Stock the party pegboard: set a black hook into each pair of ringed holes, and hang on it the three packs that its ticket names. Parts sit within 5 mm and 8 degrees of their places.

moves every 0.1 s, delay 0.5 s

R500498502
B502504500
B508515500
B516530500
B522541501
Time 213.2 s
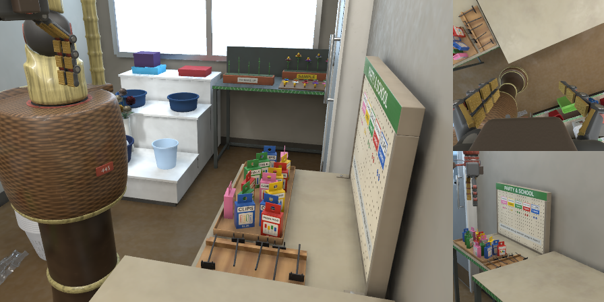C523 R418540402500600500444500417132e385424490

B525547501
B525547501
B522541500
B516528500
R491499497 B508513500
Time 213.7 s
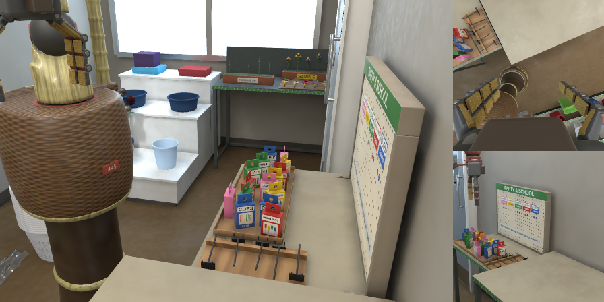C523 R425540405501600501444501417132e391424493

hold
hold
hold
hold
hold
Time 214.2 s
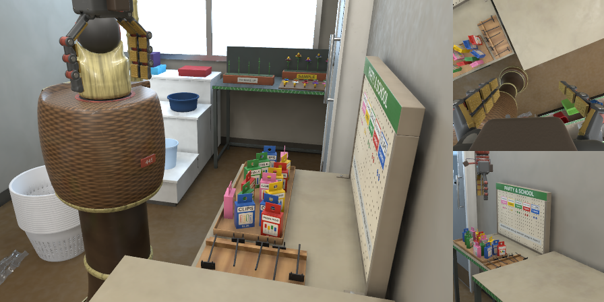C523 R448540418500600500444500417132e412424505

hold
hold
hold
hold
hold
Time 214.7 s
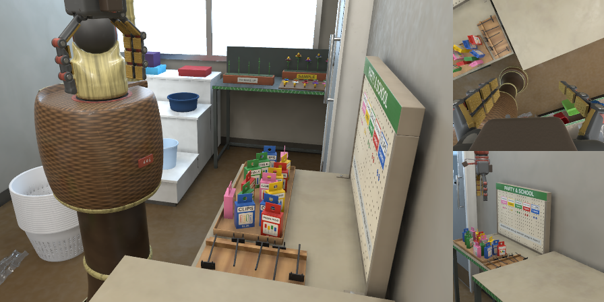C523 R446540417500600501444501417132e413424505

R500499502
R501501502
R500505502e502508498
R499509502e501513498
R499513502e501516498
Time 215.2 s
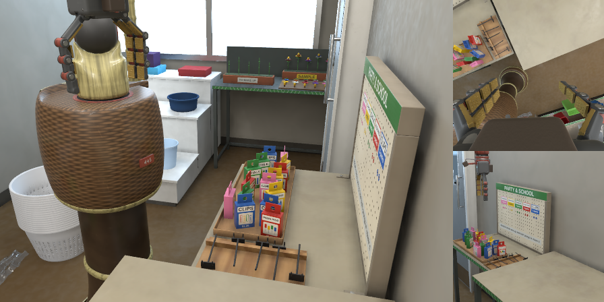C523 R446540417500600500444501417132e413424505

R500514501e501518498
R500518502e501521498
R500522502e502523497
R499524502e502523496
R499524502e502523496
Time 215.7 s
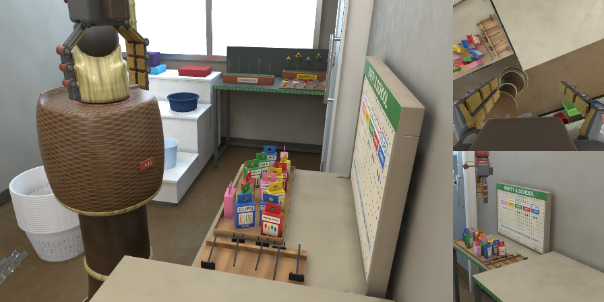C523 R446544417500600501444501417132e413427505

R499522502e502522497
R500519502e501521498
R500517502e501521498
R500517502e501521498
R499518502e501521498
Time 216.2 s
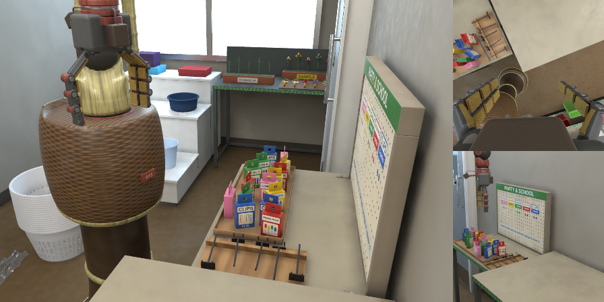C523 R446555417500600501444501417132e413437504

R499519501e501521497
R500519501e501521497
R500518502e501521498
R500518502e501521498
R499518502e501521498
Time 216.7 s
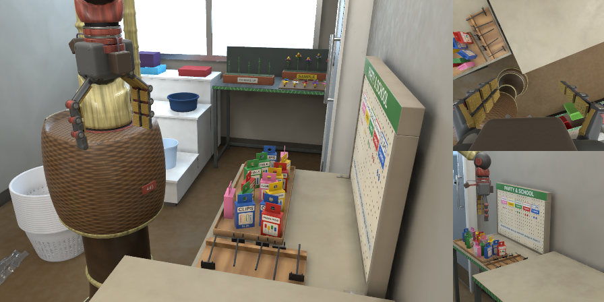C523 R446566417500600501444501417132e413448504

R499518501e501521498
R500519501e501521498
R500519502e501521498
R500519502e501521498
R500518502e501521498
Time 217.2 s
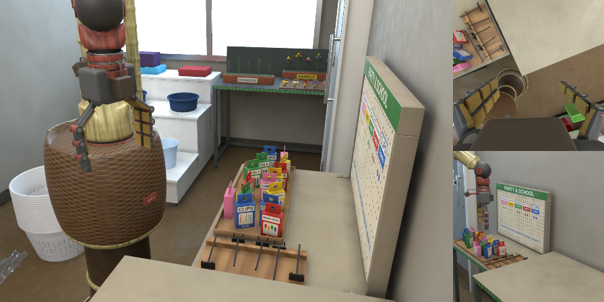C523 R446576417500600501444501417132e414458504

R500518501e501521498
R499518501e501521498
R499519501e501521498
R500519502e501521498
R500518502e501521498
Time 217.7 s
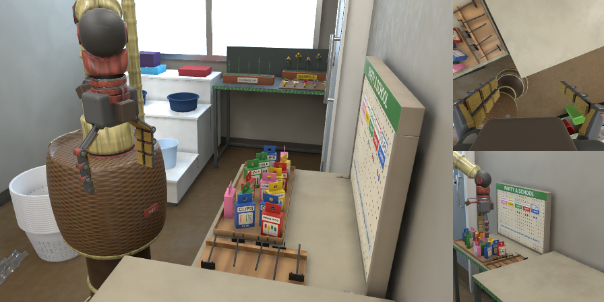C523 R446588417500600501444501417132e414469504

R500517502e501521498
R499517501e501521498
R500517501e501521498
R500519501e501521498
R500520502e501521498
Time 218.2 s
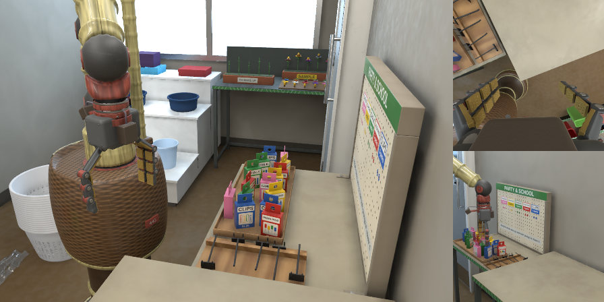C523 R446598417500600501444501417132e414479504

R499518502e501520498
R499517501e501519498
R500516501e501519498
R500517502e501520498
R500517502e501520499
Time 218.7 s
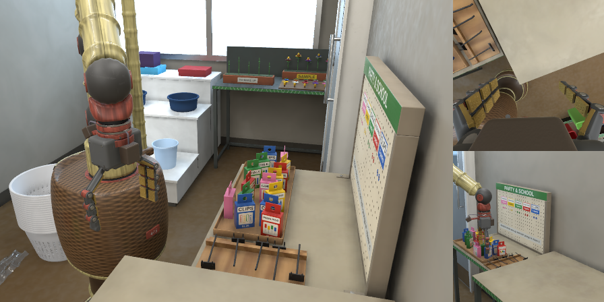C523 R446607417500600500444501417132e414490504

R500517501e501520498
R500517501e501520498
R500518501e501520498
R499517502e501520498
R499516501e501519499
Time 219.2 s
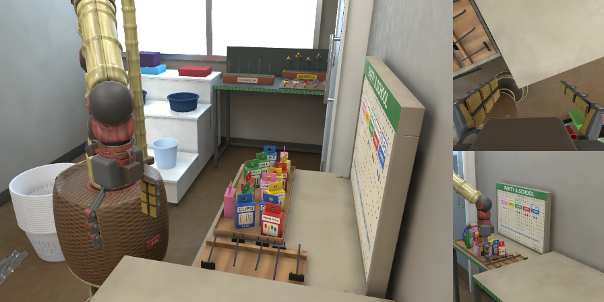C523 R446618417500600501444501417132e414500504

R500513501e501518500
R500510501e501516500
R500505501e501511500
R500502501
hold
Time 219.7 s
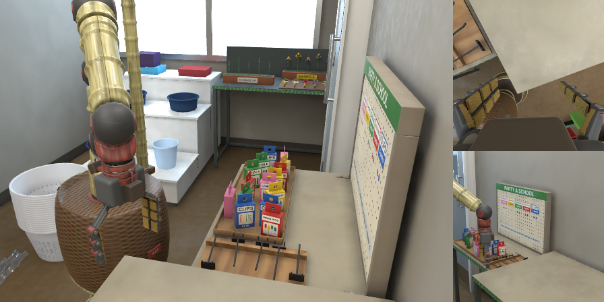C523 R446627417500600501444501417132e414510504

hold
hold
hold
R515499505501506500460
R532499508502514501460
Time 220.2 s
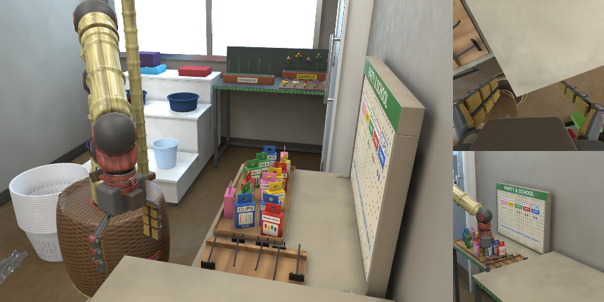C523 R446632417500600500444501417132e413516505

R548499511502520501460
R556499513503523501500
R559499514503524501500
R559499514504524500460
R559499514504524500460
R559499513504525500460
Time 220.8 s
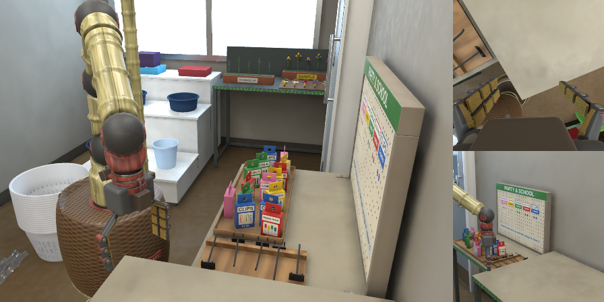C523 R452633418500600502437501423132e416517503

R560500514503525500460
R560500513503525500460
R560499514504525500460
R559500513504525500460
R558502513503524500460
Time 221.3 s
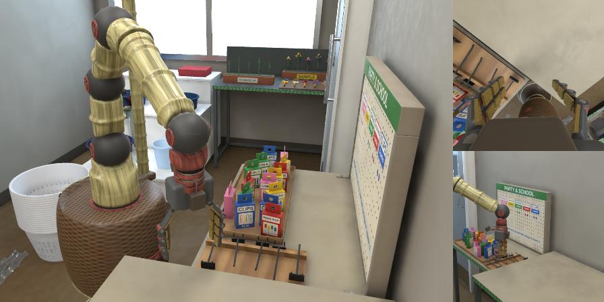C523 R483633425498600508410502456104e429521498

R553506513503522500460
R536513510502515499500
R518517507501508499500
R504513504
R500506502
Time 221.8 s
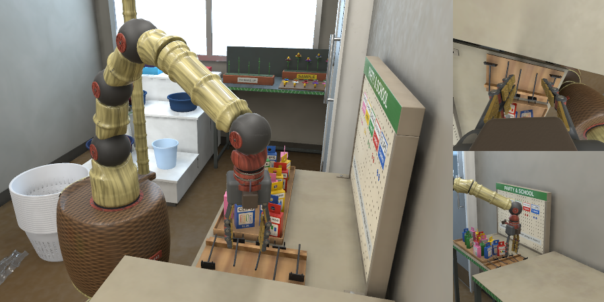C523 R514633431501599514400501501058e445528492

R500501500
R500500500500500499500
hold
hold
hold
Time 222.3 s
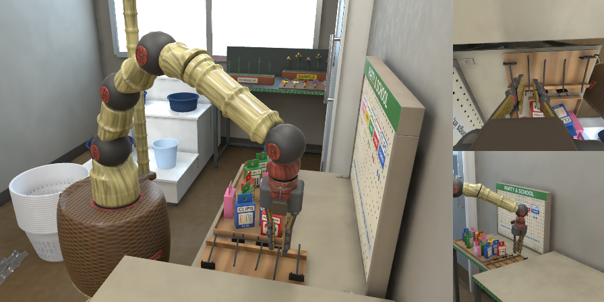C523 R531640436503599517403499524018e454534490

hold
hold
R498497500
hold
hold
hold
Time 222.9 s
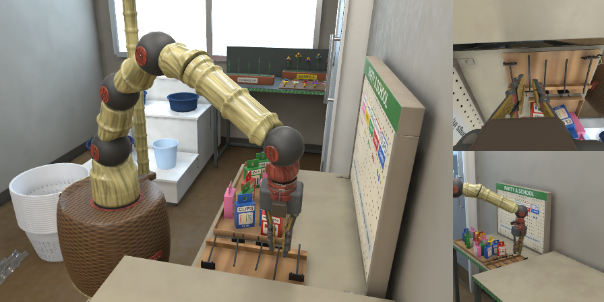C523 R531641436504599517403500524018e454534490

R498508503
R498517504501501500500
R498519505
R499515503
R498512503
R499510503
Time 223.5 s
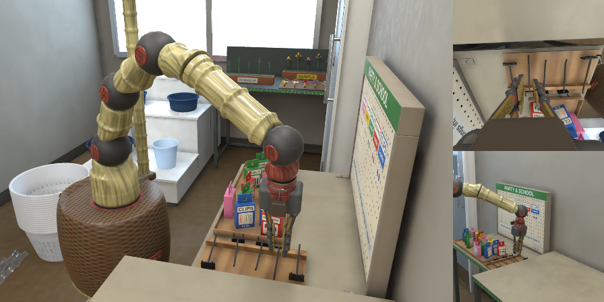C523 R531641436504599517403500524018e454534490

R500510503
R500510502
R499506501
hold
hold
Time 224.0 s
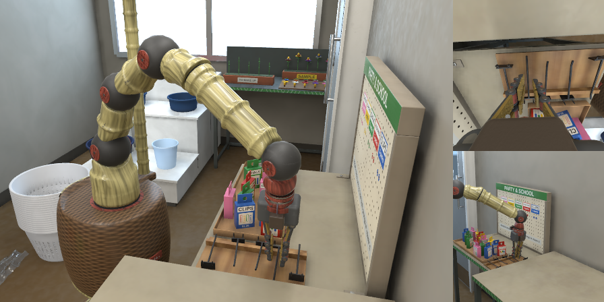C523 R530650438504598518403500525018e455536489

R499498501
R499499501500500499482
hold
R499498500500500500500
hold
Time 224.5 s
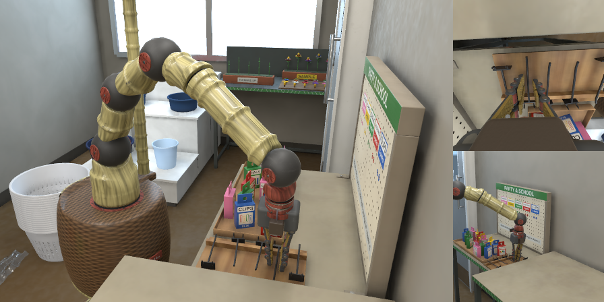C523 R531653439504598518403500525018e456538489

hold
hold
hold
hold
R499495501
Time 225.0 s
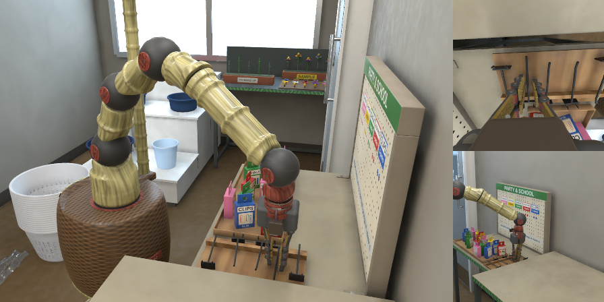C523 R531653439505598517403500525014e456538489

R502481502497500500500
R506466504493500502500
R516462510483500505500
R526469515473500508500
R533475518467500509500
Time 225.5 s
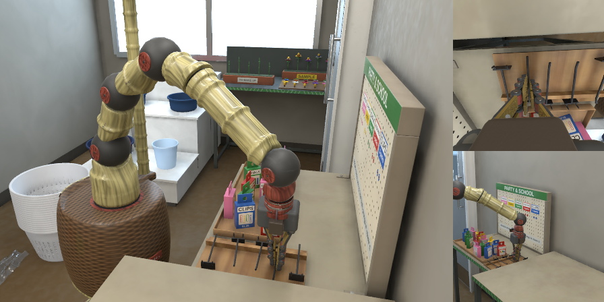C523 R531653439504598517403500525003e456538489

R534479519466500508500
R534484518466500508500
R533489518466499508500
R533497518466499508500
R533502518465500508500
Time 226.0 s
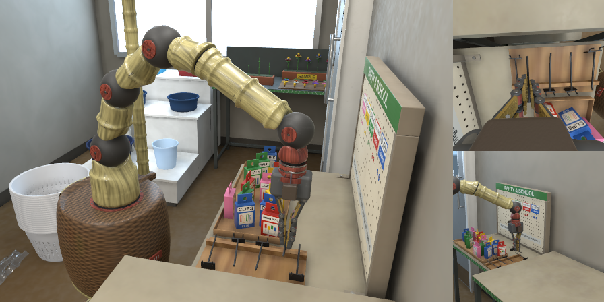C523 R537640442498600496403499525003e456532500

R533506518465500508500
R531509518467499508500
R523516514475499506500
R513520509484499503500
R504514503493500501500
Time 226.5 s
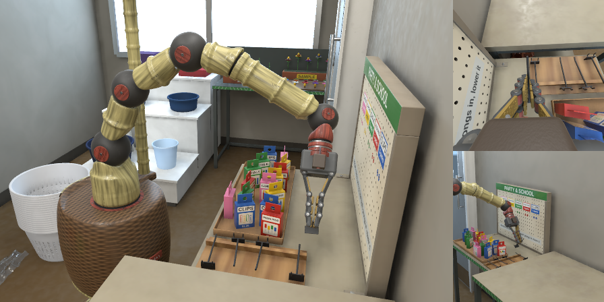C523 R556634453483575436403500524003e471537518

R500506501497500500500
R498500500500500500500
R498500500
hold
hold
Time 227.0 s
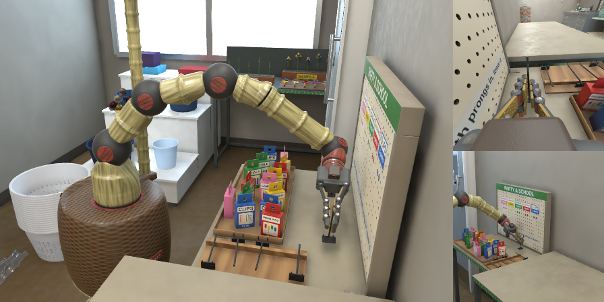C523 R569642460478539411403500524003e492560529

hold
hold
R498498499
hold
hold
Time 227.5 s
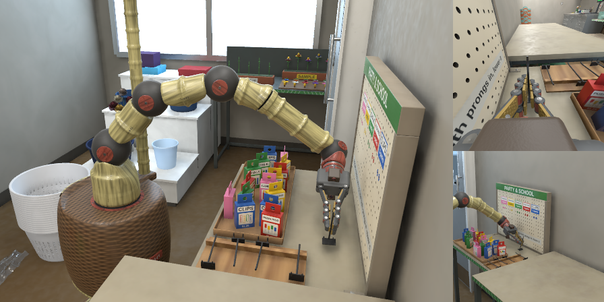C523 R569643460478538410403500524003e493562529

hold
R498501499500501500500
R498504498501502500500
R498506498501502501500
R499506498501502501500
R499505498501502500500
R498505498501502500500
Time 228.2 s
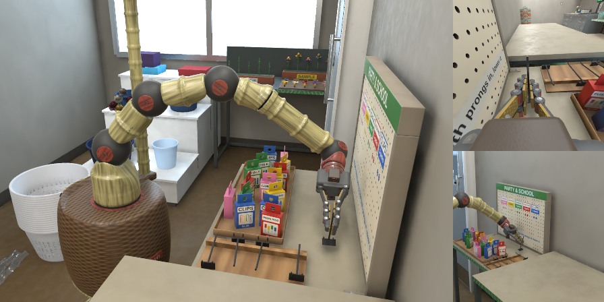C523 R568643460478538410403500524003e493562529

R498502499
hold
hold
R498502499501500500524
hold
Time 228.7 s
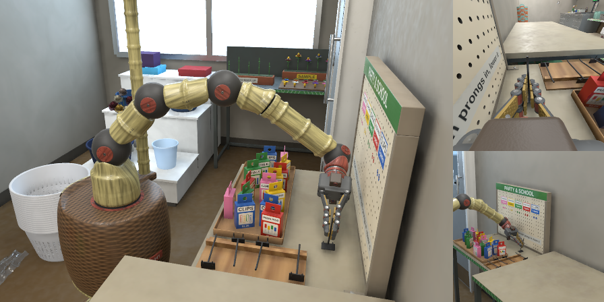C523 R568646459474539412404498528003e495565528

hold
hold
hold
hold
hold
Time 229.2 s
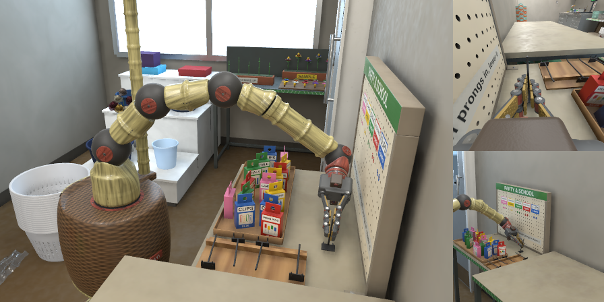C523 R568647458473539412404498529003e496566528

hold
R499497500502497498500
R498496500507492495500
R496493500511488493500
R495493500513487492500
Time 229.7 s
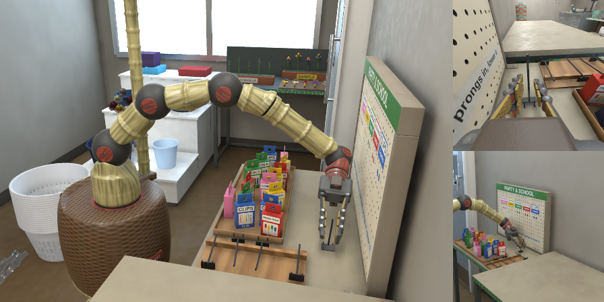C523 R568648458473540412404498529029e496566527

R497495500514486493500
R498497499515486494500
R498497498516487494500
R497496497517487495500
R497496498516486496500
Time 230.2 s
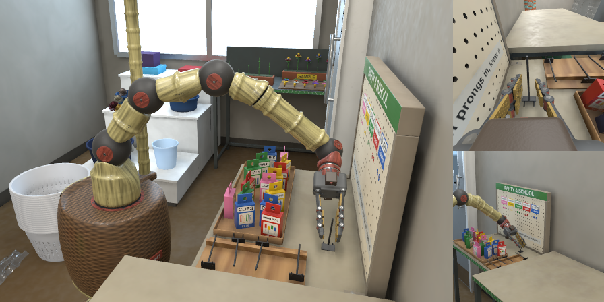C523 R568646458487550415401502517030e489557527

R497497498516486497500
R497497497516486497500
R498497497515485498500
R497497497514484498500
R498497498514483499500
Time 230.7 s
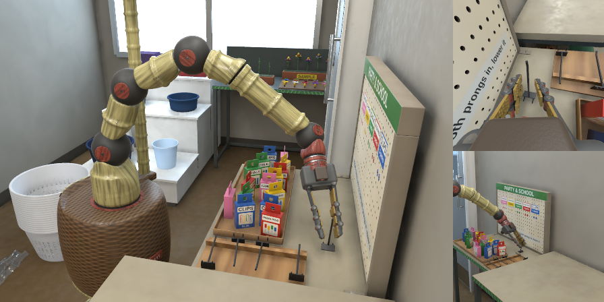C523 R567646458510570429401510496030e472540523

R498497497513483499500
R498498497512482499500
R498499498510481499500
R499497498509480499500
R499498499507480499500
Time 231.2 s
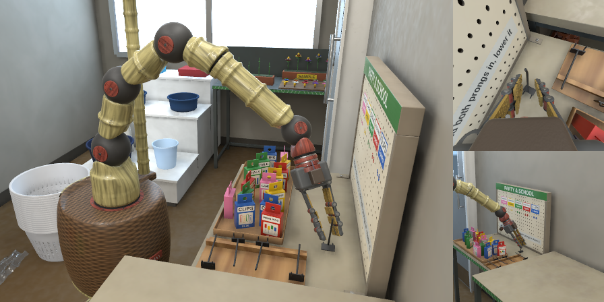C523 R566645457529585455405519474030e461531516

R499498499506479498500
R499498500504479496500
R499498499502479495500
R498498499499479494500
R499497499498480492500
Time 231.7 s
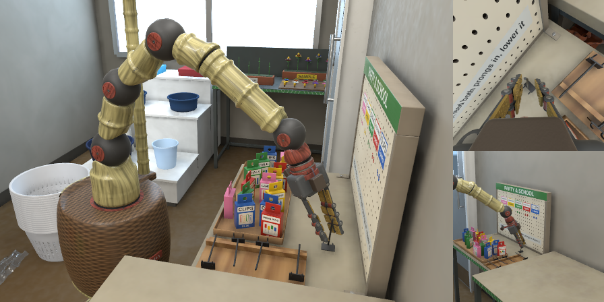C523 R566644455541590486420528447030e457528508

R498498499497481490500
R499498499497482489500
R498498499496483488500
R499498499496483486500
R498498500497485486500
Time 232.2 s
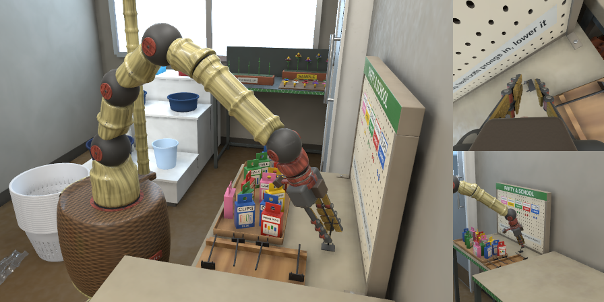C523 R566644455549587506447535423030e456530501

R499498500498487488500
R499497499498490491500
hold
hold
hold
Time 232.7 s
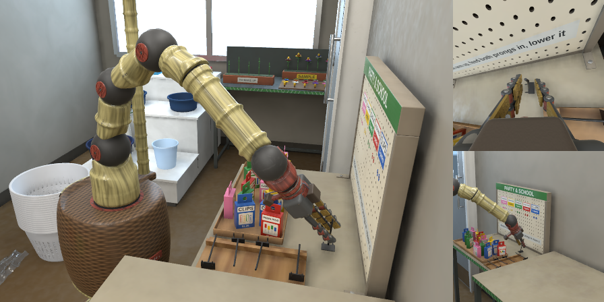C523 R566643454563575518481538409030e453533497

hold
hold
hold
R499499501
hold
hold
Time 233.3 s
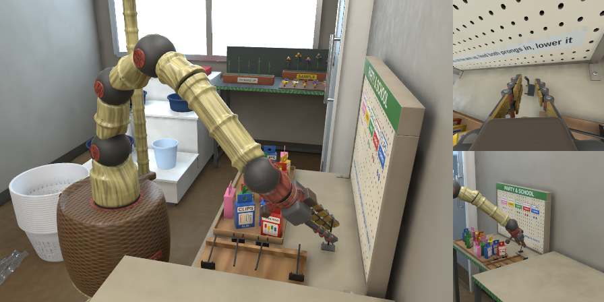C523 R566643454568569524495537407030e452536494

hold
R499498500500500500470
hold
hold
hold
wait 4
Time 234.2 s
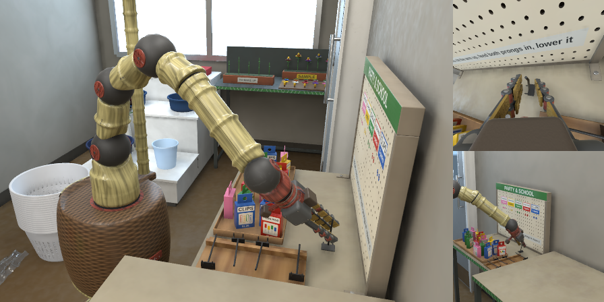C523 R566643454568569524495537407030e452536494

hold
hold
R499490501500501500500
R499475503500503500500
R501461508500508503500
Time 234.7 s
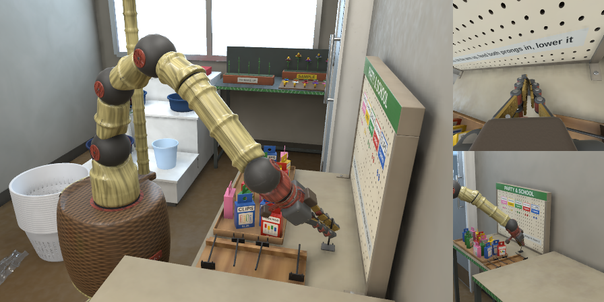C523 R566643454568569524495537407004e452536494

R504454517500517508500
R507455522500522510500
R508459522500523510500
R507465519501521509500
R507467518501521508500
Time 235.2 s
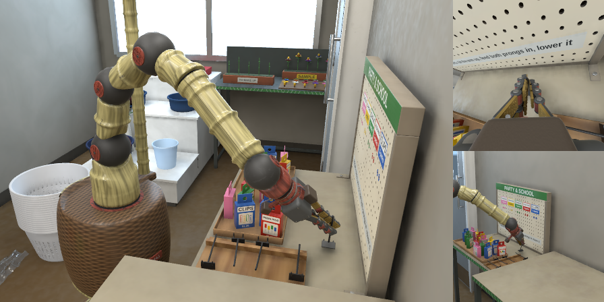C523 R566639455569569523493537407003e450534496

R506468518500521507500
R505466519499522506500
R505466520499523504500
R506467521498524503500
R507469522497526501500
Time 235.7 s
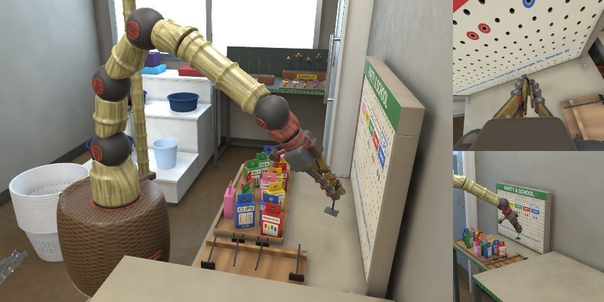C523 R569620463562578502460534415003e444521512

R508469524496528499500
R508470526494530497500
R509471526493531495500
R509474526492530493500
R508476525491529492500
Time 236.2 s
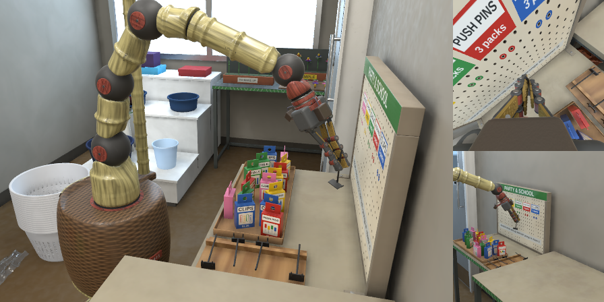C523 R574602475549584477425527439003e443516523

R509478522492526493500
R513481513494518496500
R514486503497510498500
R509492498
R503495498
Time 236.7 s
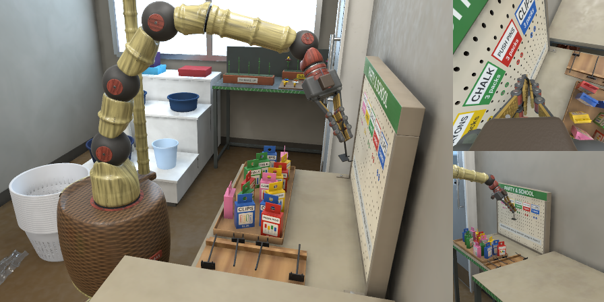C523 R579588489534578447406528481003e451518533

hold
R499498500
hold
hold
hold
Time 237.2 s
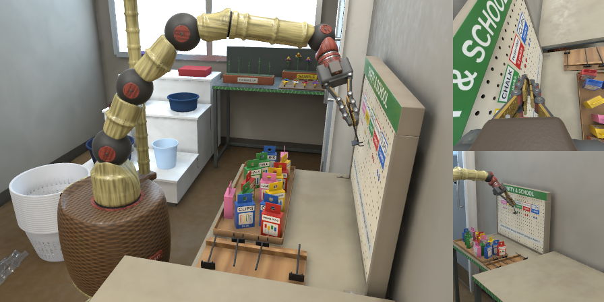C523 R586580495522570432406534505003e465526538

hold
hold
hold
R498497499
hold
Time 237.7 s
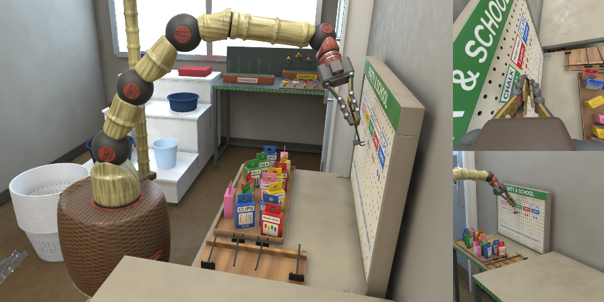C523 R586580495522570432406534505003e465526538

hold
hold
R502499500500499500500
R506500500499498501500
R507500499
R505499499
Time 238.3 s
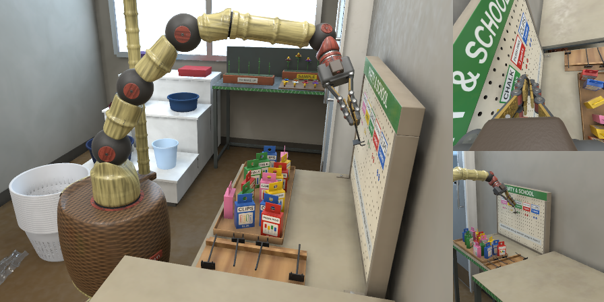C523 R586579494522570432406534505003e465526538

R502497498
R501497498
R501497499
R502498499
R502498499500500499500
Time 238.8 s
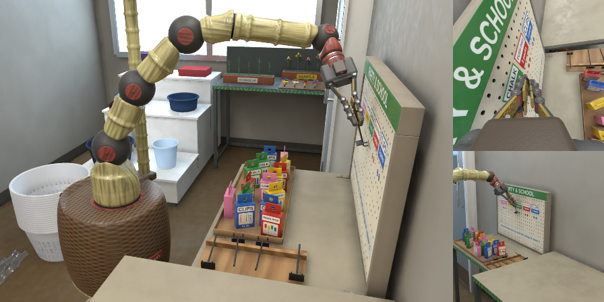C523 R589580494522570432406533503003e467527538

R500498499500500497500
R497498500499500494500
R494500500498500491500
R492502501497500488500
R491503502496500485500
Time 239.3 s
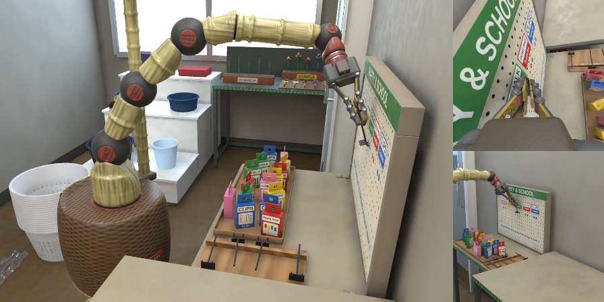C523 R591579494522570432406533503003e469528538

R490504502496500484500
R490505502496500484500
R491505502496500484500
R492505502496500484500
R494504502497500487500
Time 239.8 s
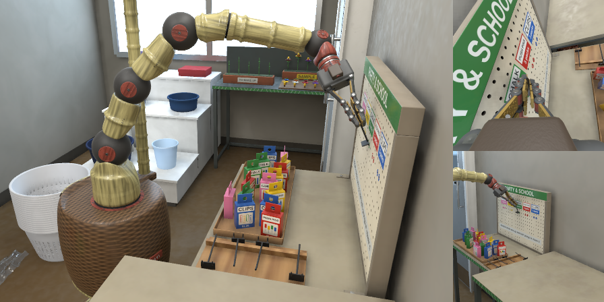C523 R589581494532564430412547502003e463525538

R495503501498500492500
R497500500499500496500
hold
hold
R498498500500500500540
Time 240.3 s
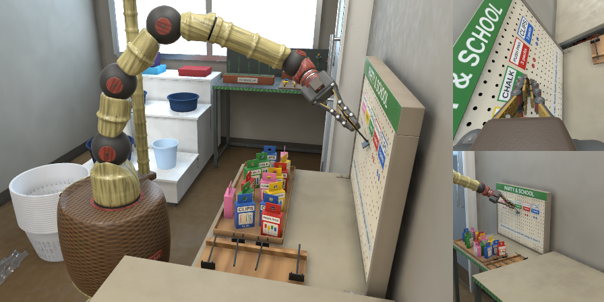C523 R585584495549546426429570497003e451521539

R498498500500500500540
R498498500500500500540
R499498500500500500540
R499498499500500500540
R499498499500500500540
R498498499500500500540
R498498500500500499539
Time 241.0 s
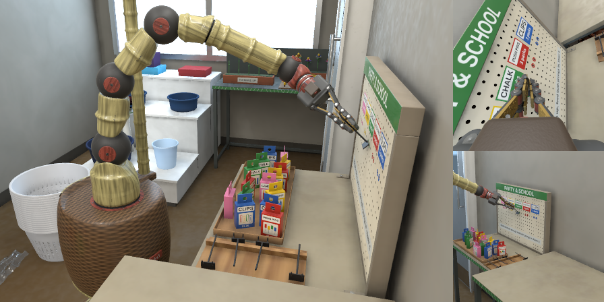C523 R585585495551543425432574496003e450521540

hold
R498498500500500500500
hold
hold
R498499500
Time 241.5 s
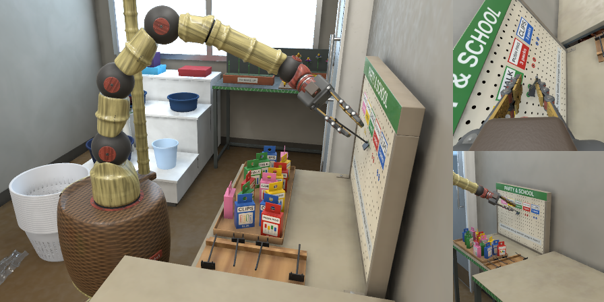C523 R585585495551543425432573496031e450521540

R495504501
R492510502
R489513502
R489514502
R489514502
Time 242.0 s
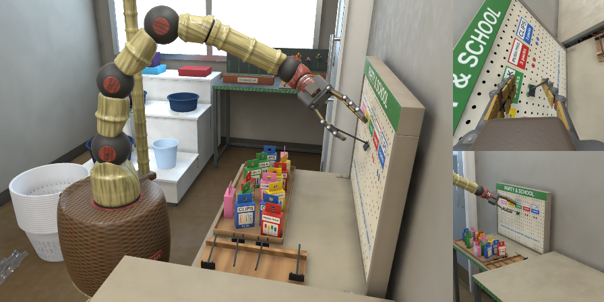C523 R585585495551543425432574496061e450521540

R490513502
R489513503
R487511505499499501500
R479506514497497505500
R470502524495495509500
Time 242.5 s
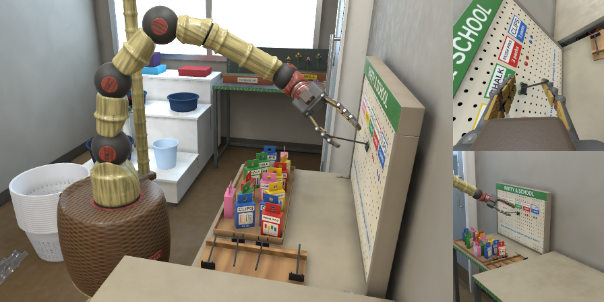C523 R581591496551543425433574496061e448521540

R459499530495494512500
R451502524498495514500
R450505498509498513500
R453509470520502512500
R456510453526504511500
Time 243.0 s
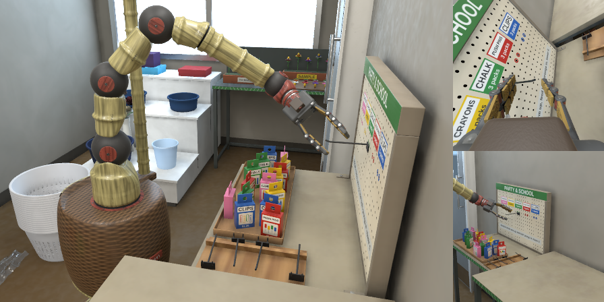C523 R575598499551543425430572493061e445520541

R458512452527505510500
R460513454526504509500
R463515454525503510500
R467519452525502510500
R471523451524501510500
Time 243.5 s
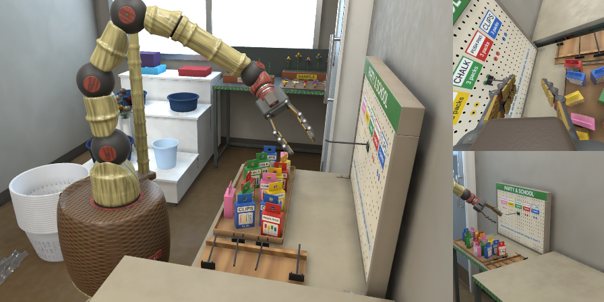C523 R552600503546558433418556493061e426513539

R475527451523499510500
R478529451522498509500
R481531451521497509500
R483533452520496509500
R485535455518496508500
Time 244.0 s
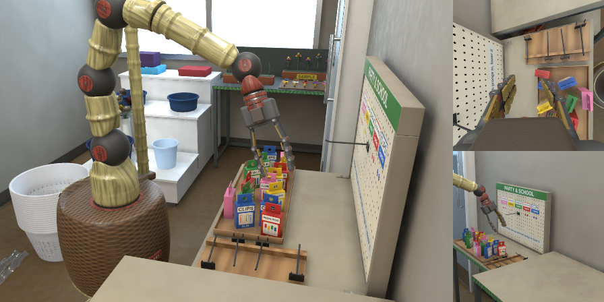C523 R531609475528591470409535522061e419509531

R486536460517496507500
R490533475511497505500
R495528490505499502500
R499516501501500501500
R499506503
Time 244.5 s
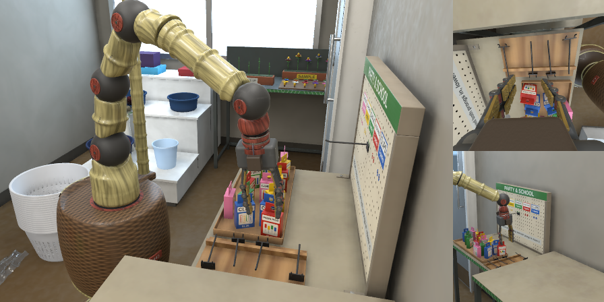C523 R522626449512599509404510526061e436516509

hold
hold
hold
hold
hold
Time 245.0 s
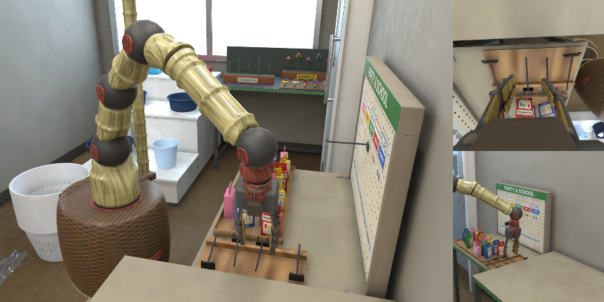C523 R519640440506597524403500524061e447528491

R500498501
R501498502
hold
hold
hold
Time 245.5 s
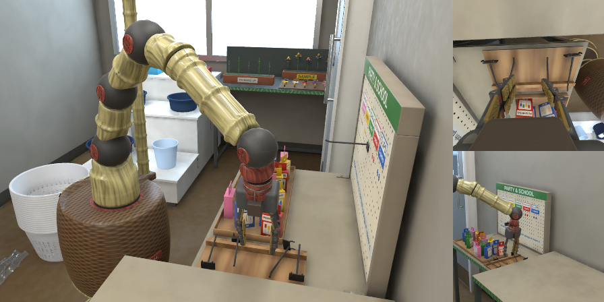C523 R519641440506597523403500524061e447528491

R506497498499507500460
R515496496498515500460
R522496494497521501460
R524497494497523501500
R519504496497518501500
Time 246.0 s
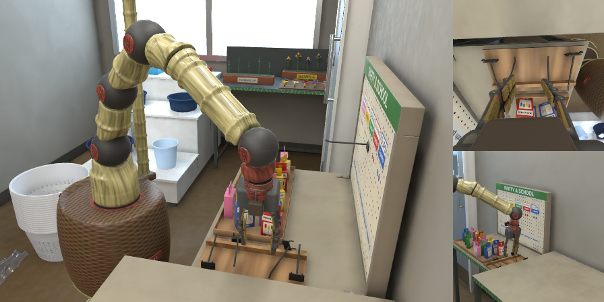C523 R519641441506597523403500524061e447528492

R512510499498511500460
R505510501499505499461
R501504501500502499500
R500500500
hold
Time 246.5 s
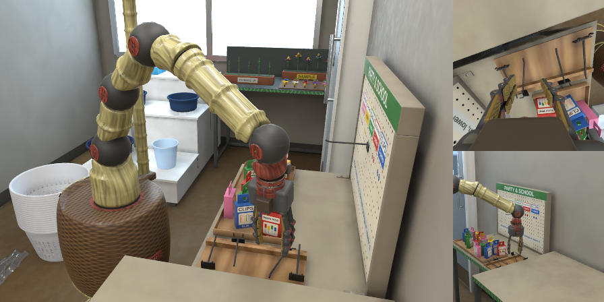C523 R529640438510598517414500552056e450529492

hold
hold
hold
R500507502
R501515503
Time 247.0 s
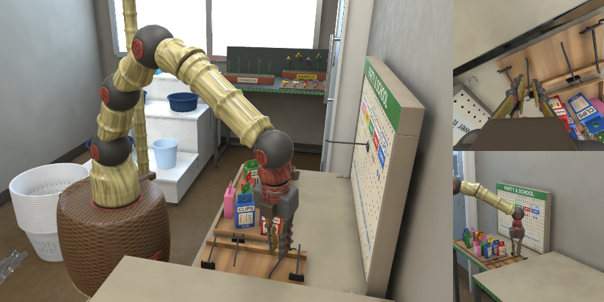C523 R531644438511598515418500558013e452531491

R502518503500500501500
R502513502
R501511503
R500510503
hold
R499501501
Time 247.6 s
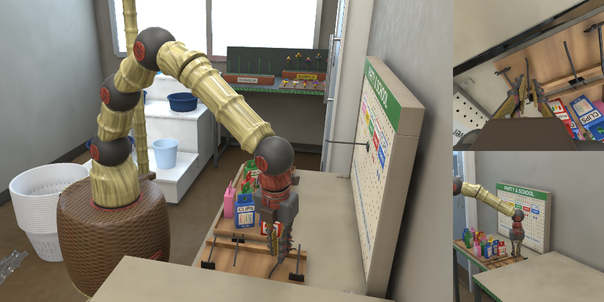C523 R532648439511598515418500558013e453532491

hold
hold
R499498500500501500487
hold
hold
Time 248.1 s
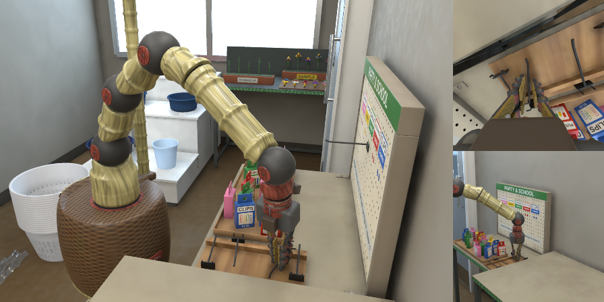C523 R533654440510598515418499558013e456534490

hold
hold
hold
hold
hold
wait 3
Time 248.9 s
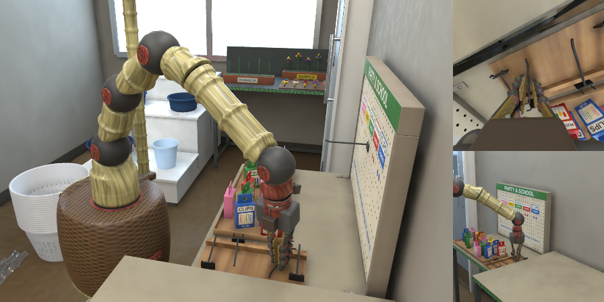C523 R533654440510598515419499558013e455534490

hold
R497496501
R489486503499499499500
R485474505498498497500
R504466502493495489500
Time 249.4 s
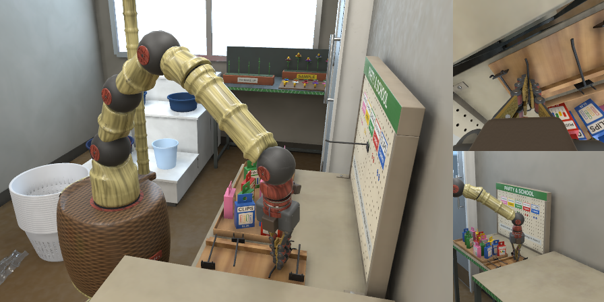C523 R533654440510598515419499558003e455534490

R532466497487491481500
R552478494483489477500
R557492494483488475500
R553506494484489476500
R548512493486490478500
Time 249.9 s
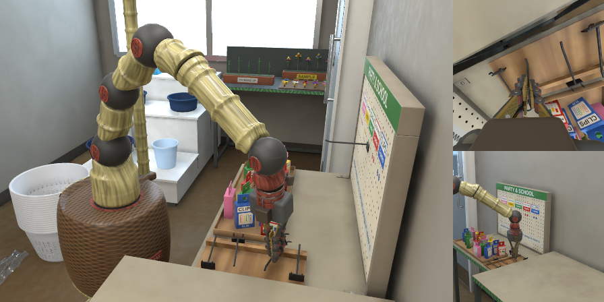C523 R529647441514598513418504557003e451530493

R537518495488493482500
R525521496491495487500
R512518498495497492500
R505509499498499496500
hold
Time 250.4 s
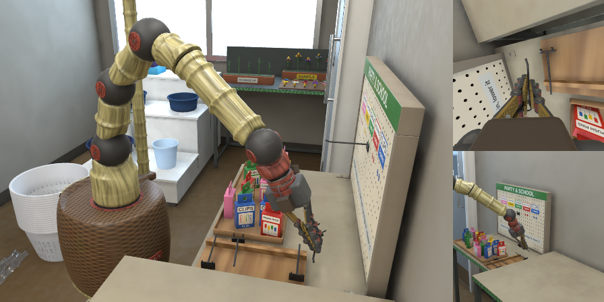C523 R553641438547588495419546536003e448527499

R499500500
hold
hold
hold
hold
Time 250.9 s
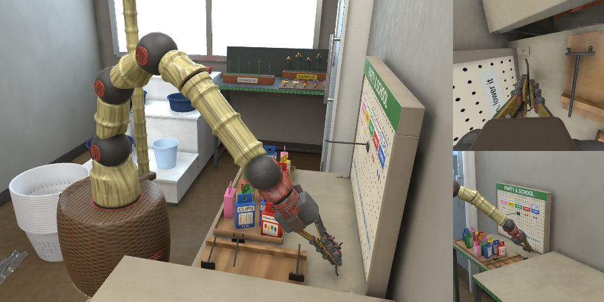C523 R565650437564576488427565522003e452535497

hold
R498499499
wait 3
R499501500
R499505500500500501500
R499508500501500502500
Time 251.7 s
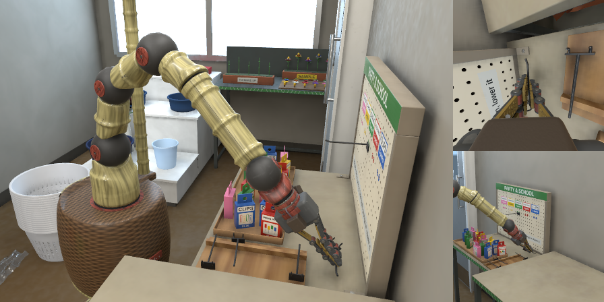C523 R565650436564576488427565522003e453536497

R499508500
R498504500
hold
hold
hold
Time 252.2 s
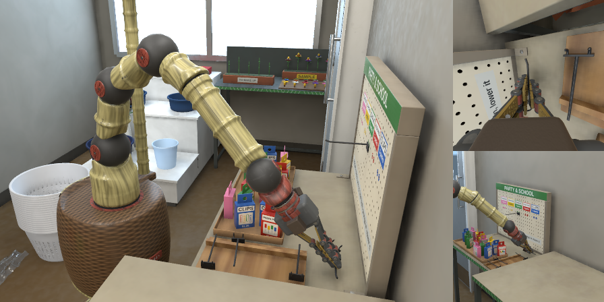C523 R565652436563576488427564522003e453536496

R499500500500499501512
hold
R499500500500500500500
hold
R499497501
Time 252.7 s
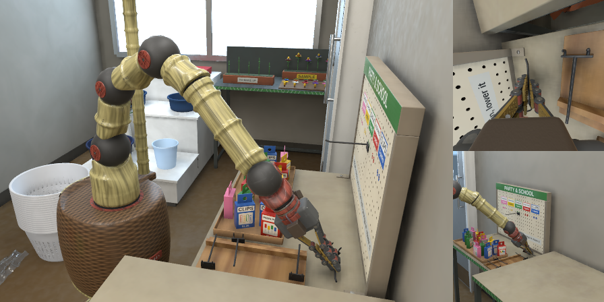C523 R565654436563577489426563523003e454537496

hold
R498498500
R494497500
R490496501
R487494502
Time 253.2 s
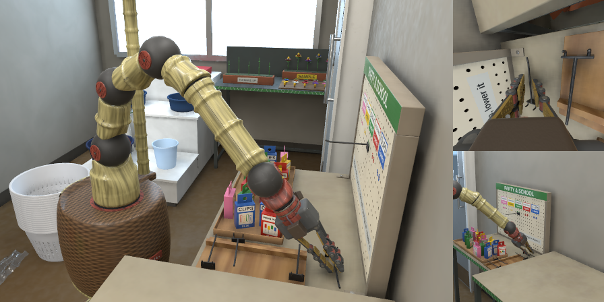C523 R565655436562578489426563523018e454538495

R488491503500500501500
R489485502503499506500
R492477501505498512500
R497477497507498518500
R502480496509498523500
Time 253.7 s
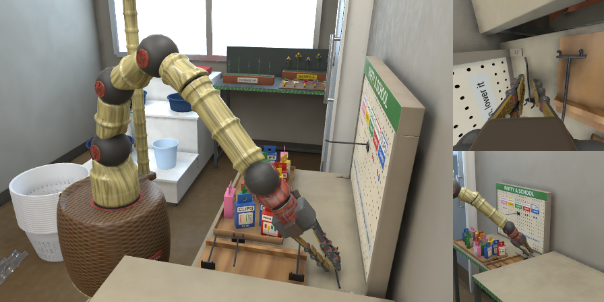C523 R562654437562577489426563523018e453537496

R504482494509497526500
R505481494509497526500
R505482495509498525500
R503495498507498520500
R501510501505499513500
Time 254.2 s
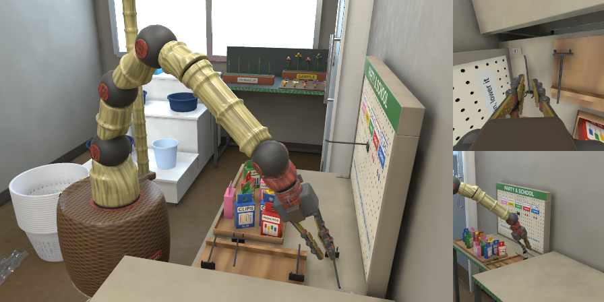C523 R559646437551586496417550524018e453531496

R500513503503499507500
R500506502
R499501501500500501500
hold
hold
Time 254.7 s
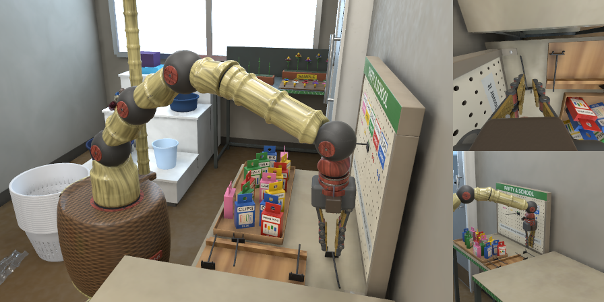C523 R562639435511599512403508524018e471545487

R506504503500495501500
R512508505499490502500
R513512506499490502500
R508511504499493501500
R502510503
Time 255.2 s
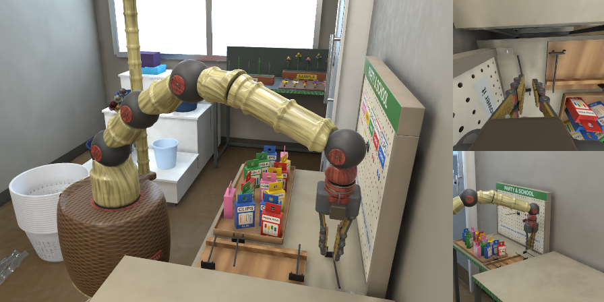C523 R563643436504599514403500524018e475551485

R499510503
R499511502
R499511502
R499511501
R498510501500499499500
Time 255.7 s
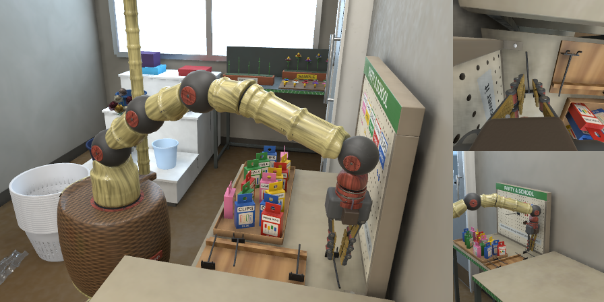C523 R568648438499599513401498511018e481557485

R498506501
hold
hold
R499500500500500500482
hold
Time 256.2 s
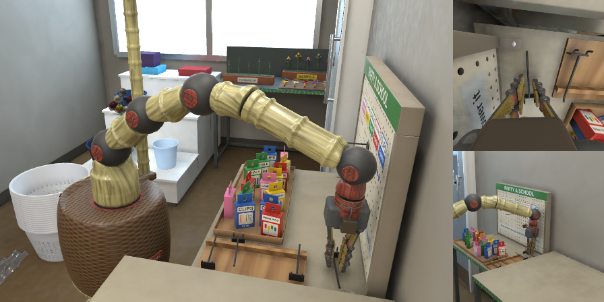C523 R568655439499599513401498511018e482559485

hold
hold
hold
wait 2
R498498500
R498495501
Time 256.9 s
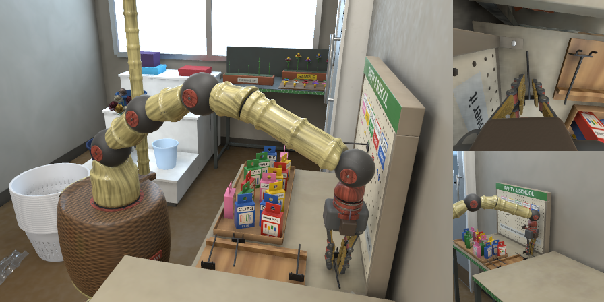C523 R568656439500599513401499510013e482559485

R496482504499501500500
R493468510496501501500
R485467524491501501500
R477477538487501502500
R472484548483502503500
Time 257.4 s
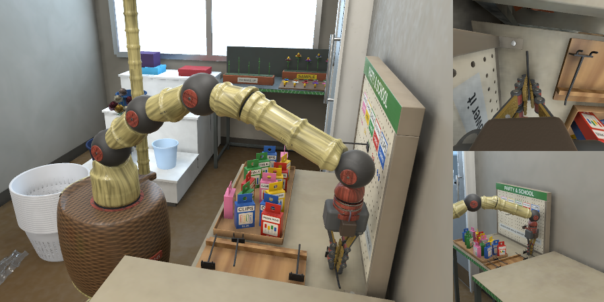C523 R568656439500599513401499510003e482559485

R470486552481503504500
R471487554480503504500
R473487556479503504500
R482488559477503505500
R493490561474503505500
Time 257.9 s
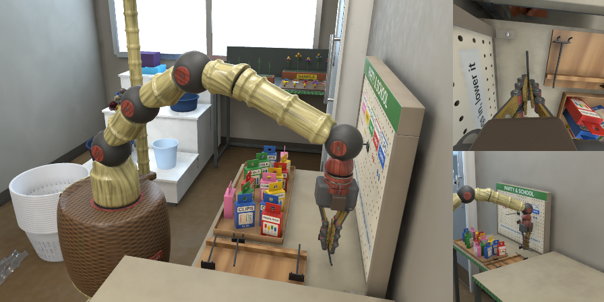C523 R562646448499600502401499512003e474544496

R509493560472503506500
R523496557472503506500
R536500551473502506500
R544502545474502505500
R545502539476502504500
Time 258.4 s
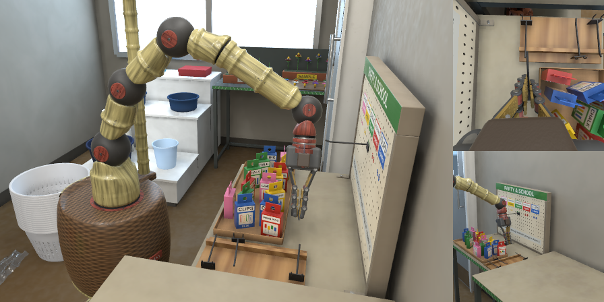C523 R549639477493593465402499517003e462527522

R542502535478501504500
R536504530481501504500
R525512522485500503500
R514517513491500502500
R506512505495500501500
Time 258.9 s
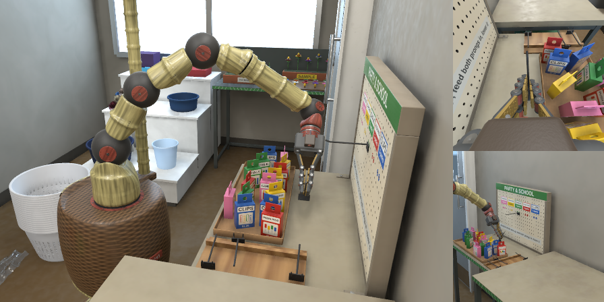C523 R562638505482565426402499522003e481543545

R502504501
hold
hold
R498499500
R498502500
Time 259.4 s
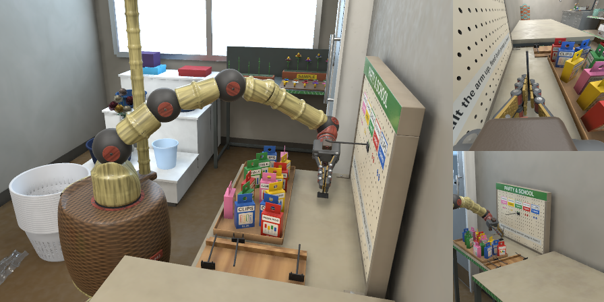C523 R578643519478539411403500524003e500571559

R498506499
R498508498
R498508498501500499500
R498507499
R498506499
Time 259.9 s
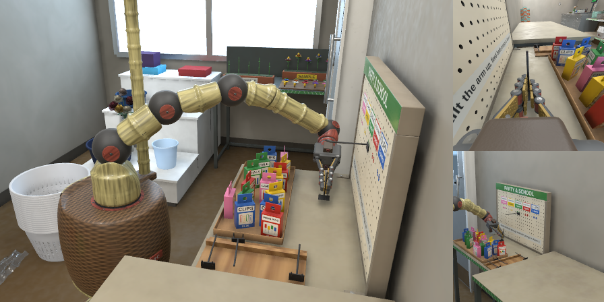C523 R579645519478538410403500524003e501574559

hold
hold
R498504499501501500524
hold
hold
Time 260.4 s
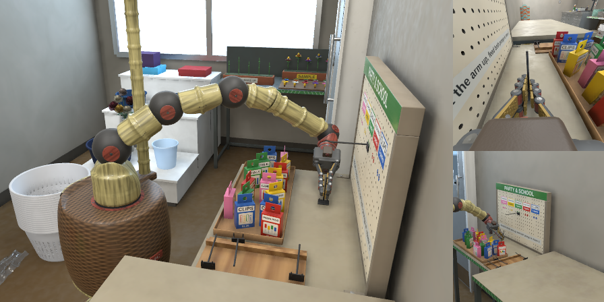C523 R579649518478539410403500524003e501575559

hold
hold
hold
hold
hold
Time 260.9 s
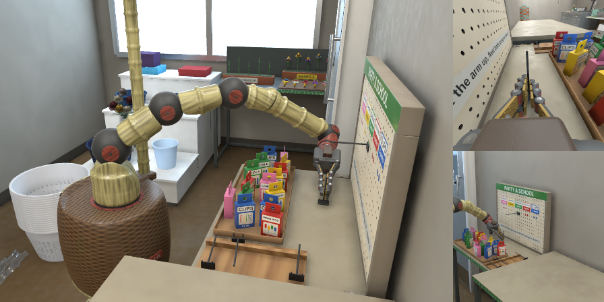C523 R579649519478539411403500525004e502576559

R499498500503497499500
R499495500508493496500
R497492500512490494500
R496491500515489493500
R497493500516488493500
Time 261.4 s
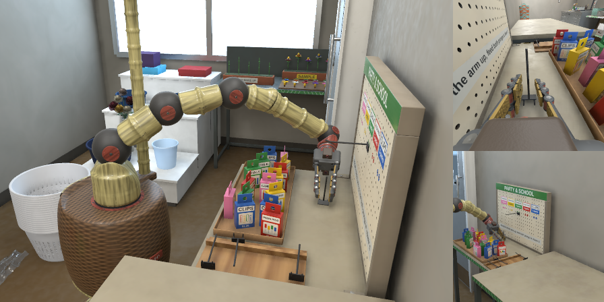C523 R579651518477539411403500525030e502576559

R498494499517487494500
R498496498517487495500
R498495497516487495500
R497496498516487496500
R498496498515486497500
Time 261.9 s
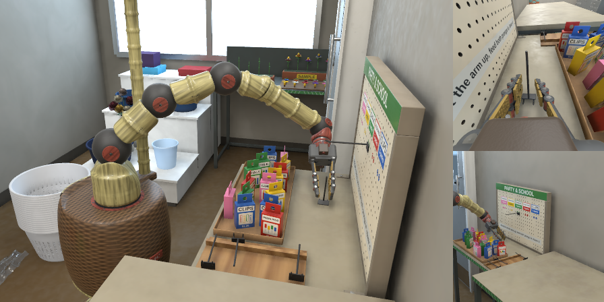C523 R579649518492553416401504513030e494561557

R498496498515485497500
R497496497515485498500
R497495497514484498500
R498497497513483499500
R498497497512483499500
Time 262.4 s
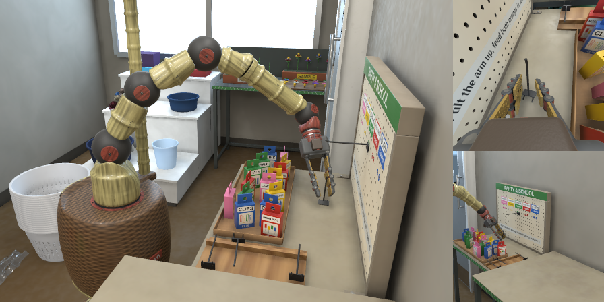C523 R578648518513573433401512494030e478541548

R498497497511482500500
R498496498510481499500
R498497498509481499500
R499497498507481499500
R499497498505480498500
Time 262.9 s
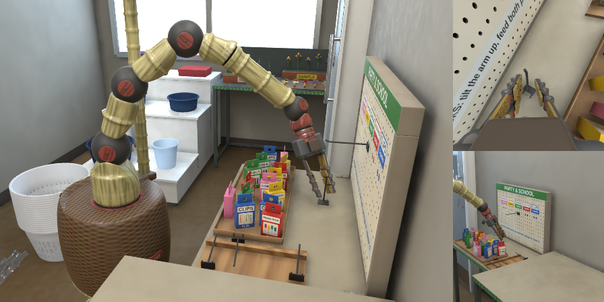C523 R577647517533587462408521468030e466530539

R498497498503479496500
R499496498501479495500
R499496499500480494500
R498498500498480492500
R498496499497481490500
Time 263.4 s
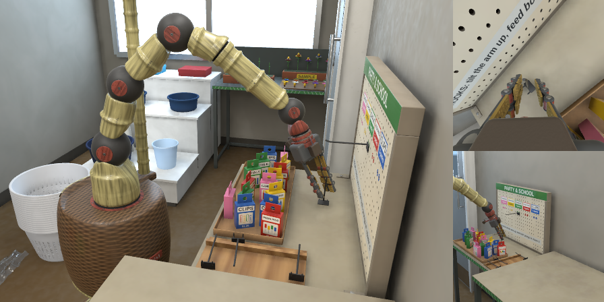C523 R577646516542590487421529446030e460525531

R498496499497482489500
R499496499497483487500
R499497499496483486500
R499497499496485487500
R499496499497487488500
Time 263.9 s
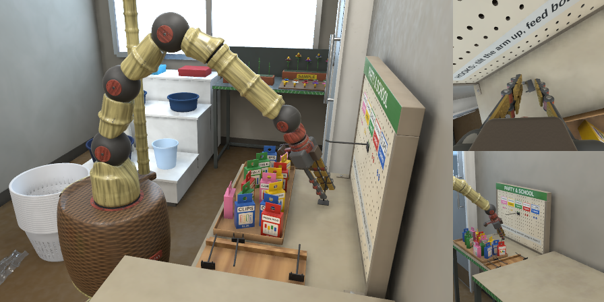C523 R577645515550587506447536423030e457525526

R499497500499490491500
R499497500499495495500
hold
R499498500
hold
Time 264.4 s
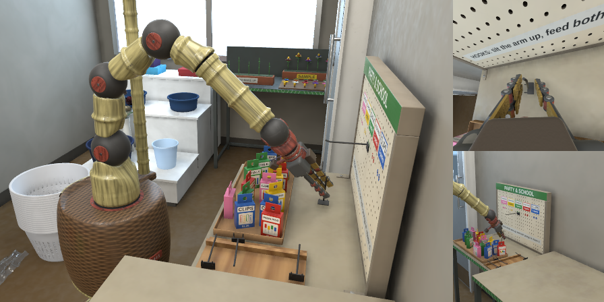C523 R577644514563575519481538409030e451530523

R499497500
R500494500
R500493500
hold
hold
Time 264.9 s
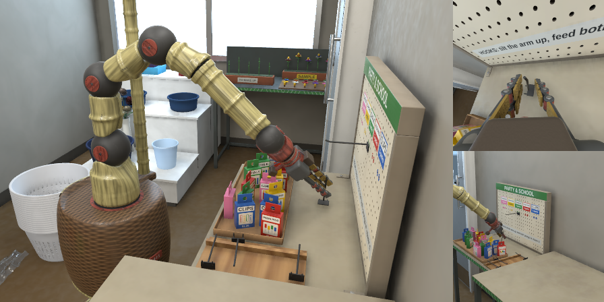C523 R577644514568569524495537407030e449533522

hold
R498498500500500500470
hold
hold
hold
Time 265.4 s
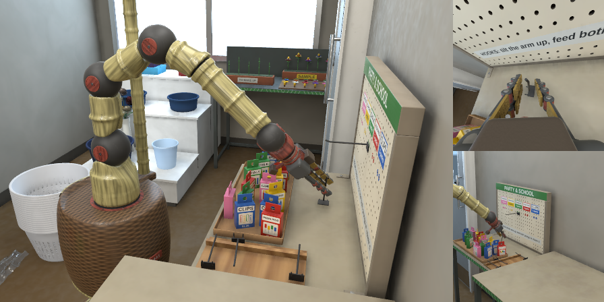C523 R578642514568569524495537407030e449533522

hold
hold
hold
hold
hold
R499498499
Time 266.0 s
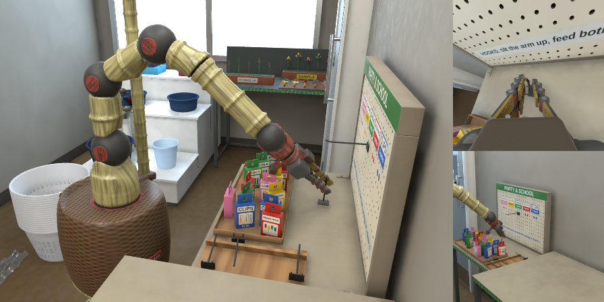C523 R577642514568569524495537407016e449533522

R499489500
R499474500500502501500
R500461501500505503500
R502458502500509507500
R504459503499512509500
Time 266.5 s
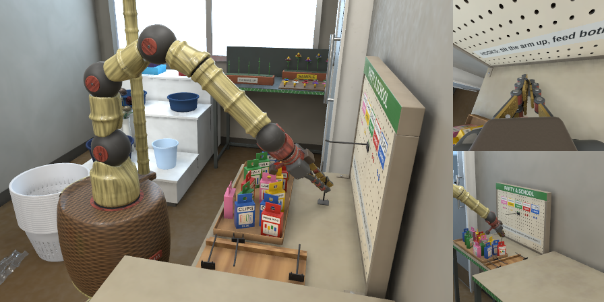C523 R577643514568569524495537407003e449533522

R505461503499514510500
R504463503499515509500
R504463503499516508500
R503464503498516507500
R504464503498519506500
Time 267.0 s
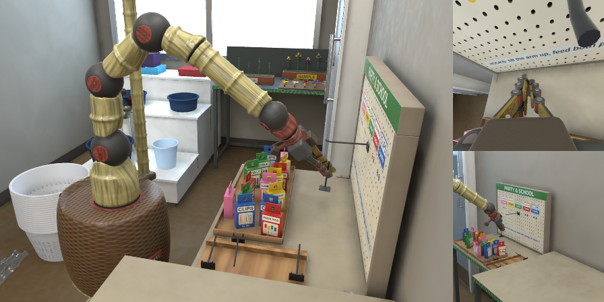C523 R578630514567572520487537408003e445525524

R505464502498523505500
R505465503497527503500
R505467503496530500500
R505471503495532497500
R505475503494532495500
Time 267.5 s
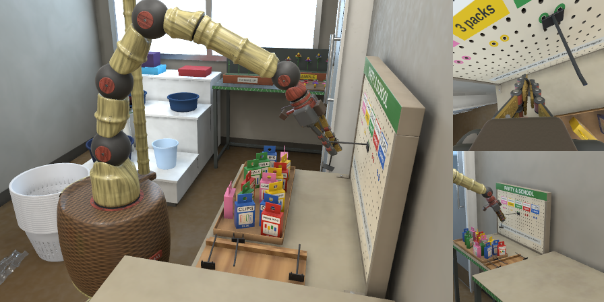C523 R581609516557582499455530416003e444516530

R504478503494532494500
R504481503494532494500
R503482503494532494500
R503483503494531494500
R506484502494526494500
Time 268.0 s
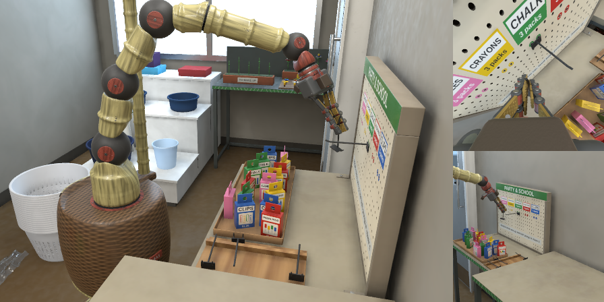C523 R584594518548583472422525442003e447516537

R512485499496517496500
R513488497498509499500
R508492497499504500500
hold
R499497500500500499500
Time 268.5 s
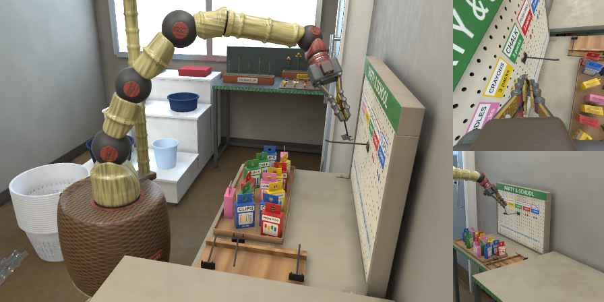C523 R587584520529573438405532494003e461524545

hold
hold
hold
hold
hold
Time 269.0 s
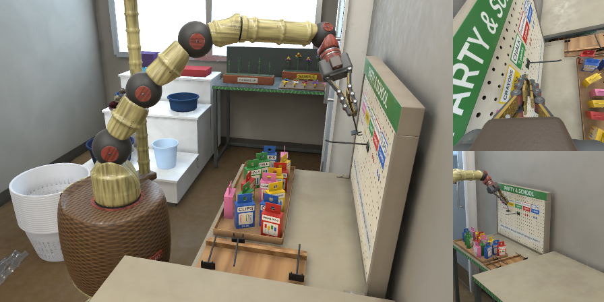C523 R592580519522571433406534505003e472532548

R497498500
R497498499
hold
hold
hold
R501497500499500501500
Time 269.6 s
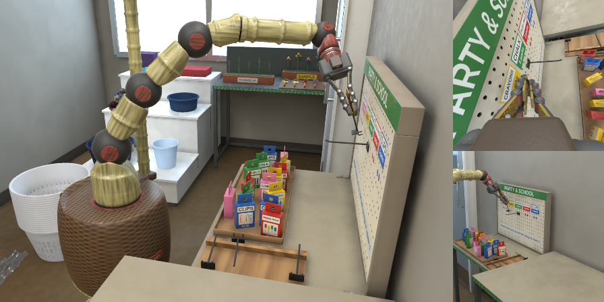C523 R593580519522571433406534505003e472532548

R504495500499499501500
R505496500499499501500
R504497498
R503498498
R502497498
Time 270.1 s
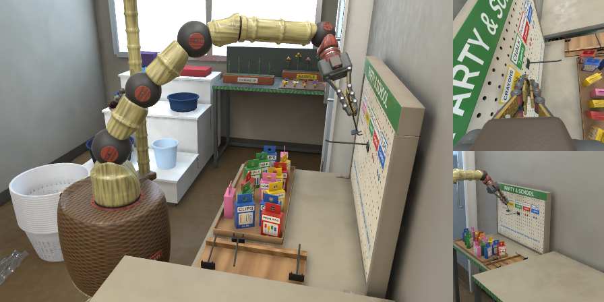C523 R592580519522571433406534505003e472531548

R501497499
R501497499
R501498499500500499500
R500498499499500497500
R497499500498500494500
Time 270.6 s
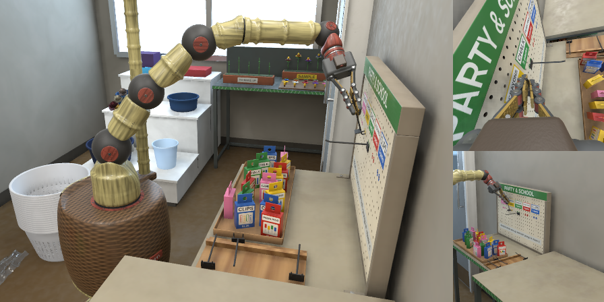C523 R595579518522570432405532503003e476534548

R494500501498499492500
R492502501497499488500
R490503501496500485500
R490504502496500484500
R490504502496500484500
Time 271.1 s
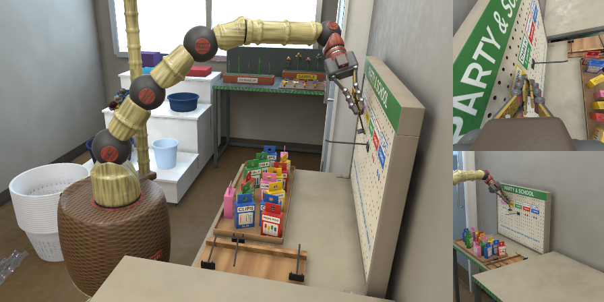C523 R597579518523570432406534503003e476535548

R491506502496500484500
R491506502497500484500
R493505501498500488500
R495502501498500492500
R497500500499500496500
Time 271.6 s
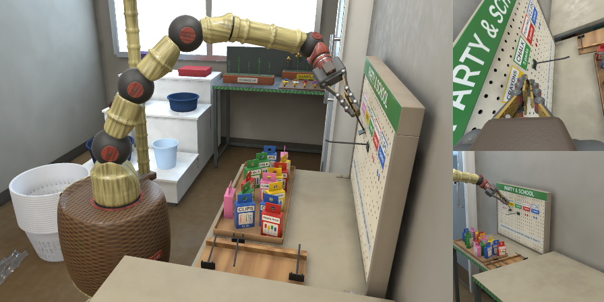C523 R593581519538558428416554500003e464527548

R498499500
hold
hold
R498498500500500499540
R498498500500500499540
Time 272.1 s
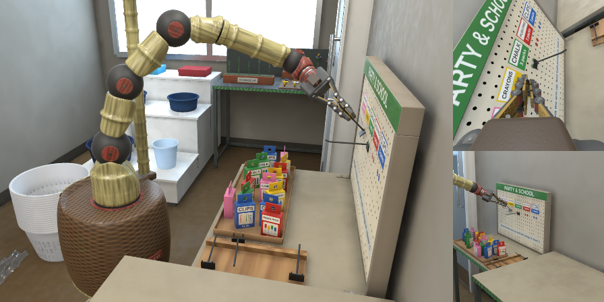C523 R590584520550544425431572497003e457524549

R498498500500500500540
R499498500500500500540
R499498500500500500540
R498498499500500500540
R498497499500500500540
R498498499500500500535
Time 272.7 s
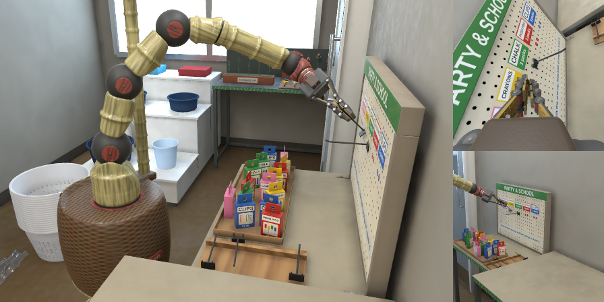C523 R590585520551543425432573496003e456524549

hold
hold
hold
hold
R496501501
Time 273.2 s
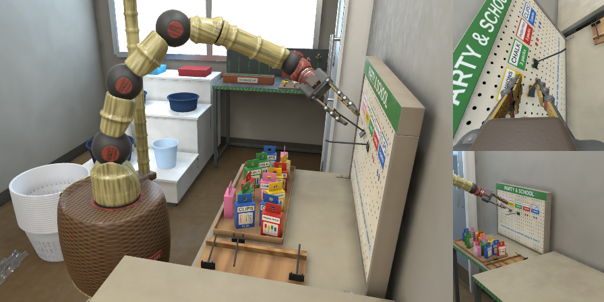C523 R590585520551543425432573496036e456524549

R493507501
R490513502
R489514502
R489514502
R489515502
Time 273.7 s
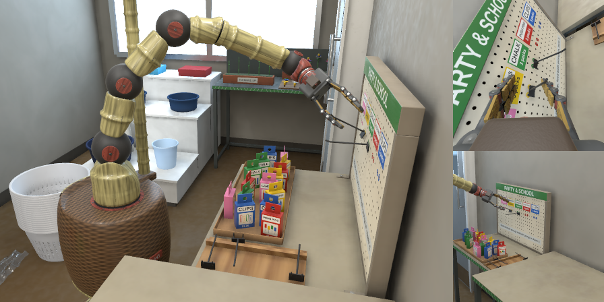C523 R590585520551543425432573496062e456524549

R488513504500500500500
R487512506499499501500
R480507514497497504500
R470502525494495509500
R459501527495494512500
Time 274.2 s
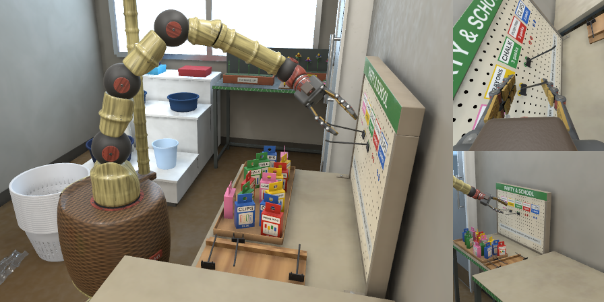C523 R586591521551543425432573496062e455524549

R451505516499493515500
R451511492505494515500
R457515466513497513500
R463519450518499511500
R466519446519500510500
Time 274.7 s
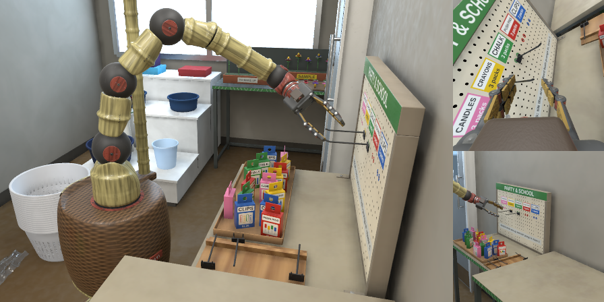C523 R577597527551543426428569490062e450522551

R465519447519499510500
R464519448518499510500
R464518448518499510500
R464518448518500511500
R464518448518500510500
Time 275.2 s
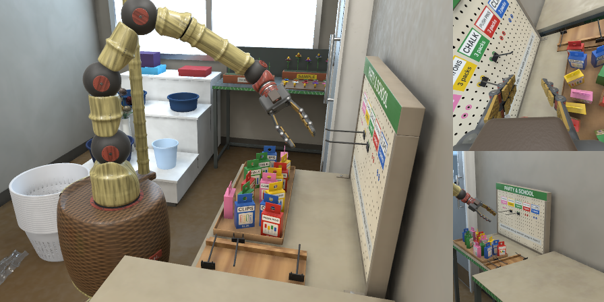C523 R555604520546562437415552490062e431514543

R464519449518499510500
R464519449518499510500
R465518448518499510500
R464519448518499510500
R464518449518499510500
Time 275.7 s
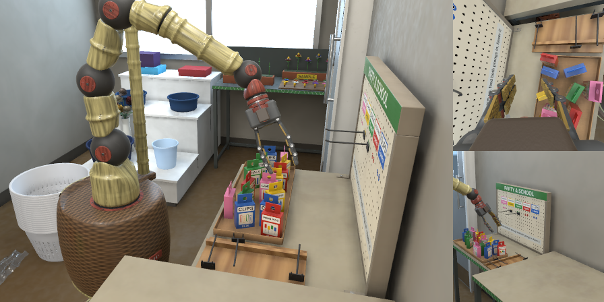C523 R537614492534586463407538503062e420510533

R464519450518499510500
R466521451517498510500
R472524461513499508500
R483527479508499506500
R492522495503500503500
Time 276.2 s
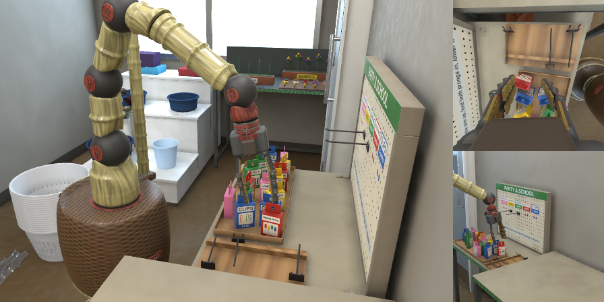C523 R519625465518598494402519511062e427512520

R497512502
hold
hold
R500499500
hold
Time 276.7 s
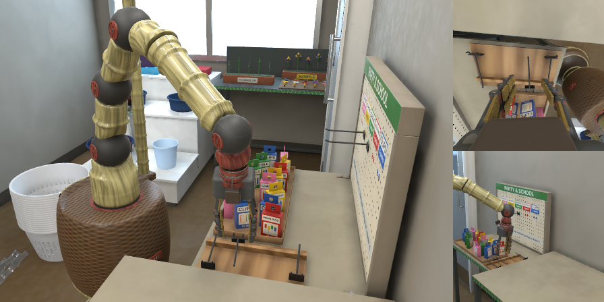C523 R505637443504597522401501512062e438521497

hold
hold
hold
R500498502
hold
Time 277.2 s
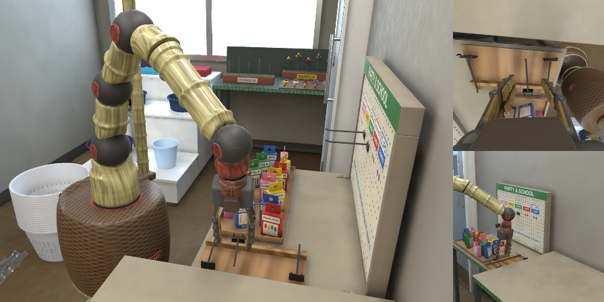C523 R504640443503598522401500512062e439522496

hold
hold
R501507502501500500460
R502515504501500500460
R502518505501500500460
R502513504
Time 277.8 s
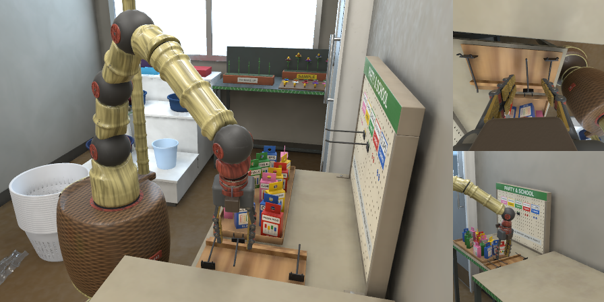C523 R505641444503598522401500512062e439522496

R500510504500500500460
R500509504500500500465
R500510503
R500509503
R499506502
hold
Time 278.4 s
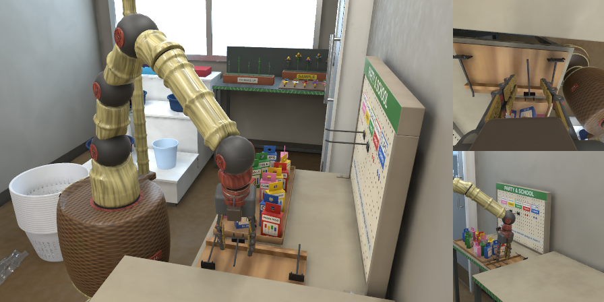C523 R506647445502597523401500512057e442524494

hold
hold
hold
hold
R499498501500500500482
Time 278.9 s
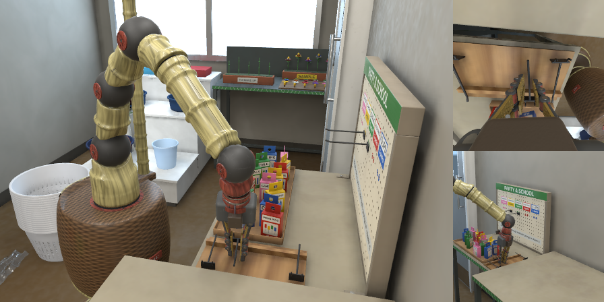C523 R506652446502597523401499512018e443526493

hold
hold
hold
hold
hold
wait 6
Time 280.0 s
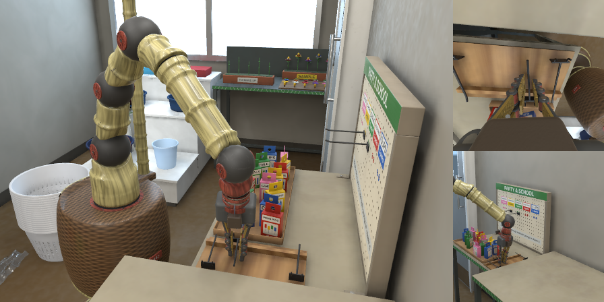C523 R506652446502597523401499512016e443526493

R500489500
R500472501
R503454506497500500500
R508444516493500501500
R515445527489501502500
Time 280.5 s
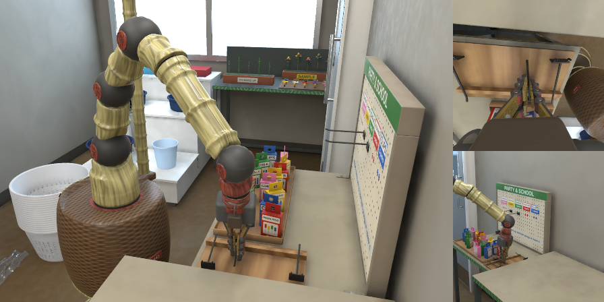C523 R506652446502597523401499512003e443526493

R523451537485501503500
R527458543483502504500
R529461545482502504500
R529463545481502503500
R529466547480502503500
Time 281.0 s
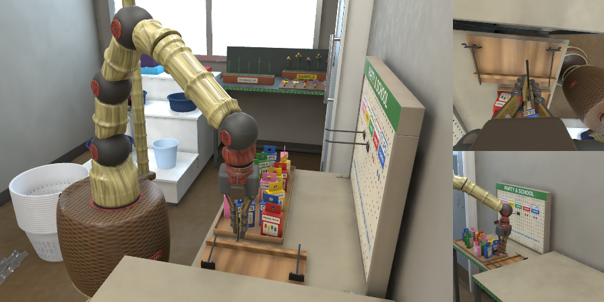C523 R508634450502599517401500512003e438520501

R530472549479502503500
R532479551479502504500
R533488552479502504500
R534496553478502504500
R533504553477502504500
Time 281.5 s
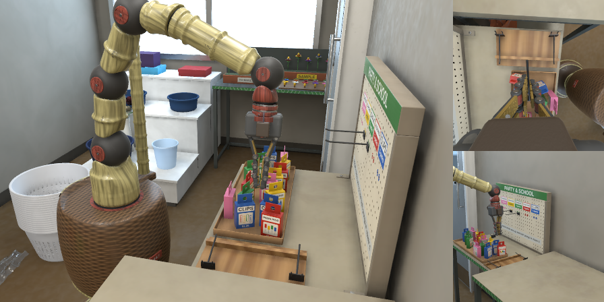C523 R523613473495598483401498516003e433513521

R533510553477503504500
R534516549479503503500
R537521544481502503500
R541527529485501503500
R546534509491501502500
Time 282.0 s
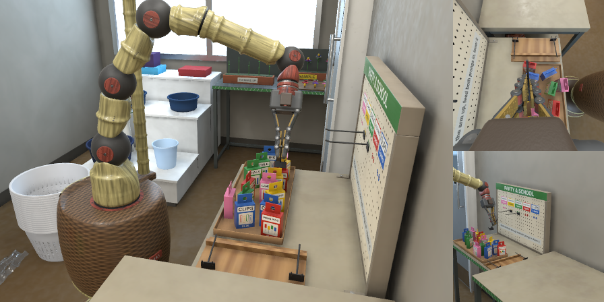C523 R540606500488584447402498520003e446516535

R547541493
R542547486
R532546488500499500500
R520538491
R510525495
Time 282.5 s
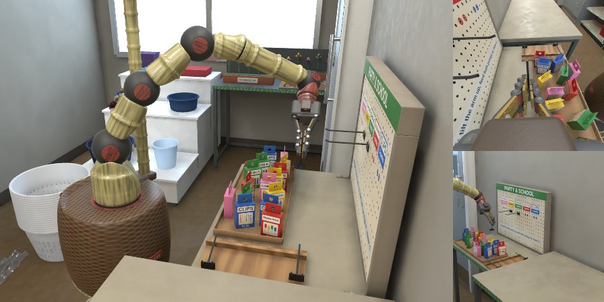C523 R561616523481560422403500524003e474535553

R502513496
R499504497
hold
hold
R499499499
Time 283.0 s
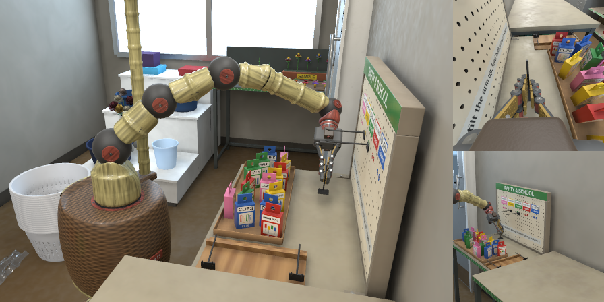C523 R579638519481558421403500524003e494559555

hold
hold
hold
R498498498
hold
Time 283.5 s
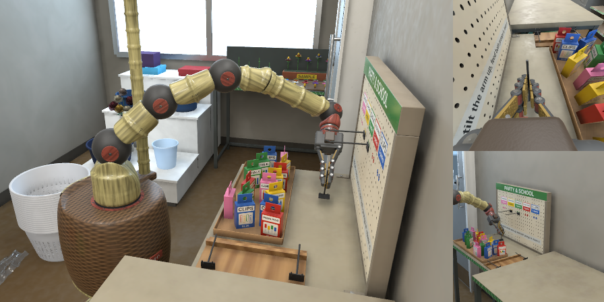C523 R579640518481559422403500524003e495561554

hold
hold
R497502499
R497506498501500499500
R497508498
R497507498501501500500
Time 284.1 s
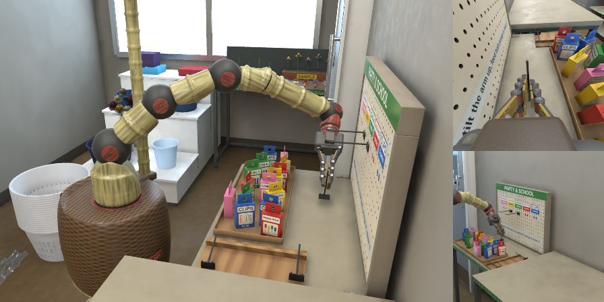C523 R579640518481559422403500524003e495561554

R496508498501501500500
R497507498
R497503499
hold
hold
R498501500500500500524
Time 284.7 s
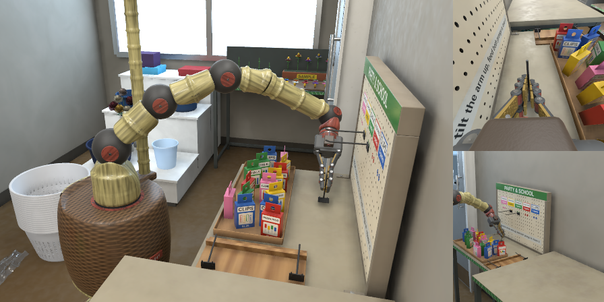C523 R579644517481560422403500524003e496561553

hold
hold
hold
hold
hold
hold
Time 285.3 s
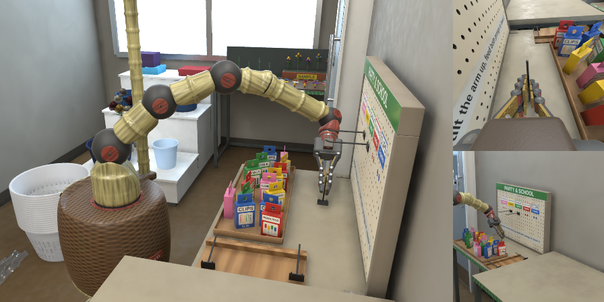C523 R578645517481560422403500524003e496562553

hold
hold
hold
R498497499503497498500
R498495499507492496500
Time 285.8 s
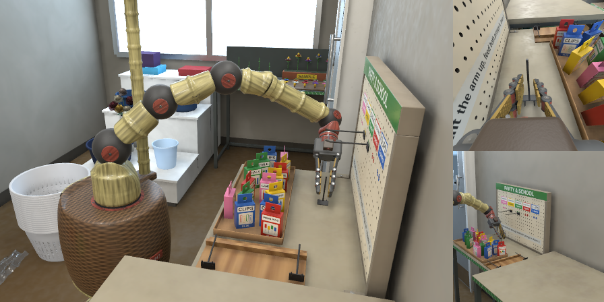C523 R578646517481560423403500524028e496562553

R497493499511487493500
R496493499513485492500
R497494499513484493500
R498496499513484494500
R499498498514483495500
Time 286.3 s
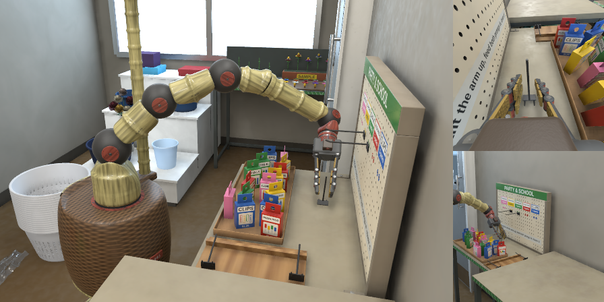C523 R578646517484563424402501522030e495560553

R498497498514483495500
R497497498513483495500
R498497498512482496500
R498497498511481497500
R498498498510481497500
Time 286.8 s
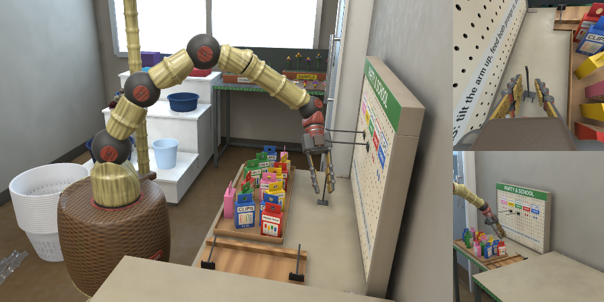C523 R577644516511578439401511496030e479541547

R498498498509480497500
R498498498508480498500
R498498499506479497500
R498499499504479497500
R498498499503479496500
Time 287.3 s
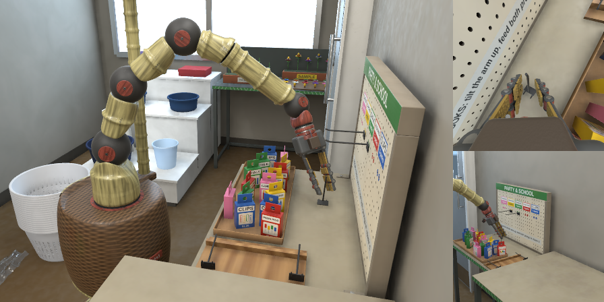C523 R577644516531587462407521470030e465529539

R499497499502480495500
R499498499500480494500
R498498500499480494500
R499498499498481493500
R499497499498481491500
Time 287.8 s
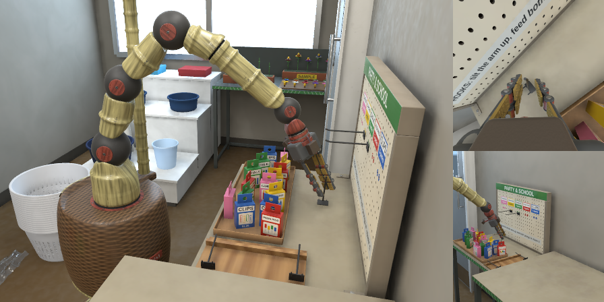C523 R577644515546588489427531440030e458524531

R499498500498480489500
R499497500497480488500
R499497500497482488500
R499498500497484489500
R499498499498487491500
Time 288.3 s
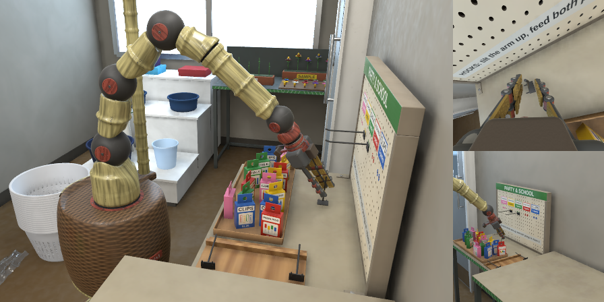C523 R577643514557582506455537419030e454523527

R499498500499492494500
hold
hold
hold
hold
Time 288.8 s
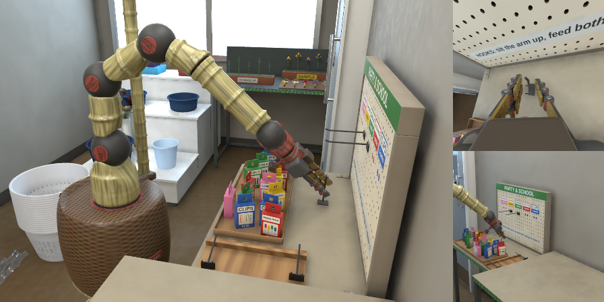C523 R577643514567572520487538408030e448532523

R498498499500500500470
hold
hold
R499498500
hold
hold
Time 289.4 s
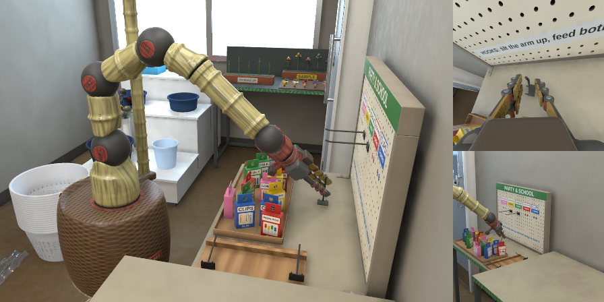C523 R577643514569568525496538407030e447534522

hold
hold
hold
hold
hold
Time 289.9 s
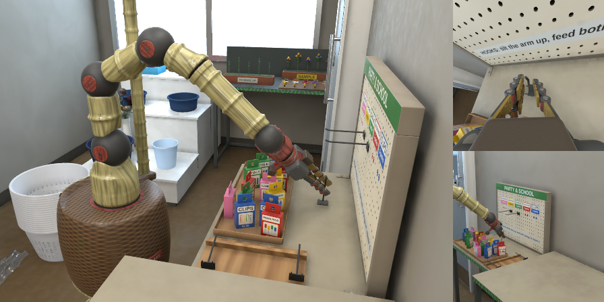C523 R577643514569569525496538407017e447534522

R499487501500501501500
R498471503500503502500
R498463508499506504500
R497467514499510507500
R498472517499512509500
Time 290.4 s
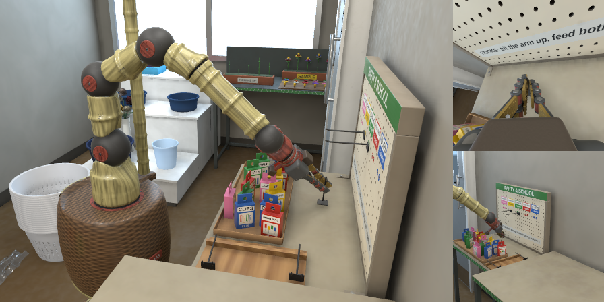C523 R577643514569569525496538407003e447534522

R499472517499513509500
R499473516499513508500
R499474515499514507500
R499475514499514506500
R500475514499514506500
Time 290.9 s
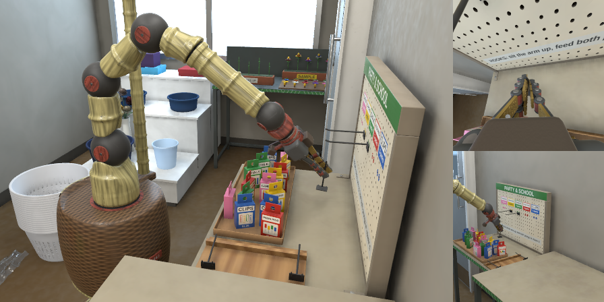C523 R576631517566573518486536408003e443525526

R502474514499517505500
R505472514498521503500
R507471515497523502500
R510468515496526500500
R513466515496530497500
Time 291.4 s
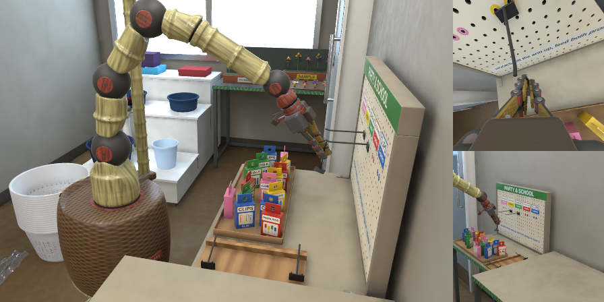C523 R576618526558581502460531414003e441515533

R515468514495532495500
R516470513494532494500
R516471513494531494500
R516472512494531494500
R515473511494530494500
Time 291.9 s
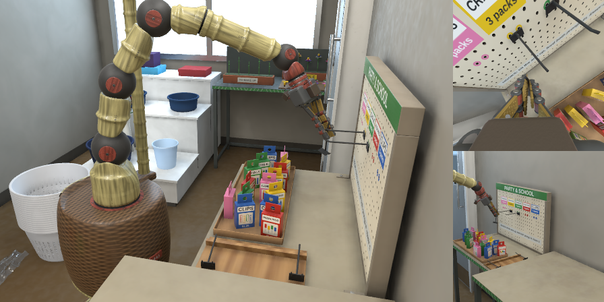C523 R581603535549584475426524437003e445516540

R515475510494528494500
R516479506495520495500
R517484500497511497500
R512489497499505499500
R505494497
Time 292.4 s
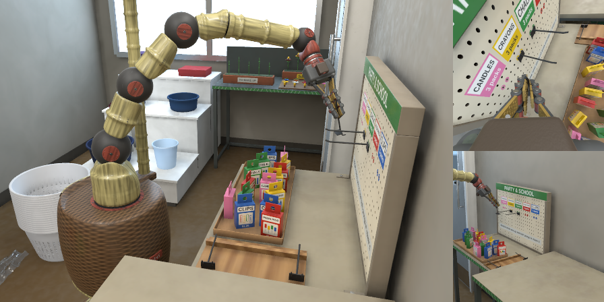C523 R590588542533576443406528483003e462525552

hold
R498498500
hold
hold
hold
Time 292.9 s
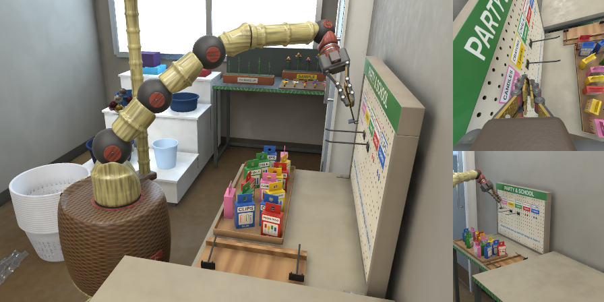C523 R598579544521571432406533506003e482543560

R498499499
hold
hold
R501499500499499500500
R505500500498497500500
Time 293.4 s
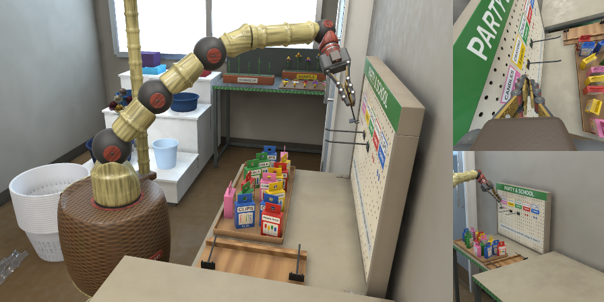C523 R598579544521571432406533505003e483544561

R506500500
R504498499
R502497498500500500500
R501497498
R501498498
R501498498
R501498499500500499500
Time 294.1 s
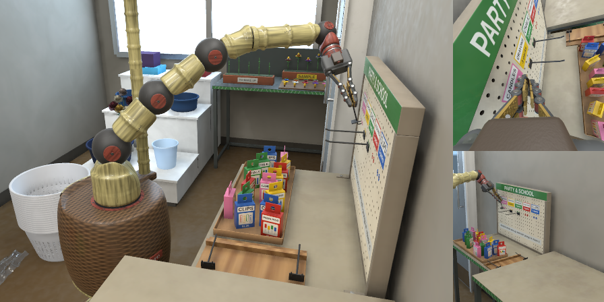C523 R600580544522570432406533503003e484545561

R500499499499500497500
R497500499498500494500
R494501500498500492500
R492502501497500488500
R491503502497500485500
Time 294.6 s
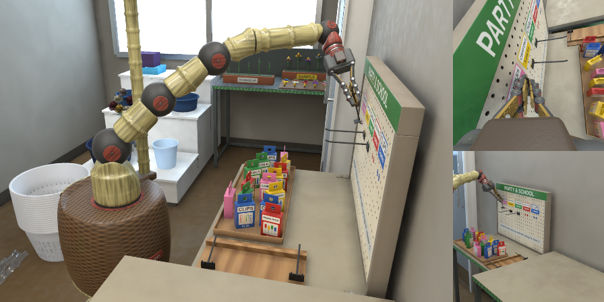C523 R602579543522570432406533502003e487548561

R490505502496500484500
R490505502496500484500
R491506502496500484500
R492505502497500485500
R493504501498500488500
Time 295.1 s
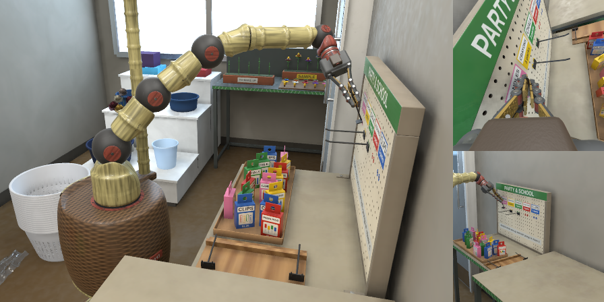C523 R602580543529565430409542502003e480541561

R495503501499499492500e497497501
hold
R498499500500500499500
hold
hold
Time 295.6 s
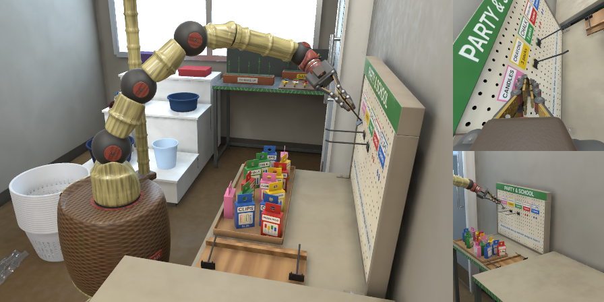C523 R598584544546549426425566497003e467532560

R498498499500500500540
R498498499500500500540
R499498499500500500540
R499498499500500500540
R498498500500500500540
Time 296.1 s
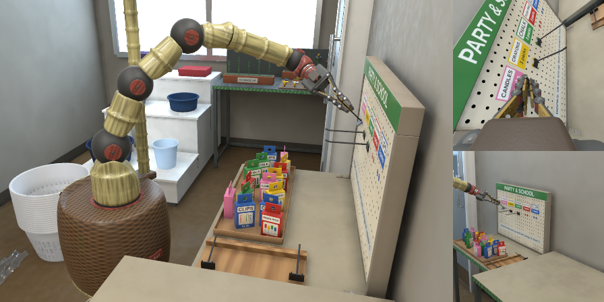C523 R597585545551542425432573496003e465530560

R498498500500500500540
R498497500500500500538
hold
hold
hold
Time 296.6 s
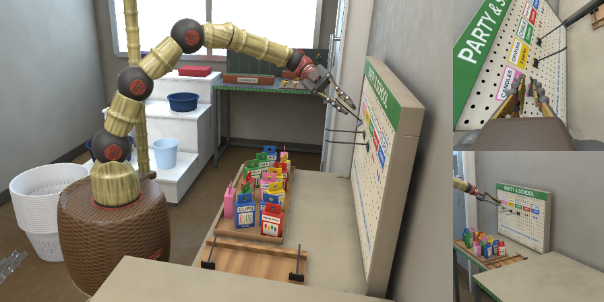C523 R597585545551542425432573495020e465530560

hold
hold
R498500500
R496506500
R494512500
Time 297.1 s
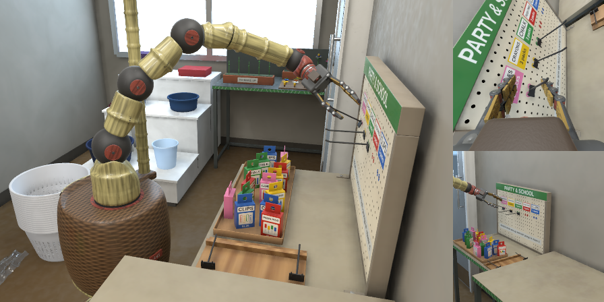C523 R597585545551542425432573495060e465530560

R494515500
R494516501
R493517501
R492516502
R489512506499499501500
R483508513497498504500
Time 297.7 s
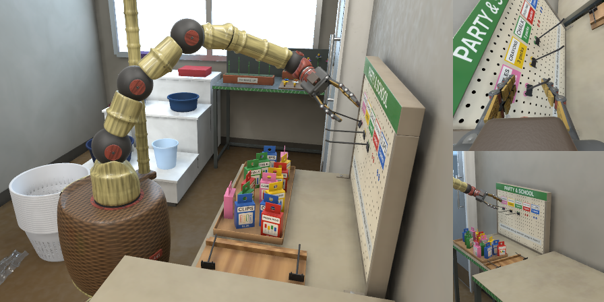C523 R596588545551542425432573495062e465530561

R471503525495496508500
R460499532493493513500
R452494521492491520500
R449489502492491527500
R451484480493492531500
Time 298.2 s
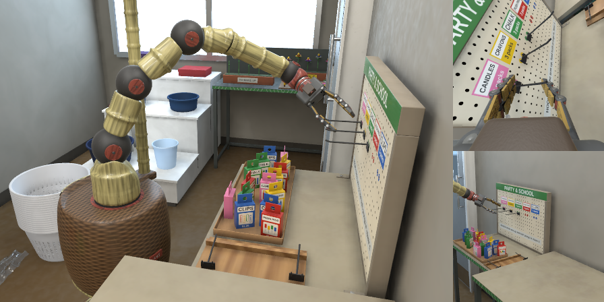C523 R593597546551542425432573495062e465531561

R454483467494492533500
R459484460495492533500
R462486460496491533500
R467491461497489533500
R471495461498487532500
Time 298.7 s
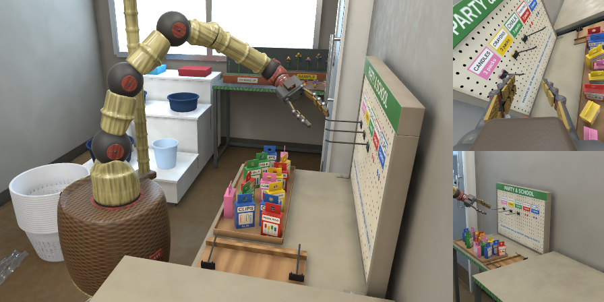C523 R572597556548546426416550476062e452524562

R477500460499485531500
R481503460500483530500
R485506461500482529500
R487508462501482528500
R488509462502481527500
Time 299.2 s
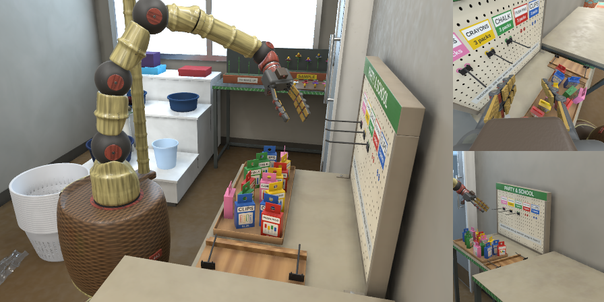C523 R552590538530562428410495457062e438514551

R488509462503479527500
R487509461504477526500
R487509461505477524500
R488510461506476523500
R489510461506475522500
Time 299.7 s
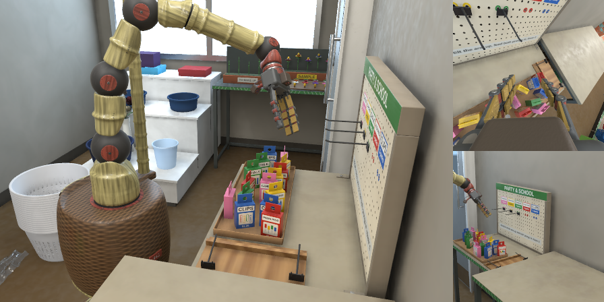C523 R544593517515574435442453434062e434511543

R490512460507474521500
R492515459507473520500
R496518458508472518500
R500522457508472516500
R503526455508471515500
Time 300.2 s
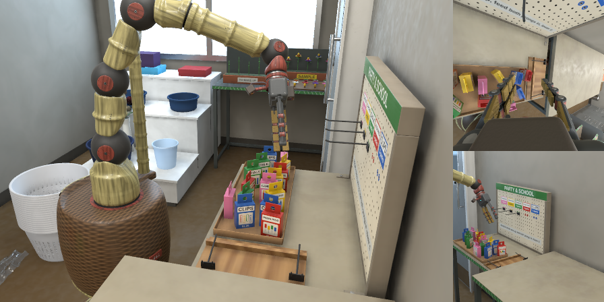C523 R539599499505583444491444417062e434511536

R507530454508470514500
R511534453509469512500
R513537453509470511500
R514539453509471510500
R512540457508473509500
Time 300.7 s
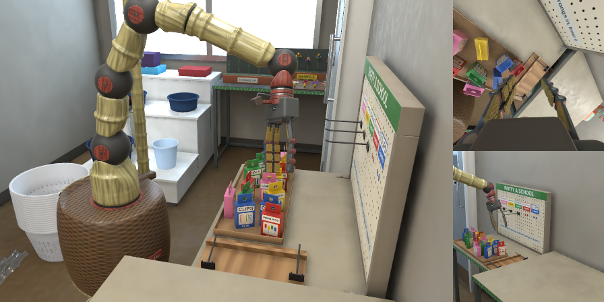C523 R536609475497591458554466423062e440513527

R507536469505481506500
R502529483502491502500
R499515494500497500500
R498505499
hold
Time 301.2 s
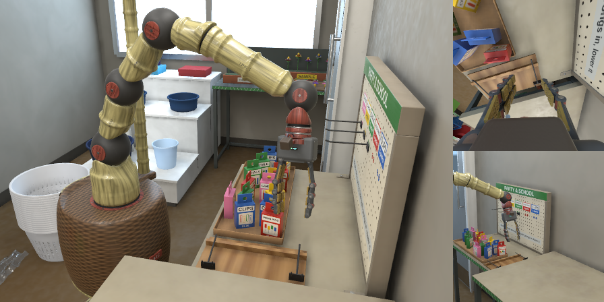C523 R542628451495596472591493459062e456523511

hold
R499499499
hold
R499500499500500500460
R500507498500499500460
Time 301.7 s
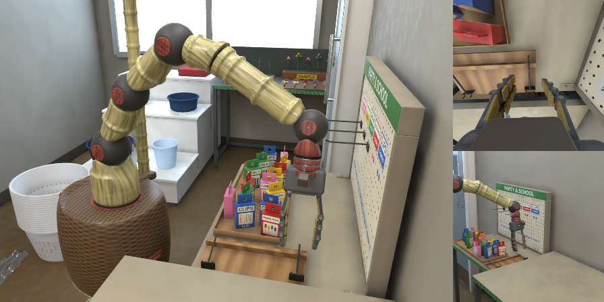C523 R544641442494597477597500476062e463530503

R500515496500499499460
R499516495
R499513496501500499460
R498510497501500500463
R498510497
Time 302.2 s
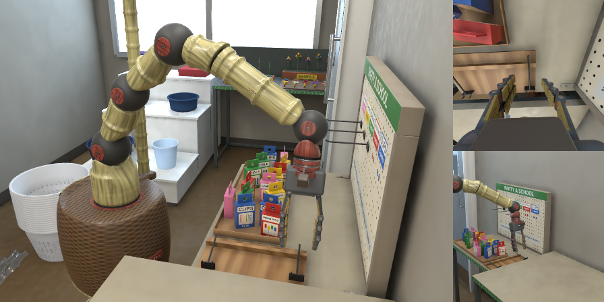C523 R544641442494597476597500476062e463530503

R498510497
R498509497
hold
R499500499
R499498500
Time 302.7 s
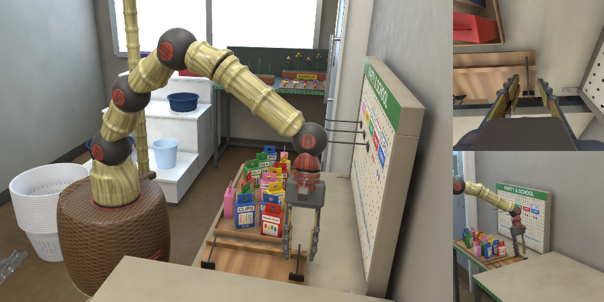C523 R545649440495597477597500476038e466533501

hold
hold
hold
R498498500500500500482
hold
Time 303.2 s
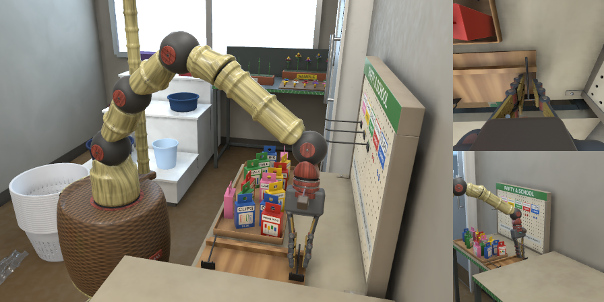C523 R545653439494597477597500476018e467535500

hold
hold
hold
hold
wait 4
R500490500
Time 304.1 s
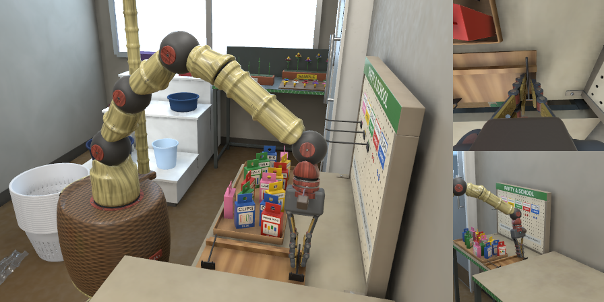C523 R544653439494597477597500477010e467535500

R501476502502500499500
R505466507509500497500
R512465515519500495500
R519471521527500494500
R523476524530500493500
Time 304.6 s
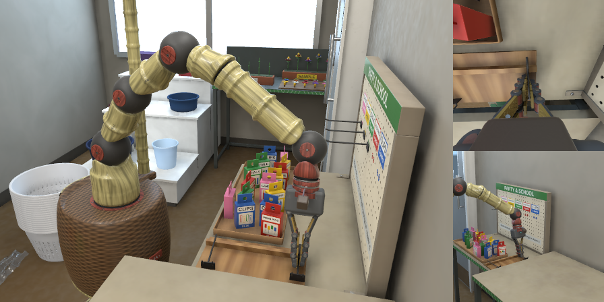C523 R544653439494597477597500477003e467535500

R523482524531499492500
R522487525531499492500
R522494525532500492500
R522501524532500492500
R522506524531500492500
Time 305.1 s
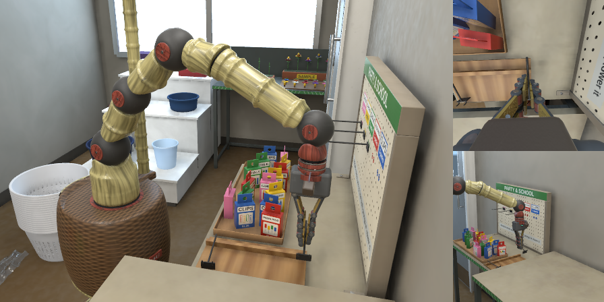C523 R550639444500600499597500476003e465534497

R521510524530500492500
R517514520525500493500
R510519513517500495500
R505517507510501497500
R501510503
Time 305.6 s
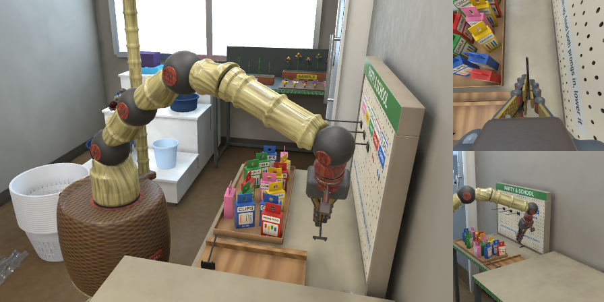C523 R562634457512585551597500477003e472547483

hold
hold
R499499501
hold
hold
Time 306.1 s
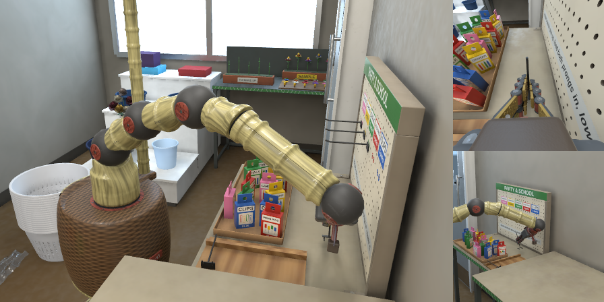C523 R570641465518561577597500477003e479565474

hold
hold
R499498501
hold
hold
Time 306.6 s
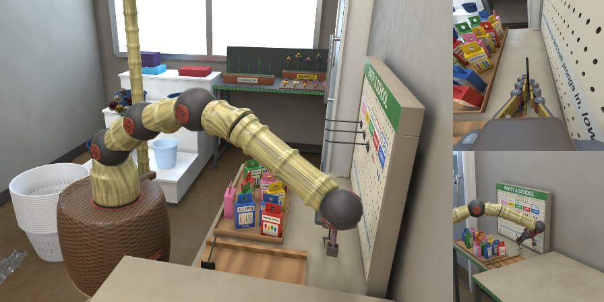C523 R570642465519559578597500476003e479566474

R498498501
hold
R498499501
R499501501
R499504501
R499505501
R498506501501500501500
R498505501
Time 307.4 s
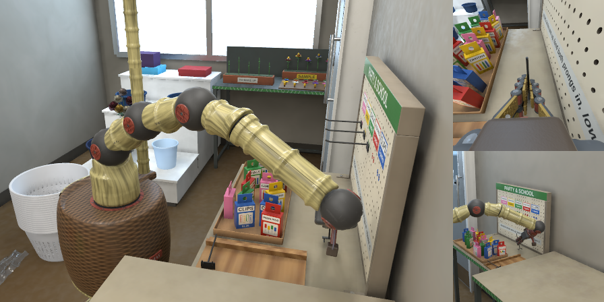C523 R570642465519559578597500476003e479565474

R499505501
R499502500
hold
hold
R499502501499500500524
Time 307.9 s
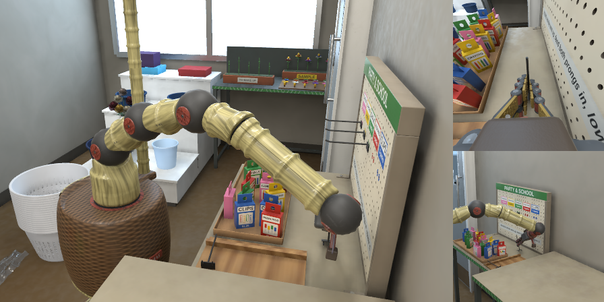C523 R570645466519559578597500476003e480567473

hold
hold
hold
hold
hold
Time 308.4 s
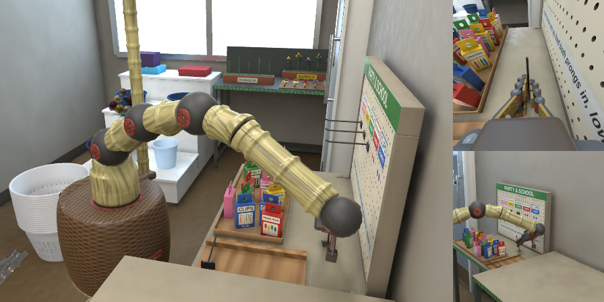C523 R570646466519559579597501476003e480568473

hold
hold
R498497500
hold
R498497500497503500500
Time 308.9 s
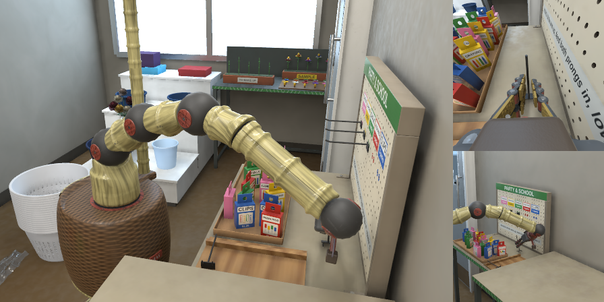C523 R571648466518559578597501476017e480568473

R498496501491507500500
R498493502485510500500
R497493503482512500500
R498494502482513501500
R499496501483514502500
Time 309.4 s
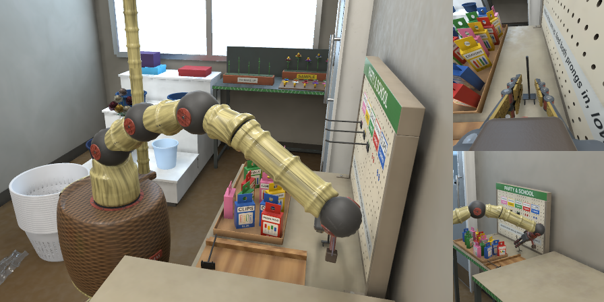C523 R570647466519560578597501476030e480568473

R500496502484514502500
R499496502484515503500
R499496503484515504500
R499496502485516504500
R499496502486517504500
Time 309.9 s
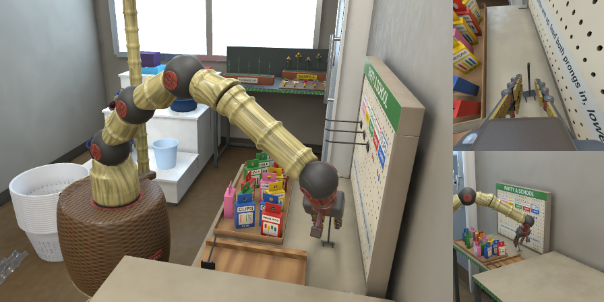C523 R570645467532578555590493458030e471548484

R499496502488518504500
R499496502489518504500
R499497501490519504500
R499497501491519503500
R500496502492520501500
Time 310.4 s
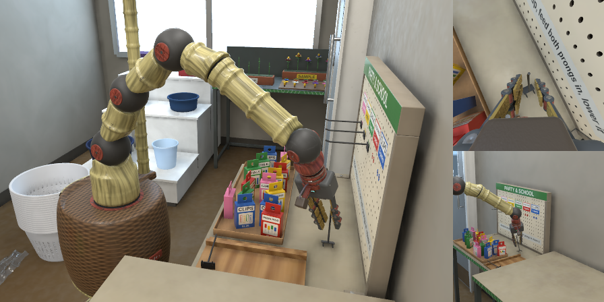C523 R570644468538590521576483438030e464533499

R500496502493521500500
R499496501495522498500
R499496501496522496500
R499497501497521493500
R499497501498520491500
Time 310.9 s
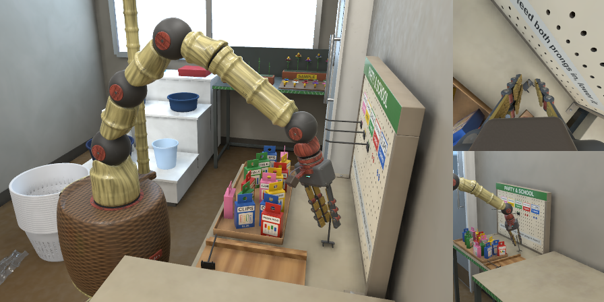C523 R570643469534594492554474420030e461527510

R499497501499519489500
R498496500499518487500
R498497500498517486500
R499496500497516485500e497502508
R499496501496515484500
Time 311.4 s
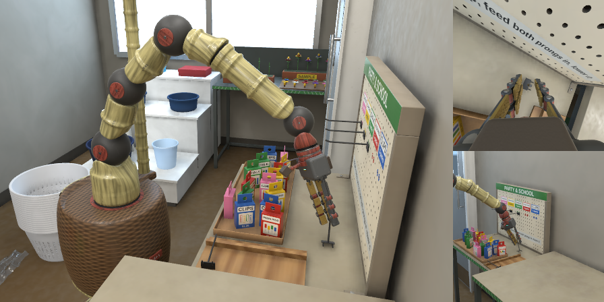C523 R570643470534590472519465408030e461526516

R499497502496514484500
R499496501496512485500
R499496500497508489500
hold
hold
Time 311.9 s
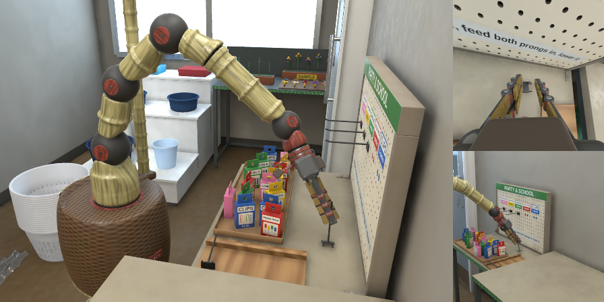C523 R570642470542581459485462409030e457525521

R499499500500501500500
R499499500
R499498500
R499498500500500500470
R498498500
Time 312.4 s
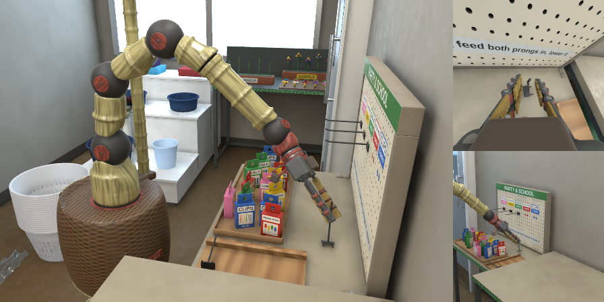C523 R570641471550569448462463415030e454529525

hold
hold
hold
hold
hold
hold
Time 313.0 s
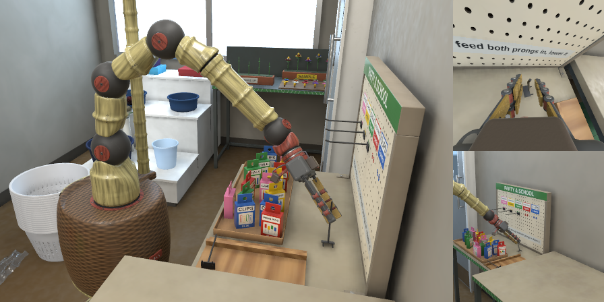C523 R570642471549569447461463416030e454530525

hold
hold
hold
hold
R499489500500499500500
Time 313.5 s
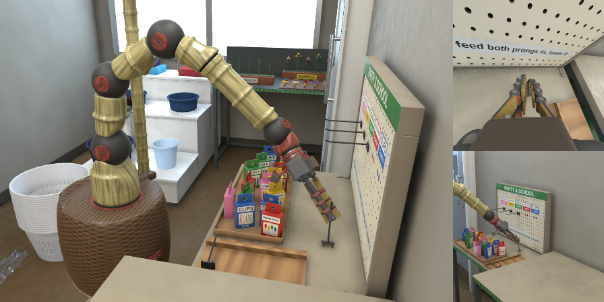C523 R570641471549569447461463416007e454529525

R499473499501498501500
R499461499502495502500
R499460499504491505500
R500463499505489507500
R501463498505488507500
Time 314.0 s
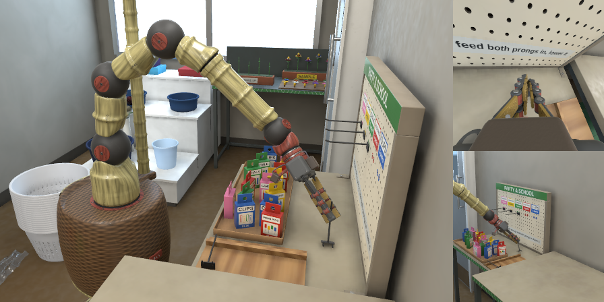C523 R570641471549569447462463416003e454529525

R501464499505487507500
R501464499505485507500
R500464499504485506500
R501464500504482505500
R501463500505478504500
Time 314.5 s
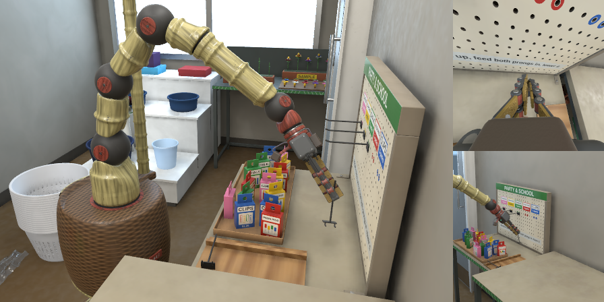C523 R571623470550575458476465409003e448520524

R502462500505474502500
R502465499504471499500
R502469499503468496500
R501474500503467494500
R501477500503468492500
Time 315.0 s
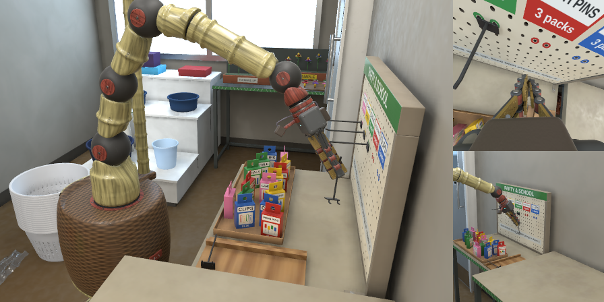C523 R572607470551583475502470405003e443514521

R501480500503468492500
R501481500503468492500
R501482499503469492500
R502483498503472492500
R507484497502480494500
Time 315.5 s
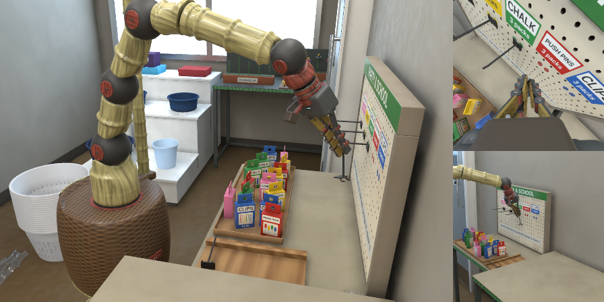C523 R573591470557582509549475417003e443515514

R512486497501488497500
R510491498501495499500
R505495499501498499500
hold
hold
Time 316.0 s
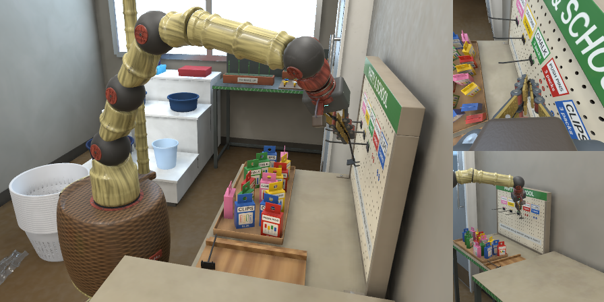C523 R576580469553572545583467455003e452523501

hold
hold
hold
R499499500
R502498499501502500500
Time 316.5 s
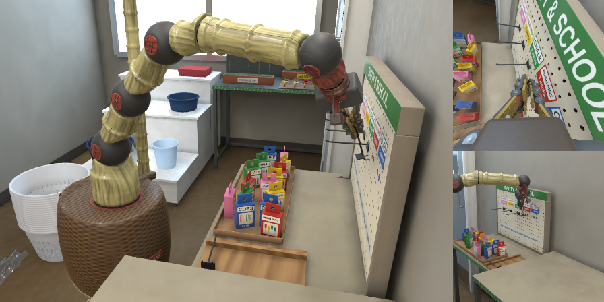C523 R580577469550570550586466461003e458529495

R505499498501503500500
R505499498
R504498498
R503497499
R502497499
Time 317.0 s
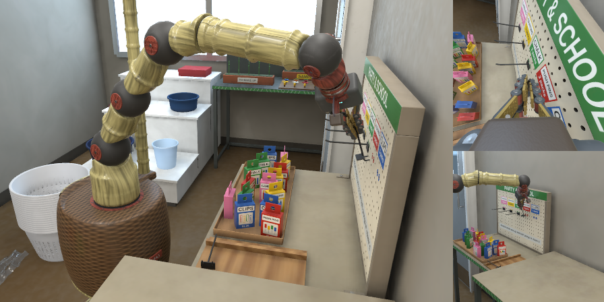C523 R580578469551570550586466461003e459529495

R502498499
R502498499
R501499499500500498500
R500499499500500497500
R498500500499500494500
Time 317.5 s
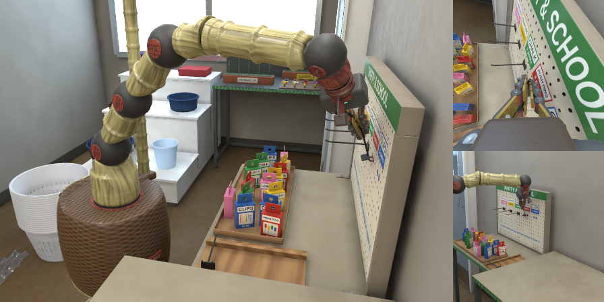C523 R583577468552570549585467459003e461530495

R495502501498500492500
R491503502497500488500
R490505503496500486500
R489506503496500485500
R490506502496500484500
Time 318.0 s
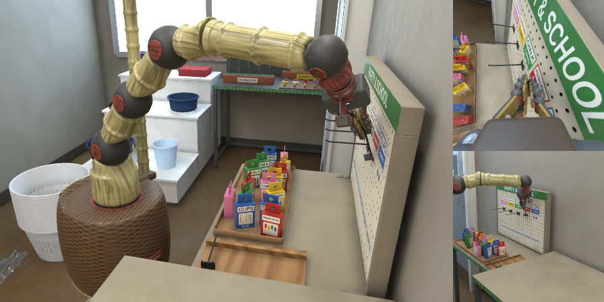C523 R584577467554568550584464459003e461531494

R490507502496500484500
R491507502496500485500
R493505501496499489500
R495503501497500493500
R497501501499500496500
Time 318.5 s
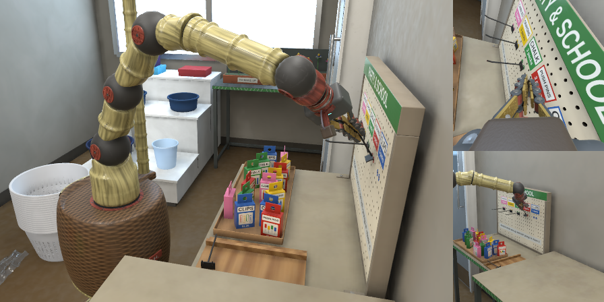C523 R581580468568558546574445461003e451523499

hold
hold
R499498500
R499498500500500501540
R499498500500500501540
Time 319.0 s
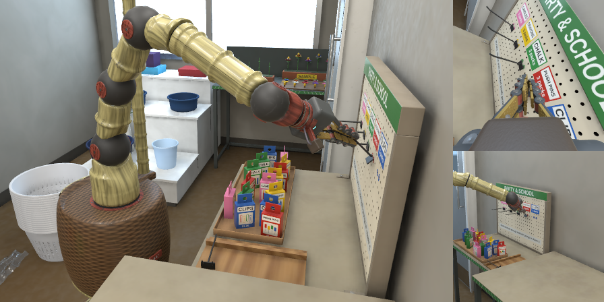C523 R577583469580542542557426464003e444520502

R499499500499500500540
R499499500499500500540
R499499500500500500540
R499498500500500500540
R498497500500500500540
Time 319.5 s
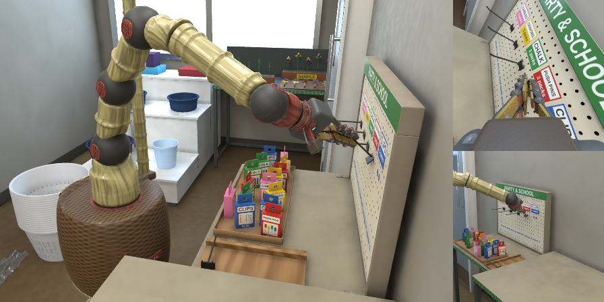C523 R577583469580542543558427464003e444520502

R498497500500500500539
hold
hold
hold
hold
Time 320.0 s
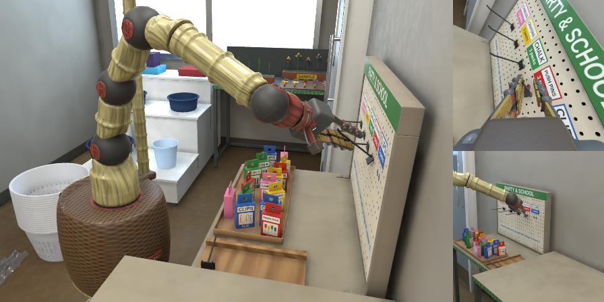C523 R577584469580542543558426465028e444520502

R498499500
R495504501
R491510502
R489513502
R489514502
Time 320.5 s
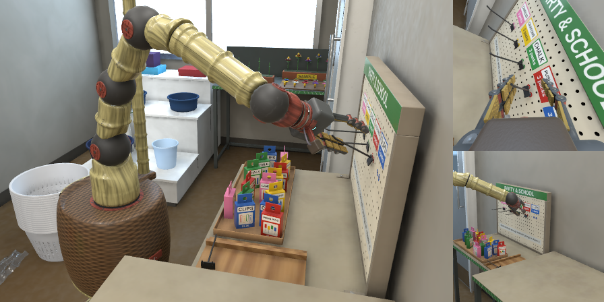C523 R577584469580542543558427465062e444520502

R490514502
R490514502
R489512501
R485511498502500501500
R476507490505502503500
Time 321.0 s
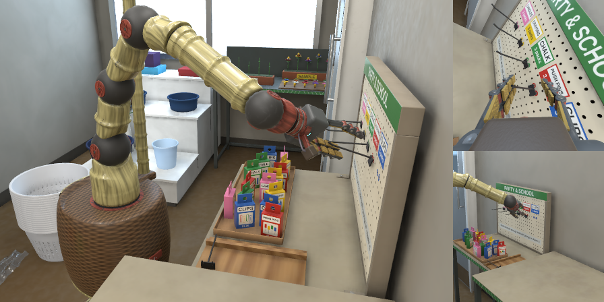C523 R575588470580542543558426465062e443520503

R465504483507504506500
R453508482501504511500
R446516484493501518500
R444524489486499523500
R445529491481498525500
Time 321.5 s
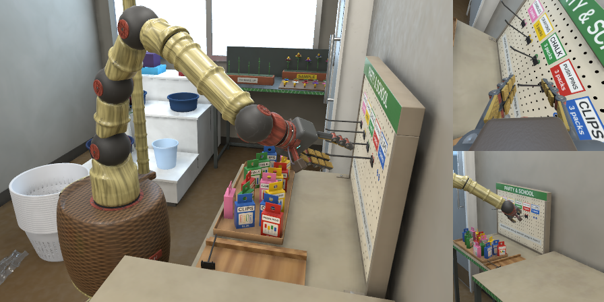C523 R568596470580542543558428463062e441520502

R446530493479497526500
R445530492479497526500
R443530492479499526500
R442530492478500526500
R443529492478501526500
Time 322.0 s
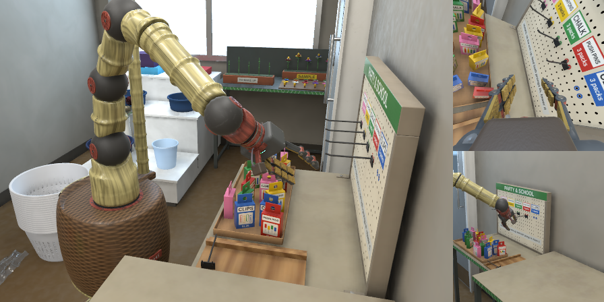C523 R546603462570561537572440464062e431515505

R444529491479502525500
R446531491480503523500
R451532491481503520500
R466531491487502514500
R483526492493501507500
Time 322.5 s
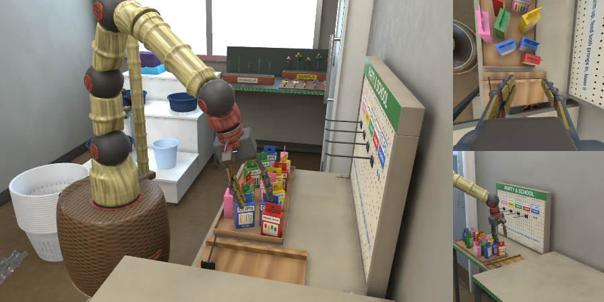C523 R517619458534594510593468483062e423510516

R493517495
R497506498499500501500
hold
hold
hold
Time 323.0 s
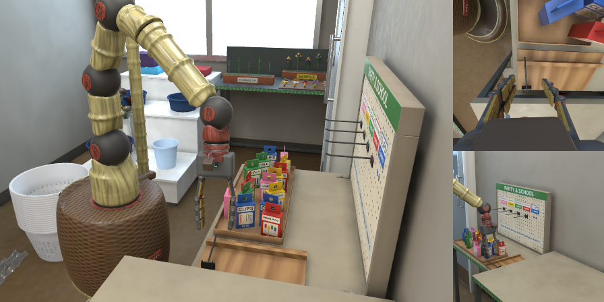C523 R492637453498597477599498485062e422510521

hold
R499499500
hold
R499499500
hold
hold
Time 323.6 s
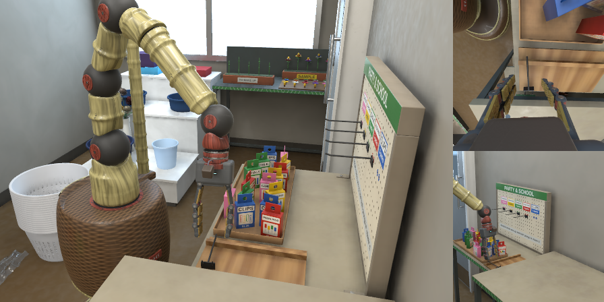C523 R491641453496597476599500485062e425511519

R498508497500500500460
R497516495500500500460
R497518495500500500460
R498512496
R498509497
R499509498500500500461
R499510498
R499510497
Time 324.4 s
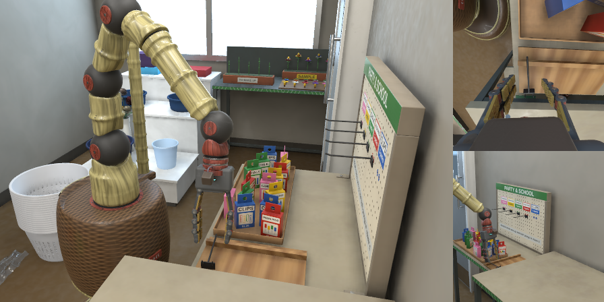C523 R490645451496597476599500485062e427512517

hold
hold
hold
R499499501
hold
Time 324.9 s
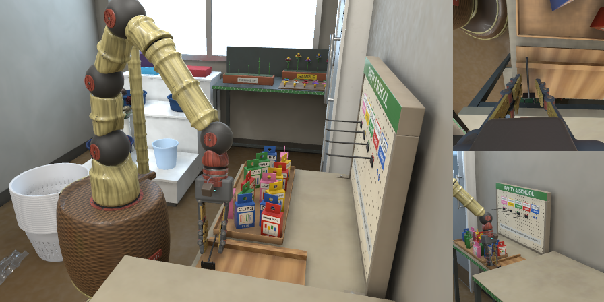C523 R490652450496597476599500485027e430514514

R499499500
hold
hold
hold
R499499500500500500482
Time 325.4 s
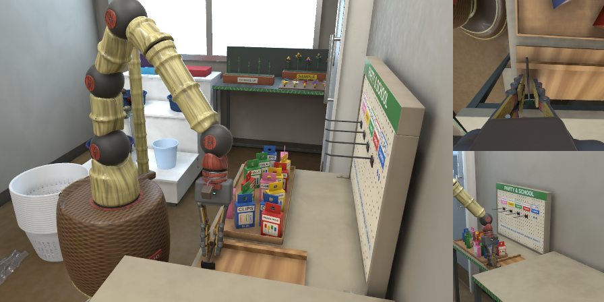C523 R490653449496597476599500485018e431515514

Re504497497
hold
hold
hold
hold
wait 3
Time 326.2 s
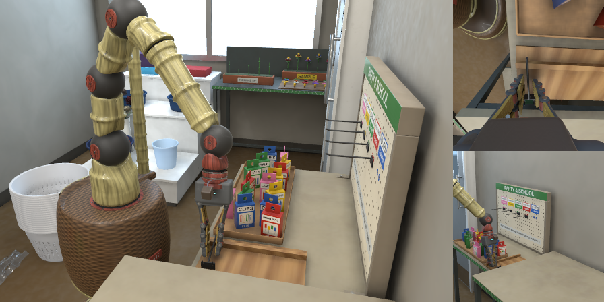C523 R490653449496597476599500485018e431514513

hold
R501490500501500499500
R505474501503500499500
R518465501510501498500
R538469502521502496500
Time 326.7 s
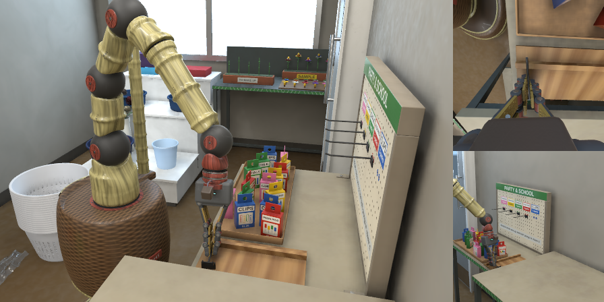C523 R490653449496597476599500485003e431515513

R555477503530502495500
R562481503533501493500
R562481503534502492500
R560479504534502491500
R560479505533502491500
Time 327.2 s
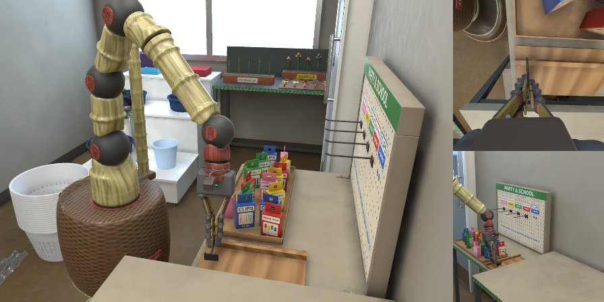C523 R493644450498598482599499484003e429513514

R561480505533502492500
R561485507532503493500
R560494511529503493500
R554509519522502494500
R544525526512501496500
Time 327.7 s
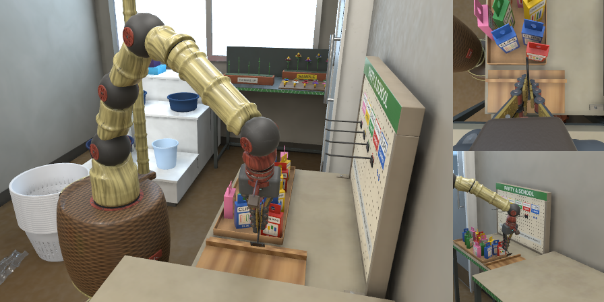C523 R524634451507593536598500480003e448526492

R533532528505501498500
R523528523
R514519514
R507509507
hold
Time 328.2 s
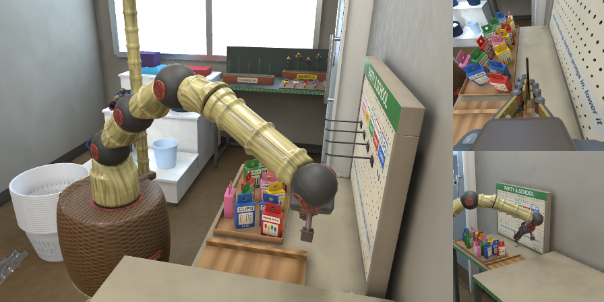C523 R555630456517563576597501477003e469554473

R499499501
hold
hold
hold
R499501501
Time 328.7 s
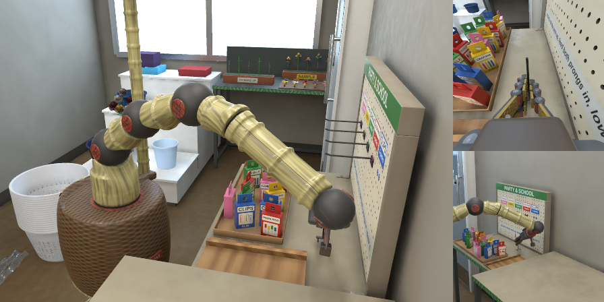C523 R566642465519559578597500477003e477562474

R499504501
R499506502
R499506502
R499506502
R499505501
R499502501
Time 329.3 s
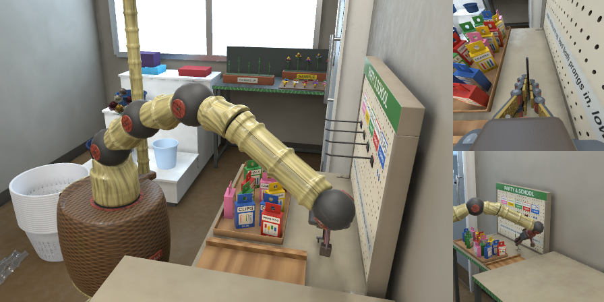C523 R566643466519560578597500476003e477562474

R498502501500501501500
hold
R498502501500500500500
hold
hold
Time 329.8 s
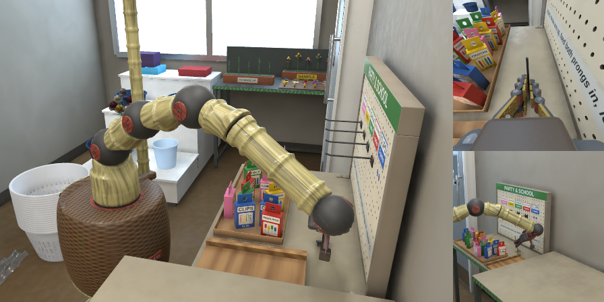C523 R567646466519559578597500476003e478564474

R498502501500500500524
hold
hold
hold
hold
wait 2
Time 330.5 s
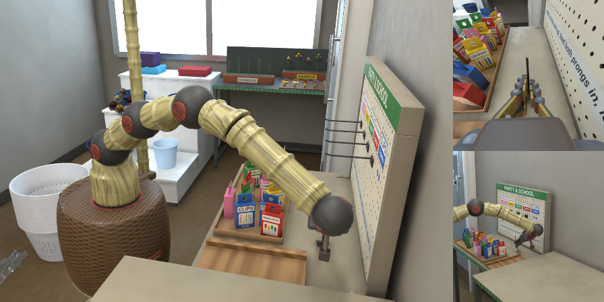C523 R567646466519559578597500476003e478564474

hold
R499498500499501500500
R499497500494505500500
R498495501488509500500
R497492503485511499500
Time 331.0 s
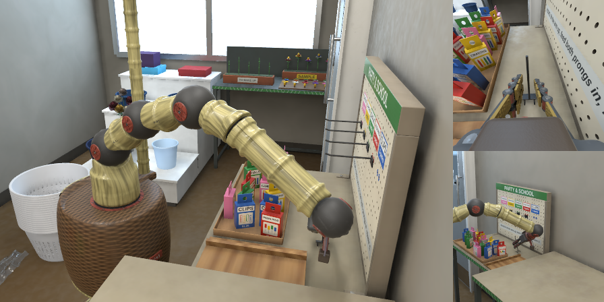C523 R566647466519559578597501476030e478564474

R497492503484513500500
R499495502484514501500
R499496501484514501500
R499497501485515502500
R499496502486516503500
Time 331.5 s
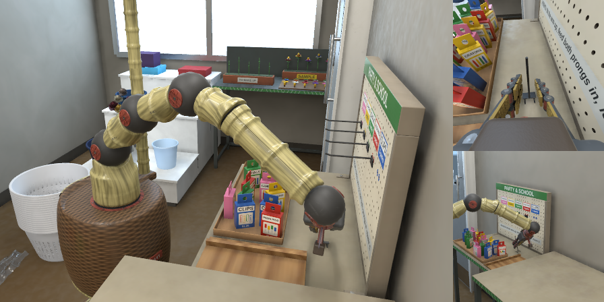C523 R566647466526567570595498468030e475557477

R499496502486516503500
R499496502487516503500
R499496502488517503500
R499497502489518503500
R499496502490518503500
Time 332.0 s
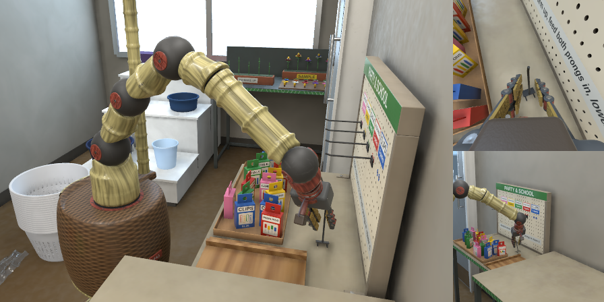C523 R566645467538583540583487446030e464537491

R499497502491519503500
R500496502493520501500
R500497502494520500500
R499496501495520499500
R499496501496520497500
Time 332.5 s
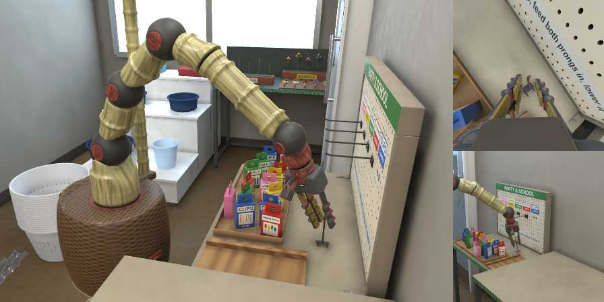C523 R566644469541591509565478427030e458527504

R499496501497521495500
R499497501498521494500
R499497501498520492500
R499497500498519490500
R498496500498518489500
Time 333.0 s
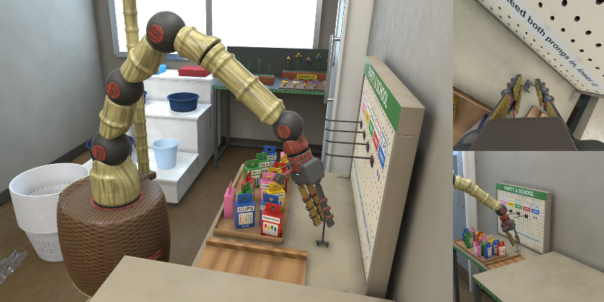C523 R566643470540591486540470413030e457524513

R499496500497517488500e499504508
R500496501497516486500
R500497501497516486500
R499496501497514487500
R499496500497512489500
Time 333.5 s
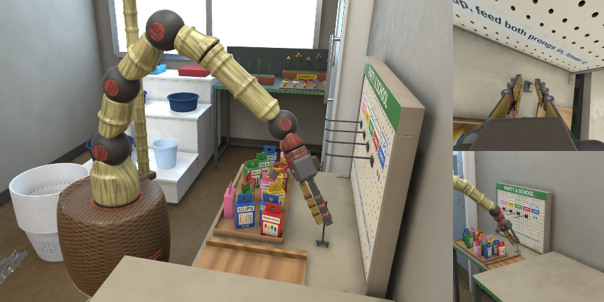C523 R567642470543584467500463407030e455523519

R499497500498507493500
R499498499499503497500
hold
hold
R498498500500500500470
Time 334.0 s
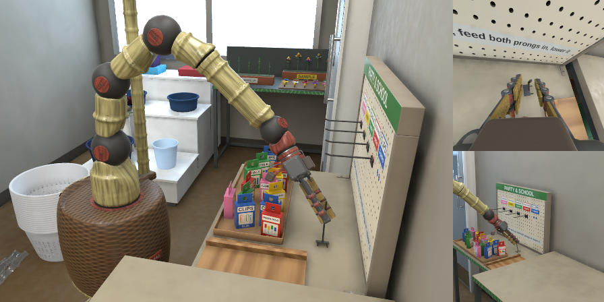C523 R567642471549572450467462413030e452527524

hold
hold
hold
hold
hold
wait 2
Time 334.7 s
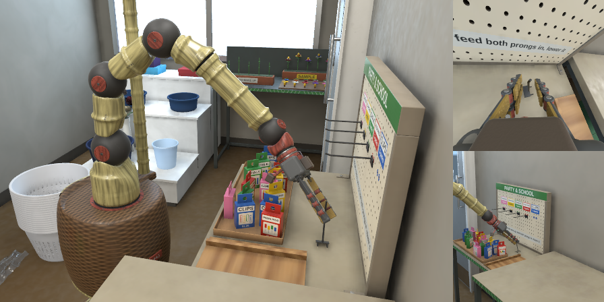C523 R567642471549569447461463416030e451529525

hold
R499498500
R499495500
R498480500
R496464499501499500500
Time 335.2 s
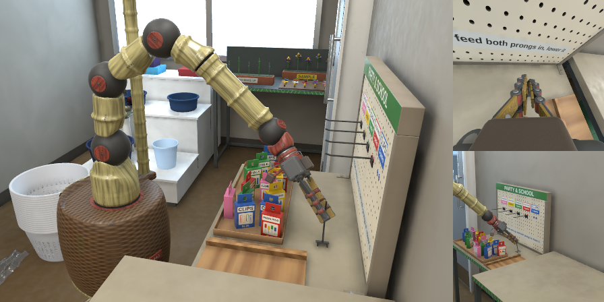C523 R567642471549569447461463416004e451529525

R490452497502495503500
R484451494504491506500
R481456492505489507500
R481467492505488507500
R481476493504487507500
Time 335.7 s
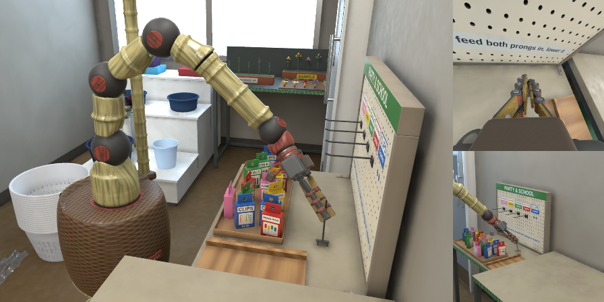C523 R567639471549569447461463416003e450528526

R481479493504487507500
R481478492505487507500
R486477491505484505500
R490477489504481503500
R492477488504480503500
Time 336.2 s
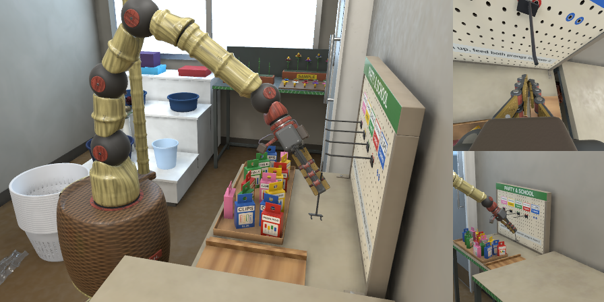C523 R561618469551575457475465410003e437514525

R497475486504477501500
R503473484503473499500
R510473482503469496500
R515473481503467494500
R519474480503467492500
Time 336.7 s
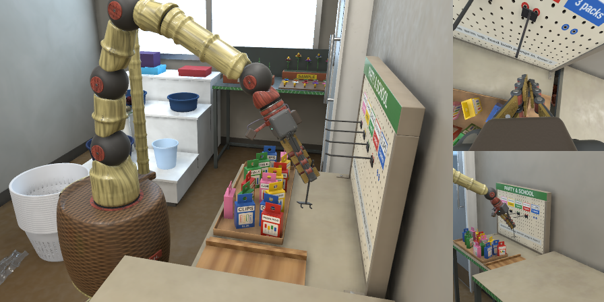C523 R552606464551583478506471404003e429510523

R521475480503467491500
R522476481503468490500
R521477482503469491500
R520480484502474492500
R521483488502482495500
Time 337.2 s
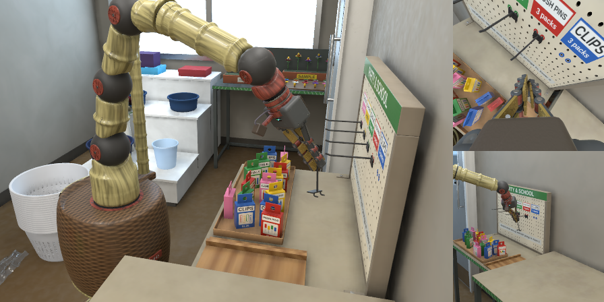C523 R556593456556582510551475417003e435513511

R518486493501491497500
R511491497500496498500
R504495500
hold
R500499500
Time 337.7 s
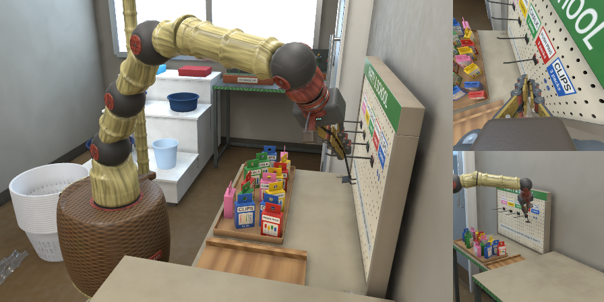C523 R566582447553573542581469451003e454530487

hold
hold
hold
hold
hold
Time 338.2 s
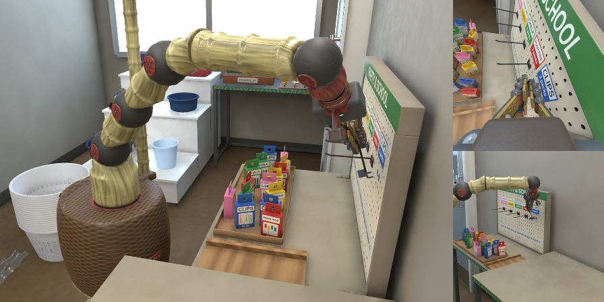C523 R573577444551570550586466461003e461539481

R503499500501501500500
R507498500502502500500
R508499500502502500500
R505499500
R503498500
R502497500
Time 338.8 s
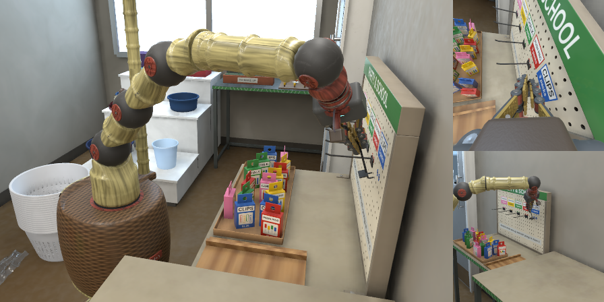C523 R573577444550570550586466461003e461539481

R502498500
R502498500
R501498500500500499500
R500499500499500497500
R497500501499500494500
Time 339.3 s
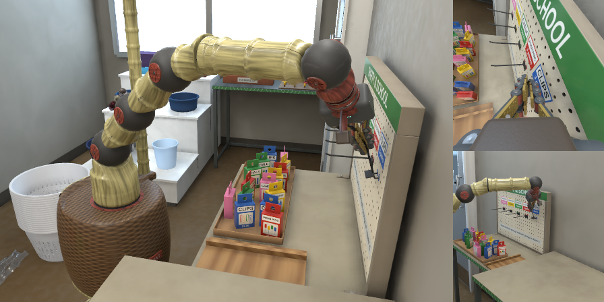C523 R577577443551569550585467459003e464542479

R494501502498500492500
R491502503497500488500
R490504503496500485500
R489505503496500484500
R490506503496500484500
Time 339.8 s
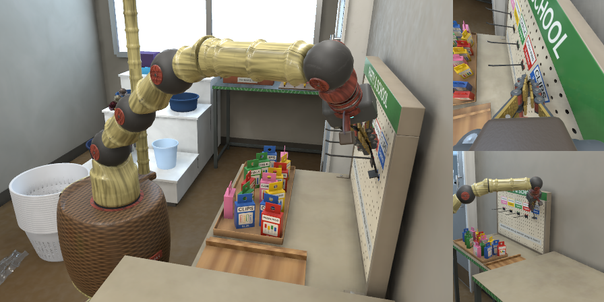C523 R579577443552569550584466459003e465543479

R491507503496500484500
R491507502496500485500
R492505501496500488500
R495503501497500492500
hold
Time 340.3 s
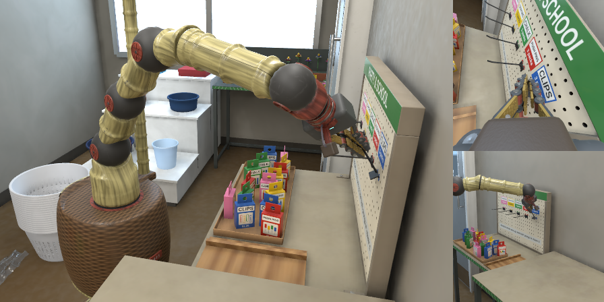C523 R574580444569556547573443461003e453531485

R498499501
hold
hold
hold
hold
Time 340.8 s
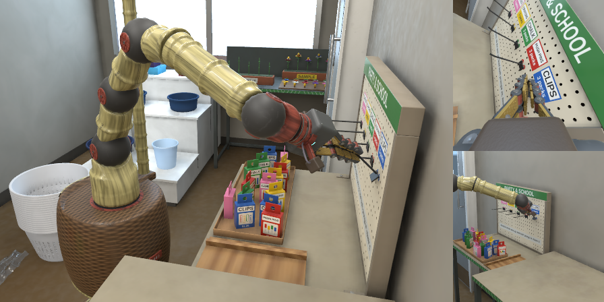C523 R571583445579543543558427465003e446527489

R500498502
hold
R499498501500500499500
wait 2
R499498501500500500540
R499498501500500500540
R499498501500500500540
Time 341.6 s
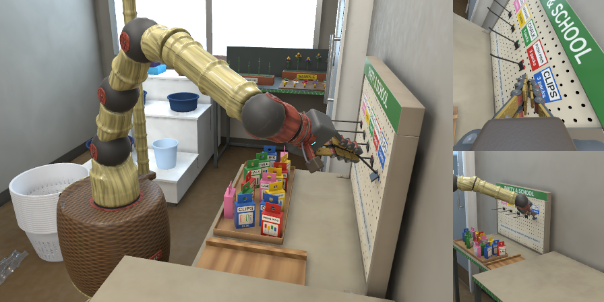C523 R571583445579543543559427465003e446526489

R499498501500500500540
R499498501500500500540
R499498500500500500540
R499498500500500500537
hold
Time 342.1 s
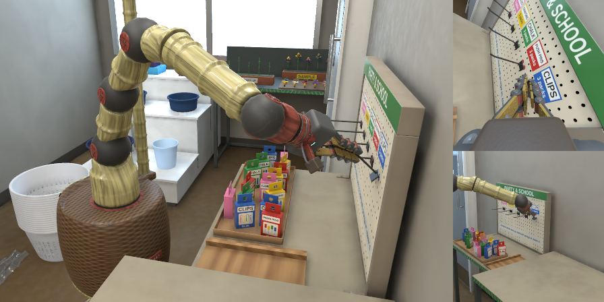C523 R571583445580542543558427465006e446526489

hold
hold
hold
hold
R498500501
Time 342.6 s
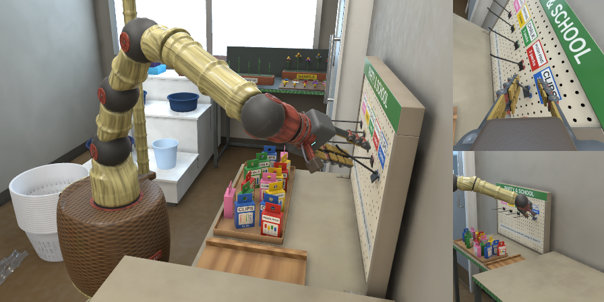C523 R571583445579542543558427465043e446526489

R495505502
R492510502
R491512503
R490512503
R490514503
R490514502
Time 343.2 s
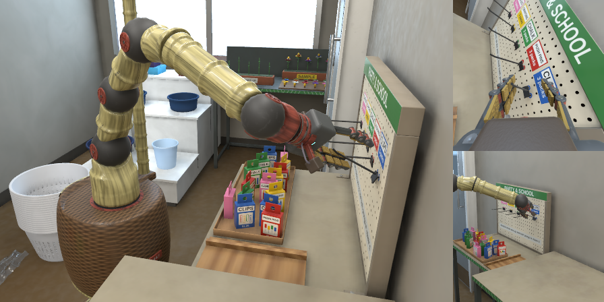C523 R571583445579542543558427465062e446526489

R489513502
R487511500501501501500
R479506493504502502500
R469502488507504505500
R456501496506504513500
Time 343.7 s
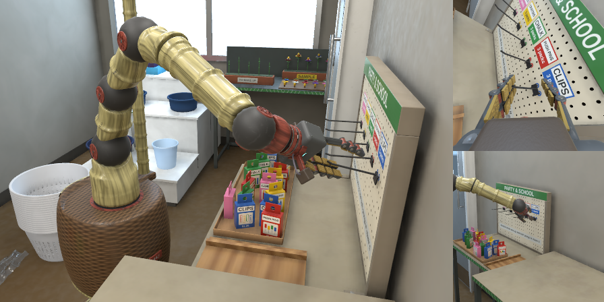C523 R567590446580542543558427465062e444526490

R449502511504503521500
R450503528500502527500
R456509538497501531500
R466520541495499533500
R476531538495499533500
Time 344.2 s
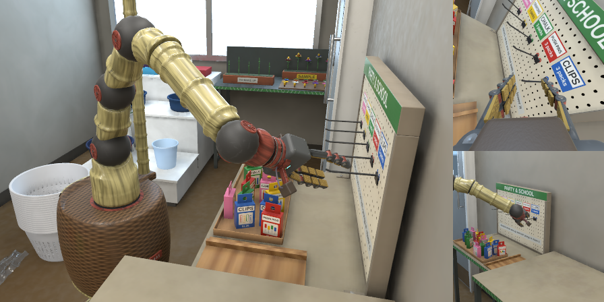C523 R558596443580543543559431459062e440525489

R487541533495499532500
R494545529495499530500
R498540522497499522500
R498529513498500512500
R497515506499500505500
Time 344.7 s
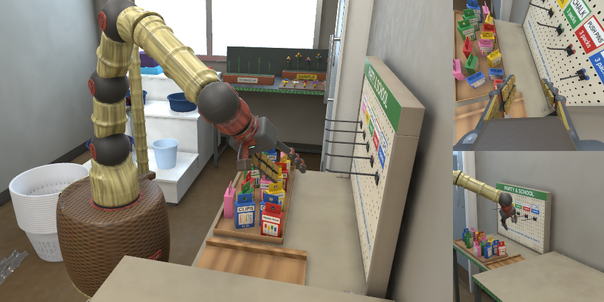C523 R534601457554574540582463456062e431515503

R497505502499500502500
hold
hold
R499499500
hold
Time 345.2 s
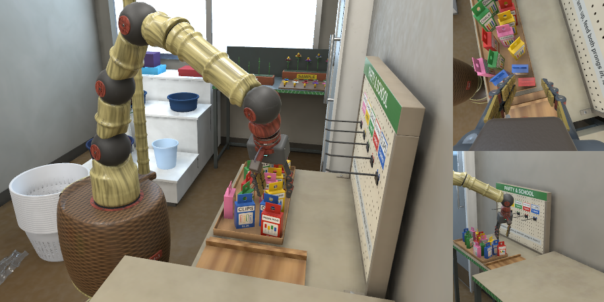C523 R531622469518592535591499458062e441518505

hold
hold
hold
hold
R499498499
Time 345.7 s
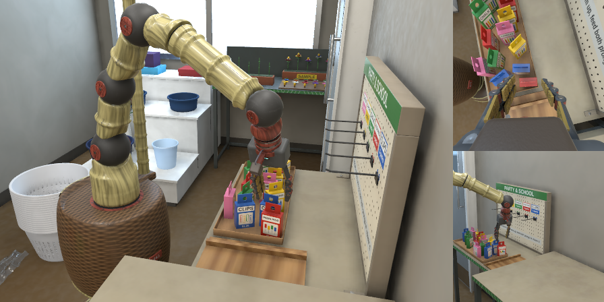C523 R531623470516593534591500458062e442518505

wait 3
R498510500500500500506
R497522499
R497530499
R499528499
R499525500
R498521501500499500500
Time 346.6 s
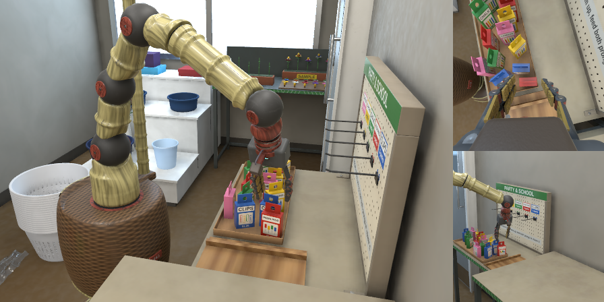C523 R531623470516593534591500458062e442519505

R498516500
R499511500500500500500
R499505500
hold
hold
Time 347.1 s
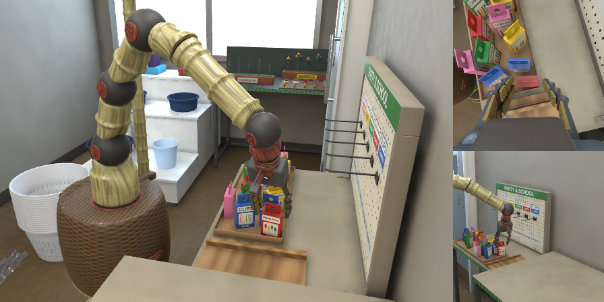C523 R531637469516593534591500458068e446522502

R499498500500500500485
R499499500
hold
hold
hold
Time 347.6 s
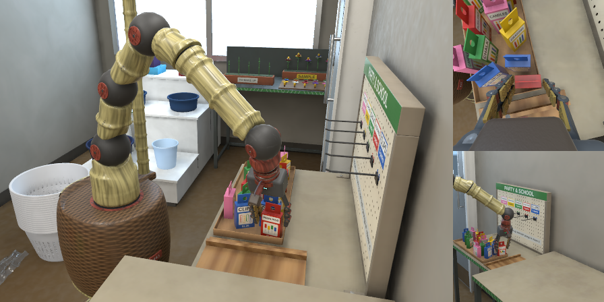C523 R530643470515593534591500459068e448524501

hold
hold
hold
R499496500
R498482500500501500500
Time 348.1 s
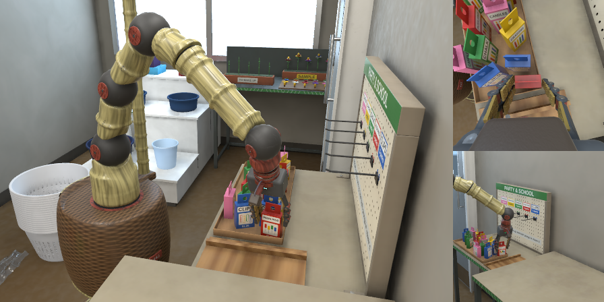C523 R530643470515593534591501459062e448524501

R497466501499504501500
R492452505496512503500
R488446509493520506500
R486446512491526508500
R487450511491529509500
R492457510493530507500
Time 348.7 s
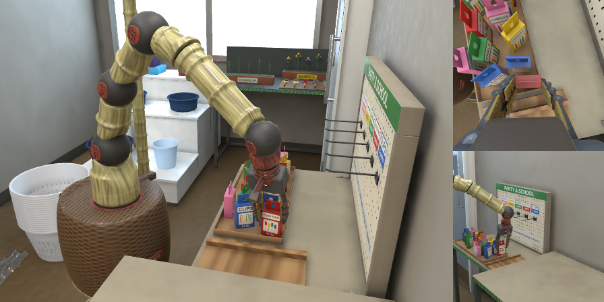C523 R530639470515593534591501458055e447523501

R499463508494531505500
R508473507496531501500
R517481505498531497500
R527492502500531493500
R535499500501531490500
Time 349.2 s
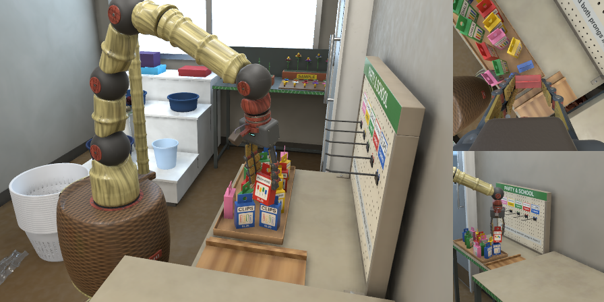C523 R525613475514598515566502425055e432512516

R540504499501529488500
R540503498501527488500
R531496498501521490500
R521490498501513493500
R511489498501507495500
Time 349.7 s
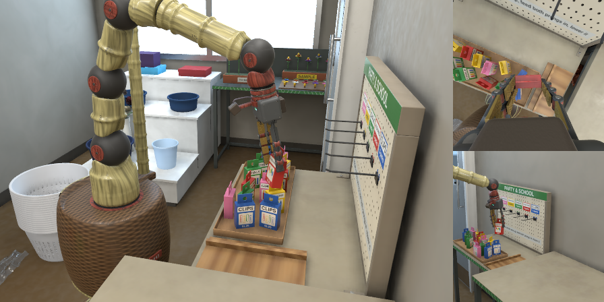C523 R534603477522598501515497401055e427509523

R504494499
R501497499500501499500
hold
hold
R498498500
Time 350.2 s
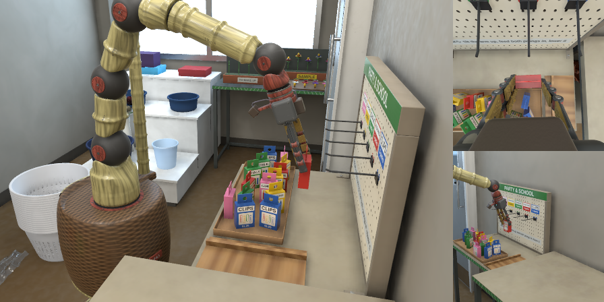C523 R550603477535593492478500402055e432511523

hold
hold
R508498497
R518497493
R523498492
R521499494500500499500
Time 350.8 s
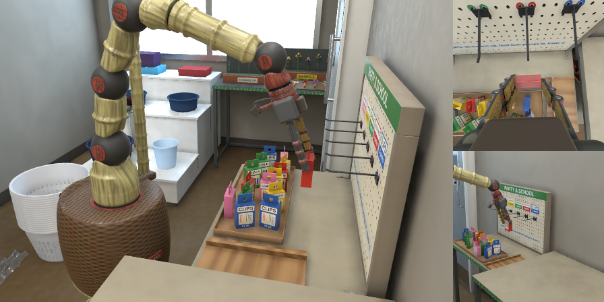C523 R551602477536593491476500403055e432511523

R518499495
R517500495
R521500494
R526500493
R529499492
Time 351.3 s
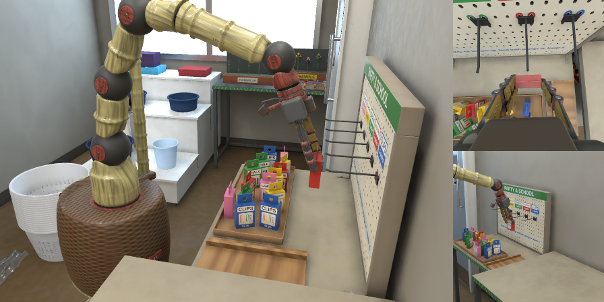C523 R556602475536593491476500403055e438513521

R529499492
R526500493
R521500494
R511500497
hold
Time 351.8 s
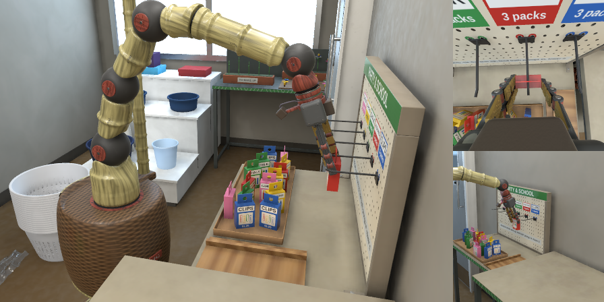C523 R568602472537593491476500403055e448518517

hold
hold
R499499499500500500513
hold
hold
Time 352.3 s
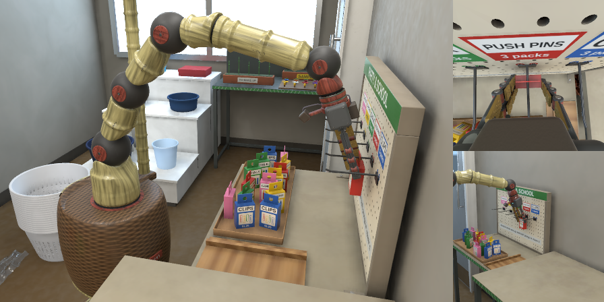C523 R582604469536593491476500403055e459524513

hold
hold
R498498500
R496498501
R484499504501501500500
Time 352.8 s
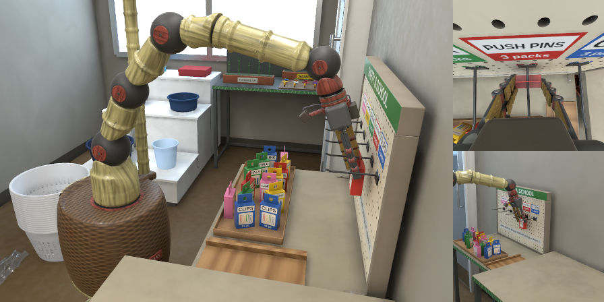C523 R582604469537593491476500403055e459524513

R469499509501503501500
R459501516502510503500
R459504522504517506500
R465509525506523509500
R471512525507527511500
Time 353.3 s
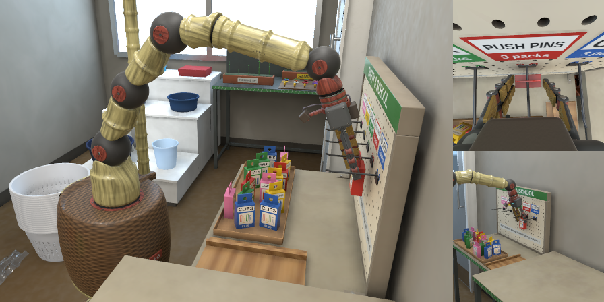C523 R582604469537593491476500403068e459524513

R473513527506529511500
R470513530505530509500
R465514535501530504500
R462515538496529500500
R461516540490525496500
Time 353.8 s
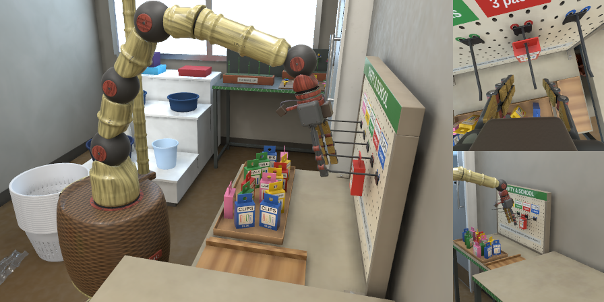C523 R564606477528595489456503410068e448517520

R464517537487520494500
R473518527489514494500
R484517516494509496500
R493512506498504499500
R497505502499502500500
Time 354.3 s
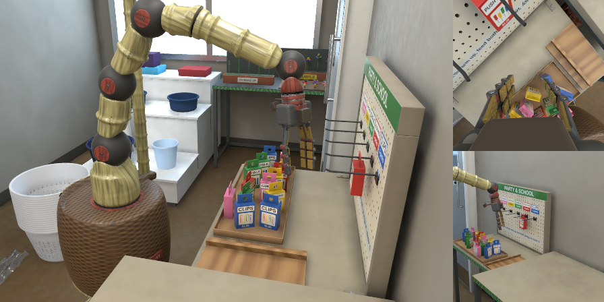C523 R550613492511598485419500441068e442514527

R497500501
hold
R498498500
hold
hold
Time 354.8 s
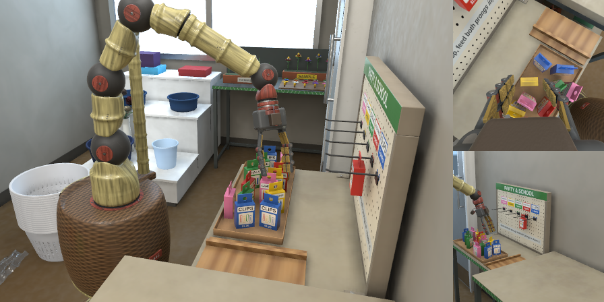C523 R536623506513593465406500466068e433512535

R498510500
R497521501501500500500
R497529501
R499527500
R499525500
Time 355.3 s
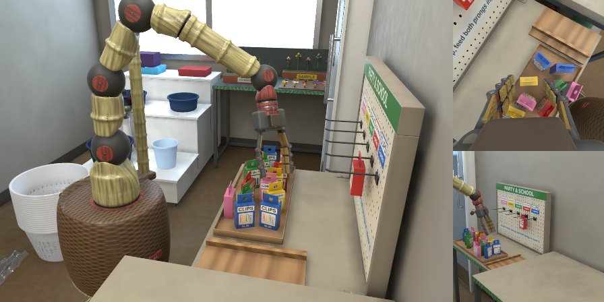C523 R536624507512593464406500467068e433512535

R499520500
R499515500
R499511500
R498505500
hold
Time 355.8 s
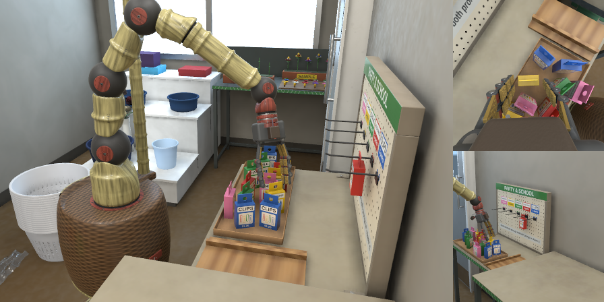C523 R536635507512593465406500467068e438514535

hold
R499498499
hold
hold
R499498500500500499485
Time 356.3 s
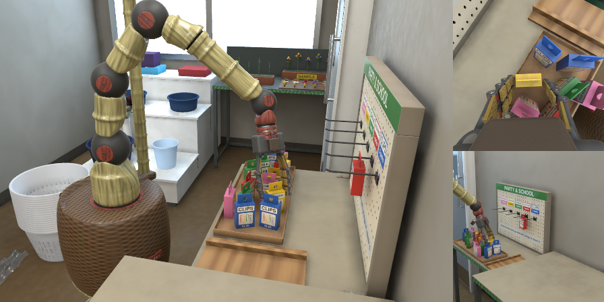C523 R536643507512593465406500467068e442516535

hold
R499498500500500500500
hold
hold
hold
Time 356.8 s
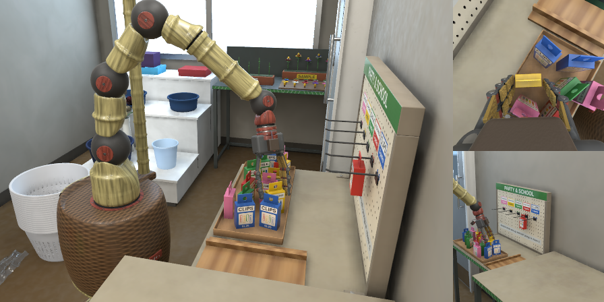C523 R536643507512593465406500467068e442516534

R498498500
hold
R498490500
R499476500
R501460501500498500500
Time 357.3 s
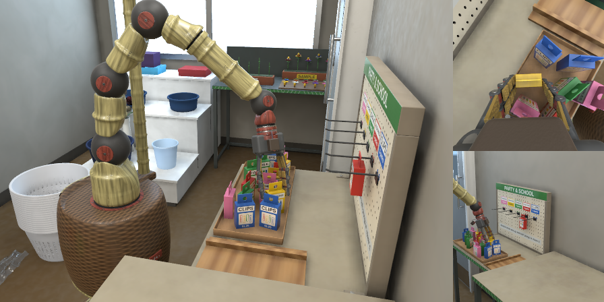C523 R536643507512593465406500467057e442516534

R503449503500495500500
R509451508500488500500
R518461514500478500500
R524474518500472500500
R527480520500470500500
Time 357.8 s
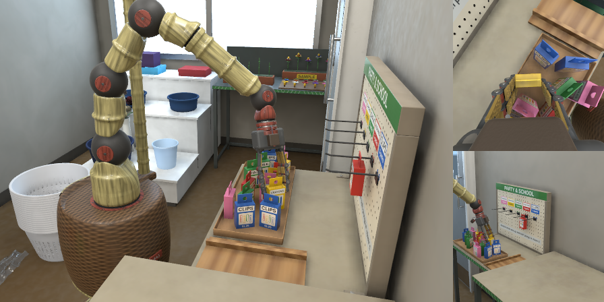C523 R536639507512593465406500467055e440515535

R526482520500470500500
R525481520500470499500
R525480519500471499500
R524478519500471499500
R522477515500475499500
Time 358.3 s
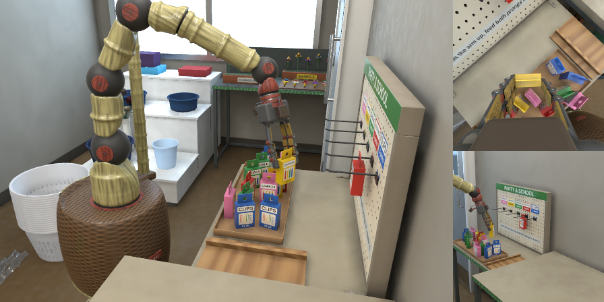C523 R543618512522593470419500441055e431511535

R516478510500483500500
R509482505500491500500
R503488502
R500494500500499499500
hold
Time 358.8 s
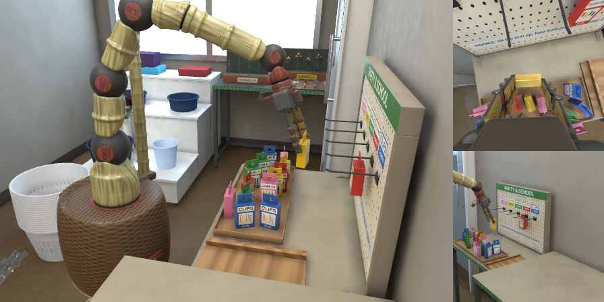C523 R558608524535593487464500407055e433511535

hold
hold
R508497497
R518495494
R523496493
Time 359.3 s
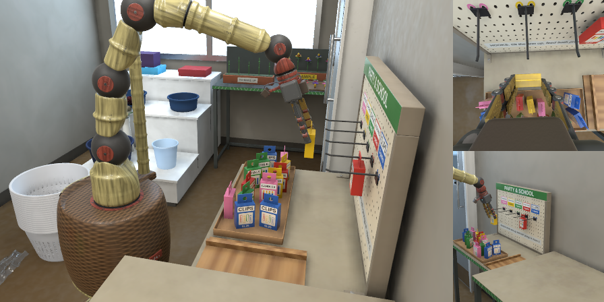C523 R562602526537593491476500403055e435511535

R521498493501499499500
R518499494
R517500495500500499500
R521501495
R526500493
R530499492
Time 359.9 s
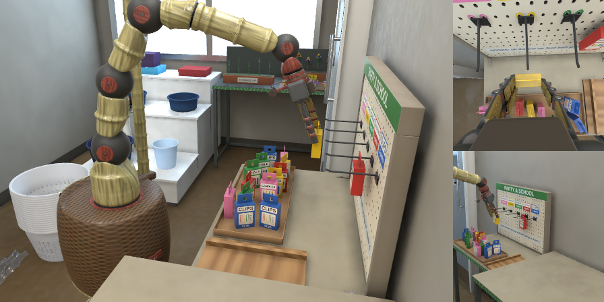C523 R567601524537593491476500403055e441513535

R530498491
R526499492
R520500494
R511500497
hold
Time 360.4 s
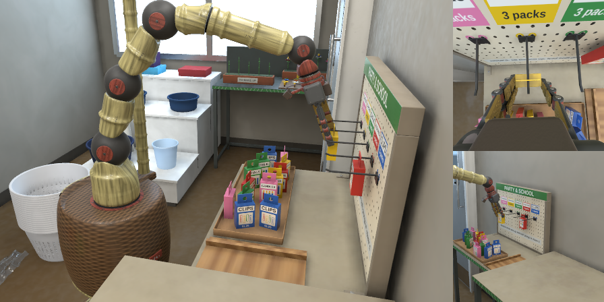C523 R581602521537593492477500403055e452518533

hold
hold
hold
hold
R499498499500500500513
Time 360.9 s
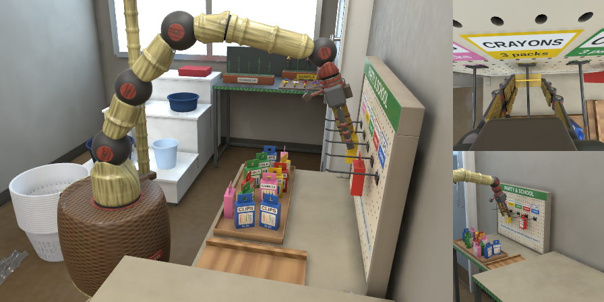C523 R593603518537593492477501403055e463524532

hold
R498498500
R498498500
hold
hold
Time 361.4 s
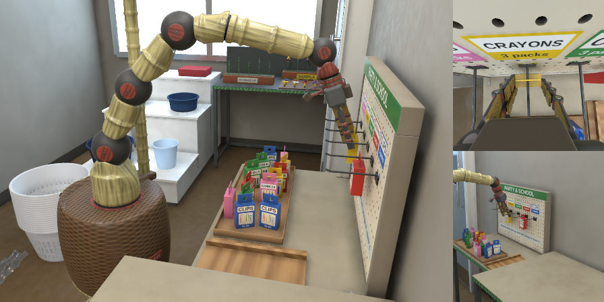C523 R593603518537592492477501403055e463524532

hold
hold
R490498502
R474498507500502500500
R461496512501508500500
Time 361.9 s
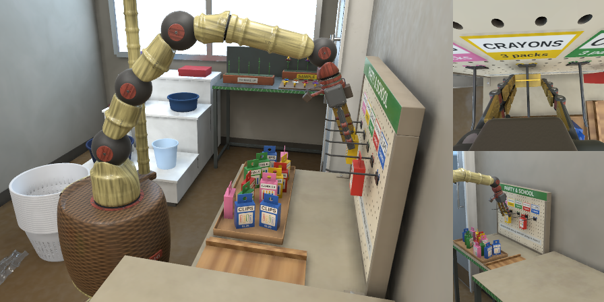C523 R593603518537592491477500403064e463524532

R456495516501518501500
R460496518502526502500
R467497518503531502500
R472499518503533502500
R473501517503534503500
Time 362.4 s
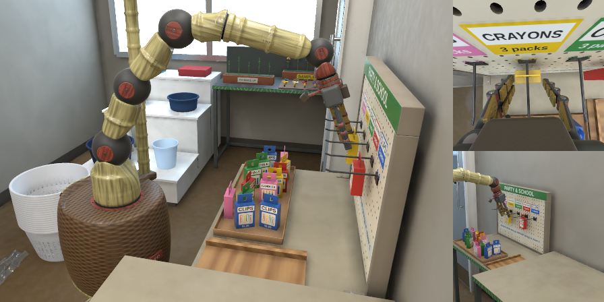C523 R589604519537592491476501403068e459522532

R472505518503534503500
R471510517503534503500
R471515518503533502500
R472519518503533502500
R472522518503533502500
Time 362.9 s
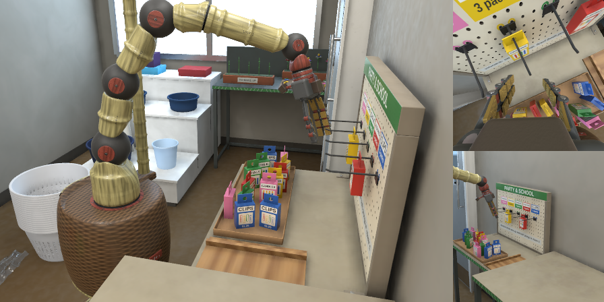C523 R571602528529593480436503423068e447516538

R473525518503533502500
R477525515503528502500
R483523510502520502500
R489518506501511501500
R494510503501505500500
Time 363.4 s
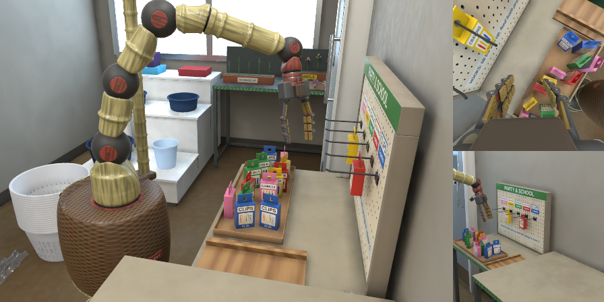C523 R556609537510596472403503474068e448516542

R497503501
hold
R499498499500500500500
R499498500
hold
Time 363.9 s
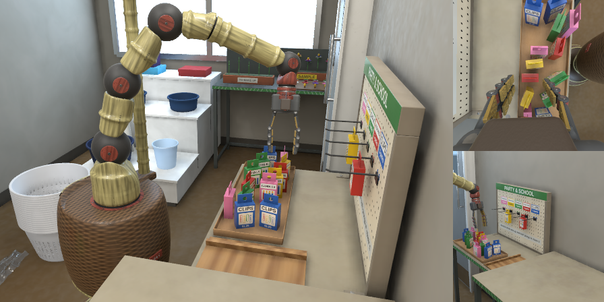C523 R546622544495596474401500517068e451519545

hold
hold
R498510499500501500500
R497522499
R497530499
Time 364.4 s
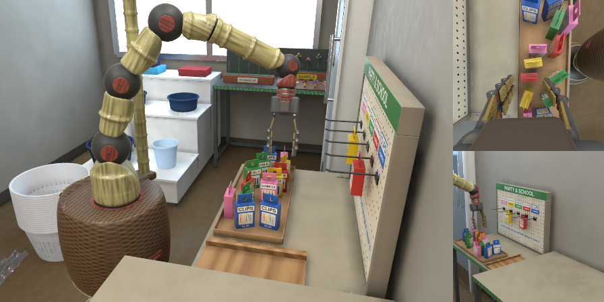C523 R546623544495597475402500518068e452519545

R498528499
R499525500
R498521500
R498516500
R499511500
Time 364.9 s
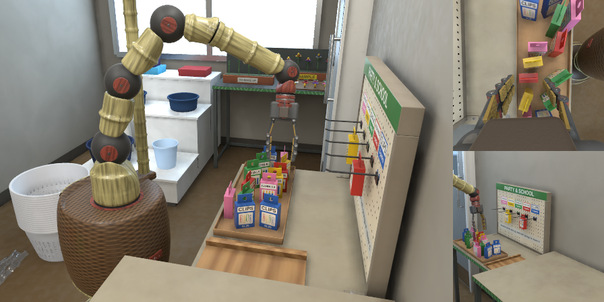C523 R546628544495597475402500519068e453520545

R499506500
hold
Re505497501
hold
hold
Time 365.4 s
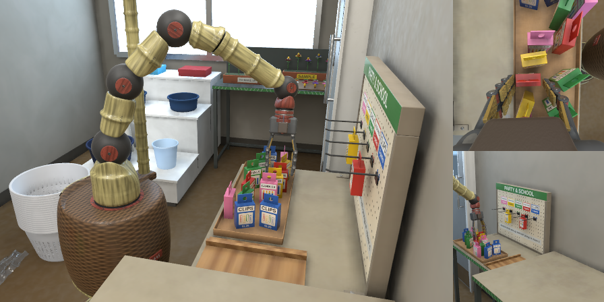C523 R545641544495597475402499519068e457524546

hold
R498498500500500500485
hold
hold
hold
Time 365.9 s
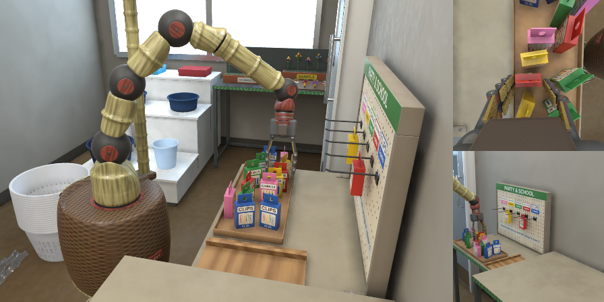C523 R545643544495597475402500519068e458523546

hold
R499498499
hold
hold
R499495500
R499482500
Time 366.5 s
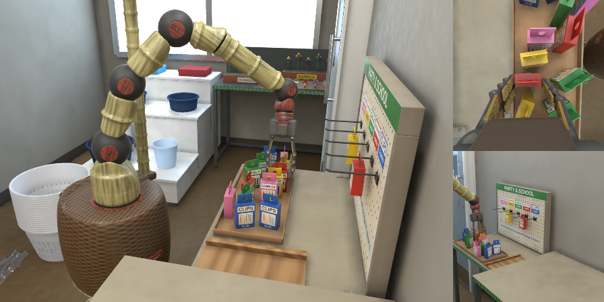C523 R545643544495597475402500519058e458523546

R499465500
R498449500
R497442498500499500500
R499444488503493500500
R499453476506485501500
R500471464509478502500
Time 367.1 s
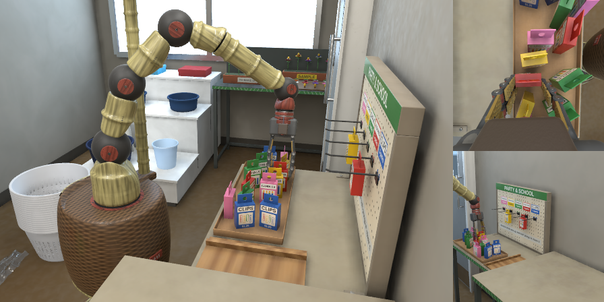C523 R546641544494597475402499519055e458523546

R500485457510473502500
R500494454510471502500
R500494454509470502500
R500495454506469501500
R500495453504469499500
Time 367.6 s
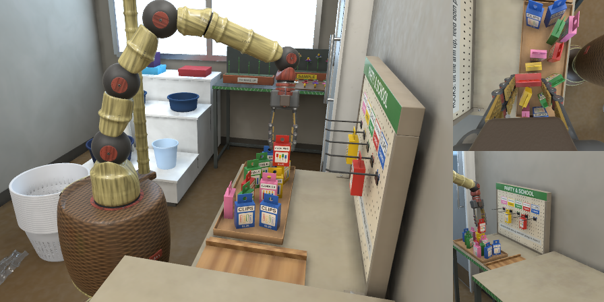C523 R545615540497598479400499509055e447516542

R499494453501469497500
R500494452498469495500
R500494453495469493500
R500494453493470492500
R500492455492471491500
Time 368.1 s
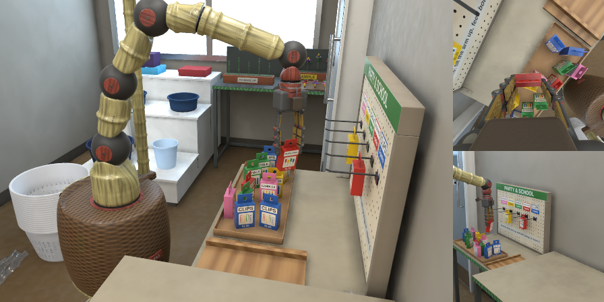C523 R547610516501600495409499458055e444515531

R501490458493473491500
R502486468494479493500
R503484479496487496500
R502486490497493498500
R501492495
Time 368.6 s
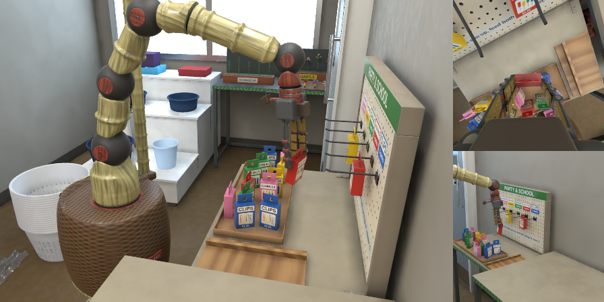C523 R547609494511599496441503419055e441514524

R499496498499499499500
hold
R498498500
hold
hold
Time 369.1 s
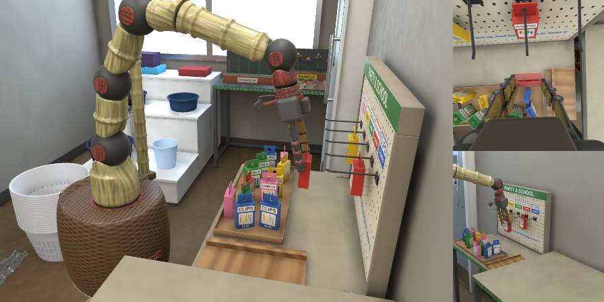C523 R549603477525597494475500403055e437513521

R509498498501500499500
R519497496
R524498494
R522499494
R519499495
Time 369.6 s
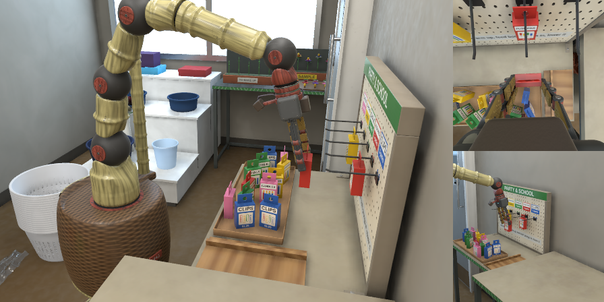C523 R549602476525596493476499403055e437513521

R518500495
R521500494
R524501493
R525501493
R521502494
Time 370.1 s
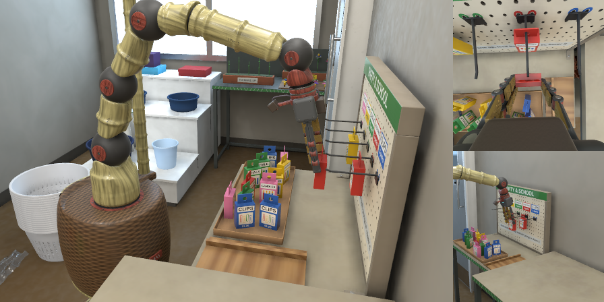C523 R559602474526596494476500403055e445516518

R512500496
hold
hold
R497498500500500499500
hold
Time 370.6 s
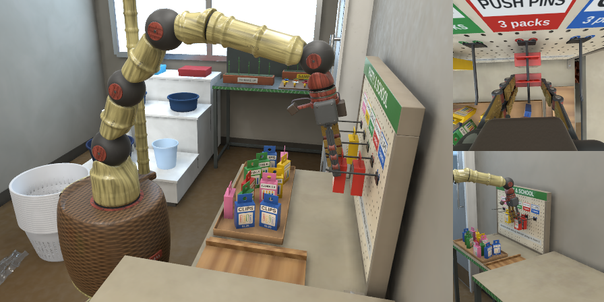C523 R572603471526597494476500403055e456522515

hold
R499498499500500500513
R499498500
hold
hold
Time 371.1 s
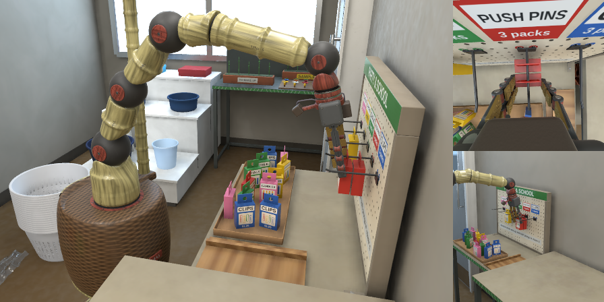C523 R574604471526596494476500403055e458524514

hold
hold
R496498500
R484498503
R470499507
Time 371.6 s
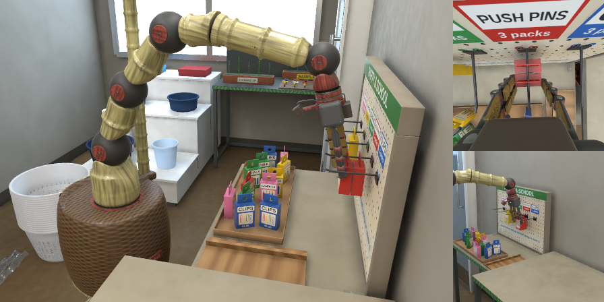C523 R574604471526596494476500403062e458524514

R458500512
R452503516
R450507520500499500500
R448510522
R447512523501499501500
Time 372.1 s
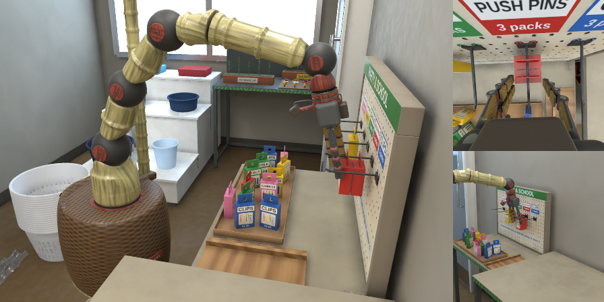C523 R571604471526596494476500403068e456522514

R447511524501499502500
R447512524501498502500
R448511524e463490516
R447512523
R447511523500499501500
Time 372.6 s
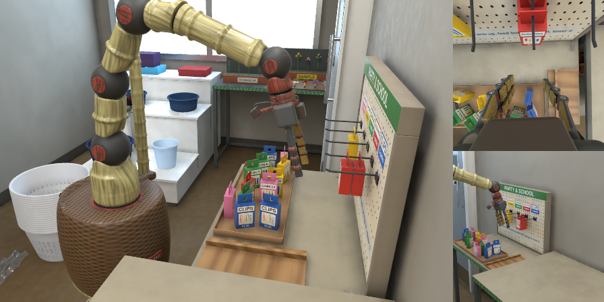C523 R545608481527596494477500403068e435513523

R448513523
R453512522501498501500
R465514516
R479515509
R490510503
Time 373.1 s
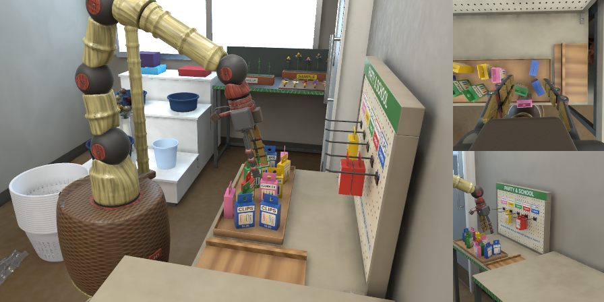C523 R518615493527596495479500402068e412507532

R495504501
hold
hold
hold
R499499500
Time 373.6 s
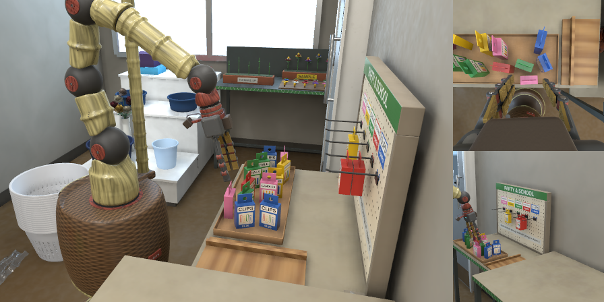C523 R501622502526596496481501402068e396507539

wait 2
R499510499
R499521499499500500500
R499529499
R499527500
R498524500
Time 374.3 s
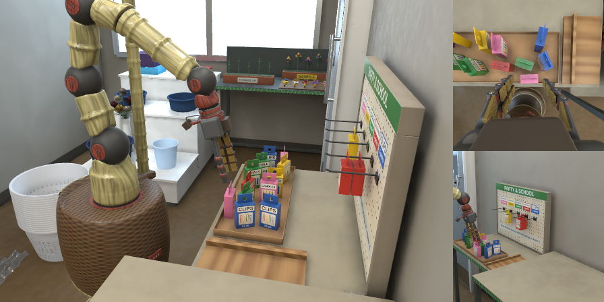C523 R500623502526597496481501402068e396507539

R498520500
R498516500
R498511500
R499505500
hold
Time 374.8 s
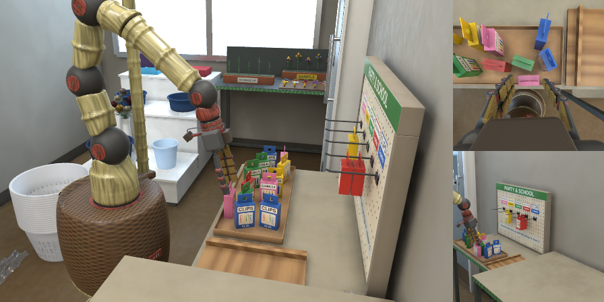C523 R500634502525597495481500402068e402508536

hold
hold
R498499500500500500485
hold
hold
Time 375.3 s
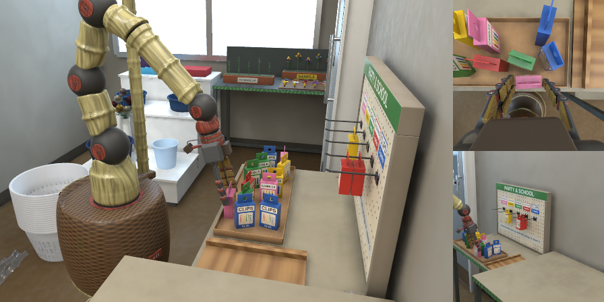C523 R500642502525597495481500402068e406509534

hold
hold
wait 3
R499490500
R499475499
R499458499
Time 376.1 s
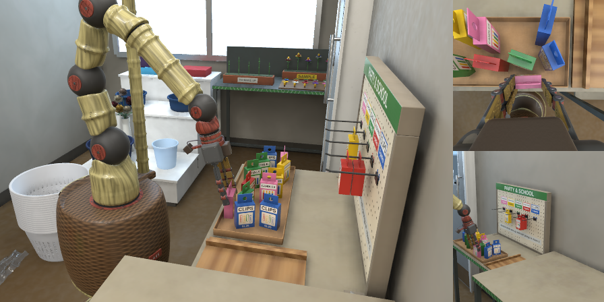C523 R499642502525597495481500402055e406509534

R499446500
R503443505
R512446514500501500500
R522459525
R531475536500501501500
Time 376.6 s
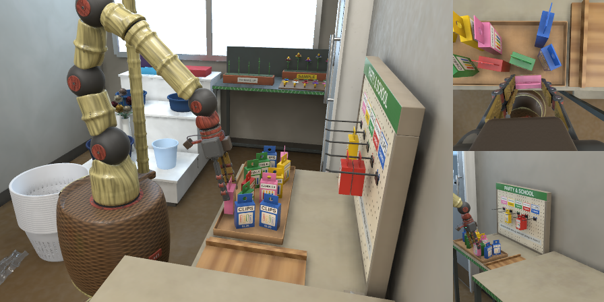C523 R500636502525597495481500402055e404509535

R538487543501501500500
R541492544501501500500
R543492541501501499500
R545493538501501499500
R548493535
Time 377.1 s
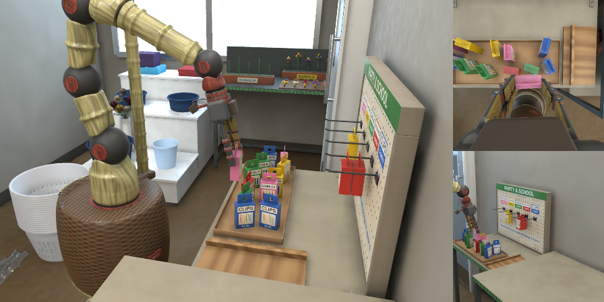C523 R504613507526596494480499402055e393507539

R550493533501501499500
R551493531
R552494529
R552493526
R552492524501501499500
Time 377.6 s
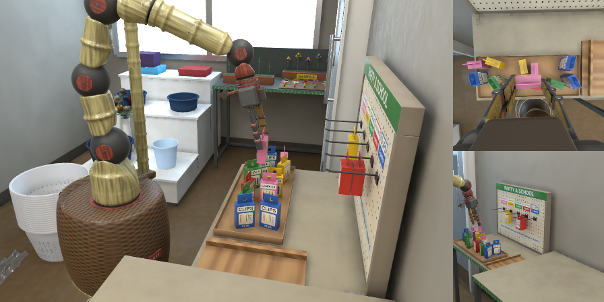C523 R528608530524597493478499403055e410507536

R546490517
R534491509
R520491502
R509493500500500498500
R503496500
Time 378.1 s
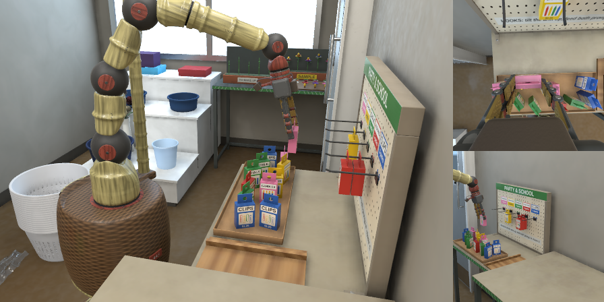C523 R556605546524597494477499403055e435511539

hold
hold
hold
hold
hold
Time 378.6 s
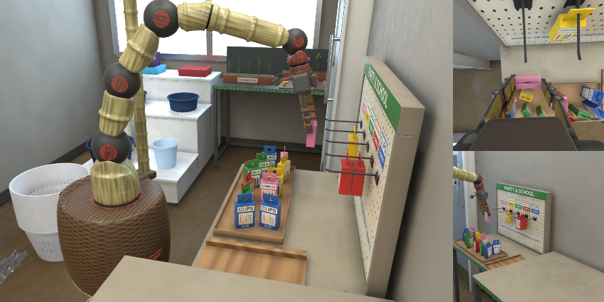C523 R569602550525597494476500403055e449516542

R508497498
R518496496500500499500
R522498495
R520499495
R517499495
R517500495
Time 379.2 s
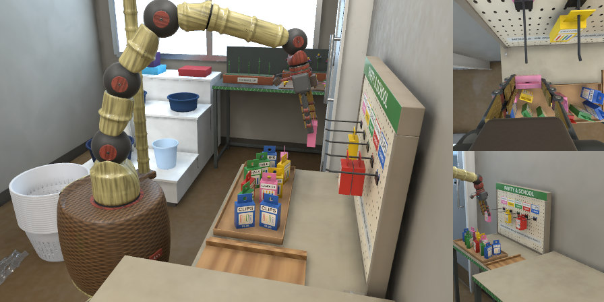C523 R570602550525597494476500403055e449516542

R521500494
R526500493
R529499492
R528499492
R525499493
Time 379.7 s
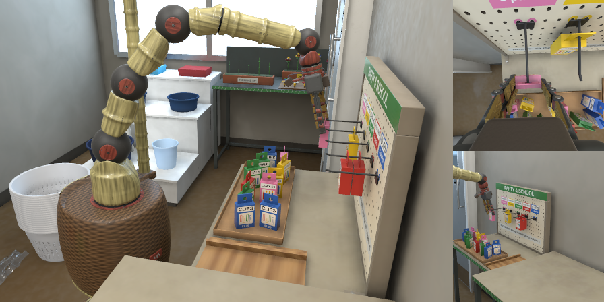C523 R579602548525597494476500403055e458520542

R520500495
R510500497
hold
R498497499
hold
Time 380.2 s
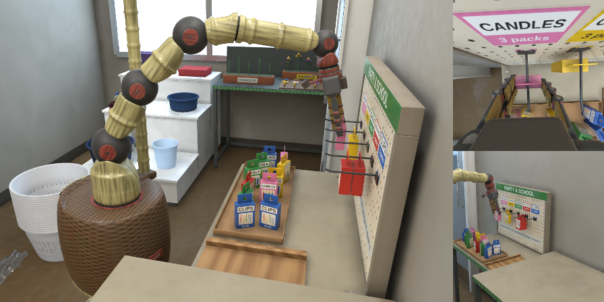C523 R593603545525597494476500403055e471529541

R499499499500500500513
R499499500
hold
hold
hold
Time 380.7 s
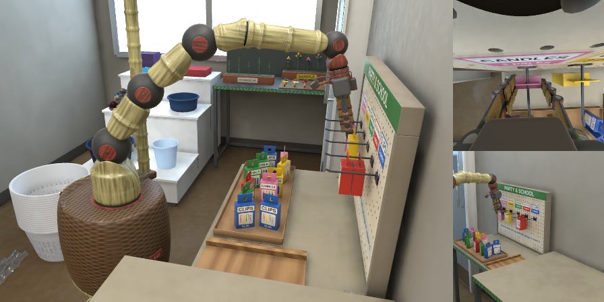C523 R600603543526596494476500403055e476533541

hold
R496498500
R483498503
R469498507
R456497510
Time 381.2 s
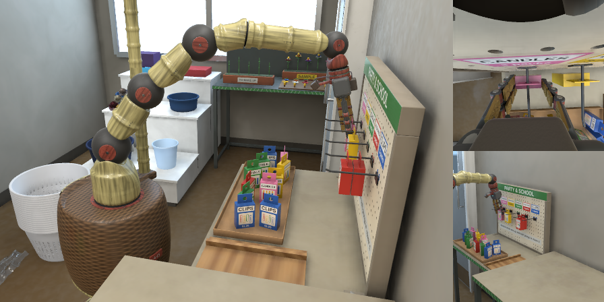C523 R600604543525597494476500403059e477533541

R452498510500503500500
R452503505499511500500
R456507498499520499500
R461510494499526499500
R466510490498530499500
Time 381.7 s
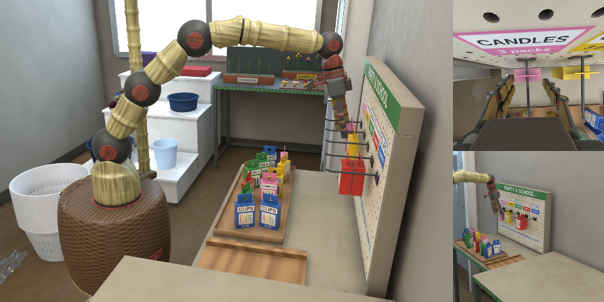C523 R594604544526596494476500403068e471529541

R469511489498531499500
R470512489498531499500
R469511489498532499500
R469510489498532499500
R469511489498531499500
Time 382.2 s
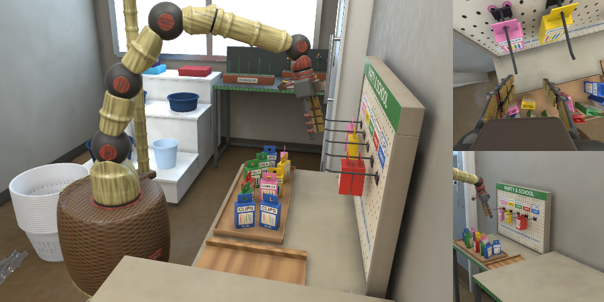C523 R573606546526596488457500410068e451518542

R469511489497531499500
R469511489498531499500
R471511490498529499500
R478513492498522499500
R485515496499514500500
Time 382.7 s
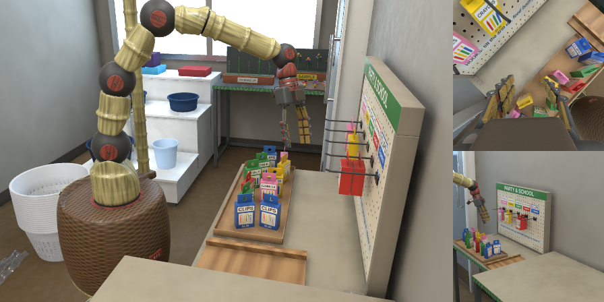C523 R557613540516595472415499447068e446516543

R492511498500507500500
R496505499500503500500
hold
hold
R499498500500500500500
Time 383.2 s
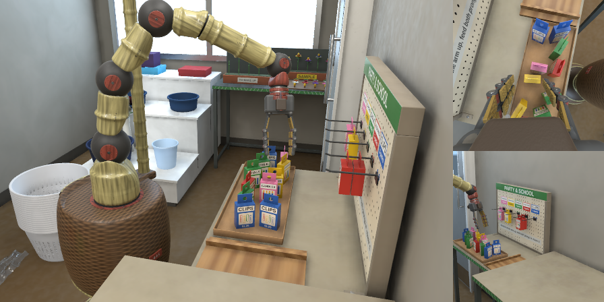C523 R542620534500593463400500500068e445516544

hold
hold
R498510499500501500500
R497521499
R497529499
R498527500500500499500
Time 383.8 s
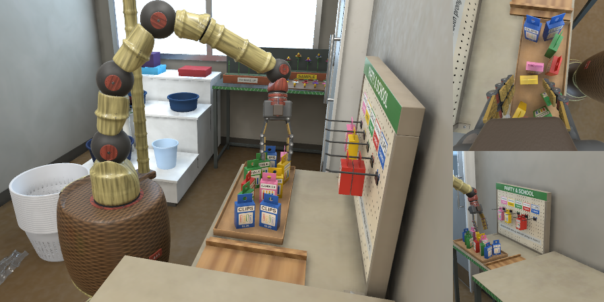C523 R540624534497593463400500507068e446517544

R499524500
R499519500
R499515500
R499511500
R498506500
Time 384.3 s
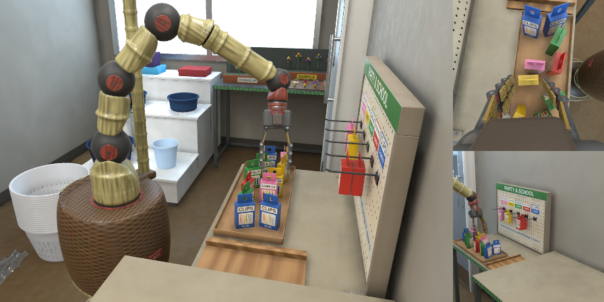C523 R539633534496593463400499508068e449519544

hold
hold
hold
R499498500500500500485
hold
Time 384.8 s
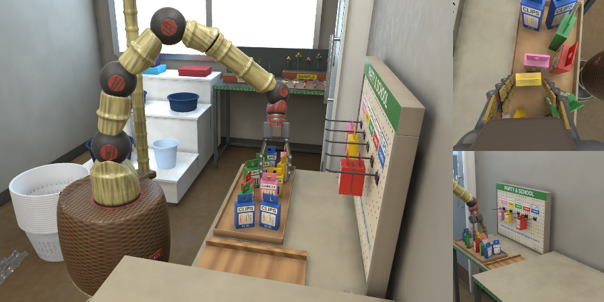C523 R539643534497593463400500508068e453522545

hold
hold
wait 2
R499490499
R498475499
R498458500501498500500
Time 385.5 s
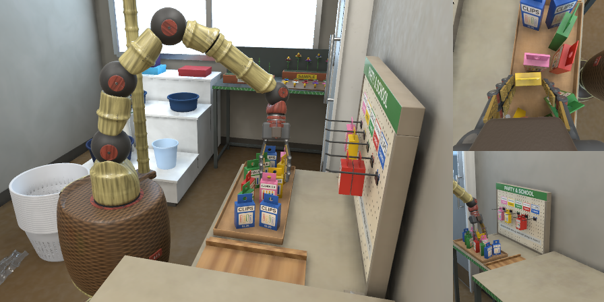C523 R539643534497593463400500508063e453522545

R498446500502494500500
R499446499505488501500
R499455498509480503500
R500467497511474504500
R501472497511471503500
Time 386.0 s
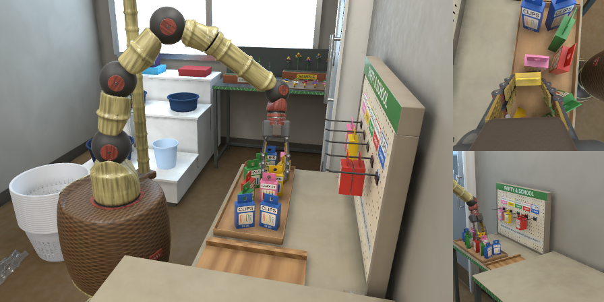C523 R540641534497593463400500508055e452521544

R503476497509471502500
R506479496507470501500
R511484495504470500500
R515488493501470497500
R519492492498470495500
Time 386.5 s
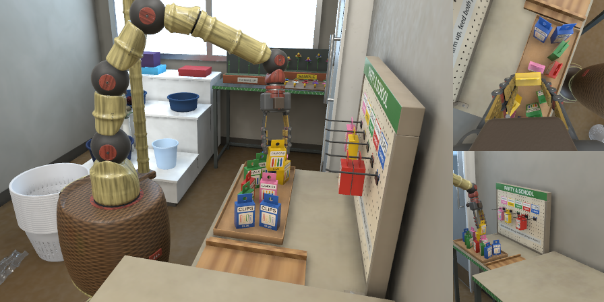C523 R539616533503597474402498481055e439513540

R522496491495470492500
R525498491494471491500
R526498491493473490500
R524494492494477491500
R517488494496484493500
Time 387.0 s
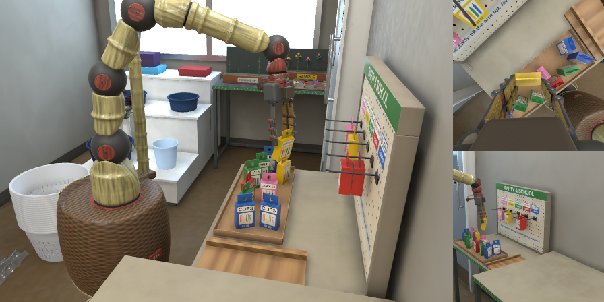C523 R544607532511599488422501437055e434511537

R510486496497491496500
R505490498498495498500
R502495499
R500497499
R498497499500500499500
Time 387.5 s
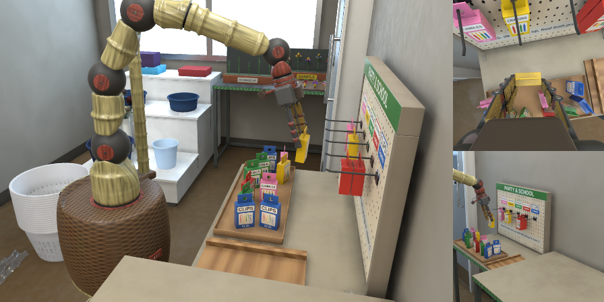C523 R558606527532594490467501406055e434512535

hold
R498498500
hold
hold
R509497497501500499500
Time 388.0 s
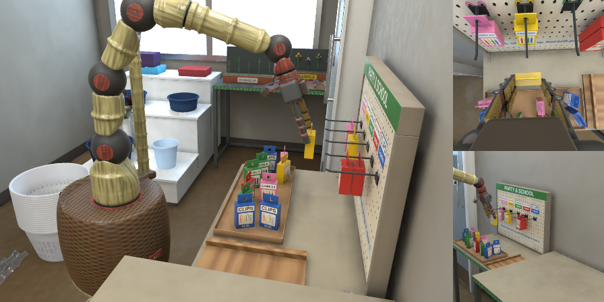C523 R562602526536593491476500403055e435511535

R518495495
R522496494
R520499495
R518500495500500499500
R517500495
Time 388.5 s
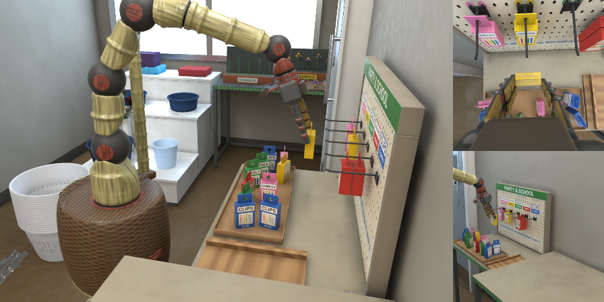C523 R561602526536593491476500403055e434511535

R520500494
R524500493
R525501493
R521501494
R511500497
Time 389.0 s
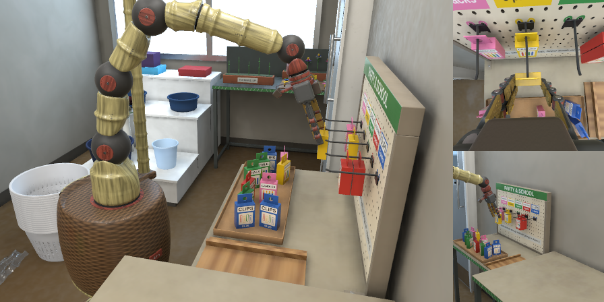C523 R572602523537593492476501403055e443514534

hold
hold
hold
R499499499500500500513
hold
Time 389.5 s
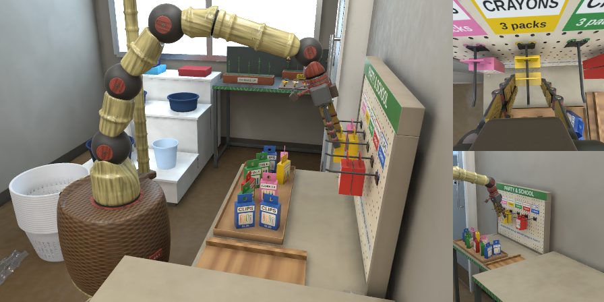C523 R583603520537593492476501403055e455520533

hold
R498497500
hold
hold
R496499500
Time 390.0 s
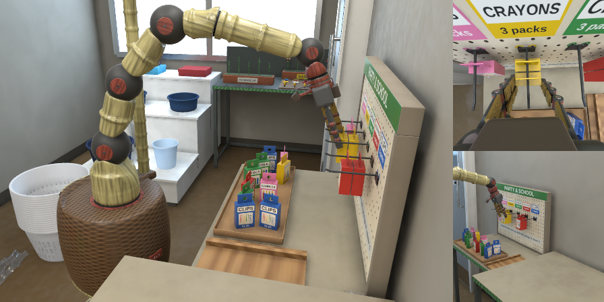C523 R585604520537592492476501403055e456520533

R483499503
R468499506
R454500507500501499500
R447504506500502500500
R444510504500504501500
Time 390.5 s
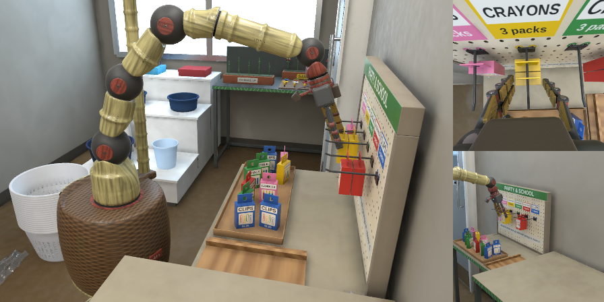C523 R585603520537592492476501403068e456520533

R442514501500505501500
R440515500500505501500
R439514500500505501500
R440514500500505501500
R440515500500505502500
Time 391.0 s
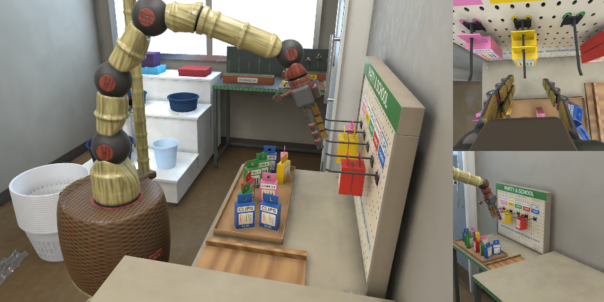C523 R568605522538592491475501403068e440514534

R441515499500505502500
R445515499500504501500
R459516499500503501500
R474516500
R489511500
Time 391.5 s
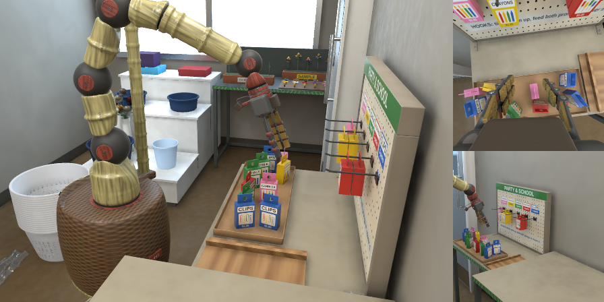C523 R541612523537592488467501406068e415509536

R495505499500501501500
R497501499
hold
hold
hold
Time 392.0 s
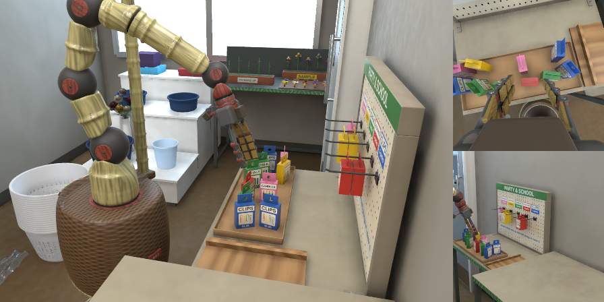C523 R515621522536592485461500408068e397509536

R499510500501500500500
R499522500
R499529500
R499527500500500500500
R498524500
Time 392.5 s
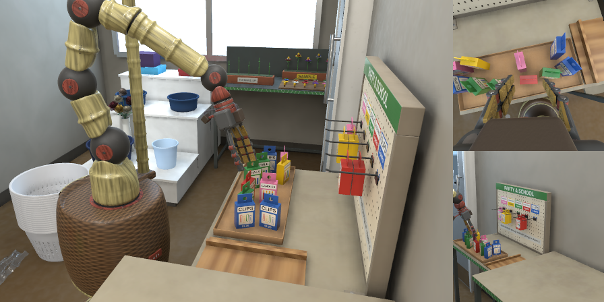C523 R513624522534593485460500408068e397509536

R498520500
R498515500
R499511500
R499506500
hold
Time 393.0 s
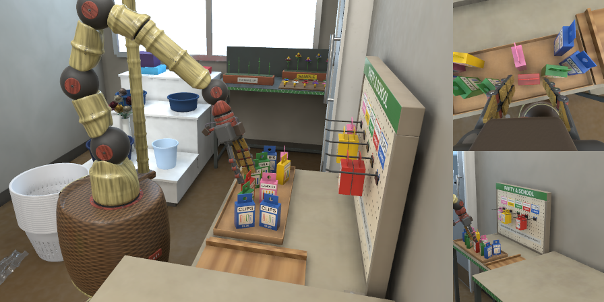C523 R513636522534593485460500408068e404510536

hold
hold
R498498499500500500485
hold
R499498500
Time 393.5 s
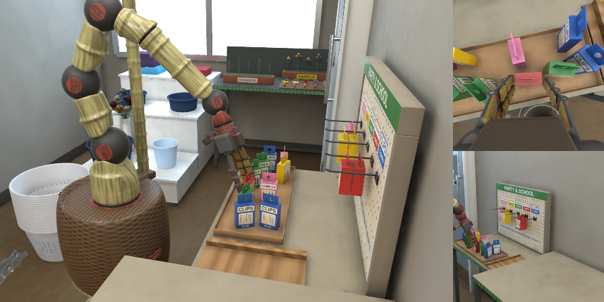C523 R513643523534593486460500408068e409511536

hold
hold
hold
hold
hold
R499490499
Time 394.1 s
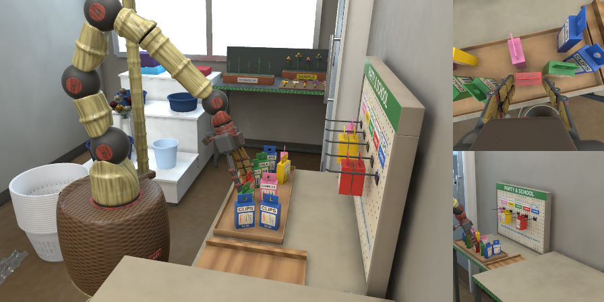C523 R513643522534593485460500408067e409511536

R498476499
R499459500
R498447500
R502443495
R508445486500499500500
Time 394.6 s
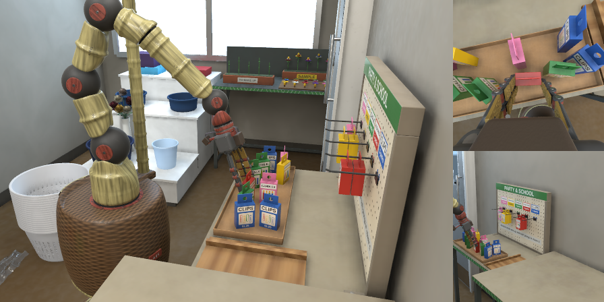C523 R513643523534593485460500408055e409511536

R517458474500497500500
R526473462500496500500
R531485454499495500500
R532489451499495500500
R531489451499495499500
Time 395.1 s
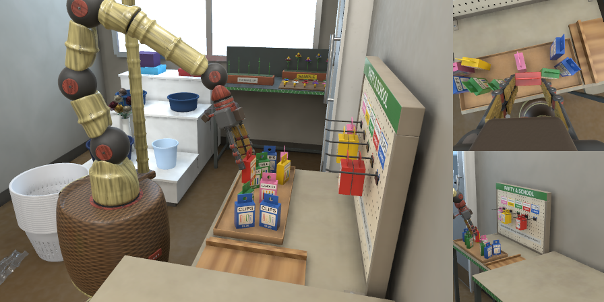C523 R514620521534593486460501408055e397509536

R531488452499495499500
R531489453499495499500
R533488455499496499500
R530488463499497499500
R524488476499498499500
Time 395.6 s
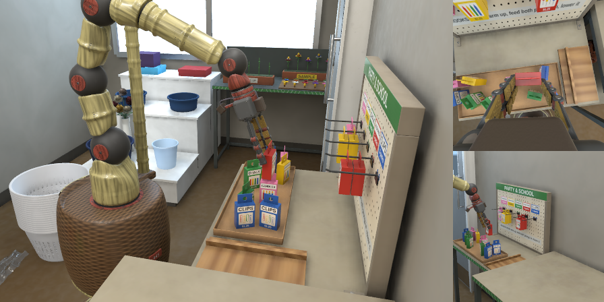C523 R529609500535593489468501405055e408508535

R515491488
R507493495
R502496498499500499500
hold
hold
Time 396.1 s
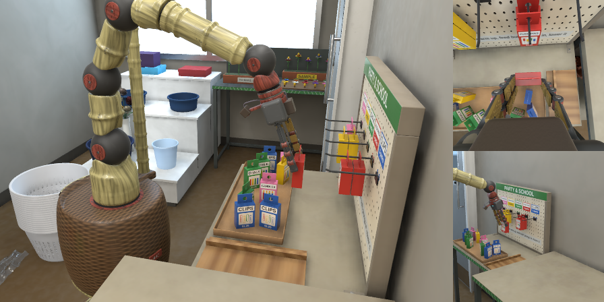C523 R546604478536593492475501403055e426510526

hold
R509497497
R519496495
R523498493
R521499494
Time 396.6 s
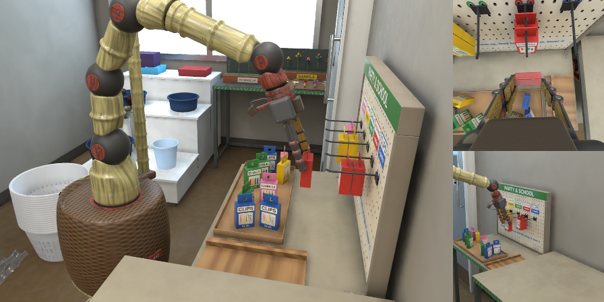C523 R549602476536593491476500403055e430511524

R518499495499500499500
R517500496
R517503496
R516503495
R510502497
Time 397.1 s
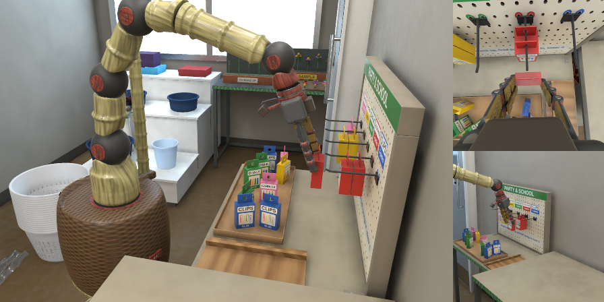C523 R557602474536593491476500403055e436513521

hold
R498497500
hold
hold
hold
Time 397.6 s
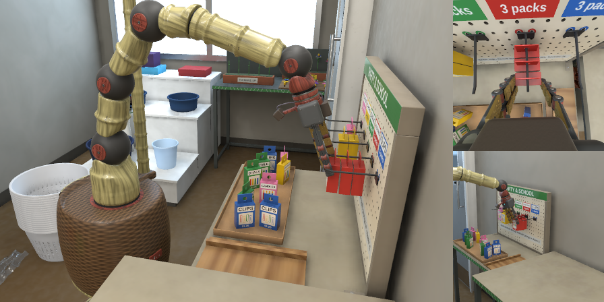C523 R567604472536593490476499403055e445517518

R499499500500500500513
hold
hold
hold
hold
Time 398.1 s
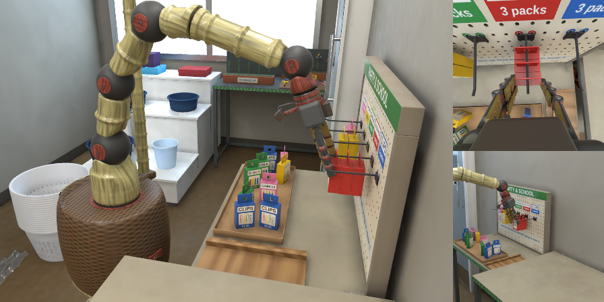C523 R567604472537592490476499403055e446517518

hold
hold
hold
R490498502
R474499506
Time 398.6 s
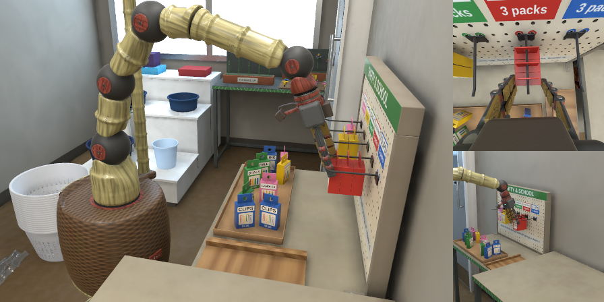C523 R567604472537592490476499403062e446517518

R459501513500502500500
R451504520500505500500
R448510527501507500500
R448515531501510501500
R448518533501511501500
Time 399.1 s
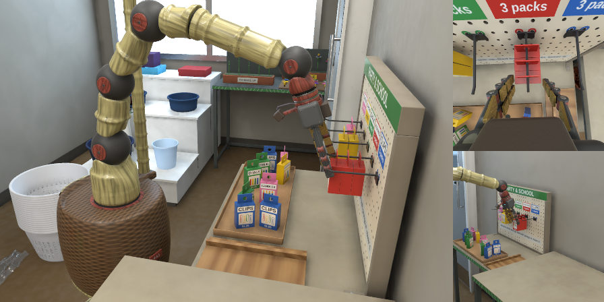C523 R565604473537593490476499403068e445517518

R449518534500512501500
R448518534500512501500
R449518533501512501500
R457518527501510501500
R471519518501506501500
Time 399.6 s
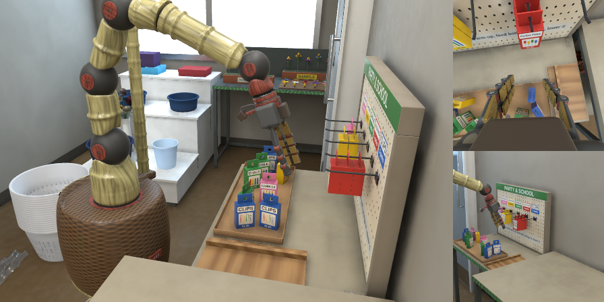C523 R539609485536592486464500407068e424510528

R484516510501503501500
R493509505501502501500
R497502502
R498499501
hold
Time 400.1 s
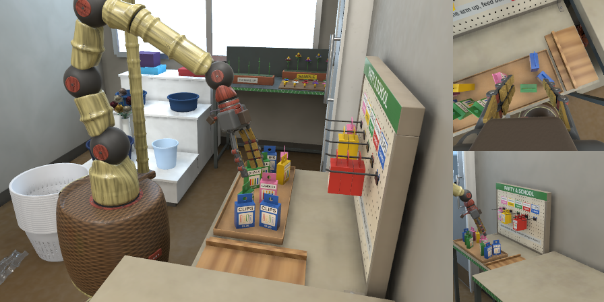C523 R515619501532592479447500415068e402509536

hold
hold
R497510500
R496522501
R497529501500499500500
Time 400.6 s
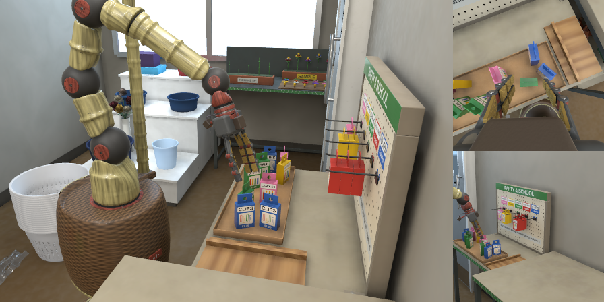C523 R512624503531593479445500417068e401509536

R498528501
R499525500e517502496
R498521500e516501496
R499515500e512502497
R498512500e509502498
R498506500e506502498
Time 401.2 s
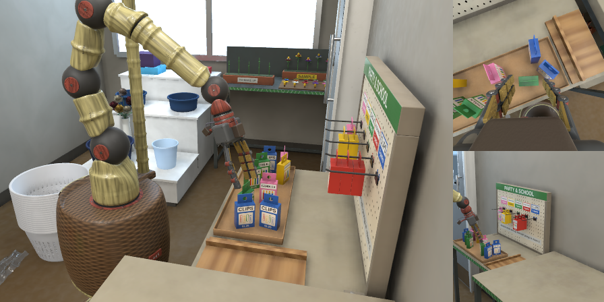C523 R512630504531593479445500417068e404510536

Re503500499
hold
hold
R499498500500500499485
hold
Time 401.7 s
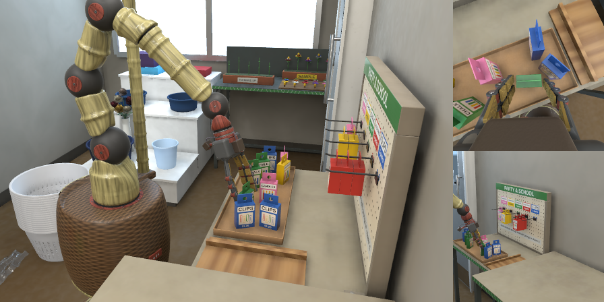C523 R512642504531593479445500416068e411511534

hold
hold
hold
hold
hold
hold
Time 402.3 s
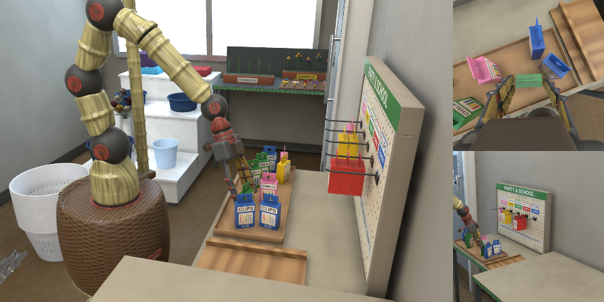C523 R512643504532593479446500416068e411511534

R499496499
R501483499
R505468499500499500500
R518459499500495500500
R531458498500492500500
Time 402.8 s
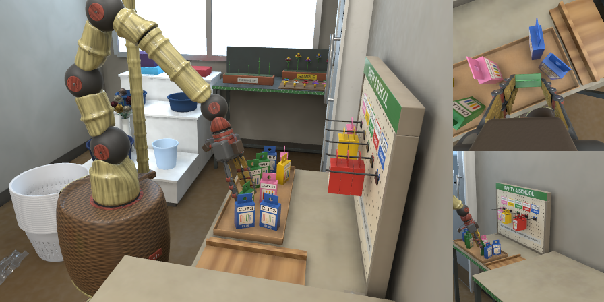C523 R512643504532593479446500416055e411511534

R543460497500490500500
R547462497500489500500
R547464498500488500500
R546464498500488499500
R546464497500489499500
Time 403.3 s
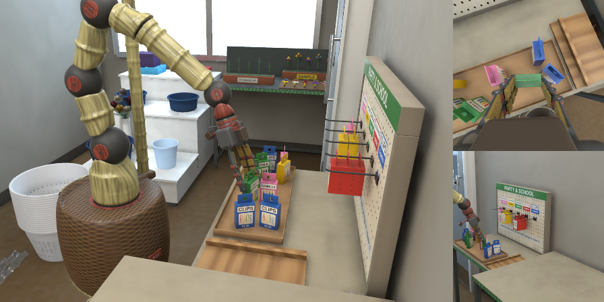C523 R517630504533592481449500414055e407510535

R544466496500491499500
R535474495500494499500
R524482496500496499500
R512489497
R505493498
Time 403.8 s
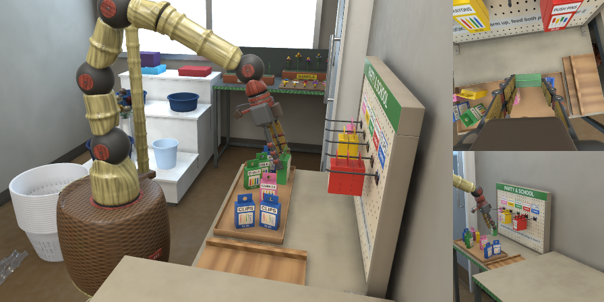C523 R542612503535593488468500405055e420509532

hold
R499498500500500499500
hold
hold
R509499497500500499500
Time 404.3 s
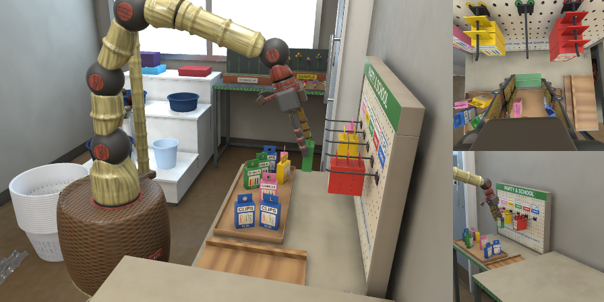C523 R556602501536593491476500403055e431511529

R518499495
R523500493500500499500
R521499494
R518499495
R517499495
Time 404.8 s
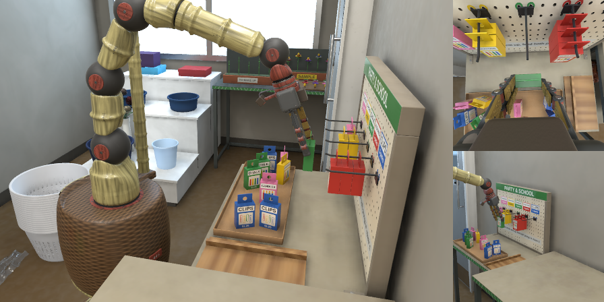C523 R557602501537593491476500403055e432511529

R521500494
R526499493
R529499492
R529499492
R526500492
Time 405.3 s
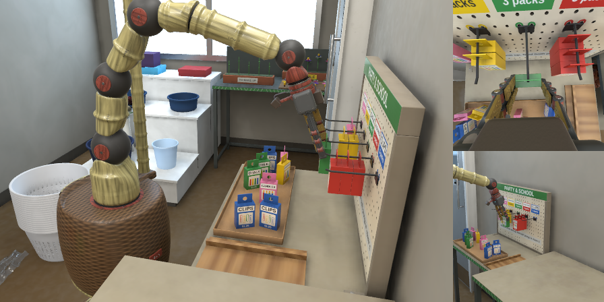C523 R567603498538592491476501403055e441514527

R521500494
R511499497
R502498499
hold
hold
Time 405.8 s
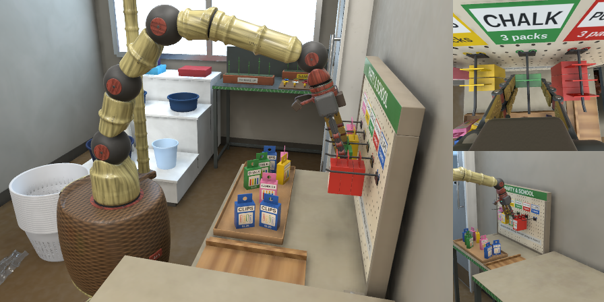C523 R583603494537592491476501403055e454520524

R499499500500500500513
hold
R499498500
hold
hold
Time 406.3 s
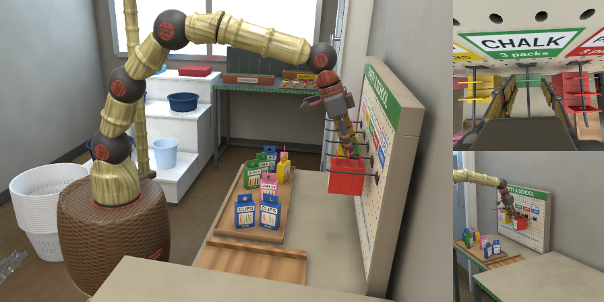C523 R587604493538592491476501403055e459523523

hold
hold
hold
R496498500
R482498504500501500500
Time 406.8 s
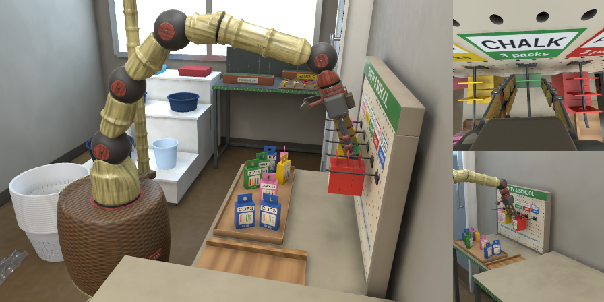C523 R588604493538592491476500403060e460523523

R466498509500504500500
R456495516500513500500
R455494520500523500500
R460496522500530500500
R466498521500533501500
R469500520501534501500
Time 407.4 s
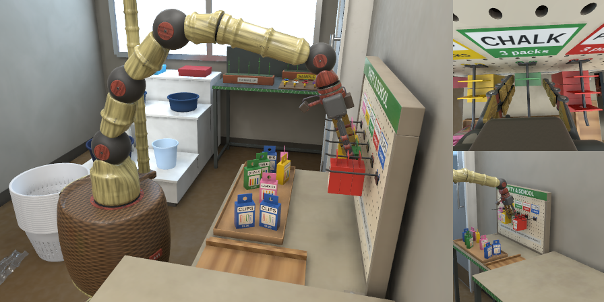C523 R586604494537592491476500403068e457522523

R469503520501535501500
R468507521501535501500
R467511521500534501500
R467517521500534501500
R468521522501534500500
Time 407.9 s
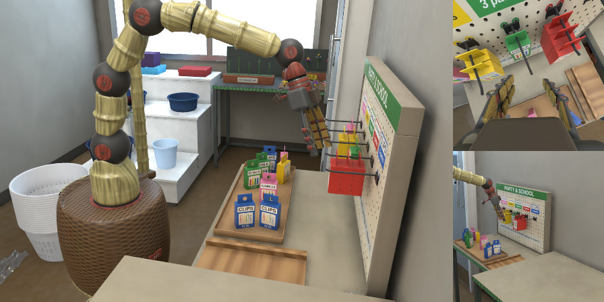C523 R566603502533592479444501417068e441514532

R469524522501534500500
R470525520501532501500
R476525515501525501500
R484522510501516500500
R491515505501508500500
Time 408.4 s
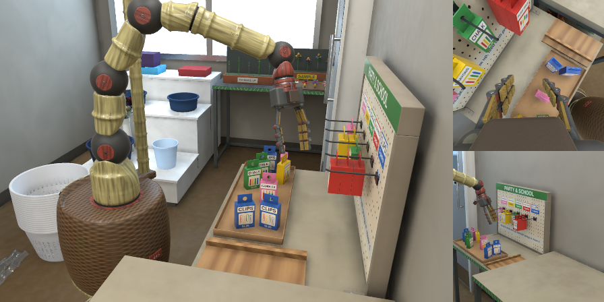C523 R548608514512592463404501470068e439514537

R495507502500504500500
hold
hold
hold
R497510500501501500500
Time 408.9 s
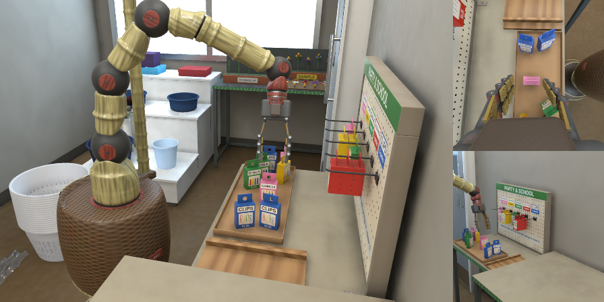C523 R536621523494593463402501519068e443516540

R496523500
R496530499501501501500
R498529499
R499526500
R499522500500500499500
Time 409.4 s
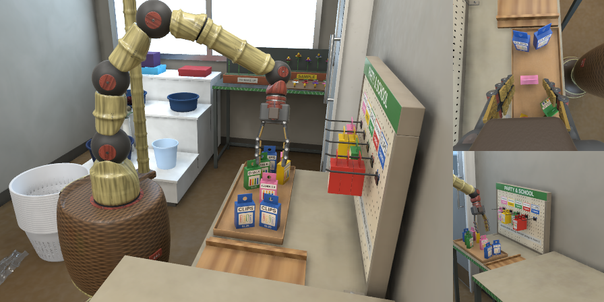C523 R535624524492593463402500522068e444517540

R498517500
R498512500
hold
R499501500
hold
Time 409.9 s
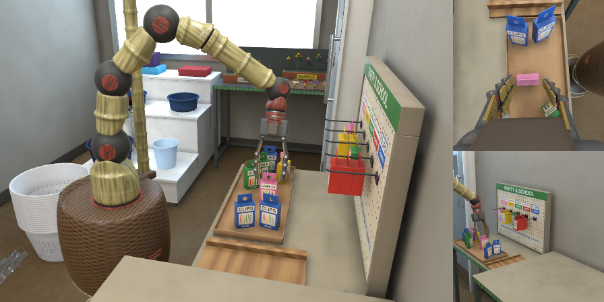C523 R534638524490593464403499524068e450520540

hold
R498498500500500500485
hold
hold
hold
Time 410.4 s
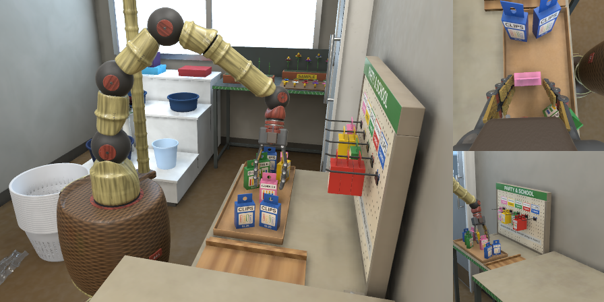C523 R534644524491593464403500524068e452522541

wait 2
R499495500
R500481501500498500500
R503466503500494500500
R511461509500484499500
R518467515500474500500
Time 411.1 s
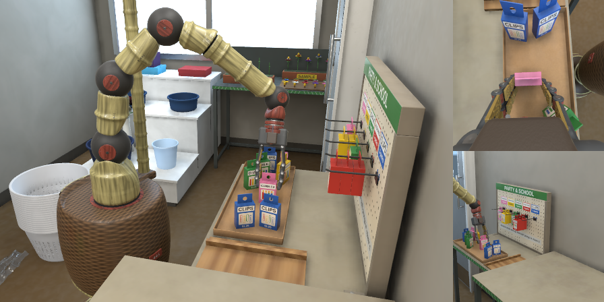C523 R534644524491593464403500524055e452522541

R523474519500468500500
R524477520500467500500
R523479520500467500500
R522479519500467500500
R523478519500466499500
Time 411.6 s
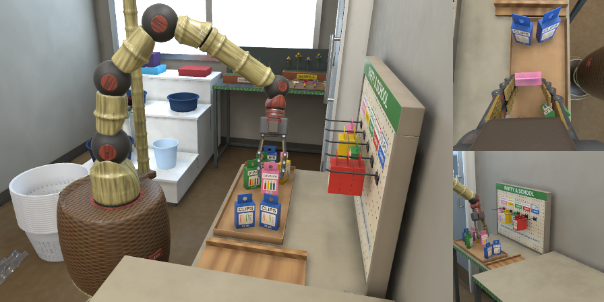C523 R536633526495593464401500513055e447519541

R523477520500466499500
R522478520500467500500
R522479520500467500500
R523478519500467499500
R522476518500469499500
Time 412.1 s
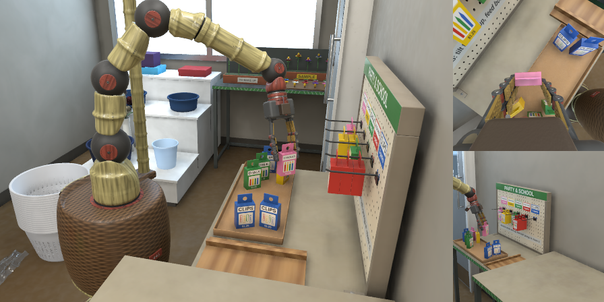C523 R549622536516593467410499456055e442516543

R517475513500476500500
R512476508500485500500
R506483503500492500500
R503489501501496499500
hold
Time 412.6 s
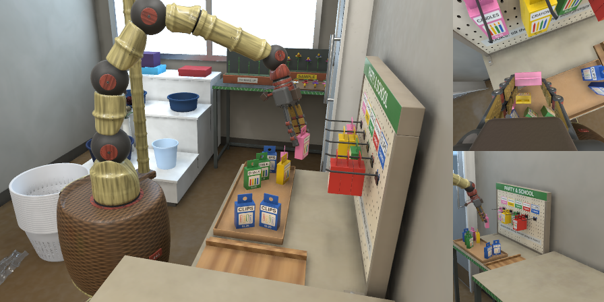C523 R560613546531593480446499416055e440514543

hold
hold
R508498497
R518498494
R523499493500499500500
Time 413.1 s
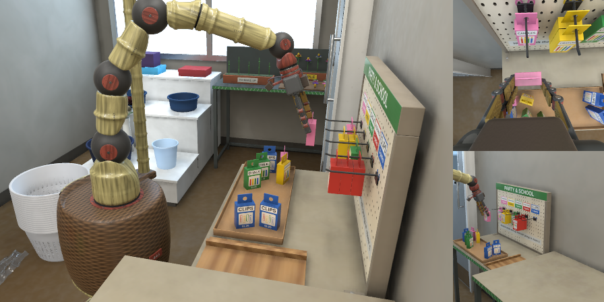C523 R568602551536593491476500403055e441514542

R521500494
R518499495
R517500495
R520500494
R524501493
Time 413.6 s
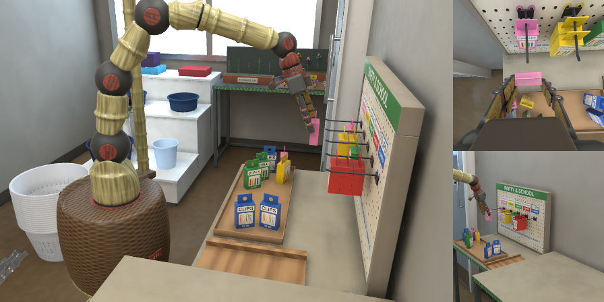C523 R571602550537593491476500403055e444515542

R524501493
R521501495
R511499497
R502498498
R498497499
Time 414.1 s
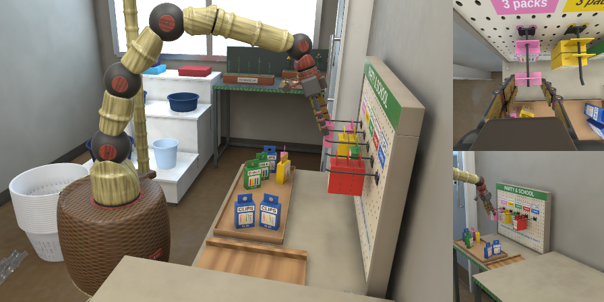C523 R583603547536593492477500403055e454519542

hold
hold
R499499500500500500513
hold
hold
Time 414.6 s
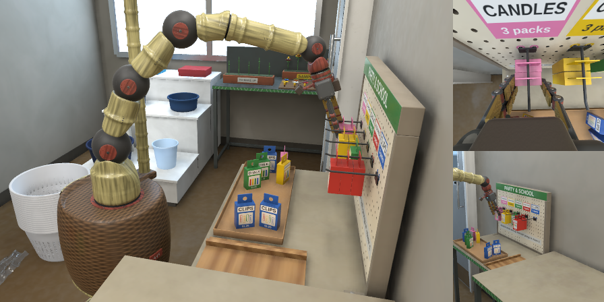C523 R592604545536593492477500403055e462524541

hold
hold
hold
R496499500
R482499504500501499500
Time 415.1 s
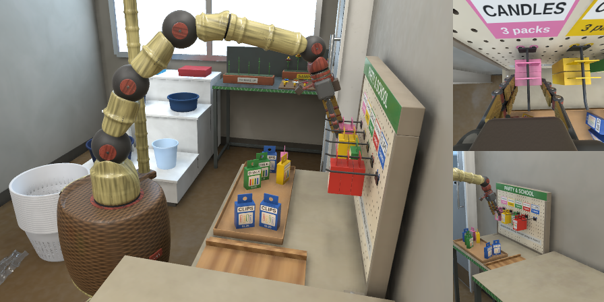C523 R592604545536593492477500403055e462524541

R465499509500504499500
R450501514500511500500
R444505517500518500500
R442511519500526501500
R442514520500532501500
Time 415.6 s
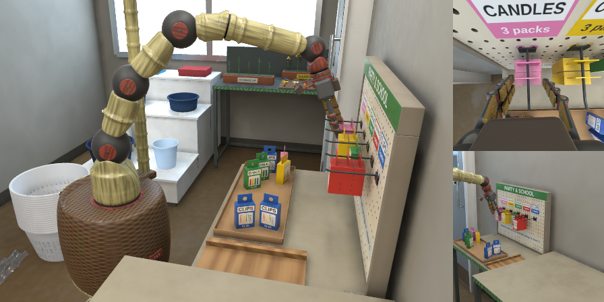C523 R591605545536593492477500403068e462524541

R442515520500534501500
R442515521500535501500
R442514520500535501500
R445514519500533501500
R458516515501525501500
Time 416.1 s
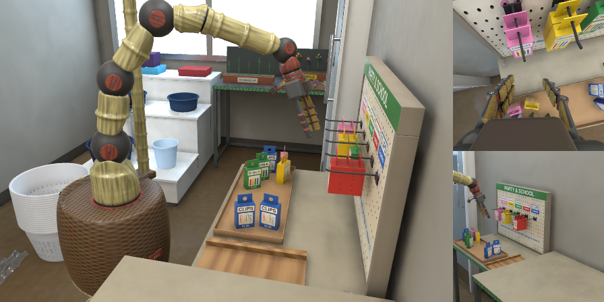C523 R571607551536592485459501409068e444515544

R472517510501516501500
R485512504500509501500
R493505502500505501500
R497501501
hold
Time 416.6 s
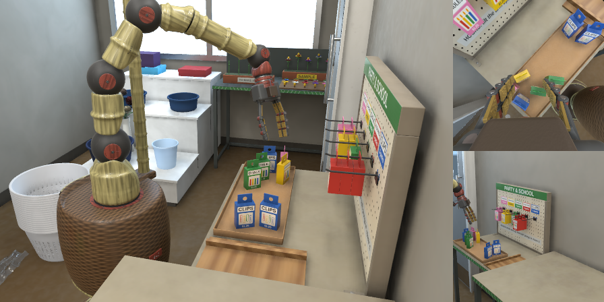C523 R538616562519592466412501453068e434514549

R498498500
hold
hold
hold
R497510499
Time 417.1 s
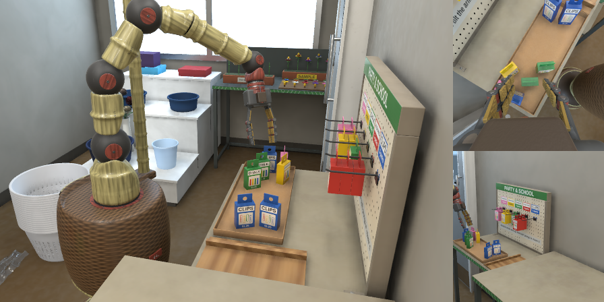C523 R531621565512592464405500469068e434514551

R496522499501499500500
R496526499
R498521499
R498517500
R499512500
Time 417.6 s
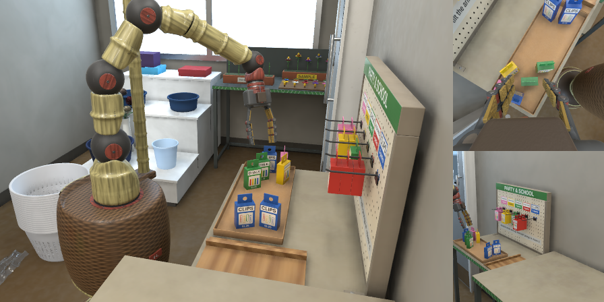C523 R531621565512593464405500468068e434514551

R499505500
hold
hold
R498499500500500500473
hold
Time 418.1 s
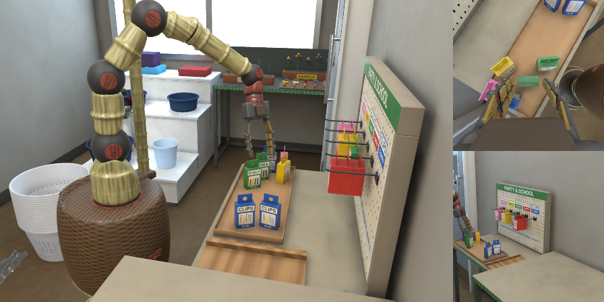C523 R530633565512593465405500468068e438517552

hold
R499498499
hold
hold
hold
hold
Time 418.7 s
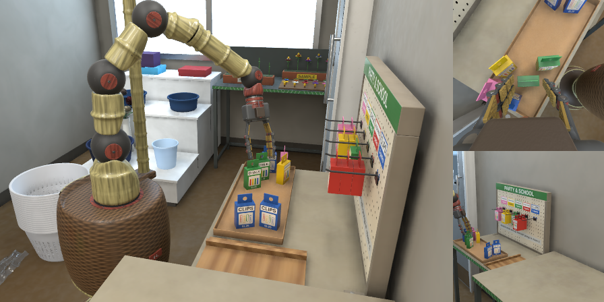C523 R530635565512593465405500468068e438517552

R499496500
R499483500
R498466500
R498451500
R498443498
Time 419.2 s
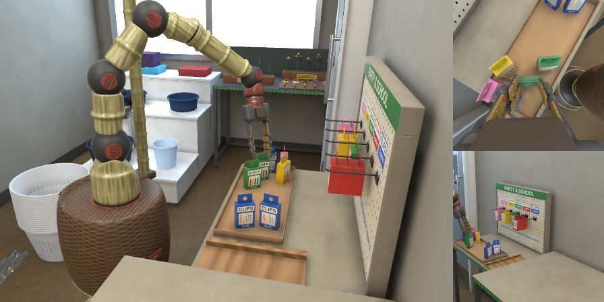C523 R530635565512593465405500468043e438517552

R500444488503497501500
R501451475506493503500
R502467458510488506500
R503483447512485507500
R508492443511481505500
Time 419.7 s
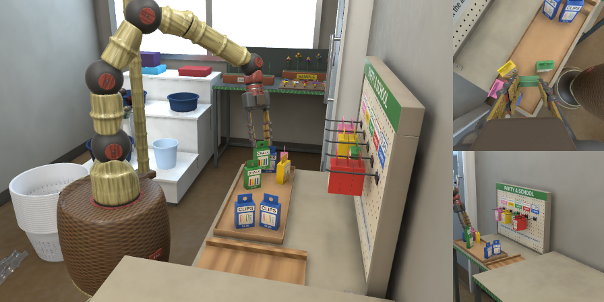C523 R530620565512593465405500468043e434514550

R512493443507479503500
R517493445502476499500
R521494446498474496500
R526494448495473493500
R529493449493472491500
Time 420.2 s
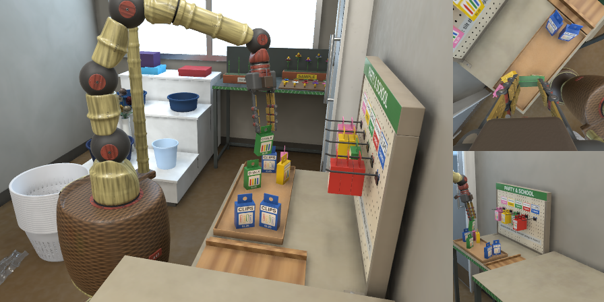C523 R531603550510597480412499453043e425510541

R530491452492472490500
R528489456492474490500
R522485467494481492500
R514484480496489495500
R507487492497494497500
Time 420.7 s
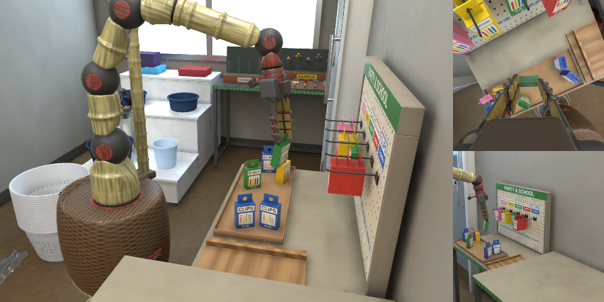C523 R542601521518598490439503421043e427510534

R502493497
R500496499
hold
hold
hold
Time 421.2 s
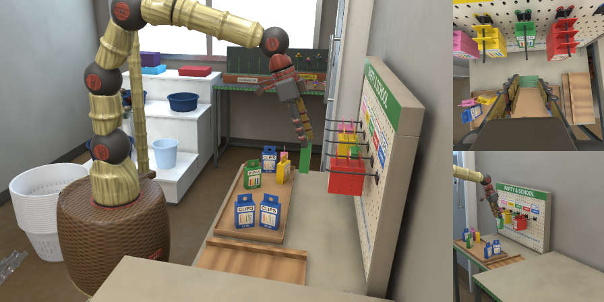C523 R555595501535593491474501403043e430511530

R509497498500500499500
R519495496500499498500
R524496495
R522498494
R519499495
R517500495
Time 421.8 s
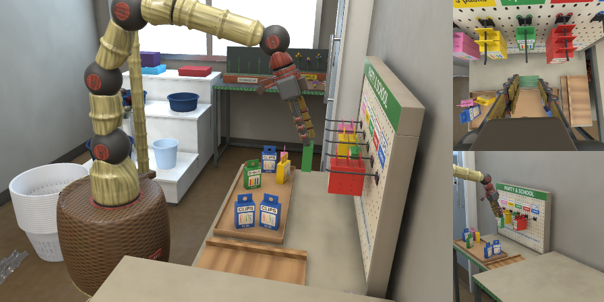C523 R556594500536593491476500403043e430511530

R520500494
R524500493
R525501493
R522502494
R512500497
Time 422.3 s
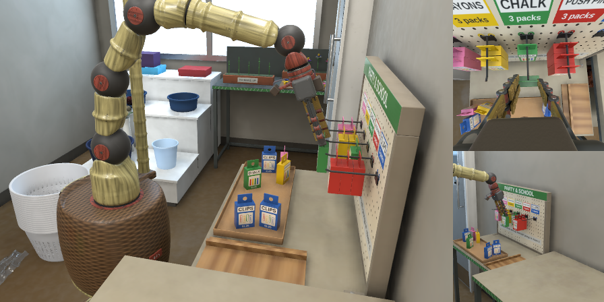C523 R567593498537592491477500403043e440513528

R502498499
hold
hold
R499499499500500500525
hold
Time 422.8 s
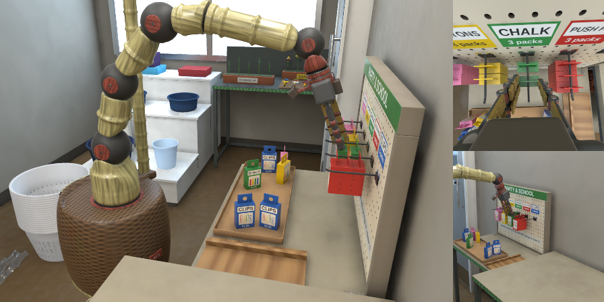C523 R580595495537592491477500403043e451518525

hold
hold
hold
hold
hold
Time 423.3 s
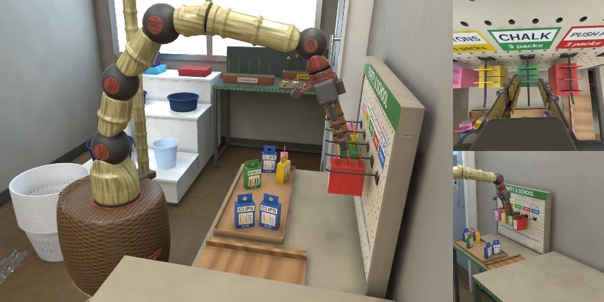C523 R581595495538592491477500403043e452519525

hold
R496498501
R483499505500501500500
R469499510501503501500
R458502518502508503500
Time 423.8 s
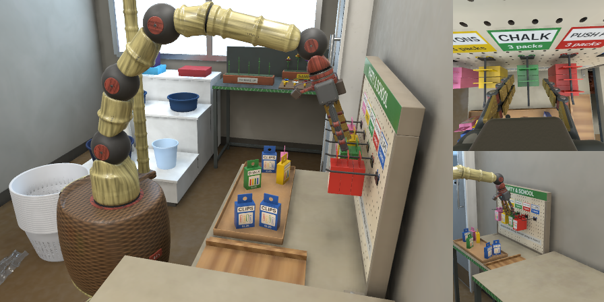C523 R581595495538592491477500403068e452519525

R455506526504515506500
R458514534506522509500
R462517537507526510500
R462519540507528510500
R461519542506528509500
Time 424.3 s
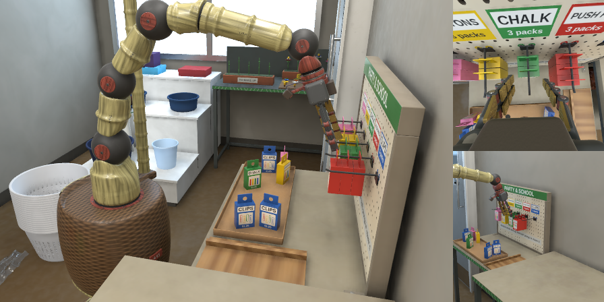C523 R573596498536593491474501404068e447516526

R459519544503526506500
R459519544500524503500
R460518544496520500500
R461519543493517497500
R462519542490515495500
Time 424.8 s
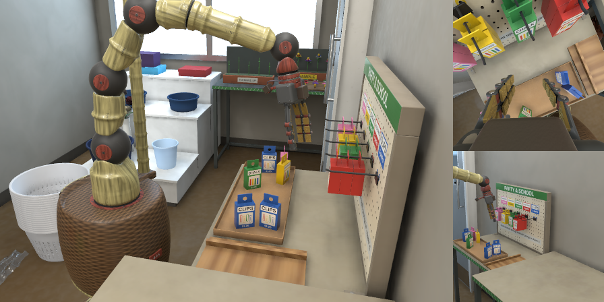C523 R554603514520597489440503420068e437513532

R463519539490514494500
R473518528493510495500
R484517516496506498500
R493512507
R496506503500501500500
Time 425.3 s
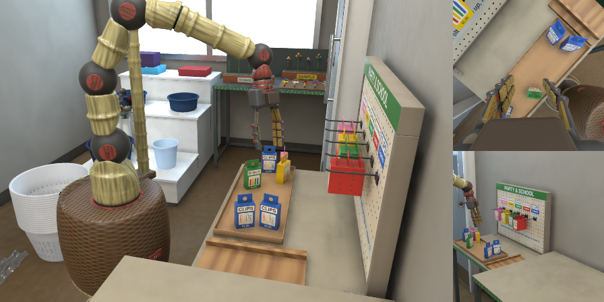C523 R531615538512597477412499452068e427511539

hold
hold
hold
hold
R497510501
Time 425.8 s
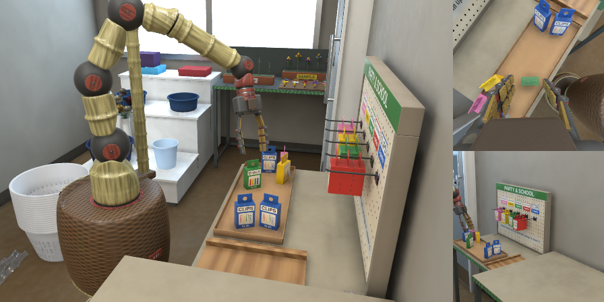C523 R522623549514593465407500464068e423512543

R495521501
R496529501
R498528500
R498525500
R498520500500500500500
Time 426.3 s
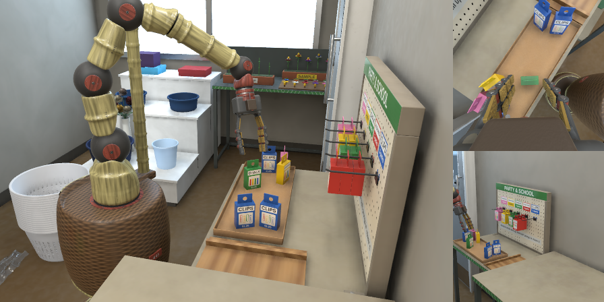C523 R521624549514593465407500464068e423512543

R498515500
R499512500
hold
R499501499
hold
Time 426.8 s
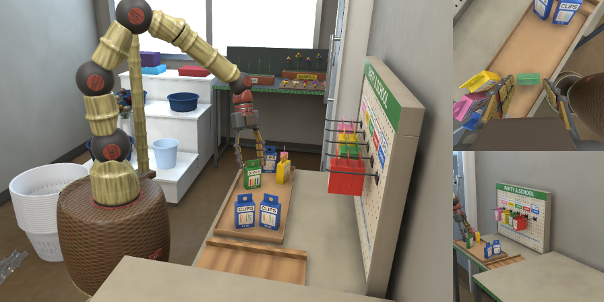C523 R520637550513593465407500464068e428514545

hold
R499498500500500500485
hold
hold
hold
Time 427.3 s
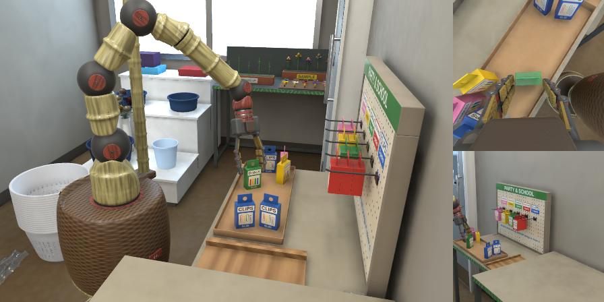C523 R520643550513593465407500464068e431516546

hold
hold
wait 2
R499496500
R500482498501499500500
R503467493502498501500
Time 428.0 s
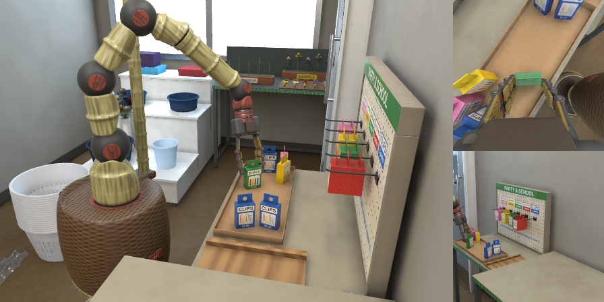C523 R520643550513593465407500464059e431516546

R512460479507494503500
R521464465511488506500
R528469454512484507500
R531472452510481506500
R531473453506477502500
R530473453502474498500
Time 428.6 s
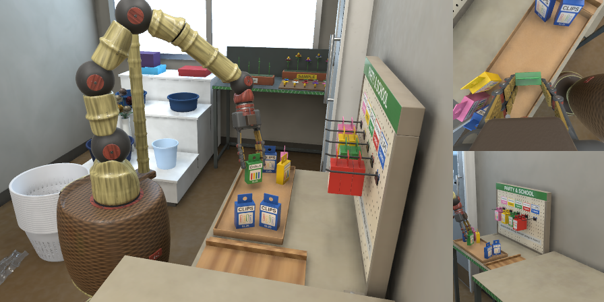C523 R521636549513593466407500463055e428514545

R528474455497472494500
R527475457494470491500
R526475461492470489500
R524474464492472489500
R518475474494479492500
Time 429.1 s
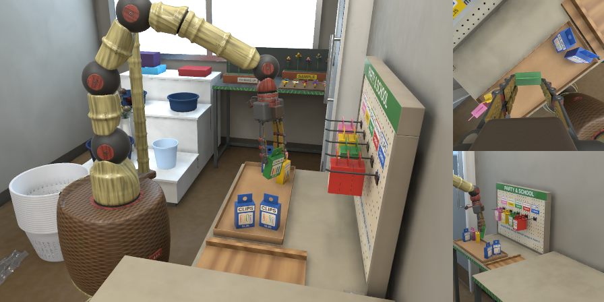C523 R536621527511599488422500437055e431512536

R513477484496487494500
R507483493497494497500
R502491497498497498500
R500496499
hold
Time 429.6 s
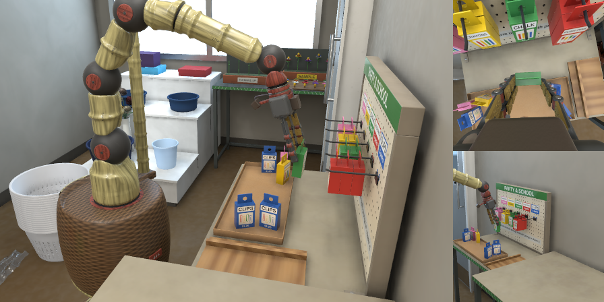C523 R551609505530595491464502407055e431512531

hold
hold
R508497497
R518496495
R523498494
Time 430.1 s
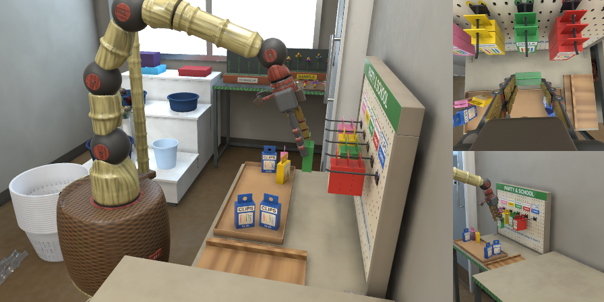C523 R555602501537593491476500403055e430511530

R521499495500500499500
R518499495
R516499495
R516502495
R516504495
R510503497
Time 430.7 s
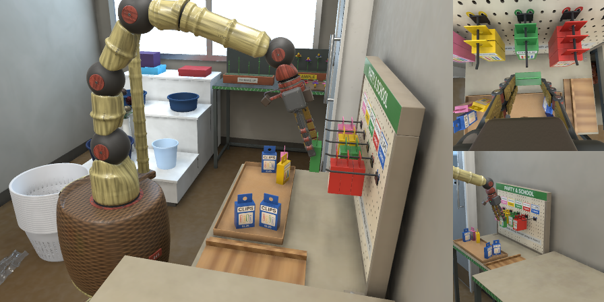C523 R561602499536593491476500403055e436513528

hold
hold
hold
hold
hold
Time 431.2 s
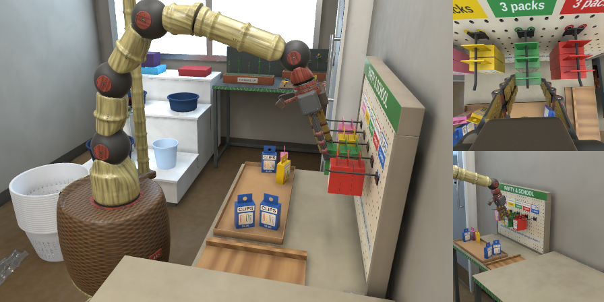C523 R571603497537593491476500403055e445516526

R499499499
hold
hold
hold
R499499500500500500513
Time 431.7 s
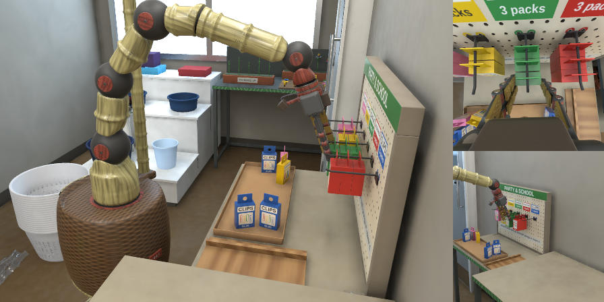C523 R572604497537592491476500403055e446517526

hold
hold
hold
R498498500
hold
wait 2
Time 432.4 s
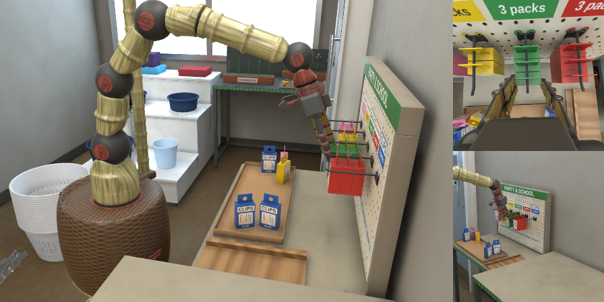C523 R572604497537592491476500403055e446517526

R489498501500501500500
R474498505500502500500
R462496505500509500500
R460495502501519500500
R467495497502528501500
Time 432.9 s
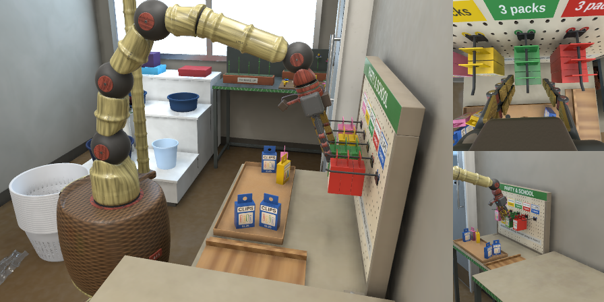C523 R572604497537592491476500403068e446517526

R476497493503532502500
R481498491503534502500
R481499490503534502500
R480501490503534501500
R480504491503534501500
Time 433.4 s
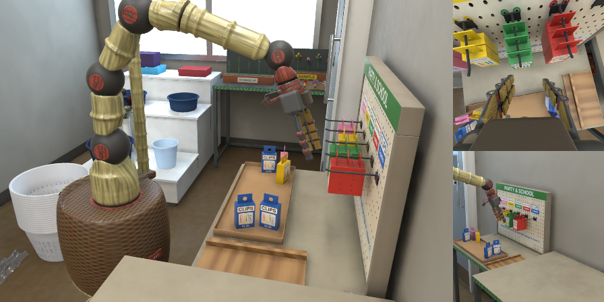C523 R558603498535592485459501409068e435513529

R480508492502534502500
R481511492502534502500
R481516491502534501500
R480519491503534501500
R480520492503533501500
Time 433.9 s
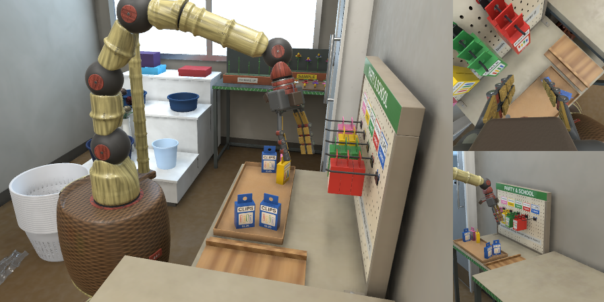C523 R548604493520594474414504449068e433512530

R481520492503533501500
R484522493502528501500
R488521495501520501500
R492517498501511501500
R495509499500505500500
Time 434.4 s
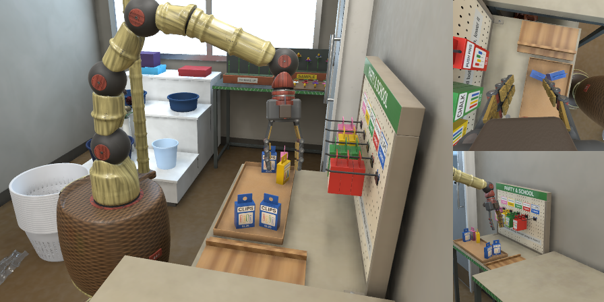C523 R538612489500596472400502508068e439514529

R497503499500502500500
hold
Re505497498
hold
hold
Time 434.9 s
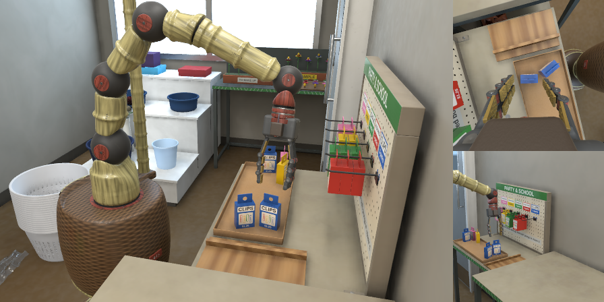C523 R533623486488597477410499544068e445518526

hold
R499498500
hold
hold
hold
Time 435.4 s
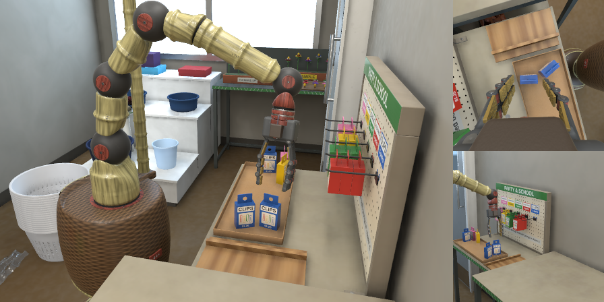C523 R532624486488597477411499545068e445517525

R498497500
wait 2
R499499500
R499501500
R499510501500500499500
R498520502
R498527502
R499528501
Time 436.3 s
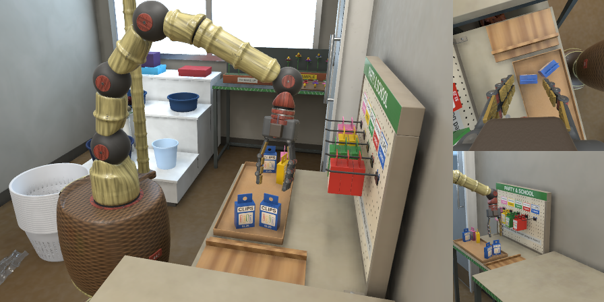C523 R532623486488597477411500545068e445517526

R499525500
R498520499
R498515499
R499511500
R499506500
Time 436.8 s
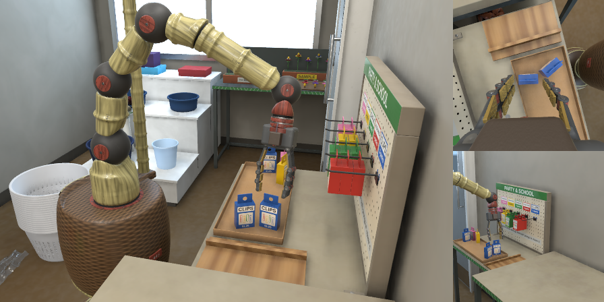C523 R532631487488597477411500545068e448519525

hold
hold
hold
R499498500500500500485
hold
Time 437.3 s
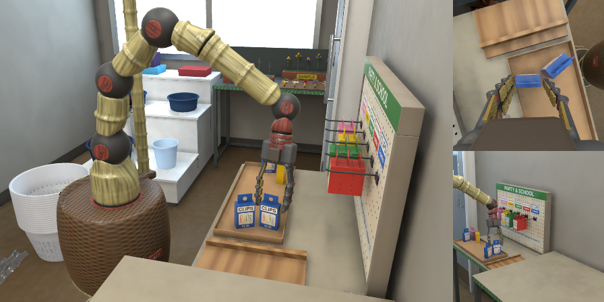C523 R532642487488597477411500545068e451522524

hold
hold
hold
hold
hold
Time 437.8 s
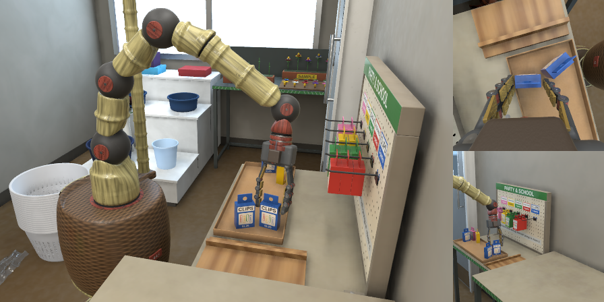C523 R532642487488597477411500545068e452522524

hold
R499489499500499499500
R499472498500498500500
R500456493500491500500
R502449486500480500500
R504448480500472500500
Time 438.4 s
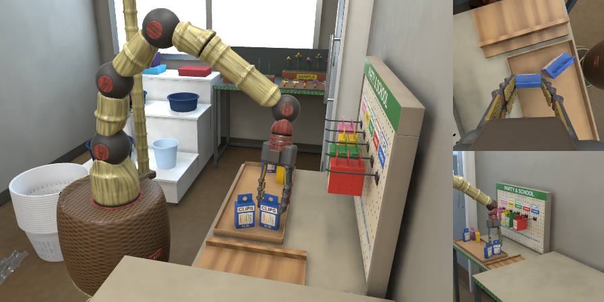C523 R532642487488597477411500545055e452522524

R506450477500468500500
R506455476500467500500
R506460477500466500500
R506466477499466500500
R506472477499467500500
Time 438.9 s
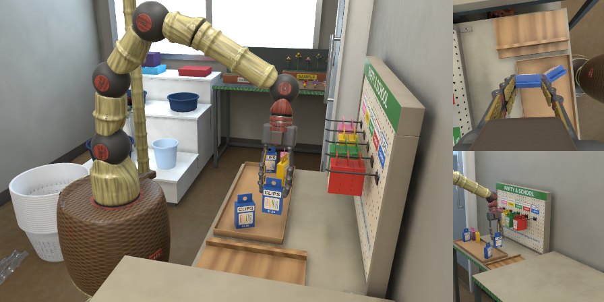C523 R533625483494597475404500527055e445518525

R505481478499467501500
R506489478499467500500
R506497477500466500500
R506503477500466500500
R506507477499467500500
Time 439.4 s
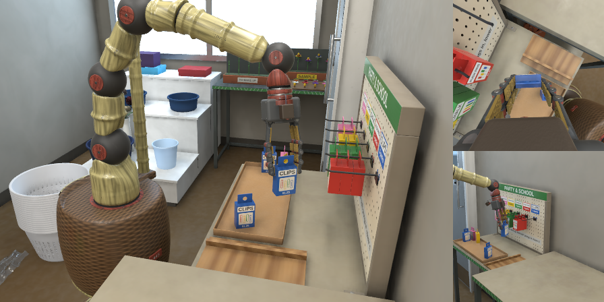C523 R537606472508597476404501473055e435513524

R506508478499467500500
R505502482500472500500
R505494486500480500500
R504489491499488499500
R502491496499494499500
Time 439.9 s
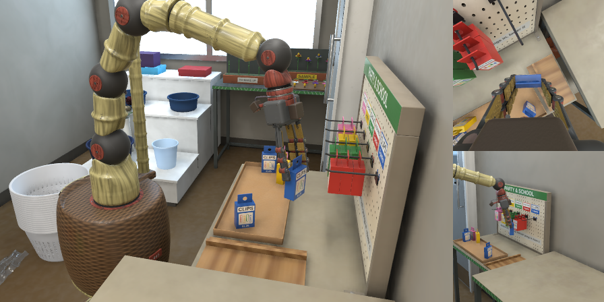C523 R541602461520597484436501423055e435513519

hold
R499497499500499500500
hold
hold
hold
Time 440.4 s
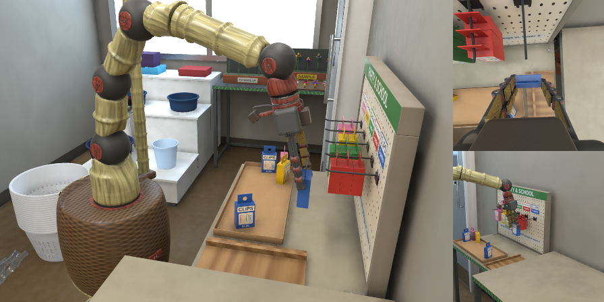C523 R545602452525597494475500403055e439516512

R508498498500500499500
R518497496
R523498494
R522499495
R519500495
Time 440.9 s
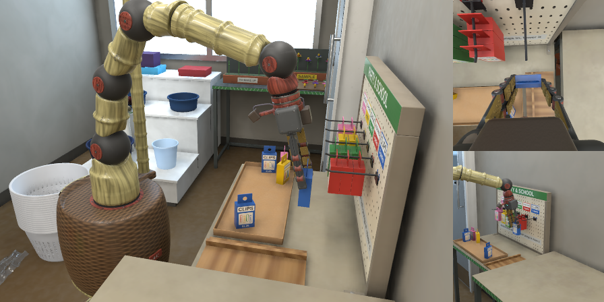C523 R545602452525597494476500403055e440516512

R518500495
R521500494
R526500493
R529500492
R529499492
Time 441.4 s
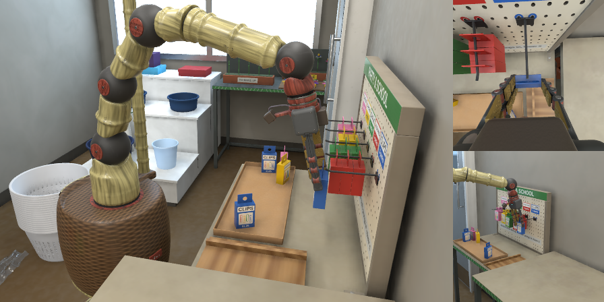C523 R555602449526597494476500403055e447519508

R526499493
R521500495
R511500497
hold
R498497499
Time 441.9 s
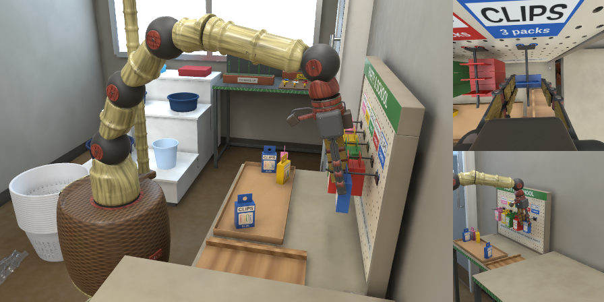C523 R567602446525597494476501403055e458526503

hold
R499499500500500500513
hold
hold
hold
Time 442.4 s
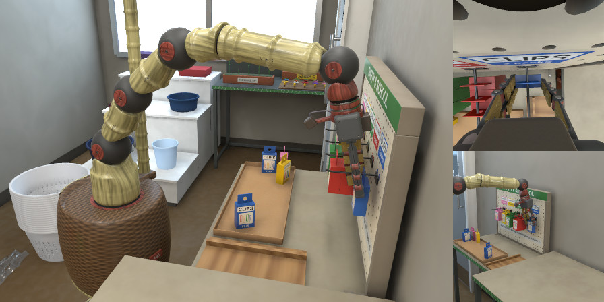C523 R576603444526596494476500403055e466533500

hold
hold
R496497500
R485489503
R473479506
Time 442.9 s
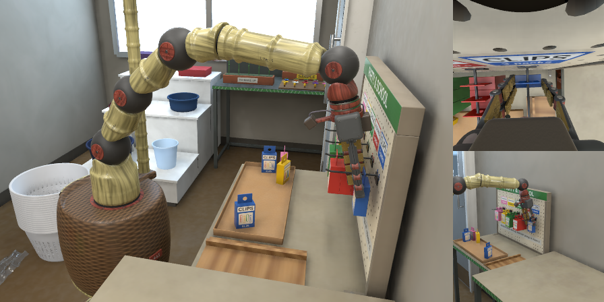C523 R576603444526596494476500403059e466533500

R462471510500501499500
R457473513500504500500
R455487520500511500500
R455503527501518501500
R455517534501525501500
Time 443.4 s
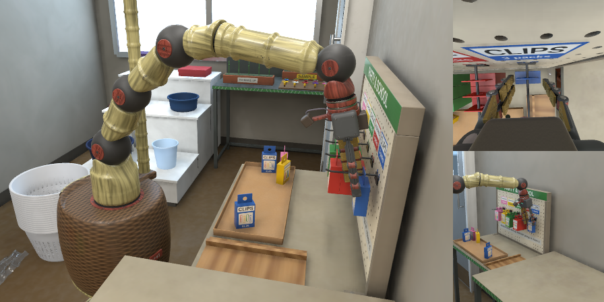C523 R574602445526596494476500403068e464531501

R456523536500529501500
R455526537500530501500
R455527537501530501500
R455527537501530500500
R456527537501530500500
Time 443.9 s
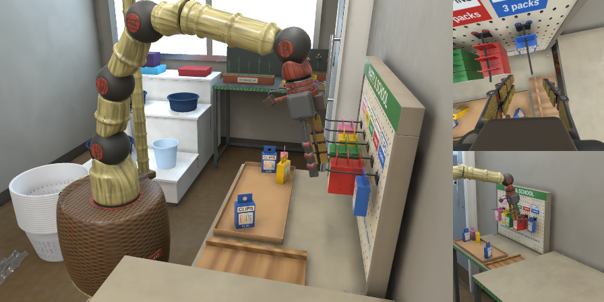C523 R551595455525596489458501409068e444517512

R457526537501530501500
R459526534501528501500
R469525525501521501500
R481521515501513500500
R492513506501506500500
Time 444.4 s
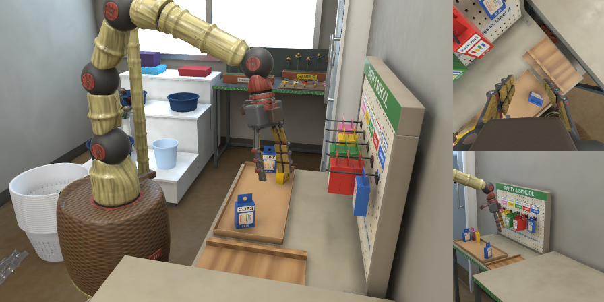C523 R528610475516596478417501444068e425510526

R495506502
R497501501501501500500
hold
hold
hold
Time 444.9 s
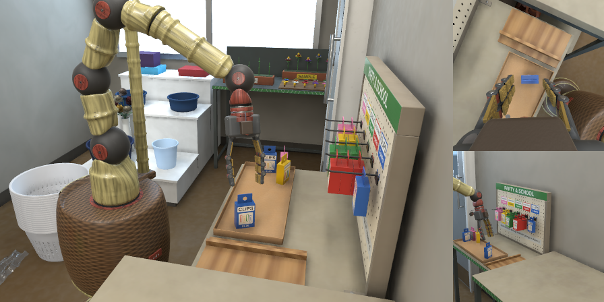C523 R513622488507596474403501477068e417510532

R499509501500500501500
R499521502500501501500
R499528502
R499527501
R498524500
R498520500
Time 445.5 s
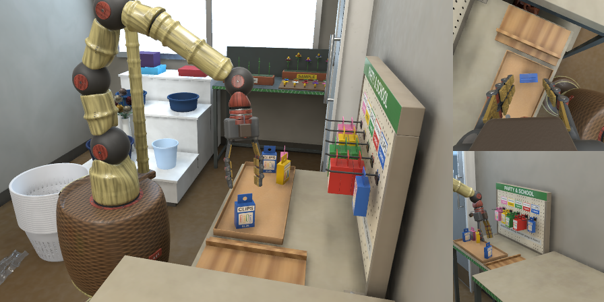C523 R512624488506597475402501479068e417510532

R498515500
R499511500
R499505500
hold
hold
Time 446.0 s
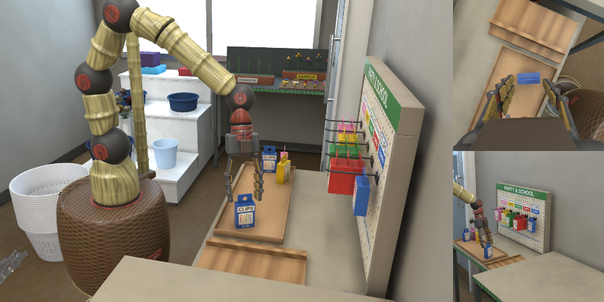C523 R512637489505597474402499480068e424513530

R498498500500500500485
hold
hold
R499499499
hold
hold
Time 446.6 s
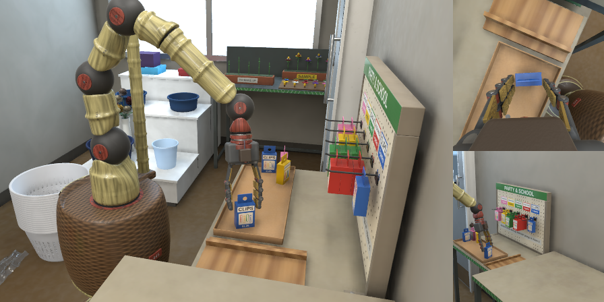C523 R512642489505597474402500480068e426514529

R499498500
hold
R499496500
R500484499500499500500
R502470495500496500500
R510462485500487499500
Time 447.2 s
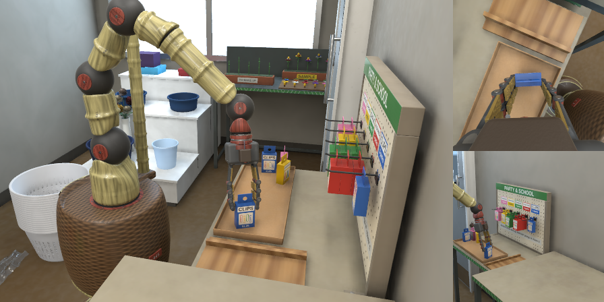C523 R512643489505597474402499480055e427514529

R519463475500478500500
R525468469500473500500
R528473467500471500500
R528475466500470500500
R527475466500470500500
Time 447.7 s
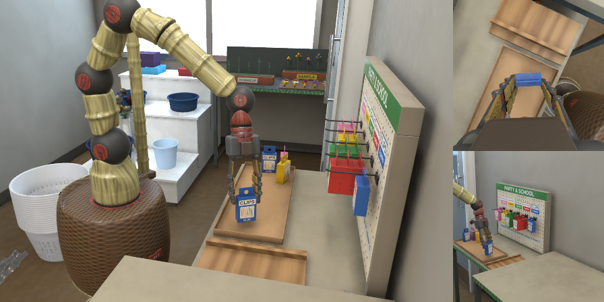C523 R512637488505597475402499478055e424513530

R527475466500470500500
R527474466499470499500
R527472467499470499500
R526471470499473499500
R519473478499480499500
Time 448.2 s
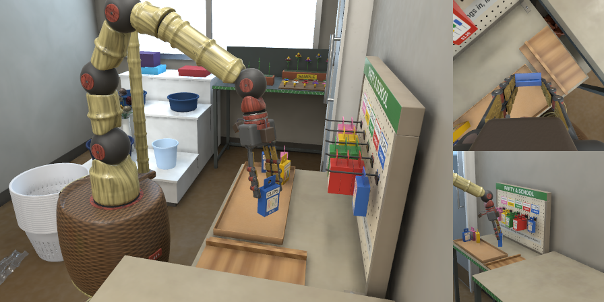C523 R527620471517597482427500432055e426512525

R511478487500489500500
R505484495500495500500
R502492498499498499500
R500496499499499499500
hold
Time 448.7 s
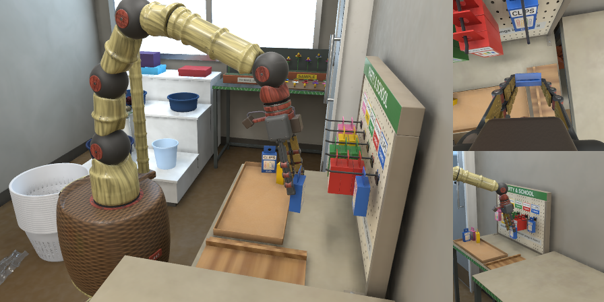C523 R542607455524597492469500405055e437515515

hold
hold
R508497496499501499500
R518495493499501498500
R522496493
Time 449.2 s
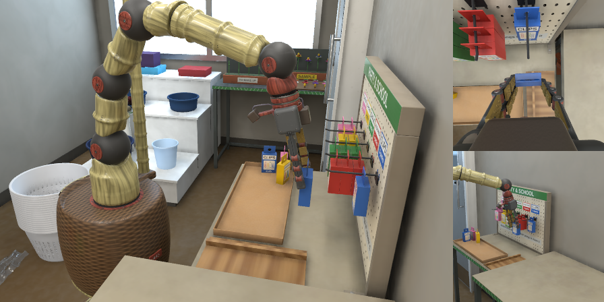C523 R544602453525597494477500403055e439516512

R520499494
R518500495
R518501495
R521501494
R524501493
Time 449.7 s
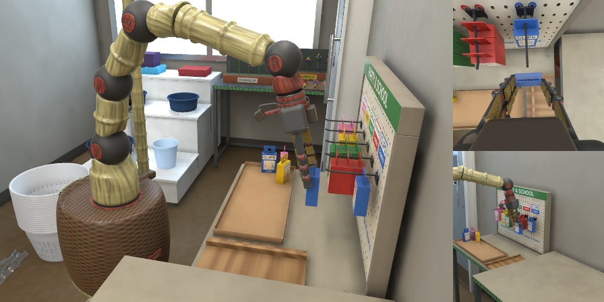C523 R548601451526596493476499403055e442517511

R524501493
R520501494
R511499497499500499500
hold
R498498501
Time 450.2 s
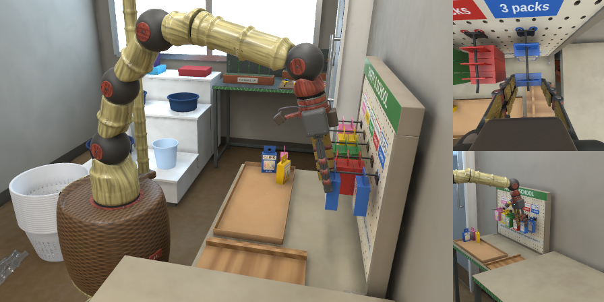C523 R561602448526596493476500403055e451522507

R498498500
hold
hold
hold
R498498499
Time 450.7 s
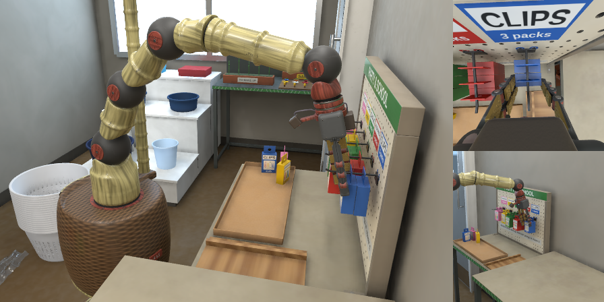C523 R568603446526596492476499403055e458527504

hold
hold
hold
R499498500500500500509
hold
hold
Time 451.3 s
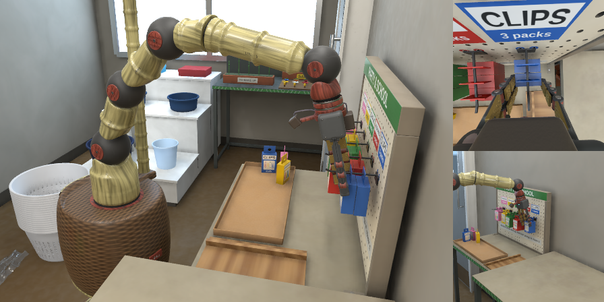C523 R568603446527596492476499403055e458527504

hold
hold
hold
hold
hold
R489499502
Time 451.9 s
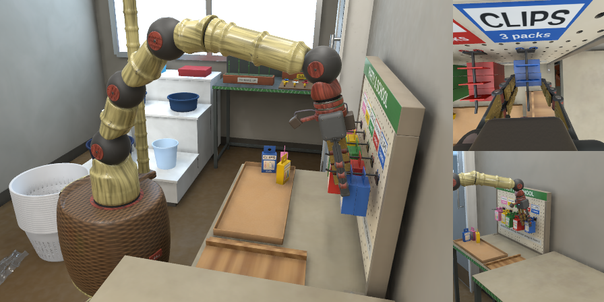C523 R569603446526596492476499403055e459527504

R474499506
R460497511
R453497516
R459500527
R472503541500499500500
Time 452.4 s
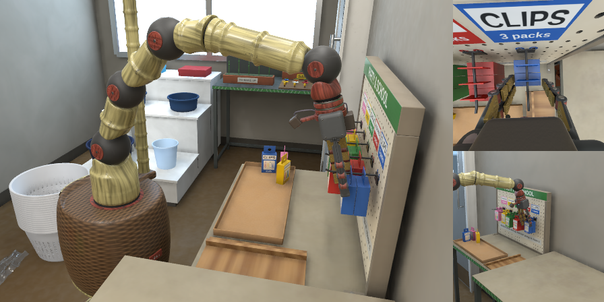C523 R568603446526596492476499403064e459527504

R487505554500499499500
R497506562501499499500
R502506564501499499500
R503506564501498499500
R502506563500498499500
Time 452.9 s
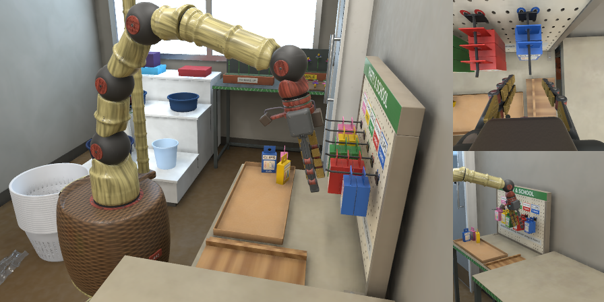C523 R552603451527596492476499403064e443517512

R502505563501498498500
R502505564
R503505564501499498500
R503506564500498498500
R502506564
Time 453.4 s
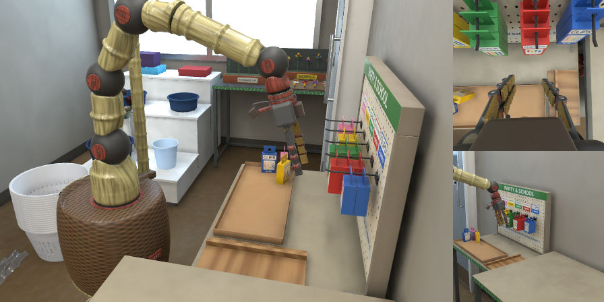C523 R548607484529595492478499403064e433512525

R502505564501498499500
R503505563501498498500
R503506563
R502506564501499498500
R503505564501498498500
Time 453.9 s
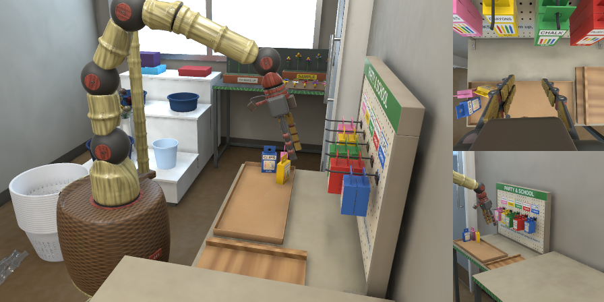C523 R550611514532594492479499402064e428511533

R503505563501498498500
R502508552
R501512536501499499500
R501511519
R500507508
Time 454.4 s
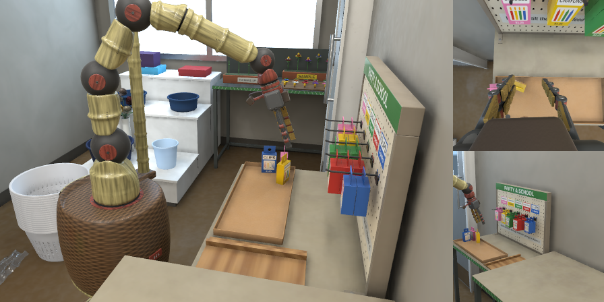C523 R551615548534594492482499402064e430512541

R499501503
hold
hold
hold
R495509502501500499500
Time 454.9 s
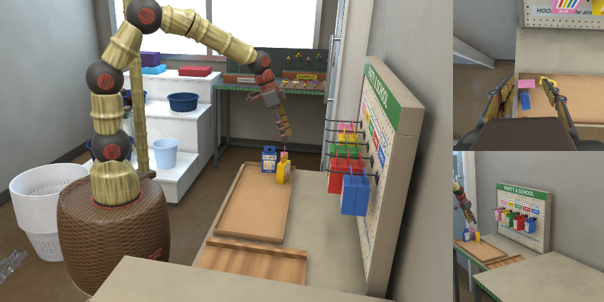C523 R553621575537593493484499401064e435515548

R492520504
R493525503
R497521501
R499517500
R499512499
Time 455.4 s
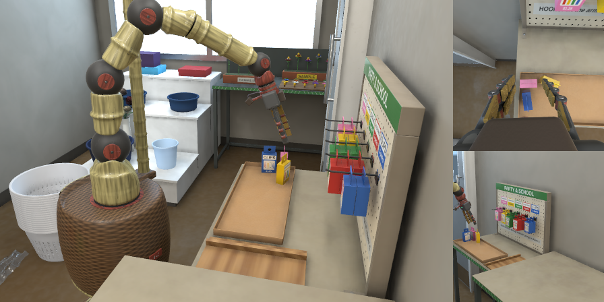C523 R553621576537593494484500401064e436515548

R499505500
R498500500
hold
hold
hold
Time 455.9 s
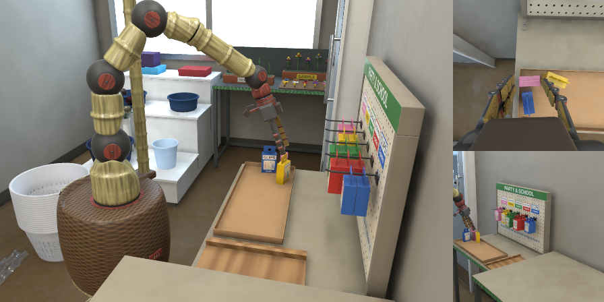C523 R551633577537593494484500401064e438517549

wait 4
R499497500500500500477
hold
R499498500
hold
hold
hold
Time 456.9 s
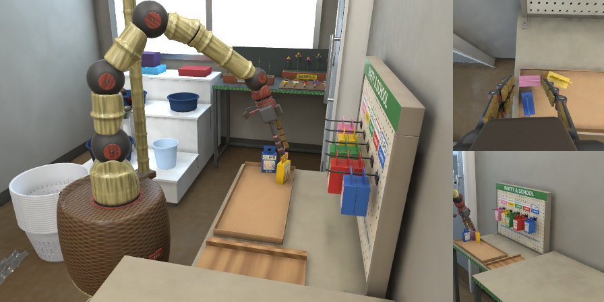C523 R551634577537593494484500401064e439517550

hold
hold
R498490500
R498476499
R499459499
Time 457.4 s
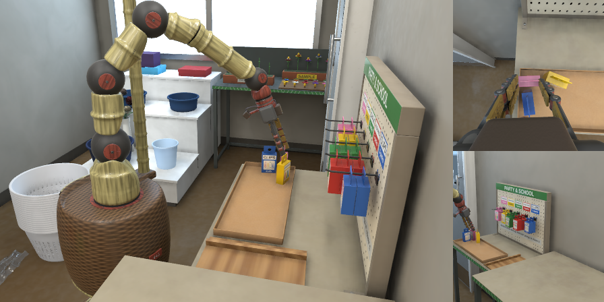C523 R551634577537593494484500401044e439517550

R498448499
R501444496
R505445488500501500500
R511453475500503500500
R517466462500504501500
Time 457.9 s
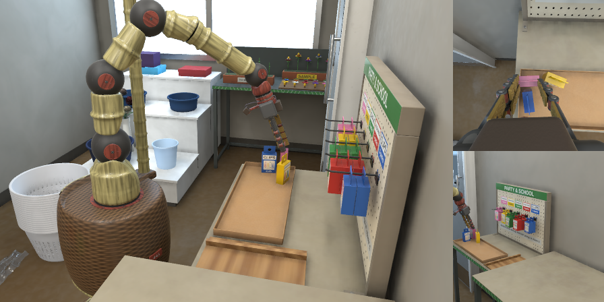C523 R551628577537593494484500401043e437516549

R523477455500504501500
R526481454499504500500
R524483463499503500500
R519485476499502499500
R513489487
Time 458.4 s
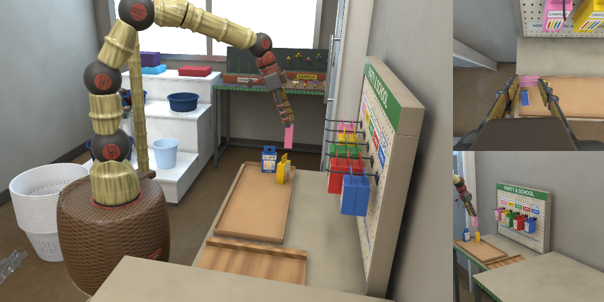C523 R553604572538592494482501402043e430512545

R507493494499501499500
R502496497
hold
hold
hold
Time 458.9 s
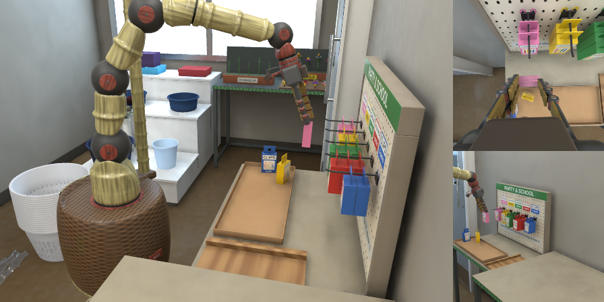C523 R567595552536593492477501403043e438513542

hold
R508497497502500499500
R518496495504500498500
R522497493504500498500
R520499494
R517499495
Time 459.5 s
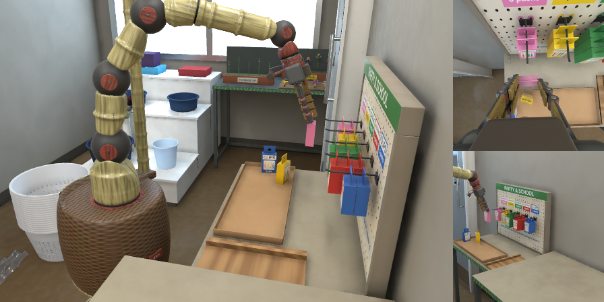C523 R568594550536593491476500403043e440513542

R515501496
R516502495
R515503495
R510502497
hold
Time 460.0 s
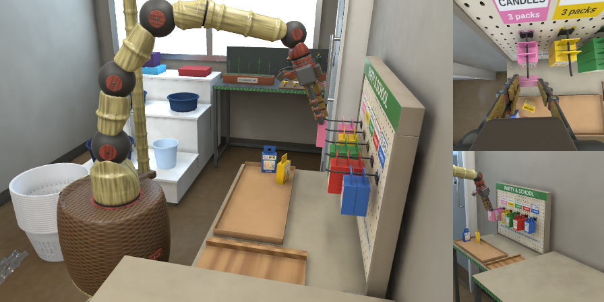C523 R578594548538592495476505403043e446516541

hold
R497497499
R498498499
hold
hold
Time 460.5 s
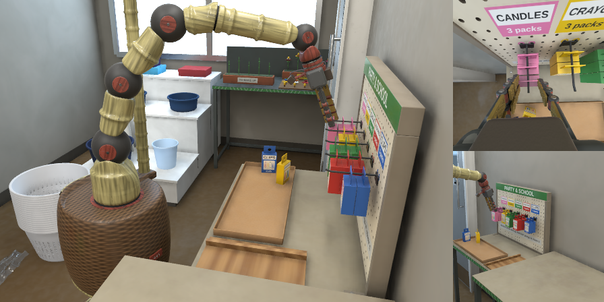C523 R585596546538592495476505403043e454519541

hold
hold
R498498500500500500525
hold
hold
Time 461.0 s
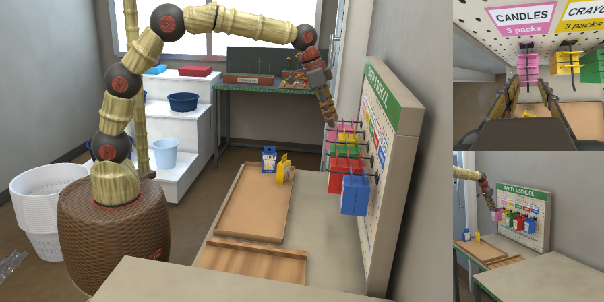C523 R585596546538592495476505403043e454519541

hold
hold
hold
hold
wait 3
R490499501
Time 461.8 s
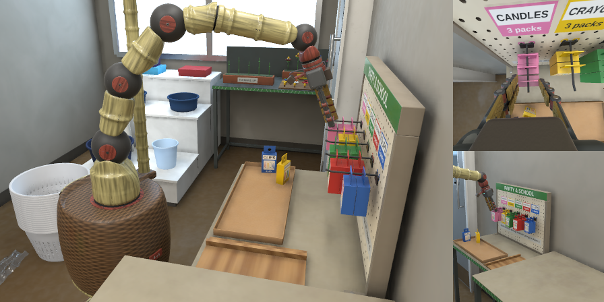C523 R585596546538592495476505403053e454519541

R476500505
R462504510499502500500
R455512514499506500500
R454524517499511501500
R456534517499514501500
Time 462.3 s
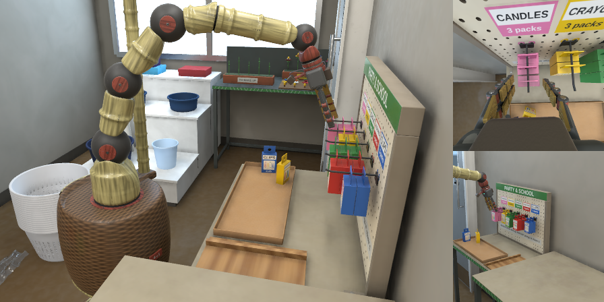C523 R585596546538592495476505403068e454519541

R458539518499516502500
R459540517499517502500
R466535514499514502500
R477528509499509501500
R488519504
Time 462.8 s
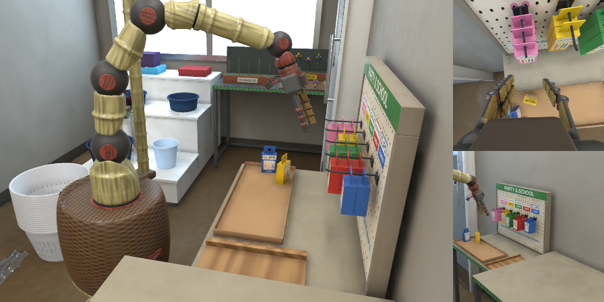C523 R567601552538592491468503405068e440514542

R494510502500502501500
R497502501
hold
hold
hold
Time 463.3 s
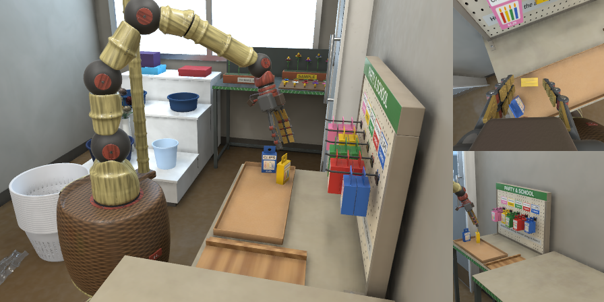C523 R549622560532592479445500416068e435514546

hold
R498510500
R498521500501500499500
R498529500
R499527499
R498524500
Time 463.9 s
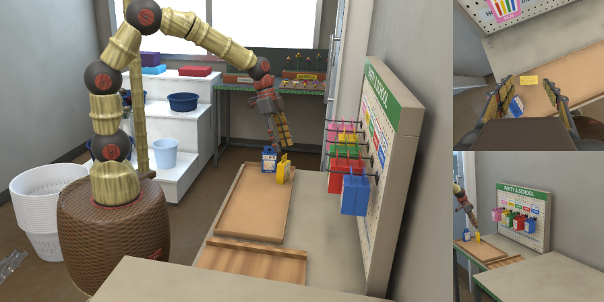C523 R548624560531593479444500417068e435515546

R498519500
R499514500
R499510500
R498506500
Re509498503
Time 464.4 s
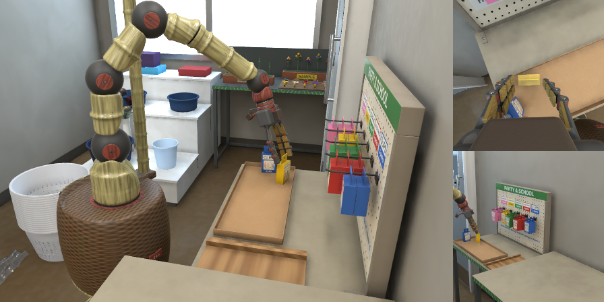C523 R548635560531593480444501417068e439517548

hold
hold
R499498500500500500485
hold
hold
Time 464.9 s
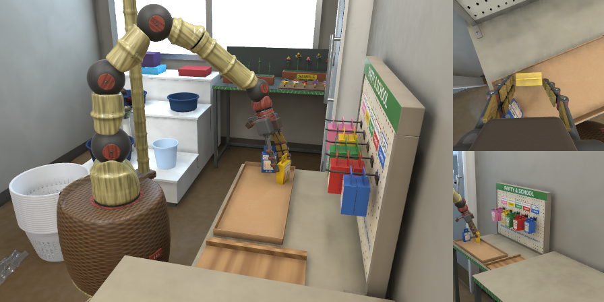C523 R548643560531593480444501417068e442520549

R499498499
hold
hold
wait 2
R499496500
R498484499500499500500
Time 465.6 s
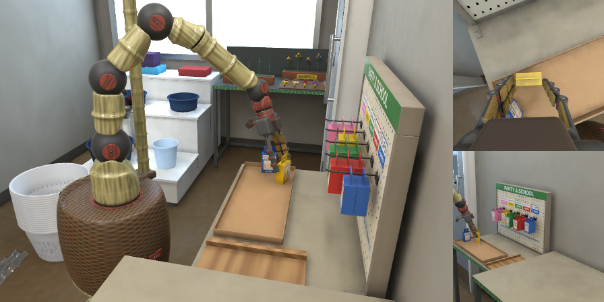C523 R548643560531593480444501417064e443519549

R498469496500498500500
R495458484500495500500
R493456472500491500500
R496458462500488500500
R503461459500487500500
R513466458499488501500
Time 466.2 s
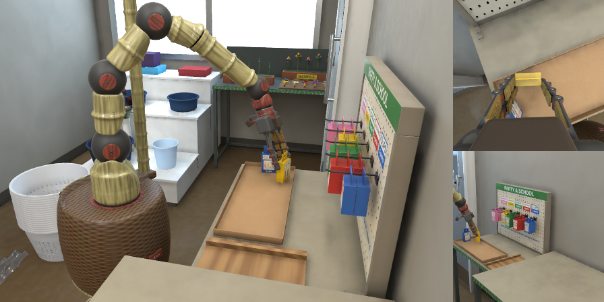C523 R548639560531593480445500416055e442518548

R522469459499489501500
R527470462499490500500
R526470466499491499500
R519472476499494499500
R511477486499497500500
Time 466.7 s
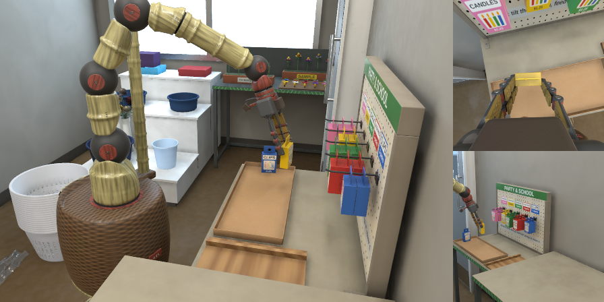C523 R548619543535593487461501408055e429512540

R505484495
R501492498
R500496499
hold
hold
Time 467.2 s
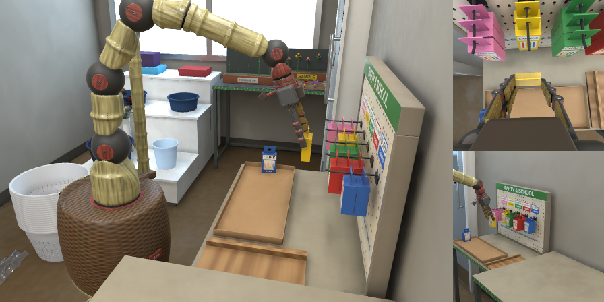C523 R560605527536593492476501403055e434512536

hold
R508497497500499498500
R517497494
R522498492
R520499494
R518499495
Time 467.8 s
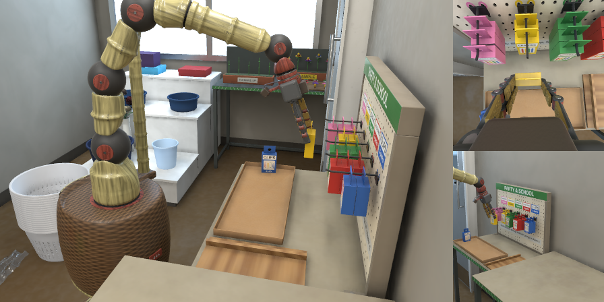C523 R562602526536593491476500403055e435512535

R516500496
R516502495500500499500
R516503495
R509502497
R502499499
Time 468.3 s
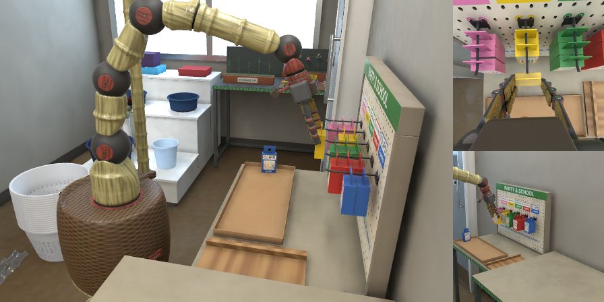C523 R570602523537593491477500403055e442514534

hold
hold
hold
hold
R499499500500500500513
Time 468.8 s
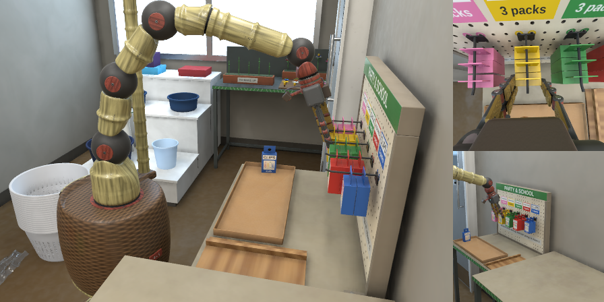C523 R579604521537593491477500403055e450517533

hold
hold
hold
hold
hold
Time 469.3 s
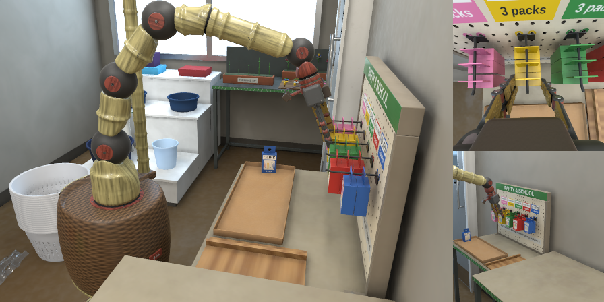C523 R579604521538592491477500403055e449517533

R491494502
R478486506500499500500
R465483515500492500500
R459488525500483500500
R460500532500475500500
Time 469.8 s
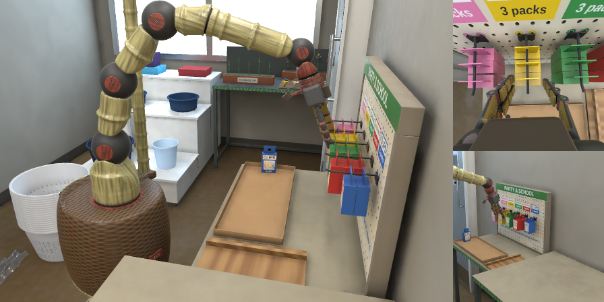C523 R579604521537592491477500403068e449517533

R465510535500470501500
R469515536500467501500
R471515537500466501500
R472514536500466501500
R475514536500466501500
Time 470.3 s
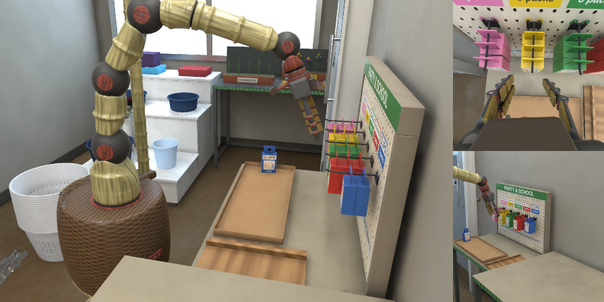C523 R569599526538592494484500401068e437512535

R479514535500466501500
R483515534501466501500
R487514532501466501500
R490515531500466500500
R491515531500466500500
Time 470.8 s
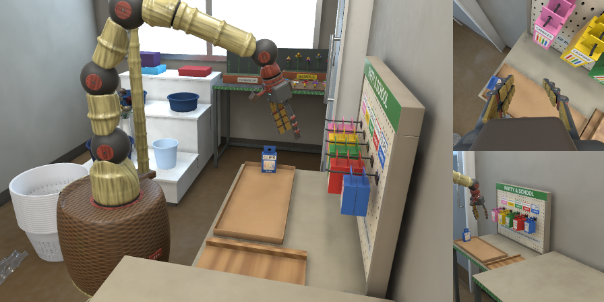C523 R551606546535592516544499410068e426510536

R492514530500467500500
R494514525501472501500
R495516517501481500500
R496514510500489500500
R497508505500494500500
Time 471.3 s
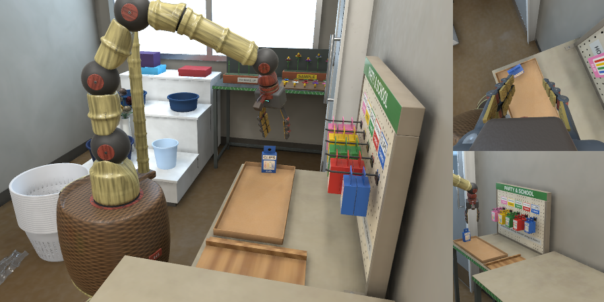C523 R543614563519593532587499451068e431512537

hold
R499500500
hold
hold
R498510502
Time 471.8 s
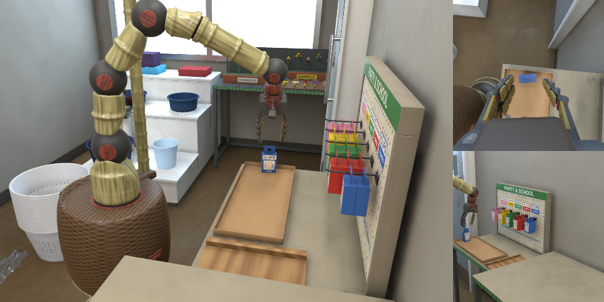C523 R540622574504593537600499490068e441516540

R497522503501500500500
R497530503
R499528501
R499525500
R499521500
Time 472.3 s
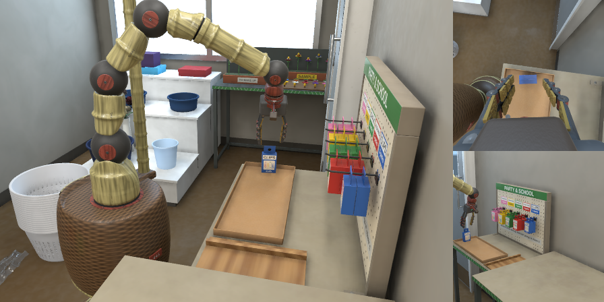C523 R540624575503593537600500494068e442516540

R498516500
R498512500
R498505500
Re508500500
hold
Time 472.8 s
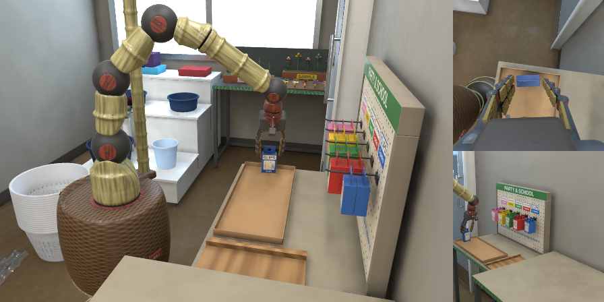C523 R540638576502593538600500494068e447520541

hold
R499499499500500500485
hold
hold
hold
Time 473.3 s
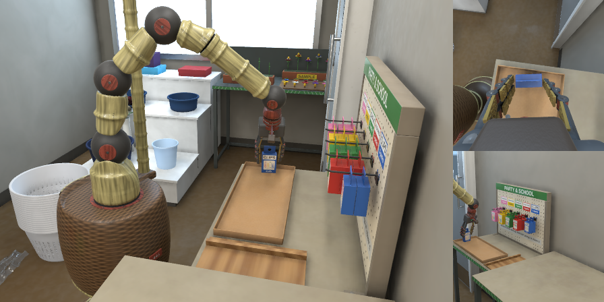C523 R539643576502593538600500494068e450521541

hold
hold
R499495500
R499482497500501500500
R499468490500504500500
R499465471500512500500
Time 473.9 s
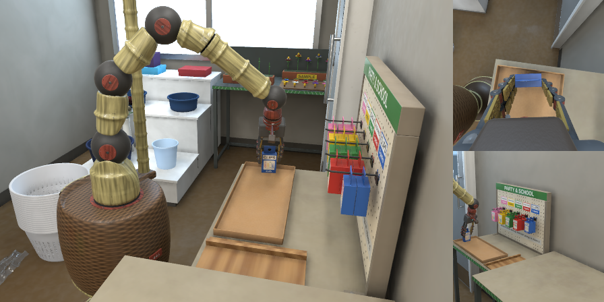C523 R540643576502593538600500494056e450521541

R499471451500520500500
R499480439500524500500
R501484437500525500500
R501486437499526500500
R501485437499526500500
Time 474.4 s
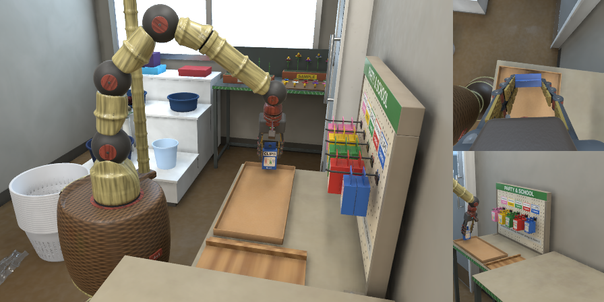C523 R540637575503593538600500491055e447519540

R500485437499526500500
R500485436499526500500
R500486436499526500500
R500486436499526500500
R500486436499526500500
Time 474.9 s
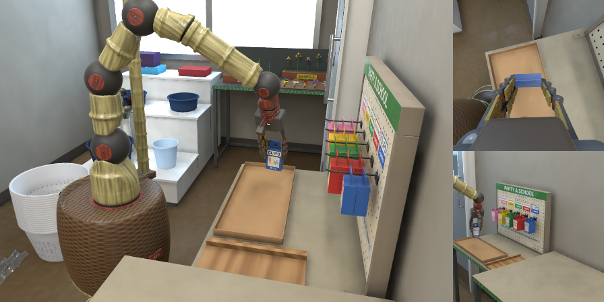C523 R541627545518592534588500452055e435514532

R500485436499526500500
R500485436499527500500
R500485436499527500500
R500486436499526500500
R501485436499526500500
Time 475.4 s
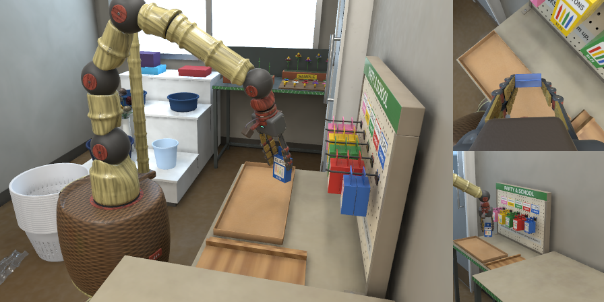C523 R541620513531592522557500418055e429512527

R501483437499526500500
R501482441499524500500
R501480456499518500500
R502480473499511500500
R502485487499506500500
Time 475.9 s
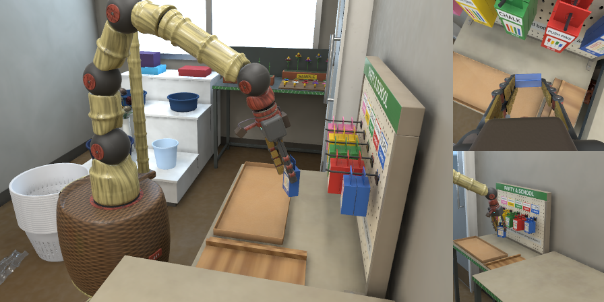C523 R542613480537593506514501401055e429512522

R501491494
hold
R499498499
hold
hold
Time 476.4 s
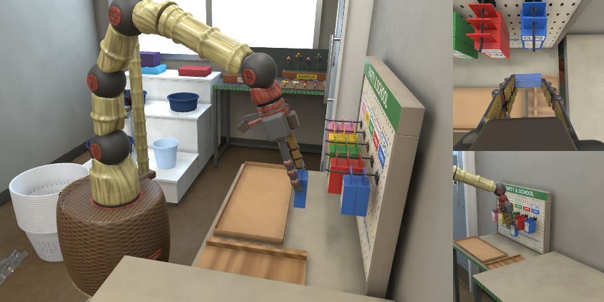C523 R543605454537593493479501402055e432513516

hold
R509498496
R519497493499500500500
R524498492
R522498493
R519498494500500499500
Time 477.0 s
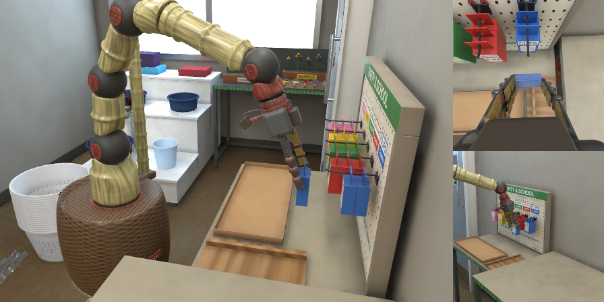C523 R544603453537593491476500403055e433513515

R517500495
R517503495
R517504495
R511502497
hold
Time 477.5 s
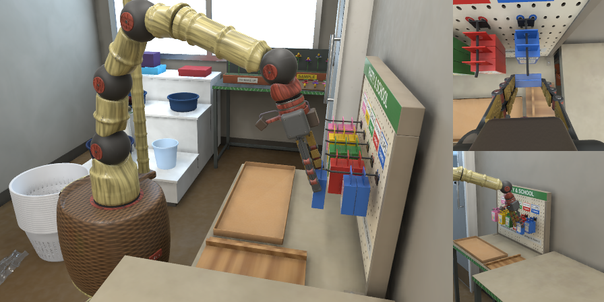C523 R554603450536593491476499403055e440516512

hold
hold
hold
hold
R499499499500500500525
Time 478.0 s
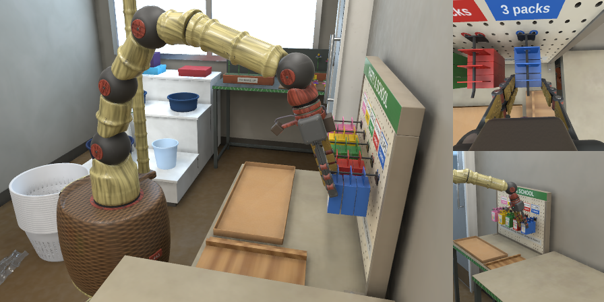C523 R562605448536593491477500403055e448520508

hold
R498498500
hold
hold
hold
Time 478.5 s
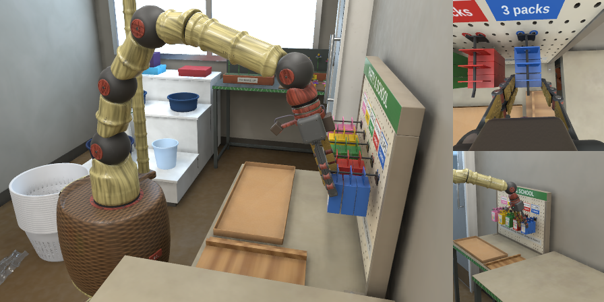C523 R562605448537593491477500403055e448520508

hold
hold
hold
hold
R490498502
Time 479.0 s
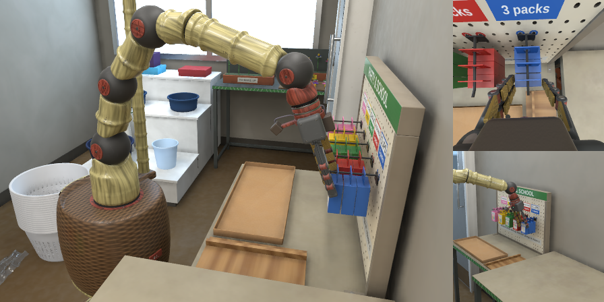C523 R562604448536593491477499403064e448520508

R474498507
R458495514500500499500
R448493522
R446489529
R449488536
R461485538
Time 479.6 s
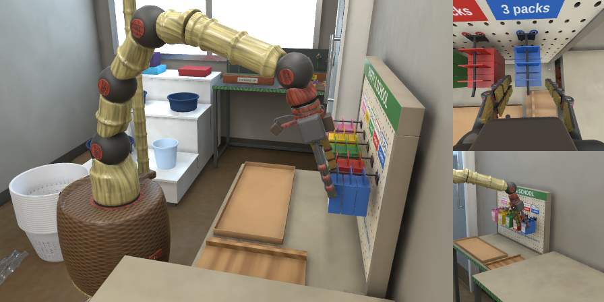C523 R561605448536593491477499403080e447519509

R477485536
R490489526
R497495512
R499498502
hold
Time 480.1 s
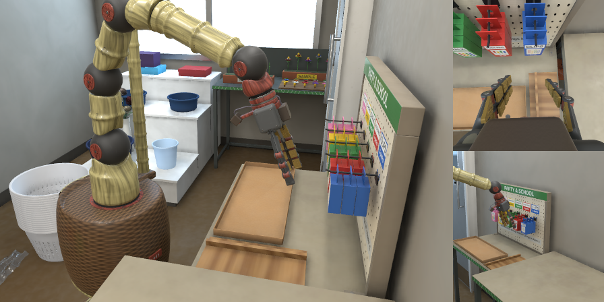C523 R536601460538592490476499403080e424510522

hold
hold
hold
R499497501
hold
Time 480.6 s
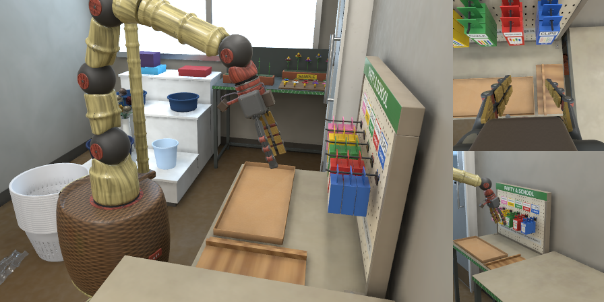C523 R530597471537592490476499403080e416508528

hold
hold
hold
hold
hold
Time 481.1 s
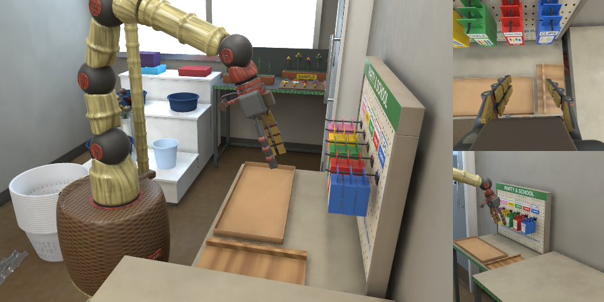C523 R530597471537592491477500403080e416508528

hold
hold
hold
hold
hold
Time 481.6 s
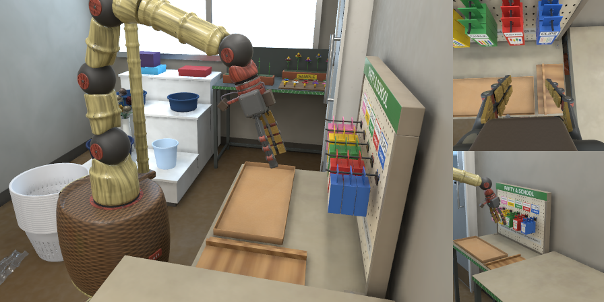C523 R530597471537592491477500403080e416508528

hold
hold
hold
hold
hold
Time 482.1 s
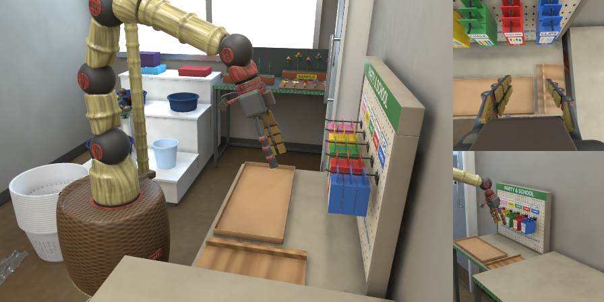C523 R530597471537592491477500403080e416508528

done
